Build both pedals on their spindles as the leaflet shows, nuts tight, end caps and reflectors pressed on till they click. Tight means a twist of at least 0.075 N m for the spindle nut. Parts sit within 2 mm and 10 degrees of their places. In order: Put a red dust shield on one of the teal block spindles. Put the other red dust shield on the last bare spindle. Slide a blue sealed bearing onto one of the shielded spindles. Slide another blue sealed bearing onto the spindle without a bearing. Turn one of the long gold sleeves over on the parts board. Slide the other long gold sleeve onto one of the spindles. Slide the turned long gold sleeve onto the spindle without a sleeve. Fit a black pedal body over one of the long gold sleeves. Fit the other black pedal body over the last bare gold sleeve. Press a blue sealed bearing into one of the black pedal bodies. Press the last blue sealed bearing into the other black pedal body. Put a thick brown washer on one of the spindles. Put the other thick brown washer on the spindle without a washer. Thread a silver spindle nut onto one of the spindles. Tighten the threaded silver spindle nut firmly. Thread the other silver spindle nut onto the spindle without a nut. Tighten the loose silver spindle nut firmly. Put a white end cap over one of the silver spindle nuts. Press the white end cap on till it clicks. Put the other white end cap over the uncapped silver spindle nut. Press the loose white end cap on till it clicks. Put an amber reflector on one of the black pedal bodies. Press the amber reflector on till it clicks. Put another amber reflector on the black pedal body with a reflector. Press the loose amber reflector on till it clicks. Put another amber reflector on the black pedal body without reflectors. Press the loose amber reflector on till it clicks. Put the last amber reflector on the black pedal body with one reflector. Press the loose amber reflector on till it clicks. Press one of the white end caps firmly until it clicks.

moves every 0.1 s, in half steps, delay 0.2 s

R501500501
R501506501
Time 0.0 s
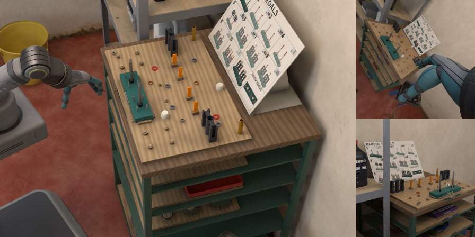C547 R439781525500600500581500559081t513490603i518589604m503590605e355779509

R501520501e500518500
R503536503e500536500
R503550503e500550500
R503550503e501552501
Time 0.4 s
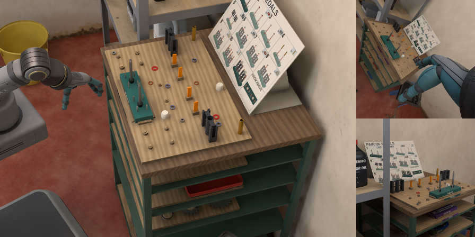C547 R439784525500600500581500559081t513490603i518589604m503590605e355781509

R501542501e501546501
R501526501
hold
hold
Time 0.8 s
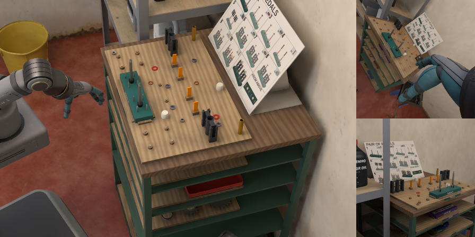C547 R439791525500600500581500559081t513490603i518589604m503590605e355788509

hold
R501500501e504508496
Re514520489
Re523530483
hold
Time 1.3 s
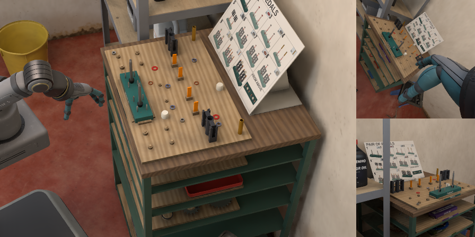C547 R439792525500600500581500559081t513490603i518589604m503590605e356790508

hold
hold
hold
B501500498
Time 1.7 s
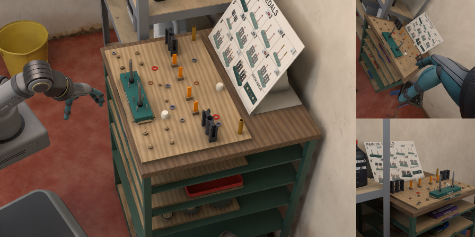C547 R439792525500600500581500559081t513490603i518589604m503590605e358793506

B507500489
B517499473
B527498456
B535497443
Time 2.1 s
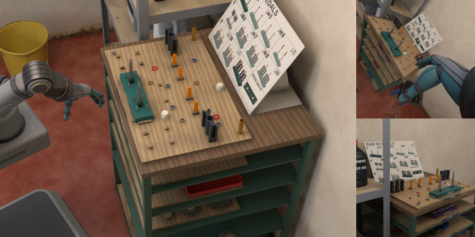C547 R439792523500600500582499557081t513490603i518589604m503590605e358793507

B539496436
B540496434
B537496439
B531497449
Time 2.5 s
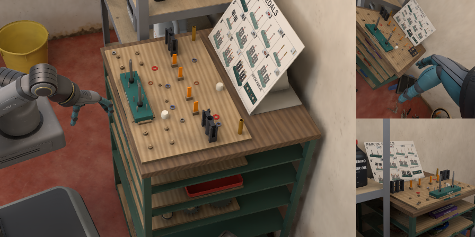C547 R446792517500600500591500542081t513490603i518589604m503590605e362793513

B522498464
B511499481
hold
hold
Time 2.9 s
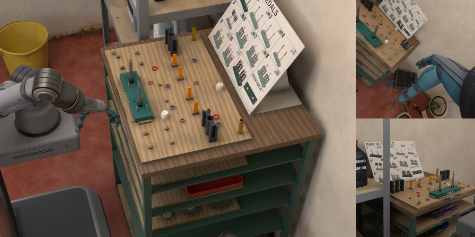C547 R450792510500600500596500530081t513490603i518589604m503590605e367793519

hold
hold
hold
Rm500498500
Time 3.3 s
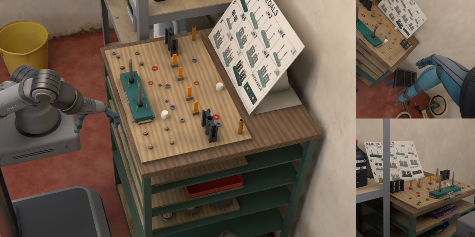C547 R450792509500600500596500530081t513490603i518589604m503590605e367793519

Ri498500500m500483498
Ri496500500m500460486
Ri496500500m501453466
Ri497500500m502467462
Rm501487473
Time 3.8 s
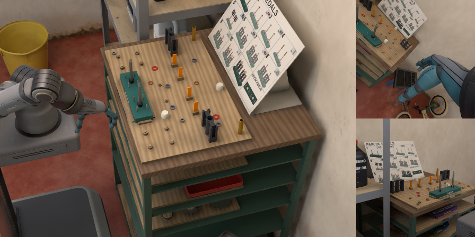C547 R450792510500600500596500530072t513490603i515589604m503559597e367793519

Rm501497488
hold
Rt500501500i500499500
R504500510t500506501i500494501m500500499
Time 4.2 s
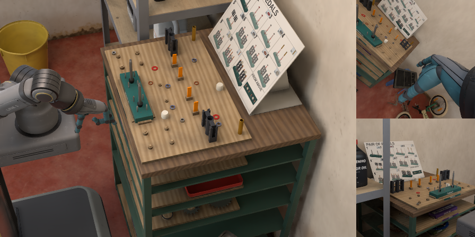C547 R450792510500600500596500530060t513489603i513589604m505536563e367793519

R507500521t500509499i500490497e493490507
R515500544t500512494i500485489e489478517
R522500568t500513488i500487487e489474520
R529500595500498500500t500511488i500490490
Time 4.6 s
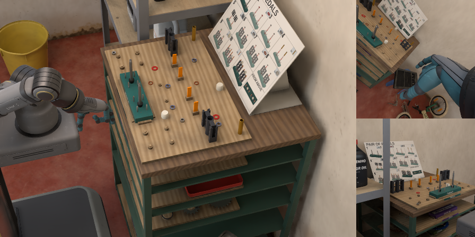C547 R450792512500600500596500530044t513500603i513576601m505536562e366792520

R535498615t501511492i501490496e504478510
R539500625t501510496i500497499e510472510
R543500632500498500500i500495500
R549500629t500503499i501493499m500500499
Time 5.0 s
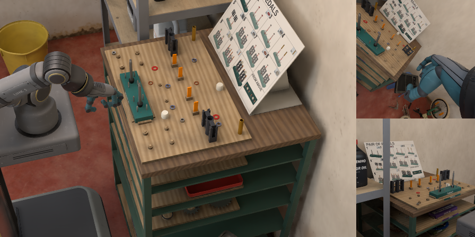C547 R456792530500600499595500530023t514514591i514563591m505536562e366787522

R557500626503496500500t499495500i500499500m500501500
R568500621t500501500i500500501m500500501
R577500615i500502500m500500501e569446522
R588502607500498500500t500502500e580444530
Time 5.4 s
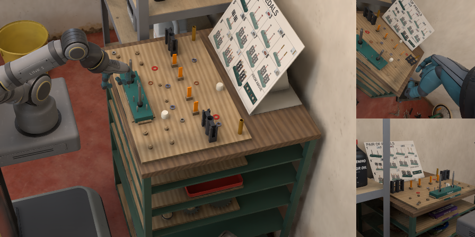C547 R465792552500600500595500532021t514515590i514561591m505537562e372779525

R597502598t500499500e589444536
R607512586501496499500t500501500
R611524576t500501500
R613542560
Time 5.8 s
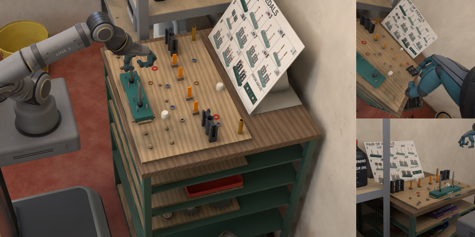C547 R478792567499600500594501533019t514517590i514561591m505537563e383771529

R611560547500498497500e592482539
R606578530e590498526
R600592516499498499500
R595600505499498499500
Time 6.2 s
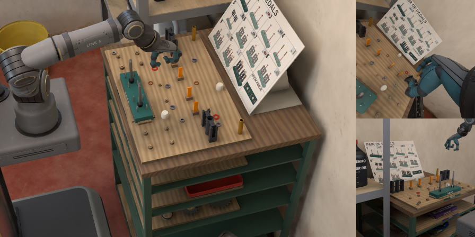C547 R498802578499600501594501535018t514518590i514561591m505537563e403765538

R591606498
R589610496500498497500
R586612496e588558492
R586612496499498499500e588568492
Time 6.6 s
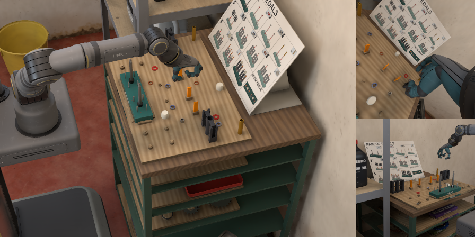C547 R514819579499600500593501536018t514518590i514561591m505537563e417770539

R585612495499498499500e586574499
R578604496
R568592495499498499500
R552570496
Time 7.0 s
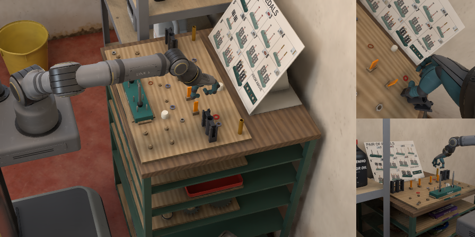C547 R528837579500600501593500537018t514518590i514561591m505537563e432781539

R537550497
R523530497
hold
hold
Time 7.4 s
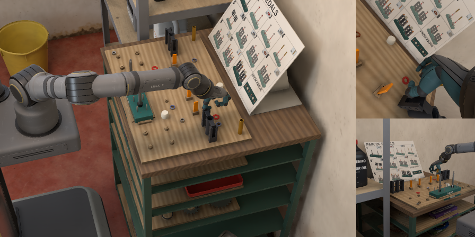C547 R535847579500600500593500537018t514518590i514561591m505537563e439788541

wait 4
R500498500
R500496500
hold
hold
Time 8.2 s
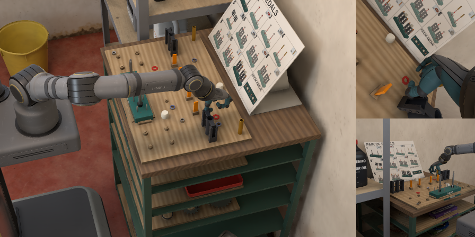C547 R536847578500600500593500537018t514518590i514561591m505537563e439789541

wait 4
R501506499
R501516499
R503528500
R501538501
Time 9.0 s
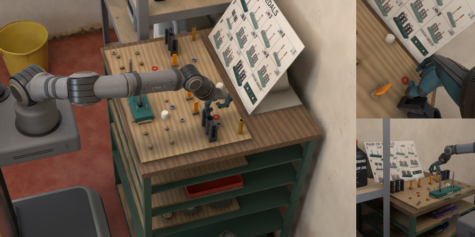C547 R536848578500600500593500537018t514518590i514561591m505537563e439789541

R501540501
R500538500
R500530500
R500522500
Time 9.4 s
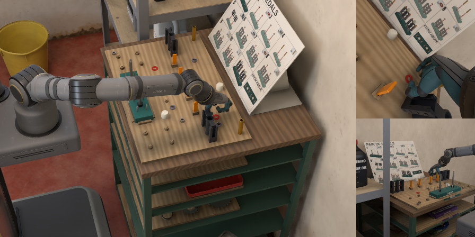C547 R536853578500600500593500537018t514518590i514561591m505537563e440791541

hold
Ri500500501
R500504500
hold
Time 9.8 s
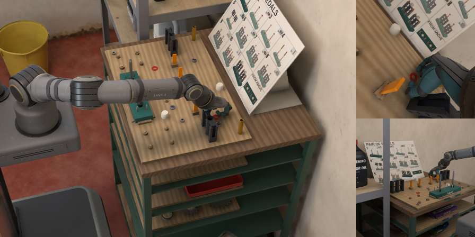C547 R536857578501600500593499537018t514518590i514561591m505537563e441792540

hold
Rt501505500i500496501
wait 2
Ri500495500
Rt500501500
Rt500502500i501495500
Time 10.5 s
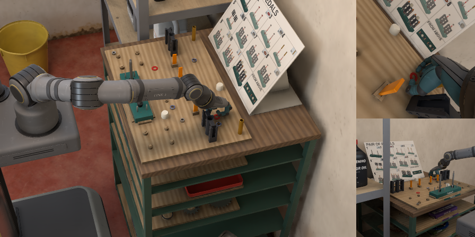C547 R536857579501600500593499537013t514522590i514559591m505537563e441792540

Rt500502500i501495500
Rt500502500
Rt500500501i500500501
Rt500501499i500497499m500500499
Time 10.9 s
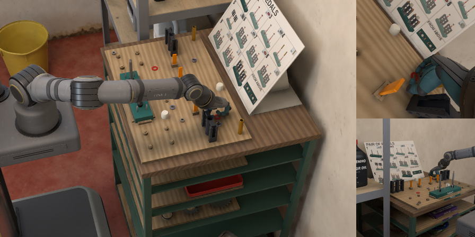C547 R536857579501600500593499537009t515524590i515555591m505537563e441792540

Rt500505498i501494498m500500497
Rt500507496i501491496
Rm500500497
Rt501508497i502491497m500500497
hold
Rm500500497
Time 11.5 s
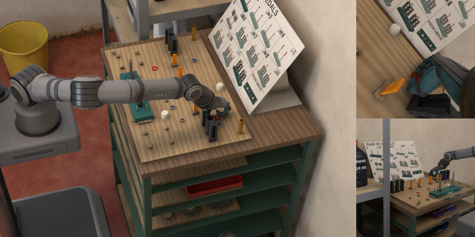C547 R536857579501600500593499537009t514524590i515555591m505537559e441792541

hold
hold
R497498500m500500498
R497490500
R494476500
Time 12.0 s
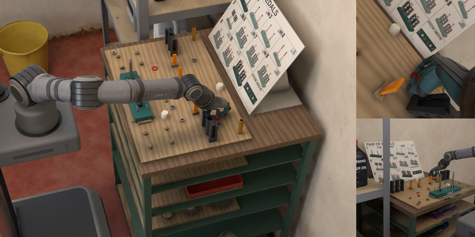C547 R536857578501600500593499537009t515524590i515555591m505537556e441792540

R489460500i501491496m500501498
R473444501
R456428504
R439412507500502500500
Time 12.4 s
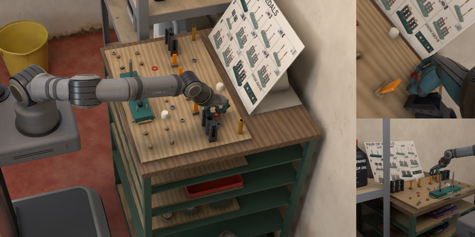C547 R535853578500600500593500537009t515524590i515555591m505537553e440791540

R428402507
R418400508
R411406509501502501500
R401418511
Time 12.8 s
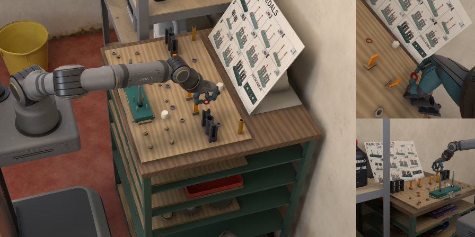C547 R523836579501600500593499536010t515524591i515555591m505538553e427777538

R391434509500504503500
R381458510
R374480512499504501500
R370494513e384482491
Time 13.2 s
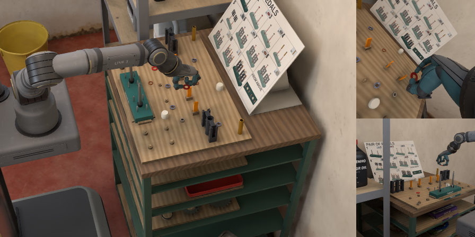C547 R508824581501600500594499535010t515524591i515555591m505538553e415769538

R374500512e388500481
R387500510501502501500e404512474
R407500508e420518475
R431498507
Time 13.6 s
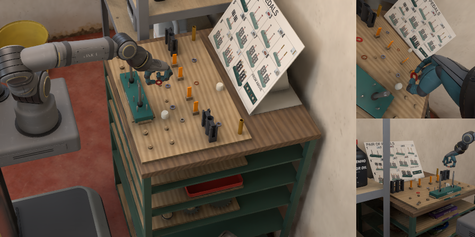C547 R484823583501600500594499533010t515524591i515555591m505538553e391765536

R453498504
R476498501
hold
hold
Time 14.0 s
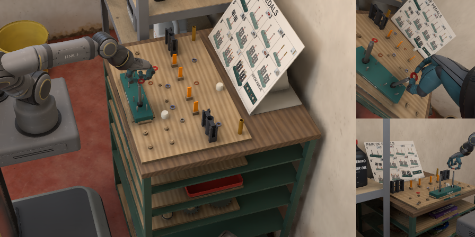C547 R474823584501600500595499533010t515524591i515555591m505538553e382768534

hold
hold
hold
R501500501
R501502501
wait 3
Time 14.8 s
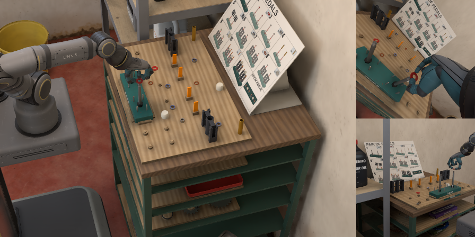C547 R474823584500600500594499533010t515524591i515555591m505538553e382768534

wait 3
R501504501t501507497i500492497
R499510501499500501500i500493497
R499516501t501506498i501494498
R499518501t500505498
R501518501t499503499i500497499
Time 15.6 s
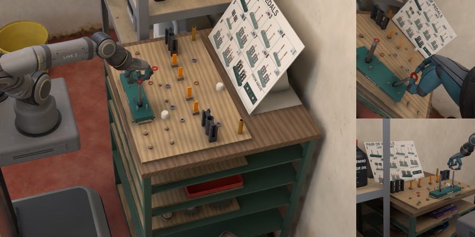C547 R473824584500600500594500533007t515526590i515552591m505538553e382767534

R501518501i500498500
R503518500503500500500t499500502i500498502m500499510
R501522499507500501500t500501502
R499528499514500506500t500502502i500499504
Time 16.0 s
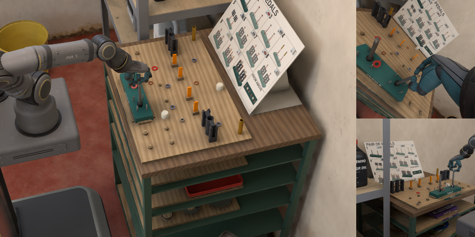C547 R473827584500600500594500533000t515530588i516547589m505538553e383767535

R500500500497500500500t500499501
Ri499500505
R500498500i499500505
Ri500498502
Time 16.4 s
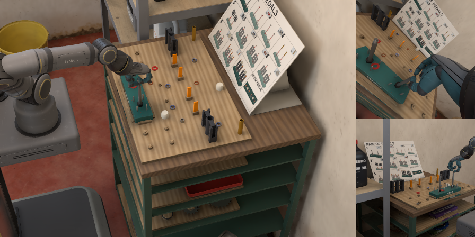C547 R474827585500600503594499533000t515529591i516545588m505537562e383767535

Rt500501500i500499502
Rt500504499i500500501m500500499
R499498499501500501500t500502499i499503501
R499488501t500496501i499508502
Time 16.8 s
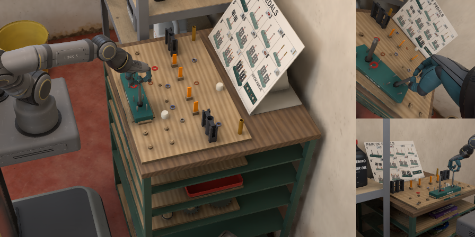C547 R474826585501600500594499533000t515529591i516544590m505537563e382767535

R496480516501510501500t499490500i498514501m500500501
R490478538501524501500t499489501i498513501
R484488561504544501500e491460562
R477504576507562501500t500497499e495452583
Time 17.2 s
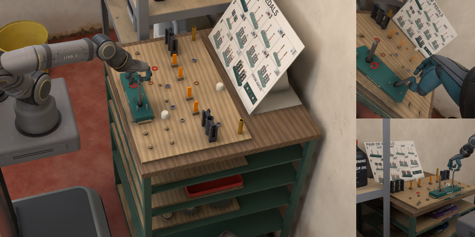C547 R473824586500600501595499530008t514524591i515554591m505537562e382765537

R477534576510572501500t500499499e505452599
R478568569510576501500e520454609
R484590555510568501500
R487594541508554500500
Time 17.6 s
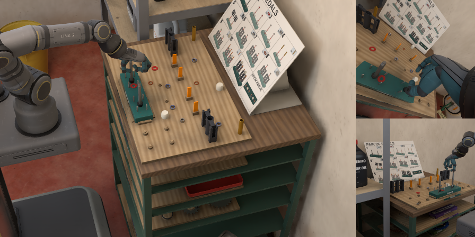C547 R469826598500600504600500495016t514520590i514559592m505537563e382757553

R491578528507536499500
R494556517
R499532510
R500516503
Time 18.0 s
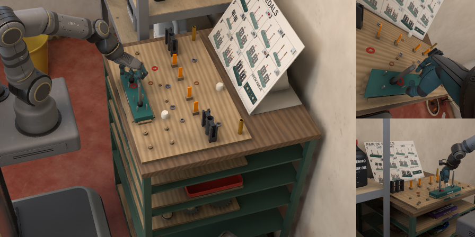C547 R467839605502600508594500467016t514519590i514559592m505537563e387754565

hold
hold
hold
hold
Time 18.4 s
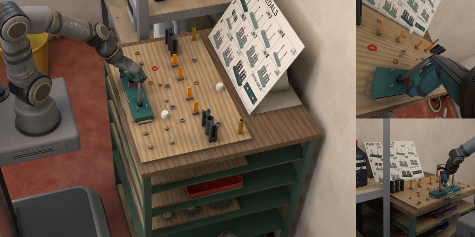C547 R467844606503600509593501464016t514519590i514559592m505537563e389753568

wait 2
R501506501
R503512503
R503520503
R503524500
R503528500
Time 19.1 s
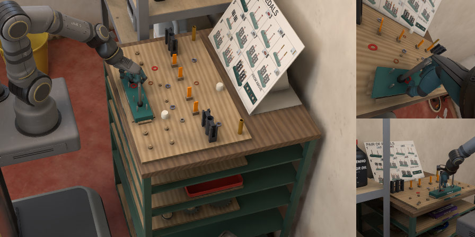C547 R467845606503600509593500464016t514519590i514559592m505537563e390753569

R501526499
R501522501
R500518500
hold
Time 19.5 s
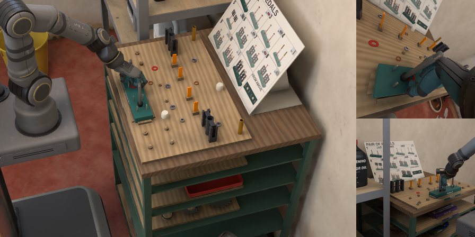C547 R467850607503600509593501464016t514519590i514559592m505537563e393753572

R501506499
hold
hold
hold
Rt501505500i501496500
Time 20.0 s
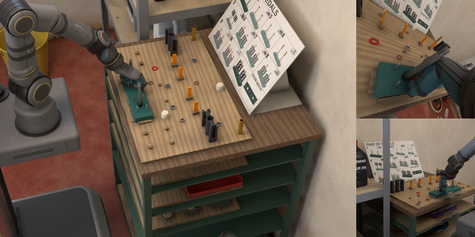C547 R467851606503600509593500464016t514519590i514559591m505537563e393753573

hold
R501502499499500501500i501495500
Ri500496500
R503502500i500496500
Rt500502500i500496500
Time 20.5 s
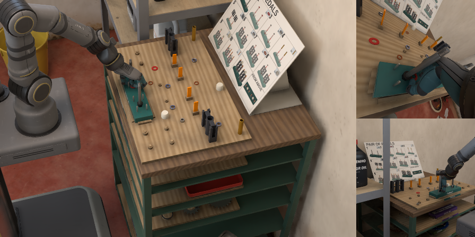C547 R467851606503600508593500464010t515523590i515555591m505537563e393753573

Rt500500499i500499500m500500499
Rt500502499i500497499m500500498
Rm500500497
R500502500500500500500t500504499i500496499m500500497
hold
Ri501496499m500500498
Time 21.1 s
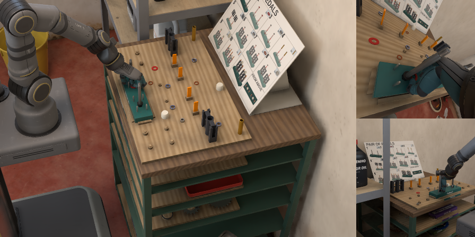C547 R467851606503600508593500464009t514523590i515554591m505537560e393753573

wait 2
R501498499
R501492499t500503499
R501484499m500500499
R501478499t500504499i500495498m500500498
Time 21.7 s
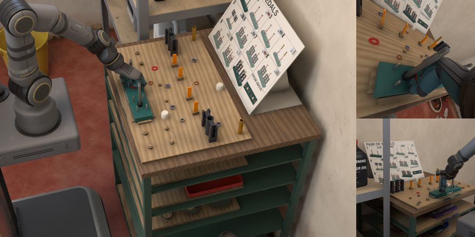C547 R467851606503600508593500464009t514524590i515553591m505537558e393753573

R501472499t500503499i500496499
R501470499t500502499i500497499
R503468500
R500472500m500500501
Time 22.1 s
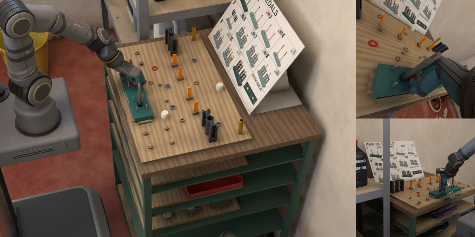C547 R467848606503600508593500464009t514524591i515553592m505537556e391753571

R500482500
hold
hold
hold
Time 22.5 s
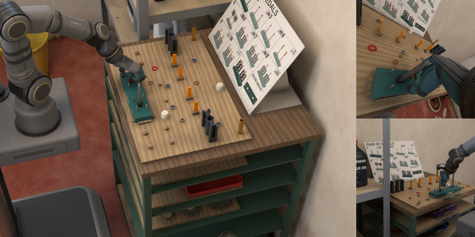C547 R467843606503600508593500464009t514524591i515553592m505537557e389753568

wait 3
R503490494
R504480490
R506464486500494500500
R506454486500486500500
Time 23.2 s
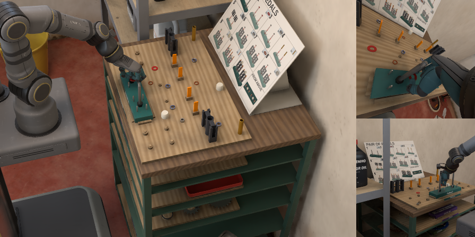C547 R467841606503600508593500464009t514524591i515553592m505537557e388753567

R506448492503464500500
R503446497503442500500e474520425
R500442506503424500500e485528411
R498440513503416500500e502534402
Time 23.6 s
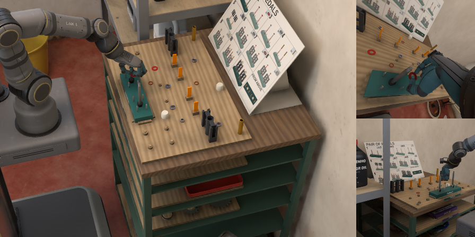C547 R468833604501600509598501481009t514524591i515553592m505537557e384755558

R500448517504414501500e523540404
R500460520503414503500e543542410
R497478523503420503500e559540425
R496492527501430501500e561534442
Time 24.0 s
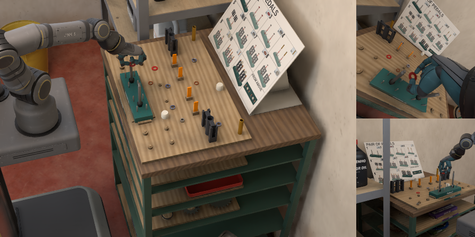C547 R467824607496599511595501530009t514524591i515553592m505537557e386761542

R496500527501448501500e554526464
R496500521500466500500
R498500513500482500500
hold
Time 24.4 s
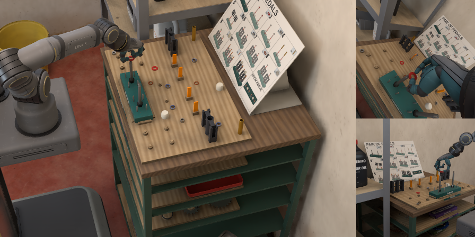C547 R466823611491599509580501560009t514524591i515553592m505537557e395766535

hold
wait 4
R500506500
R499512501
R499518501
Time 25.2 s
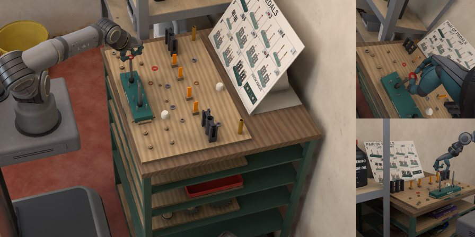C547 R466823612491599509578501563009t514524591i515553592m505537557e396767534

R500518500501500501500
R501520499
R503520500
R501524501501500501500
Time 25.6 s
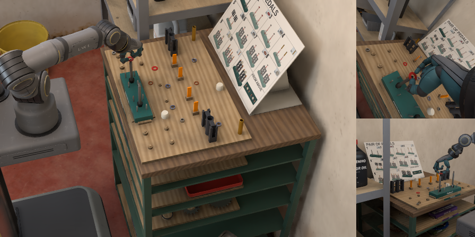C547 R465825612491599509578501563009t514524591i515553592m505537557e396767534

R500530500506500503500
R501538499513500507500
R503548497520500511500
R503558497523500517500
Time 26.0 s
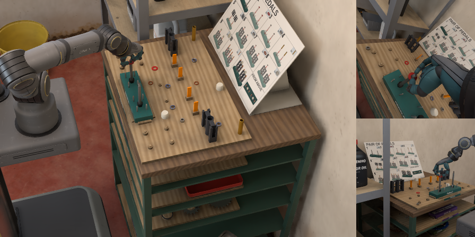C547 R465829612490599510578501563009t514524591i515553592m505537557e397766535

R503564497521500516500
R501564499514500511500
R500558500
R500544500503500503500
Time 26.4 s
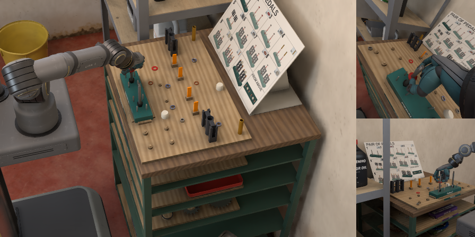C547 R465840612481595523578500563008t514524591i515553592m505537557e404772530

R500530500
hold
hold
R500502500
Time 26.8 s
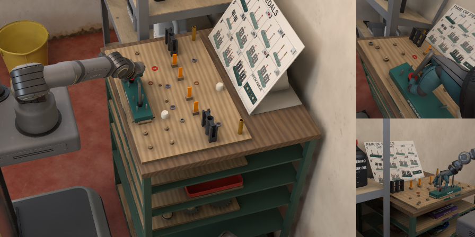C547 R465847612479594525578500563008t514524591i515553592m505537557e406772530

hold
Ri501496498
Rt501503499i501495498m500500499
Rt500501500i500498499
R500500500t499500500i500500501m500500501
Rt500499500i500501500m500500501
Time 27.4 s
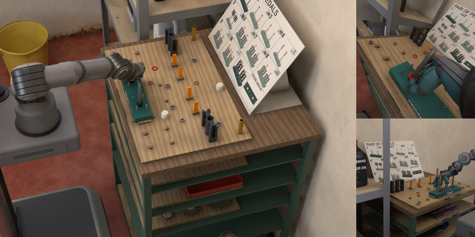C547 R465847612479594525578500563009t515524591i515553592m505537556e407772530

Rt500498500i500502500
Rt500497500i500503500
Rt499497500i499504500
Rt499496500i499506500m500500502
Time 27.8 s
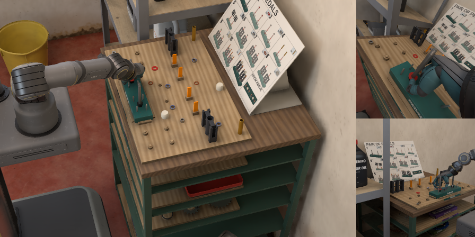C547 R465848612479594525578500563011t514522591i515555592m505537557e406772530

Rt500497500m500500504
hold
Rm500500503
hold
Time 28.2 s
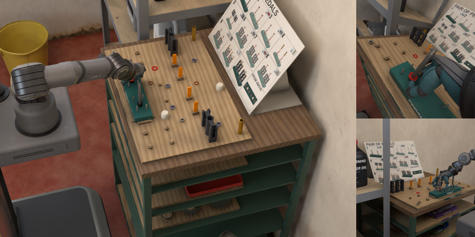C547 R465848612479594525578500563018t514518591i514561592m505537561e406772530

R501498501
R501492501
R503484500
R501466499
R501444499e479506487
R500424511497506497500e472490503
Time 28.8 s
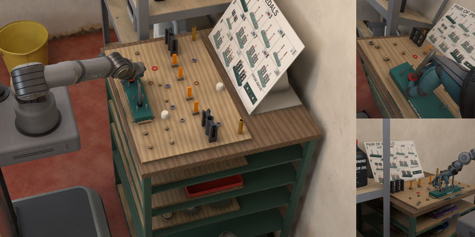C547 R465846612479595525578500563018t514518591i514561592m505537562e405772530

R498412530494514494500e463464531
R498418558486528491500e456428583
R501438589479542487500e452404642
R515472606475548486500
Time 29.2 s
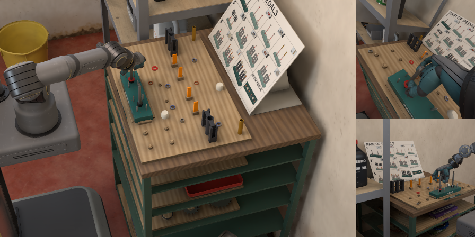C547 R465835614481595525580500561018t514518591i514561592m505537562e402770531

R537510604477544489500
R557546581483534494500
R569574553489520497500
R571582529494510497500
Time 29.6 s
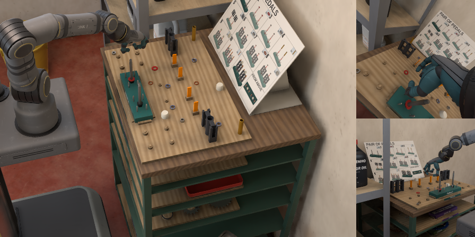C547 R469829631494599513593500536018t514518591i514561592m505537562e396754566

R565576512499504496500
R555562502
R540546497
R524530496
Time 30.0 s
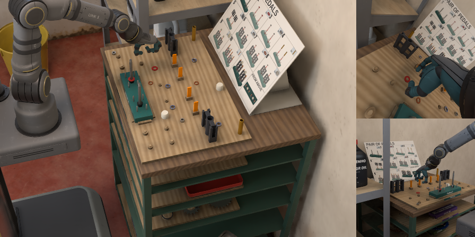C547 R479841636496599509595501530018t514518591i514561592m505537562e399754585

R511514497
hold
hold
hold
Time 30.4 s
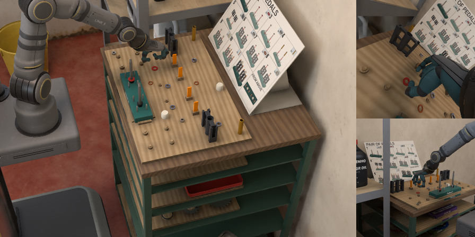C547 R484847636497599510595500530018t514518591i514561592m505537562e403756592

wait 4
R501506499
R501514499
R501528499500502500500
R501536499
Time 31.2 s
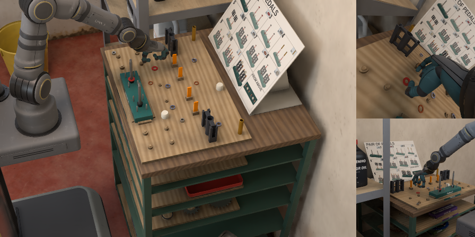C547 R484848636497599510595500530018t514518591i514561592m505537562e404757592

R501540499
R501536499
R501530499
R501520499
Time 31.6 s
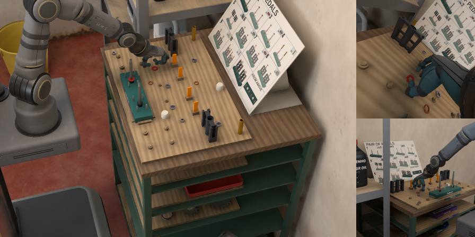C547 R484854636497599510596500529018t514518591i514561592m505537562e407758595

R501512499
hold
hold
hold
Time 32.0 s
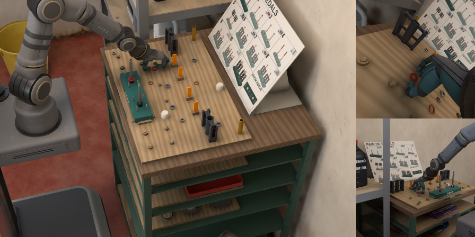C547 R484857636497599510596500529018t514518590i514561591m505537562e408759595

Rt500505500i500495500
hold
hold
Ri500495500
Ri500495500
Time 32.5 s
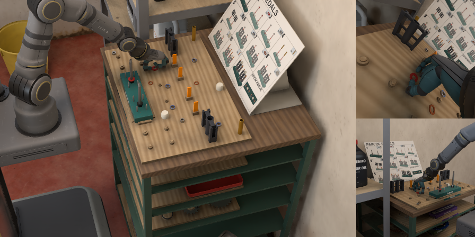C547 R484857636497599510596500529013t514521590i514557591m505537562e408759595

Rt500502500
Rt501503500i501495500
Rt501504500i501495500
Rt500501499i500499499
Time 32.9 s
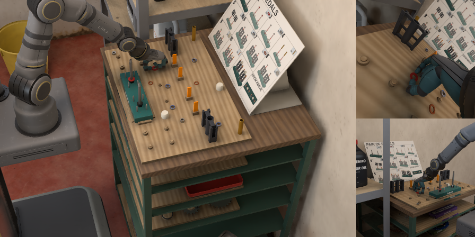C547 R484857636497599510596500529010t514522590i515553591m505537562e408759595

Rt500503499i500497498m500500499
Rm500500497
Rt500504499i501495498
hold
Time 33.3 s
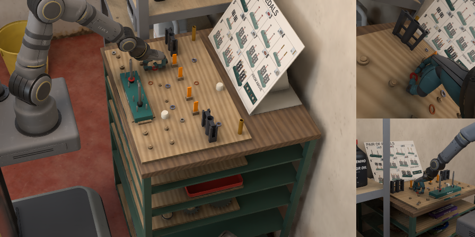C547 R484857636497599510596500529009t514523590i515553591m505537562e409759595

hold
R501494499m500500499
R501486499m500500498
R500472494
R502458487t500504498i501494498m500500498
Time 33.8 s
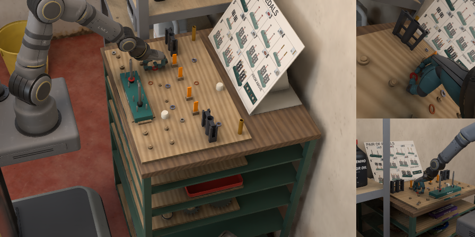C547 R484857636497599510596500529009t514523590i515553592m506537559e408759595

R503440472t500505498m500500498
R503422455500498500500m500500497
R503406438
R503396426m500500498
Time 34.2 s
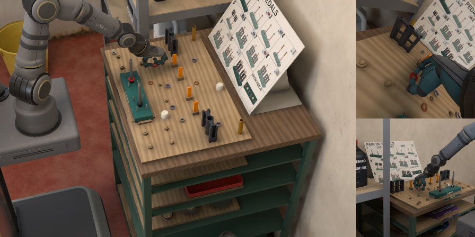C547 R484849633497599510596500529009t514523591i515553592m506537556e403756589

R502396417500498500500m500501498
R499404408
R494426394499498501500
R484448384499498501500
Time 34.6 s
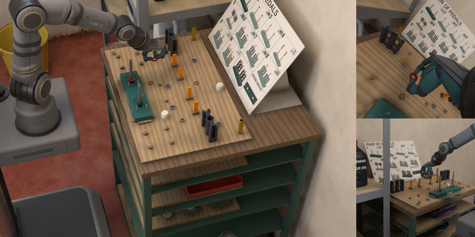C547 R484834623497599510595499530009t514523591i515553592m506537554e398753576

R471472377499496501500
R461488378
R458498392
R460500411
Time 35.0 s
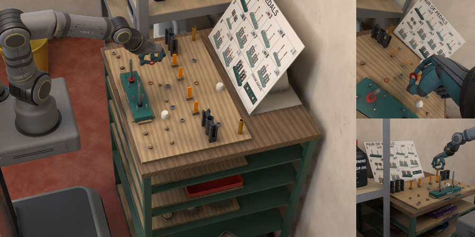C547 R482823604497599510595500531009t514523591i515553592m506538553e390755559

R468500436
R478500457
R489500477
R496500490
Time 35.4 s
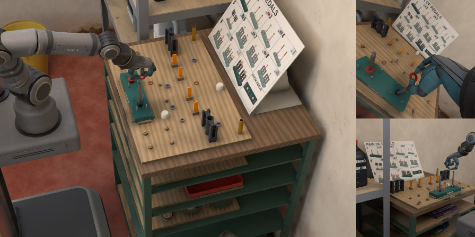C547 R474823587497599510595500532009t514523591i515553592m506538553e379760547

hold
hold
hold
hold
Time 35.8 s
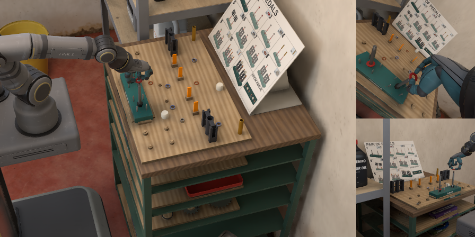C547 R473823585497599510595500532009t514523591i515553592m506538553e378761546

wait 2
R504506499506500506500
R506514497510500510500
R506518497510500510500
R504520499
R500520500
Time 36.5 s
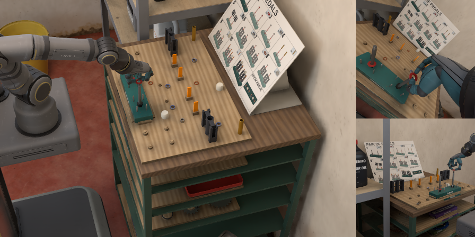C547 R473824585493599513595502532009t514523591i515553592m506538553e379761546

R500522500
R500524500501500499500
R503528500504500496500
R501538499510500499500
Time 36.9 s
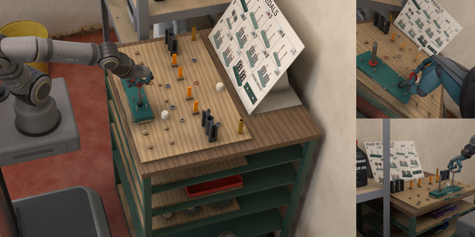C547 R473828585492599515595503532009t514523591i515553592m506538553e381760545

R501546499518500502500
R503558497524500504500
R503564497525500506500
R501564499517500506500
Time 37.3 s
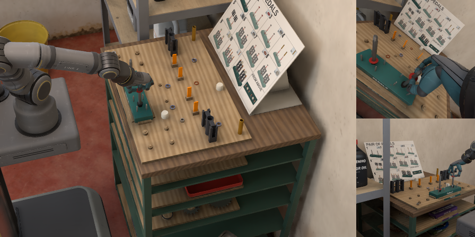C547 R474834585492597522595500533009t514523591i515553592m506538553e383761543

R500558500
R500544500
R500530500
R500516500
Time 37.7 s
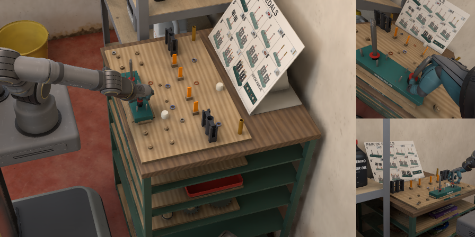C547 R474846585489595531595500533009t514523591i515553592m506538553e390765536

hold
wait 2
Rt500502499i500497499
R503502500t499500500i500499500
Rt500499500i500501500
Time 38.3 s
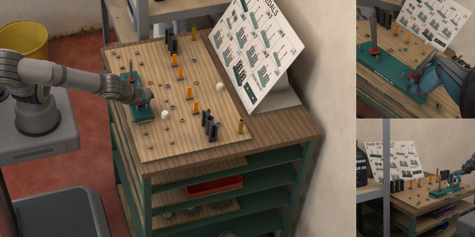C547 R473847585490595531595500533009t514524591i515553592m506538553e391765536

Rt500498500i500502500
Rt500497500i500503500
Rt500496500i500503500
R500498500t499496500i499506500m500499504
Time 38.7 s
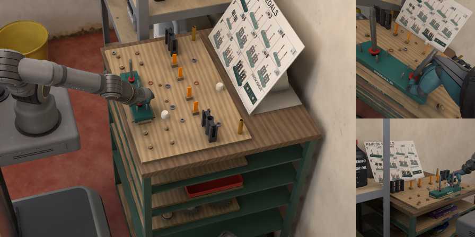C547 R474848585489595531595500533011t514522591i515554592m506538553e391766535

Rm500499506
Rt500499500m500499506
Rm500500505
Rm500500504
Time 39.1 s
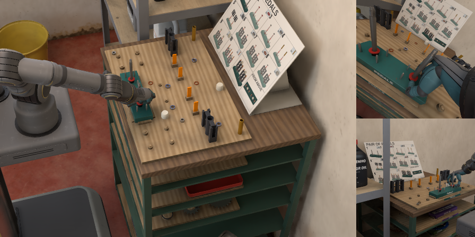C547 R474848585489595531595500533018t514518591i514560592m506537557e391765536

hold
R503494500
R503484500
R500464500
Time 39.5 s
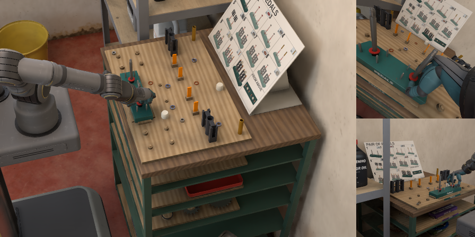C547 R473848585489595531595500533018t514518591i514561592m506536562e391765536

R500440500
R510424493497500500500
R526422480490500496500
R557438478483502494500
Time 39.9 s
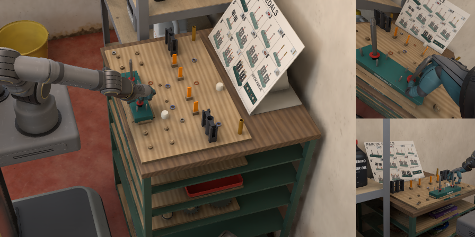C547 R473842585490595530595500533018t514518591i514561592m506536562e388765537

R591466487477502494500
R609498505473504493500
R607528521470504490500e603474576
R593546529469504488500e596484571
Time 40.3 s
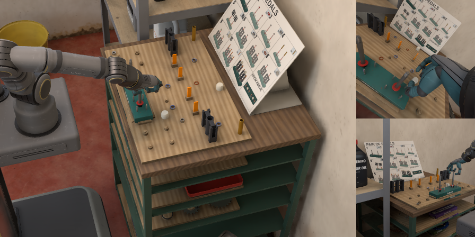C547 R484832581492597521595501532018t514518591i514561592m506536562e394760545

R566562533472502488500e580494561
R544564530476502490500
R521556524
R510540516
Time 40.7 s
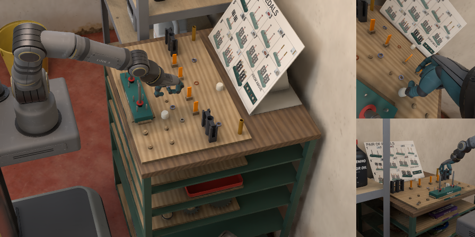C547 R498840585497600505595501530018t514518591i514561592m506536562e409758556

R503522509
hold
R500504500
hold
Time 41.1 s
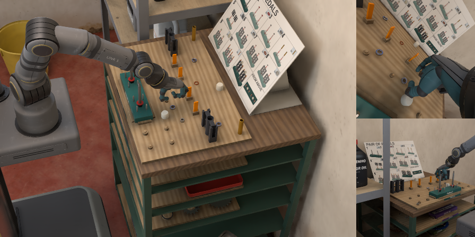C547 R500846588500600500596500529018t514518591i514561592m506536562e412758559

hold
hold
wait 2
R500512500t500502499i500498499
R500524500t500504499i500496498m500500499
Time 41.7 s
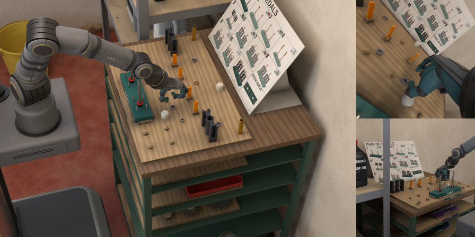C547 R500846588500600500596500529018t514518591i514561592m506536562e412758559

R500540500t500501500i500499500m499500500
R500548500t500503500i500498500m500500499
R500544500t500500501i500500501m500500501
R501532499t500501500i500498500
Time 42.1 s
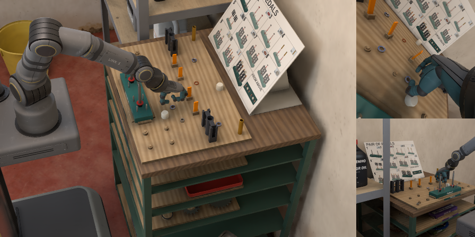C547 R500852588500600500596500529014t514520590i514558591m505536562e415759559

R501518499t500499500i500501500
hold
Ri500501500
hold
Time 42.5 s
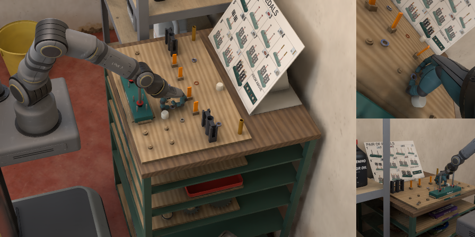C547 R500856588500600500596500529014t514521590i514558591m505536563e418760560

hold
Rt501505500i501495500
hold
Ri500495500
R500500500t500502500i500495500
Ri500495500
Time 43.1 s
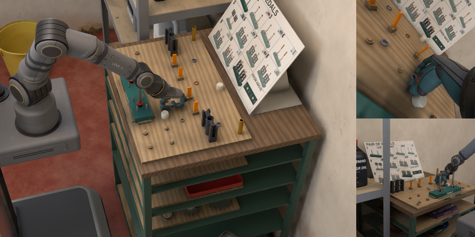C547 R500856588500600500596500529010t515523591i515555592m505536563e418760560

Rt499498500i500499500
Rt500500499i500499499m500500499
Rt501503498i501497498m500500497
Rt501505497i501495497
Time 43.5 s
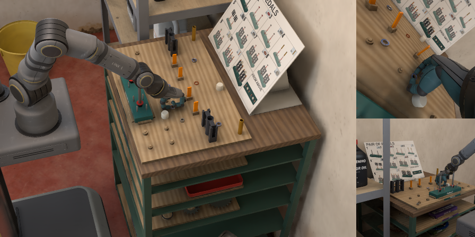C547 R500856588500600500596500529007t514524591i515551592m505536563e418760560

Rm500500497
Rt500506499i501494498m500500497
hold
Rm500500497
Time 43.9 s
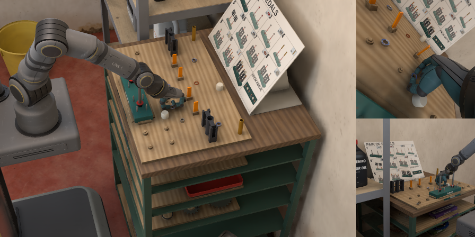C547 R500856588500600500596500529006t515525590i515551591m505537559e418760560

hold
hold
R500494500t500505498m500500498
R500486500t500504498m500500498
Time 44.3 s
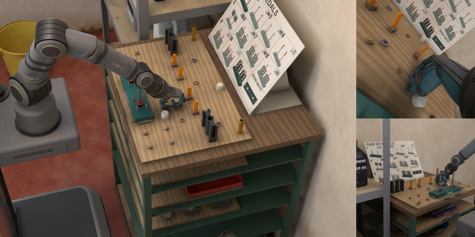C547 R500856588500600500596500529006t515525590i515551592m505537556e418760560

R499476499
R499464496i500496498m500501499
R492446491500498500500m500501499
R485430487
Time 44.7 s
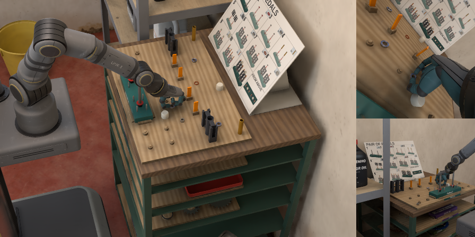C547 R500854588500600500596500529006t515525591i515550592m505537554e415760559

R475410483500498500500i501496498
R468398479500498500500
R461394477e414488481
R455398477501496501500
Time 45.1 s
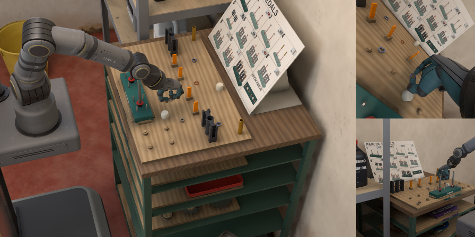C547 R497841586500600500595500530006t515525590i515550592m505538553e404757557

R436416481
R419438487500496500500
R414464498
R422482509
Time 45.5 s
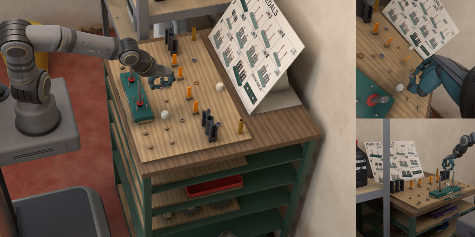C547 R488825582500600501595500532006t515525590i515550592m505538553e390757551

R442494515
R460498514
R479500510
hold
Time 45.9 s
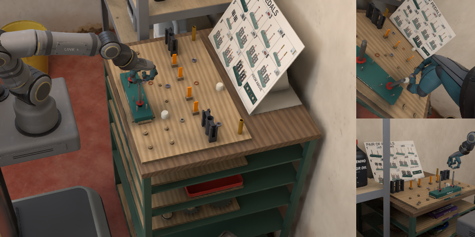C547 R476822584500600500595500533006t515525590i515550592m505538553e379760547

hold
hold
hold
R501500499
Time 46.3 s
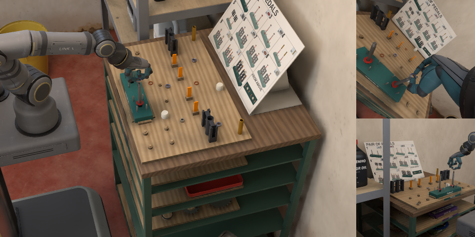C547 R474822584500600500595500533006t515525590i515550592m505538553e378760547

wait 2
R504506499510500501500
R506512497517500503500
R504518496518500504500
R503518497513500504500
R501518499507500501500
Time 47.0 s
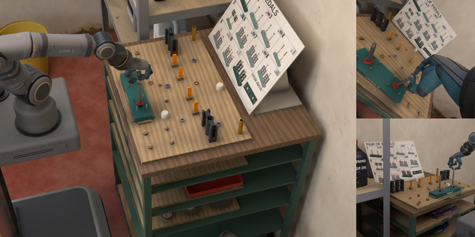C547 R474823584499600506595499533006t515525590i515550592m505538553e379761544

R501518499
R501518499
R501520499
R503524500506500503500
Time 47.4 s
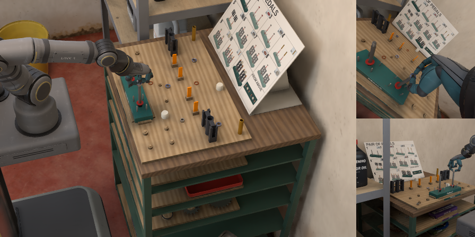C547 R474826584498599510594499533006t515525590i515550592m505538553e379762543

R503528500511500506500
R503536497520500509500
R503544497524500510500
R503554497527500510500
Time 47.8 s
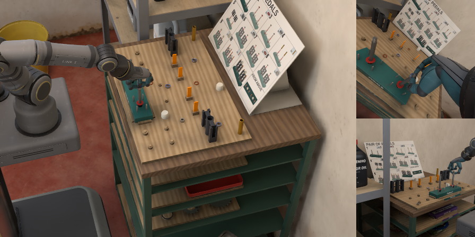C547 R474831584496599514595499533006t515525590i515550592m505538553e382762542

R503560497524500510500
R501558499517500506500
R501552499t501504499
R500540500
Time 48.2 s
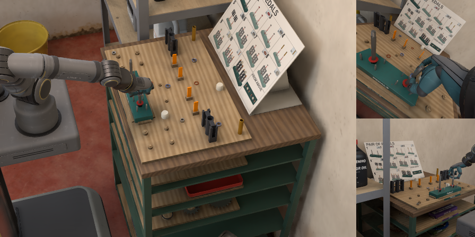C547 R474838584491596527594500533006t515525590i515550592m505538553e386765536

R501526501
R501514501t501506498i501495498
hold
hold
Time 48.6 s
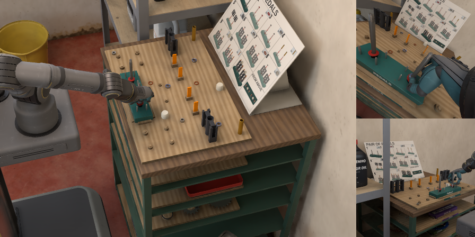C547 R474846584490595531594499533006t516525591i515550592m505538553e390767533

hold
hold
hold
hold
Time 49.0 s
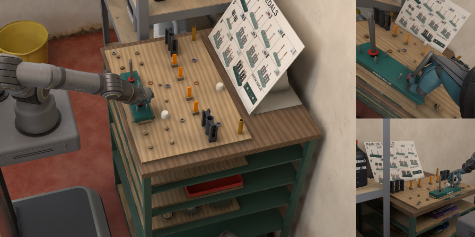C547 R474846584490595531595499533006t516525591i516550591m505538553e390767533

hold
Rt500505498i500495498
Rt500502499i500498499
Rt500499500i501500500
Ri500501500
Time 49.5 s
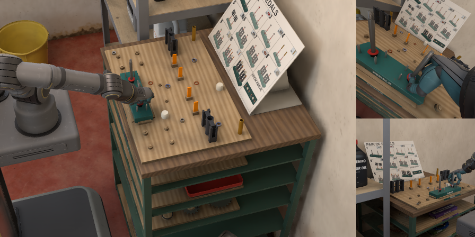C547 R474846584490595531595499533006t516525591i515550591m505538553e390767533

Rt500498500i500502500
Rt500497500i500503500
Rt500496500i500504500
Rt499497500i499506500m500499504
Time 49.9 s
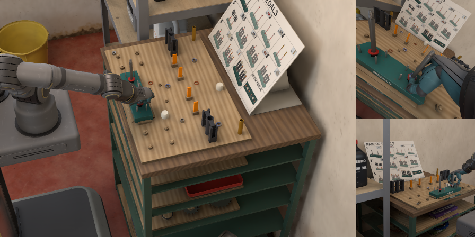C547 R474847584490595531594500533008t516523590i516551591m505538553e390767533

Rm500500505
Rt499500500m500500505
Rm500500505
R501498499m500499504
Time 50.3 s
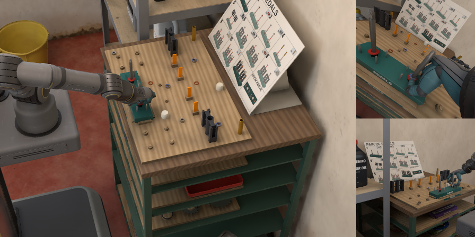C547 R474847584490595531594500533015t515520590i515557591m505537557e390767533

hold
R501492501m500500502
R501486501
R501468501e484504498
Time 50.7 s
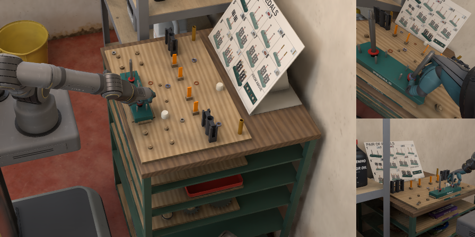C547 R474846584490595531594499533014t515520590i515558591m505536561e390767533

R501446499
R501424510499494501500
R501412530496486499500
R502418559492474497500
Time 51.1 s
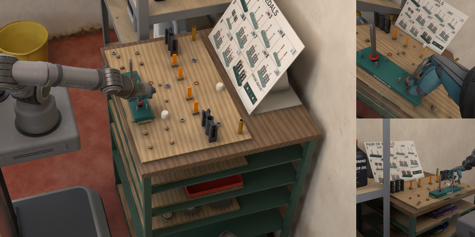C547 R474838585490595530594500533014t515520590i515558591m505537562e387767533

R504430586486460494500
R515450603483448491500
R532468606482440487500
R550500594482436484500
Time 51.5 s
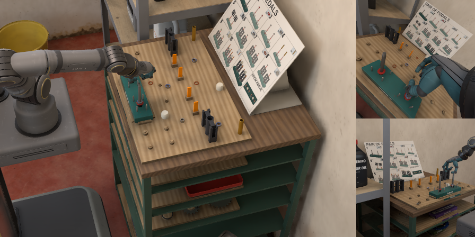C547 R474826597487597521586500552014t515520590i515558591m505537563e391765536

R565534574483432480500
R570566551485436479500e630538507
R570586534487444482500e623554499
R562590523490456484500
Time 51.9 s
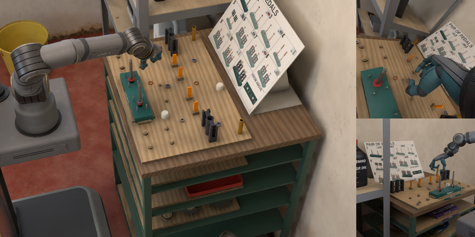C547 R484829610492599506560500580014t515520590i515558591m505537563e412766540

R552584516493466487500
R540566509496478490500
R528546506
R517528503
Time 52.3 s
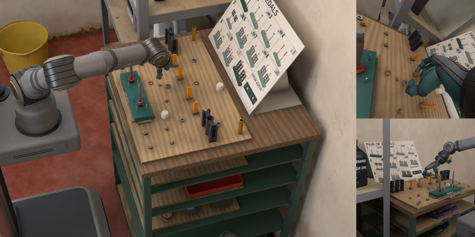C547 R493842613498600501541500591014t515520590i515558591m505537563e425774540

hold
hold
R501500499
hold
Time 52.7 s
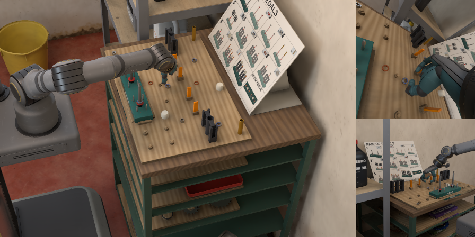C547 R496846613500600500539500592014t515520590i515558591m505537563e430778541

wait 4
R500510500
R500524500
R500540500
R500548500
R501544499
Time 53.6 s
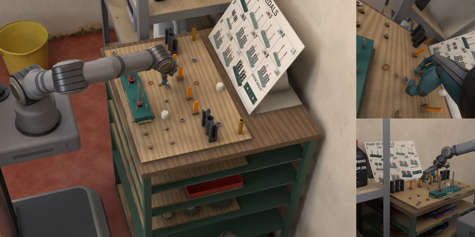C547 R496849613500600500539500592014t515520590i515558591m505537563e431779540

R501532499
R500518500
hold
R500502500
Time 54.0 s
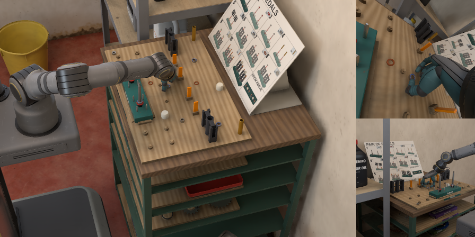C547 R496856613500600500539500592014t515520590i515558591m505537563e433781540

hold
hold
Rt500505500i500495500
hold
Ri500495500
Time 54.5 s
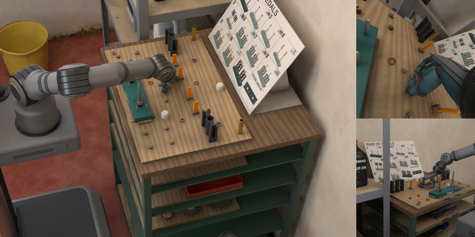C547 R496856613500600500539500592013t515521590i515557591m505537563e433781540

Rt500502500i501495500
Rt500502500i501495500
Rt500498500i500499500
Rt500501499i500499499m500500499
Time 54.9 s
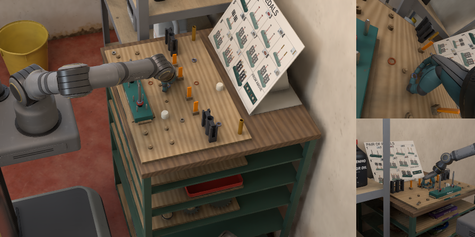C547 R496856613500600500539500592007t515525591i515552592m505537563e433781540

Rt500504498i500497498m500500497
Ri501496497
Rt500505498i501494498m500500497
Rt501506498m500500497
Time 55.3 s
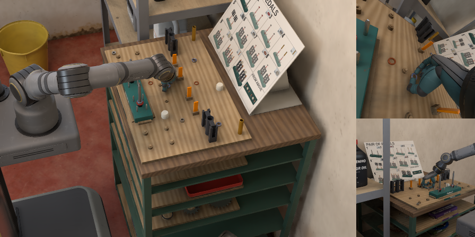C547 R496856613500600500539500592006t515525590i515551591m505537560e433781540

hold
Rm500500497
Ri501494497
hold
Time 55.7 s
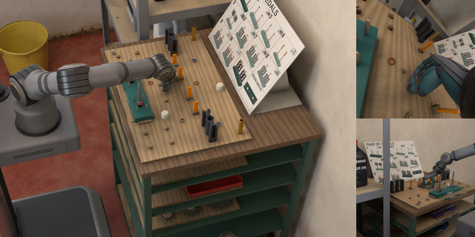C547 R496856613500600500539500592006t515525590i515551592m505537557e433781540

R500492500t501505498m500500498
R500484500i501495498m500500498
R497470500t500505498
R493456499m500501498
R483432500500502500500
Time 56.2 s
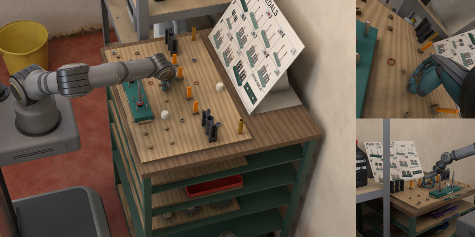C547 R496855613500600500539500592006t515525591i515550592m505537554e433781540

R473412498
R460392500
R451384498499504501500
R439386498500510500500
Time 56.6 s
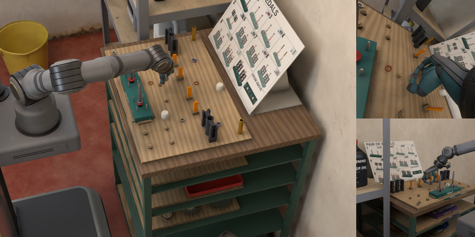C547 R493843613500600500540500592006t515525591i515550592m505538552e425774540

R426400499501520501500
R415434499501538501500
R411468498500556503500
R422494498499564501500
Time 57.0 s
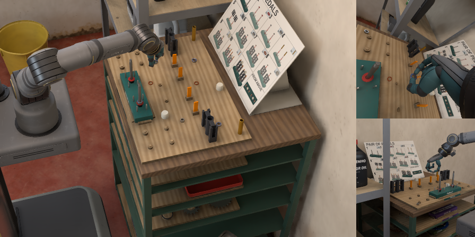C547 R482824613501600500546499589006t515525591i515550592m505538552e409765540

R441504500499560501500
R456506498500540500500
R467502498
R479500498
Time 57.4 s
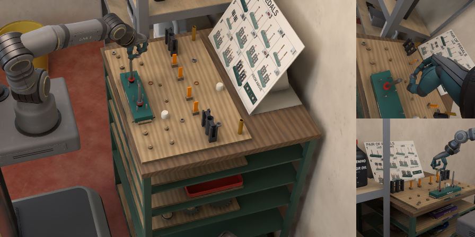C547 R470822613501600500571500570006t515525591i515550592m505538552e393759545

hold
hold
hold
hold
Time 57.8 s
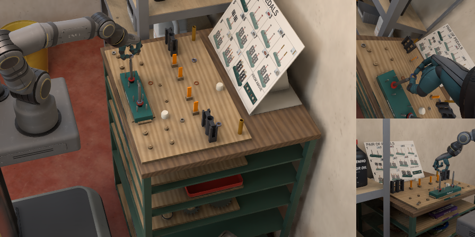C547 R466822613501600500577499563006t515525591i515550592m505538552e387759546

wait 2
R501506499511500511500e517508483
R503512497520500523500
R504518496521500524500
R503518497515500516500
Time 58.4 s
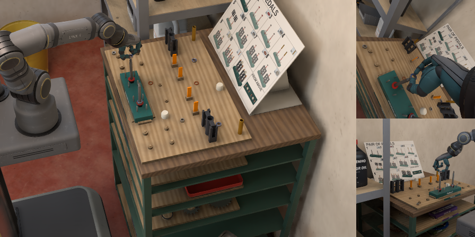C547 R465823613498600503577500564006t515525591i515550592m505538552e388760545

R501518499
R501518499
R503518500501500501500
R503520500
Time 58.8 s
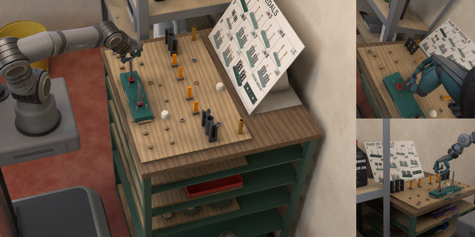C547 R465826613489599511577501564006t515525591i515550592m505538552e392761541

R500524500
R500528500503500500500
R501536499510502504500
R503544497515500510500
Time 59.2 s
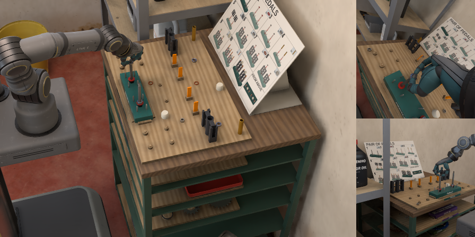C547 R465830613488599512577501564006t515525591i515550592m505538552e393761542

R503554497520500514500
R503560497520500514500
R501558499514500511500
R500550500
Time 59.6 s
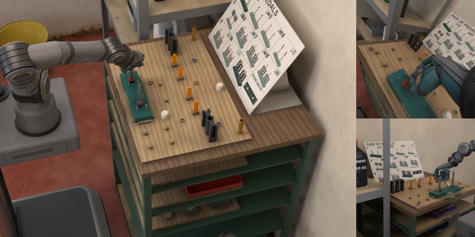C547 R465837613483596521577500564006t515525591i515550592m505538552e397763539

R500538500
R501526501
hold
hold
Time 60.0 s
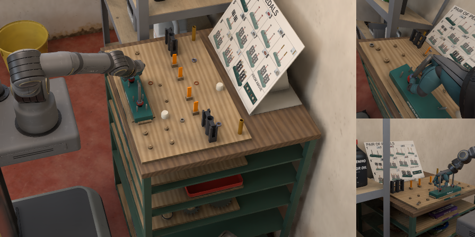C547 R465846613479594525577500564006t515525591i515550592m505538552e404766536

R501502499t501504498
hold
hold
Rt500503499i500497499
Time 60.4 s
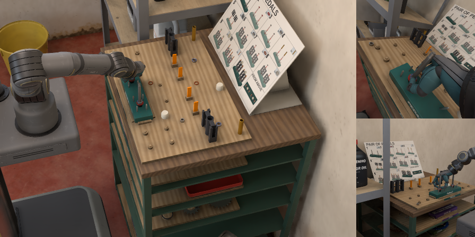C547 R465846613479594525577500564006t515525590i515550592m505538552e405766537

Rt500501500i500499500
Rt500499500i500501500
Rt500498500i500502500
Rt500497500i500503500
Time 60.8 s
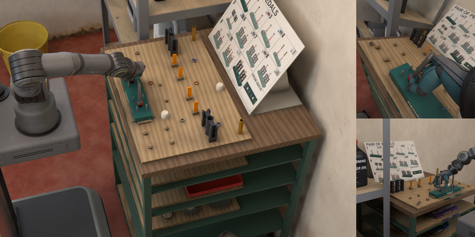C547 R465846613479594525577500564007t515525591i515550592m505538552e405766537

Ri500503500
Rt499496500i499506500m500499503
Rt499498500m500499506
Rm500499507
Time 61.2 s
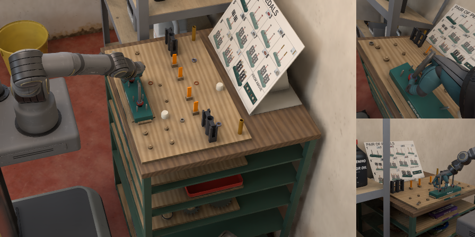C547 R465846613479595525577500564012t515521590i515555592m505537553e405766537

Rm500500505
Rm500500504
R501498501
R501496501
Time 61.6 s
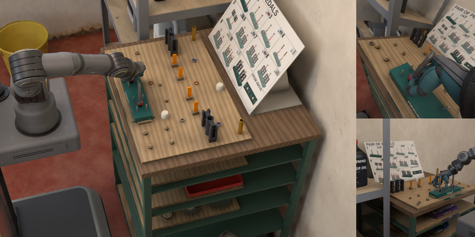C547 R465846613479595525577500564015t515520590i514558592m505536561e405766537

R500488500m500500501
R501478499
R501454499
R501430504500502500500
R501410518499510499500
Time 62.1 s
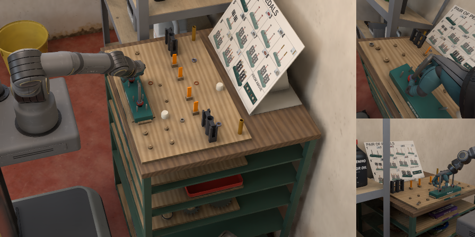C547 R465844613479595525577500564015t514520590i514558592m505536562e403766537

R501404538493518496500e453468543
R507408567487534493500
R513422591485544490500
R530444608487540493500
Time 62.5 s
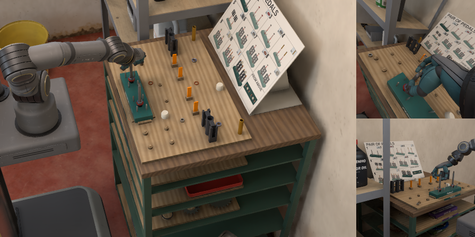C547 R466829616482595524581500558015t514520590i514558592m505536562e395761543

R547464616493526496500
R566478615496516499500
R576488611497510497500
R581494605497508497500
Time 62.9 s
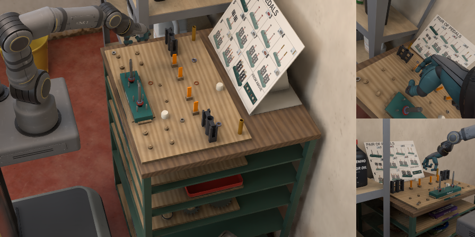C547 R472820634491598520592501540015t514520590i514558592m505536562e395753567

R587502600499508496500
R591510595499510496500
R595522591497510497500
R598532586
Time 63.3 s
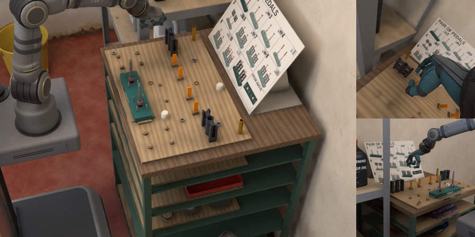C547 R483819650492598518594501535015t514520590i514558592m505536562e400755587

R600542579500504497500
R600552567
R597558559501502499500
R586558547501502499500
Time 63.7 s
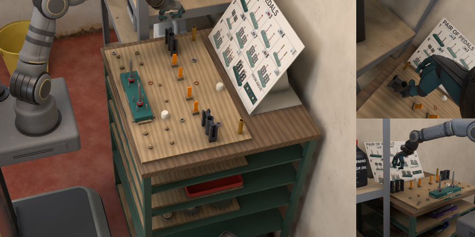C547 R499824665494598516595501531015t514520590i514558592m505536562e411766607

R573550537
R554536526
R538524516
R521512507
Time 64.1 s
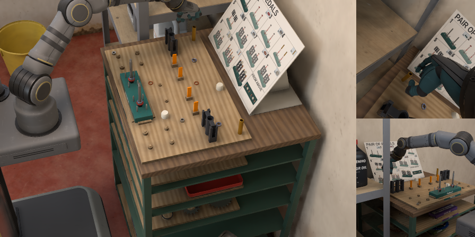C547 R515835675494598516596501529015t514520590i514558592m505536562e428784617

hold
hold
hold
hold
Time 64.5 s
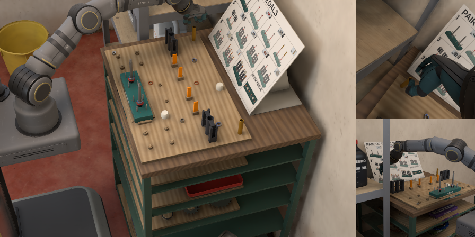C547 R519837677494598517596501530015t514520590i514558592m505536562e431788617

hold
hold
R500498497
hold
hold
R500498497
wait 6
R499506499500502500500
R499516499
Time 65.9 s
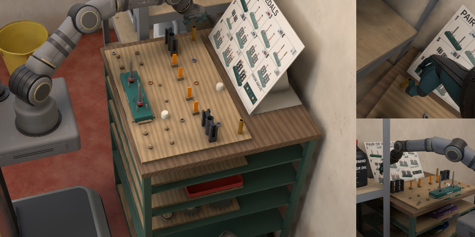C547 R519837676494598517596500530015t514520590i514558592m505536562e430788617

R499528499
R499536499
R499532499
R499524499
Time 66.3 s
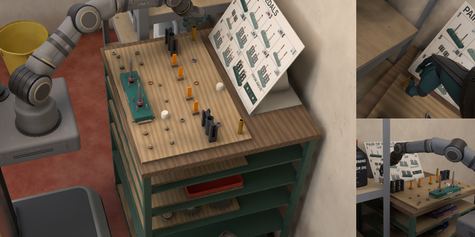C547 R519841676495598517596500529015t514520590i514558592m505536562e430788618

R501514499
R501506499
hold
hold
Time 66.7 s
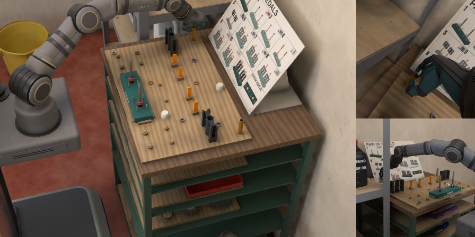C547 R518844676495598517596500529015t514520590i514558592m505536562e430789618

Rt500503500i500497500
Rt500505500i500495500
Ri501495500
Rt500503500i501495500
Rt500502500i501495500
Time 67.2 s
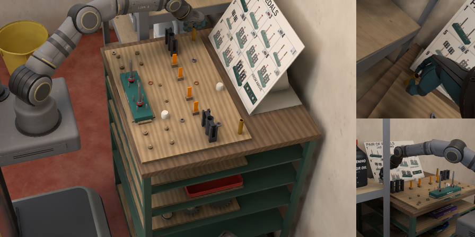C547 R519844676495598517596500529009t515524591i515554592m505536562e430789618

Rt500502500i500495500
Rt500502500i500495500
Rt500499500i500499500
Rt500501498i500498498m500500499
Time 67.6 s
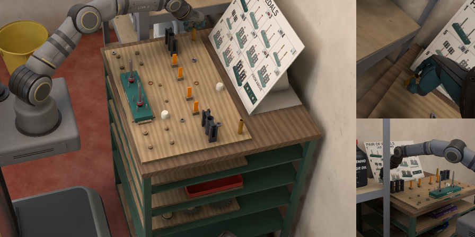C547 R519844676495598517596500529004t515526591i515549592m505536562e430789618

Rt500504497i501496496m500500497
Rt501506497i501495497
Rt501504498i501496498m500500497
Rt500503499i500497499m500500497
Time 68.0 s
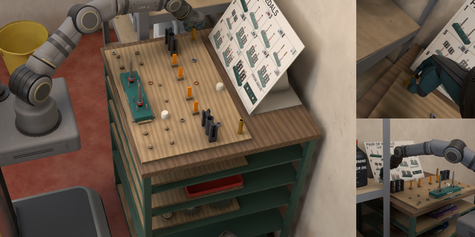C547 R519844676495598517596500529004t515526590i515549591m506536560e430789618

hold
Rm500500497
hold
hold
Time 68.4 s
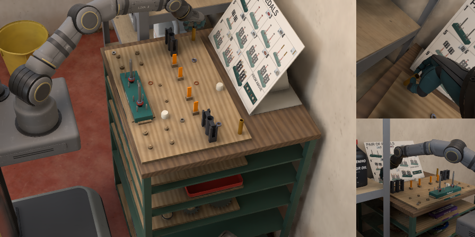C547 R519844676495598517596500529004t515526590i515549591m506537557e430789618

R500490497
R500482497
R500472497
R499466496
R496458487
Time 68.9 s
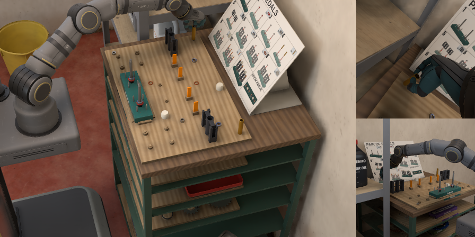C547 R518843676495598517596500529004t514526590i515549591m506536555e430788618

R490450473
R482434453i501496498m500501500
R474420433t501502500i501497499
R468410416t501503499i501497499m500501499
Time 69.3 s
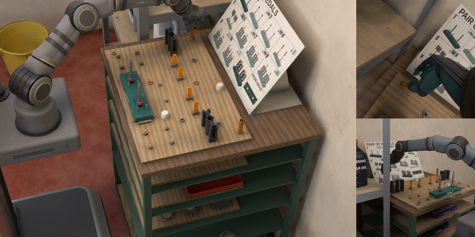C547 R518836674495598517596500529001t515528589i516546590m506537555e429785616

R464406406t500503502i500498502m500499507e444420449
R460408402t500503502i500498502
R453414401t499503501
R451430405t500504500i500499500
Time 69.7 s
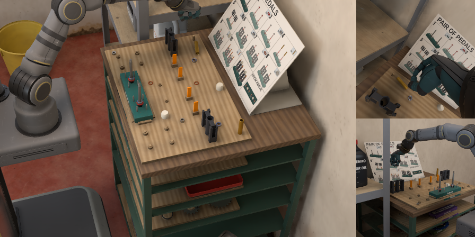C547 R511819658495598517596500529000t515531590i516543591m506536560e418768607

R465458436t500505500
Rt500502499i500497499
Ri500496498m500500498
Rt500501498
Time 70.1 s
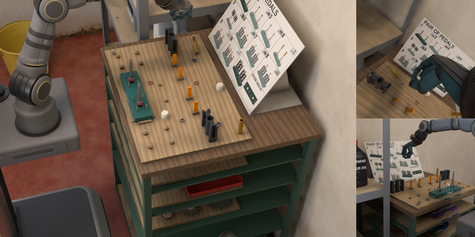C547 R505810646495598517596500529000t515534591i516543592m506536562e411760598

Rm500500497
R503504500503500500500t500501499i500499499m500500499
R507514501507502501500t500496500i499506500m500500501
R514532506516506504500t500491501i498513500
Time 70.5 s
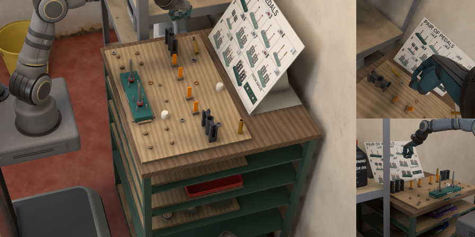C547 R505810646495598517596500529000t514533590i516542591m506536559e411760598

R524554513527510507500t500489500i498514500m500500502
R535578519537514509500t500492500
R545598523547516510500m499500502
R549610524554520512500
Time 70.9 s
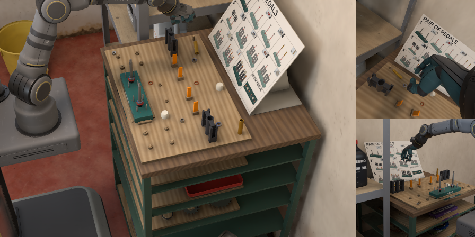C547 R507816648493596527597500525009t514524591i515555591m506536561e413761598

R551616523557520509500
R547610522555520507500
R541596519547518505500e577548475
R534574514534516503500e560544483
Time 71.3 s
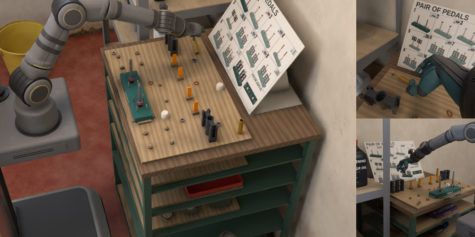C547 R515834654491583555599500515012t514522590i514557591m505536563e423766598

R524552510
R516532507508504500500
hold
hold
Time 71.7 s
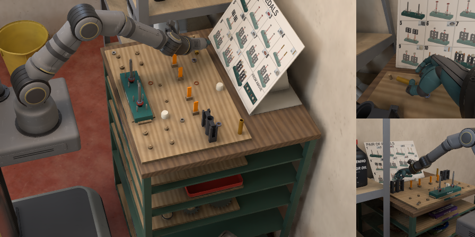C547 R521847657495571570600500507012t514522590i514557591m505536563e435775594

hold
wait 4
R500506500
R500514503
R500526503
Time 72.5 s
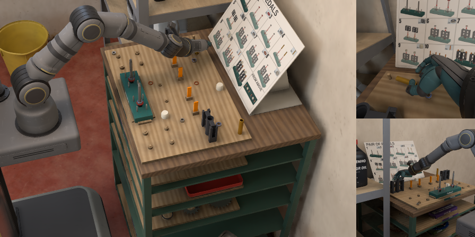C547 R521848658495571570600500507012t514522590i514557591m505536563e436775594

R501532504501502501500
R501534501
R501530501
R500522500
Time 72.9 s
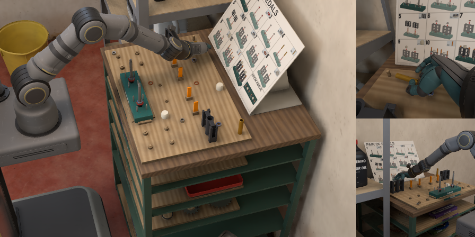C547 R521852658495571571600500507012t514522590i514557591m505536563e437777595

R500516500
hold
hold
hold
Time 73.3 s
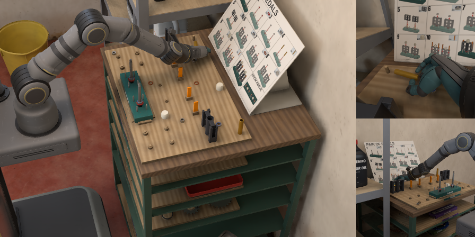C547 R521856658495570571600500507012t514522590i514557591m505536563e439779596

hold
hold
hold
R499500499
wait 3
Rt500503500i500497500
Rt500505500i500495500
hold
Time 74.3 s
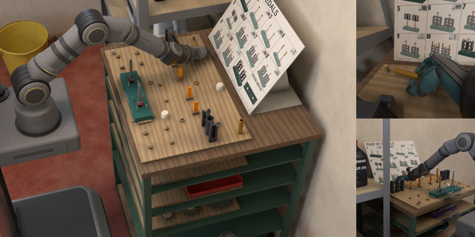C547 R521856658495570571600500507012t514522590i514557591m505536563e439779596

Ri500495500
Ri500495500
Rt500501500i501495500
Rt500502500i501495500
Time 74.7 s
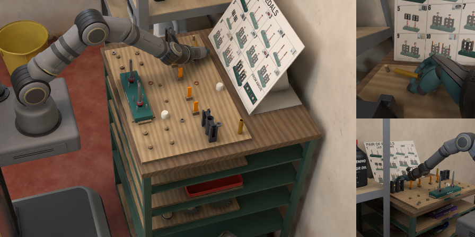C547 R521856658495570571600500507005t514526591i515551592m505536563e439779596

Rt500499499i500498499
Rt500502498i500497497m500501498
Rt501506497i501494496m501500497
Rt501507497
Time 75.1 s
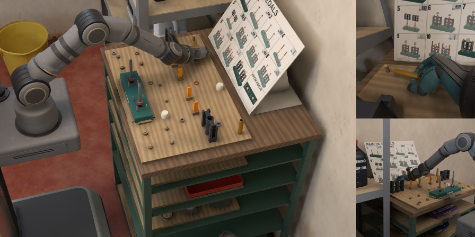C547 R521856658495570571600500507004t514526590i515549592m505536562e439779596

Rt501507497i501493497m500500497
Rt501506498i501494498
Rt501503499i501497499m500500497
hold
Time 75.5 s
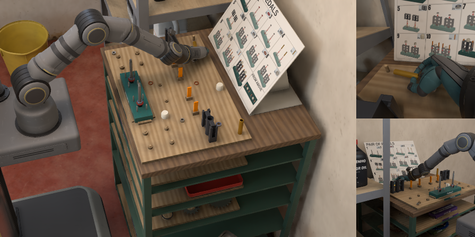C547 R521856658495570571600500507002t514527590i515548591m505536558e439779596

Ri500497499m500500497
Rt500503499
R501496499m500501499
R501488499
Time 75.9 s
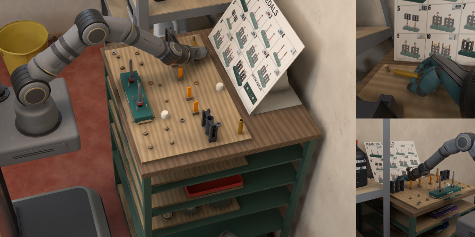C547 R521856658495570571600500507003t515527590i515548592m505536556e439779596

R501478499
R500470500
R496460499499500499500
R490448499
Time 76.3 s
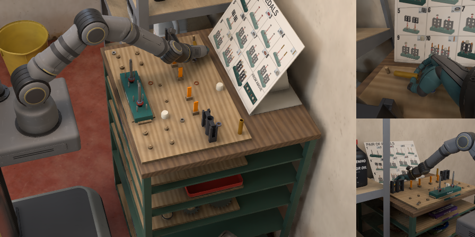C547 R521854658495570571600500506003t515527590i515548592m505537555e438778595

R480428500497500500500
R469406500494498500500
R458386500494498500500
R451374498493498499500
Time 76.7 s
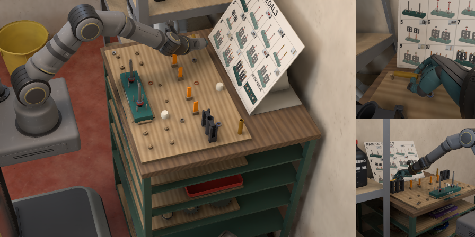C547 R518843659495572570600500507003t515527590i515548592m505537555e433772594

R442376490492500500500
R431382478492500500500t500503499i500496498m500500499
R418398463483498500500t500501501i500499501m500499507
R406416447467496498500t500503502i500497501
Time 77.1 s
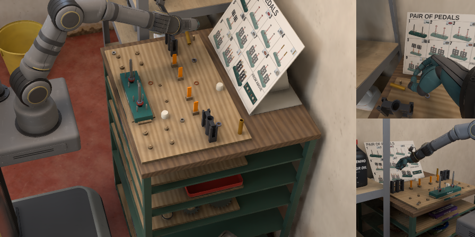C547 R509822657496575566600499507000t515530589i516545590m505537555e418761592

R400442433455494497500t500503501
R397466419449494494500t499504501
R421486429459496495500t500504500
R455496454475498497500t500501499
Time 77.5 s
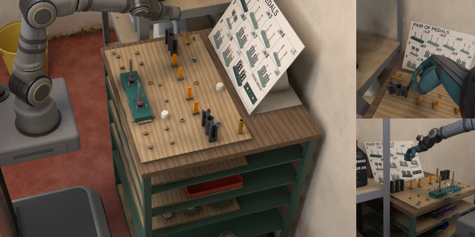C547 R492811647496587549599499511000t515533591i516543592m506536562e401754582

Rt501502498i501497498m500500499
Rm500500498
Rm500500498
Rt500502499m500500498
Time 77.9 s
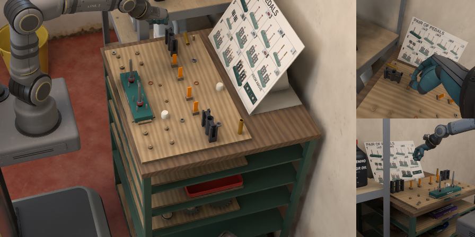C547 R486810641497592539599499511000t515534590i516543591m506536561e397753576

R504500496t500501499i500498499
R510502487500502500500t500496500i499504500m500500501
R521508476497506500500t499491501i498512500m500500503
R537514458494510500500t499489501i498514500m500500502
R553520440492514500500m500500502
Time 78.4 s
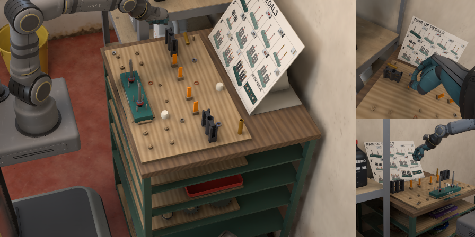C547 R487810640497592539599499511000t515531590i516545591m506536560e397753576

R567524423489518500500
R574530413486520500500
R578532406486520500500
R580532404486520500500
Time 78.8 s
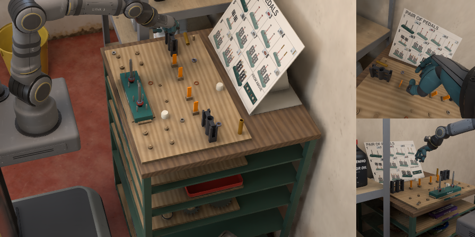C547 R496814630500594534600499503012t514522591i514557591m506536562e401754580

R581532403487520501500
R583532404487518501500
R583532404490514501500
R581534403492512500500
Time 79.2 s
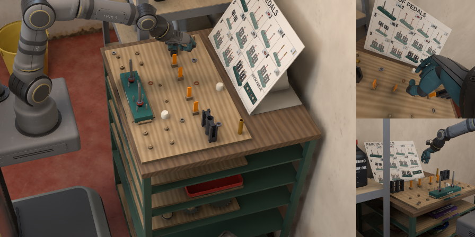C547 R510820613503596526600500491012t514522591i514557591m506536562e409756585

R581534403493512501500
R581534403493512501500
R581532403493510501500
R581532403494508500500
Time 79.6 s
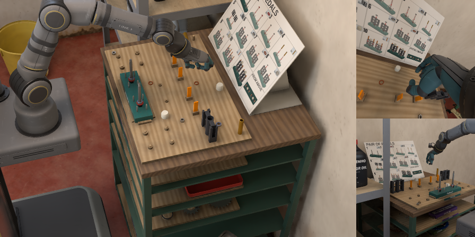C547 R524825597503598521599500484012t514522591i514557591m506536562e421762587

R581532403497506500500
R581534406499504499500
R580532404499504499500
R574530410
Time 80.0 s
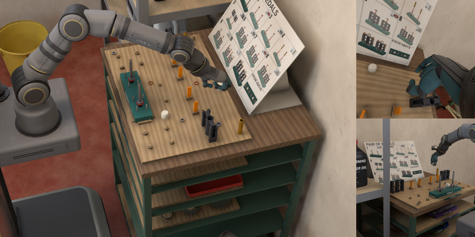C547 R536830583503598518598501479012t514522591i514557591m506536562e432768585

R566526421
R551522438
R537514458
R524508473
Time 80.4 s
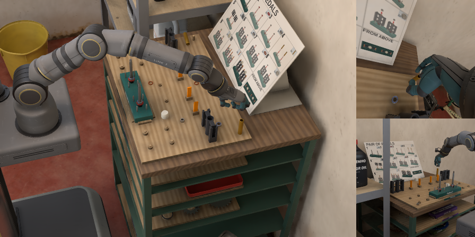C547 R550836566503598517598500478012t514522591i514557591m506536562e447783575

hold
hold
R500500497
hold
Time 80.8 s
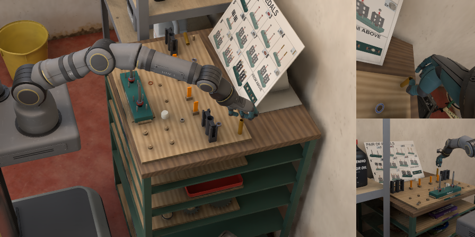C547 R554838561504598517598500478012t514522591i514557591m506536562e449788573

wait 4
R500508500
R501518501
R501530501
R500536500
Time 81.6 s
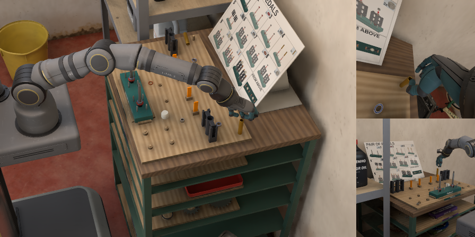C547 R554838561504598517597500478012t514522591i514557591m506536562e449788573

R500532500
R500522500
R500512500
hold
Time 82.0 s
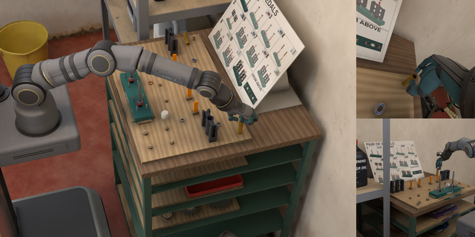C547 R554844561504598517598500478012t514522591i514557591m506536562e450789573

hold
R500500500
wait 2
Rt501505499i501495500
hold
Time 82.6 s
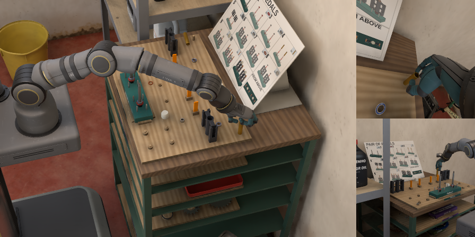C547 R554845561504598517597500478012t514522591i514557591m506536562e450789573

Ri501495500
Rt500502500i500495500
Ri500495500
Rt500501500i500495500
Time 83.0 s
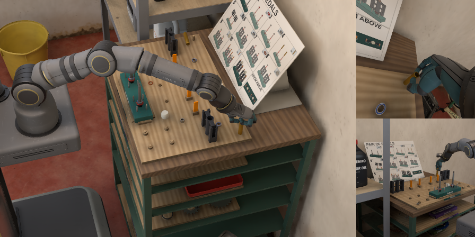C547 R554845561504598517597500478004t515526590i515551592m506536562e450789573

Rt500499499i500499499
Rt501503498i501497498m500500498
Rt501506497i501495496m500500497
hold
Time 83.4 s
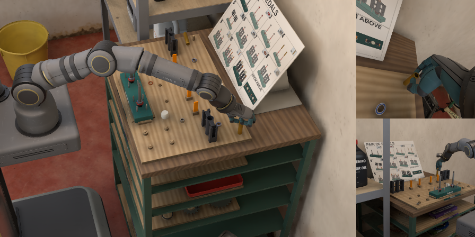C547 R554845561504598517597500478004t514526590i515549591m506536562e450789573

Rt500507497i501493497m500500497
Rm500500497
hold
Rt501507497m500500497
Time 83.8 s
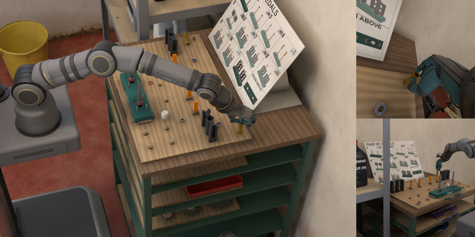C547 R554845561504598517597500478003t515527590i515549591m506536559e450789573

hold
hold
R500492500m500500498
R500486500
R499480499
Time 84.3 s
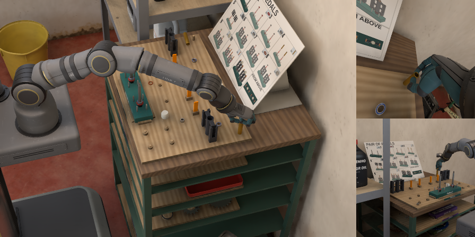C547 R554845561504598517597500478003t515527590i515548592m506536555e450789573

R497480500m500501499
hold
R500492500
R500496500499500501500
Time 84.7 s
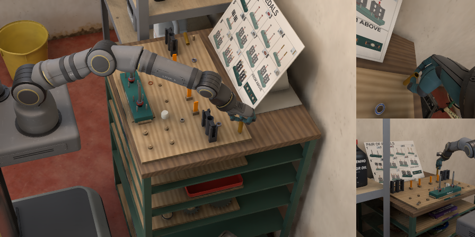C547 R554843561504598517597500478003t515527590i515548592m506536554e450789573

hold
hold
hold
hold
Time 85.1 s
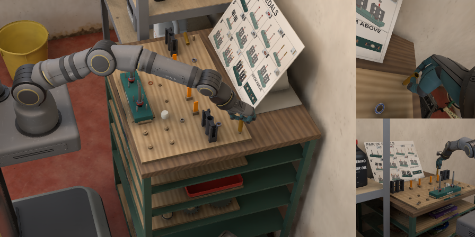C547 R554842561504599517597500478003t515527590i515548592m506537553e450789573

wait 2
R500492500t500506498m500501500
R500486500i501494497
R500476500t500505498
R497468500
R484458504500498500500
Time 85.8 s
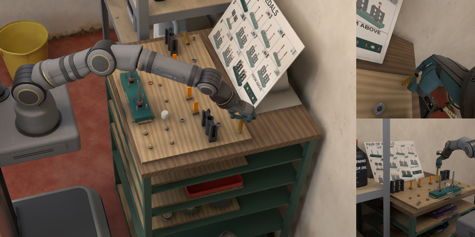C547 R554840561504599517598500478004t515527590i515548592m506538553e450789573

R467452510500494500500i501495497
R445444515500488500500
R431436521500484500500
R421432522500482500500
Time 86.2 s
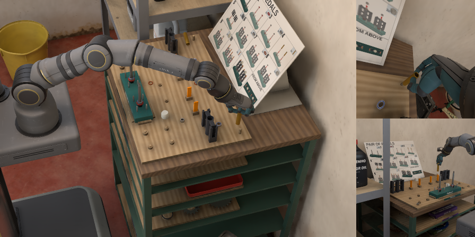C547 R550832563503599517598500481004t515527590i515548592m506538553e445781574

R416432523500482500500e422422512
R412434525500482500500
R411438526500482500500
R406446528500480500500
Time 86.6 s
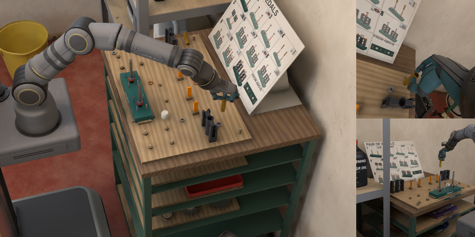C547 R538822566503599517599499490004t515527590i515548592m506538553e436770575

R404456528500480500500
R399468529500478500500
R395478530499478501500
R395488530500478503500
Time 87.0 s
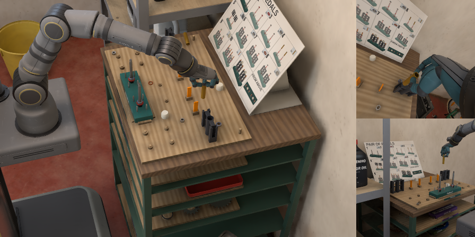C547 R521813571502599517600498501004t515527590i515548592m506538553e420760576

R394496532500478503500
R395500530500478500500
R395500530500480500500
R395500530500480500500
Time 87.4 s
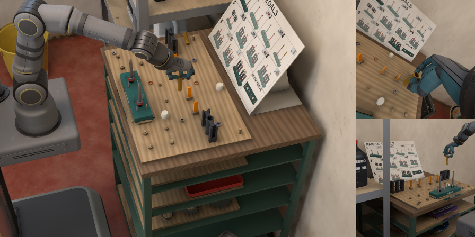C547 R501811577500599517599498515004t515527590i515548592m506538553e399753573

R395500530501482501500
R404500528501484501500
R415500525499488501500
R435500519499492501500
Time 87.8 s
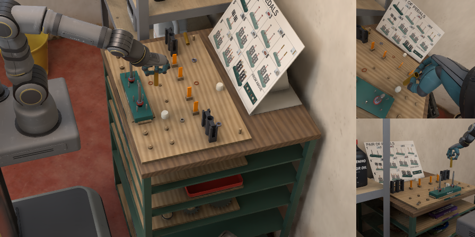C547 R485811581499599517597497525004t515527590i515548592m506538553e386753571

R456500512
R476500507
R491500503
hold
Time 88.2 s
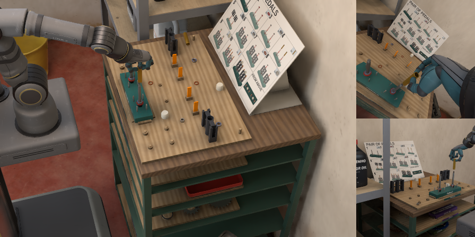C547 R474811584498599516596497529004t515527590i515548592m506538553e374755569

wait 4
R503500500
hold
hold
hold
R503500500
hold
hold
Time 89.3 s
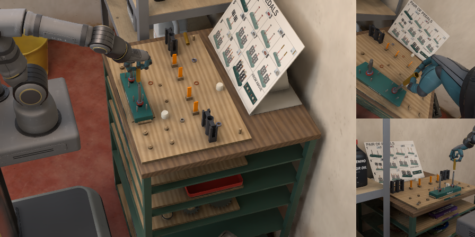C547 R473811585497599516596498529004t515527590i515548592m506538553e373756569

R501504499501500496500
R501510499503500494500
R501516499
R503518500
R503518500
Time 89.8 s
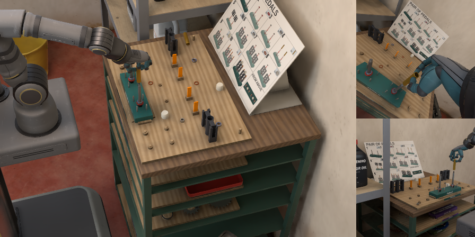C547 R474813585500599517596495529004t515527590i515548592m506538553e372756568

R503520500
R501520499t500504499
R501524499
R501536499
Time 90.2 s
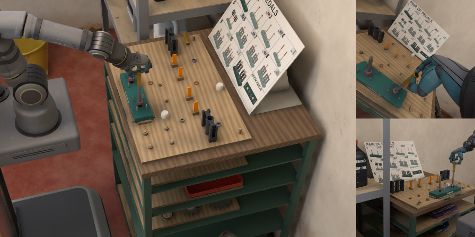C547 R474816585500598517596495529004t515527590i515548592m506538553e373756568

R503548500
R501558501
R501560501499500499500
R501556499
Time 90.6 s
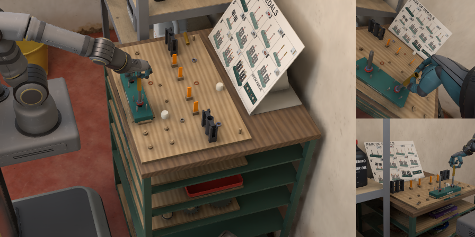C547 R474823585500598517596495529004t515527590i515548591m506538553e375755567

R501548499
R501536499
R500526500
hold
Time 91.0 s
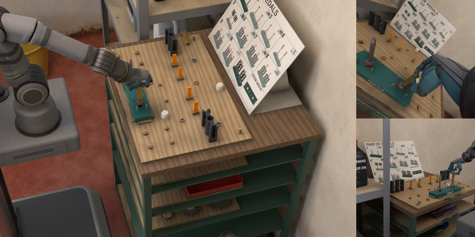C547 R474831585500599517596495529004t515527590i515548591m506538553e378755566

R503506500
hold
hold
hold
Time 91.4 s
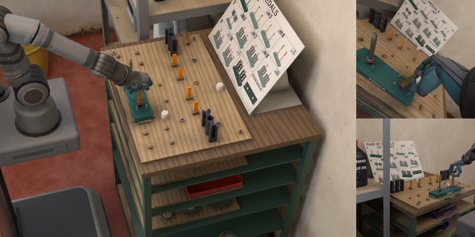C547 R474834585501599517596495529004t515527590i515548591m506538553e380755566

Rt500503499i501496498
Rt500501500i500499500
R500498500t500499500i500501500
Rt500498500i500501500
Rt500498500i500502500
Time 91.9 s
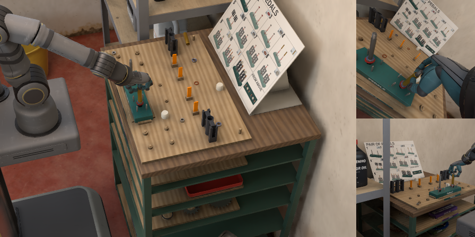C547 R474834585501599517596495529004t515527590i515548592m506538553e380754566

Rt500497500i500503500
Rt500495500i499506500m500500501
Rt500498500i499506500m500499504
Rm500498506
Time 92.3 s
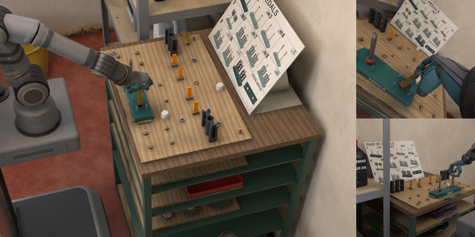C547 R474834585501599517596495529008t514524590i515551592m506538553e379755566

Rm500499506
Rm500500505
hold
R503498500
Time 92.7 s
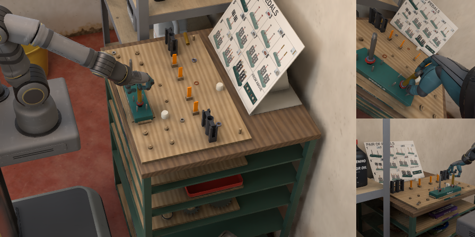C547 R474834585501599517596495529012t514522590i514557592m506536559e379755566

R503488500
R501476499m500500501
R501448499
R501420499501500501500
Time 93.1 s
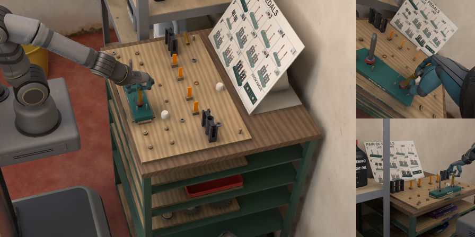C547 R474833585501599517596495529012t514522590i514557592m506537562e379755566

R501392501
R501376501501502501500
R506368511
R514370526500504503500
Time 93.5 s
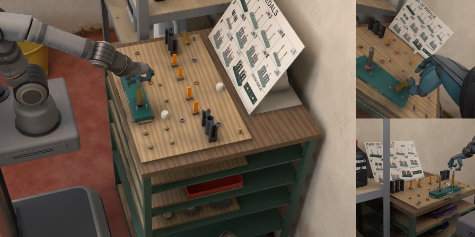C547 R474819585500599517596495529012t514522590i514557592m506537562e373756568

R528388554
R540412581500504503500
R550442605
R556468619500504500500
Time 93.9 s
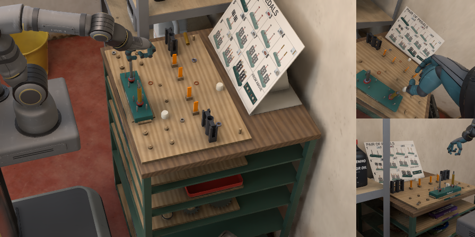C547 R476798590499599517596496527012t514522590i514557592m506537562e375755570

R558486625
R560494626501502501500
R558498628501502501500
R558500628
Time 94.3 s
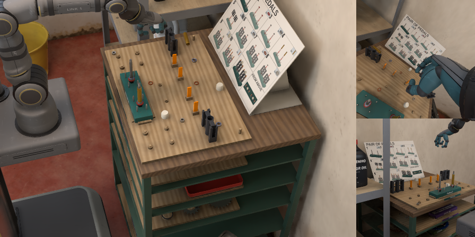C547 R484792607499599516597497525012t514522590i514557592m506537562e384753573

R558500628501502499500
R560500626501502499500
R560500626503504500500
R560502626
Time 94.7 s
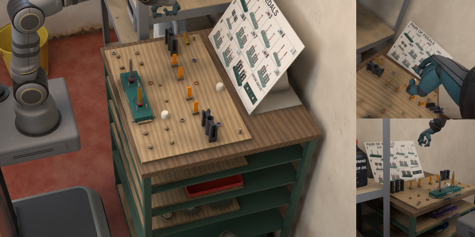C547 R494792629498599516597498524012t514522590i514557592m506537562e400754578

R558510625
R557520621500502500500
R551546612500504500500
R545572596
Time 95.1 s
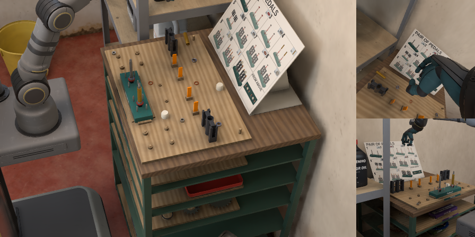C547 R505792654498599517597498523012t514522590i514557592m506537562e422764592

R533600571503504500500
R522618545
R513628521501504501500
R506634509
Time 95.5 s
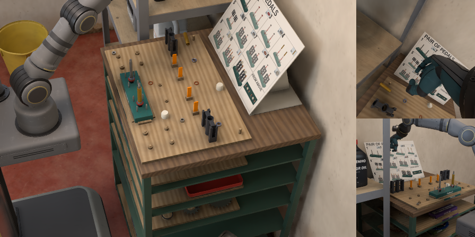C547 R512803668497599517598499521012t514522590i514557592m506537562e430773602

R501636501
R500634497500502500500
R500620497
R500604497500502500500
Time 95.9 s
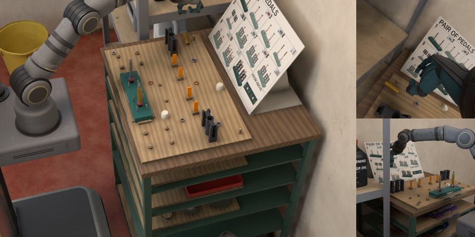C547 R513826672497598517598500519012t514522590i514557592m506537562e431776603

R500576497
R500552497
R501526499
hold
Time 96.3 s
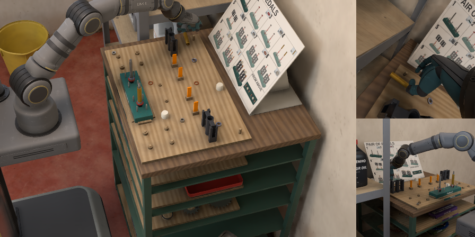C547 R513845671497599517598500518012t514522590i514557592m506537562e433779606

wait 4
R499498499
hold
hold
hold
R500500497
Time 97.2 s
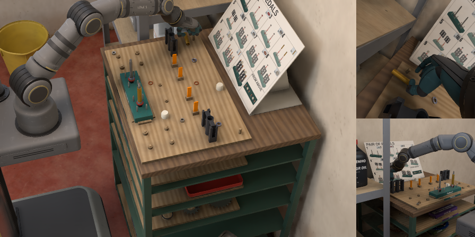C547 R513848671497599517598500518012t514522590i514557592m506537562e433779606

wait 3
R500506497
R497514497
R497524497501502501500
R497530497
R499534496
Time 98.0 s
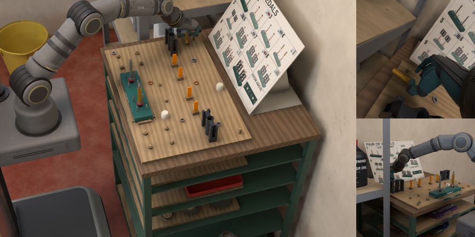C547 R513849671497599517598500518012t514522590i514557592m506537562e433779606

R500530497500500500500
R501522499
R501516499
hold
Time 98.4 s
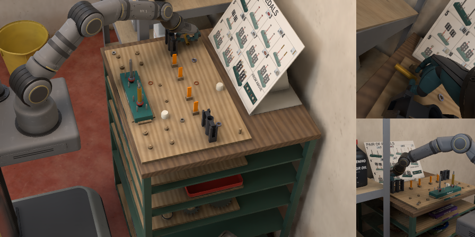C547 R513855671497598517599500517012t514522590i514557592m506537562e434781607

hold
hold
hold
Rt500505500i500495500
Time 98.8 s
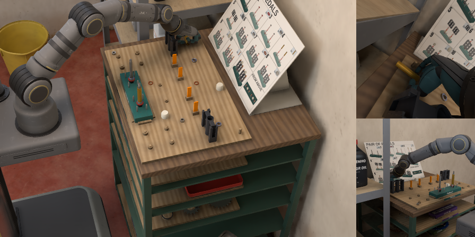C547 R513856671497598517599500517012t514522590i514557592m506537562e434782608

hold
Ri501494500
Ri501494500
Ri501494500
Rt500497500i500499499
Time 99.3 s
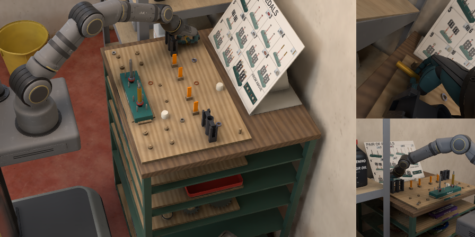C547 R513856671497598517599500517005t514527590i515551592m506537562e434782608

Rt500500499i500498498m500500499
Rt501504498i501497497m500500497
hold
Rt501505498i501496499m500500497
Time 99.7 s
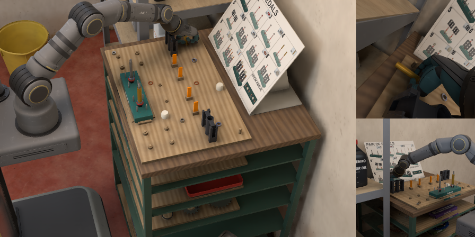C547 R513856671497598517599500517005t514525590i515549591m506537562e434782608

Ri500496499m500500497
hold
Rm500500497
Ri501495498
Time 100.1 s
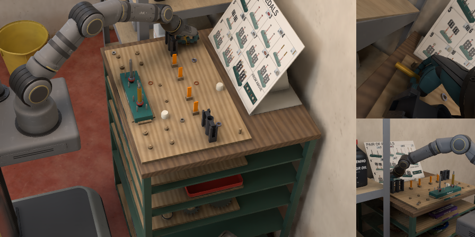C547 R513856671497598517599500517003t515527590i515548591m506537558e434782608

hold
R500494497m500500498
R501486496
R504482487
R509482477m500501498
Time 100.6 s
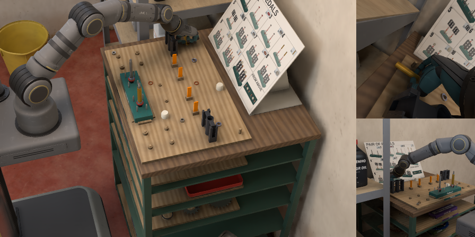C547 R513856671497598517599500517003t515527590i516548592m506537555e434781608

R513484465
R514486458
R517486452
R516488453
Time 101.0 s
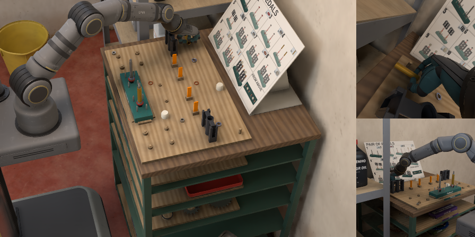C547 R514853667497598517598500517003t515527590i516548592m506538553e434779604

R514488458
R512492466
hold
R504498490
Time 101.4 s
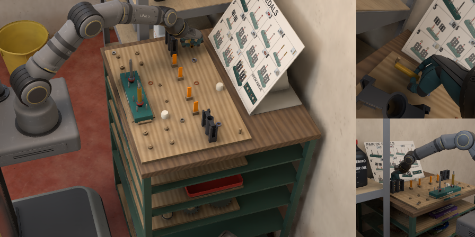C547 R517852660497598517599500517003t515527590i516548592m506538552e434777601

hold
hold
hold
hold
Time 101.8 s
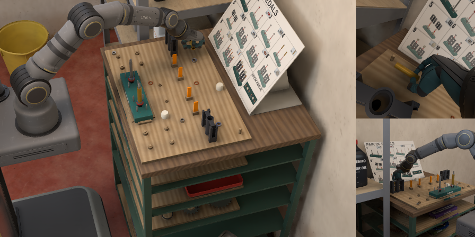C547 R518851658497598517599500517003t515527590i516548592m506538552e435776600

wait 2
R500488494
R500474492
R499454484
R499438479497500500500
R490428473490500499500
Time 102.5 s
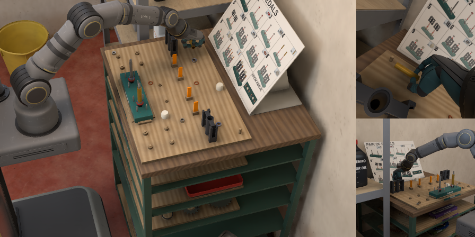C547 R518848657497598517598500517003t515527590i516548592m506538552e434775598

R483422472482498496500
R469418469469496494500
R458416466456496493500
R451414461449496491500
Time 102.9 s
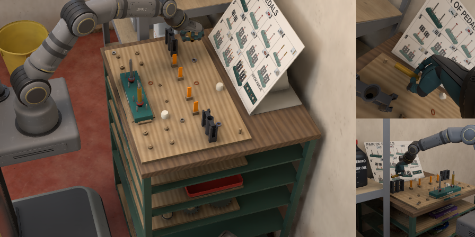C547 R516837653498599511598500518003t515527590i516548592m506538552e431771596

R447416460446496491500
R444418457446496491500
R440424453445496490500
R434434450442494487500
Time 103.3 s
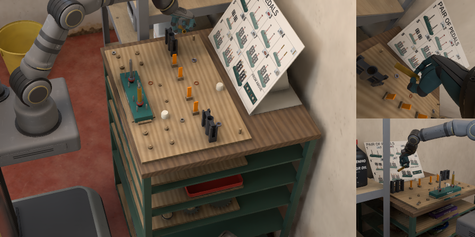C547 R506821645504598479598500521003t515527590i516548592m506538552e420764596

R430446446439494487500
R425466441435494485500
R420482439432496485500
R417494436434494484500
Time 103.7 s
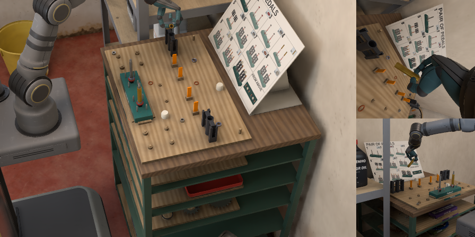C547 R495811635513584447597500524003t515527590i516548592m506538552e411759594

R417500433436494484500
R417504430439494484500
R418506432445496484500
R423506436451496487500
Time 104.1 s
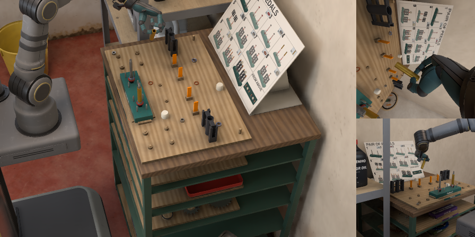C547 R483810624521561424596501527003t515527590i516548592m506538552e404757591

R430506443458498488500
R445504453
R463502466486500497500
R480502480
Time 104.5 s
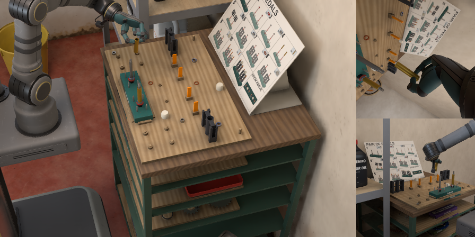C547 R470810613527536411596500529003t515527590i516548592m506538552e398754586

hold
hold
hold
hold
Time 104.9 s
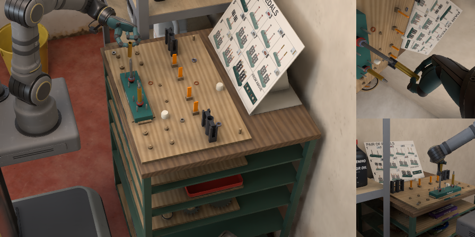C547 R466810610528532409596501529003t515527590i516548592m506538552e396754583

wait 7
R501504501489500491500
R500508503479500484500
R500508503479500484500
hold
hold
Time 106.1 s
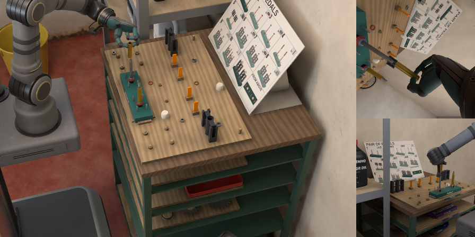C547 R466810610529524407596498529003t515527590i516548592m506538552e398755587

hold
hold
hold
hold
hold
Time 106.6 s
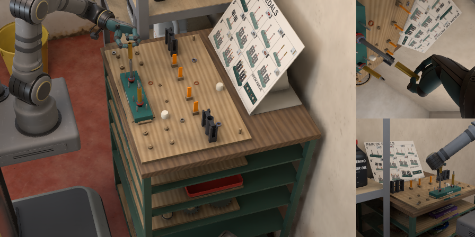C547 R466811611529520407596496529003t515527590i516548592m506538552e399755588

R503504497
R503510497499500499500
R503514497
R503516497
R501518499
R501520499
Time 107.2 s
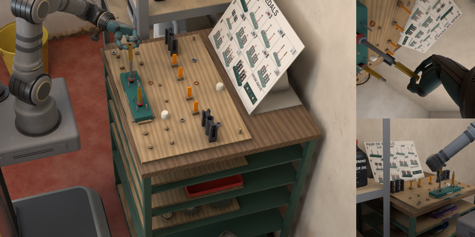C547 R466812610530520406596496529003t515527590i516548592m506538552e399755589

R501522499
R501528499
R501538499
R501548499
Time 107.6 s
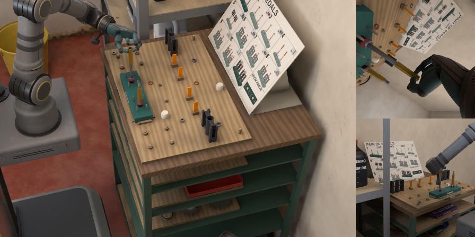C547 R466816610530520406596496529003t515527590i516548592m506538552e400756590

R501554499
R501556499
R501552499
R501544499
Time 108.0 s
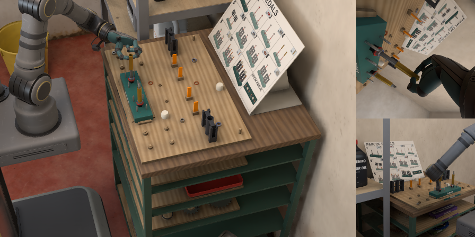C547 R466824610530519406596496529003t515527590i516548592m506538552e403757595

R501534499
R501524499
R501514499
hold
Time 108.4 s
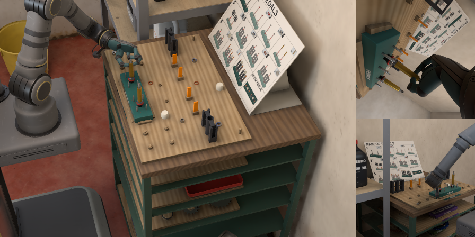C547 R466832610530519406596496529004t515527590i516547592m506538552e406760600

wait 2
Rt500502500i500498499
R503500500t501500500i500499500
Rt500499500i500501500
Rt500498500i500502500
Rt500497500i500502500
Rt500497500i500503500
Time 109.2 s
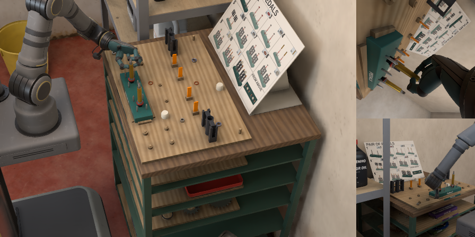C547 R466832611530520407596496529005t515525590i515549592m506538552e406761601

Rt499492501i499510500m500499504
Rt499491501i498512500m500498506
Rt499495500m500499507
Rm499500505
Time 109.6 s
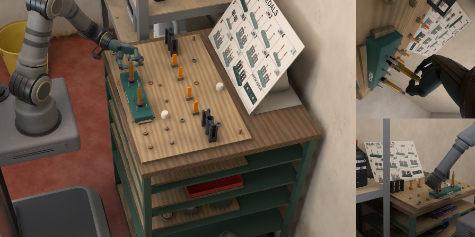C547 R466832611530520407596496529015t514519591i515556592m506537555e406761601

Rm499500504
hold
hold
hold
R500496503
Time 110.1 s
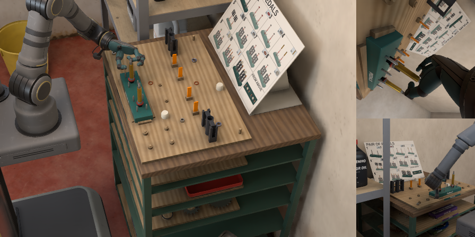C547 R466832611530520407596496529021t513516591i513562592m505536562e406761601

R499490510
R497482525501500501500
R498474544508500503500
R511474559525500509500
R529482570549498516500
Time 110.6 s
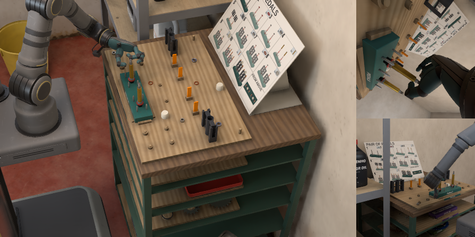C547 R466830614529521407596496529021t513516591i513562592m505536562e406760601

R549492575568498523500
R560500578580498527500
R567504580586498528500
R569506578589498528500
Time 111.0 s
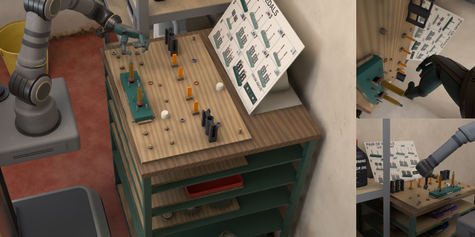C547 R472829627525554420596498528021t513516591i513562592m505536562e406759598

R569506578589498528500
R570508580589498528500
R570510577589498528500
R570512577587498526500
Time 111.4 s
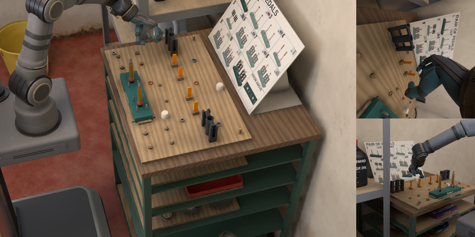C547 R483832642513589457596499528021t513516591i513562592m505536562e409759594

R566510570580498525500
R560510561572498522500
R548508548555498516500
R536508537
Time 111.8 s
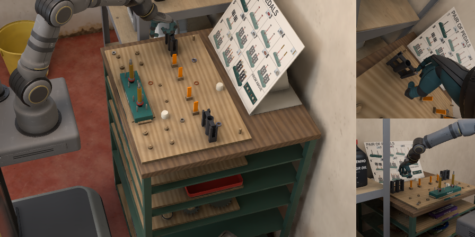C547 R493834657499600502596501529021t513516591i513562592m505536562e417761593

R521506524514500503500
R510504513
R504502504
hold
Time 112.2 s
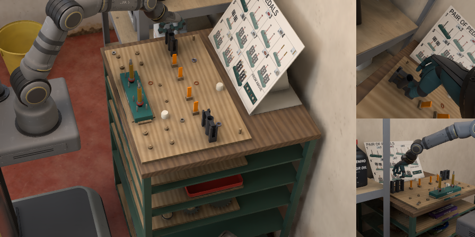C547 R498835662495599516596500529021t513516591i513562592m505536562e422764593

hold
hold
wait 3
R501508499
R500516500
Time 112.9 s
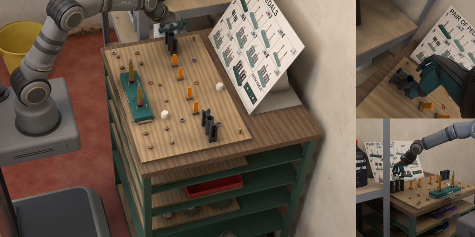C547 R498835662495599516596500529021t513516591i513562592m505536562e422764594

R500528500
R500534500
R501532499
R501524499
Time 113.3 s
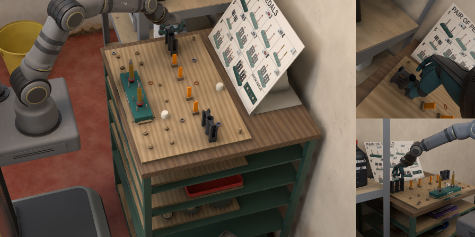C547 R498838663495599516596500529021t513516591i513562592m505536562e422764594

R501514499
hold
hold
hold
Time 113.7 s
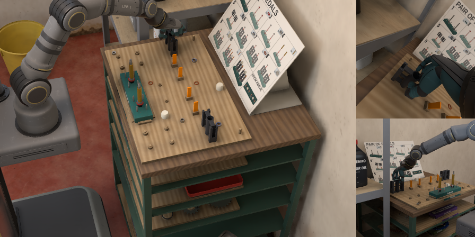C547 R498843663495599516596500529021t513516591i513562592m505536562e423766595

Rt501505500i501494500
hold
Ri501494500
Rt500502500i500494500
Rt500502500i501494500
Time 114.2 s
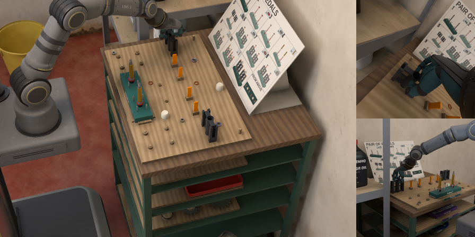C547 R498843663495599516596500529015t514519591i514558592m505536562e423765596

Rt500498500i501496500
Rt500501499i501497498
Rt500506497i501494496m500500498
Rt501510497i501492495m501500497
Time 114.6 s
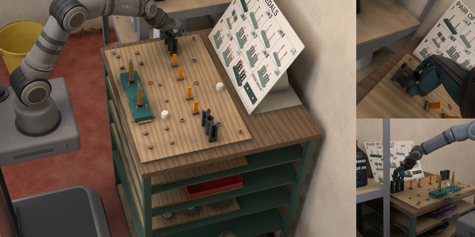C547 R498843663495599516596500529012t514519591i515553593m505536562e423766595

Rt501508497
Rt501509497i502489495m500500497
hold
Rm500500497
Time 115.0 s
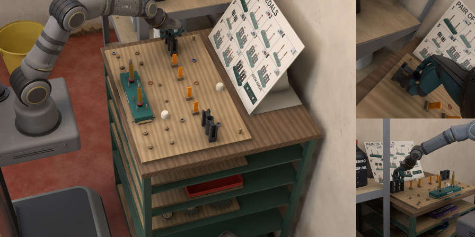C547 R498843663495599516596500529010t515522591i515554592m506536559e423766595

hold
hold
R499492499m500500498
R499484499
R500474497
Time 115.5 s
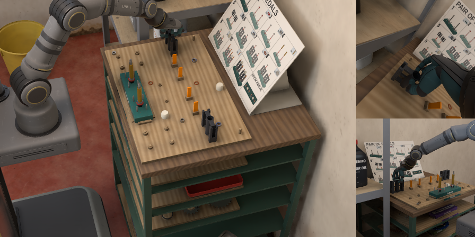C547 R498843663495599516596500529010t515522591i515554592m505536556e423765595

R500468497m500501499
R499460493
R494452489
R483436472
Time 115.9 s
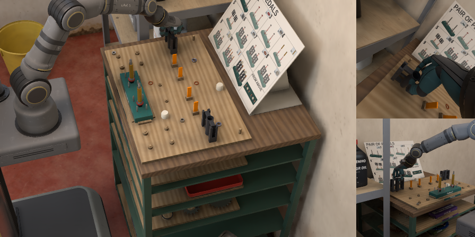C547 R498839662495599516596500529010t515522591i515554592m505537554e422764594

R472424455
R461410437
R452404426
R445406416
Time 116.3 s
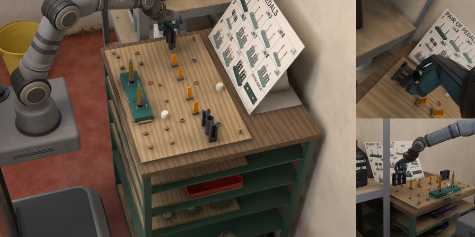C547 R496830659495599517596500529010t515522591i515554592m505537553e418761590

R441416406
R436438398
R430462389
R426482385500502503500
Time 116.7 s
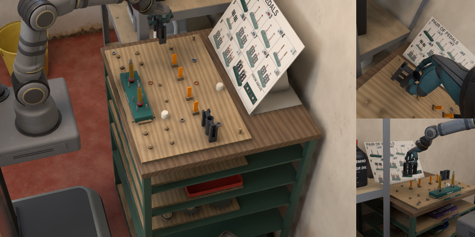C547 R487814645496598517596499529010t515522591i515554592m505537553e403754581

R426492385
R433498395e397518470
R444500409
R459502433
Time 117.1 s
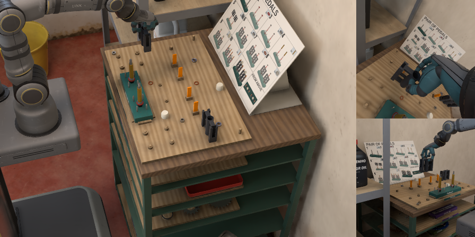C547 R473809624495598517596500528010t515522591i515554592m505537553e378754572

R473500453
R486500474
hold
hold
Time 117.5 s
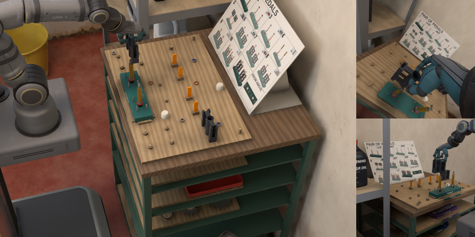C547 R466809614495598517596500528010t515522591i515554592m505537553e371757570

hold
hold
R501500499
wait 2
R503506497499500499500
R503512497496500499500
R503518497
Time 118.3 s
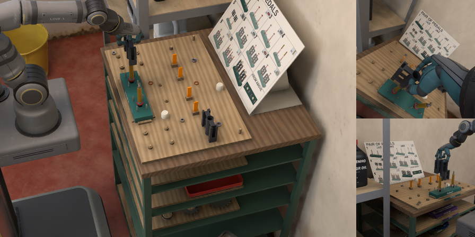C547 R465809612495598517596500528010t515522591i515554592m505537553e370757569

R504522499
R503522500
R503524500
R501522499
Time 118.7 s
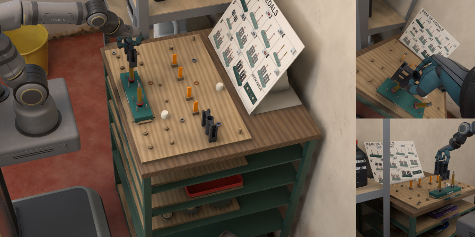C547 R466812612495599515596500528010t515522591i515554592m505537553e370757570

R501520499
R501518499
R501516499
R503512500
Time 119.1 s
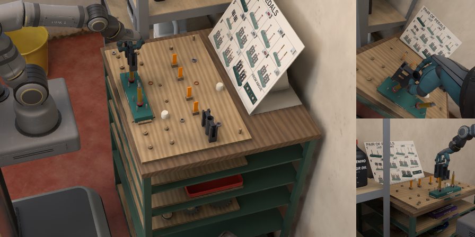C547 R466816612495599515596500528010t515522591i515554592m505537553e371757570

R501510499
R500510500
hold
R501508501
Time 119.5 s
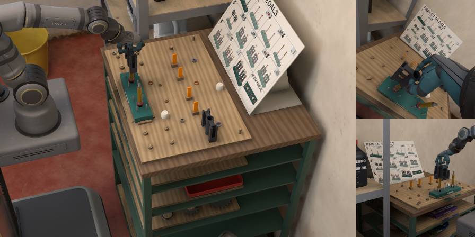C547 R466817612496599515596500528010t515522591i515554592m505537553e371757570

hold
hold
hold
hold
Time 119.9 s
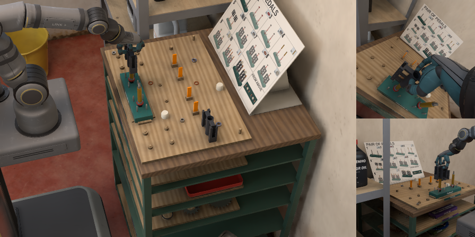C547 R466818612495599515596500528010t515522591i515554592m505537553e371757570

hold
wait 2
R501510499
R501524499
R500544500
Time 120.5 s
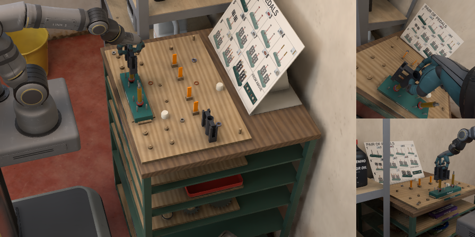C547 R466819612495599515596500528010t515522591i515554592m505537553e371757570

R500556500501500499500
R500556500
R501548499
R501536499
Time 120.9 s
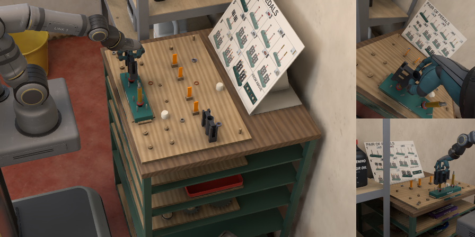C547 R465826612496599515596500528010t515522591i515554592m505537553e373756570

R503524500
R501514499
hold
R500506500
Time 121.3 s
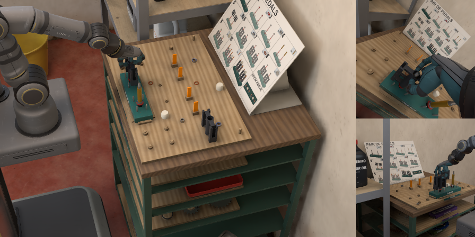C547 R466832612496599516596499528010t515522591i515554592m505537553e375755570

hold
hold
hold
hold
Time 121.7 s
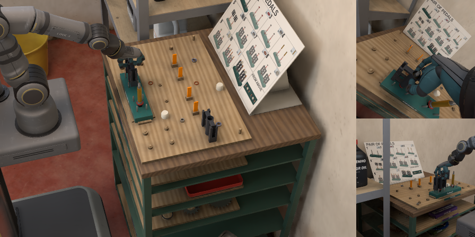C547 R465833612496599515596499528010t515522591i515553592m505537553e376755570

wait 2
Rt500505498i500495498
Rt500500499i500499500
Rt500499500i500501500
Rt500498500i501502500
Rt500497500i500502499
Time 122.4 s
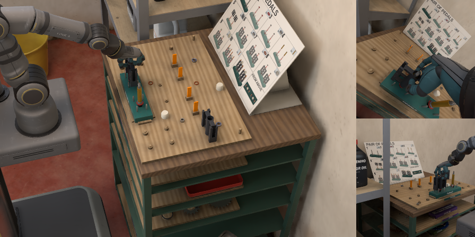C547 R465832612496599516596499528012t515521591i515555593m505537553e376755570

Rt500497500i500503500
Rt499493500i499508500m500500503
Rt499496500i499506500m500500505
Rt499499499i499504499m500499506
Ri499501499m500500505
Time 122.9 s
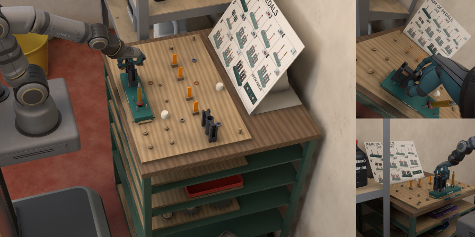C547 R465832612496599515596499528018t515517591i515559592m505537554e376755570

R503494500m500500504
R501484499
R501464499
R501440499
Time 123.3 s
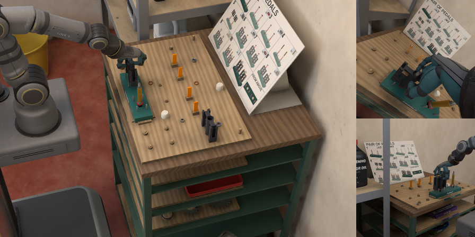C547 R465832612496599515596499528021t514516590i514563591m505536561e376755570

R516426487
R543424466
R571440444501500501500
R591462427
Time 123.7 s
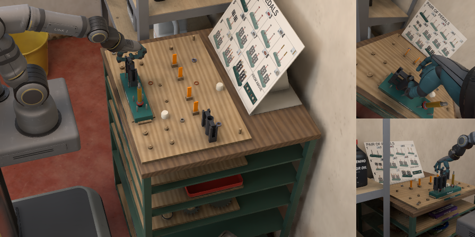C547 R467822611496599516596499528021t514516590i514563591m505537562e373756570

R601482420
R605494416
R605500416
R605502416
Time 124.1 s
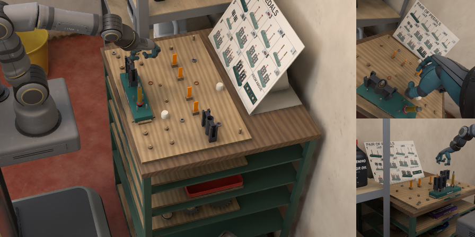C547 R479816601495599516596500529021t514516590i514563591m505537562e382754570

R604508414
R604518414
R601530417
R598540420500500500500
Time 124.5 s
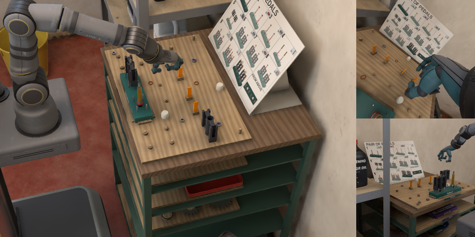C547 R499816585495599516596500529021t514516590i514563591m505537562e403754574

R595550423
R591560427
R581564434501500499500
R568562447
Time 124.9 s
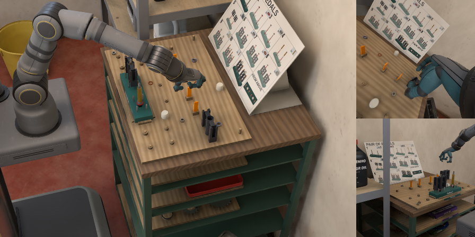C547 R516823572494598516596501529021t514516590i514563591m505537562e423761574

R553550459
R537536472
R521522482
R510512490
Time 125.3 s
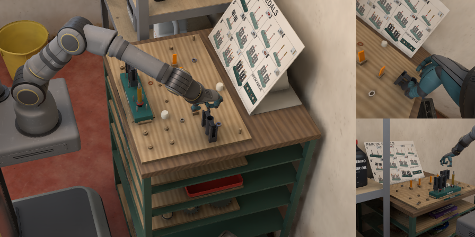C547 R526832563494598517596500529021t514516590i514563591m505537562e433768571

hold
R501500499
hold
hold
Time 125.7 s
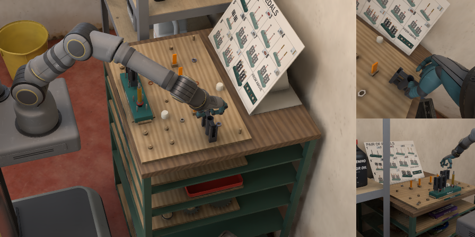C547 R529835561495598517596500529021t514516590i514563591m505537562e436771570

hold
hold
R499498501
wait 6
R501508501
R501518501
R501530501
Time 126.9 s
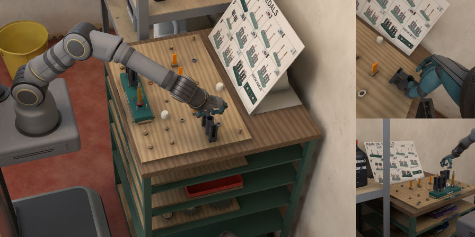C547 R529835561495598517596500529021t514516590i514563591m505537562e436771570

R501536499
R500534500
R500526500
R500514500
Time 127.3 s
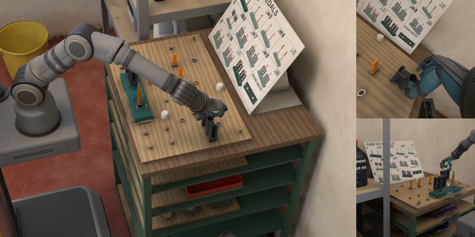C547 R529840561495598517596500529021t514516590i514563591m505537562e437772569

hold
R500500500500498500500
R500500500
hold
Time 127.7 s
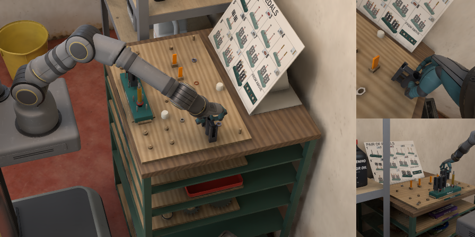C547 R529843561495598517596500529021t514516590i514563591m505537562e438773569

hold
Rt500505500i500495500
hold
Ri500495500
Ri500495500
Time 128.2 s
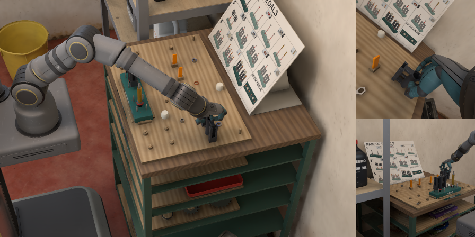C547 R529843561495598517596500530017t514518590i514560591m505537562e438773569

Rt500501500i500495500
Ri500495500
Rt500499500i500499500
Rt500503499i500497498m500500499
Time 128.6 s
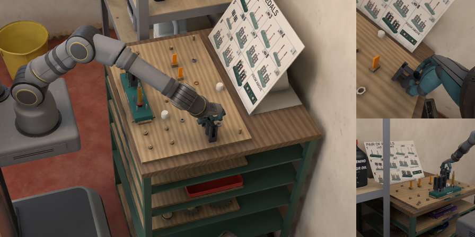C547 R529843561495598517596500530012t514521590i514555592m505536562e438773569

Rt500507498i501494497m500500497
Rt501509497i502492496
Rm500500497
Rt501509497i502490496m500500497
hold
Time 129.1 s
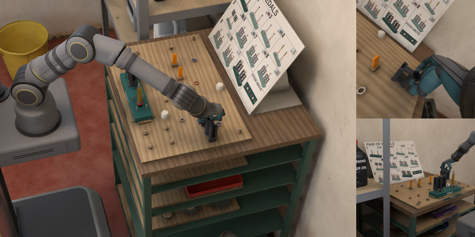C547 R529843561495598517596500530010t514522590i515554591m505537559e438773569

Rm500500497
hold
hold
Rm500500498
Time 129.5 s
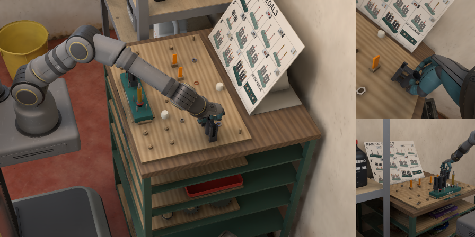C547 R529842561495598517596500530010t514523591i516554592m505537556e438773569

hold
hold
Rm500501499
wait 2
R500494500
R500488500
R500478500
R500472500
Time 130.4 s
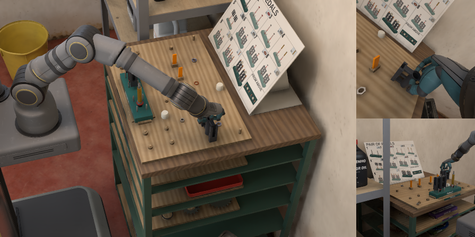C547 R529842561495598517596500530010t514523591i516554592m505538553e438773569

R500464500
R494456503
R480444508
R465432515
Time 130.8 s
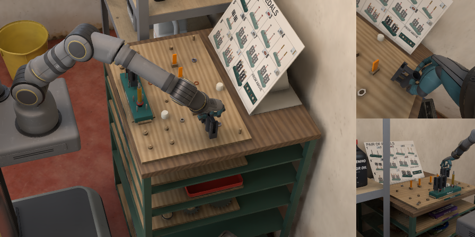C547 R529836562495598517595500530010t514523591i516554592m505538553e436771569

R449416522
R436404526
R428400529
R421402531
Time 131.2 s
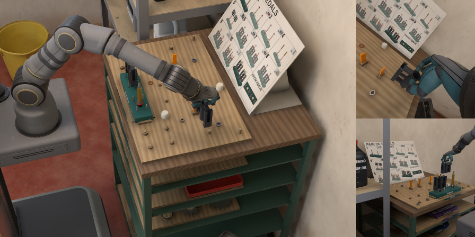C547 R521823565495598517596500530010t514523591i516554592m505538553e427764572

R412414536
R402428540
R391454546
R384480547
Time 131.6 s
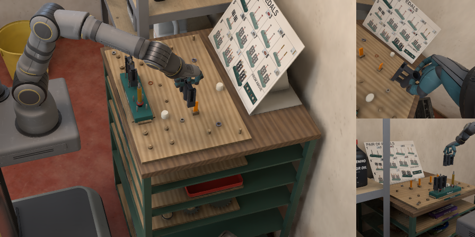C547 R509810570495598517596499529010t514523591i516554592m505538553e415758573

R382500549
R385512549
R398516545
R415516536
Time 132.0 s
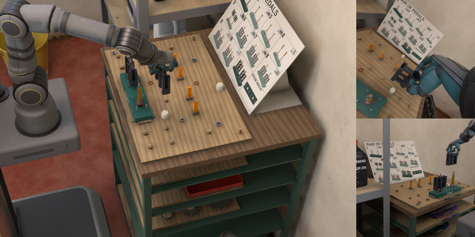C547 R487806579496598517596499529010t514523591i516554592m505538553e388753571

R439512526
R459510518
R479506510
hold
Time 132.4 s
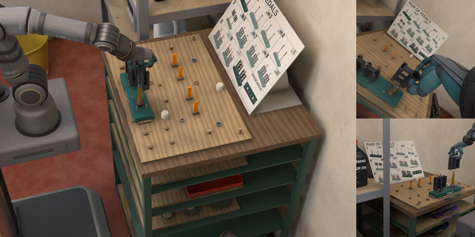C547 R475808584495598517596499530010t514523591i516554592m505538553e377755569

hold
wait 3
R503498500
Rt502509496
hold
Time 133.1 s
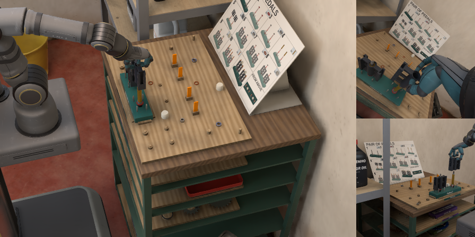C547 R473809585495598517596500530010t514523591i516554592m505538553e374756569

hold
hold
hold
hold
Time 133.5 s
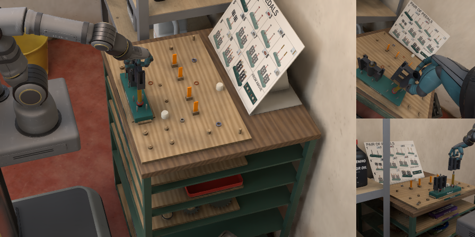C547 R473809585495598517595500530010t516523591i516554592m505538553e374756569

R503506500499500499500
R504512499497500497500
R504518499
R501522499
R501524499
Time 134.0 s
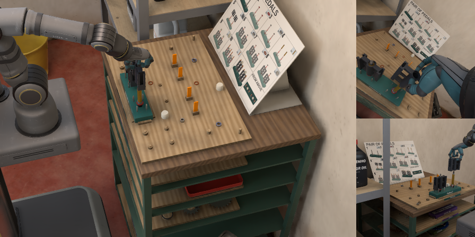C547 R474810585496599516596499530010t516523591i516554592m505538553e374756569

R501524499
R501522499
R501520499
R501518499
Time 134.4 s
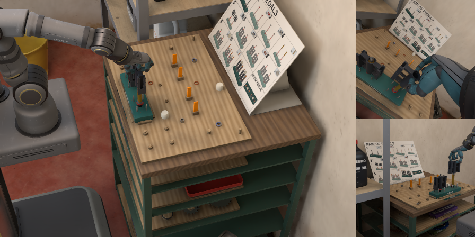C547 R474814584496599515595499530010t516523591i516554592m505538553e374756569

R503514500
R503512500
R501512501
hold
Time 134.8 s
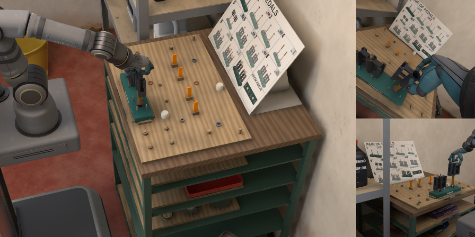C547 R474817584496599516596499530010t516523591i516554592m505538553e375756569

hold
R501500499
hold
hold
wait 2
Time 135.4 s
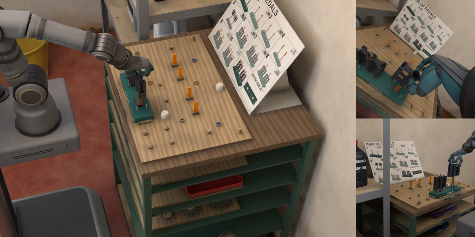C547 R474818584496599516595499530010t516523591i516554592m505538553e375755569

hold
R503510500
R503524500
R503544500
R500556500500498500500
R501556499499498499500
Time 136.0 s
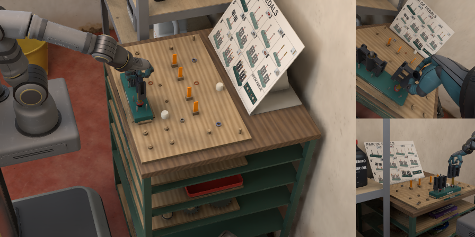C547 R474821584496599516596499530010t516523591i516554592m505538553e376755569

R501548499
R503536500
R501526499
hold
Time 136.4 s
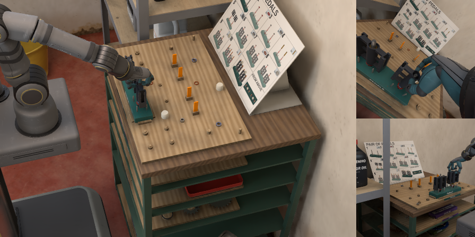C547 R474830584497599515595499531010t516523591i516554592m505538553e379755568

R500506500
Rt499508496
hold
hold
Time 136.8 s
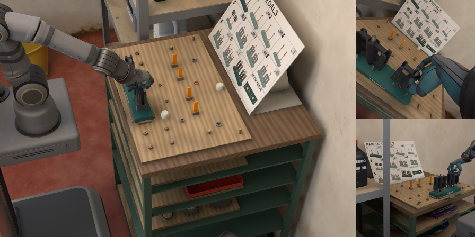C547 R474832584497599515595498530010t516523590i516554592m505538553e380754568

hold
hold
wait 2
R500500500
R500494500
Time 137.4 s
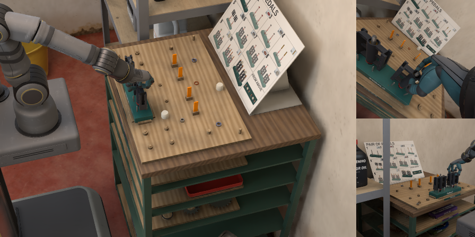C547 R474832584497599515595498530010t516523590i516554592m505538553e380755568

R500488500
R503484500
hold
hold
hold
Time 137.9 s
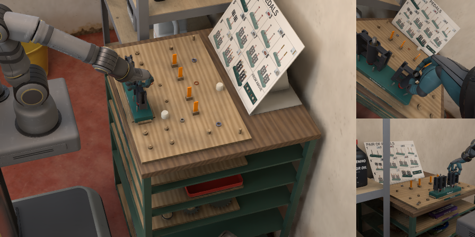C547 R474830584497599515595499531010t515523590i516554592m505538553e379755568

hold
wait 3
R500506500501502501500
R500512500501506501500
R500516500
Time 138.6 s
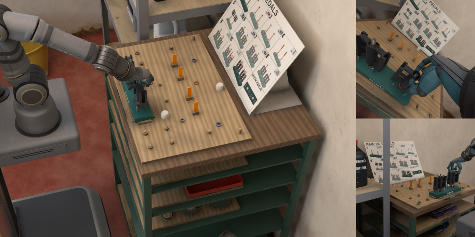C547 R474830584497599515595499530010t515523590i516554592m505538553e379755568

R503516500
R503512500
hold
hold
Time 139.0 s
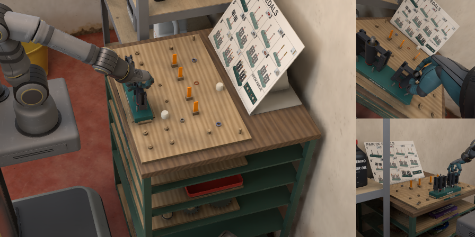C547 R474832585496599516596499528010t515523590i516554592m505538553e380754568

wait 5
R500502500
R499502499500502500500
hold
hold
hold
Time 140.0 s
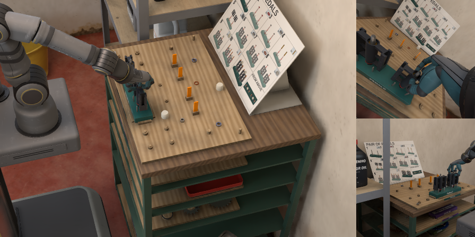C547 R474832585497599516596499528010t515523590i516554592m505538553e380755568

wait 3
Rt500504499i500494498
Rt501500500i500499500
Rt500499500i500501500
Rt499498500i500502500
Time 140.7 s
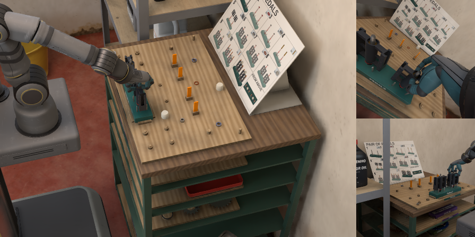C547 R474832584497599516596498527010t515523590i515554592m505538553e379755568

Rt499497500i500502500
Rt499497500i500503500
Rt499495500i499506500m500499503
Rt500497500i499505499m500499506
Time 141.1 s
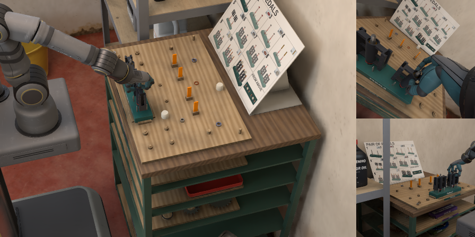C547 R473833584497599516596499527015t514520590i515557592m505538553e380755568

Rt500498500i499503499m500499506
Rm500500505
R500494500m500500504
R500484500
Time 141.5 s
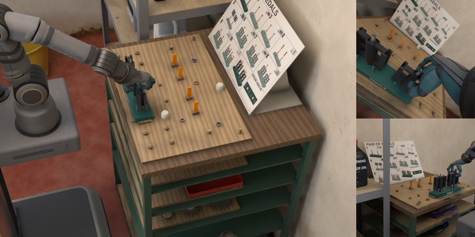C547 R473833584497599516596499527020t514517590i514562591m505536559e380755568

R501462499
R503434500499500499500
R523420495496500499500
R558424488493498499500
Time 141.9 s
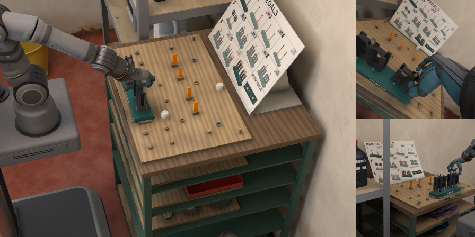C547 R473829584497599516596499527020t514517590i514562591m505536562e378755568

R595444479492498500500
R620466474492498500500
R632486471493500499500
R635500471494500497500
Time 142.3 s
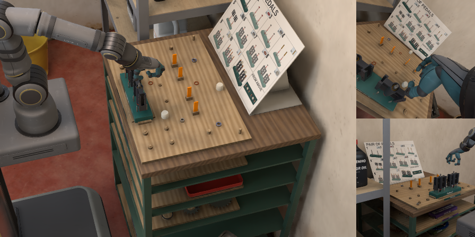C547 R486816581497599511596500528020t514517590i514562591m505536562e387753571

R632516471494500497500
R630530470493500496500
R625548473492500497500
R616566473492500497500
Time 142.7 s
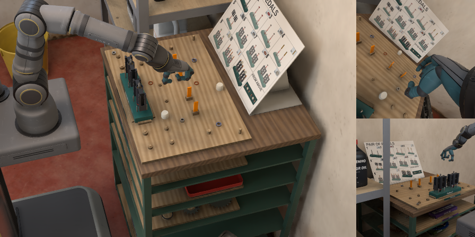C547 R506817577498600508596500528020t514517590i514562591m505536562e404754574

R603584477493498496500
R592598479493498496500
R578600482
R565592484494500497500
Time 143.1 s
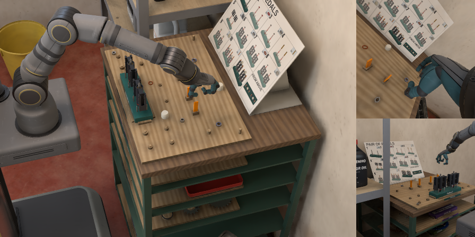C547 R527830573499600503595501530020t514517590i514562591m505536562e429765576

R550576488
R534554492
R520534494
hold
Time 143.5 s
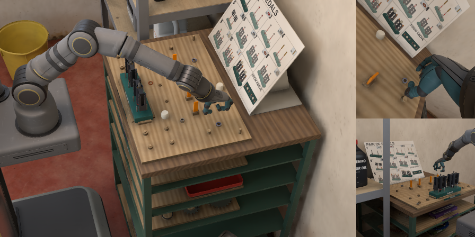C547 R536844570499600500595501530020t514517590i514562591m505536562e439774574

hold
hold
hold
hold
hold
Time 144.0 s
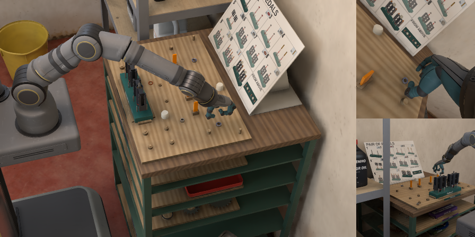C547 R537846570500600500596500530020t514517590i514562591m505536562e440775574

hold
hold
R500498500
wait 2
R500506500t500502500
R500514500t500503499i500497499
R499528499t500502500i500498500
R500536500i500498500
R500540500t500505499i500496499m500500498
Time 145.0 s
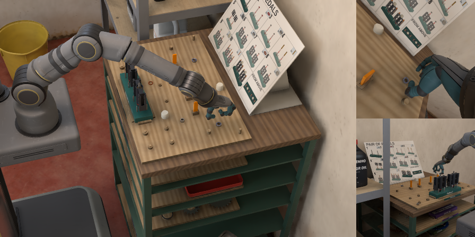C547 R537848570500600500595500530017t514518590i514561591m505536562e441776574

R501538499t499500500i500499500m500500501
R500530497t500503499i501496499m500500499
R500520500t500499501i500500501m500500501
Rt500501500i500498500
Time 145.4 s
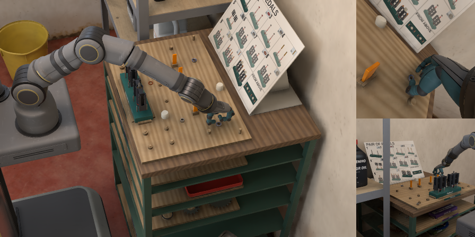C547 R537855570500600500596500530014t514521590i514558591m505536562e442778573

R500504500t500499501i499501501
hold
hold
R500500500i500501500
hold
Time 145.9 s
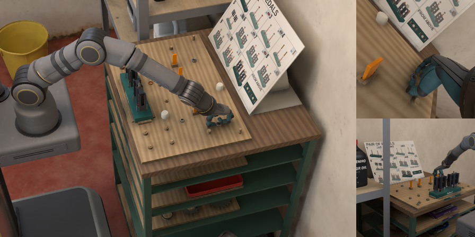C547 R537856570500600500595500530014t514521591i514558592m505536562e443778573

Rt501505500i501495500
hold
Ri501495500
Ri500495500
Rt500501500i500495500
Rt500497500i500499500
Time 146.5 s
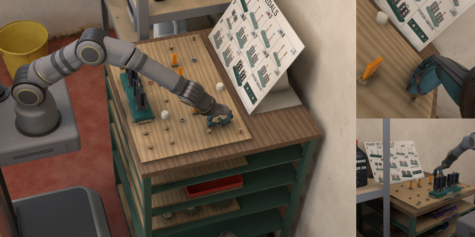C547 R537856570500600500596500530007t515525591i515553592m505536562e443778573

Rt500500498i501498498m500500499
Rt500503498m500500498
Ri500496498m500500497
Rm500500497
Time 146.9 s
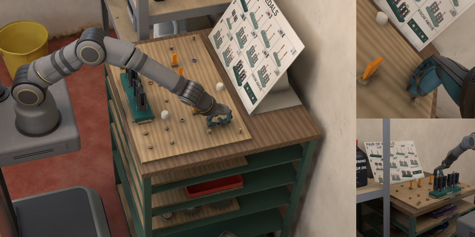C547 R537856570500600500596500530007t515524590i515550591m506536562e443778573

Rt500504499m500500497
Ri501495498m500500497
Rt500505498i501494498
Rt500506498i501493497m500500497
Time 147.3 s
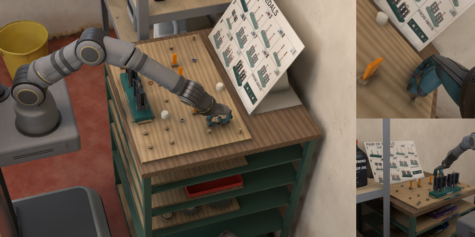C547 R537856570500600500595500530006t515525590i515551591m506536558e443778573

R500500500
R500494500
R500486500t500505498i501494498m500501498
R496474501i501495498
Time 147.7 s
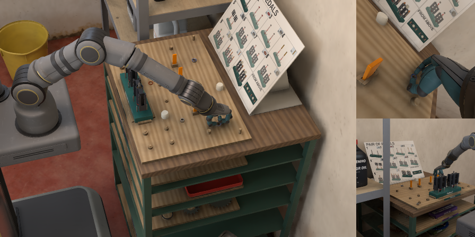C547 R537856570500600500596500530006t514525590i515550592m506536555e443778573

R489460503
R472444505t501505498
R456428510
R438414514
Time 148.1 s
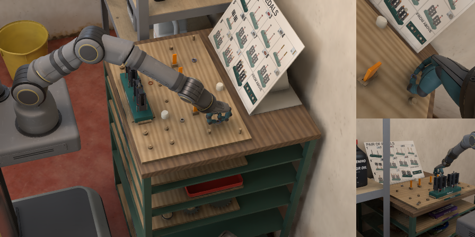C547 R536851570500600500595500530006t514525591i515550592m506537553e440775574

R426404516
R415404519
R408408521
R398422522
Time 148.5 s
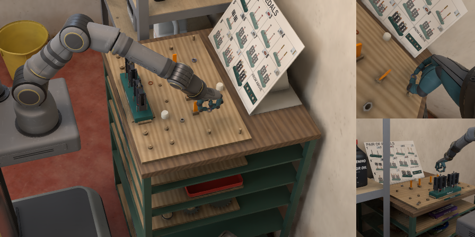C547 R526837573500600500596500530006t515525591i515550592m506537553e426763575

R390436525
R381456527
R377472529
R374488529
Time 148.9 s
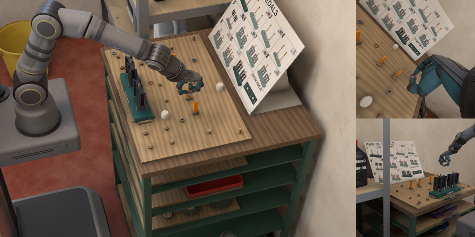C547 R508824577501600500596499530006t515525591i515550592m506537553e406755575

R374496529
R384500527
R399500523
R426500516
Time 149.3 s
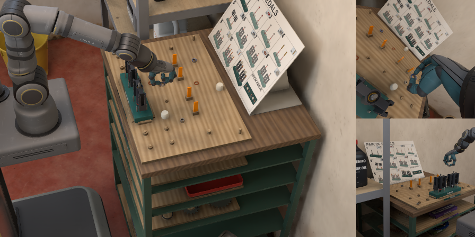C547 R487821582501600500596499530006t515525591i515550592m506537553e385754570

R452500511
R475500505
hold
hold
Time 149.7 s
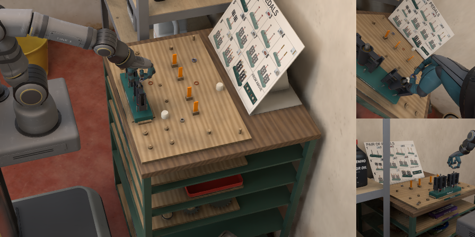C547 R475821584501600500596499530006t515525591i515550592m506537553e375755569

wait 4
R503500500
hold
hold
R503500500
hold
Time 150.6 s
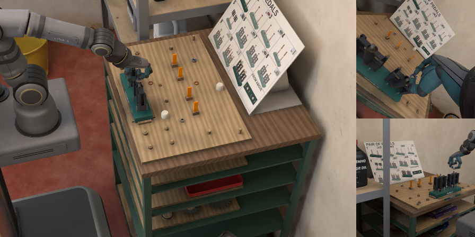C547 R474822585500600500595500530006t515525591i515550592m506537553e374756569

hold
R503506500506502503500
R504512499510502504500
R504518499513500504500
R503520497510500504500
R501520499
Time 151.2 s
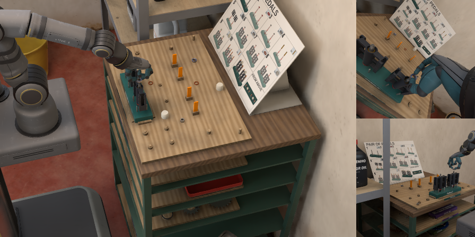C547 R474823585498600505596500529006t515525591i515550592m506537553e375755568

R501518499
R503518500
R503516500
R503514500
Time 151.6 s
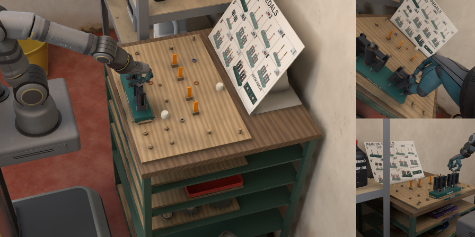C547 R474826585497600507596501529006t515525591i515550592m506537553e377755568

R501512499
hold
R503506500
hold
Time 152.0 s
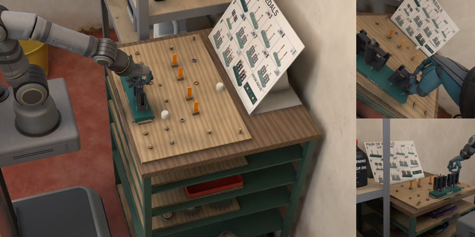C547 R474828585497600507596501529006t515525591i515550592m506537553e378755568

hold
hold
Rt500502499i500498499
R503498500t500501500i500499500
Rt500499500i500501500
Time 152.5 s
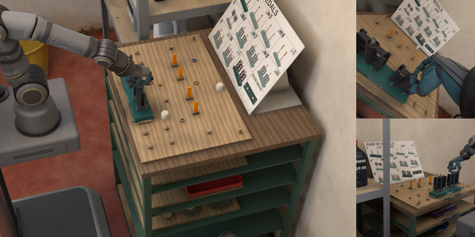C547 R474829585497600507596501529006t515525591i515550592m506537553e378755568

Rt500498500i500502500
Rt500497500i500503500
Rt499496500i499506500m500500502
Rt499499500m500500505
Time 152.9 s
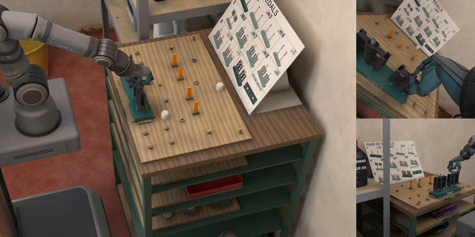C547 R474829585497600507596501529008t515524591i515551592m506537553e378755568

hold
Rm500500505
Rm500500504
R500498500499500499500m500499504
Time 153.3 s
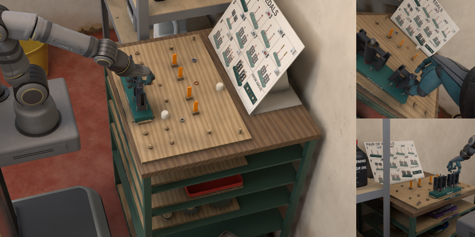C547 R474829585497600507596501529013t514521591i514556592m506537558e378755568

R499494499494500497500
R499492499490500496500
R499490499487500496500
R501490499490500496500
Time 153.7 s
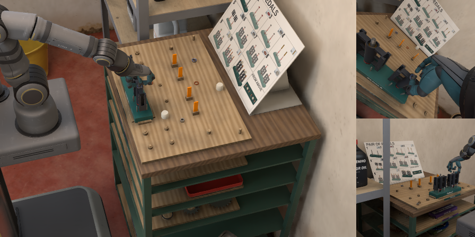C547 R474828585498600506596500529012t514522591i514557592m506536562e377755568

hold
hold
hold
hold
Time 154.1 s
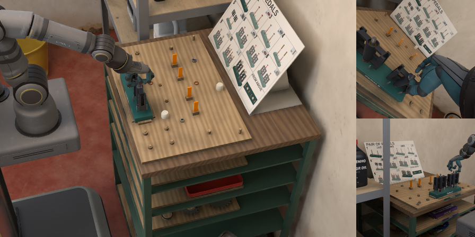C547 R474827584500600500596500529012t514522591i514557592m506536562e375755569

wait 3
R503490503t500499500i500502500
R507480510
R522464528
R536456548
R556456574
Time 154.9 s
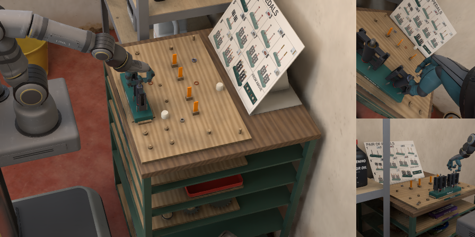C547 R474825585501600500596499529013t514521591i514558592m506536562e375755569

R569466592
R577478607
R581490611
R581500611
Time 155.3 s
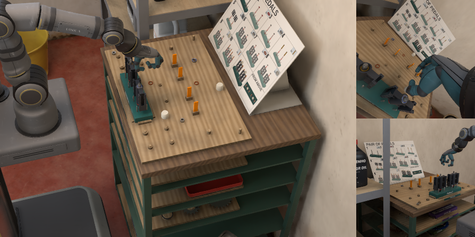C547 R484818598500600500596500529014t514521591i514559592m506536562e386753573

R581510611
R580524609
R577540607
R573558600
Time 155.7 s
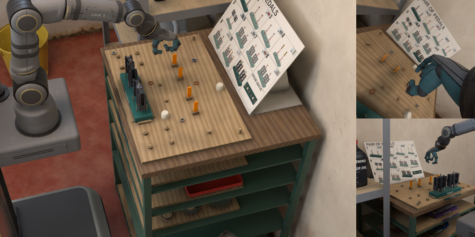C547 R497818616500600500596500529014t514521591i514559592m506536562e404755579

R567574591
R562588582
R555596573
R546592561
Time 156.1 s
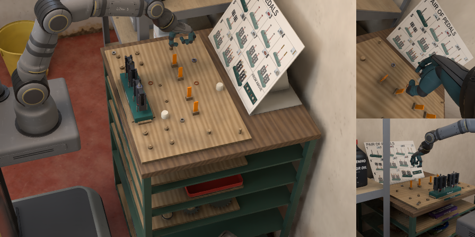C547 R509828633500600500596500529014t514521591i514559592m506536562e421762587

R538580550
R528560537
R518540524500500500500
R511522511
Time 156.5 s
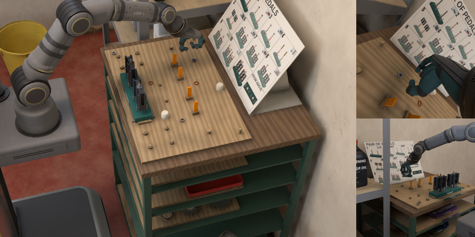C547 R516841643500600500596500529014t514521591i514559592m506536562e429769593

hold
hold
hold
hold
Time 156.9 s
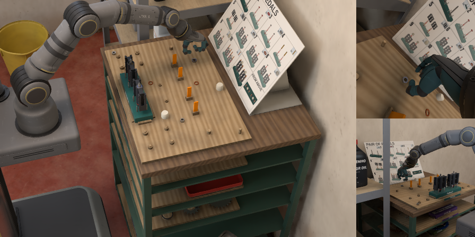C547 R519847647500600500596500529014t514521591i514559592m506536562e432773597

hold
R499498499
hold
hold
R500498497
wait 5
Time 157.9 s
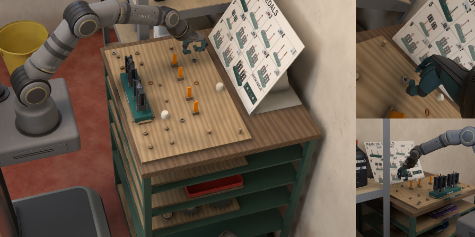C547 R518846646500600500596500529014t514521591i514559592m506536562e432772596

hold
R500510500
R501524501
R501540501
R503548500
R501544499
R501532499
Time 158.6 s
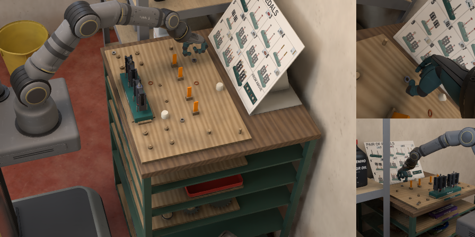C547 R519851647500600500596500529014t514521591i514559592m506536562e433774598

R500518500
hold
hold
R500500497
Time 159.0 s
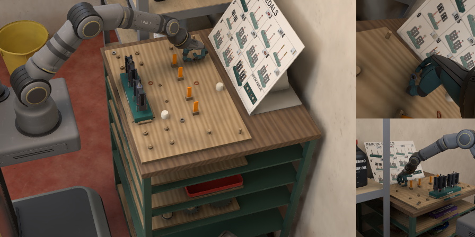C547 R519856647500600500596500529014t514521591i514559592m506536562e434776599

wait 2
Rt501505500i501494500
hold
Ri501494500
Ri500494500
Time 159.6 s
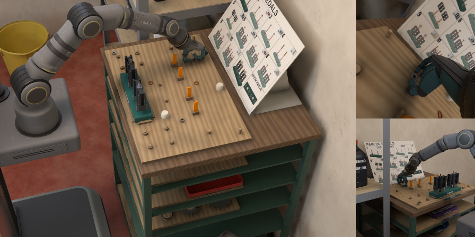C547 R519856647500600500596500529012t514522591i514557592m506536562e434776599

Ri500496500
Rt500499498i500498498
Rt500502498i501497497m500500498
Rt500504497i501496497m500500497
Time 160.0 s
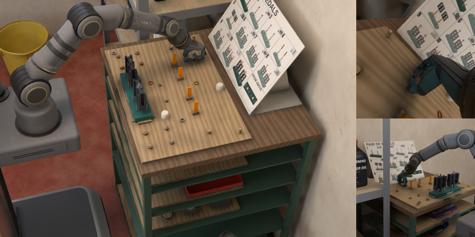C547 R519856647500600500596500529006t515525591i515551593m506536562e434776599

hold
Rt501506498i501494498m500500497
hold
Rm500500497
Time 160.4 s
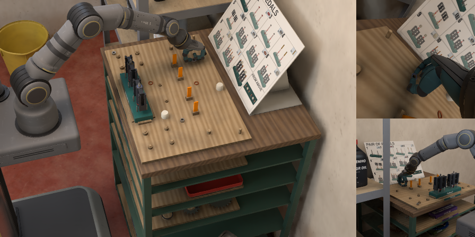C547 R519856647500600500596500529006t515525590i515551591m506536559e434776599

hold
hold
Rm500500497
hold
R500502500
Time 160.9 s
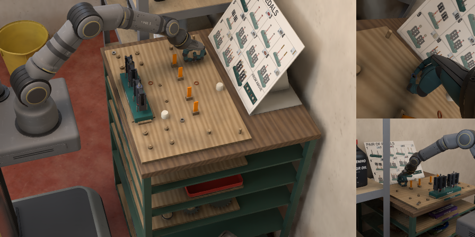C547 R519856647500600500596500529006t515525590i515551592m506536556e434776599

hold
Rm500501499
hold
hold
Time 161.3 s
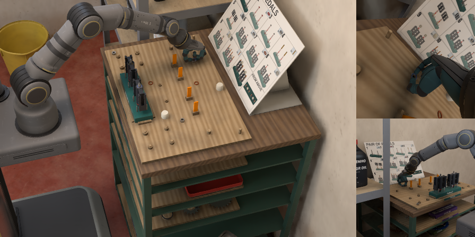C547 R519856647500600500596500529006t515525590i515551592m506536553e434776599

R501494499
R500484500t500504498
R499470499
R494454494i501495497
R487432490
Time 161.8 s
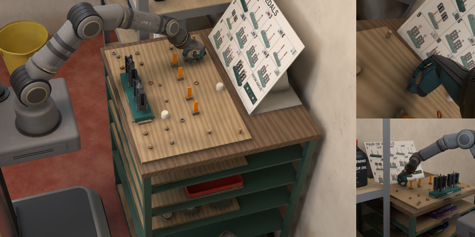C547 R519856647500600500596500529006t515525590i515551592m506537553e434776599

R479410484
R466392474t500503499
R454386467i500495498
R437392459t500504498
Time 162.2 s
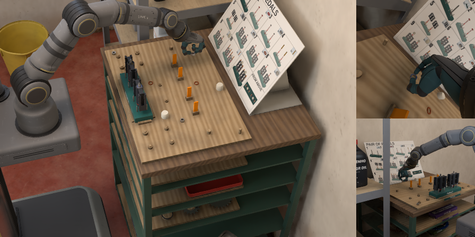C547 R517845646500600500596500529006t515525590i516550592m506537553e430771596

R421408449
R406434438
R394460430
R387480426
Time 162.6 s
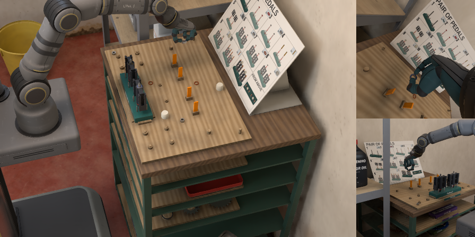C547 R507827639500600500596500529006t515525591i515550592m506537553e419761588

R386494424
R386500424
R389502424
R400502433
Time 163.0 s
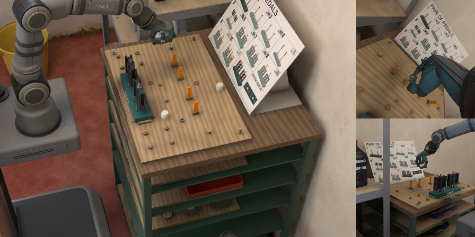C547 R489822628501600500596499529006t515525591i515550592m506537553e399754579

R414502444
R438502460
R458502471
R479500484
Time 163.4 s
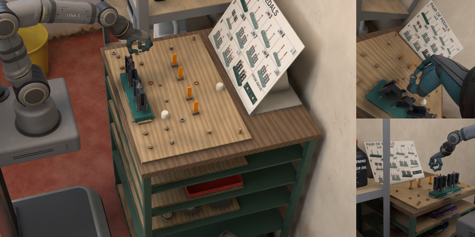C547 R470822615501600500596499529006t515525591i515550592m506537553e377755569

R492500491
hold
hold
hold
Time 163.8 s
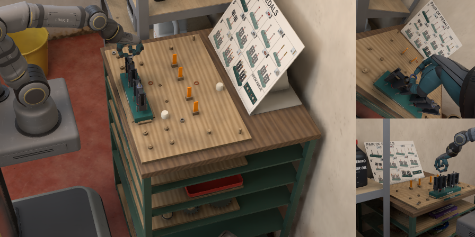C547 R465822612500600500596500529006t515525591i515550592m506537553e374756567

hold
R503500500500498500500
hold
hold
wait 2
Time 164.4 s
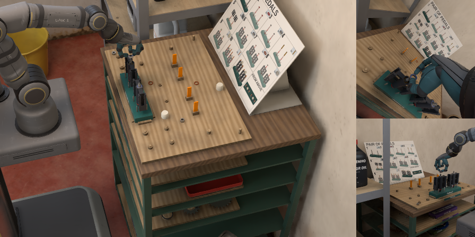C547 R466822612500600500595500530006t515525591i515550592m506537553e374756567

hold
R503504497524500510500
R503508494547502519500
R504512493559502523500
R504516493555502522500
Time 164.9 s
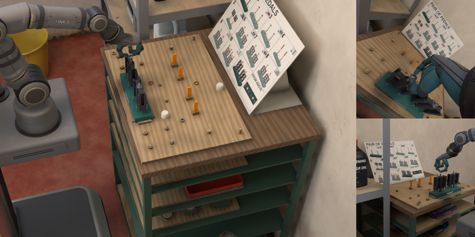C547 R465822612497600506595501530006t515525591i515550592m506537553e374756566

R504518496539500514500
R503520497
R501520499
R501518499
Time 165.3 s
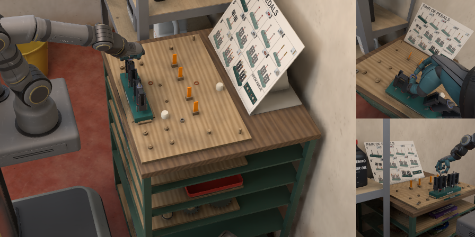C547 R465825612486592536595503530006t515525591i515550592m506537553e379756558

R500516500
R500512500
hold
R503504500
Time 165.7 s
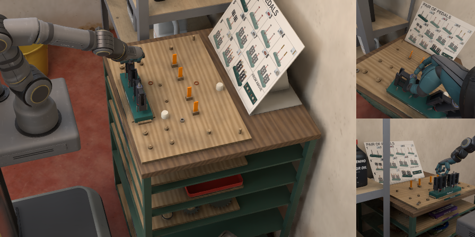C547 R465828612486592536595503530006t515525591i515550592m506537553e380756558

hold
hold
hold
Rt500503498i501497498
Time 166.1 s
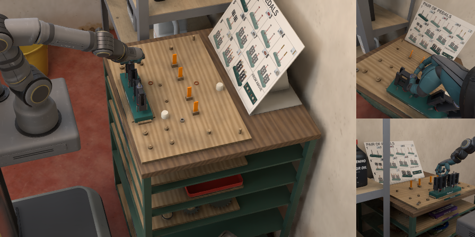C547 R465829613486592536595503530006t515525591i515550592m506537553e381756558

R501498499t500501500i500499500
Rt500499500i500501500
Rt500498500
Rt500497500i500503500
Rt499497500i499506500m500499504
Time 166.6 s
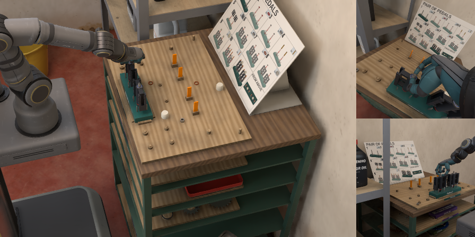C547 R465828612486592536595503530007t515524591i515551592m506537553e380756558

Rm500499506
Rt500499500m500499506
Rt500501500m500500505
Rt500501500m500500504
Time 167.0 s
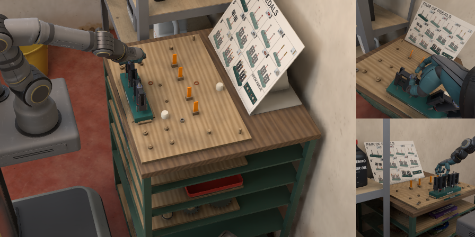C547 R465828612486592536595503530012t514521591i514556592m506536557e380756558

R500498500497500500500
R500496500489500497500
R501496501477500491500
R500492503463500486500
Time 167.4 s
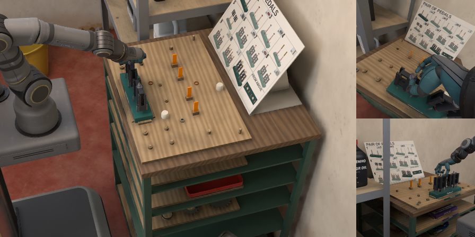C547 R465828612486593534595503530012t514522591i514557592m506536562e380756559

R499490504452500480500
R497490503452500480500
R499492501459500484500
R501494501475500491500
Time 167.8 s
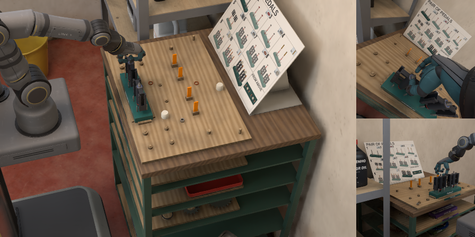C547 R465827612494599515596501529012t514522591i514557592m506536562e377756563

hold
hold
hold
hold
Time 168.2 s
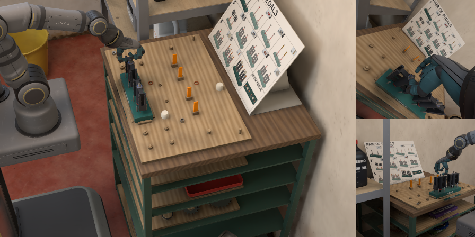C547 R465826612500600500596500529012t514522591i514557592m506536562e374756568

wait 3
R503490500t500499500i500501500
R506480500500506500500
R514470503500524500500
R523466506500546500500
R535476510500568500500
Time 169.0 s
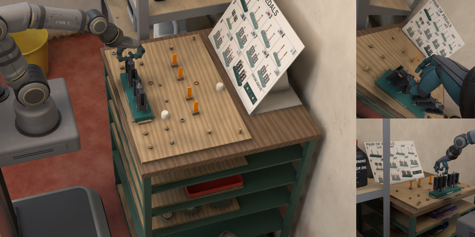C547 R466825612500600500596500528013t514522591i514558592m506536562e374756569

R544488513500582500500
R544508513500590500500
R538524510501594499500
R531542509500594497500
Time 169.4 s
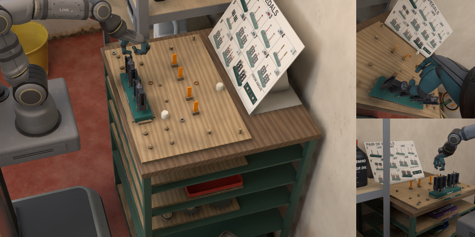C547 R470821613499600500600501495013t514521591i514558592m506536562e378755575

R528556509500594497500
R527574507500594497500e651520517
R525588506500592497500
R520590506499582499500
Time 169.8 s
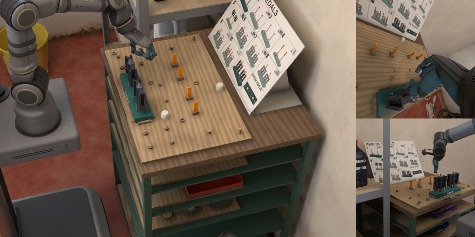C547 R476828616499600500579501438013t514521591i514558592m506536562e403755580

R516582504499568499500
R511562503500544500500
R508544500
R504526499
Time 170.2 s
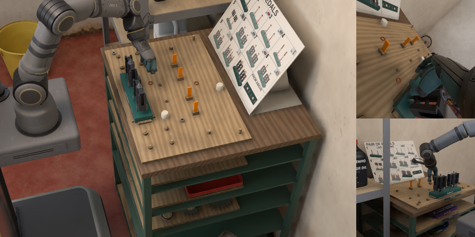C547 R479843617500600500543500410013t514521591i514558592m506536562e422762585

hold
hold
hold
hold
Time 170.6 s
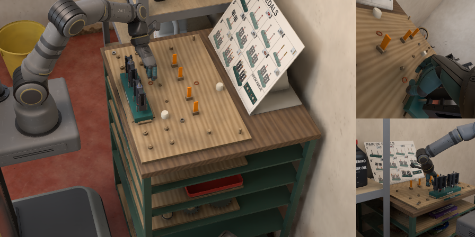C547 R480847617500600500538500407013t514521591i514558592m506536562e424763586

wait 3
R501510499
R501524499
R501540499
R501548499
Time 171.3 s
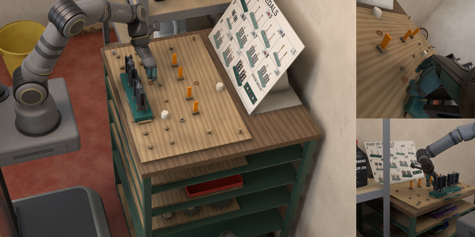C547 R480848617500600500538500407013t514521591i514558592m506536562e424763586

R501542499
R500532500
R500518500
hold
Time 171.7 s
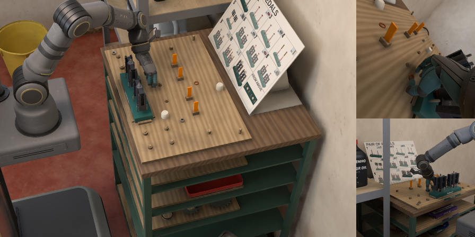C547 R480855617499600500538500407013t514521591i514558592m506536562e427766588

hold
Rt500503500i500498500
Rt501505500i501495501
R501502499500500500500
hold
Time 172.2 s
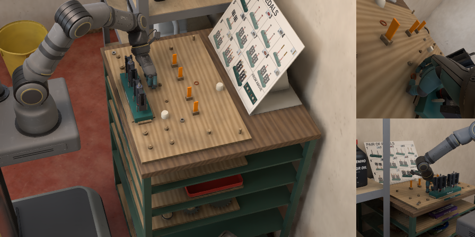C547 R480857617500600500538500407010t514523591i514557591m506536562e428766588

Ri500495500
Rt500501500i500495500
Rt500502500i501495500
Rt500502500i501495500
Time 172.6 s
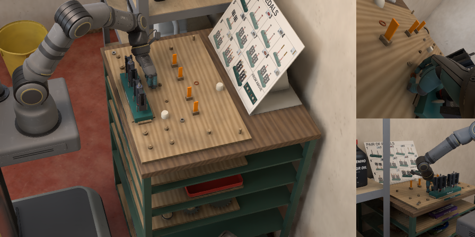C547 R480857616500600500538500407005t515526591i515552591m506536562e428766588

Rt500499499i500499499
Rt500501498i500497498m500500499
Rt500502498m500500498
Rt500503499i500497499m500500497
hold
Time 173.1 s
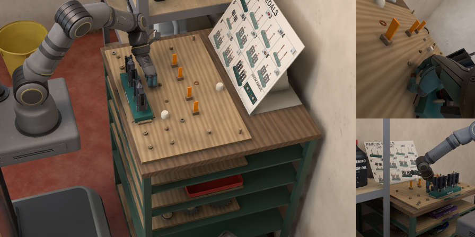C547 R480857616500600500538500407005t515526590i515551591m506536561e428766588

Rm500500497
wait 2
R500494500
R500486500
R500474500500496500500
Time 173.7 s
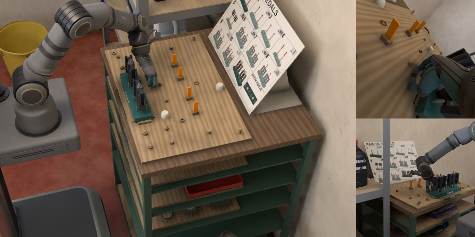C547 R480857617500600500538500407004t515527590i515551591m506536557e428766588

R501464499500488500500t501504499i501496499m500501499
R501452499500472500500i501495499m500501498
R501436499500452500500t500503499i500497499
R499414499500434500500t500502499
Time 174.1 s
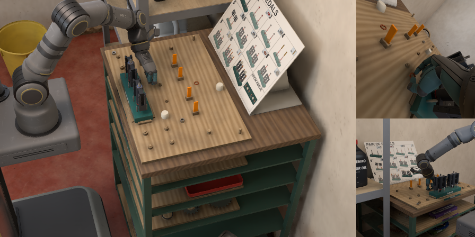C547 R480852617500600500544500410004t515527590i515550591m506537556e425764587

R496396499500424500500
R492392497500418500500t500503499
R489400494500416500500t501504499i501497499
R484420493500414500500t501505498i501496498m500500499
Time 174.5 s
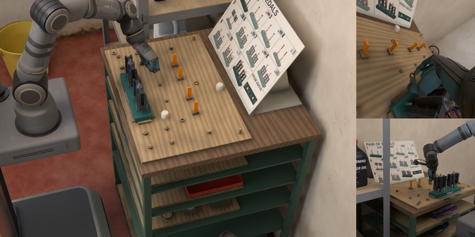C547 R480836617500600500576500435004t515527590i515550591m506537555e408756581

R479440493500414500500m500500498
R468460490499414499500t501506497i501495497
R458476486499414499500
R449488483499422499500i501494497m500501499
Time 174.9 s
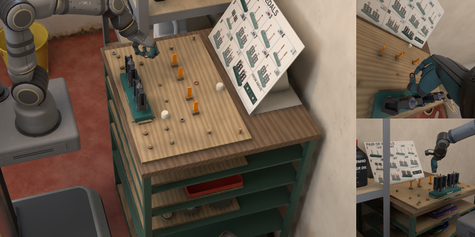C547 R476824616499600500598501480004t515527590i515550591m506537554e386753578

R446494483500432500500t500507497
R456498487500450500500
R470500490500466500500
R486502494500480500500
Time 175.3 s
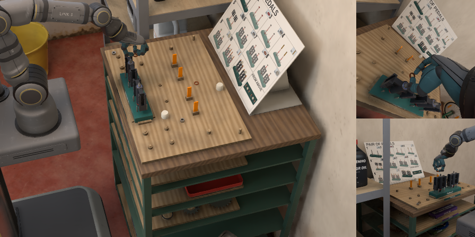C547 R468823613500600500598500518005t515527591i516550591m506538553e376755574

R494500497
hold
hold
hold
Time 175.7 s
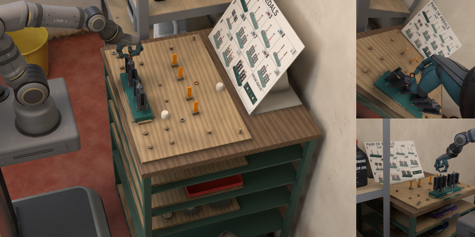C547 R465823612501600500596499529005t515527591i515550591m506538553e372756569

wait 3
R501506496500500503500
R504510493501500504500
R504514493503500506500
R503516494
R503518497
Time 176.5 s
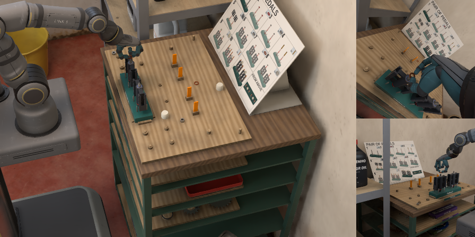C547 R465824612499600501596501530005t515527591i515550591m506538553e373756569

R501518499
R503516500
R501512499
R501508499
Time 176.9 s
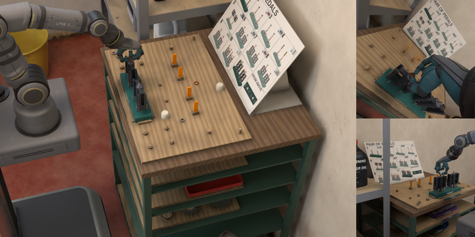C547 R465827611498600501596501530005t515527591i515550591m506538553e374755569

hold
hold
hold
hold
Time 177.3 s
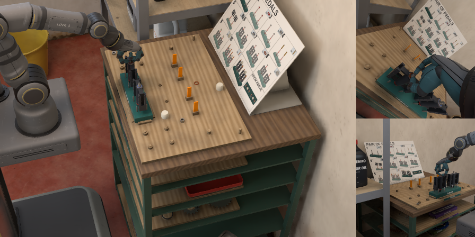C547 R465828611498600501596501530005t515527591i515550591m506538553e375755569

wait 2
Rt500503499i500497499
Rt500501500i500499500
R503498500t500499500i500501500
Rt500498500i500502500
Rt500497500i500503500
Rt499494500i499507500m500499504
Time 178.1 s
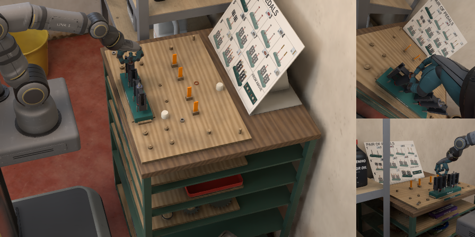C547 R465828611498600501596501529005t515527591i515550592m506538553e375755569

Rt499496500m500500505
Rm500500505
Rt500499500m500500505
hold
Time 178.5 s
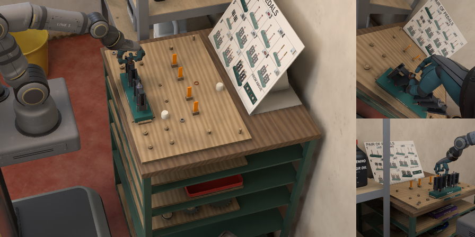C547 R465828611498600501596501530013t514522591i514557592m506538557e375755569

Rm499499503
hold
R501494499
R501484499m500500501
R506466500
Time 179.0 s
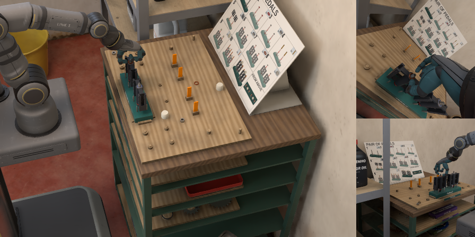C547 R465828611498600501596501530014t514521591i514558592m505537561e375755569

R513442502
R540436503
R578450508499500499500
R613472512
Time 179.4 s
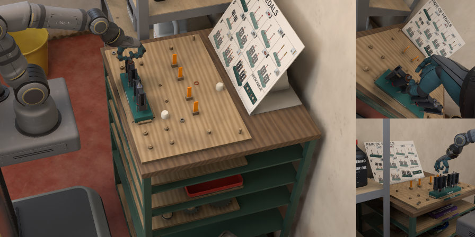C547 R466823611498600501596501529014t514521591i514558592m505537562e374756569

R631490514
R636508512
R634526511
R627548512500500497500
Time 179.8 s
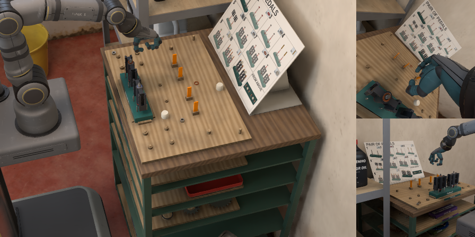C547 R484816614498600501596502530014t514521591i514558592m505537562e393753575

R616570512
R603588511
R588602509500502497500
R573604506
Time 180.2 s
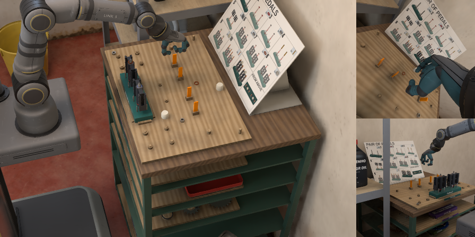C547 R505824616498600500596502530014t514521591i514558592m505537562e413757581

R557596506500500497500
R542578503
R528556503
R518534502
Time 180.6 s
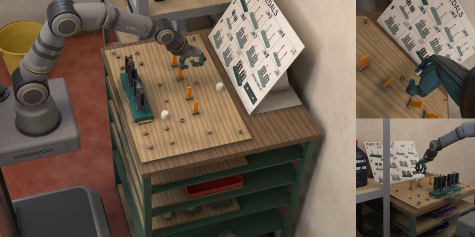C547 R517839617499600500596501529014t514521591i514558592m505537562e424763584

R508516500
R504506499
hold
hold
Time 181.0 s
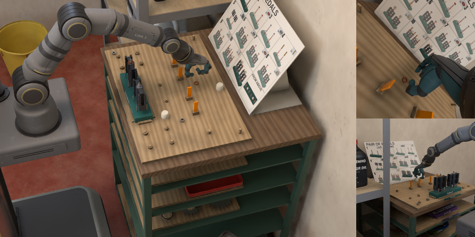C547 R521847617500600500596500529014t514521591i514558592m505537562e429766585

hold
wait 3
R500510500
R500524500
R499540501
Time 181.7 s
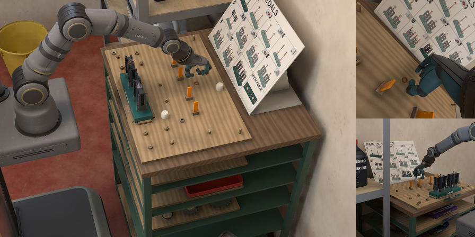C547 R521848617500600500596500529014t514521591i514558592m505537562e429766585

R500548500499500499500
R500542500
R500532500
R500518500
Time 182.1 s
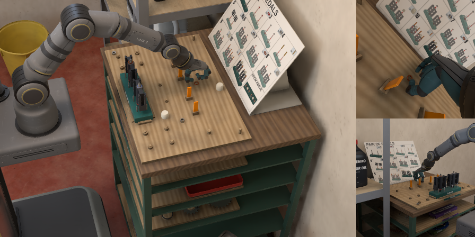C547 R520855618500600500596500529014t514521591i514558592m505537562e432769587

hold
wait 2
Rt500505500i500496501
hold
Ri500495500
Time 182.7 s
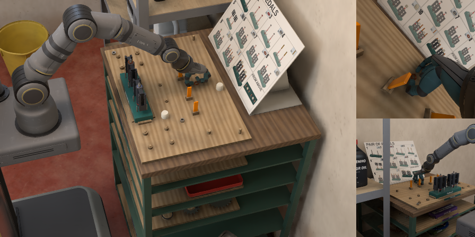C547 R521857618500600500596500529013t514521590i514558591m505537562e432769587

Ri501495500
Ri501495500
Rt500501500i500495500
Rt500502500i500495500
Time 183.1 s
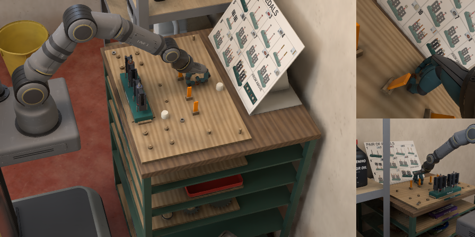C547 R521857618501600500596500529007t514526591i515554591m505537562e432769587

Ri500495500
Rt500500499i500498499
Rt501502498i501497498m500500498
Rm500500497
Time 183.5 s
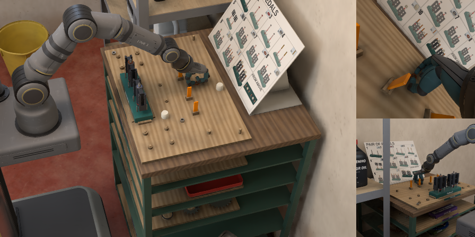C547 R521857618501600500596500529005t514527591i515551592m505537562e432769587

Rt501504499i501496499
Rm500500497
hold
Rm500500498
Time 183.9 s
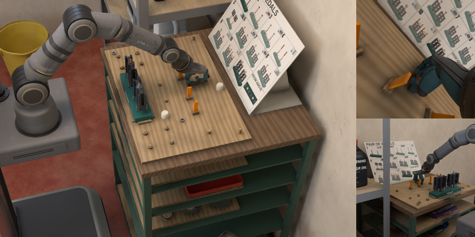C547 R521857618500600500596500529005t514526590i516551591m505537560e432769587

hold
R499500499
R499494499
R499486499
R496472496
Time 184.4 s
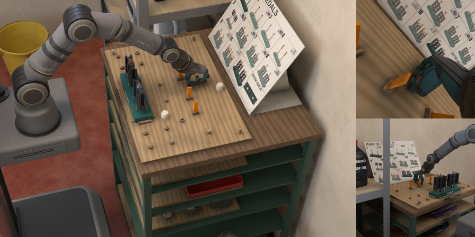C547 R520857618500600500596500529005t514526590i516551591m505537557e432769587

R490456490t500505498i500495498m500500499
R475434480t501506497m500500498
R459416470
R445400461t501507497i501494497m500500498
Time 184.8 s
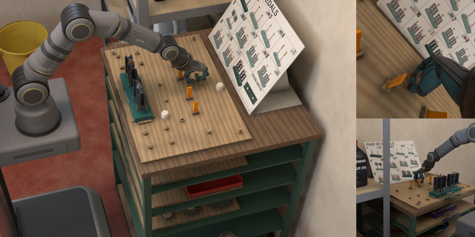C547 R520853617500600499596500529004t515526591i515550592m505537557e430767586

R437392456
R427394449
R420404441m500501498
R407428434
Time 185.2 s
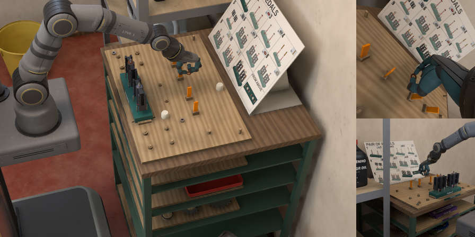C547 R510835610501600500596499529004t515527591i515550592m505537554e414757580

R397452427
R390476423
R389490421
R400498427
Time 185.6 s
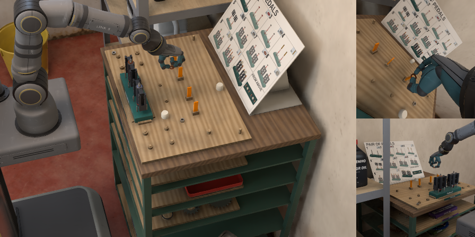C547 R494823599501600500596499529005t515527591i515550592m505538553e393753575

R414500439
R437502453
R458500469
R477500483
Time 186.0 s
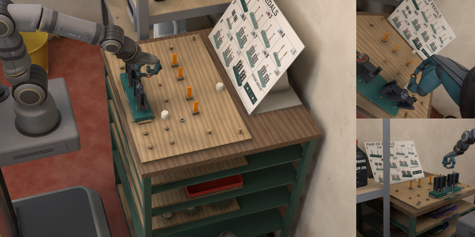C547 R479823589501600500596499529005t515527591i515550592m505538553e380754572

R492500491
hold
hold
hold
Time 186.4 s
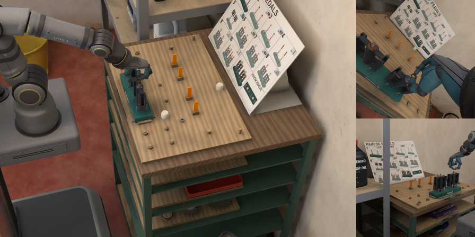C547 R473823585501600500596500529005t515527591i515550592m505538553e373756571

hold
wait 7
R504504499511500503500
R506510497521500504500
R504516496523500506500
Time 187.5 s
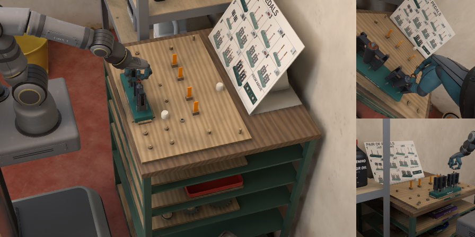C547 R473823584500600501596500529005t515527591i515550592m505538553e374755571

R503518497516500504500
R500518500
R500518500
R500516500
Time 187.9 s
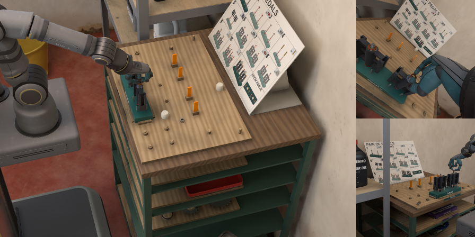C547 R474825584497599511596499529005t515527591i515550592m505538553e376755569

R503514500
R503508500
hold
hold
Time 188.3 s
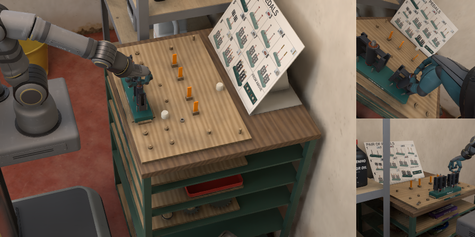C547 R474828584497599511596499529005t515527591i515550592m505538553e377755569

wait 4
Rt500503499i501496499
Rt499500500i500499500
Rt500499500i500501500
Rt500498500i499502500
Rt500497500i499503500
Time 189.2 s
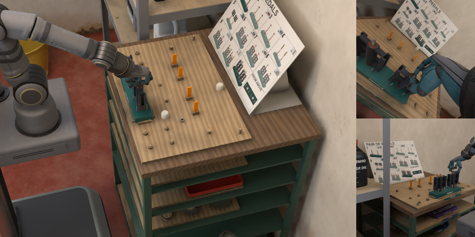C547 R474828584497599511596499529005t515526591i515550592m505538553e377755569

Rt500495500i499507500m500499504
Rm500500505
Rm500500506
Rm500500505
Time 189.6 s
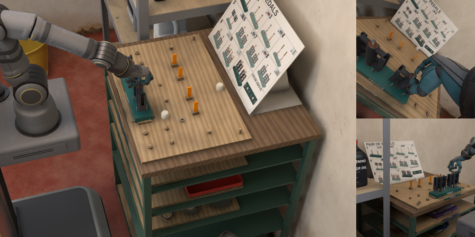C547 R474828584497599511596499529011t514522591i514555592m505537555e377755569

Rm500499504
R503498500m500499503
Rm500500502
R501494499
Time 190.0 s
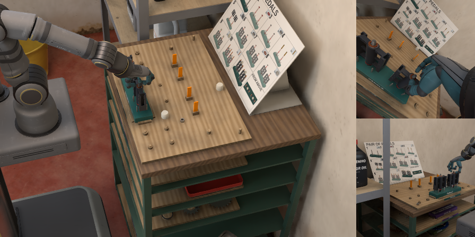C547 R474828584497599511596499529014t515521591i514558592m505536561e377755569

R500486500
R500470500500492500500
R503450500499478499500
R517444494497458500500
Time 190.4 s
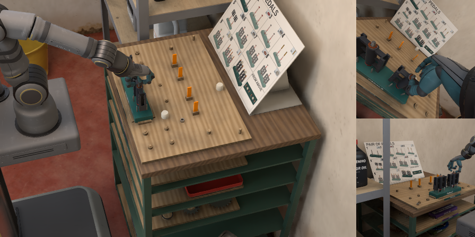C547 R474826584497599511596499529014t515521591i514558592m505537562e377755569

R541448488496438499500
R568466481494424497500
R589482474496420496500
R596502472496418496500
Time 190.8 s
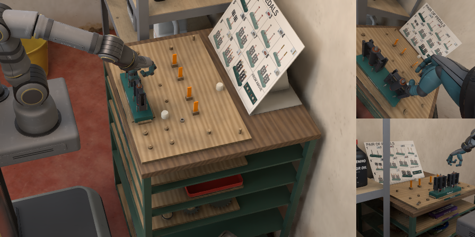C547 R477818583495600508585500553014t515521591i514558592m505537562e381754568

R592522474494416494500e672532541
R582546475496414493500
R574568478499414493500
R564588479499414493500
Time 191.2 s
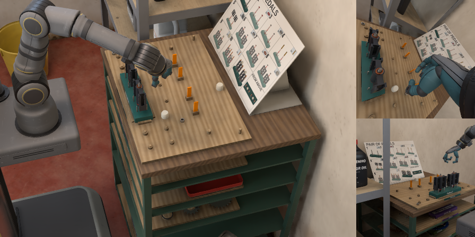C547 R494819578495600502545501589014t515521591i514558592m505537562e415757575

R557604483499416493500
R547604485500424494500
R537594489500436494500
R527574490501454496500
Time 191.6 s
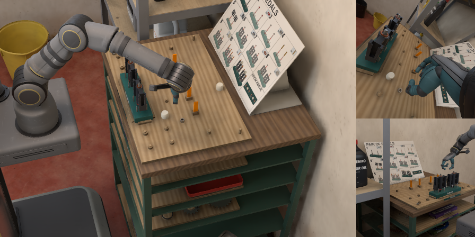C547 R504835575498600499497500600014t515521591i514558592m505537562e437772574

R517552494500474497500
R510532496
R504516499
hold
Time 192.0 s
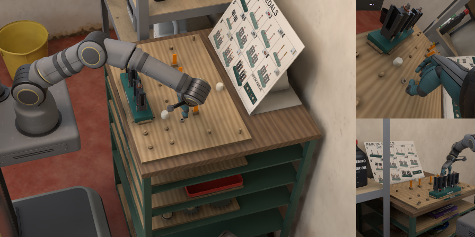C547 R508845574500600500477500597014t515521591i514558592m505537562e444780572

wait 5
R500498500
hold
hold
hold
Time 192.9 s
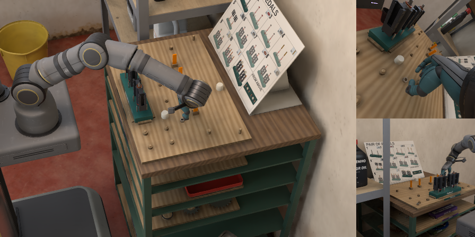C547 R508847574500600500476500597014t515521591i514558592m505537562e445781572

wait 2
R500506500500502500500
R500514500500504500500
R500528500500508500500
R500536500501510499500
R500540500
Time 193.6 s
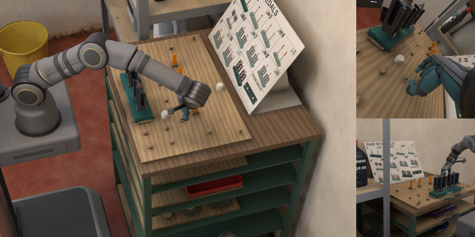C547 R508849574500600499478500598014t515521591i514558592m505537562e445781572

R500536500500504500500
R500530500
R500520500
R500512500
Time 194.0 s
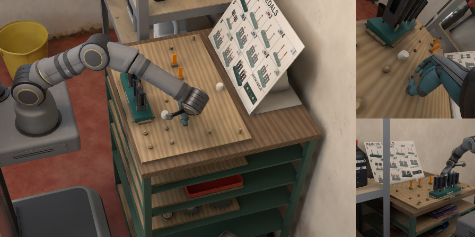C547 R508854574500600500482500598014t515521591i514558592m505537562e446782572

hold
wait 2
Rt500505500i501495500
hold
Ri501495500
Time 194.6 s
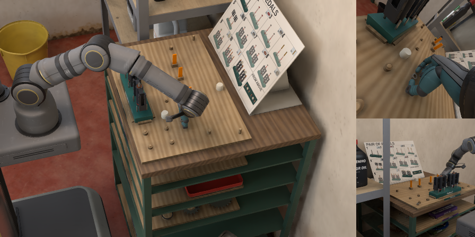C547 R508857574500600500482500598014t515521591i514558592m505537562e446783572

Rt500502500i500495500
Ri500495500
Rt500502500i500495500
Rt500503500i501494500
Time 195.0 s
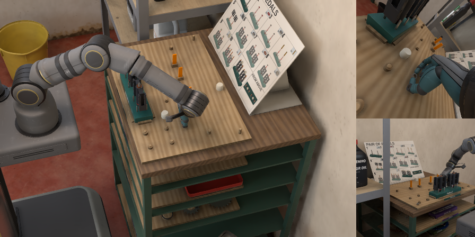C547 R508857574500600500482500598005t515526591i515551592m505537562e446783572

Rt500500499i500498499
Rt501502498i501497497m500500498
Rt501505497i501495496m500500497
hold
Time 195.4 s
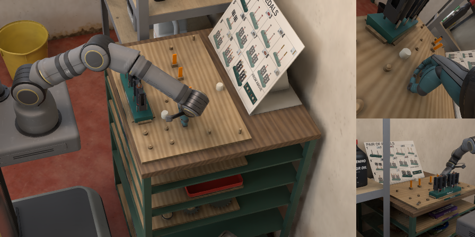C547 R508856574500600500482500598004t514526591i515549593m505537562e446783572

Rt500506498i501494498m500500497
hold
Rm500500497
Ri501494497
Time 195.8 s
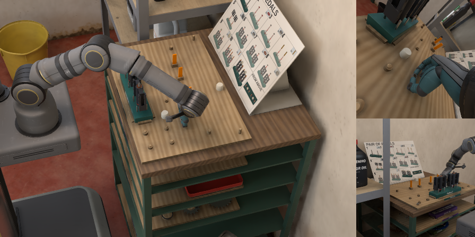C547 R508857574500600500482500598003t515526590i515548592m505537559e446783572

hold
R500498500m500500498
R500492500
R500484500500502500500
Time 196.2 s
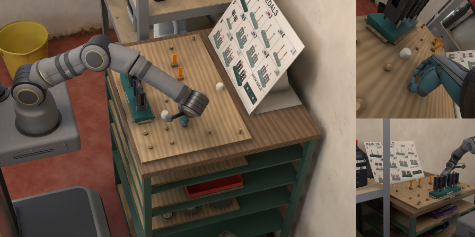C547 R508857574500600500482500598003t515526590i515548592m505537556e446783572

R497472500500506500500m500501498e490484507
R493460501500516500500e480472511
R484444504500536500500
R474428508500556500500
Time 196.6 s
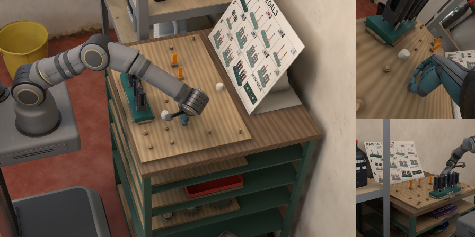C547 R508854574500600500484500599004t515526590i515548592m505537554e445781572

R460408511500574500500
R450396515500584500500
R443398517500588500500
R439410518503590500500
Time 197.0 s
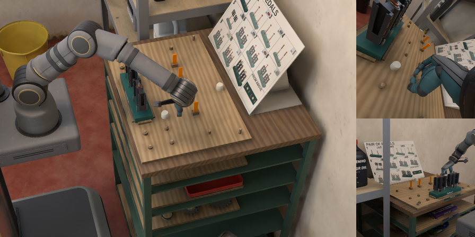C547 R503841575500600499517501599004t515526590i515548592m505538553e430766576

R439428518501592501500
R436446518501592501500
R426466522501592501500
R418482525500590500500
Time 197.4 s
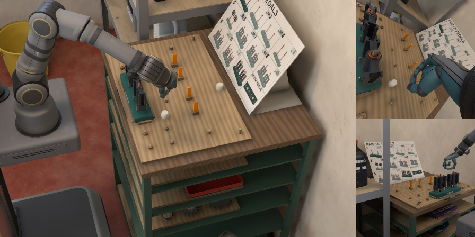C547 R493826578500600499565501576004t515526590i515548592m505538553e403754574

R418490528501582499500
R428494524500572497500
R449496517501556499500
R469500508500540500500
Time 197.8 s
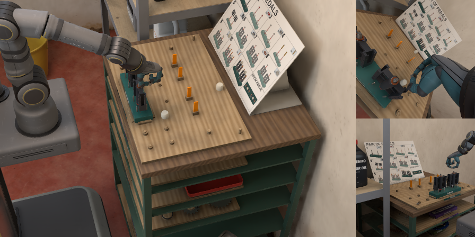C547 R481823582499600500592501539004t515526590i515548592m505538553e384754568

R486500503
hold
hold
hold
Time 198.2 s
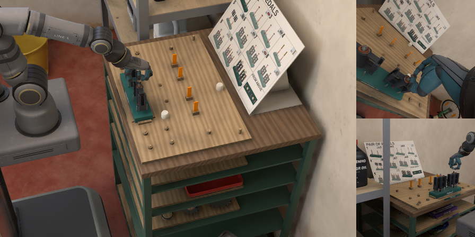C547 R474823584500600500599500513004t515526590i515548592m505538553e373756571

hold
hold
hold
R503502500
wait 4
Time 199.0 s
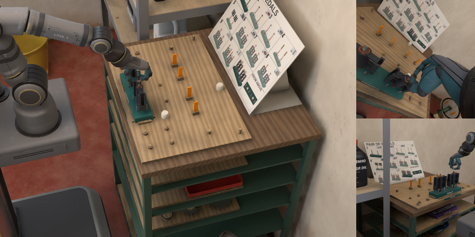C547 R474823584500600500599500513004t515526590i515548592m505538553e373756571

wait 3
Re503500477
Re503502460
Re506504449
R501500499500502500500e507506448
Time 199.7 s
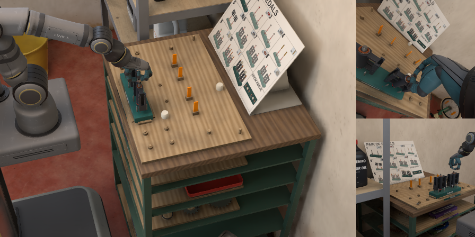C547 R474823584500600500599500513004t515526590i515548592m505538553e373756568

Re509506446
Re512508444
Re513512442
Re516516439
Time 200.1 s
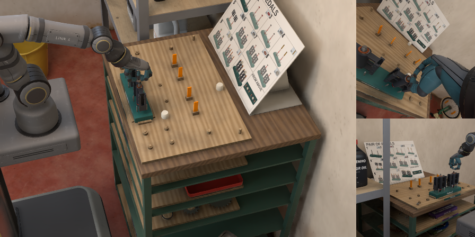C547 R473823584500600500599500512004t515526590i515548592m505538553e374757559

Re519518439
R503500500
Re510508473
hold
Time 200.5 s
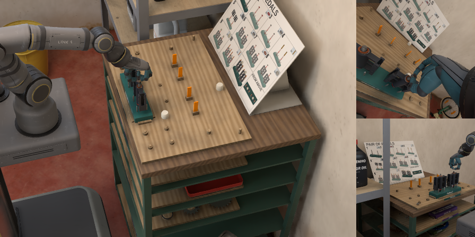C547 R474823584500600500599500512004t515526590i515548592m505538553e377760549

hold
hold
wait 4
R503506500499500496500
R504510499497500491500
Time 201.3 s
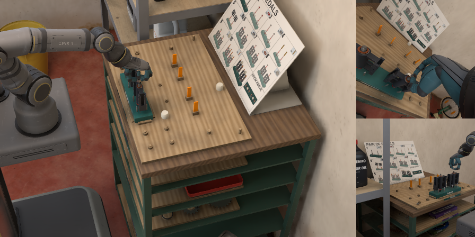C547 R474823584500600500599500512004t515526590i515548592m505538553e378760548

R503514497
R501514499t501506498
R501514499499500499500
R503512500
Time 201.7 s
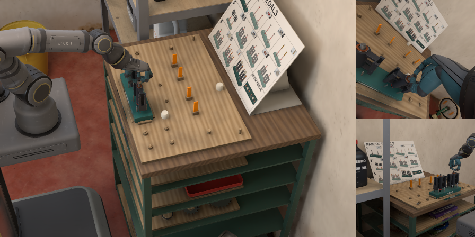C547 R474825584504600499599497512004t515526590i515548592m505538553e377760549

hold
hold
hold
hold
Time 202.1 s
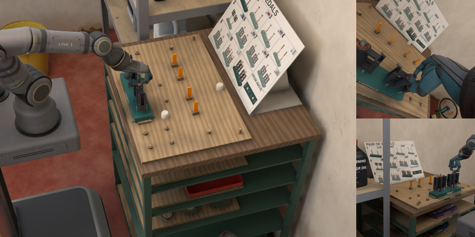C547 R474826584504600498599496512004t515526591i515548592m505538553e377759550

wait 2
R500502500500524500500t502510496i502491495
R500502500500552500500t502512495i502489494
R499502499501586501500t502513494i502488493
R499504501503612503500e535474581
R499502501501628501500
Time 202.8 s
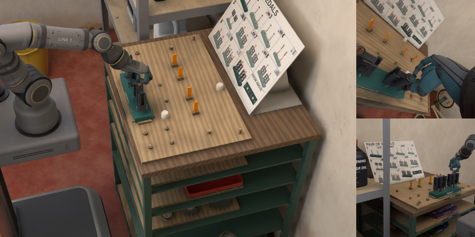C547 R474826584503600498599497488003t515527591i518548592m505538553e377757557

R499502501501634501500
R499502501501636499500
R499502501503636500500
R499502504503636500500
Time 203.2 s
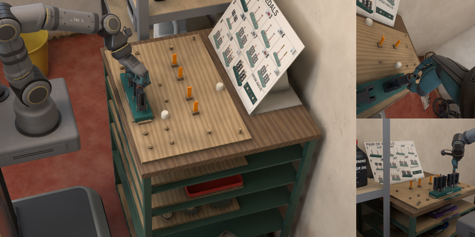C547 R473826584500600498564498423003t515527591i516548592m505538553e388753570

R499502504503636500500
R501502504501636499500
R501502504501636499500
R503504506500636500500
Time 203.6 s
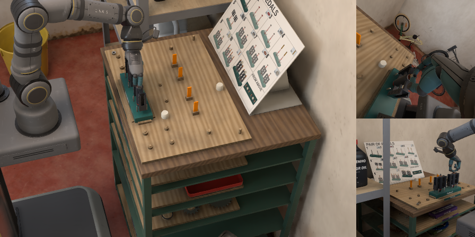C547 R472826584500600500489500401003t515527591i516548592m505538553e404755581

R504504504500632500500
R504502504501616501500
R504502501501594501500
R504502501501558501500
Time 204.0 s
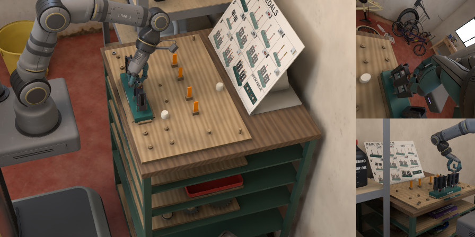C547 R472827585500600500429500430003t515527591i516548592m505538553e415759585

R504502501500530500500
hold
hold
hold
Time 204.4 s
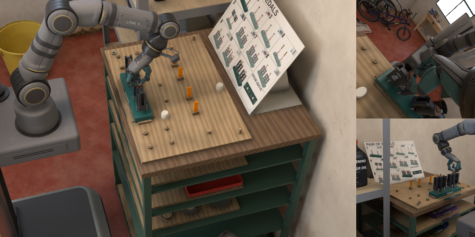C547 R473827585500600500409500458003t515527591i516548592m505538553e421761586

R503500500500496500500t501509496i501490495
R503498500500492500500t500503499i500496499
R503496500500472500500t500499500i501500500
R501498499501450499500i501501500
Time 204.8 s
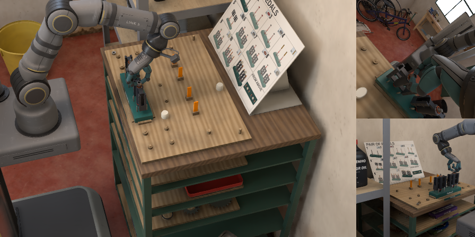C547 R473826585500600499410500457003t516527591i515548592m505538553e421761586

R501498499501420499500t500498500i501502499
R500500497500396500500t500497500i500502499
R500498497499380501500t499494501i499506499m500500501
R500498497499374501500t499496500i499506499m500499504
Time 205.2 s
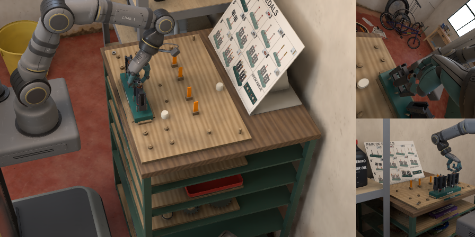C547 R473826585501600500434501425007t516525591i516551592m505538553e415759585

R503498497500374500500t499499499i499504499m500500505
R503498497500374500500t499502499i499501500m500500505
R503500497500374500500m500500505
R503500497500374500500t500501500m500499504
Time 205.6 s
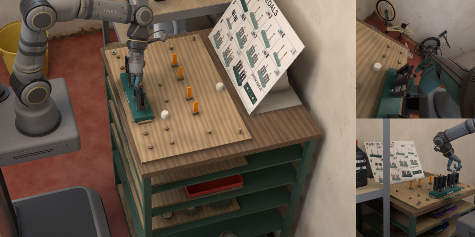C547 R473826584500600500493500400013t515522591i515557591m505537557e406755582

R501500499500374500500
R501500499500374500500
R501500499500374500500e420514427
R504500499499374499500
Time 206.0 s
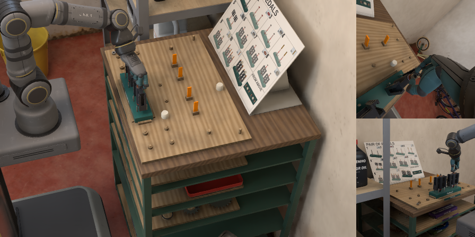C547 R473826584500600500569501428011t514523590i514556592m505536562e386754569

R506498500499374499500
R506498500499374499500e481532401
R506496500500374500500
R504500499500374500500
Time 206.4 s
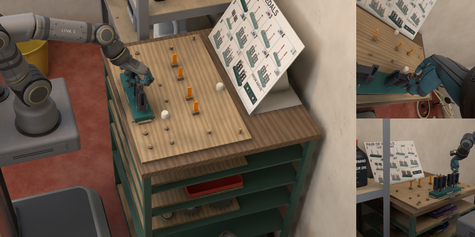C547 R473826584499600500599500484011t514523590i514556592m505536562e378756560

R504502499500374500500e563580351
R503504500500372500500
R503506503500372500500
R503508503500372500500
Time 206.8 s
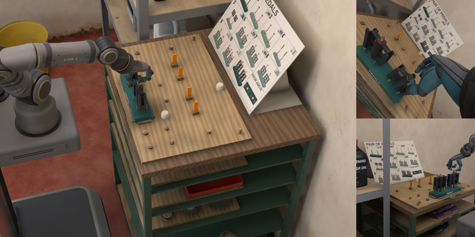C547 R474825584500600500584500555011t514523590i514556592m505536562e382765538

R501506504500372500500e628596444
R501504504499372501500
R501502504499372501500
R500500503500374500500
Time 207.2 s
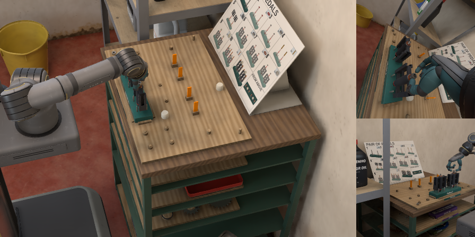C547 R474826585500600500524500597011t514523590i514556592m505536562e400782520

R500500503500374500500e613526543
R499500501500376500500e597502559
R497500503500392500500e575486561
R497498503500414500500e551480554
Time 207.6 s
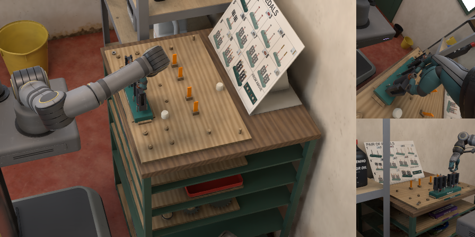C547 R474826585500600500444500583011t514523590i514556592m505536562e425792525

R499498501499446499500
hold
hold
hold
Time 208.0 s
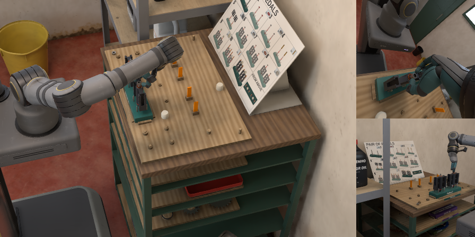C547 R473826585500600500416500554011t514523590i514556592m505536562e432789532

hold
R500500500500502500500t500504500i500495500
R500500500500504500500
R500498500500506500500i501495500
R500498500500506500500t500502500i501495500
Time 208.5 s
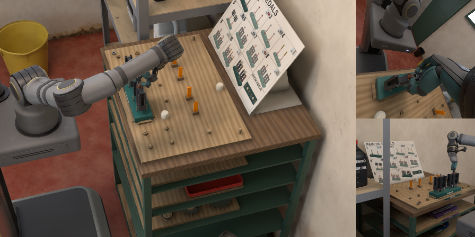C547 R473826585500600500416500555007t514525591i515553592m505536562e432789532

R500498500500506500500t500502500i501495500
R500500500500510500500t500497500i500497500
R501500499500528500500t500502498i500496497
R503500500500552500500t501507496i501493495m500500498
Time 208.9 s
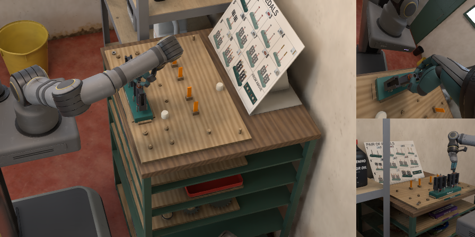C547 R473826585500600500418500557004t514526591i515549592m505536562e431789532

R503500497500584500500t501511495i502490494m500500497
R503498497500610500500t501509496i502490494
R503498497501626501500t501510496i502488494m500500497
R501498496501632501500
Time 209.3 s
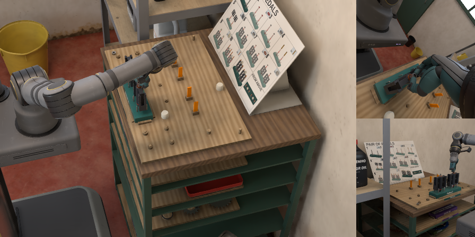C547 R474826585501600499449501586003t514527590i515549592m505536559e422786527

R501498496501632501500m500500497
R500500494500634500500t502511495
R499500496501634499500
R499498496501634499500t504511494i497489492m500500498
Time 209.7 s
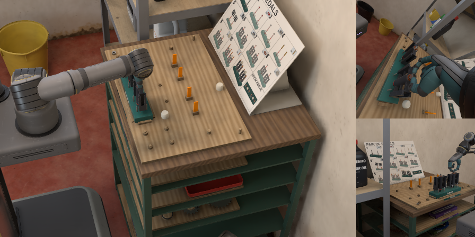C547 R474826585500600499513501599002t513527590i520547592m505536556e406778525

R497498497501634499500
R497500497500634500500e408430641
R497502497500634500500t503510495m500501498
R497504497501632501500
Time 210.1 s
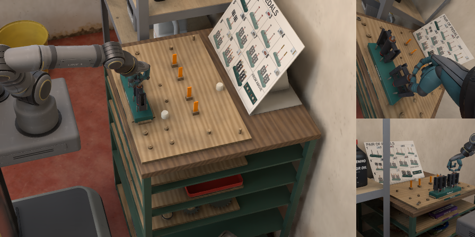C547 R474825584500600499585500552002t514528590i518548593m505536554e380761544

R497506500501632499500
R497506500500632500500
R497506500500634500500
R497506500499634499500
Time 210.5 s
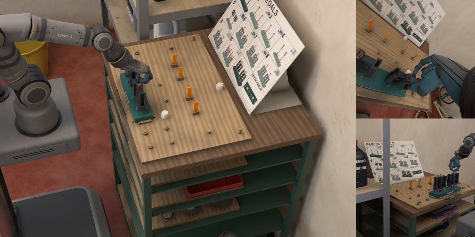C547 R473826584499600500598501478002t515528590i518549592m505537553e375755567

R499504501499634499500
R497504503499634499500
R499504504499634499500
R499504504499634499500
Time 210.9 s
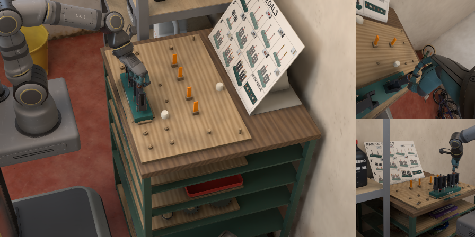C547 R473826584499600500554501416002t515528590i518549592m505537553e388753576

R500504503499634499500
R501504504499634501500
R501504504499634501500
R501504504499630501500
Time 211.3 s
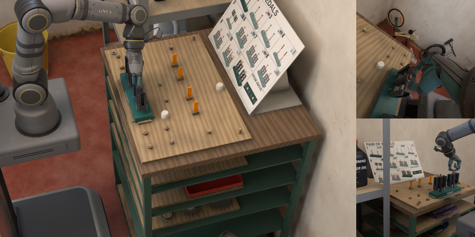C547 R473826584501600500488501401002t515528590i518549592m505537553e403754579

R503504503499614501500
R503504503499592501500
R501504501500558500500t503509496
hold
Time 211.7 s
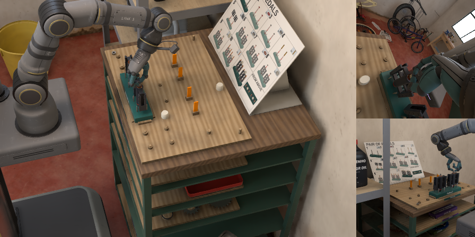C547 R473826585500600500421500438002t515528590i518549592m505537553e420760580

hold
hold
hold
R503504500501498501500t502505498i499493496
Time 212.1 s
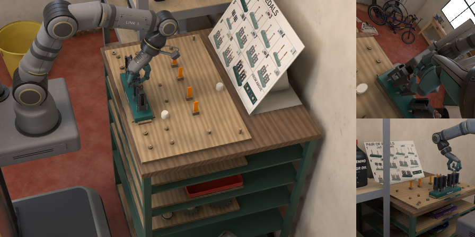C547 R473826585501600500414500448003t515528590i518548592m505537553e421760580

R503504500501492501500t500501500i500499500
R503504500499474501500t500499500i501501500
R500502500499450501500t500498500i501502500
R500500500500418500500t500497500i501502499
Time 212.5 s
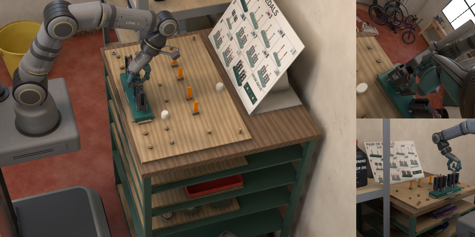C547 R473826585500600500417500444003t515527590i517549592m505537553e421760580

R500500497500392500500t499497500i500502499
R500498497500378500500t499496500i500504500
R500498497500372500500t500498500
R501498499500372500500i499503500m500499503
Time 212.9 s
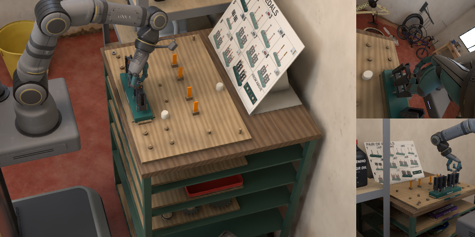C547 R473827585500600500450500413008t515524589i518552592m505537553e415758580

R501498496499372501500t500500501i498502500m500500505
R503500497499372501500m500500506
R503500497500370500500i498500500m500500505
R501500499500370500500m500500504
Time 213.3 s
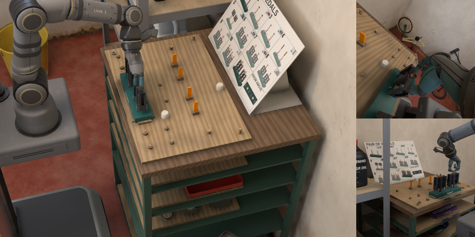C547 R473826584500600500523500403011t515523590i517556592m505537556e399754578

R501498499500372500500i499500500m500500503
R503498500500372500500e424514449
R506498500501372499500
R506498500501370499500m500500501
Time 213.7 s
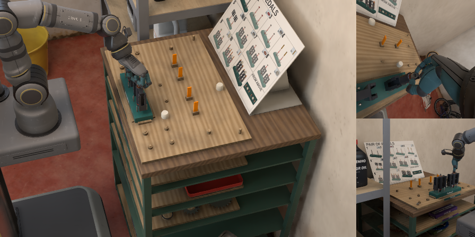C547 R473826584499600500589501454011t515523590i515556592m505537562e378755571

R507498499500370497500
R507500499500370497500e529530373
R506502497500370497500
R504504499500370500500
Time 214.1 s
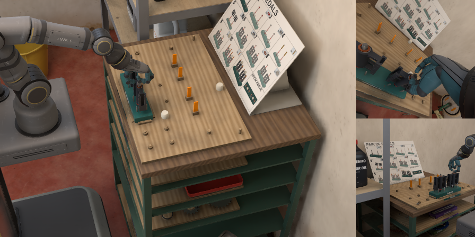C547 R473826585499600500598501518011t515523590i515556592m505537562e375757560

R503504500500370500500e597562376
R503506503499370501500
R503506503500370500500
R501506504499370501500
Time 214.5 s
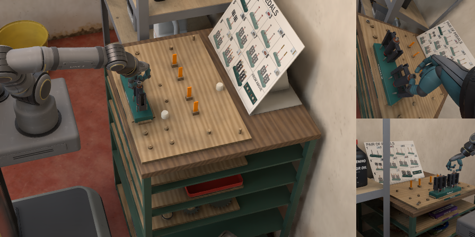C547 R474826584500600500551500586011t515523590i515556592m505537562e391768533

R500504503500370500500
R500502503500370500500
R500502503500372500500
R499500504499372501500
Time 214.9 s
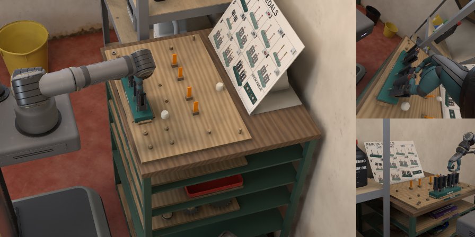C547 R474826585500600500486500599011t515523590i515556592m505537562e407776527

R497500503497374500500
R497500503499390501500
R499498501500412500500
R500498500500446500500
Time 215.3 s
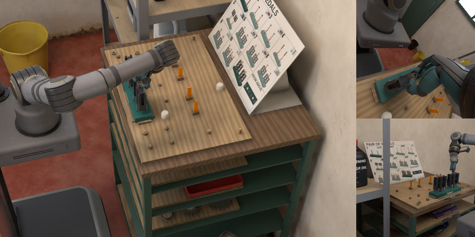C547 R473827585500600500422500563011t515523590i515556592m505537562e427785531

hold
hold
hold
hold
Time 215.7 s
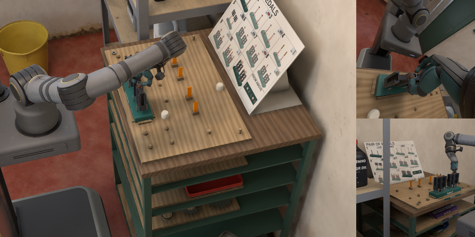C547 R473826585500600500407500536011t515523590i515556592m505537562e434787536

hold
hold
R499500501
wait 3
Rt500503500i500497500
R501498499500502500500t500505500i500495500
R501498499500504500500i500495500
R501498499500506500500i501495500
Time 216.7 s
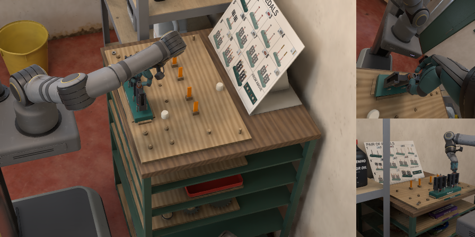C547 R473826585500600500407500536009t515524591i515554592m505537562e434787536

R500500500500506500500t500497500i501495500
R500500500500510500500i500497500
R500500500500528500500t500503498i500496498m500500499
R501500499500554500500t500508496i501493495m500500497
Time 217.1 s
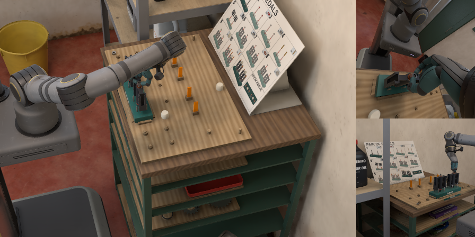C547 R473826585500600500408500539005t515525591i516549592m505537562e434787535

R501500499500586500500t501511495i502490493
R503498497500612500500m500500497
R503498497500628500500t502511496i503489494m500500497
R501498496500636500500
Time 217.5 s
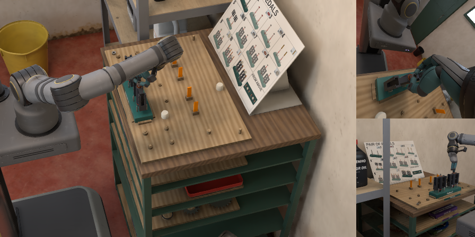C547 R473827585500600500427500568003t514527590i515548591m505537560e425784530

R501498496500638500500m500500497
R501498496503638500500
R499498496503636500500
R499498496501636499500m500500498e368430568
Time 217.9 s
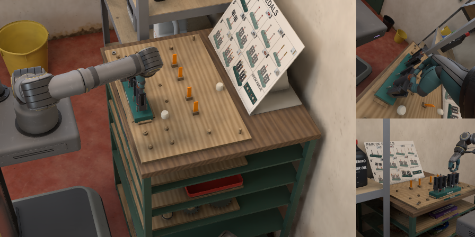C547 R474826585500600499496501600003t514527590i515549592m506537556e404774527

R499498496500638500500
R497500497500638500500
R497502497500638500500i503487492m500501498
R496504499503636500500
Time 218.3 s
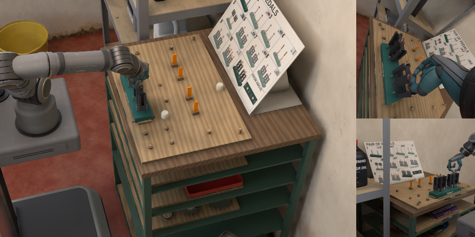C547 R474826584500600499561500579002t515528590i515549593m506537554e387765536

R496504499503636500500e462470633
R496504499501636499500
R496504501500636500500
R496504501499638499500
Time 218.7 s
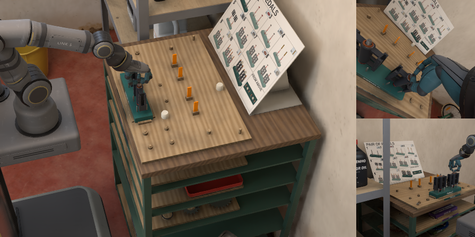C547 R473826584500600500599500510003t515528590i515549593m506538553e375757561

R496504501499638499500
R497504503499638499500
R497504503499636499500
R499504504499636499500
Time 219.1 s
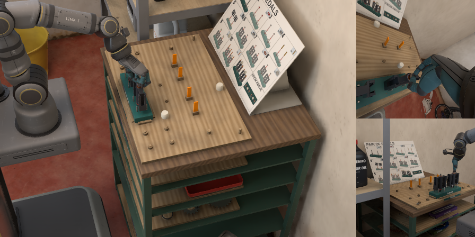C547 R473826584499600500570501429003t515528590i515549593m506538552e385753576

R499504504500638500500
R499504504499638501500
R500504503499638501500
R501504504499632501500
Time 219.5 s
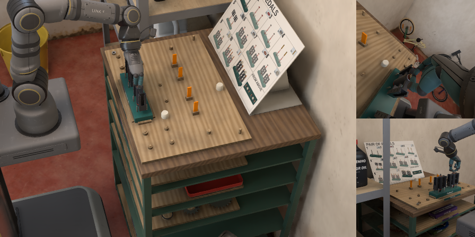C547 R473826584501600501497501400003t515528590i515549593m506538552e406755578

R500504503499616501500
R500504503499594501500
R501502501499558501500
R501502501
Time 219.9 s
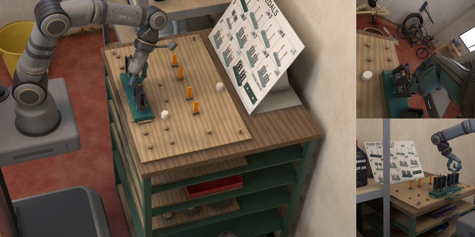C547 R472826585501600500436501423003t515528590i515549593m506538552e417758579

R501502501500510500500
hold
hold
hold
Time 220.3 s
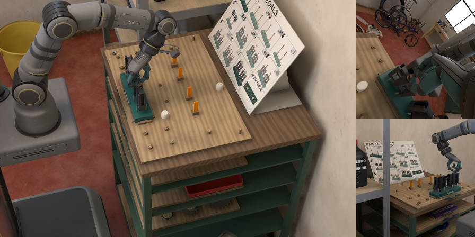C547 R472826585500600500418500442003t515527590i515548592m506538552e420760579

R501502501501498501500t500505498i501493496
R501502501501492501500t500499500i500499500
R500502500500472503500i500501500
R500502500500448500500t500498500i500502500
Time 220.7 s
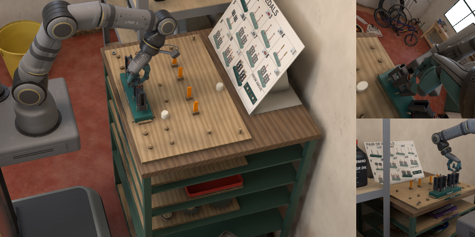C547 R472826585500600500419500442003t515527590i515549593m506538552e420760579

R500502500500418500500t500497500i500503499
R500500497500394500500t500497500i500503500
R500498497500380500500t499496500i499507499m500499504
R500498497499374499500t499499501i499505500m500498506
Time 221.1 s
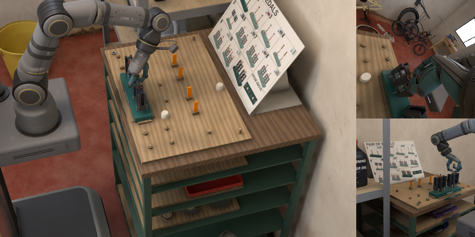C547 R472827585500600501449501414008t515524590i515552592m506538552e415757579

R500498497499372499500i500503500m500498506
R501498499497372500500m500500505
R503498497499372501500i500499500m500501504
R503500497499372501500
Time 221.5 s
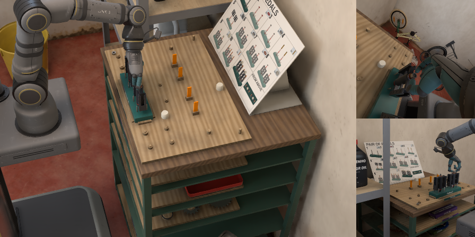C547 R472827584500600500521500402011t514523591i515557592m506536559e398753578

R503500497500372500500
R503500497500372500500
R504498499500370500500
R506498500501370499500
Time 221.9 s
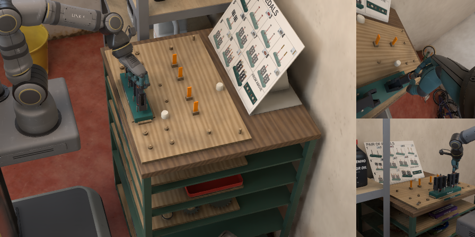C547 R473827584499600500582501443011t514523591i514556592m506537562e380754574

R506498500501370499500
R506498500500372497500e514520388
R507500499500372497500
R504502499499372499500
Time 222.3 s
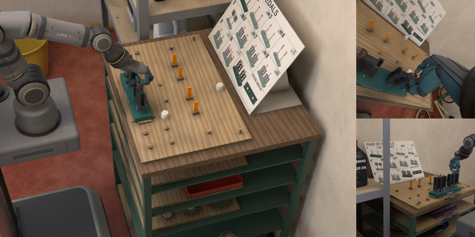C547 R473826584499600500600501506011t514523591i514556592m506537562e374756565

R504504499500370500500e580546376
R504504501500370500500
R503504503500370500500
R503504503500370500500e621562426
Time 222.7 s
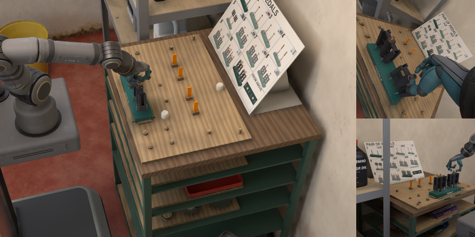C547 R473826584500600500562500579011t514523591i514556592m506537562e387764539

R500504503499370501500
R500504503499372501500
R500504503499372501500
R500502503500372500500
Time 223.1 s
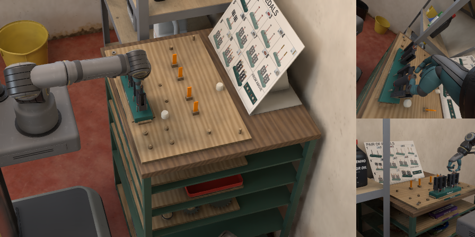C547 R473826585500600500500500600011t514523591i514556592m506537562e402771530

R500500503500372500500
R497500503500374500500
R497500503499390501500
R499498501499412501500
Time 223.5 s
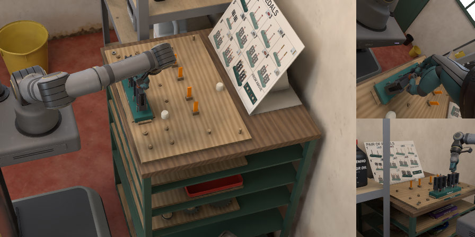C547 R473827585500600501431500573011t514523591i514556592m506537562e423781531

R500498500497446500500
R500498500499474499500
hold
hold
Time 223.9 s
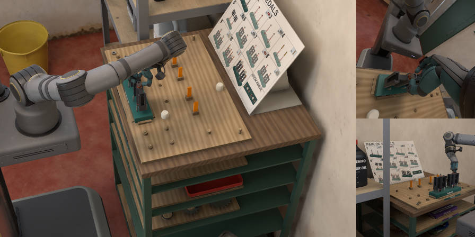C547 R473827585500600500405500532011t514523591i514556592m506537562e434785537

R500500500
hold
Rt501505500i501494500
R500500500500504500500
Ri501494500
R500500500500506500500t500497500i501494500
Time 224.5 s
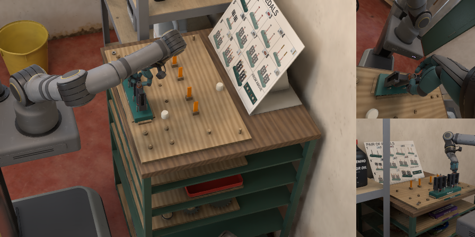C547 R473827585500600500405500531007t514525591i515553592m506537562e434785537

R500500500500506500500i500496499
R500500500500506500500t500502498i500496497
R501500499500518500500t500508496i501493495m500500497
R504500499500540500500t501512494i502490493
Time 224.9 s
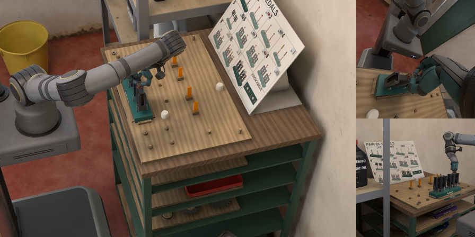C547 R473827585500600500406500534006t515524591i515548592m506537562e433785537

R504498499500570500500t501510496
R504498499500600500500t501511495i502488493m500500497
R503498497500622500500
R501498496501634501500m500500497
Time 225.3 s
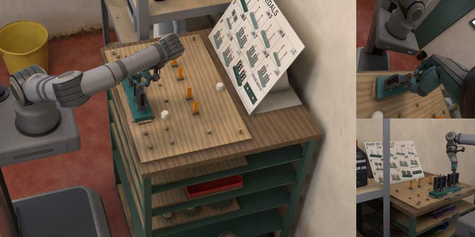C547 R473827585500600500418501558003t515527590i516548592m506537559e428783533

R501498496501638501500
R501498496503638500500t503510495m500500498
R500498494500638500500
R500498494500636500500m500500498
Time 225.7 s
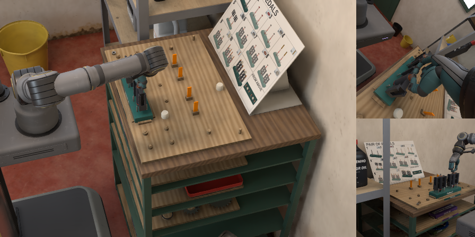C547 R474827585500600500481500598003t513527590i518548592m506537556e408774529

R499500496500636500500
R499500496501638499500
R496500496501638499500
R496502496500638500500
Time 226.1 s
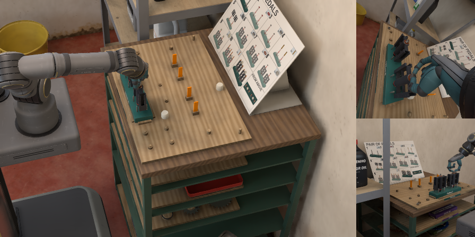C547 R474826585500600499549501587002t514527590i518548593m506537554e391765536

R496502499501636501500
R497504500501636501500t503509496i500487491m500501499
R496504501501636499500
R494504500499638499500e526488581
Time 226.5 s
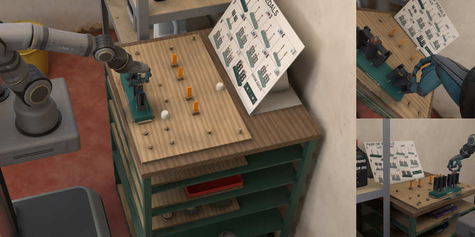C547 R474826584499600499599501516002t514528590i518548593m506537553e375756564

R494504500499638499500i503487492
R496502501499638499500
R497502503499638499500
R497502503499638499500
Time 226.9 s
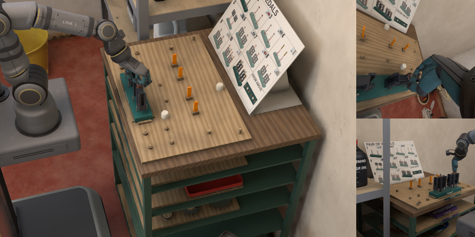C547 R473827584499600500580501440003t517528590i515549593m506538553e382754576

R499502504499638499500
R499502504499638499500
R499502504497636500500
R501502504499636501500t500509497i503487491
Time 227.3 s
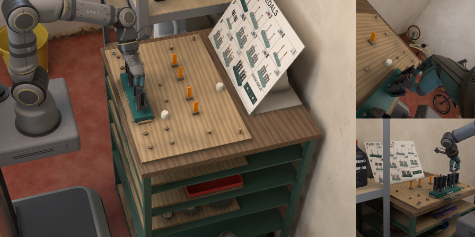C547 R473827584500600501522501402003t517528590i515549593m506538553e397753578

R501502504499626501500
R501502504499608501500
R500502503499576501500
R501502501499542501500
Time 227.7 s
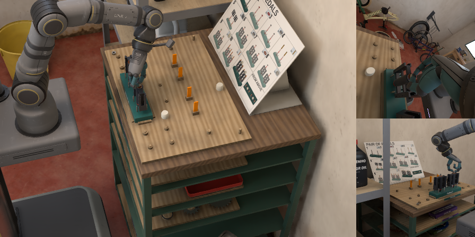C547 R472827585500600501446501416003t516527590i515548593m506538553e415758578

R501502501499518501500
hold
hold
hold
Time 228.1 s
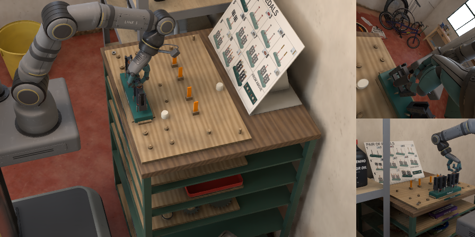C547 R472827585500600500421500438003t516527590i515548592m506538553e420760578

R501502501500498500500t500505498i502493496
R501502501500492500500t500501500i500499500
R500502500500472500500t500499500i500501500
R500500500500446500500t500498500i499502500
R500500500500414500500t500497500i500502499
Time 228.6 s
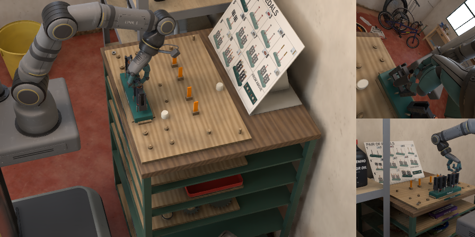C547 R473827585500600500423500437004t516527590i516549593m506538553e420760578

R500500497500388500500t500497500i500503499
R500498497500374500500t499496500i499507499m500499504
R501498496499368501500t499498500m500498506
R503498497499366501500i499503500m500498506
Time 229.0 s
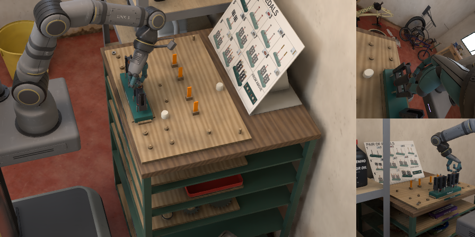C547 R472827585500600500463501407009t516524590i515552592m506538553e410756579

R501498496499364501500t499501500m500500505
R501498496500364500500i500499500m500501504
R503500497500364500500
R503500500500366500500
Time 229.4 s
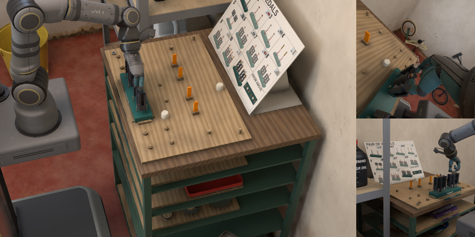C547 R473827584499600500540500409011t515523590i514557592m506536560e390753577

R504498501501366499500
R506498500501366499500
R507498499500368497500
R507498499500368497500
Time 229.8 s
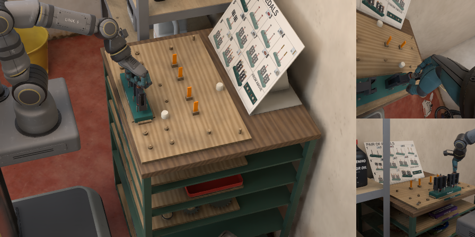C547 R473827584499600500593502464011t515523590i514556592m506537562e375755571

R506498497500368497500
R506500497499366499500e559528375
R504502499500364500500
R504504501500362500500
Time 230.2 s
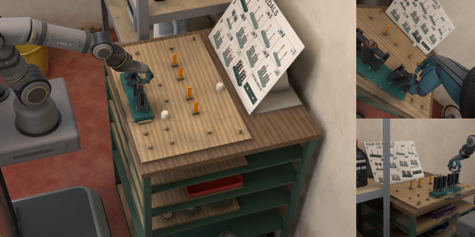C547 R473826584499600500595501531011t515523590i514556592m506537562e376757558

R503506503500362500500e615548409
R503506503500364500500
R501506501500364500500
R500504503500364500500
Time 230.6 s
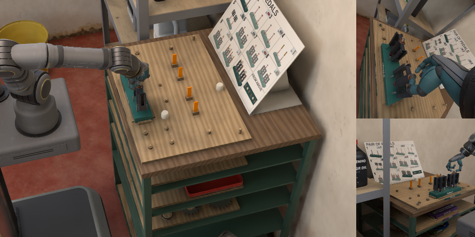C547 R474826585500600500535500594011t515523590i514556592m506537562e396766536

R499502504500364500500
R499502504499366501500
R499502504499368501500
R499500501499384501500
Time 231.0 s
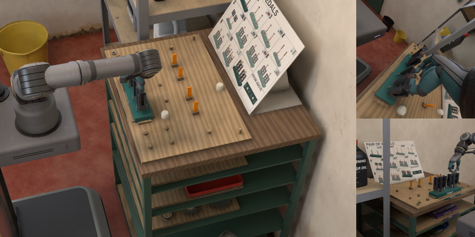C547 R474827585501600501466500594011t515523590i514556592m506537562e413774531

R499500501499404501500
R499498501500440500500
R499498501499470499500
hold
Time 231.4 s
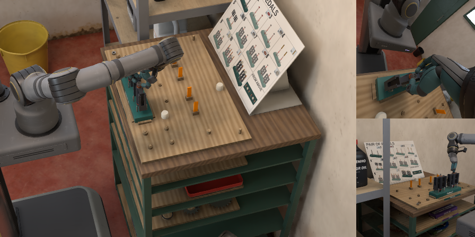C547 R473827585500600500413499550011t515523590i514556592m506537562e430782536

hold
R500500500500500500500
hold
Rt500504500i501495500
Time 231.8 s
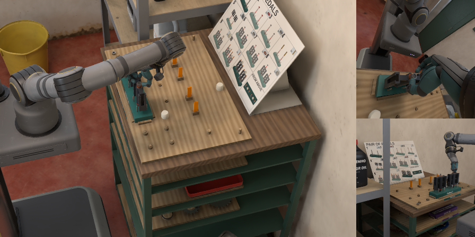C547 R473827585500600500408500538011t515523590i514556592m506537562e432782538

R501500501500502500500
R503500500500504500500i501495500
R501500499500506500500t500501500i501495500
R500500500500506500500t499497500i500495500
R500500500500506500500t500499500i500499499
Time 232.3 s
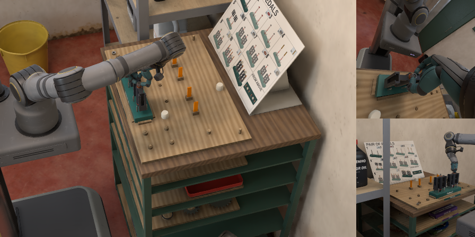C547 R473827585500600500408500539005t515526590i515551592m506537562e432782538

R500500500500516500500t500504498i500495497m500500499
R501500499500538500500t501509496i502492495m500500497
R503498500500566500500t501510495i502490494
R503498497500598500500t501510496i502489494m500500497e428466473
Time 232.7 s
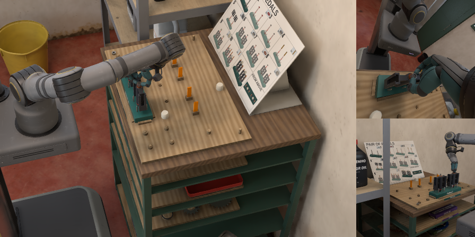C547 R473827585500600500410500543004t515526590i515549591m506537562e431782537

R503498497500620500500t501511496m500500497
R503498497500632500500
R501498496501636501500m500500497
R501498496501638501500
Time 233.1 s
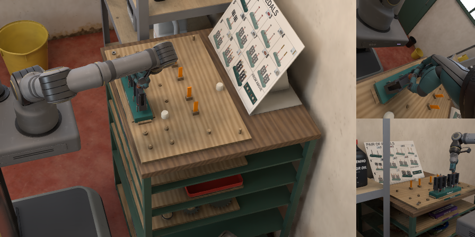C547 R474827585500600500441501581003t514527590i516548592m506537558e421778533

R499498496500638500500
R499500496500638500500t502510495m500500498
R499500496500638500500
R499502496500636500500
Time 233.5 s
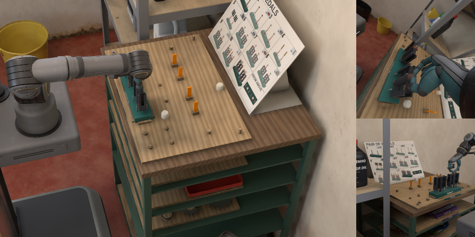C547 R474827585500600500516500599002t514528590i517549592m506537555e399767535

R497502497500636500500
R497502497500634500500
R496502499501632499500i501488492m500501499
R497504500501630499500
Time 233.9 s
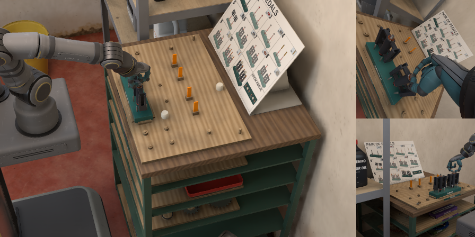C547 R474827584500600499588501548002t514528590i517549593m506537553e377757557

R497504500501630499500
R497504500500632500500e529488575
R496504501500636500500
R497502503499638499500
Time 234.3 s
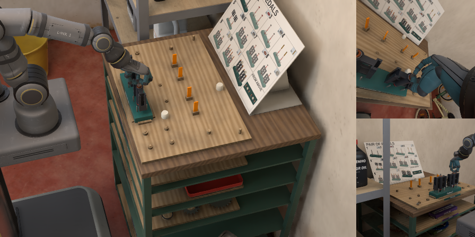C547 R473827584499600500597501474003t514528590i517549593m506538553e375755574

R497502503499638499500
R499502504499638499500t503509496
R499502504499638499500
R500502503497636500500
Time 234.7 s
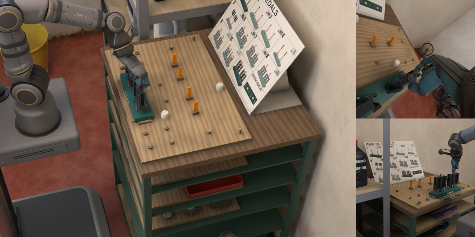C547 R473827584499600501557501418003t514528590i517549592m506538552e386753578

R501502504499636501500
R501502504499636501500
R501502504499632501500
R503502503499614501500
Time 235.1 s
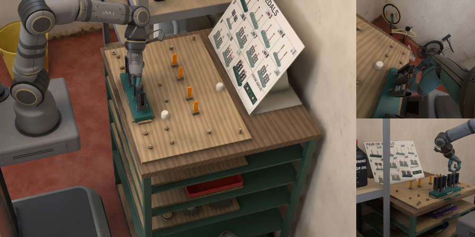C547 R472827585500600501471501404003t515528590i517549592m506538552e413757577

R501502501499588501500
R501502501499552501500
hold
hold
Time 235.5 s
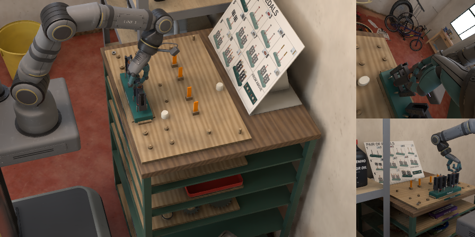C547 R473827585500600500423501436003t515528590i517549592m506538552e421760576

hold
R501502499501498501500t501508497
R501502499501492501500t501504499i500495497
R501502499500474500500t500499500i500501500
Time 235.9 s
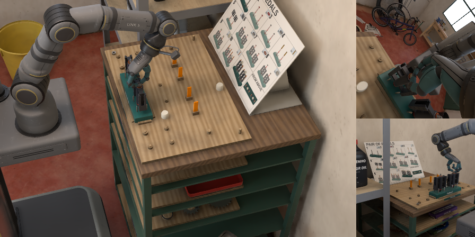C547 R473827585500600500417500445003t516528590i517549592m506538552e422761576

R501502499500448500500
R501500499500416500500t500498500i500502500
R500498497500392500500t500497500i500502500
R499498499500378500500t500495501i500504500
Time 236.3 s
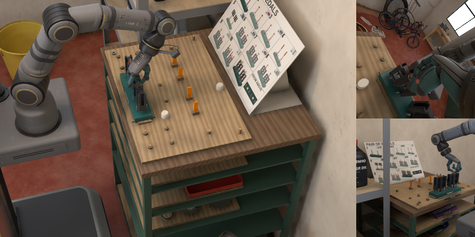C547 R473827585500600500425500434005t515527590i516550592m506538552e421760576

R500498497500372500500t499496500
R500498497500370500500t500499500i500504500m500500501
R501498496497370500500t500501500i499502499m500499505
R501500499497370500500
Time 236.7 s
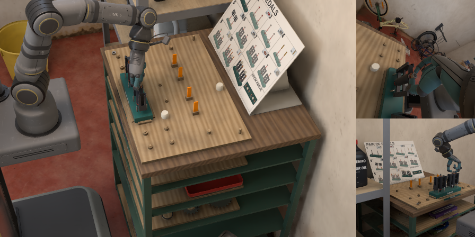C547 R473827585500600501482501402011t515522590i516554592m506538552e408755578

R503500497500370500500t499500500i498500499m500500505
R503500497500370500500i499500500m500500505
R504498499500370500500
R504498501501370499500m500499503
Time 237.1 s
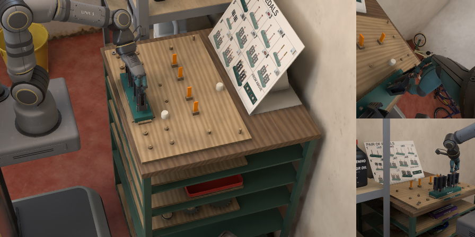C547 R473828584499600500555500417010t515523590i515556591m506537558e388753578

R506498500501370499500
R506496500500370497500
R507498499500370497500
R506500497500370497500
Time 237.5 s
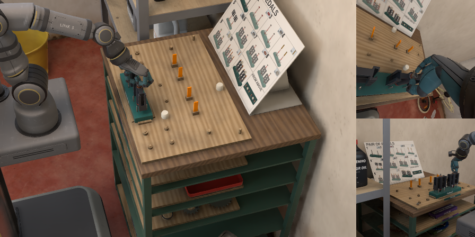C547 R473827584499600501597502478010t514523590i515556592m506536562e375755572

R506502497500368500500
R504502499500368500500e580522404
R504502501500368500500
R503504503501368499500e605532427
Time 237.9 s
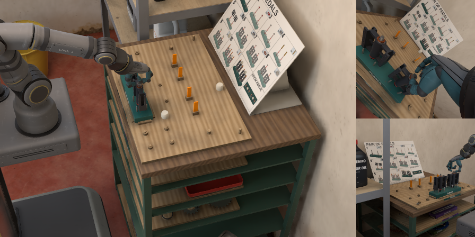C547 R473827584499600500586500551010t514523590i515556592m506536562e379757554

R501504501501372499500
R501504501500388500500
R501504501500410500500
R501504501497444500500
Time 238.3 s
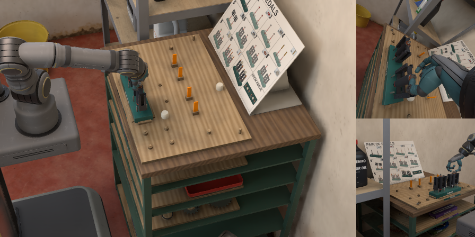C547 R474827585500600501517499598010t514523590i515556592m506536562e400764539

hold
R500500500
hold
R501498501500500500500
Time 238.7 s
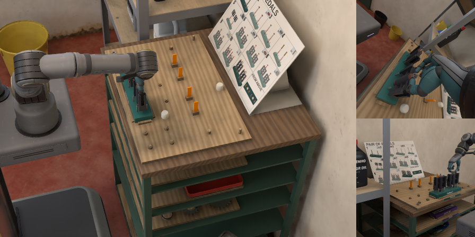C547 R474827585500600500485500599010t514523590i515556592m506536562e407767537

hold
hold
R500500500
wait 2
R501500499500502500500t500505500i500495500
R501500499500504500500
R501500499500506500500i500495500
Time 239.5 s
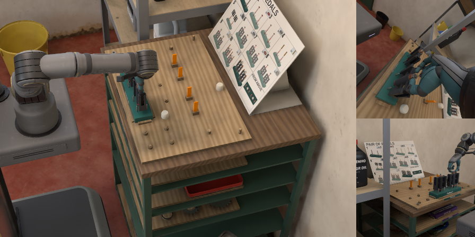C547 R474827585500600500485500599010t514523590i515556592m506536562e407767537

R503500500500506500500t500500501i500495500
R501500501500506500500t500496500i501495500
R501500501500508500500t501501499i501497498
R501500499500518500500t501511494i502490493m500500498
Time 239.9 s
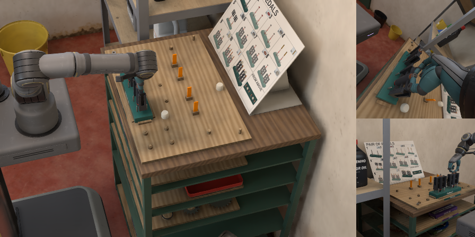C547 R474827585500600500488500599004t514526591i515550592m506536562e406767537

R501500499501534501500t502519490i503484488m500500497
R500498497500554500500t502520488i504482486
R500498497500568500500t503521488i505480486m500500497
R500498497500578500500t503521487
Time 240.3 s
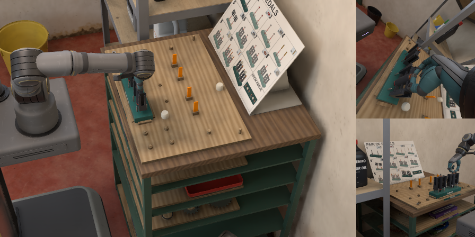C547 R474827585500600500497500600003t515527590i515549591m506536560e404766538

R500498497500582500500i504479485m500500497
R500500497500582500500
R500500497500582500500
R500500497500582500500m500500497
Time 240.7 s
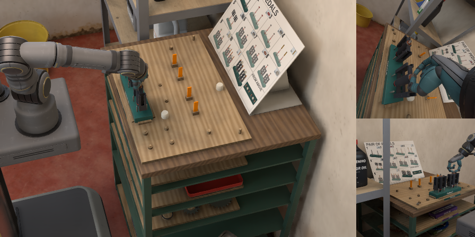C547 R474827585500600500539500592002t515528591i515549592m506536557e392761544

R499500499500584500500
R499500499500584500500
R499500499500584500500
R499500499500582500500m500501499
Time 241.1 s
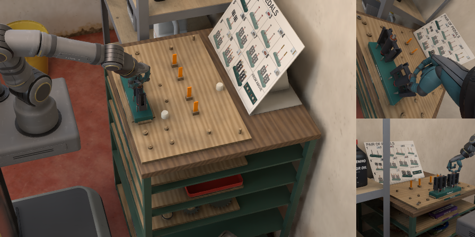C547 R474827584500600500581500558002t515528591i516549592m506536554e380757555

R497500500500582500500
R497500500501584501500
R497500500500582500500
R499500501500572500500
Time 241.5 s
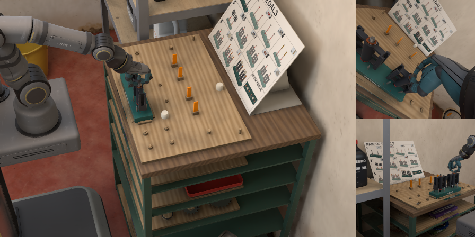C547 R474827584500600500599500514002t513528591i516549592m506537553e374756567

R499500501500558500500
R499500501500538500500
hold
hold
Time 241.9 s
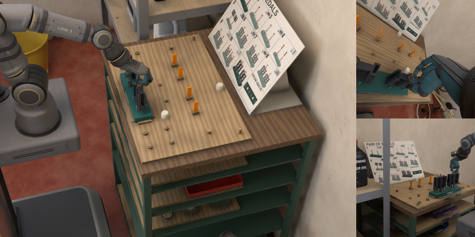C547 R473827584500600500597500478003t511528591i516549593m506537553e374755574

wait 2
Rt507517490i503483488
Rt503506497i501494497
Rt500499500i500501500
Rt500498500
Rt500497500i500502500
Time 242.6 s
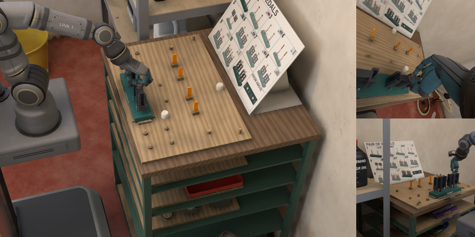C547 R473827584500600500595500470003t510528591i516549593m506537553e374755576

R501500499t500497500i500502500
Rt500495500i499506499m500500501
Rt502496500i498507499m500499505
Rt503497500i498504499m500499507
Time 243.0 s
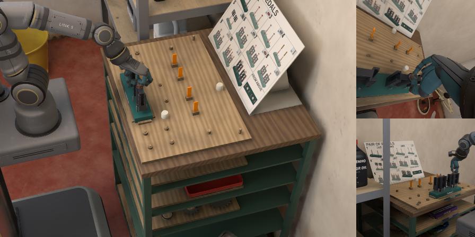C547 R473827585500600500595500469006t510525591i516552593m506537553e374755576

Rt503499500
Rt503500500m499500505
hold
R503498500
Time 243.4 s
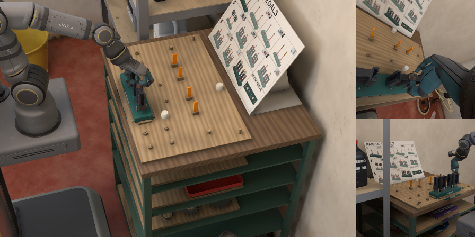C547 R473827584500600500595500469013t513521591i514557592m506536559e374755576

R501488501
R501476510500496500500
R503458528500484500500
R502446554500470500500
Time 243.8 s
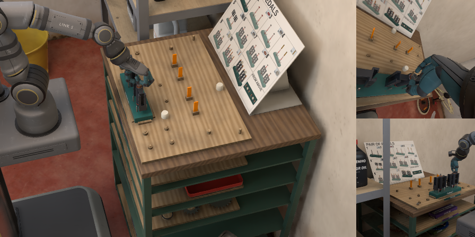C547 R473826585500600500595500469012t514522591i514557592m505536562e374755576

R495448583500452500500
R484458609500438500500
R471472624501438501500
R464484631501442501500
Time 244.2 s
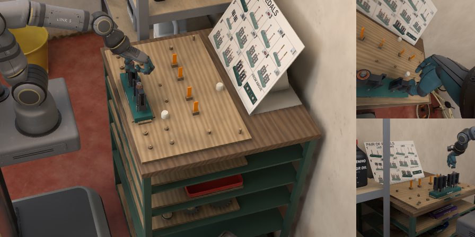C547 R473818595500600500599500488012t514522591i514557592m505536562e373756572

R457496633501444501500
R452508631501442501500
R450524625503438500500
R450542620503436500500
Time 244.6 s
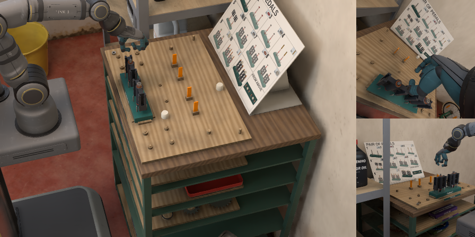C547 R466815617500600499597500523012t514522591i514557592m505536562e375755570

R448562610500434500500
R450578600500436500500
R451594590501438501500
R454602579501440501500
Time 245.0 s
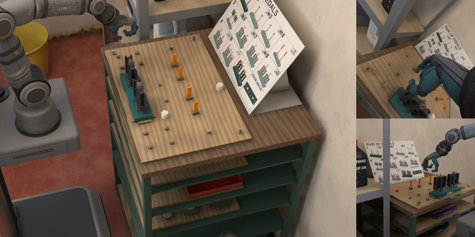C547 R457823637500600499582500557012t514522591i514557592m505536562e382754570

R460598565501446501500
R467586552501456499500
R477566537501472499500
R484546524
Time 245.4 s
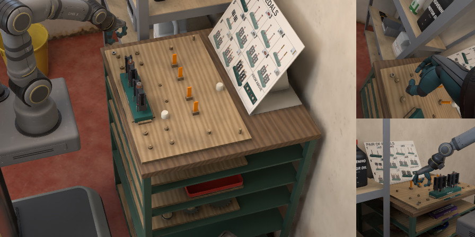C547 R450837649500600500561501580012t514522591i514557592m505536562e391753575

R491524511
hold
hold
hold
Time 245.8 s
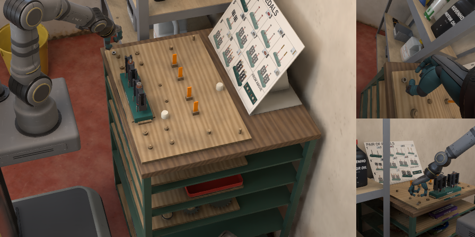C547 R447846655500600500550500586012t514522591i514557592m505536562e396754581

hold
hold
hold
R503498500
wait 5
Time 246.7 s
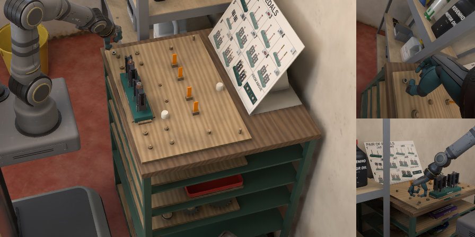C547 R447846655500600500550500586012t514522591i514557592m505536562e396754581

hold
R501506499500496500500
R501514499500492500500
R503528497500488500500
R503538497500488500500
R503540497501490501500
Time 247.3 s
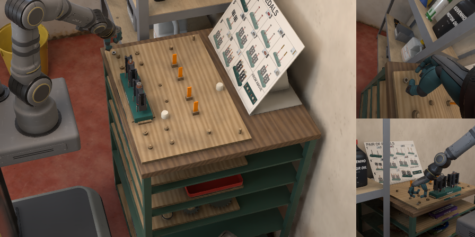C547 R447849655500600500547500588012t514522591i514557592m505536562e398754582

R501538499
R501528499500498500500
R501520499
R501510499
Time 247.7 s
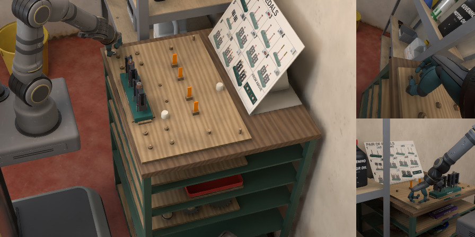C547 R447855654500600500543500590012t514522591i514557592m505536562e401755585

hold
hold
hold
R501500499t500503500i500497500
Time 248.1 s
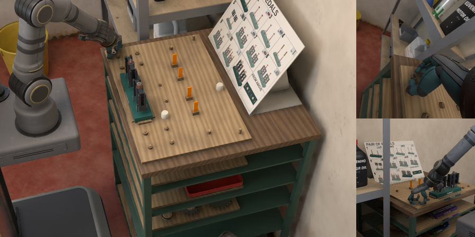C547 R447856654500600500543500590012t514522591i514557592m505536562e403755586

Rt500505500i500495500
Ri500495500
Ri501495500
Rt500502500i501494500
Ri501494500
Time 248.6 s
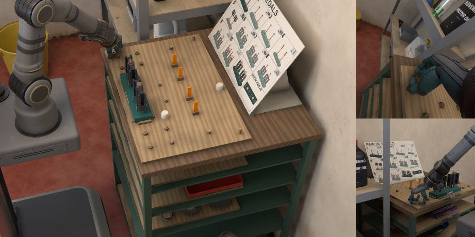C547 R447857654500600500543500590006t514526591i515553592m505536562e403755586

Ri500496500
Rt500500498i500498498
Rt501503498i501497497m500500498
Rt501505497i501495496m501500497
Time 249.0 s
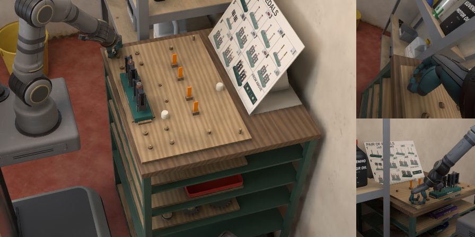C547 R447856654500600500543500590004t514526591i515549593m505536562e403755586

Ri501496498
Rt501506498i501494498m500500497
hold
Rm500500497
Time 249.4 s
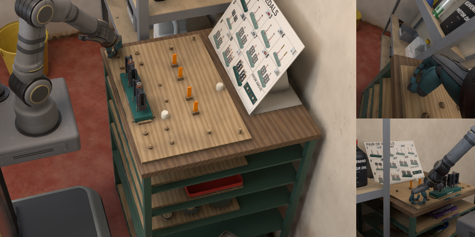C547 R447857654500600500543500590003t515527590i516548591m506536559e403755586

hold
hold
R501492499m500500498
R501484499
R501474496500502500500
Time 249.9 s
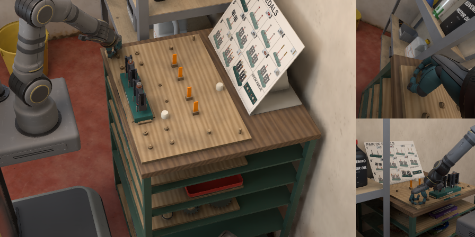C547 R447857654500600500543500590003t515527590i516548592m506536556e402755586

R503464492500504500500m500501499
R509446480500512500500
R514430469501520501500
R522412453500528500500
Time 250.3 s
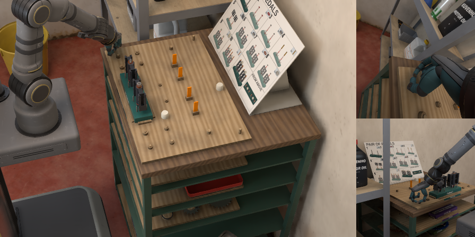C547 R447852654500600500545500589003t515527590i516548592m505537554e399754582

R526402444500532500500
R532398435499534501500
R534402427499538501500
R540420415499544501500
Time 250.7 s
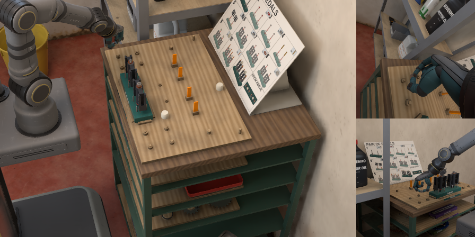C547 R450837646500600501558499582003t515527590i516548592m505537554e388753572

R543440404499550499500
R547466394499550499500
R547484391500544500500
R543496401499534501500
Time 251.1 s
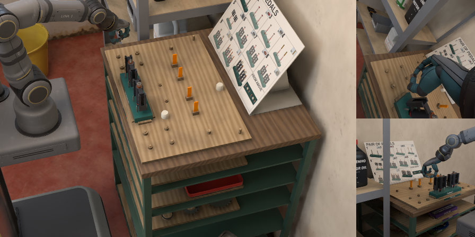C547 R456825634500600501574500567003t515527590i516548592m505537554e380754568

R537500418499524501500
R529500441499516501500
R520500458
R511500477
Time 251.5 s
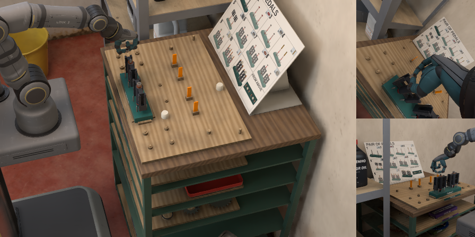C547 R464823616500600500588500548003t515527590i516548592m505537554e375756566

R506500489499500499500
hold
hold
hold
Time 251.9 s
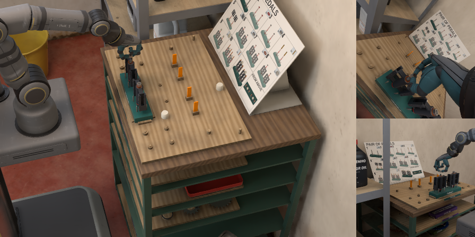C547 R466823612499600500589500546003t515527590i516548592m505537554e375756566

hold
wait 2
Re507500484
Re514500472
Re520502461
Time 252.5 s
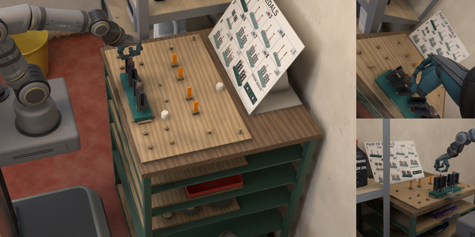C547 R466823612500600500589500546003t515527590i516548592m505537554e375756566

Re522504456
Re524506454
R503500500e527508454
Re529510452
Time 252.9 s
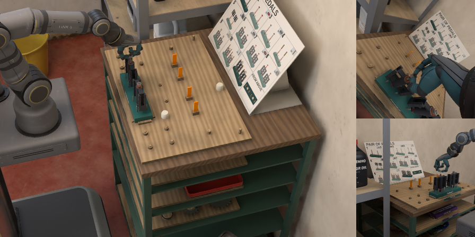C547 R466823612500600500589500546003t515527590i516548592m505537554e379756559

Re530512451
Re534514449
Re536516448
hold
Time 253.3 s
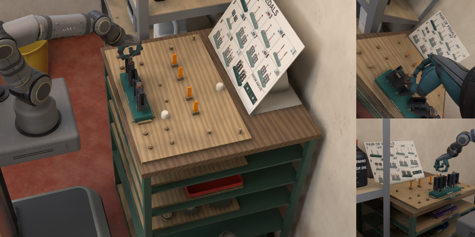C547 R466823612500600500589500546003t515527590i516548592m505537554e382758552

Re517510477
hold
hold
hold
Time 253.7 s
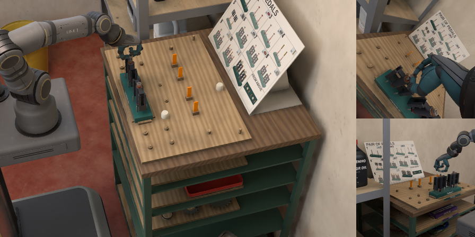C547 R466823612500600500589500546003t515527590i516548592m505537554e387760545

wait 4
R501506499501500496500
R501512499501500490500
R500516500503500489500
R500514500
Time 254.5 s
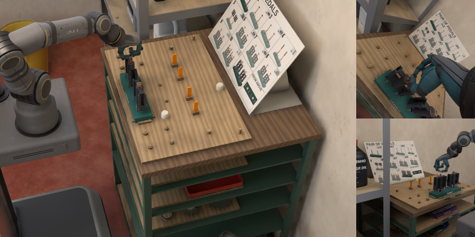C547 R466824612502600500589498546003t515527590i516548592m505537554e387760545

R500514500501500496500
R501512499
hold
hold
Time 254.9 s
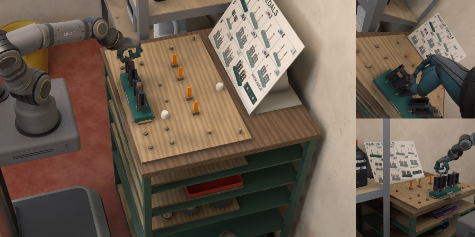C547 R466826612506600501589494546003t515527590i516548592m505537554e385760546

hold
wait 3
R500502500500522500500t501509497i501491495
R500502500500546503500t501511496i502489493m500501499
R499502499500578503500t502512495i503488493
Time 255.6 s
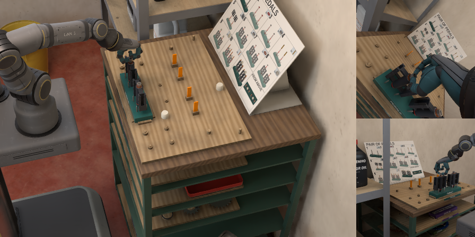C547 R466826612506600501589494545003t515527590i516548592m505537554e385760546

R499502499501600504500e502472582
R499502499500614503500
R497502500500618503500
R499502501501620501500
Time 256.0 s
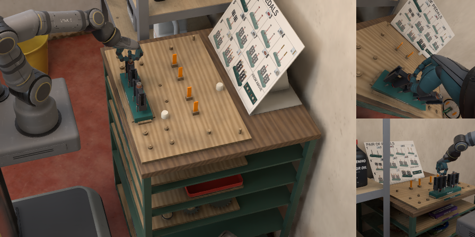C547 R465826611503600499600497493003t515527590i515548592m505538553e384755560

R499502501503622503500
R497502503504622501500
R499502504504622501500
R499502504503620500500
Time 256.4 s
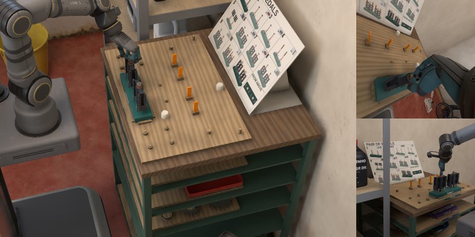C547 R465826611501600499571498430003t515527590i515548592m505538553e393753575

R500502506501620501500
R501502504501620501500
R501502504501620501500
R503502506501620501500
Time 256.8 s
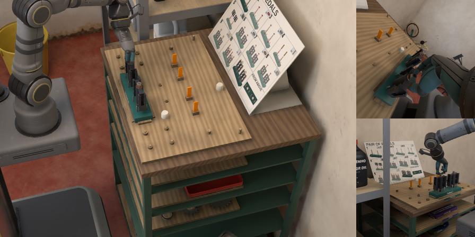C547 R464826612500600500518500402003t515527590i515548592m505538553e401755585

R504502504500618500500
R504502504500604500500
R506502503500582500500
R504502501500552500500
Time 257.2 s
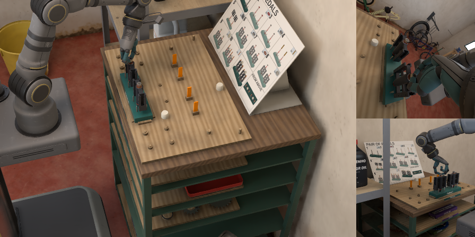C547 R464827612500600500444500417003t515527590i515548592m505538553e413760594

hold
hold
hold
hold
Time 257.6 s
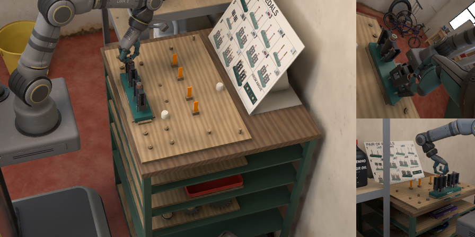C547 R464827613500600500427500431003t515527590i515548592m505538553e416761595

R504500499t500506498i501493497
R504496499501492501500t501500500i500499500
R504496499501472501500t500499500i500501500
R503498500501446499500t500498500i500502500
R501498499501414499500t500497500i500502499
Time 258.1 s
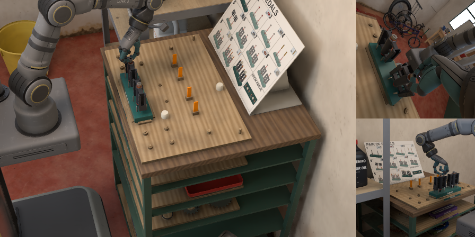C547 R464826613499600500431500428005t516527591i515550593m505538553e416761595

R500498497501388499500t500497500i500502499
R501498496500372500500t499497500i499506499m500499504
R501498496500366500500t499499500m500498506
R503498497499364499500m500498506
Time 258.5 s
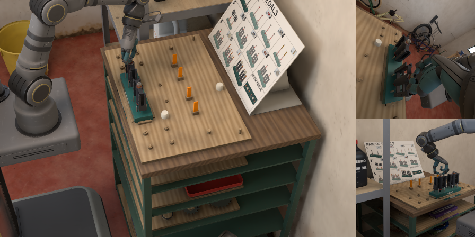C547 R464826612500600501472501404009t515524591i515552592m505538553e411759593

R503498497499364499500i500501500m500500505
R503500497499364499500i500499500m500500504
R501500499500364500500
R503500497500364500500e429504399
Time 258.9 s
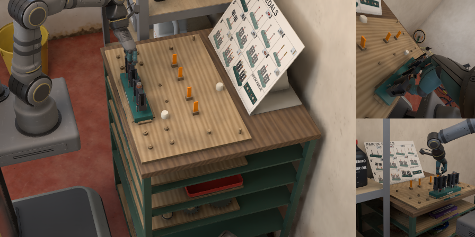C547 R465826612500600500558500419011t515523591i514557592m505536561e396753578

R503498497500364500500
R503500500500364500500
R504500501501364499500e477526402
R504498501501364499500
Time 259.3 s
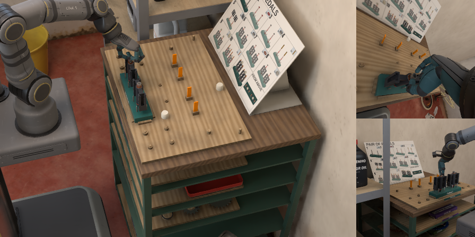C547 R465826612499600500599501485010t515523591i514556592m505536562e385755562

R506496500501364499500e546542382
R506496500500364497500
R506500500500364497500e618582372
R504506501500364500500
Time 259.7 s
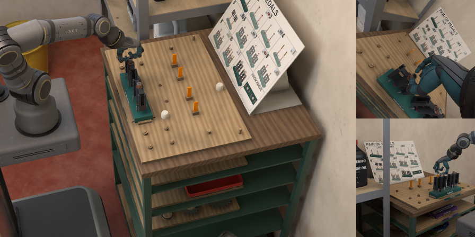C547 R465825612499600500585501552010t515523591i514556592m505536562e386759548

R503510503500362500500
R501508504500362500500
R501506504500362500500e649600497
R500504503500362500500
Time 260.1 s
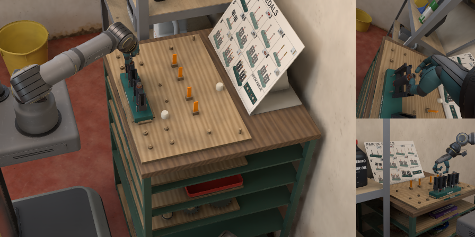C547 R466826612500600500522500597010t515523591i514556592m505536562e407774529

R500502503500364500500
R497502503500364500500
R497500503499366499500e587518591
R499500501499384499500e559494588
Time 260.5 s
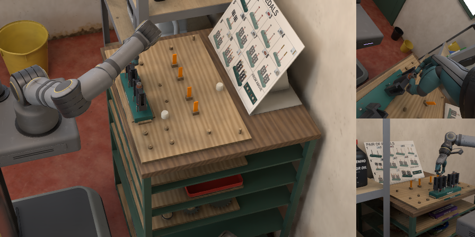C547 R465826613500600501437499578010t515523591i514556592m505536562e435791534

R499496501499406499500e535482572
R497496500500442500500
hold
hold
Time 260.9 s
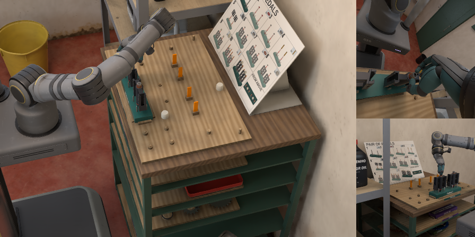C547 R465826613500600500405500533010t515523591i514556592m505536562e443791545

hold
hold
R501498499499502499500t500504500i501495500
R501498499499504499500
Rt500504500i500495500
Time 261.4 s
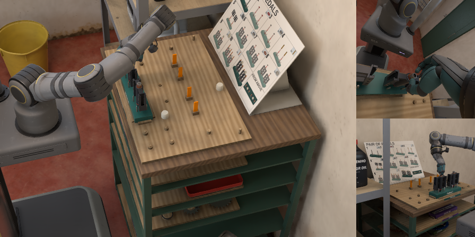C547 R465826613499600500403499526010t515523591i514556592m505536562e444790548

R500500500500506500500i500495500
R500500500500506500500i500495500
R500500500500510500500t500499499i500498499
R500500500500528500500t500504497i501495496m500500498
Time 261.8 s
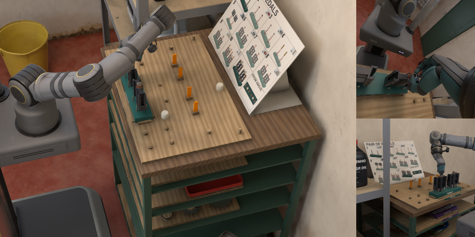C547 R465826613500600500404500528003t515527591i515550592m505536562e444790548

R501500499500552500500t501509495i502491494m500500497
R503498497500586500500t501510495
R503498497501610499500t502511495i502489494m500500497
R503498497501626499500
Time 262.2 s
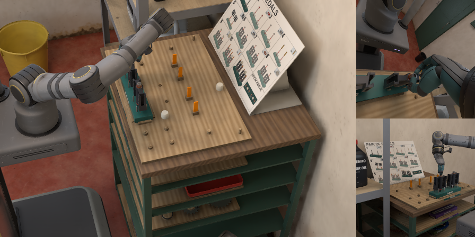C547 R465826613500600500411500546003t514527590i515549591m506536560e442789545

R503498497501632501500m500500497
R501498496501634501500
R501498496501634501500
R501498496501634499500m500500497
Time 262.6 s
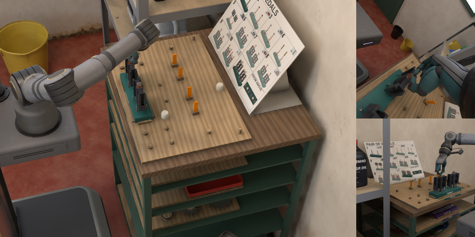C547 R465826613500600499464501593002t515528590i515549592m506536557e427781533

R499498496501634499500
R499498496503636500500
R499500496501634501500e366430606
R497502497501634501500i502488492m500501499
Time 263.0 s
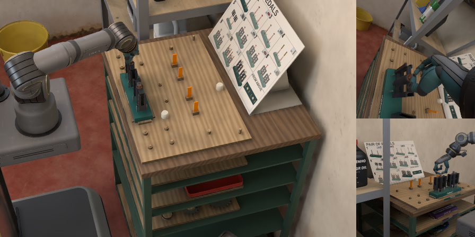C547 R466826612501600499541500591002t515528590i515549592m506536554e403768535

R499504499501634501500
R497506500501634501500
R496506501500634500500e489480595
R499506501500634500500
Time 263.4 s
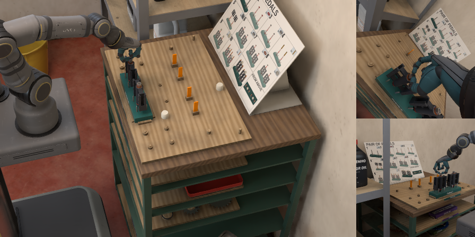C547 R465826611499600500596501526001t513528590i522548591m506537553e380756558

R499504501499634499500
R499504501500636497500
R499504501499636499500t505510495i495490494m500501500
R499504501499636499500
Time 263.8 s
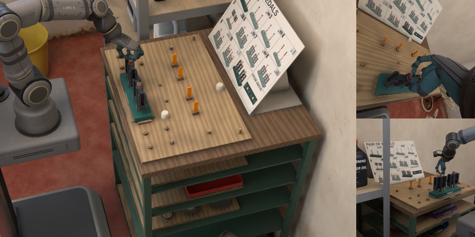C547 R465826612499600501587501451001t513528590i523547591m506537553e386753572

R499504501497634500500
R497504503499634501500
R497504503499634501500t503511495i502490495
R499506504499634501500
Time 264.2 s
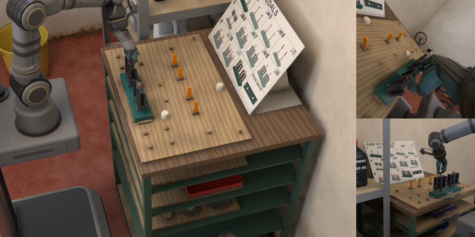C547 R465826612500600501536501407004t516527590i516549591m506538553e398754581

R500506506499632501500
R503506503499614501500i499489493
R503504503499592501500
R503504503499558501500
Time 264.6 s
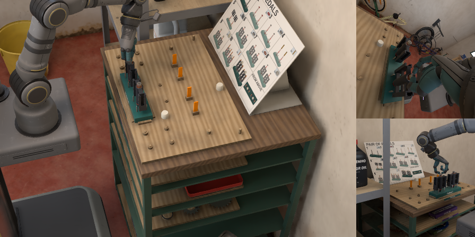C547 R464826612501600501460501408003t516527590i520548591m506538553e412758589

Ri502490495
R501504501
hold
hold
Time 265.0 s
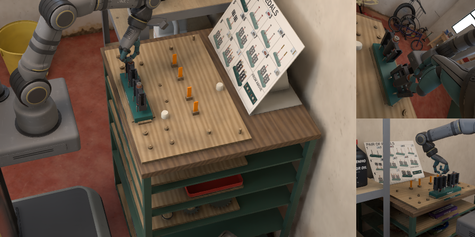C547 R464826612500600500432500426004t517527590i515549591m506538553e417761591

R501504501501498501500t501506498i501495498
R501504501501492501500t501500500i500499500
R501504501500472500500t500499500i500501500
R500504500500446500500t500498500i500502500
R501504499500414500500t500497500i500503500
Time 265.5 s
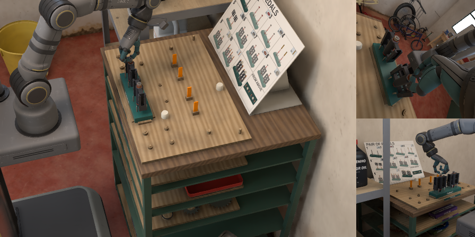C547 R464826612500600500434500425004t517527590i515549591m506538553e417761591

R500500497500390500500t499496500i499503500
R501498496500374500500i499503500
R500498497500368500500t500499500
R503498497500366500500t499500500i499502500m500499504
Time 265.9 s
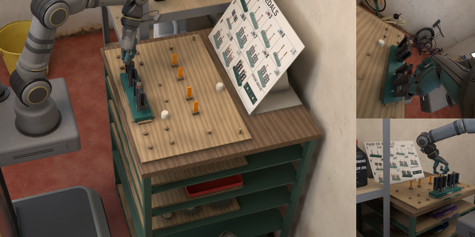C547 R464827612500600501488501401010t516523590i515553591m506538553e409757588

R503498497499366499500i500502500m500498506
R503498497499368499500t498500501m500498506
R503500497499368499500m500500505
R503500497500368500500m500500504
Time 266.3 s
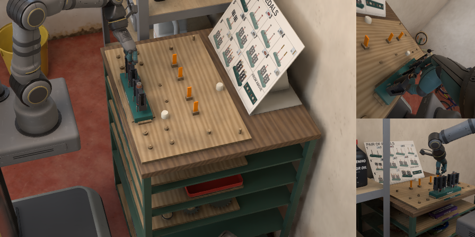C547 R465826612500600500554500416010t516523590i515555591m506536557e398754581

R504500499500366500500
R503498500500366500500
R504498501500366500500e475516418
R506498500501366499500
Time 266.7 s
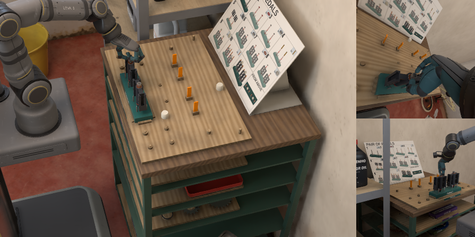C547 R465827612499600500598501478010t515523591i515556591m506536562e383754569

R506498500501366499500
R506498500500366497500e579534386
R506500500500366497500
R504504501500366500500
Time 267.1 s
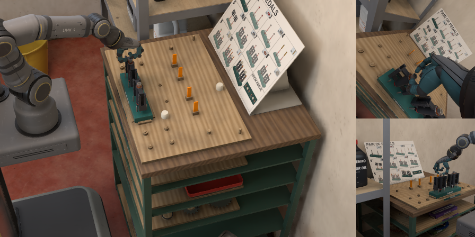C547 R465826612499600500585501553010t515523591i515556591m506536562e382757554

R504506501500366500500e642572419
R503506503500364500500
R501506501500364500500
R500506503500366500500
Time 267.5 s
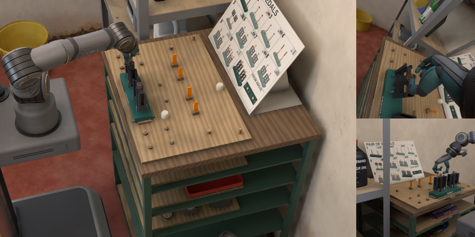C547 R465825612500600500522500598010t515523591i515556591m506536562e401766537

R499504504499366499500
R499502504499366499500
R497502503497370500500
R499500501499386501500
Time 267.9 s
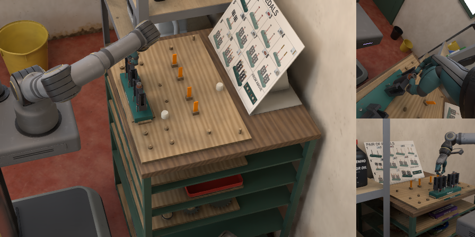C547 R465826613501600501438500578010t515523591i515556591m506536562e430781537

R497500500499410501500
R499498499500444500500
R499498499499472499500
R500498500
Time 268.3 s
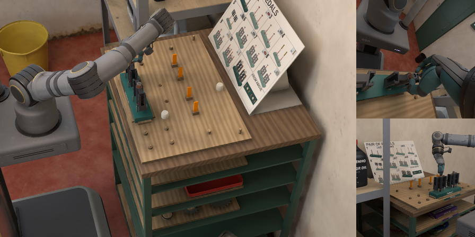C547 R465826613500600500405500532010t515523591i515556591m506536562e442786547

hold
R500500500500500500500
hold
Rt500505500i500496501
R500500500500504500500
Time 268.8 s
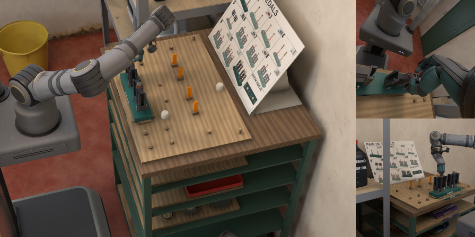C547 R465826613500600500404500528010t515523591i515556591m506536562e442786548

R500500500500506500500i500495501
R500498500500506500500t500498500i501495500
R499498499500506500500i501494500
R499498499500506500500i501494499
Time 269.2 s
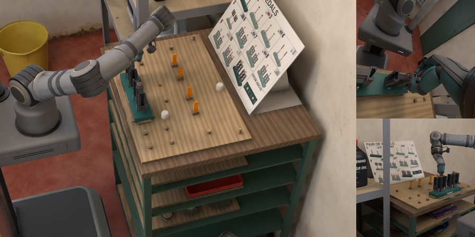C547 R465826613500600500405500530004t514526591i515550592m506536562e442786548

R501500499500518500500t500503498i500496497
R503500497500538500500t501508496i501493494m500500498
R504500499500568500500t501512495i502490493m500500497
R503498497500596500500t501510496
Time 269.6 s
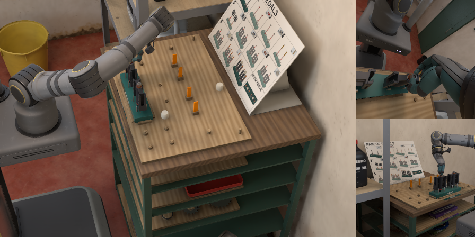C547 R465826613500600500407500536004t514526590i515548592m506536562e441786547

R503498497501616501500t501511496i502488494m500500497
R504498496501628501500i502488493
R503500494501632501500m500500497
R501500496500632500500i500488492e366434478
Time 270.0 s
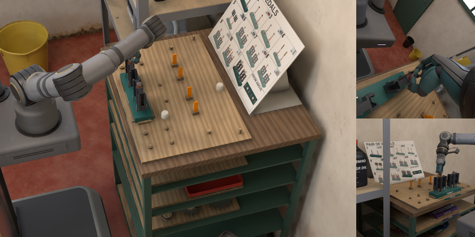C547 R465826613500600500440500580002t514527590i517548592m506536558e432781539

R500500494500632500500
R500498494501632499500t503510495m500500498
R500498494503632500500
R500500494503632500500
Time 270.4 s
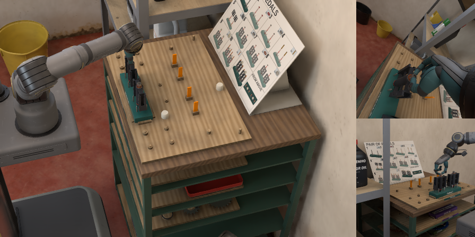C547 R465826613500600499512501599002t514527591i515548593m506536556e410770534

R499502496501632501500m500501499e383448607
R499502496501632501500
R497504497501630501500
R496504499500632500500
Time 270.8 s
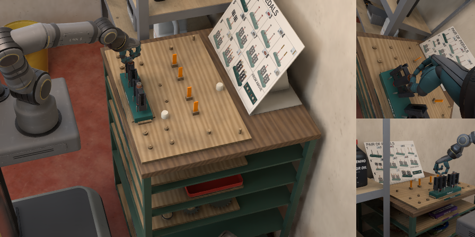C547 R465826612500600499584500555003t515528590i515549593m506537554e383757552

R496504499500632500500
R496504499500632497500
R496502499500632497500
R496502501500632497500
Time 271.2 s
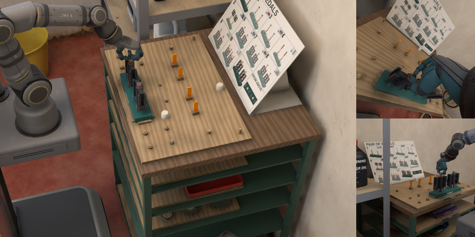C547 R465826612499600500600501491003t515528590i515549593m506537554e379755565

R496502501499632499500
R497502503500632500500
R497502503500632500500
R497502503500632500500
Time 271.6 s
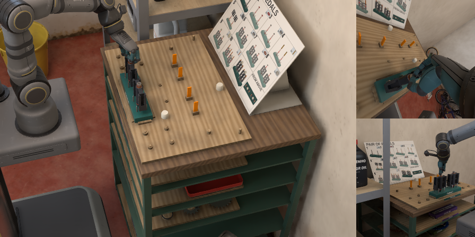C547 R464826612500600500557501418003t516528590i515549593m506537554e395753579

R499502504497632500500
R499502504499632501500
R500502503499622501500
R500502503499602501500
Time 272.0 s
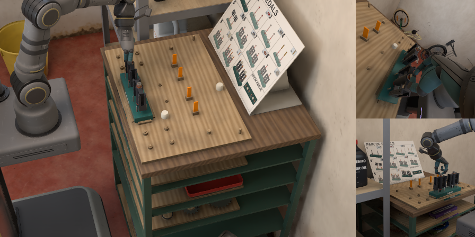C547 R464826612500600501494501400003t516527590i515549593m506537554e407756585

R500502503499574501500
hold
R500502500500518500500t500510496m500501499
hold
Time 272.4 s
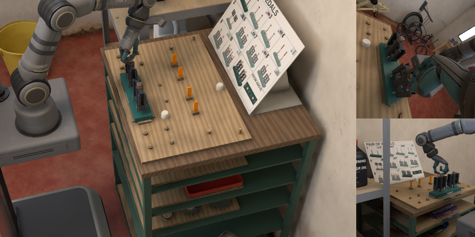C547 R464826612500600500440500420003t516527590i515548592m506537554e418761589

hold
hold
R500502500500498500500t500505498i502493496
R500502500500492500500t500500499i500499500
R500502500500472500500t500499500i500501500
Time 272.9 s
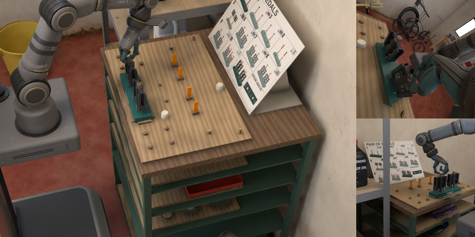C547 R464826612500600500438500422003t515527590i515548592m506538553e418761589

R500500500500446500500t500498500i499502500
R501500499500414500500t500497501i500503500
R500500497500388500500t500497500i500503499
R501498496500372500500t499496500i499507499m500499504
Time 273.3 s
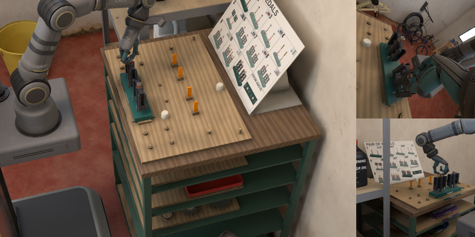C547 R464827613500600500454500411006t515526590i515550593m506538553e415759588

R501498496499366499500t499499500m500498506
R503498497499366499500i499503500m500498506
R503498497499366499500m500500505
R503498497500366500500i500499500m500500504
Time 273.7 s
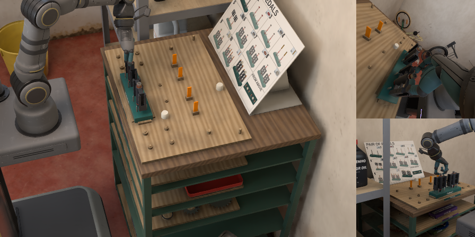C547 R464827612500600501526501403012t515522590i514557592m506536557e401754582

R503498497500364500500
R503500497500364500500
R503500500500364500500e431514427
R504498501500364500500
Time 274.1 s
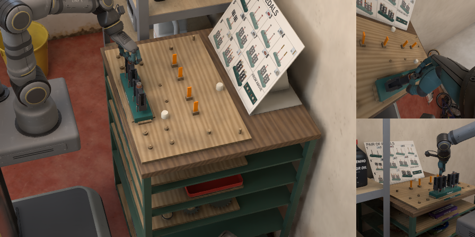C547 R464827612499600501582501442011t515523590i514556592m506536562e387753575

R504498501501364499500
R506498500501364496500
R507498499501364496500e566524390
R507500499500364497500
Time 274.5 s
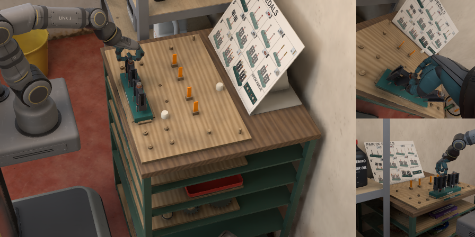C547 R464827612498600500598502519011t515523590i514556592m506536562e379756562

R506504500500364500500
R504506501500364500500e635556415
R503506503500364500500
R501506501500364500500
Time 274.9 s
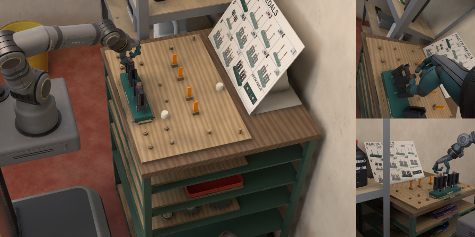C547 R465826612500600500547500588011t515523590i514556592m506536562e397763540

R500506503499364499500
R500504503499364499500
R499502504499364499500
R497502503499364501500
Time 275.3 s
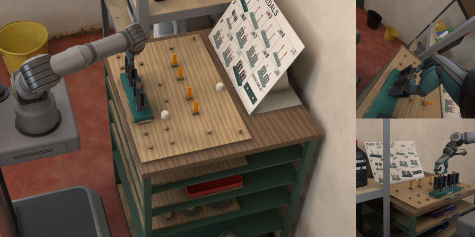C547 R465826612500600501479499598011t515523590i514556592m506536562e416772535

R497500503499368501500
R497500500499384501500
R497498500500408500500
R499498499499442499500
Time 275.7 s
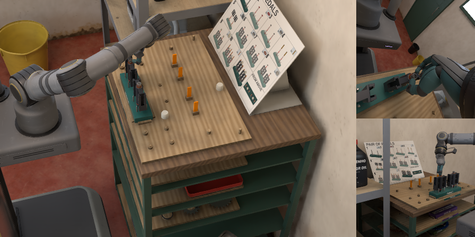C547 R465827613500600501411499546011t515523590i514556592m506536562e439783547

hold
hold
R500500500500498500500
hold
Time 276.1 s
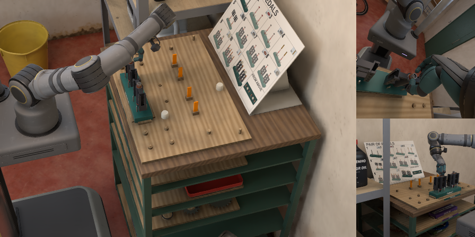C547 R465827613500600500401500514011t515523590i514556592m506536562e443785551

hold
R500498500500502500500t500504500i501495500
R500498500500504500500
R500498500500506500500t500504500i501495500
R501498499500506500500i500495500
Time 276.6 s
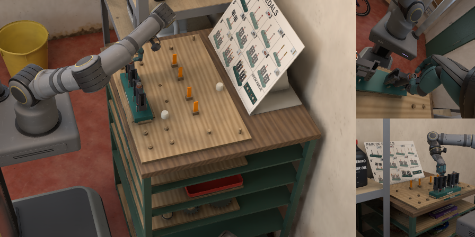C547 R465827613500600500401500514006t515525590i515553592m506536562e443785551

R501500499500506500500t500497500i500495500
R500500500500510500500i501495500
R500500500500528500500t501502498i501496497
R503500500500552500500t501508497i502493495m500500498
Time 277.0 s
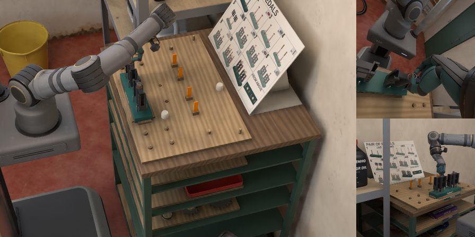C547 R465827613500600500402500517005t514525591i515549593m506536562e442785551

R504500499500584500500t501512495i502490493m500500497
R504498499500610500500t501510496
R504498496500626500500t501511496i501489494m500500497
R503498494500634500500m500500497
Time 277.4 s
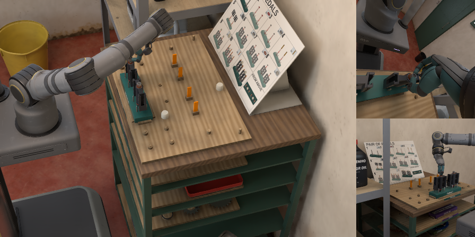C547 R465827613500600500413500549003t515527590i517548592m506536560e439783546

R501498496501636501500
R501500496501636501500i503488493m500500497
R501500496503634500500
R501500496500634500500
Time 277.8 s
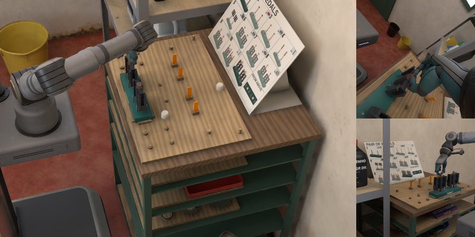C547 R465826613500600500471500596002t514527590i515548592m506536557e421774537

R500500494500634500500i503488492m500501498
R499500496501634501500e369446584
R499502496501634501500
R497502497501634501500
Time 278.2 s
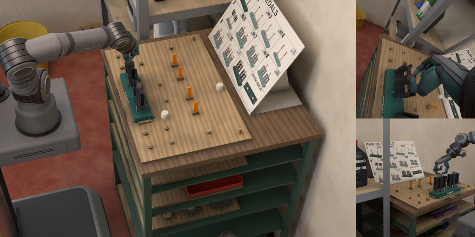C547 R465826612500600499547500588002t514528590i515549593m506537554e397762541

R497502497500634500500
R496502499500634500500
R496504499501636499500
R496502499500636497500
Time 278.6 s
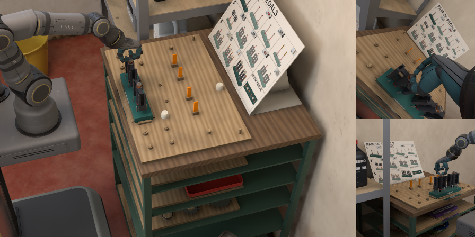C547 R465826612499600499598501520002t515528590i515549593m506537553e378755563

R497502500500636497500
R497502500499636499500
R496502501499634499500
R497502503499634499500
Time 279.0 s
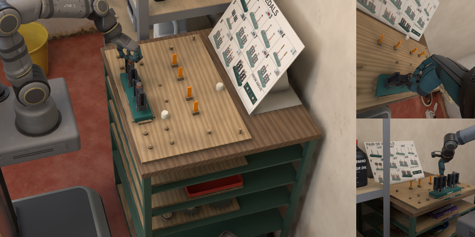C547 R465827612499600500588501453003t515528590i515549593m506537553e382754573

R497502503499634499500
R497502503500634500500
R497502503500634500500
R499502504499632501500
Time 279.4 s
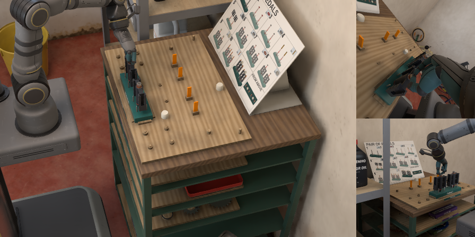C547 R464827612500600501519501402003t515528590i515549593m506537553e405755583

R500502503499616501500
R500502503499592501500
R500502503499558501500
hold
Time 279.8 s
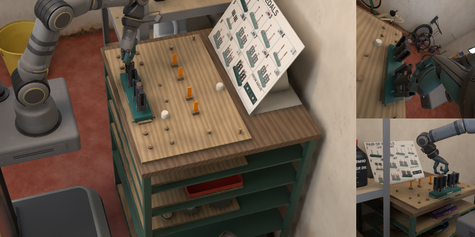C547 R464827612500600501457501409003t515528590i515549593m506537553e415759587

hold
hold
hold
R500502500500498500500t500505498i501493496
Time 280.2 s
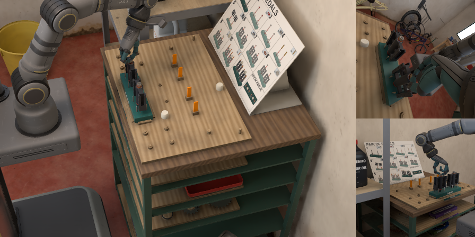C547 R464827612500600500442500419003t515528590i515549593m506537553e419761588

R500502500500492500500t500499500i500499500
R500502500500474500500i500501500
R500500500500450500500t500498500i500502500
R499500499500420500500t500498500i500503500
R500498497500396500500t500497500i500503500
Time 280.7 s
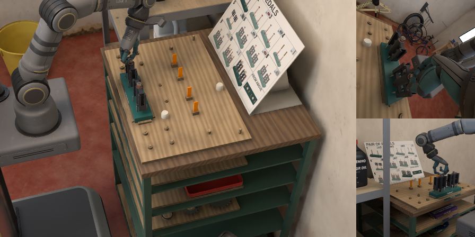C547 R464827613500600500449500414004t515527590i515550593m506537553e418760587

R501498496500380500500t499496500i499506499m500499503
R503498497500374500500t499498500i499504499m500500505
R503498497499374499500m500500505
R503498497499374499500m500500505
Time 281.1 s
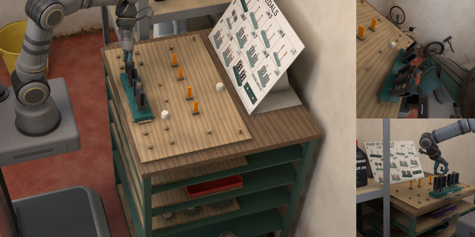C547 R464827612500600501506501400010t515523590i514555592m506537555e410757585

R503498497500374500500m500500504
R503500497500374500500
R503500497500374500500m500500502
R503500500500374500500e423512439
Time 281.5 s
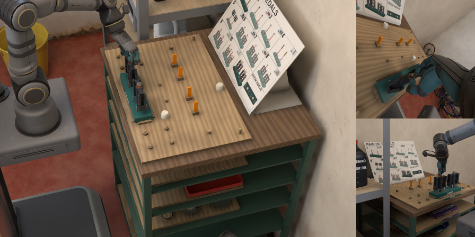C547 R465827612499600500578501438011t514523590i514556592m506537561e388753576

R503498500501372499500
R504498501501372499500i500499500
R506498500501372499500
R506498500500374497500
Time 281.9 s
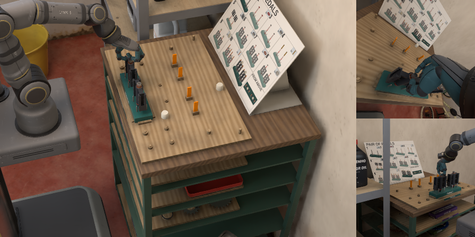C547 R464827612499600500600501498011t514523590i514556592m506536562e378755569

R506500500500374497500e570518400
R506500500500374497500
R506502500500372500500
R504504501500372500500e622542430
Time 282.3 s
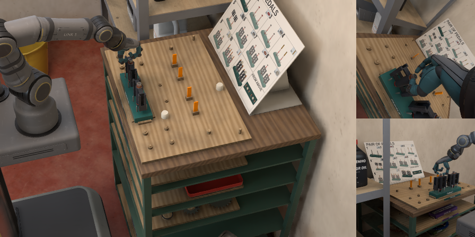C547 R465826612500600500569500573010t514523590i514556592m506536562e386758550

R501504501500372500500
R501504501500372500500
R501504501500372500500
R500504503500372500500
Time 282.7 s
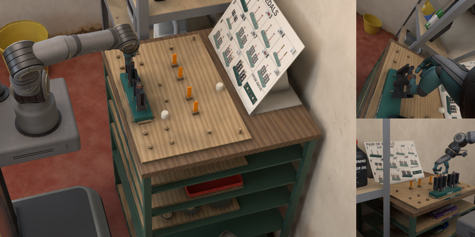C547 R465826613500600500510500600010t514523590i514556592m506536562e402763541

R499504501500374500500
R499502501499374499500
R499502501499374499500
R497500503497376500500
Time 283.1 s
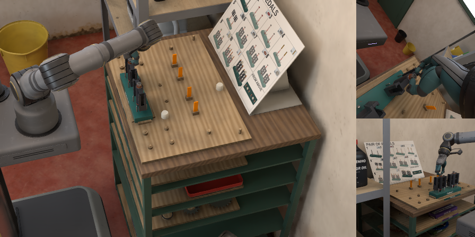C547 R465827613500600501439499580010t514523590i514555592m506536562e424773540

R497500500499392501500
R497498500499414501500
R499498499500446500500
hold
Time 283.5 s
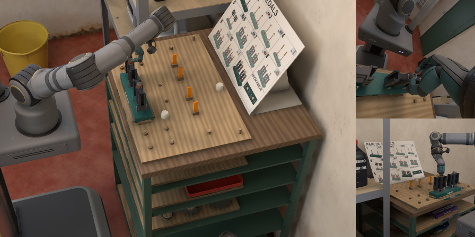C547 R465827613500600500401499517010t514523590i514555592m506536562e441782552

hold
hold
R500500500
hold
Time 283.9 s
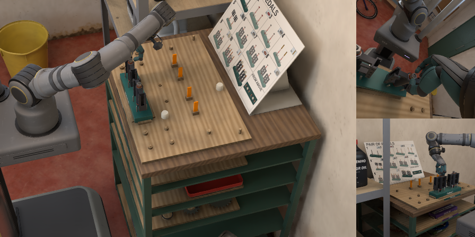C547 R464827613500600500400500506010t514523590i514555592m506536562e442783554

hold
hold
R499500499
hold
hold
R500500500
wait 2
R501498499500502500500t501504501i501495500
R501498499500504500500
R501498499500506500500t500504500i500495500
Rt500498500i501495500
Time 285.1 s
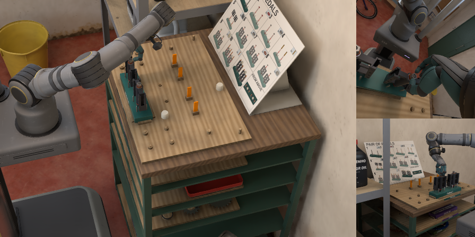C547 R464827613500600500400500506009t514524590i515554592m506536562e442783553

R500500500500506500500i501495500
R500500500500510500500t500499499i500499499
R501500499500528500500t500504498i500496497m500500499
R503500500500554500500t500509496i501493495m500500497
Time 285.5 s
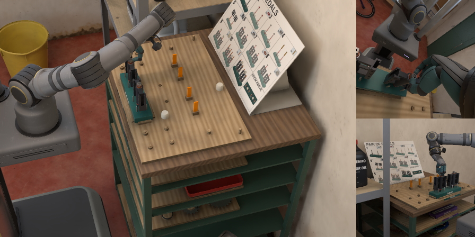C547 R464827613500600500400500510006t515524591i516548592m506536562e442783553

R503498500500586500500t501511495i502490494
R504498499500612500500m500500497
R503498497500628500500t501511496i502489494m500500497
R503498497500634500500
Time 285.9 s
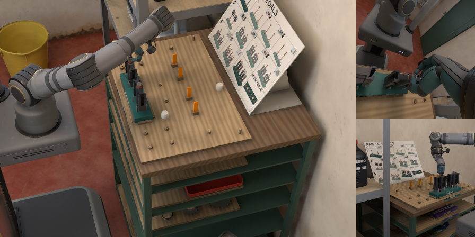C547 R465827613500600500406500535003t514526590i515548591m506537560e438781548

R501498496500636500500m500500497
R501500496501638501500t502511495
R500500494501638501500
R500500494501638501500t504511495i499489493m500500498
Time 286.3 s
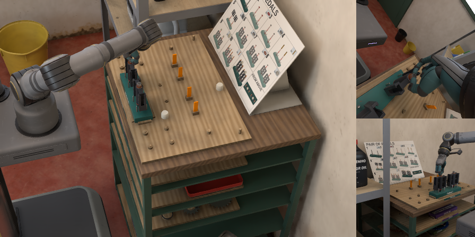C547 R465827613501600499466501594002t513527590i519547592m506537556e415769538

R499500496500636500500
R499500496500636500500
R499502496500634500500t503510494m500501499
R497502497500632500500
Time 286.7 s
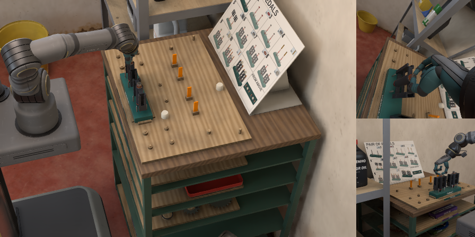C547 R465827612500600499544500590003t514527591i515548593m506537554e391759547

R496504496500630500500
R494504497501630499500
R496504499501632499500
R496504499499634499500e526488572
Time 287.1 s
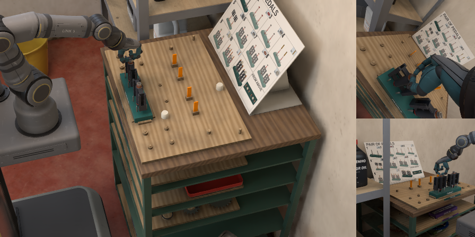C547 R465827612499600500594501533003t516528590i515549593m506538553e377755564

R496502501499636499500t501509496m500500499
R496502501499638499500
R496502501500638497500
R497502503499638499500
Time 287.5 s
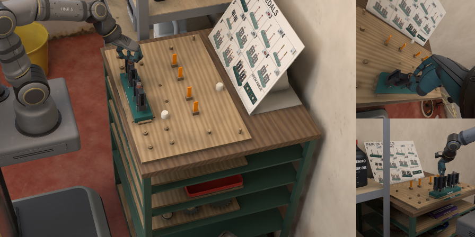C547 R465827612499600500590501457003t516528590i515549593m506538553e385753575

R497502503499636499500
R497502503497636500500
R499502504497636500500
R499502504499636501500
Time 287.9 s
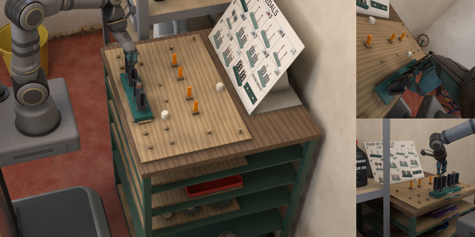C547 R464827612500600501541501409003t516528590i515549593m506538552e400754581

R499502504499620501500t499509496i503487492
R500502503499600501500
R500502503499564501500
R499502501499534501500
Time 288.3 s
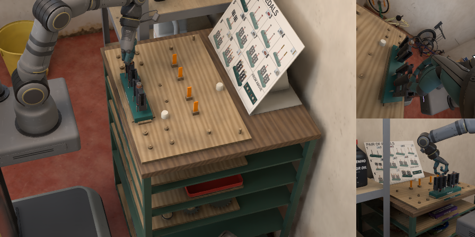C547 R464827612500600501458501409003t516527590i515549592m506538552e418760586

hold
hold
R500500503500500500500
hold
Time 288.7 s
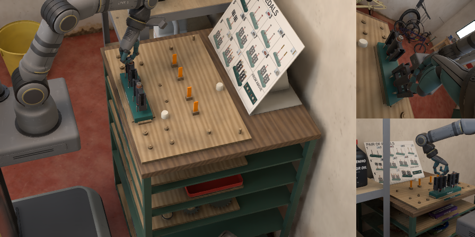C547 R464827612500600500440500420003t516527590i515548592m506538552e419761587

Rt500506498i502492495
R500500503500496500500t500501499i500498499
R499500501500486500500t500499500i500501500
R500500500500466500500t500498500i500502500
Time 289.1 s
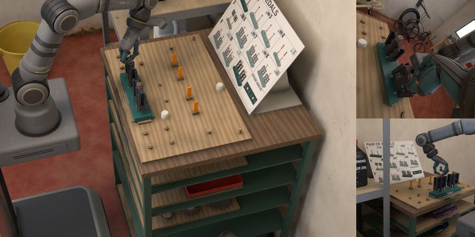C547 R464827612500600500439500421003t516527590i516548592m506538552e420761587

R500500500500440500500t500497500i500502500
R501500499500410500500t500497500i500502500
R500498497500388500500t499496500i499507499m500499503
R501498496500376500500t499498501m500499505
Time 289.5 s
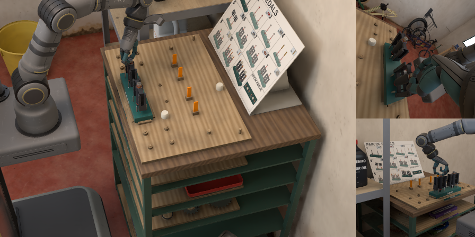C547 R464827613500600500466500406008t516524590i515551593m506538552e416759586

R501498496499372499500t499500501m500500505
R503498497499372499500i500501500m500500505
R503498497497372500500i500499500m499500505
R503500497499372501500
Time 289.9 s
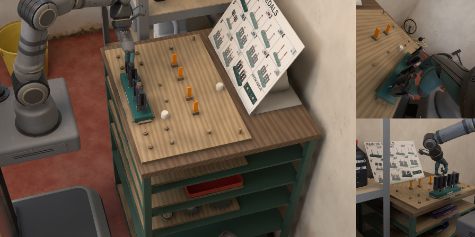C547 R464827612500600501529501404012t515523591i514557591m506537557e405755583

R503500497499372501500
R501500499500372500500m500500501
R503498500501372499500
R504498501501372499500
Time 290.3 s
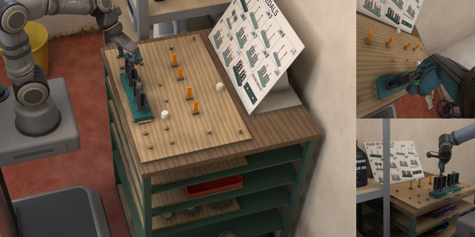C547 R464828612499600500591501458011t515523591i514556591m505536562e382754574

R506498500501372499500
R506498500501370499500
R506498500501370499500
R506498500500372497500
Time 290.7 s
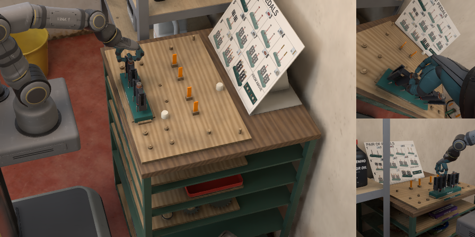C547 R464827612499600500595501532011t515523591i514556591m505536562e377756562

R506502500500372497500e597520416
R504502501500370500500
R504504501500370500500e622530447
R503504500500370500500
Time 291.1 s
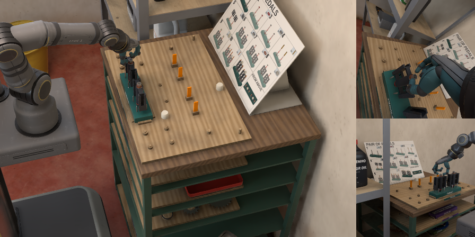C547 R465827612500600500556500583011t515523591i514556591m505536562e387758551

R501504501500378500500
R501504501500394500500
R501504501500422500500
R500502500500454500500
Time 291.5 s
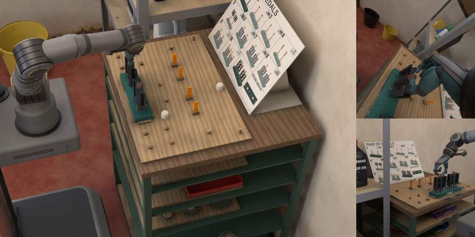C547 R465827613500600500477500597011t515523591i514556591m505536562e412765543

hold
R500500500
hold
hold
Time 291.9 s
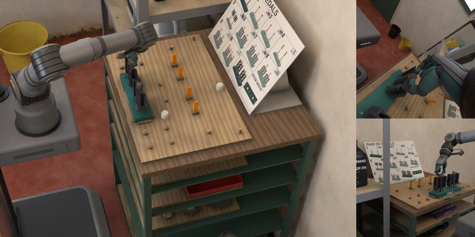C547 R465827613500600500458500591011t515523591i514556591m505536562e418768543

R501498499499502499500t500501500i500498500
R501498499499504499500t500504500i500495500
R501498499500506500500
R503500500500506500500t500504500i501495500
R501500501500506500500i501495500
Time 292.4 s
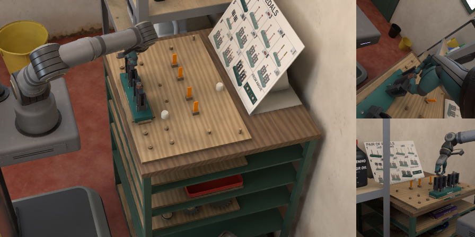C547 R465827613500600500459500591007t515525591i515553592m505536562e418767543

R501500501500508500500t500497500i501495500
R500500500500518500500t500501498i500497498
R501500499500532500500t501511494i502490494m500500498
R501498499500550500500t502519489i503484488m500500497
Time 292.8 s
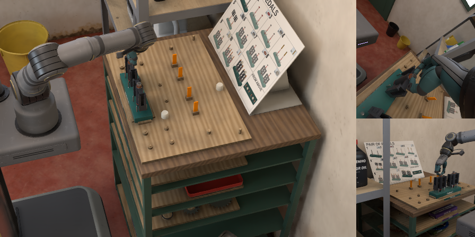C547 R465827613500600500465500594005t515525591i515549592m505536562e416766543

R501498499500564500500t503520488i504482486
R500498497500574500500t503521487i503480485m500500497
R500498497500576500500
R500500497500578500500t503521487m500500497
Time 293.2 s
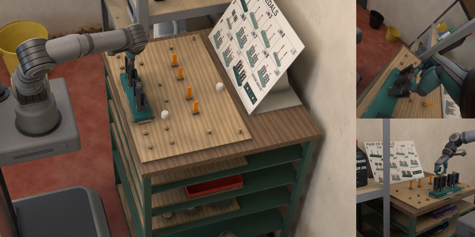C547 R465827613500600500492500600002t515528590i516549592m505536559e409763544

R500500497501578501500
R500500497501578501500
R500500497500576500500m500500498
R500500497500576500500
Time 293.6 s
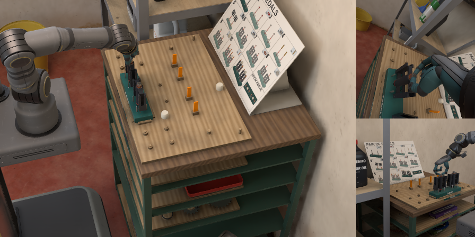C547 R465827612500600500537500593002t514528590i516549592m505537556e396759547

R500500497500576500500
R499500499500578500500m500501498
R499500499500578500500
R499500499500578500500
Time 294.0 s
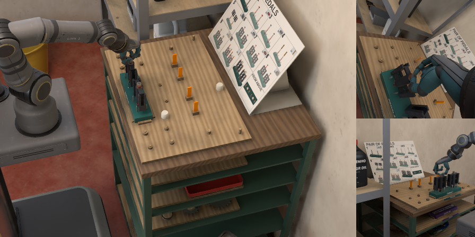C547 R465827612500600500578500563002t514528590i516549592m505537554e382756556

R499500499500576500500
R499500499500566500500
R500500500500554500500
R500500500500534500500t507521486i505479483
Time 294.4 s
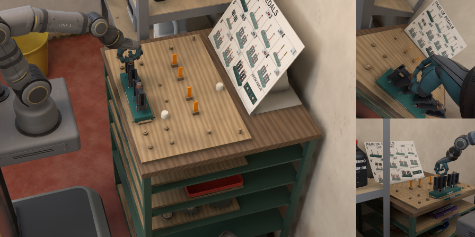C547 R465827612500600500596500528003t512528590i516549592m505538553e377755564

hold
hold
hold
hold
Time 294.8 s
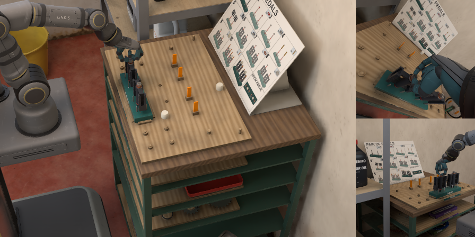C547 R465827612500600500600500510003t510528590i515549592m505538553e375755569

Rt508517490i504483488
Rt503506498i501493497
Rt500499500i500501500
Rt500499500
Rt500498500i500502500
Rt500497500i500503500
Rt500494500i499507500m500500501
R501498499t502490500i499511499m500499505
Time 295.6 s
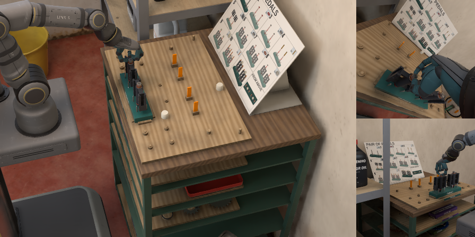C547 R465827612500600500600500509006t510526590i515552593m505538553e375755569

Rt503492500i499509499m500500505
Ri499505499m500500505
Rt502499500m500500505
hold
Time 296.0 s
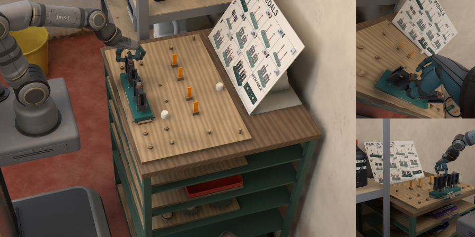C547 R465827612500600500600500509020t512517590i514562592m505537557e375755569

Rt501500500m500500503
hold
R501498499
R501490499
R501478499
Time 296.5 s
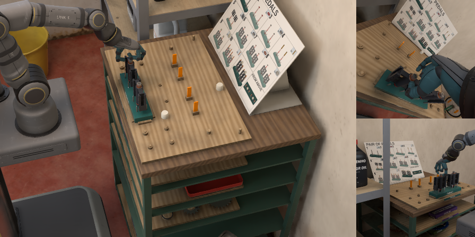C547 R465827612500600500600500509020t513516590i514562591m505537562e375755569

R506456500500498500500
R517438500500496500500
R551442500500492500500
R588458498500492500500
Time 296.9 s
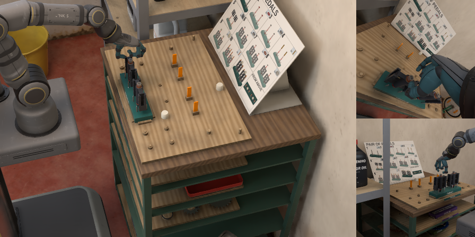C547 R466821612500600500599500510020t513516590i514562591m505537562e374756568

R617478499500492500500
R630490498500494500500
R632496500500494500500
R632502497499492499500
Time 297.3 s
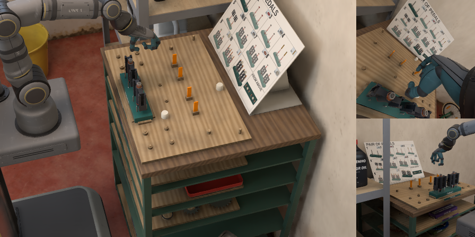C547 R479815612500600500599500514020t513516590i514562591m505537562e383754570

R630510498500492497500
R629520497500492497500
R626532497501492499500
R622546498501490499500
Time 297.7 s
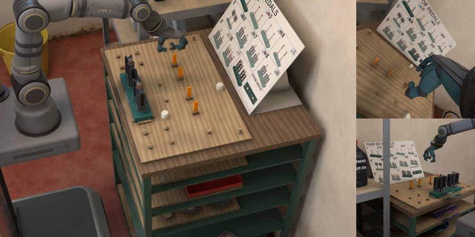C547 R501816612499600499598501518020t513516590i514562591m505537562e402754578

R613564498501490499500
R603578499501490499500
R593588498501492499500
R583592499501492499500
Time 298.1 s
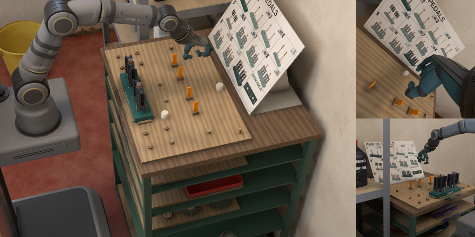C547 R524826612499600499597501525020t513516590i514562591m505537562e425763584

R571586498
R558574499500494497500
R541556499
R528538500
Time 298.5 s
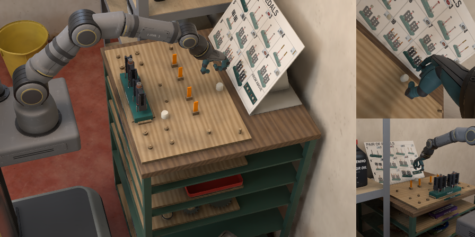C547 R536840612499600500596501528020t513516590i514562591m505537562e438774585

R514520500501500499500
hold
hold
hold
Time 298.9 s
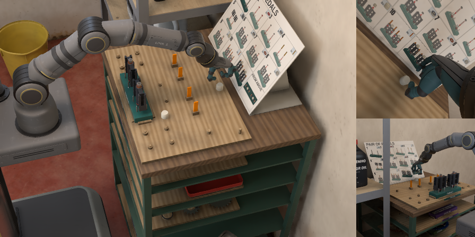C547 R540845612500600500596500529020t513516590i514562591m505537562e442778585

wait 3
R501506499
R501514499
R501528499
R501536499
R499540499
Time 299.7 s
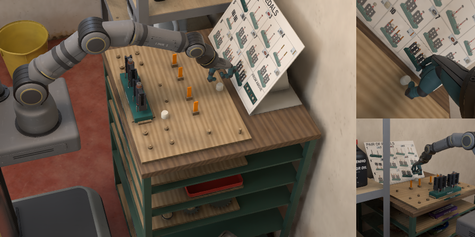C547 R540847612500600500596500529020t513516590i514562591m505537562e442779585

R499536499
R500528500
R500520500
hold
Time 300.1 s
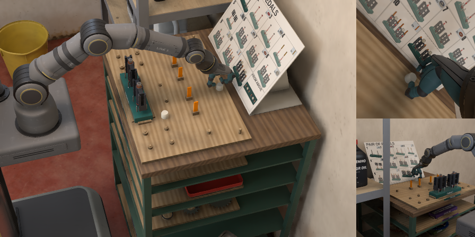C547 R540853612500600500596500529020t513516590i514562591m505537562e444781585

hold
hold
hold
Rt501505500i501495500
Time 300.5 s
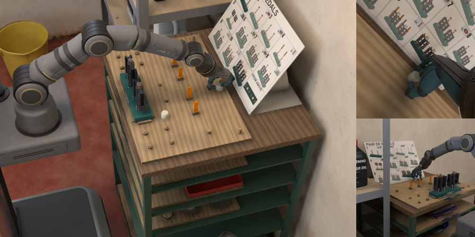C547 R540855612500600500596500529020t513516590i514562591m505537562e444781585

hold
Ri501495500
Ri500495500
Rt500502500i500495500
Rt500502500i500495500
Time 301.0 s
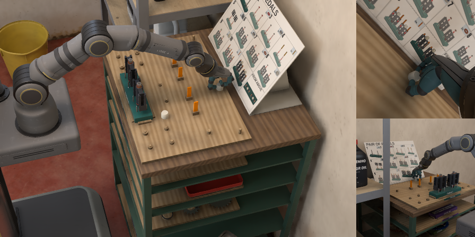C547 R540855612500600500596500529013t514521591i515556592m505537562e444781585

Rt500500499i500499499
Rt500503498i501497498m500500498
Rt500506498i501495497m500500497
hold
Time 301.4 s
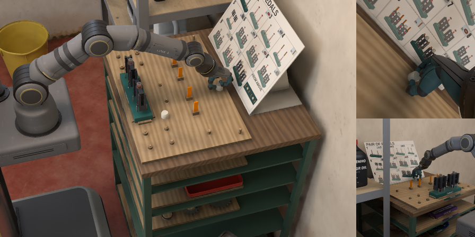C547 R540855612500600500596500529012t514521590i515554591m505537562e444781585

Rt501506498i501492497m500500497
hold
Rm500500497
Rt500506497
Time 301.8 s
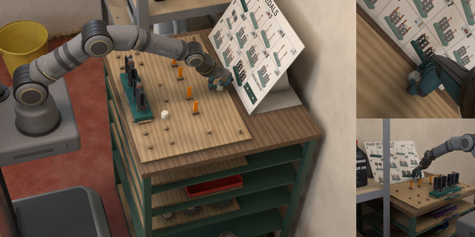C547 R540855612500600500596500529011t514522591i515554591m505537558e444781585

hold
Rm500500498
hold
R501492499
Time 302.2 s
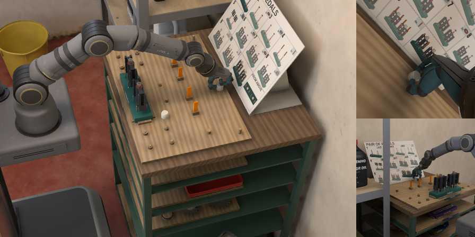C547 R540855612500600500596500529010t514523590i515554592m505537555e444781585

R499484499m500500498
R493470496
R484458493
R466438486
R446422477
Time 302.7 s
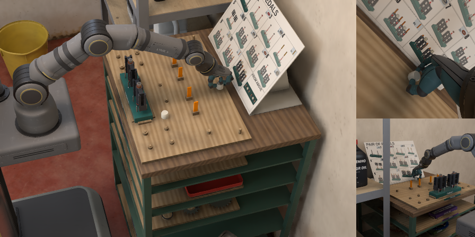C547 R540853612500600500596500529010t514523591i515554592m505537553e443780585

R428406470
R417400464
R408402461
R401408457
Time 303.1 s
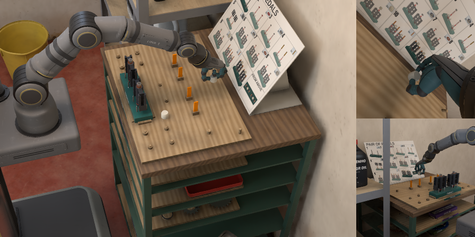C547 R532841609501600500596499529010t514523590i515554592m505537553e435770582

R393424454
R384444451
R377466450
R372484447
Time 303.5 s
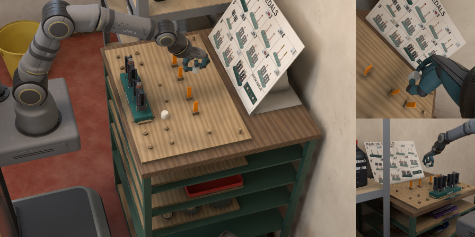C547 R513824601501600500596499529010t514523590i515554592m505537553e412756577

R370496445
R372500447
R384500451
R401500460
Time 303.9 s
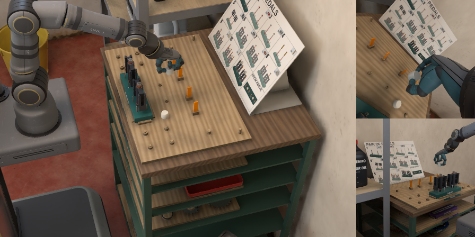C547 R492821592501600500596499529010t514523590i515554592m505537553e389753574

R427502468e424514485
R451502478
hold
R490500493
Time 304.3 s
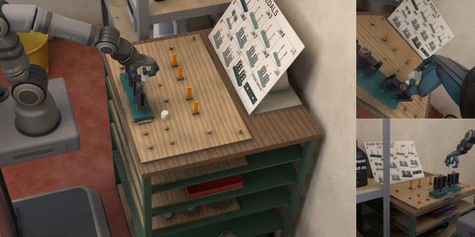C547 R477821586501600500596499529010t514523590i515554592m505537553e376755573

hold
hold
hold
R503500500
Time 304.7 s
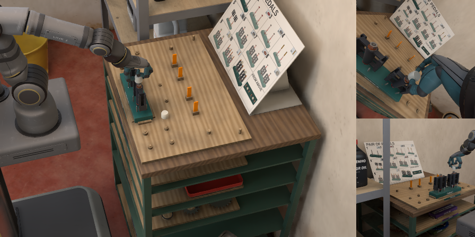C547 R473821584500600500596500529010t514523590i515554592m505537553e373756572

hold
hold
R503498500
hold
R503500500
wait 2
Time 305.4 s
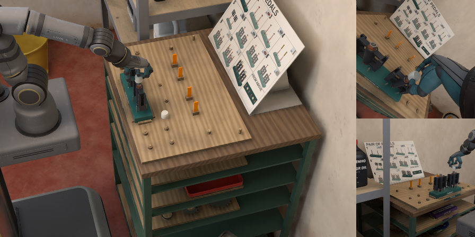C547 R473821584500600500596500529010t514523590i515554592m505537553e373756572

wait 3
R503506500
R501512499500500503500
R501518499499500504500
R501522499499500504500
R503522500
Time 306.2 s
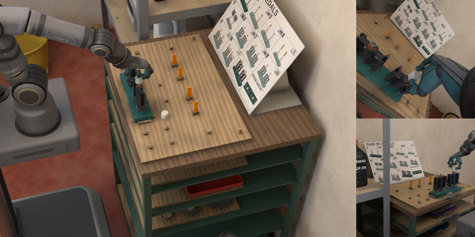C547 R473823584499600500596501529010t514523590i515554592m505537553e374755572

R503520500
R503516500
R501514499
R501510499
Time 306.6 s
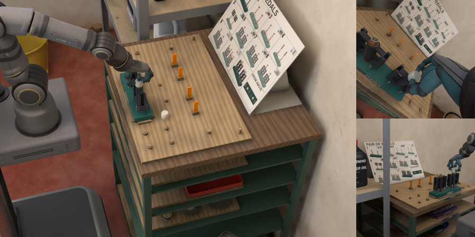C547 R473826584498600499596502529010t514523590i515554592m505537553e376755572

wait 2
Rt500505498i501494498m500501500
Rt500502499i500498499m500501500
Rt500499500i500501500m500499500
Rt500498500i500501500m500499500
Rt500497500i500502500
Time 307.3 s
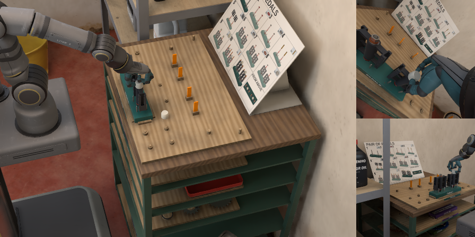C547 R473827584498600499596502529011t514523590i514555592m505538553e376755572

Rt500497500i500502500
Rt499497500i499503500
Rt500499500m500500503
Ri500502500m500500505
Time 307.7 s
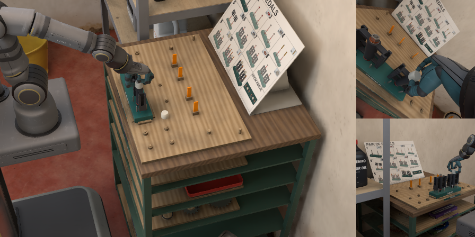C547 R473828584498600499596502529015t514519590i514557592m505537553e376755572

Ri500501500m500499506
Rm500500505
R501490499m500500504
R501482499501500499500
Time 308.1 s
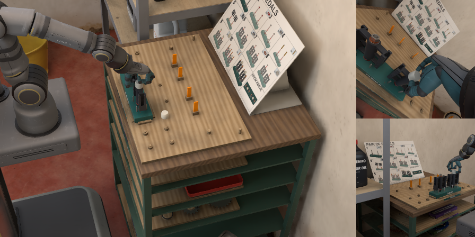C547 R473828584498600499596502529016t514519590i514559592m505536559e376755572

R501474499m500500502
R501474499500500497500
hold
R503490500501500499500
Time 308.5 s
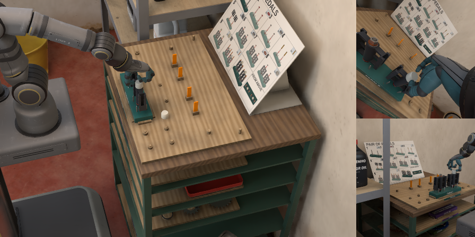C547 R473825584499600500596501529016t514519590i514560592m505536562e375755572

hold
hold
R501500499
hold
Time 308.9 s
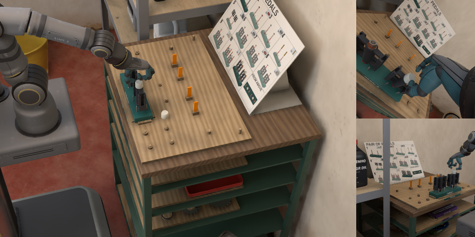C547 R474823584500600500596500529016t514519590i514560592m505536562e374755571

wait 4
Rt500505500i500495500
hold
Ri501495500
Rt500502500i501495500
Rt500502500i501495500
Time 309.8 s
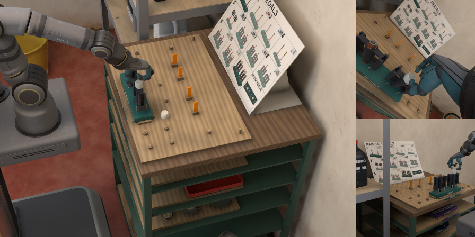C547 R474823584500600500596500529011t514523590i514555592m505536562e374755571

Rt500502500i500495500
Rt500503500i500495500
Rt500503500i500495500
Rt500503500i501495500
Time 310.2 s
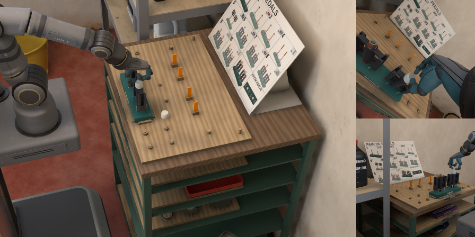C547 R474823584500600500596500529006t514525591i515550592m505536562e374755571

Rt500503500i501495499
Rt500504500
Rt500504500
R503502500t500504500
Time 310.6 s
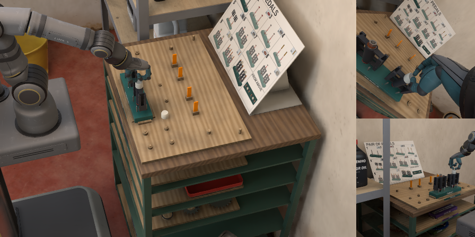C547 R474823584500600500596500529000t514529591i516544592m505536562e374755571

R503506500t500505500i500499500
R503510500t500505500
R501514499t500501499
R501516499t501502498i501497498m500500498
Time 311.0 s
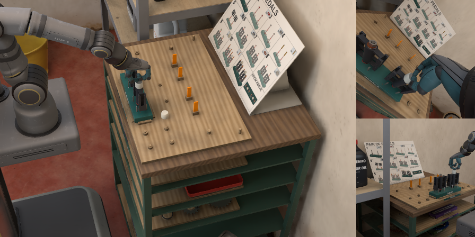C547 R474823584500600500596500529000t514533591i516543591m505536562e374755571

R500520500t501507495i501492495
R500522500499500501500t502513492i502488492m500500497
R500524500t502514492i502487492m500500497
R500526500
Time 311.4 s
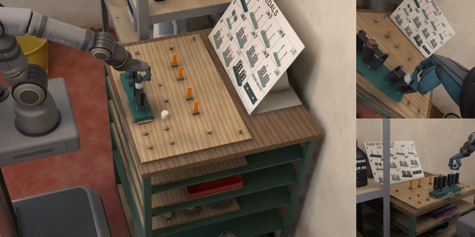C547 R474824584501600500596499529000t515534589i518542590m505536561e375755571

R500528500m500500497
hold
R499528499m500500497
R499524499
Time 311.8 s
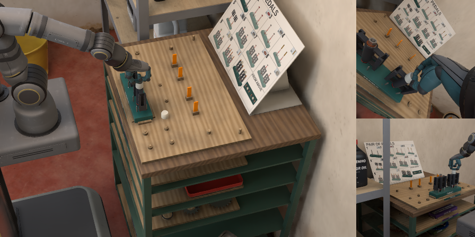C547 R474825584502600500596498529000t514534589i517542590m505536556e375755571

R499516499m500500498
R499508499m500501498
R499504499
R500496500
R501490499m500501499
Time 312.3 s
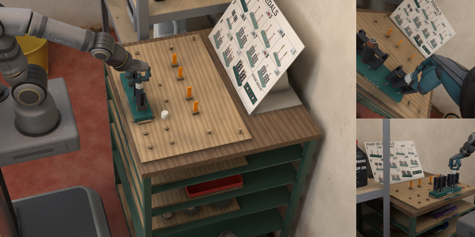C547 R474824584501600500596499529000t514534589i516542590m505537553e375755571

R501486499i503487491
Rt503514491
R503492500
hold
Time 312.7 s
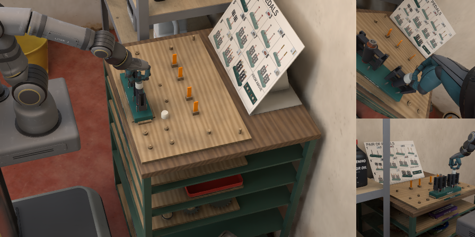C547 R474823584500600500596500529000t514534590i516541591m505538553e374755571

hold
hold
R504494499500498500500t503513493i502489492m500500499
R509488497500494500500t502505496i501497496m500500501
R517486494500478500500t501492501i499511500m500499506
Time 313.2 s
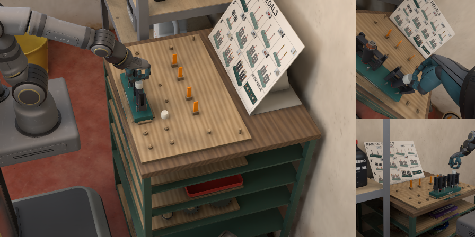C547 R474822584500600500596500529000t514534590i516541591m505538552e374755572

R531488492500460500500t500482501i498521501
R550494485501444501500t499481502i498520502m500499508
R568502481501436501500i498512501m500500505
R578524477500442500500t500495500i499504500
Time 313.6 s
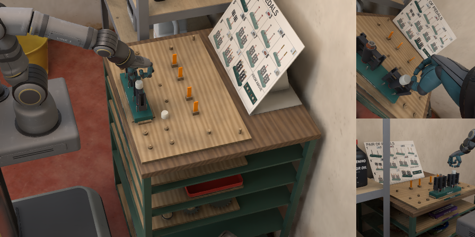C547 R476820583500600500592500539004t514528591i516551591m505537557e377755570

R577550478500452497500t500499499
R561580482500470497500m500500501
R543600486500484497500t500501500i500499500
R526600492t500501500
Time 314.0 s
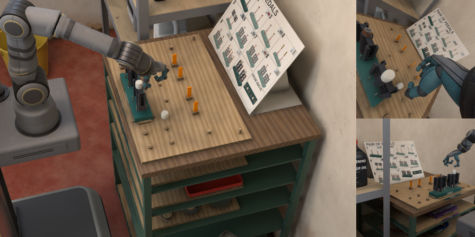C547 R489825580499600500572501570022t514516591i514563592m505537562e402754573

R513588496
R506566497
R504546499
R501526499
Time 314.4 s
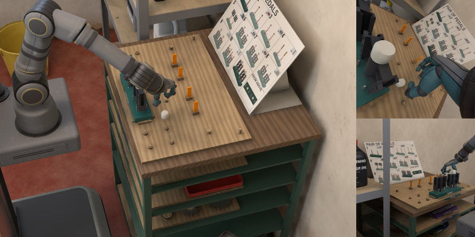C547 R494841578500600500569500573021t514516591i514562592m505537562e413757576

hold
hold
hold
hold
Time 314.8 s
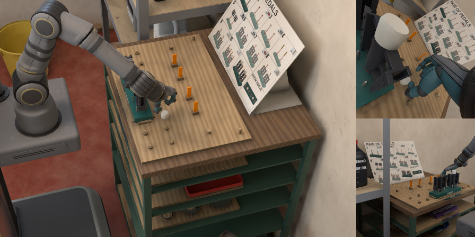C547 R494846578500600500569500573020t514516591i514562592m505537562e415757576

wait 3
R503512500500498500500
R503524500
R503540500
R503548500
R503544500
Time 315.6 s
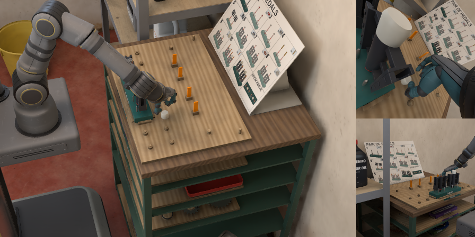C547 R494847578500600500568500573020t514516591i514562592m505537562e416758576

R500532500
R500518500
hold
hold
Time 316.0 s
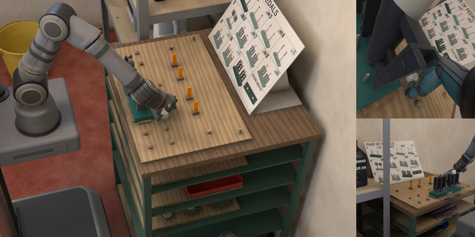C547 R494855578500600500568500573020t514516591i514562592m505537562e420760576

hold
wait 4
R499500499
hold
hold
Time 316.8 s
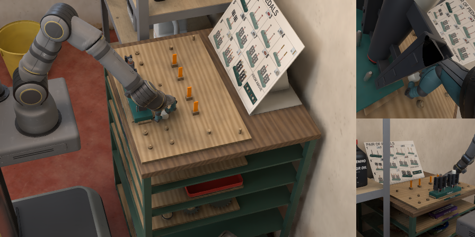C547 R494855578500600500568500573020t514516591i514562592m505537562e421760576

hold
hold
Rt500505500i500495500
hold
Ri500495500
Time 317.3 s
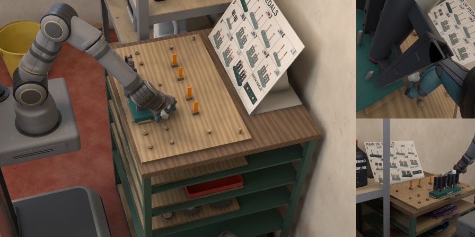C547 R494855578500600500568500573020t514517591i514562592m505537562e420760576

Rt501502500i501495500
Rt501502500i501495500
Rt500498499i500499499
Rt499501499i500498498m500500499
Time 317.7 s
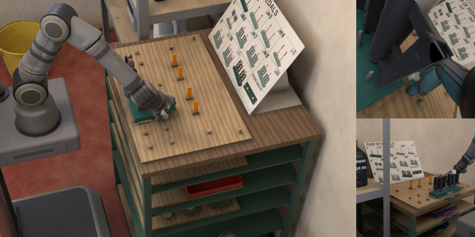C547 R494855578500600500568500573013t514521591i514556592m505537562e420760576

Rt500504498i501495497m500500497
Rt500506498i501494497
Ri501495498m500500497
Rt501506498i501493498m500500497
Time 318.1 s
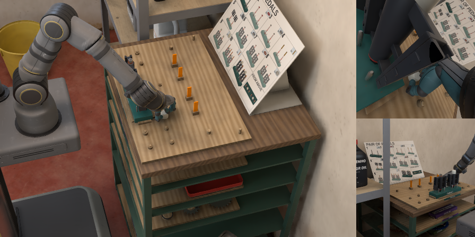C547 R494855578500600500568500573011t514522590i515554591m505537560e420760576

hold
Rm500500497
hold
hold
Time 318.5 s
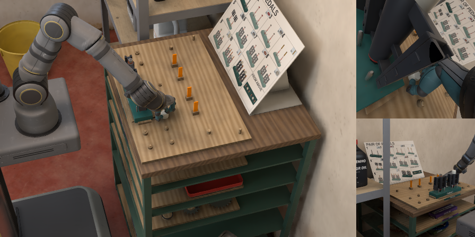C547 R494855578500600500568500573010t514523590i515555592m505537556e420760576

R501492501m500500498
R500482500
R500466500500502500500
R500452500500506500500m500501498
R501426499500512500500
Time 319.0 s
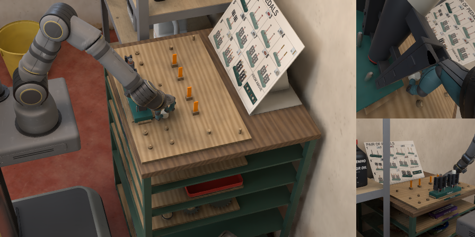C547 R494854578500600500568500573010t514523590i515555592m505537554e420760576

R500404500500518500500
R496382507500522500500
R487372515500526500500
R470378535500532500500
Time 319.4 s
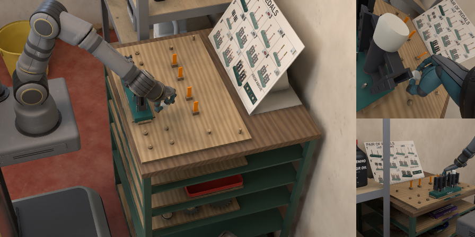C547 R494843578500600500572500569011t514523590i515555592m505538553e412756576

R453396555501536501500
R434430579501536501500
R422462594501534501500
R414490601500532500500
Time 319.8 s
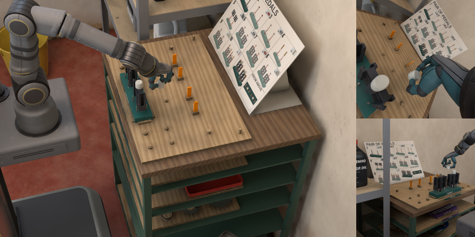C547 R488821585500600500584500554011t514523590i515555592m505538552e390753570

R414504601500528500500
R423514590500526500500
R434518576501522501500
R452516556501516501500
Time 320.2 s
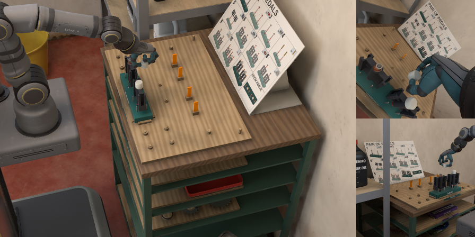C547 R474819602501600500593500538011t514523590i515555592m505538552e376755569

R469512539
R484508521
hold
hold
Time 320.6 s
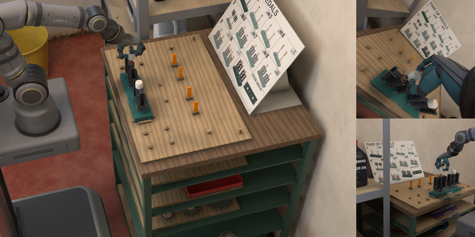C547 R465822612500600500596500529011t514523590i515555592m505538552e371756571

hold
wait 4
R501506499499500501500
R501512499496500501500
R501518499
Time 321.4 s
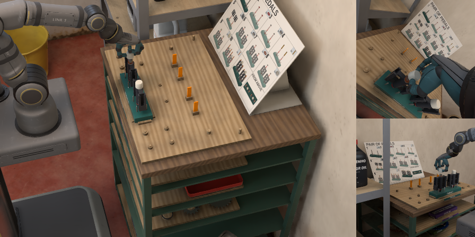C547 R465822612500600500596500529011t514523590i515555592m505538552e371756571

R503520497496500501500
R503520497496500501500
R501520499
R501518499
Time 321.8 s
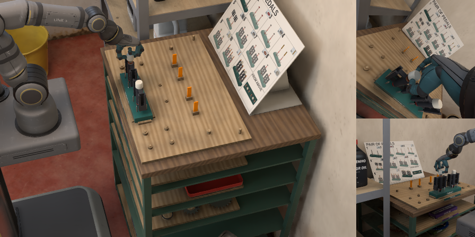C547 R465824612500600498596501530011t514523590i515555592m505538552e372756572

R501514499
R501510499
hold
hold
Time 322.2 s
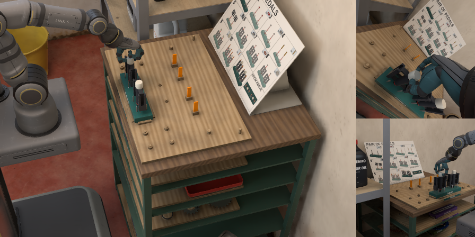C547 R465828612499600497596502529011t514523590i515555592m505538552e373756573

hold
Rt500503499i501496499
Rt500500501i500499500
Rt500499500i500501500
Rt500498500i500502500
Rt500497500i500502500
Rt500497500i500503500
Ri499502500
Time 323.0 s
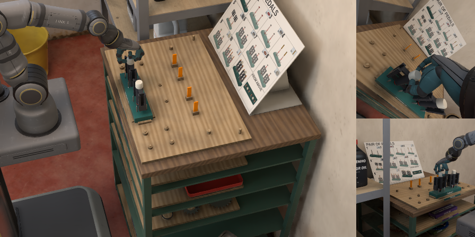C547 R465828612499600497596502529013t514522591i515556592m505538552e373756573

Ri500502500m500499504
Ri500501500m500498506
Rm500499507
R501494499m500500505
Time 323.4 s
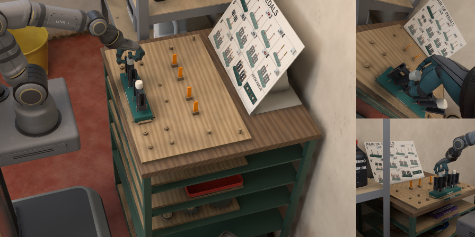C547 R465828612499600497596502529017t514519591i514559592m505538553e373755573

R501484499503500500500m500500504
R501476499506500500500
R503472500506500500500
R504476499504500499500
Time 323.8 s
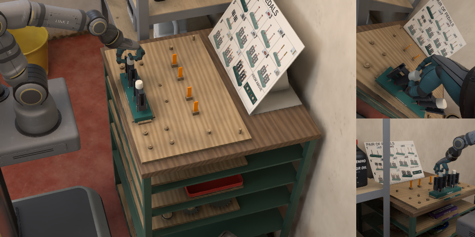C547 R465827612499600497596502529017t514519590i514559592m505536561e373756572

hold
hold
hold
hold
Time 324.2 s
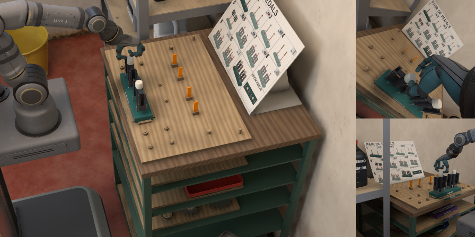C547 R465823612500600500596500529016t514519590i514559592m505536562e372756571

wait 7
Rt500505500i500495500
hold
Ri500495500
R503500500i501495500
Rt500502500i501495500
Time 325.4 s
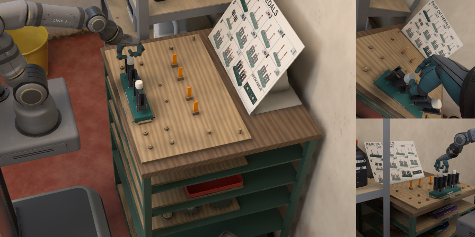C547 R465823612500600500596500530010t514523591i514555592m505536562e372756571

Rt500502500i500495500
Rt500503500i500495500
Rt500503500i500495500
Rt501503500i501494500
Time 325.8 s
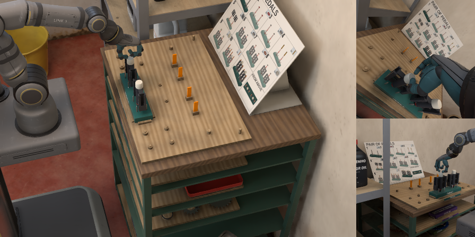C547 R465823612500600500596500530005t514525591i515550592m505536562e372756571

Rt500503500i501495499
Rt500504500
Rt500504500
R501502499t500505500i500499500
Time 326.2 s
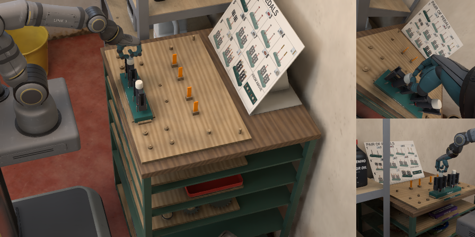C547 R465823612500600500596500530000t515529591i516543592m505536562e372756571

R501504499t500505500
R501508499t500505500
R501512499t500502498i500497498
R501516499t501504497i501494497m500500499
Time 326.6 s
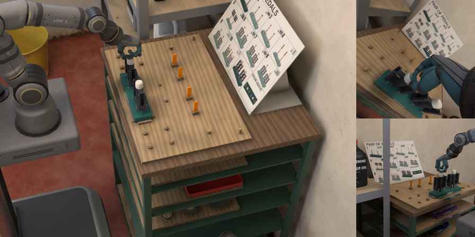C547 R465824612500600500596500529000t514534591i516543592m505536562e372756571

R501520499t502510494i502490494m500500497
R501522499t503515491i503486491
R500524497m500500497
R500526497i503487491m500500497
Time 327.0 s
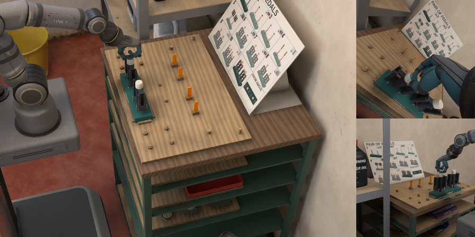C547 R465824612501600500596499529000t514534590i516542590m506536560e372756571

R499528499
R499528499m500500497
hold
R500524497m500500497
R500516497
R500510497m500501498
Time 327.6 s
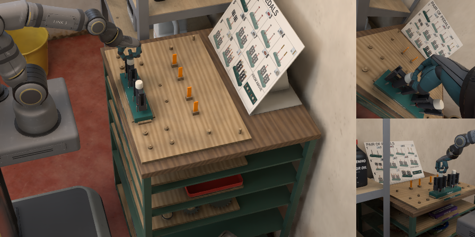C547 R465825612501600501596498530000t514534589i516542590m506536555e372756572

R500504497
R500498497m500501499
R501490499
R503486500
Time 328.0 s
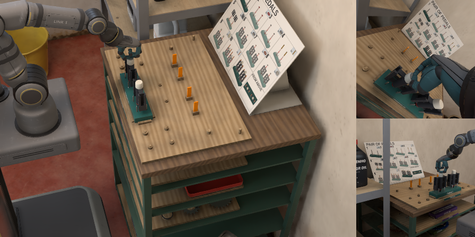C547 R465824612500600500596500529000t514534590i516542590m506537553e372756571

R503486500
hold
hold
hold
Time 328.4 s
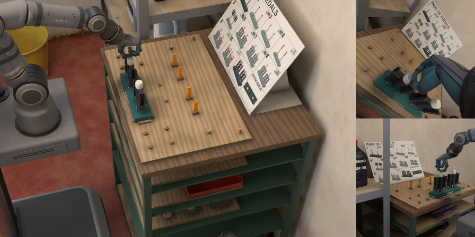C547 R465823612500600500596500529000t514534590i516542591m506538553e372756571

hold
R507494504t502512492i502489492m500500501
R515488510t501503497i501499497m500500503
R535486524t500491500i499512500m500498507
R556488540t499486502i498516501m500500506
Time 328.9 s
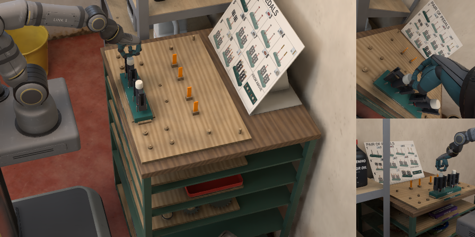C547 R466822612500600500596500530000t515534590i517542591m506538554e372756572

R580492559m500500505
R594500570t500493500m500500504
R601512574
R601526574t500500499i499500500
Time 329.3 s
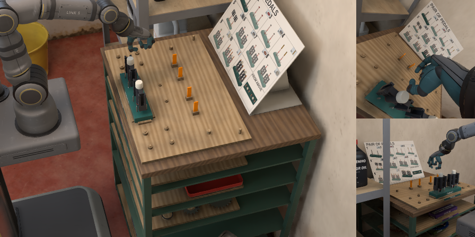C547 R475820619500600499596501529012t514522592i515557592m506537560e381754574

R593548569
R583568561
R568576551
R553570540
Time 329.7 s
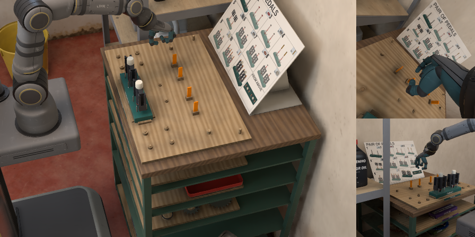C547 R492825632499600499596501529013t514521590i514558592m506536562e403754579

R535554527
R523538517
R511520509
R506510503
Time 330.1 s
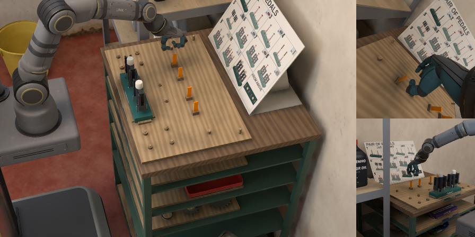C547 R501837639500600500596501530013t514522590i514558592m506536562e419760585

hold
R501500499
hold
hold
hold
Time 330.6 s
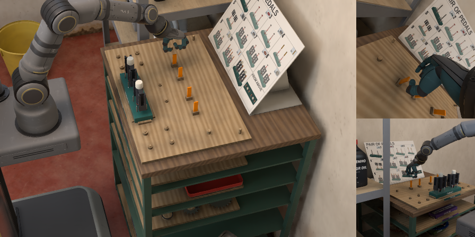C547 R501838639500600500596500530013t514522590i514558592m506536562e419760585

hold
R499498499
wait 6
R501508499
R501518499500502500500
R501530499
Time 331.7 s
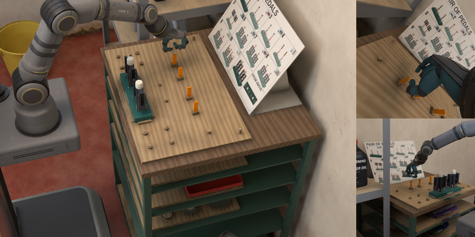C547 R501838639500600500596500530013t514522590i514558592m506536562e419760585

R500536500
R500532497
R500524497
R501514499
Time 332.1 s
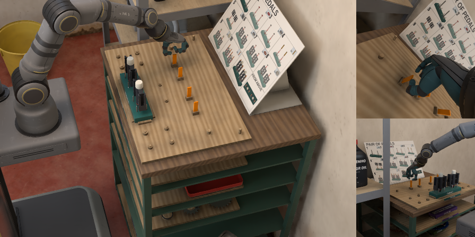C547 R501844639500600500596500529013t514522590i514558592m506536562e421761587

hold
hold
hold
Rt501503500i501497500
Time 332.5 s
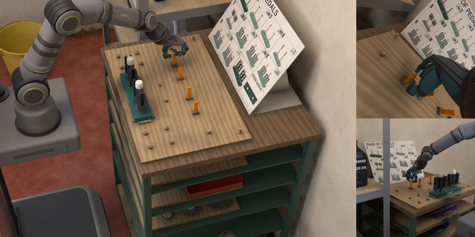C547 R501845639500600500596500529013t514522590i514558592m506536562e421762587

Rt501505500i501495500
Ri501495500
Ri500495500
Ri500495500
Rt500501500i501495500
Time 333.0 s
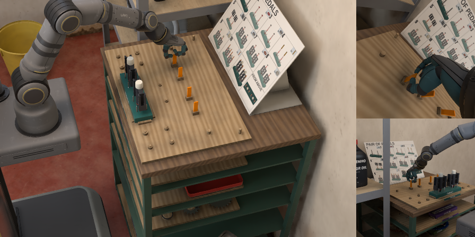C547 R501845639500600500596500529005t515526590i515552592m506536562e421762587

Rt500498499i500499499
Rt500501498i500498498m500500499
Rt500505497i500496497m500500497
Ri501496498
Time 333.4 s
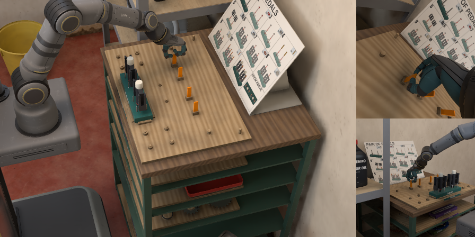C547 R501845639500600500596500529005t515525590i515550591m506536562e421762587

Rt501506499i501495498m500500497
Rm500500497
Ri501494498
Rm500500497
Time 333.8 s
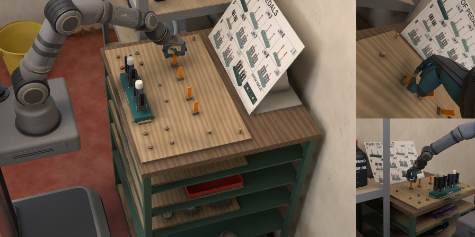C547 R501845639500600500596500529003t515527590i515549591m506536558e421762587

hold
hold
R500492497m500500498
R500484497
R499476499
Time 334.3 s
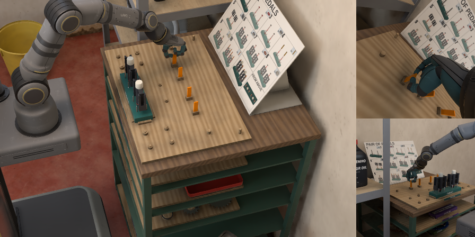C547 R501845639500600500596500529003t515527590i515549592m506536555e421762587

R499468499m500501499
R493458496
R485446490
R470428484501500499500
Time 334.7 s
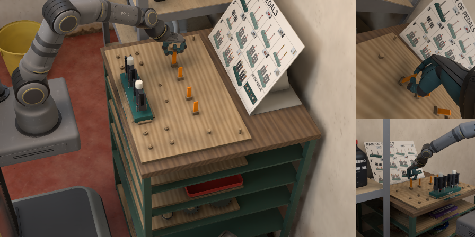C547 R501840639500600500596500529004t515527590i515549592m506537553e419760586

R459412478
R445400473
R437398467500502500500
R424408463500502500500
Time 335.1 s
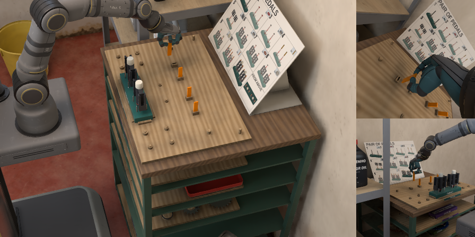C547 R496829636501600500596499529004t515527590i515549592m506537553e413757583

R413426457500502497500
R401458451
R396488448
R406508453500500500500
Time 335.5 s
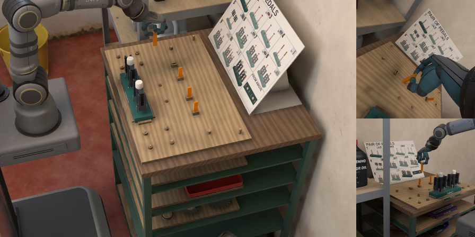C547 R480813629503600501596497528004t515527590i515549592m506537553e390753577

R420516458
R442516470
R461514480
R480508489
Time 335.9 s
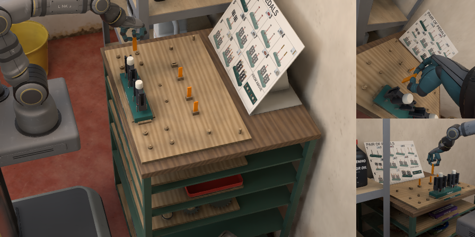C547 R466815622504600501596496528004t515527590i515549592m506537553e373756572

hold
hold
hold
hold
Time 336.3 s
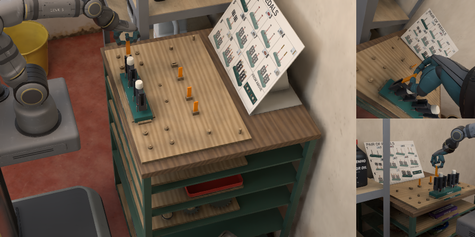C547 R463816620503600501596497528004t515527590i515549592m506537553e370756571

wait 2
R501504499
R500510500499500501500
R500514500
R501514499
R501512499
R501512499
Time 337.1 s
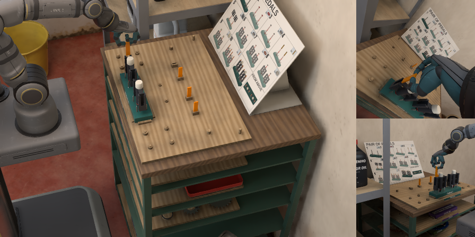C547 R463818621503600500596498528004t515527590i515549592m506537553e371756572

hold
hold
hold
hold
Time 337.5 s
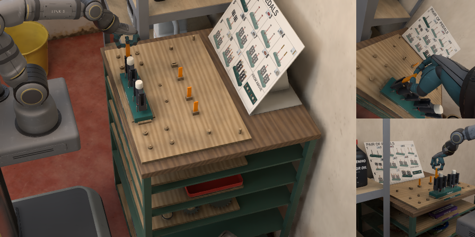C547 R463819620502600500596498528004t515527590i515549592m506537553e371756572

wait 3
R501508499
R501518499500498497500
R501528499
R501536499
R501536499500500497500
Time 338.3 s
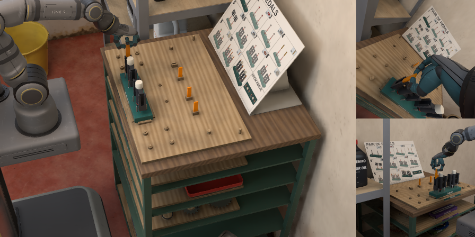C547 R463820620503600500596497528004t515527590i515549592m506537553e371756572

R501534499
R501526499
R501522499
hold
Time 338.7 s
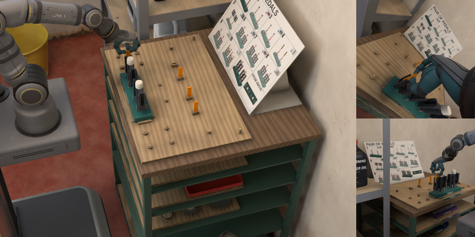C547 R463827620505600500596495528004t515527590i515549592m506537553e372756573

hold
hold
hold
hold
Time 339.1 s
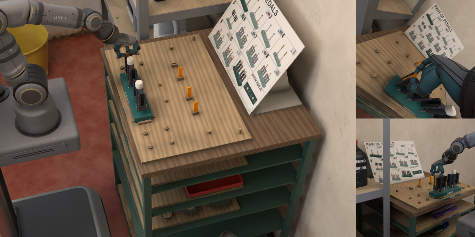C547 R463829620505600500596495528004t515527590i515549592m506537553e373756574

hold
R503502500
hold
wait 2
Rt501504498i501495497
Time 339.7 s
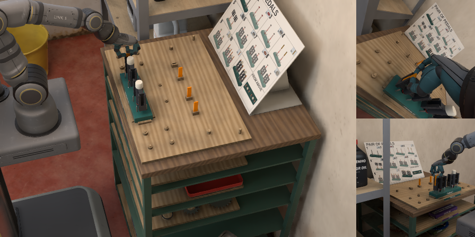C547 R463829620505600500596495528004t515527590i515549592m506537553e373756574

Rt500501499i500498499
Rt500499500i500501500
Rt500499500i500502500
Rt500498500i500502500
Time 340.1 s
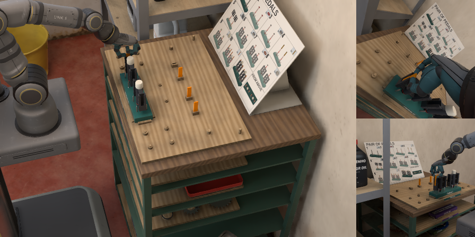C547 R463829620505600500596495528005t515526590i515550592m506537553e373756574

Rt500497500i500502500
Rt499496500i499503500
hold
Rt500499500i500502500
hold
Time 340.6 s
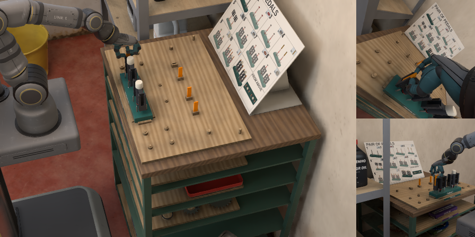C547 R463829620505600500596495528010t515522590i515553592m506537553e373756574

Rt500502500
R504492499500500503500
R503486497500500506500
R501480499501500507500i500501500m500500501
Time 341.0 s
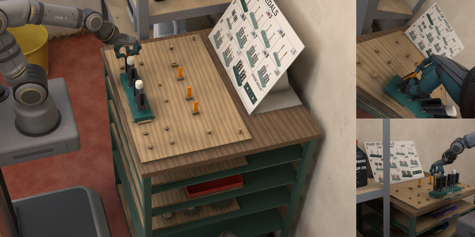C547 R463829620505600500596495528011t515522590i515554592m506537553e373756574

R500480500501500507500m500499504
R500486500m500500505
Rm500500505
R501498499500500503500m499500505
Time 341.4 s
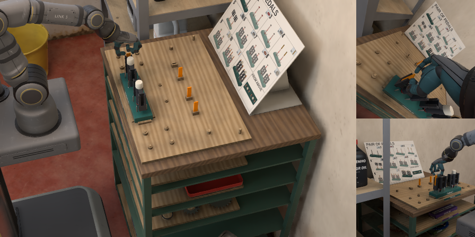C547 R463827620502600500596498528010t515523590i515555592m506537555e373755573

hold
hold
Rm500500501
hold
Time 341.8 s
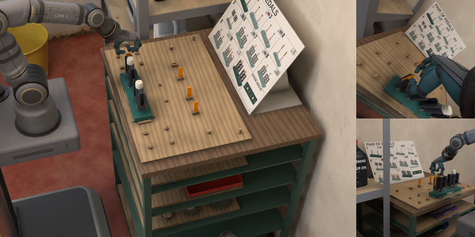C547 R463826620500600500596500528010t515523590i515555592m505537561e374755572

hold
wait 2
Rt500505501i500495500
hold
Rt500504500i500495500
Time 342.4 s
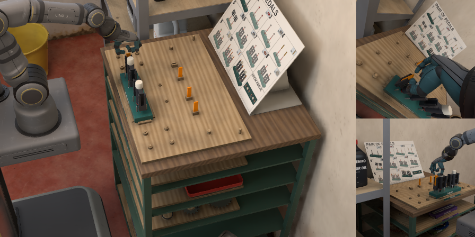C547 R463826620500600500596500529008t515524590i515554592m505537562e374755572

Ri501495500
Rt500501500i501495500
Rt500501500i501495500
R503498500t500503500i500495499
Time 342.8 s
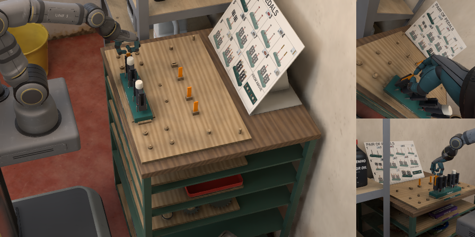C547 R463826620500600500596500529002t515528590i516548592m505537562e374755572

Rt500504500
Rt500504500
Rt500504500
R501502499t500504500i500499500
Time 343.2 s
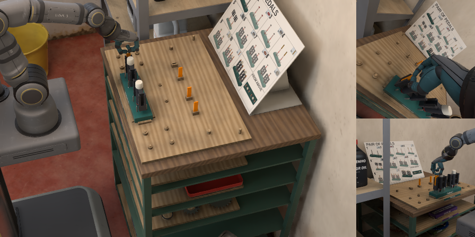C547 R463826620500600500596500529000t515531591i516543591m505537562e374755572

R504504499t500500499
R504508499t500502498i500497498m500500499
R504512499m500500498
R501514499t501508496i502493496m500500497
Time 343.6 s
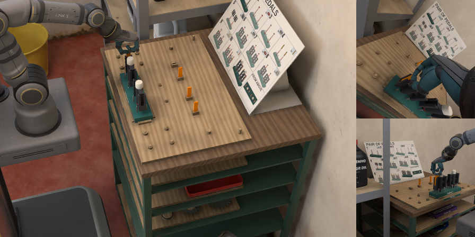C547 R463826620500600500596500529000t515533590i516543591m505537562e374755573

R501516499
R501518499t502512493i503489493m500500497
R501520499t502514491i503487491
R500522497t502514492m500500497
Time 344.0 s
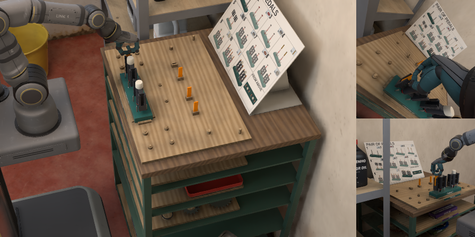C547 R463827620500600500596499529000t515534589i516542590m505537559e375755573

R500522497i503487492
R500524497499500501500m500500498
Rm500500498
R501520496m500500498
R501512496m500501498
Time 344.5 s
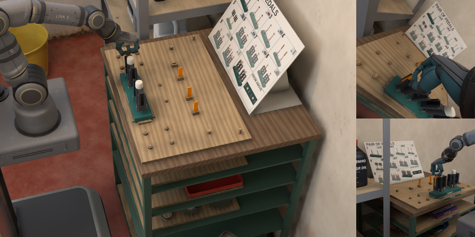C547 R463828621501600501596499529000t515534589i516542590m505537555e375755573

R501504496
R501500496
R501492496
R503486497
R503484500i503487491
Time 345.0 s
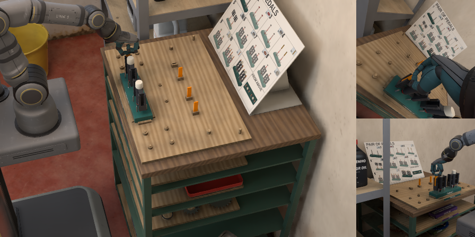C547 R463827620500600500596500529000t515534590i516542591m505538553e374755573

R503486500t502515490
Ri503487490
hold
hold
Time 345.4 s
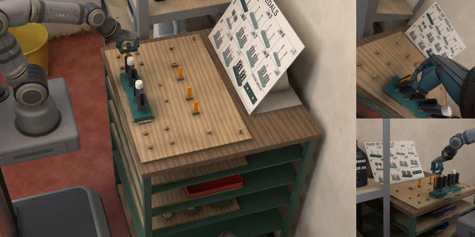C547 R463825620500600500596500529000t515534590i516542591m505538553e374755572

hold
R506492500t502513492i502489492m500500501
R513484499t501503497i501499497m500498503
R537478500t500491500i499512500m500498506
R562480500t499486501i498516501m500501506
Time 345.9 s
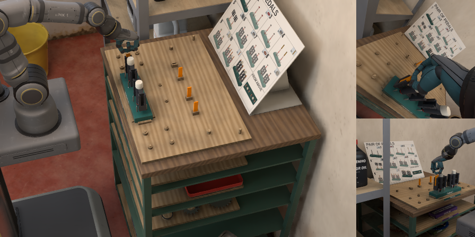C547 R463824620500600500596500529000t515534590i516542591m505538553e374755572

R593488504m500500505
R613496504t500493501m500500504
R624508504t500498500i499502500m500500503
R624522504
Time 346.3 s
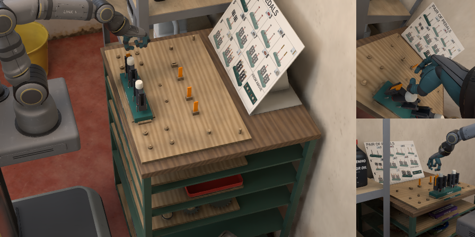C547 R474821621500600500596500529012t514522591i515557592m505536560e386753575

R615546502t500501500
R602566504
R583572502
R564566502
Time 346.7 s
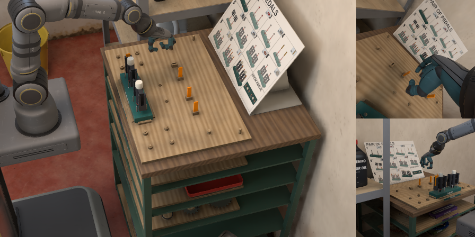C547 R492824622499600500596501529014t514521591i514558592m505537562e401754578

R544550502
R528536500
R516520499
hold
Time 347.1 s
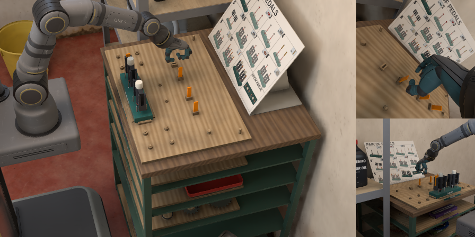C547 R505836622500600500596500529013t514522591i514558592m505537562e416758581

R503502500
R500500500500498500500
hold
hold
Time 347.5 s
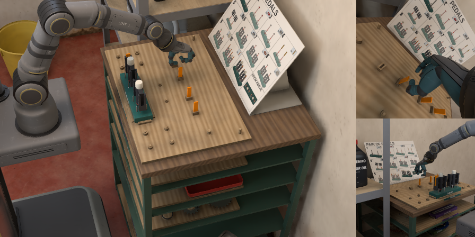C547 R506838622500600500596500529013t514522591i514558592m505537562e417759581

R501500499500500500500
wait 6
R500498500
hold
hold
R499508499
R499518499
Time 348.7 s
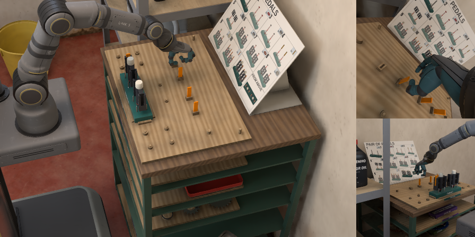C547 R506838622500600500596500529013t514522591i514558592m505537562e417759581

R500530500
R501536499
R501532499
R501524499
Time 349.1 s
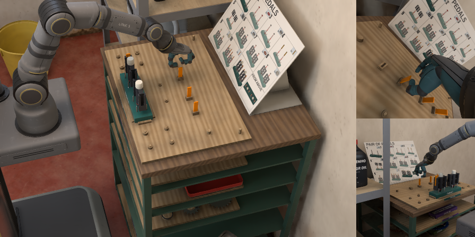C547 R506841622500600500596500529013t514522591i514558592m505537562e419760582

hold
R500506500
hold
hold
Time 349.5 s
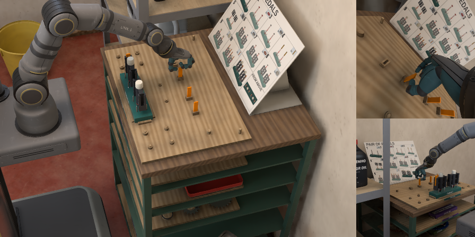C547 R506845622500600500596500529013t514522591i514558592m505537562e420760583

hold
Rt501504500i501495500
hold
Ri500495500
Rt500502500i500495500
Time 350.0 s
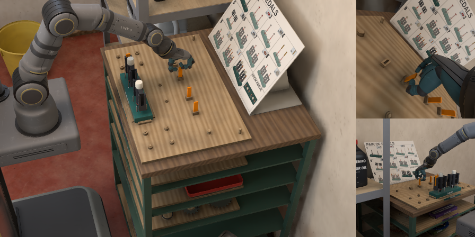C547 R506845622500600500596500529010t515523591i515555592m505537562e420760583

Rt500502500i501495500
Ri501495500
Rt500499499i500499499
Rt500502498i500497498m500500498
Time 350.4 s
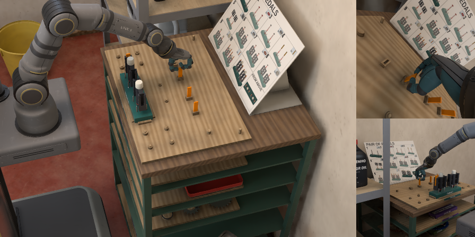C547 R506845622500600500596500529005t515526591i515551592m505537562e420760583

Rt500505497i500496497m500500497
Ri501496497
Rt501506498i501494498m500500497
Ri501494498
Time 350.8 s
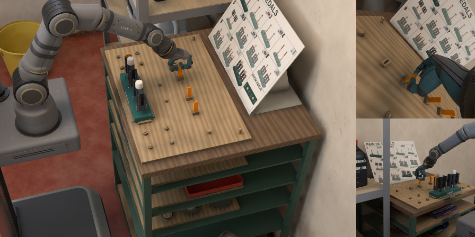C547 R506845622500600500596500529004t515526590i515549591m505537560e420760583

Rm500500497
hold
Ri501494497m500500497
hold
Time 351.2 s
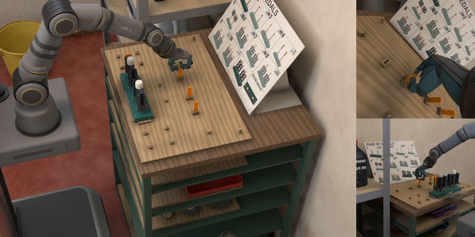C547 R506845622500600500596500529004t515526590i515549592m505537556e420760583

R501498499
R501492499m500500498
R501484499
R500476500
R499468499
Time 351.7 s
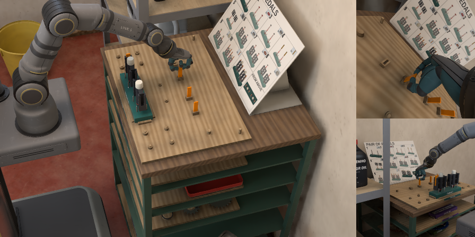C547 R506844622500600500596500529004t515526590i515549592m505537554e420760582

R492458494
R482446490
R469428483
R458410477501502499500
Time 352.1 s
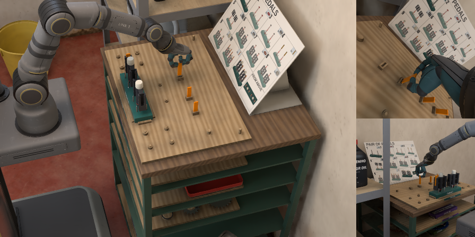C547 R506839622500600500596500529004t515526590i515549592m505537553e418759582

R445400473
R435398468
R422408464500500497500
R411426456
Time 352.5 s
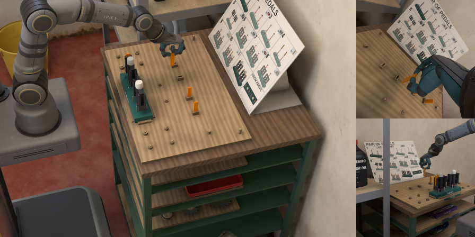C547 R498824618501600501596499528004t515526590i515549592m505537553e406755579

R400458450
R394488447500502500500
R403510453500502500500
R418518460
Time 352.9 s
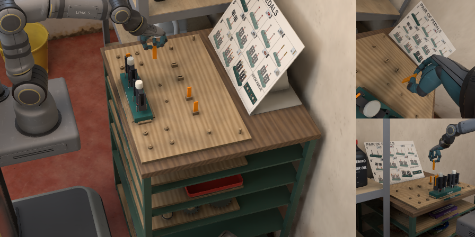C547 R480813610503600501596497528004t515526590i515549592m505537553e381754575

R442518470500500500500
R462514479
R480508489
hold
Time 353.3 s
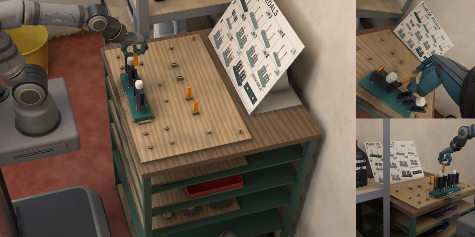C547 R469815604504600501596496528004t515526590i515549592m505537553e370757572

hold
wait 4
R503504497499498501500
R504508496
R503512497499498501500
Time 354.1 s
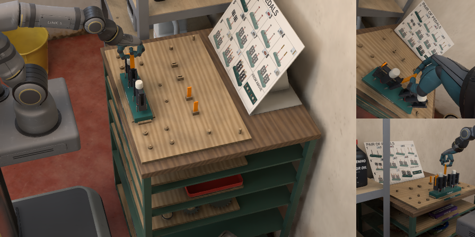C547 R467816604504600501596496528004t515526590i515549592m505537553e367758572

R503512500
R503512500
R503512500
hold
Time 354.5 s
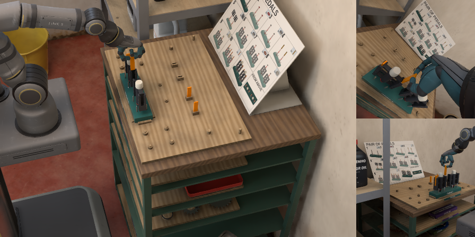C547 R468818603503600500596497529004t515526590i515549592m505537553e368757572

hold
hold
R501500499
hold
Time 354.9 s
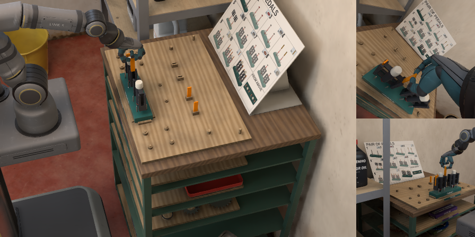C547 R468819603503600500596497529004t515526590i515549592m505537553e368757572

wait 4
R501508499
R501518499500500503500
R503530500
R503534500501500504500
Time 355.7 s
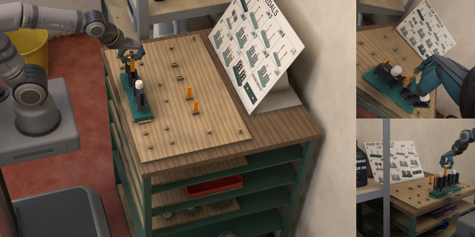C547 R468820603503600500596497529004t515526590i515549592m505537553e369757572

R503536500
R501534499500500503500
R501528499
R500520500
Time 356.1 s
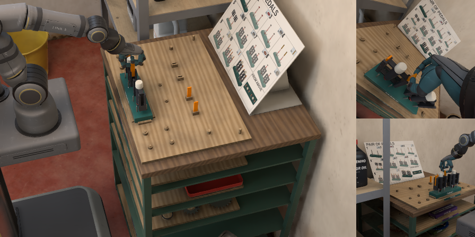C547 R468825603501600501596499529004t515526590i515549592m505537553e371756572

R500512500
hold
hold
hold
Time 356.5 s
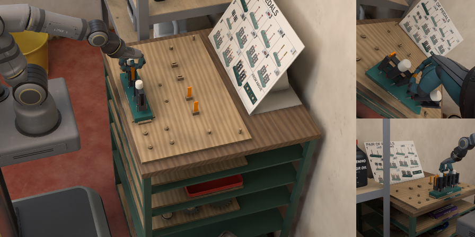C547 R468829603501600500596499529004t515526590i515549592m505537553e372756572

Rt500504498i501495497m500501500
Rt500501499i500498499m500501500
Rt500499500i500501500m500499500
Rt500499500i500502500m500499500
Rt500498500i500502500
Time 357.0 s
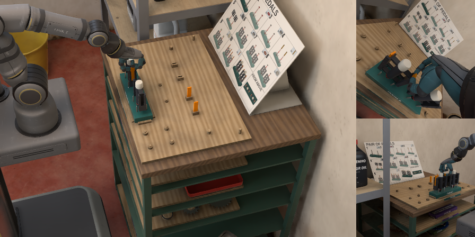C547 R467829603501600500596499529005t515526590i515549592m505538553e372756572

Rt500497500i500502500
Rt500497500i500503500
Rt499499500i499504500m500500503
Rm500500505
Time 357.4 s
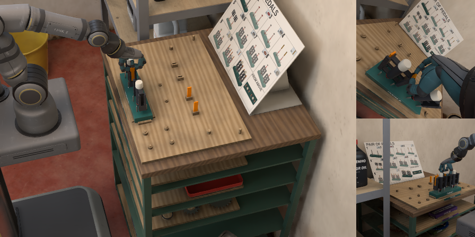C547 R467829603501600500596499529008t515523590i515552592m505537553e372756572

Rt500501500m500499506
Rt500501500m500500505
R503494500m500500504
R501486499
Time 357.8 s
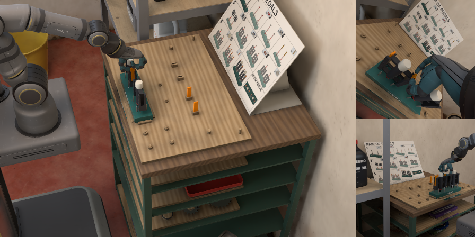C547 R467829603501600500596499529010t515523590i514555592m505536559e372756572

R503480497
R503480497
hold
hold
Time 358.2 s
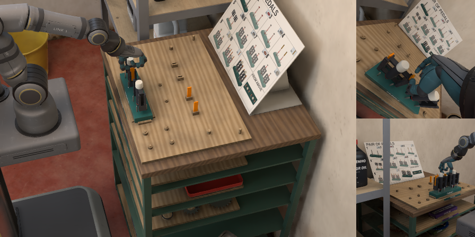C547 R468827603501600500596499529010t514523590i514555592m505536562e372756572

hold
R503498500
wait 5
Rt500505500i501495500
hold
Ri501495500
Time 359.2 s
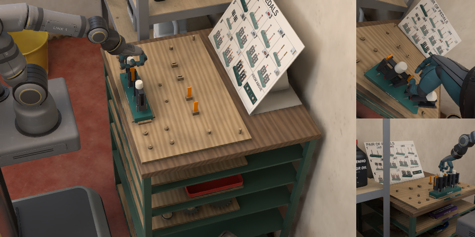C547 R468825603500600500596499529010t514523590i514555592m505536562e371756572

Ri500495500
Rt500501500i500495500
Rt500501500i500495500
Rt500503500i501495499
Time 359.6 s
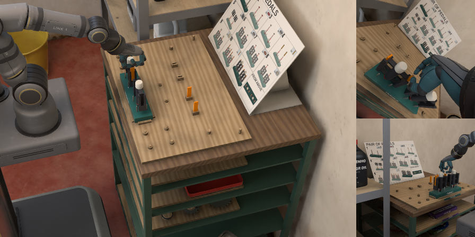C547 R468825603500600500596499529002t515528590i515549592m505536562e371756572

Rt500504500i501496499
Rt500504500
Rt500504500
R500502500t500504500
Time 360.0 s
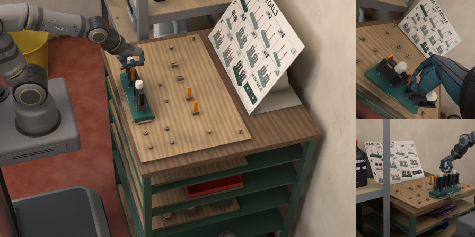C547 R468825603500600500596499529000t515531591i516543591m506536562e371756572

R499504499t500502500
R496508499500500503500t500502498i500497498m500500499
R499512499m500500498
R500516500m500500498
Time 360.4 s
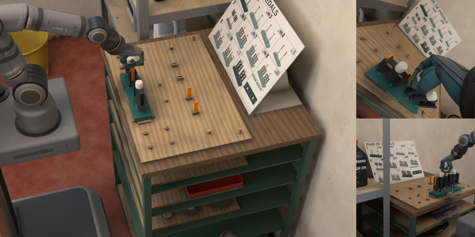C547 R468826603500600500596499529000t514534591i516543592m506536562e371756572

R501516499500500500500m500500498
R500518500t501507497i501493497m500500498
R499518499t502512493i502489493m500500498
R500520500t503515492i503487492m500500497
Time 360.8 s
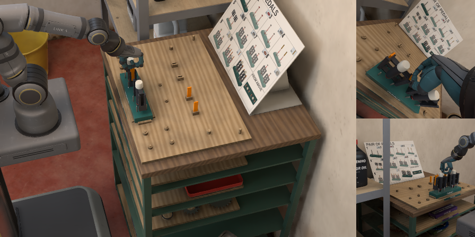C547 R467827603500600500596500529000t514533589i516542590m506536559e372756572

R500522500
Rm500500497
hold
R501518499m500500498
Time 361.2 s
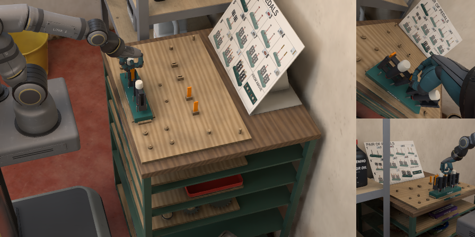C547 R467828603501600501596499529000t514534589i516541590m506536556e372756572

R504510499m500501498
R506504500
R506498500
R506492500i503488491m500501499
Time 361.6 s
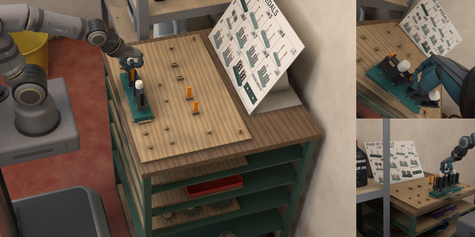C547 R467827603500600500596500529000t514534589i516541590m506537553e372756572

R503486500
R503482500
R503486500i503487490
hold
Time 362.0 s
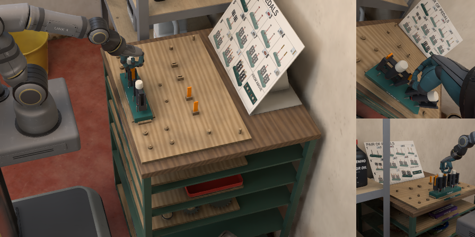C547 R468826603500600500596500529000t514534590i516541591m506538552e372756572

Rt503515491
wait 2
Rt503513492i503488492m500500499
Rt502508495i502493495m500501498
Rt501503498i501498498
Rt501501499i501500499m500500501
Rt501500499m500499503
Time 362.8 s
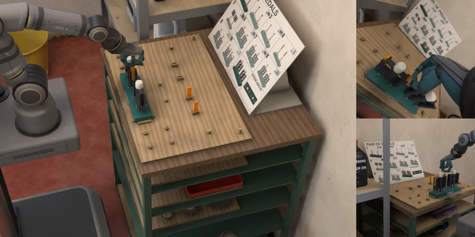C547 R468825603500600500596500529000t514534590i516542591m506539551e372756572

Rm500498504
Rm500499504
hold
R504494499t500500499i500501500m500500502
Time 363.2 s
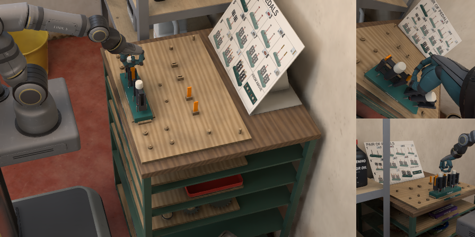C547 R468825603500600500596500529000t514533590i517543591m506537554e372756572

R507486499t500495501i499506501m500499503
R525480497t500489501i499513501m500500505
R552480493t500488502i498514501m500500505
R585484489t500492500i498510500
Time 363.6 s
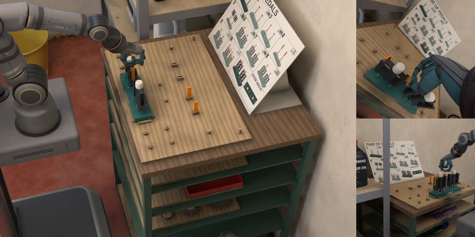C547 R468823603500600500596500529000t514530590i517546591m506537558e372756572

R610492487i498504500
R625502487
R629514485
R625532484t500501500i500499500
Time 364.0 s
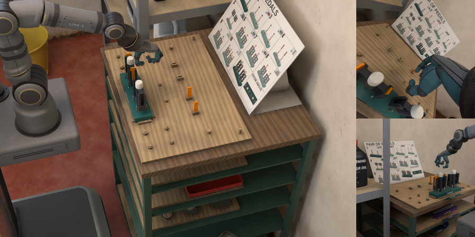C547 R483821602499600500596501529014t514521590i514558592m506537562e383754573

R615556485
R599570487
R579572489
R558560493
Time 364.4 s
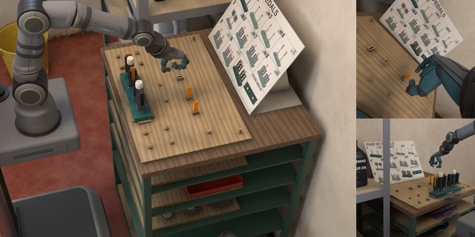C547 R505829599499600500596501529013t514521590i514557592m506537562e408755577

R540544495
R524528496
R511514497
hold
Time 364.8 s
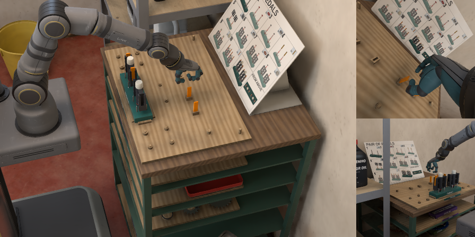C547 R513837598499600500596501529013t514522590i514557592m506537562e418759577

hold
hold
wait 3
R501508501
R501518501
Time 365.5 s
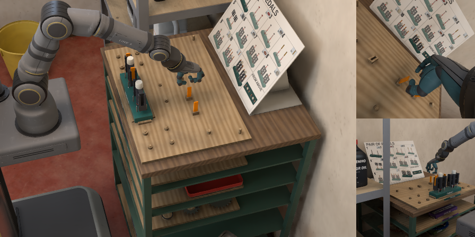C547 R514838598500600500596500529013t514522590i514557592m506537562e419759577

R501530501
R501536499
R501534499
R500526500
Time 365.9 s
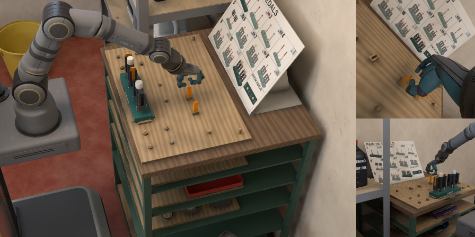C547 R514842598500600500596500529013t514522590i514557592m506537562e420760577

hold
R500506500
hold
hold
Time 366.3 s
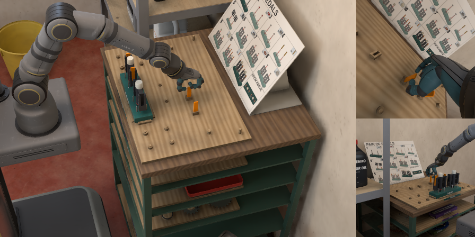C547 R514845598500600500596500529013t514522590i514557592m506537562e422761577

hold
Rt500502500i500497500
Rt501504500i501495500
Ri501495500
Rt500503500i501495500
Rt500502500i501495500
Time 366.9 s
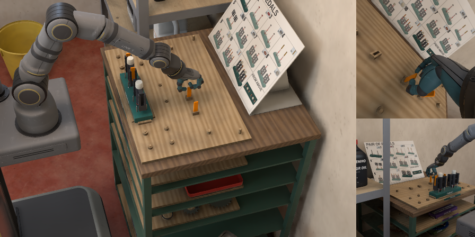C547 R514845598500600500596500529009t515524590i515554592m506537562e422761577

Rt499502500i500495500
Rt500499499i500499499
Rt500501499i500498498m500500499
Rt501504498i501496497m500500497
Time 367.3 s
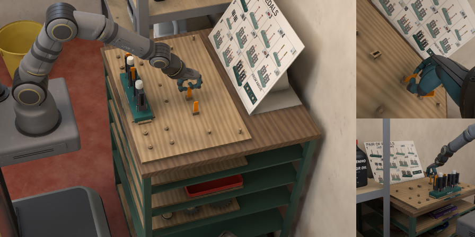C547 R514845598500600500596500529005t514526591i515549592m506537562e422761577

Rt501505498
Rt501506498i501494498m500500497
Rm500500497
Rt500506498
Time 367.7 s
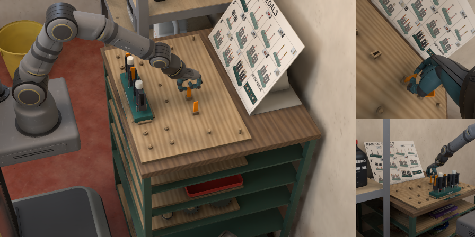C547 R514845598500600500596500529004t515526590i516549591m506537560e422761577

Ri501494497m500500497
hold
hold
R501492499m500500498
R501484499
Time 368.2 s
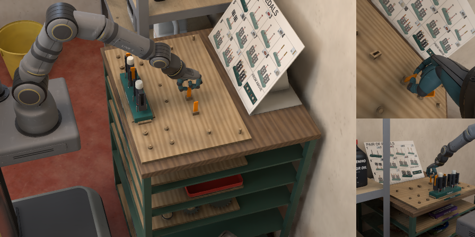C547 R514845598500600500596500529004t515526590i515549592m506537555e422761577

R500474500
R497468500
R490458499
R482446496
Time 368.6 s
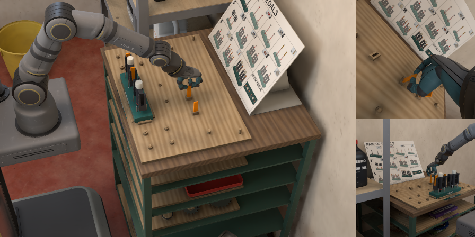C547 R514842598500600500596500529004t515526590i515549592m506537553e420760577

R468428496
R453412493500502497500
R439400492
R429398488
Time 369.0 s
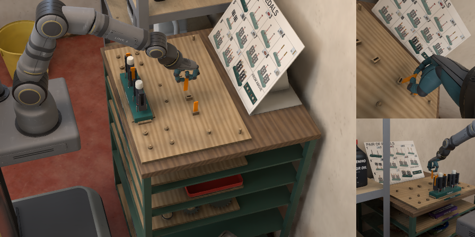C547 R510833598500600500596500529004t515526590i515549592m506537553e415758577

R415408488501500499500
R403426487
R390458485501500499500
R386488484
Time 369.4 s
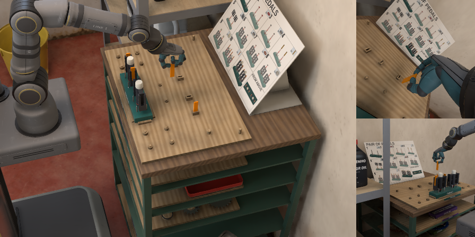C547 R495815596502600501596497528004t515526590i515549592m506537553e394753575

R394510486500502500500
R410518488
R435518491
R458514494
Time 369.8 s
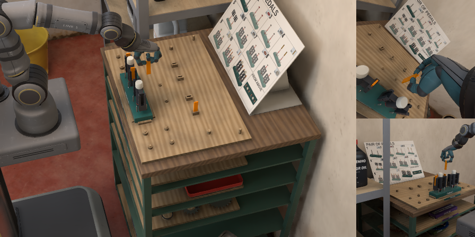C547 R479814594504600501596496527004t515526590i515549592m506537553e379754573

R479508496e476508504
hold
R499500499
hold
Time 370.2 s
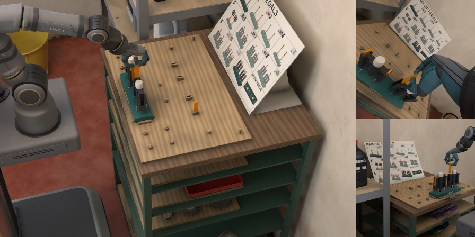C547 R471816593503600501596497527004t515526590i515549592m506537553e369757572

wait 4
R503504500
R503510500497502500500
R503514500
R503514500
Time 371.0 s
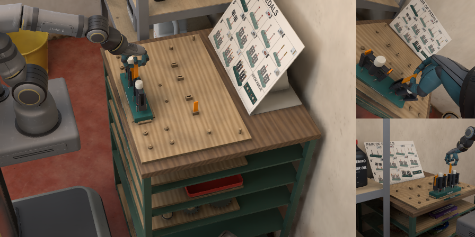C547 R471816593503600501596497527004t515526590i515549592m506537553e369757572

R503512500
R501510499
R500508500
hold
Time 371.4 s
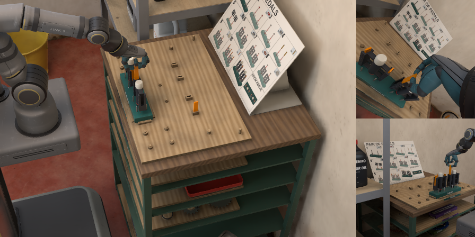C547 R471818593503600499596497526004t515526590i515549592m506537553e370757573

hold
hold
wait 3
R503508500
R503518500500500497500
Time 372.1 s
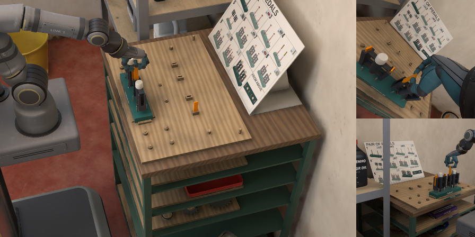C547 R471819593503600500596497526004t515526590i515549592m506537553e370757573

R503528500
R501534499499500496500
R501536499
R501534499500498497500
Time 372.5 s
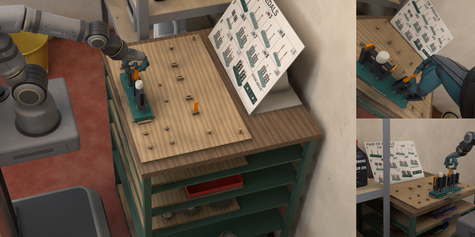C547 R471823593505600499596496526004t515526590i515549592m506537553e370757573

R501528499
R503520500
R503512500
R503506500
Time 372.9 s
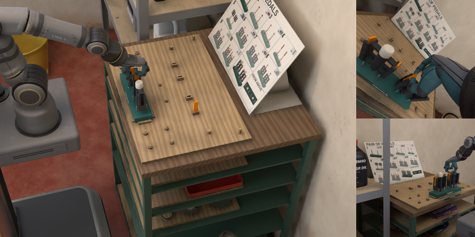C547 R471828593506600499596495527004t515526590i515549592m506537553e372756572

hold
hold
hold
Rt501504499i501496498
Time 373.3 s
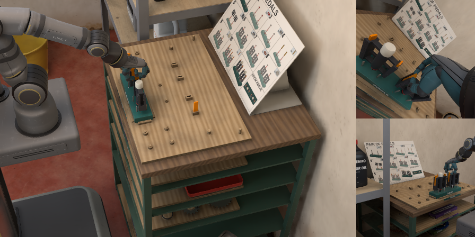C547 R472829593506600499596495527004t515526590i515549592m506537553e372756572

Rt500501500i500499500
Rt500499500i500501500
Rt500498500i500502500
Rt500498500i500502500
Rt500497500i500503500
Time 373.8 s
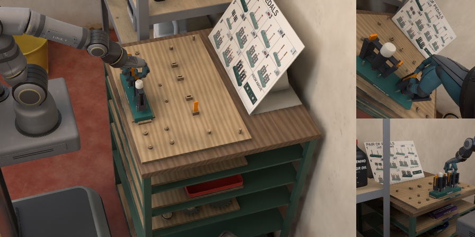C547 R472829593506600499596495527006t515525590i515550592m506537553e372756572

Rt499497500i499503500
hold
Rt500499500
hold
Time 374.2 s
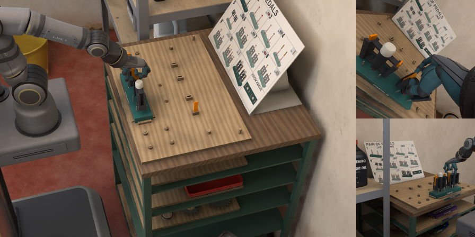C547 R472829593506600499596495527011t514522590i515553592m506537553e372756572

R501498499t500501500
R501490499500500503500
R501484499501500507500
R501480499501500510500t500501500i500502500m500500503
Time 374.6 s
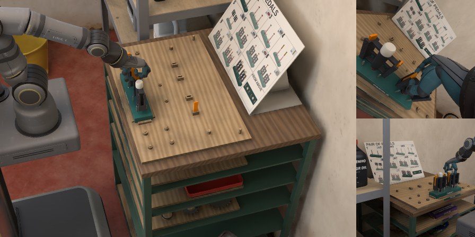C547 R471829593505600499596495527010t514522590i515554592m506537553e372756572

R501482499501500510500m500500505
R501488499m500499506
Rm499500505
Rm499500504
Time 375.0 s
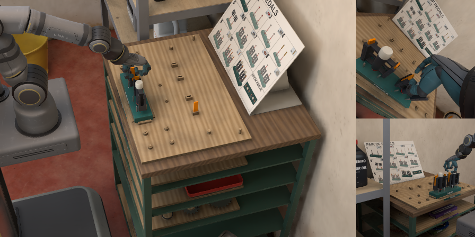C547 R471826593501600500596499527010t514523590i515555592m506537558e373756572

hold
hold
hold
hold
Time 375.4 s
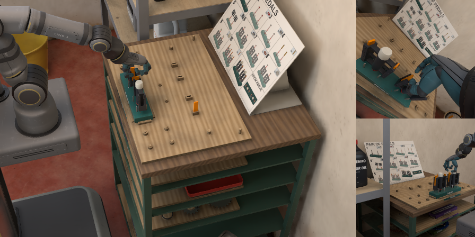C547 R471826593500600500596500527010t514523590i515556592m505536562e373756572

hold
R503500500
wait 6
Rt500505500i500494499
hold
Ri501495500
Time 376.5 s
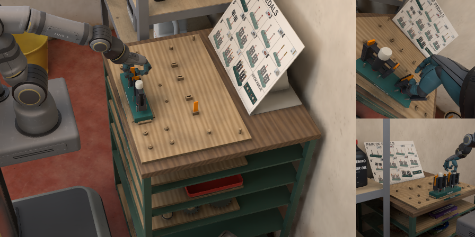C547 R471826593500600500596500527010t514523590i515556592m505536562e373756572

Ri500495500
Ri500495500
Rt500501500i500495500
Rt501503500i501495500
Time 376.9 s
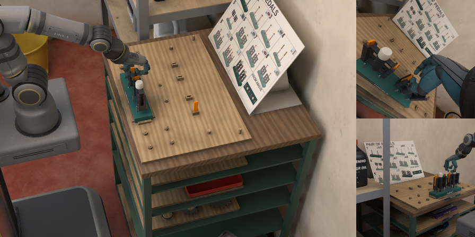C547 R471826593500600500596500527003t514528590i515550592m505536562e373756572

Rt501504500i501495499
Rt500504500
Rt500504500
R501502499t500504500
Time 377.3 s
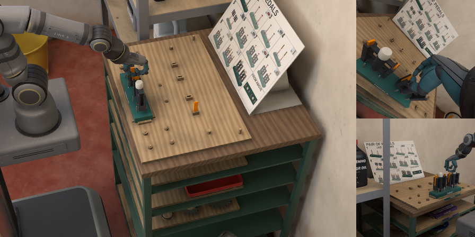C547 R471826593500600500596500527000t515530591i516544592m505536562e373756572

R501504499t500505500
R501508499t500501499i500498499
R501512499t500502498i500497498m500500498
R501516499
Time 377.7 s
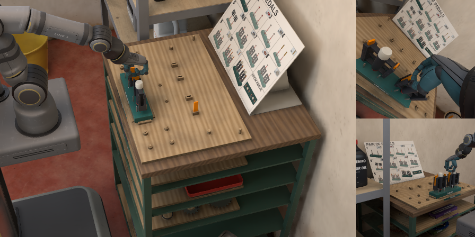C547 R471826593500600500596500527000t515534591i516543592m505536562e373756572

R501518499t501504497i501495497m500500497
R501520499t502510495i502490495
R501520499t502515491i503486491m500500497
R501522499
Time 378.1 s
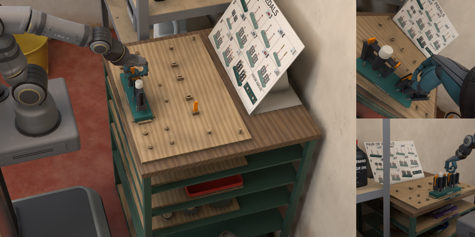C547 R471827593501600500596499527000t515534589i516542590m505537559e374755572

R501524499m500500497
R501526499
Rt502515492i503487492m500500498
R499520499499500504500m500500498
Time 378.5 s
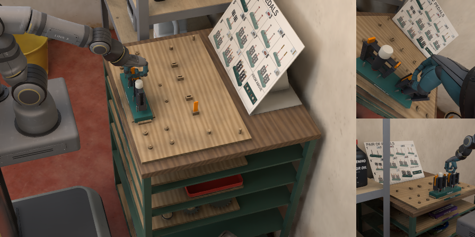C547 R472827593502600501596498527000t515534589i516542590m505537556e374755572

R497514497
R497506497m500501498
R497500497
R499494499
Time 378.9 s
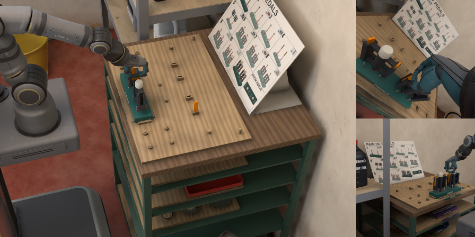C547 R471827593501600500596499527000t515534589i516542590m505537554e374756572

R501488499i503487491
R503484500
R503486500
hold
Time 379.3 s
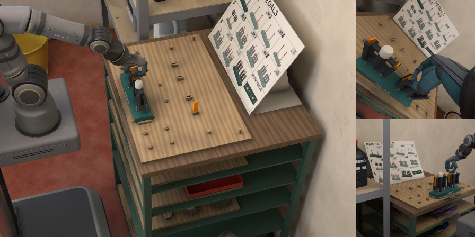C547 R471826593500600500596500527000t514534590i516542591m505538553e373756572

hold
hold
R504492499
R511482497t502509494i502493494m500500502
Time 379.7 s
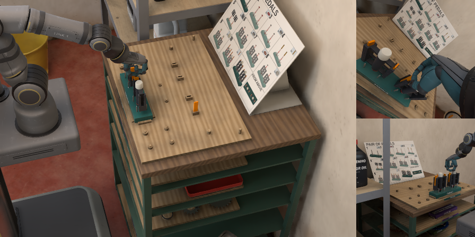C547 R471825593500600500596500527000t514534590i516542591m505538553e372756572

R531474492t500496498i499506499m500500504
R554470486t499487500i498516500m500498507
R582470481t499486501i498516501m500499507
R603474477500498500500t500490501
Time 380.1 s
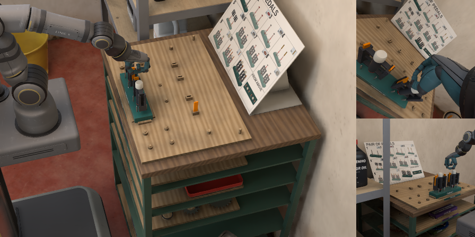C547 R474822592500600500596500527000t515533589i516545590m505537556e374756572

R616484473m500501503
R620496471t500499500
R616520473i500500501m500500501
R609546474500498497500i500499500
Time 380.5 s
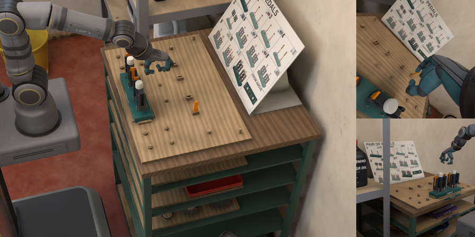C547 R491818588499600500596501528014t514521590i514558591m505537562e388753573

R599568475t500501500
R586580479i500499500
R571578484
R554568486
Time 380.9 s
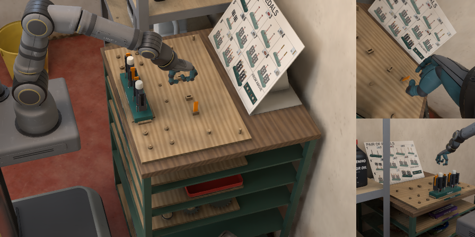C547 R511827583499600500596501529013t514521590i514558591m505536563e412756575

R537550492
R524534493
R514520497
hold
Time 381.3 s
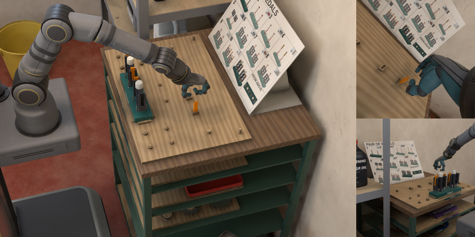C547 R518836582500600500596500529013t514521590i514558592m505536562e420760575

hold
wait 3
R499498499
hold
hold
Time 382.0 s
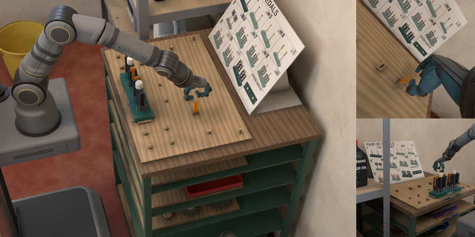C547 R519838582500600500596500529013t514521590i514558592m505536562e423761575

hold
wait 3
R500508500
R500518500
R500530500
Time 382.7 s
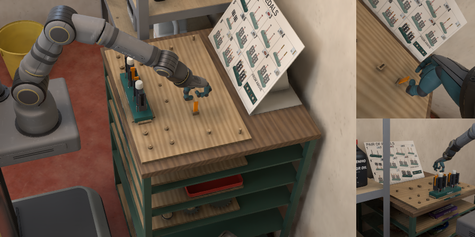C547 R519838581500600500596500529013t514521590i514558592m505536562e422761575

R500536500
R500532500
R500526500
hold
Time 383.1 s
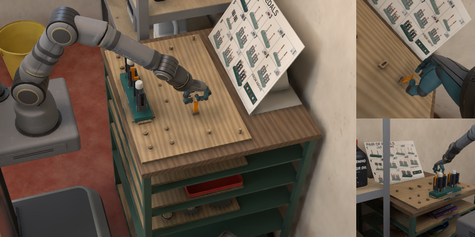C547 R519843581500600500596500529013t514521590i514558592m505536562e424762574

hold
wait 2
Rt501504500i501495500
hold
Ri500495500
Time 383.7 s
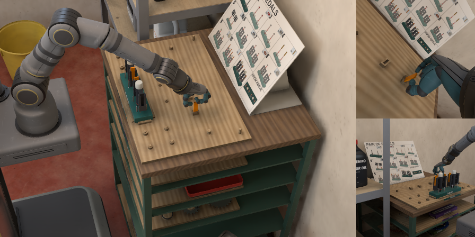C547 R519845582500600500596500529013t514522590i514557592m505536562e425762574

Rt500502500i500495500
Rt500502500i501495500
Rt500502500i501495500
Rt500499500i500499499
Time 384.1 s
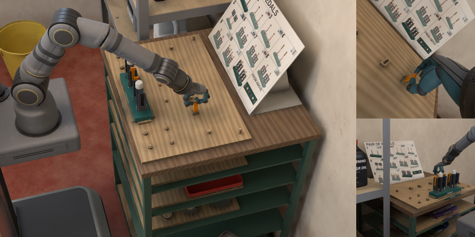C547 R519845582500600500596500529005t515526590i515551592m505536562e425762574

Rt500501499i500497498m500500499
Rt501504498i501496497m500500497
Rt501506497i501495497
Rt501507498i501494498m500500497
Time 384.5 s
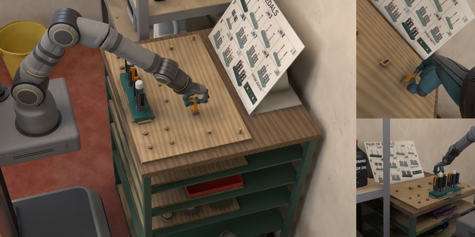C547 R519845582500600500596500529005t515525590i515549591m505536562e425762574

Rt500506498m500500497
hold
Ri501494497m500500497
hold
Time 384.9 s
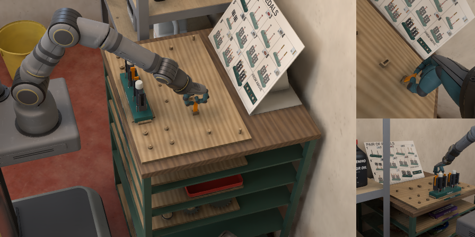C547 R519845582500600500596500529003t515527590i515549592m505537558e425762574

hold
R500494500m500500498
R500486500
R500476500
R499468499m500501499
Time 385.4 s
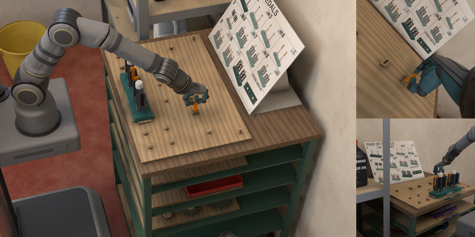C547 R519845582500600500596500529003t515527590i515549592m505537554e425762574

R493456499
R482446498
R466426494
R452412491
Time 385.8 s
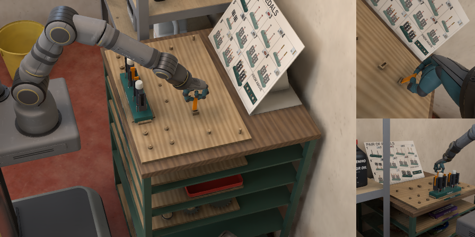C547 R518838582500600500596500529004t515527590i515549592m505537553e421760574

R438398491501500499500
R428398490
R414408487501502499500
R401428485501502499500
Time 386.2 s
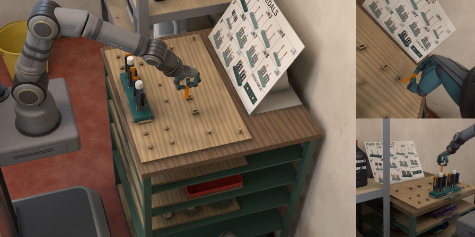C547 R508822580501600500596498529004t515527590i515549592m505538553e408755574

R388458484500502497500
R384488482
R394508484
R411518487500500500500
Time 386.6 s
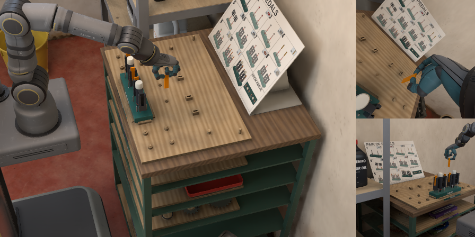C547 R490813577504600501596496528004t515527590i515549592m505538553e387753573

R435518491
R456514493
R476508496
hold
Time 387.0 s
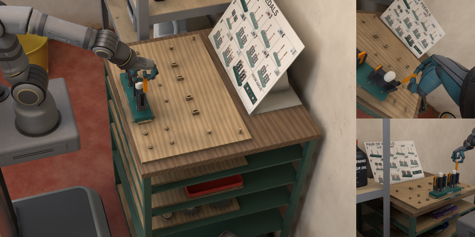C547 R477815576504600501596496527004t515527590i515549592m505538553e374755572

hold
hold
R503500500
hold
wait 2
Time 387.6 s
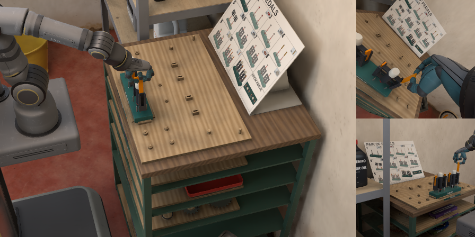C547 R476816575504600501596496528004t515527590i515549592m505538553e373756572

R504500499
hold
hold
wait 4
R501504501500502500500
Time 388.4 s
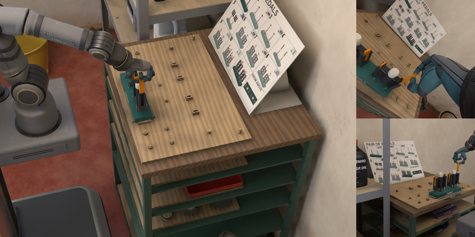C547 R476816575504600501596496528004t515527590i515549592m505538553e374756572

R501510501499504501500
R501512499
R501514499
R501512499
R503512500
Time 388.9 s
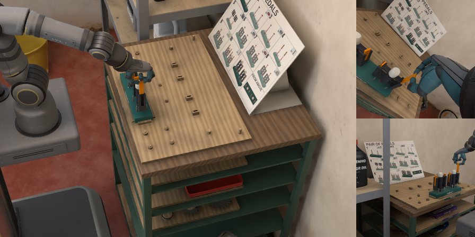C547 R476818575503600500597497526004t515527590i515549592m505538553e374755573

hold
hold
hold
hold
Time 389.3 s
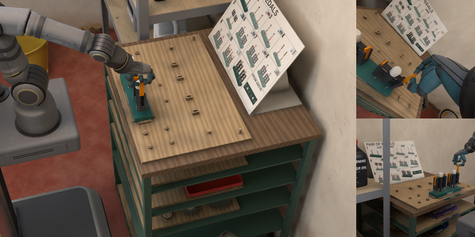C547 R476819575503600500597497526004t515527590i515549592m505538553e374755572

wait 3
R500508500501502501500t502505498m500500499
R500518500
R501530499
R503536500
R503536500500500503500
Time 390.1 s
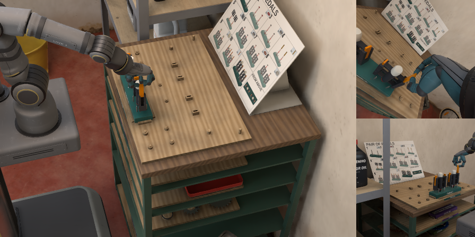C547 R476822575503600501597497525004t516526590i515549592m505538552e375755572

R500534500
R501528499
R501520499
R501512499
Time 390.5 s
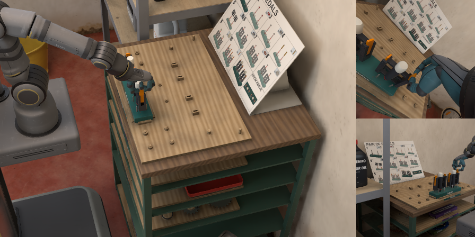C547 R476827575501600501597498525004t516526590i515549592m505537552e377755572

hold
hold
hold
Rt500504499i501496498
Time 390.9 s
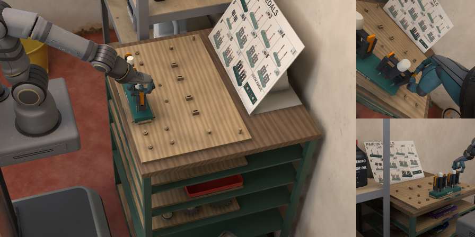C547 R476829575501600501597498525004t516526590i515549592m505537552e378754572

Rt500501499i500498499
Rt500499500i500501500
Rt500499500
Rt500498500i500502500
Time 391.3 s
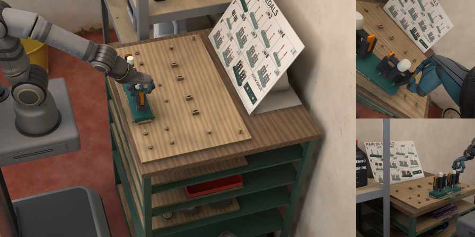C547 R476829575501600501597498525005t516526590i515549592m505537552e378754572

Rt500497500i500502500
Rt500496500i500504500
Rt499498500i499505499m500499503
Rt499501500m500500505
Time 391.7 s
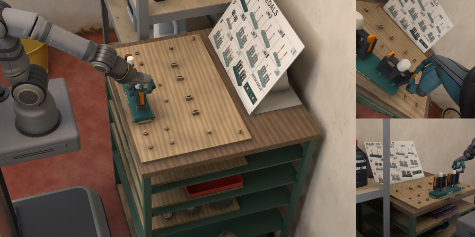C547 R476829575501600501597498525009t516523590i515552592m505537552e378754572

Ri499501500m500500506
Rm500500505
R501494501m500500505
R501486501t499500500
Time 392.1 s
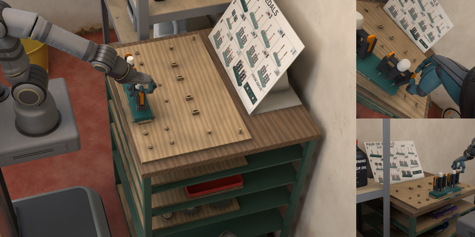C547 R476829575501600501597498525010t515523590i514555592m505537558e378754572

R503480500500500503500m500500502
R501480499499500504500
hold
hold
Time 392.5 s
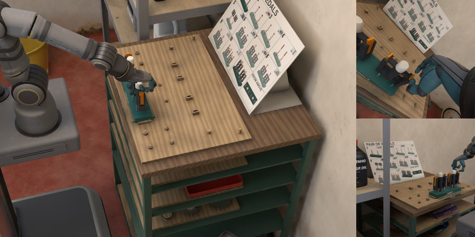C547 R476826575500600500597500525010t514523590i514555592m505537562e377755572

hold
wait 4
Rt501505501i501495500
hold
Rt500504500i501495500
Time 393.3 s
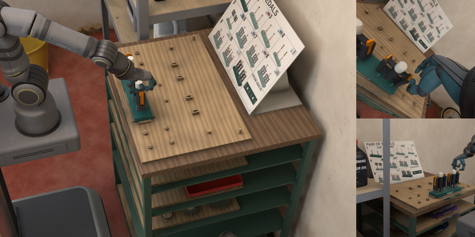C547 R476826575500600500597500525009t514524590i515554592m505537562e377755572

Ri501495500
Ri500495500
Rt500501500i500495500
Rt500503500i500495499
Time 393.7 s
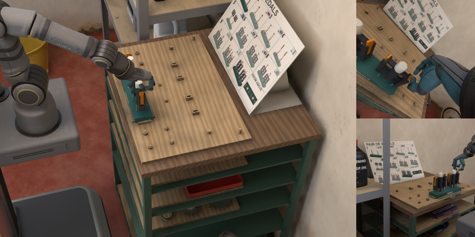C547 R476826575500600500597500525002t515528591i516548592m505537562e377755572

Rt500504500
Rt500504500
Rt500504500
Rt500504500i500499500
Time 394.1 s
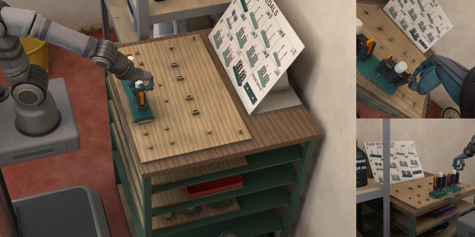C547 R476826575500600500597500525000t515531591i516543592m505537562e377755572

R501502501t500500499
R500506503t500502498i500497498m500500499
R500512503i501497498m500500498
R500516500t501508496i501492495m500500497
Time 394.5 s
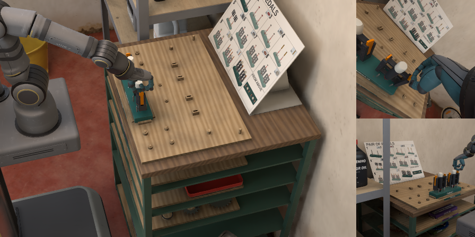C547 R476826575500600500597500525000t515533590i516543592m505537562e377755572

R501516499t501504498i501496498m500500497
R501516499t502508496i501493496m500500497
R500518500t502513493i501489493m500500497
R500520500t503514492i502487491
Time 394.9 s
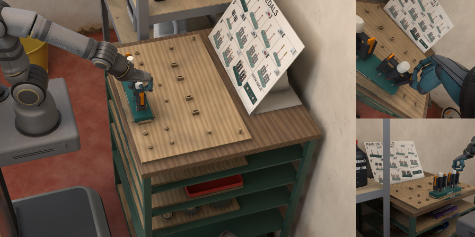C547 R476827575500600500597500525000t514534589i517542590m505537558e378754572

R500522500m500500497
hold
R500522500m500500498
R501518501m500501498
R503510500
R504504501
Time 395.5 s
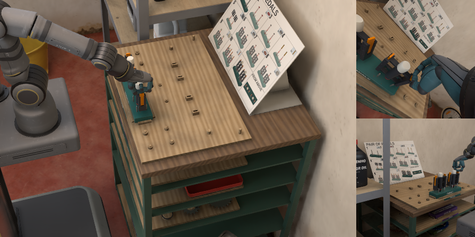C547 R476828575501600500597499525000t514534589i517541590m505537554e378754572

R504498501
R504492501
R503484500
R503482500t503515491
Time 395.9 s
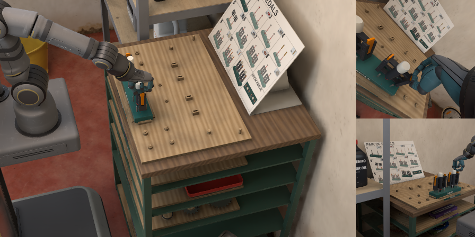C547 R476827576500600500597500525000t514534590i517541591m505538553e378755572

R501486499
hold
Ri503487490
hold
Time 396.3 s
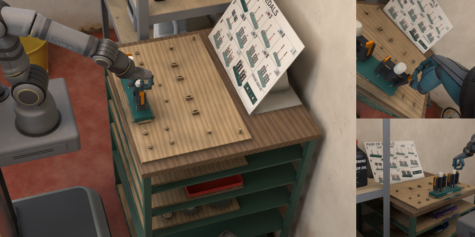C547 R476825576500600500597500525000t514534590i517541591m505538553e378755572

hold
Rt503511494i502490494m500501498
Rt502506497i501495497
Rt501501499i500500499
Rm500499502
Rt501501499m500499504
Ri501499499m500499504
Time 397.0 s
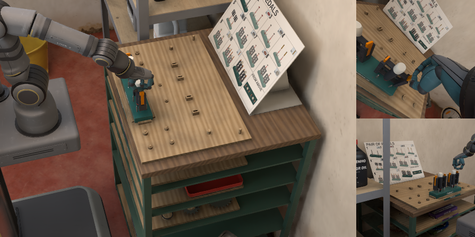C547 R476825576500600500597500525000t514534590i516543591m505538551e378755572

Rm500499503
Rm500499502
R501494501t500500499i500501500m500500502
R501484501t500493502i499508501m500500503
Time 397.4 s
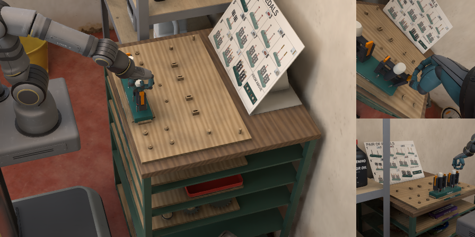C547 R476825576500600500597500525000t514534590i517543591m505537555e378755572

R498476513t499486502i498516501m500500505
R491476534t499484501i497517500m500500505
R484482558500498500500t500489500
R478492575t500495499
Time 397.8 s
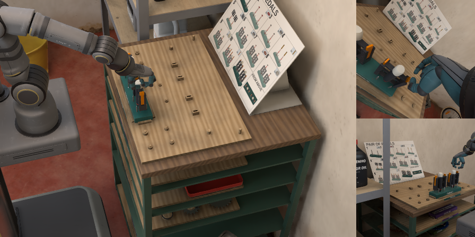C547 R476821578500600500597500525012t514522592i515557592m505537561e376755573

R477496582
R475500583t500500499i500499500
R474500585i500499500e479508518
R475500586
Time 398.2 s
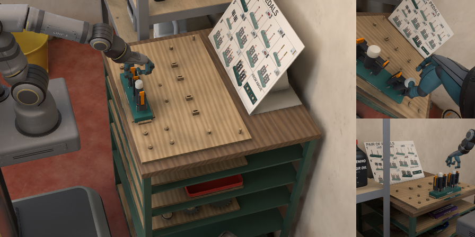C547 R472820589500600500597500526020t514517591i514562591m505537562e372756574

R477500585
R477500582501498499500
R480506571
R485516551
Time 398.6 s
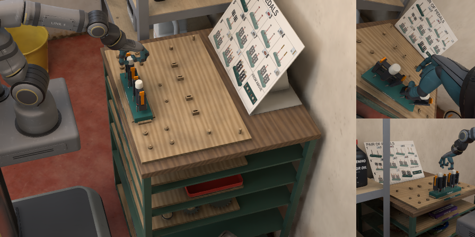C547 R467820605500600500597500526019t514517590i514561591m505537562e369757577

R493524530
R497530511
R500528503
R501526499
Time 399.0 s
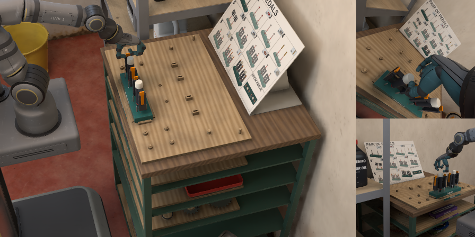C547 R465824612501600500596499526019t514517590i514561591m505537562e369757579

R503520500
hold
hold
hold
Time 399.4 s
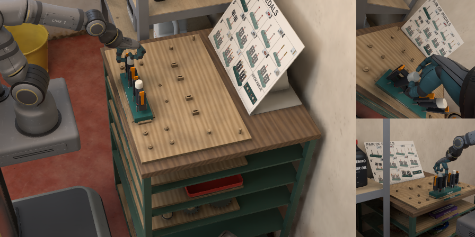C547 R465827613501600500596499527019t514517590i514561591m505537562e370757579

hold
Rt501505500i501495500
hold
Ri501495500
Ri500495500
Ri500495500
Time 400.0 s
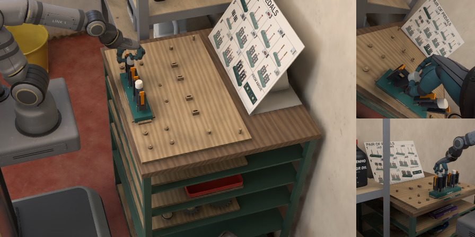C547 R465828613501600500596499527013t514521590i515557591m505537562e370757579

Rt500499500i500499500
Rt500503498i501497498m500500498
Rt500506498i501495497m500500497
Rt500506498
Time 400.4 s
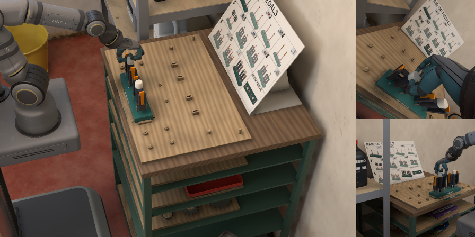C547 R465827613501600500596499527012t514521591i515554592m505537562e370757579

Rt500508498i501492497m500500497
hold
Rm500500497
Rt501507497
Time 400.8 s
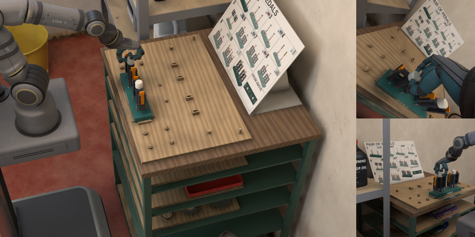C547 R465827613501600500596499527010t514523590i515554591m505537558e370757579

hold
Rm500500498
R501500499
R501500496500502500500
Rm500501498
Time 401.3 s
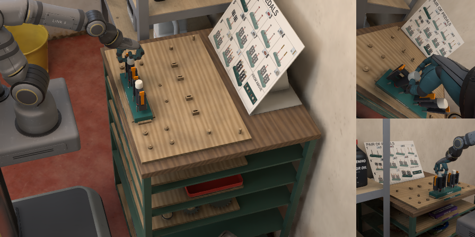C547 R465827613501600500596499527010t514523591i515554592m505537555e370757579

hold
hold
hold
hold
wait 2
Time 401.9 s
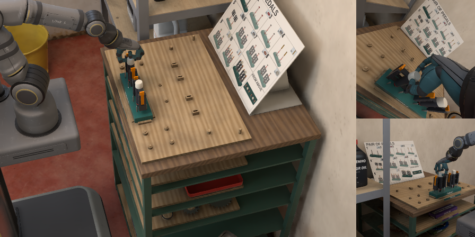C547 R465827612501600500597499526011t515523591i515554592m505538553e370757579

hold
R501500499500498500500
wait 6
R500500500501498501500
R500500500501496501500
hold
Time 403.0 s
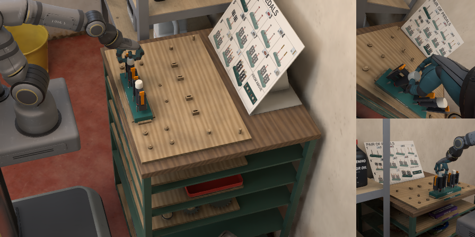C547 R465827612501600500596499527011t515523591i515554592m505538553e370757578

hold
hold
hold
hold
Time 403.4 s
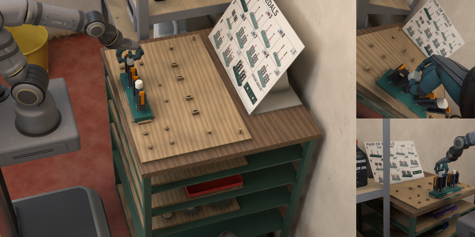C547 R465827612500600501596500528011t515523591i515554592m505538553e370757578

hold
Rt500504499i501496499
Rt501500500i500499500
Rt500499500i500501500
Rt500498500i500502500
Rt499497500i499502500
Rt499497500i499503500
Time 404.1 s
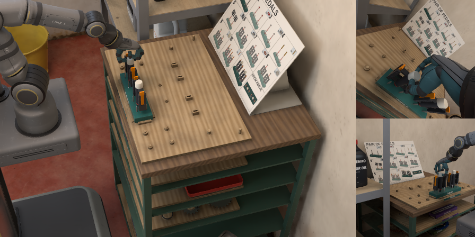C547 R465827612500600501596500528013t515521591i515556592m505538553e370757578

Rt499496500i499505500m500499503
Rm500500505
Rm500500505
Rm500500505
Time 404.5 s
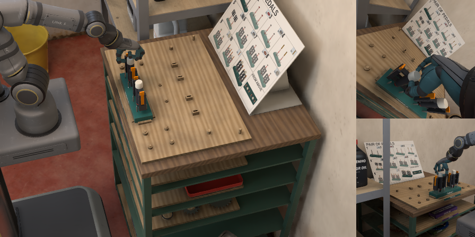C547 R465827612500600501596500528018t514518591i514560592m505537554e370757578

R503494500m500499504
R501482499m500499504
R501472499
R501466499
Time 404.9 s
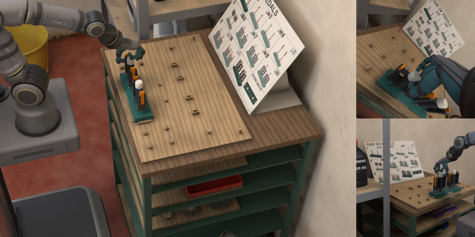C547 R465827612500600501596500528020t514517591i514562592m505537561e370757578

R501472499
hold
hold
hold
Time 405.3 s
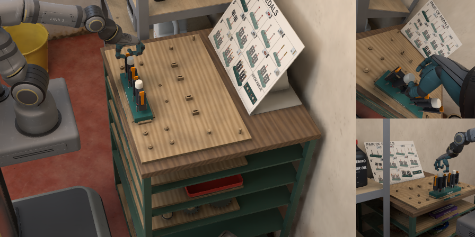C547 R465822612500600501596500528020t514517591i514562592m505536562e368757578

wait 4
R504490501t499496500i499505500
R507478501t499491501i499509500
R514456503499498501500
R520434503
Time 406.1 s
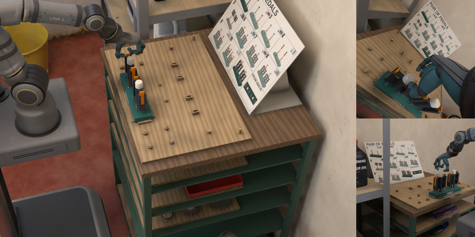C547 R465821612500600501596500528023t513514591i513564592m505536562e368757577

R525414506
R527400507
R527402507
R524410504
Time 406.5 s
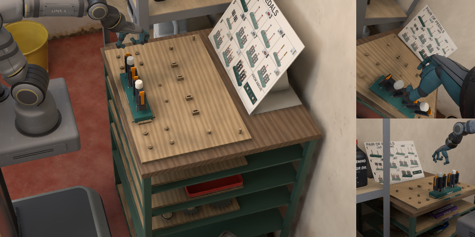C547 R469807613500600500596500529033t513508592i513570592m505536562e371757578

R520432503
R514454503
R507476501
hold
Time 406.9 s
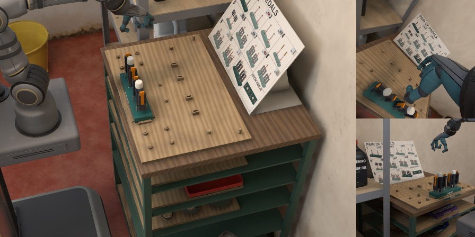C547 R472794614500600500596500529033t513508592i513570592m505536562e374755578

hold
hold
hold
hold
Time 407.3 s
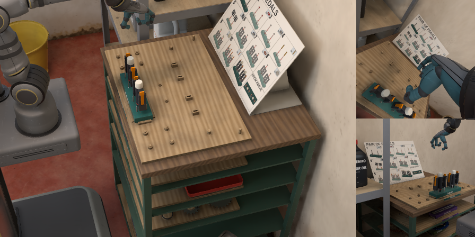C547 R472793614500600500596500529033t513508592i513570592m505536562e375755578

hold
hold
hold
hold
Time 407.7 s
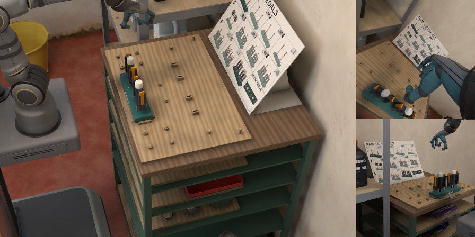C547 R472793614500600500596500529033t513508592i513570592m505536562e375755578

hold
hold
hold
hold
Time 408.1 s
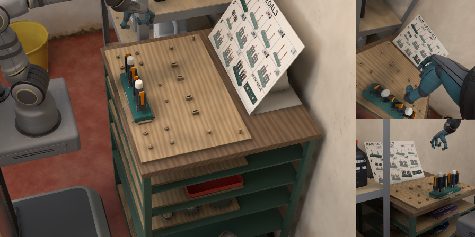C547 R472793614500600500596500529033t513508592i513570592m505536562e375755578

done
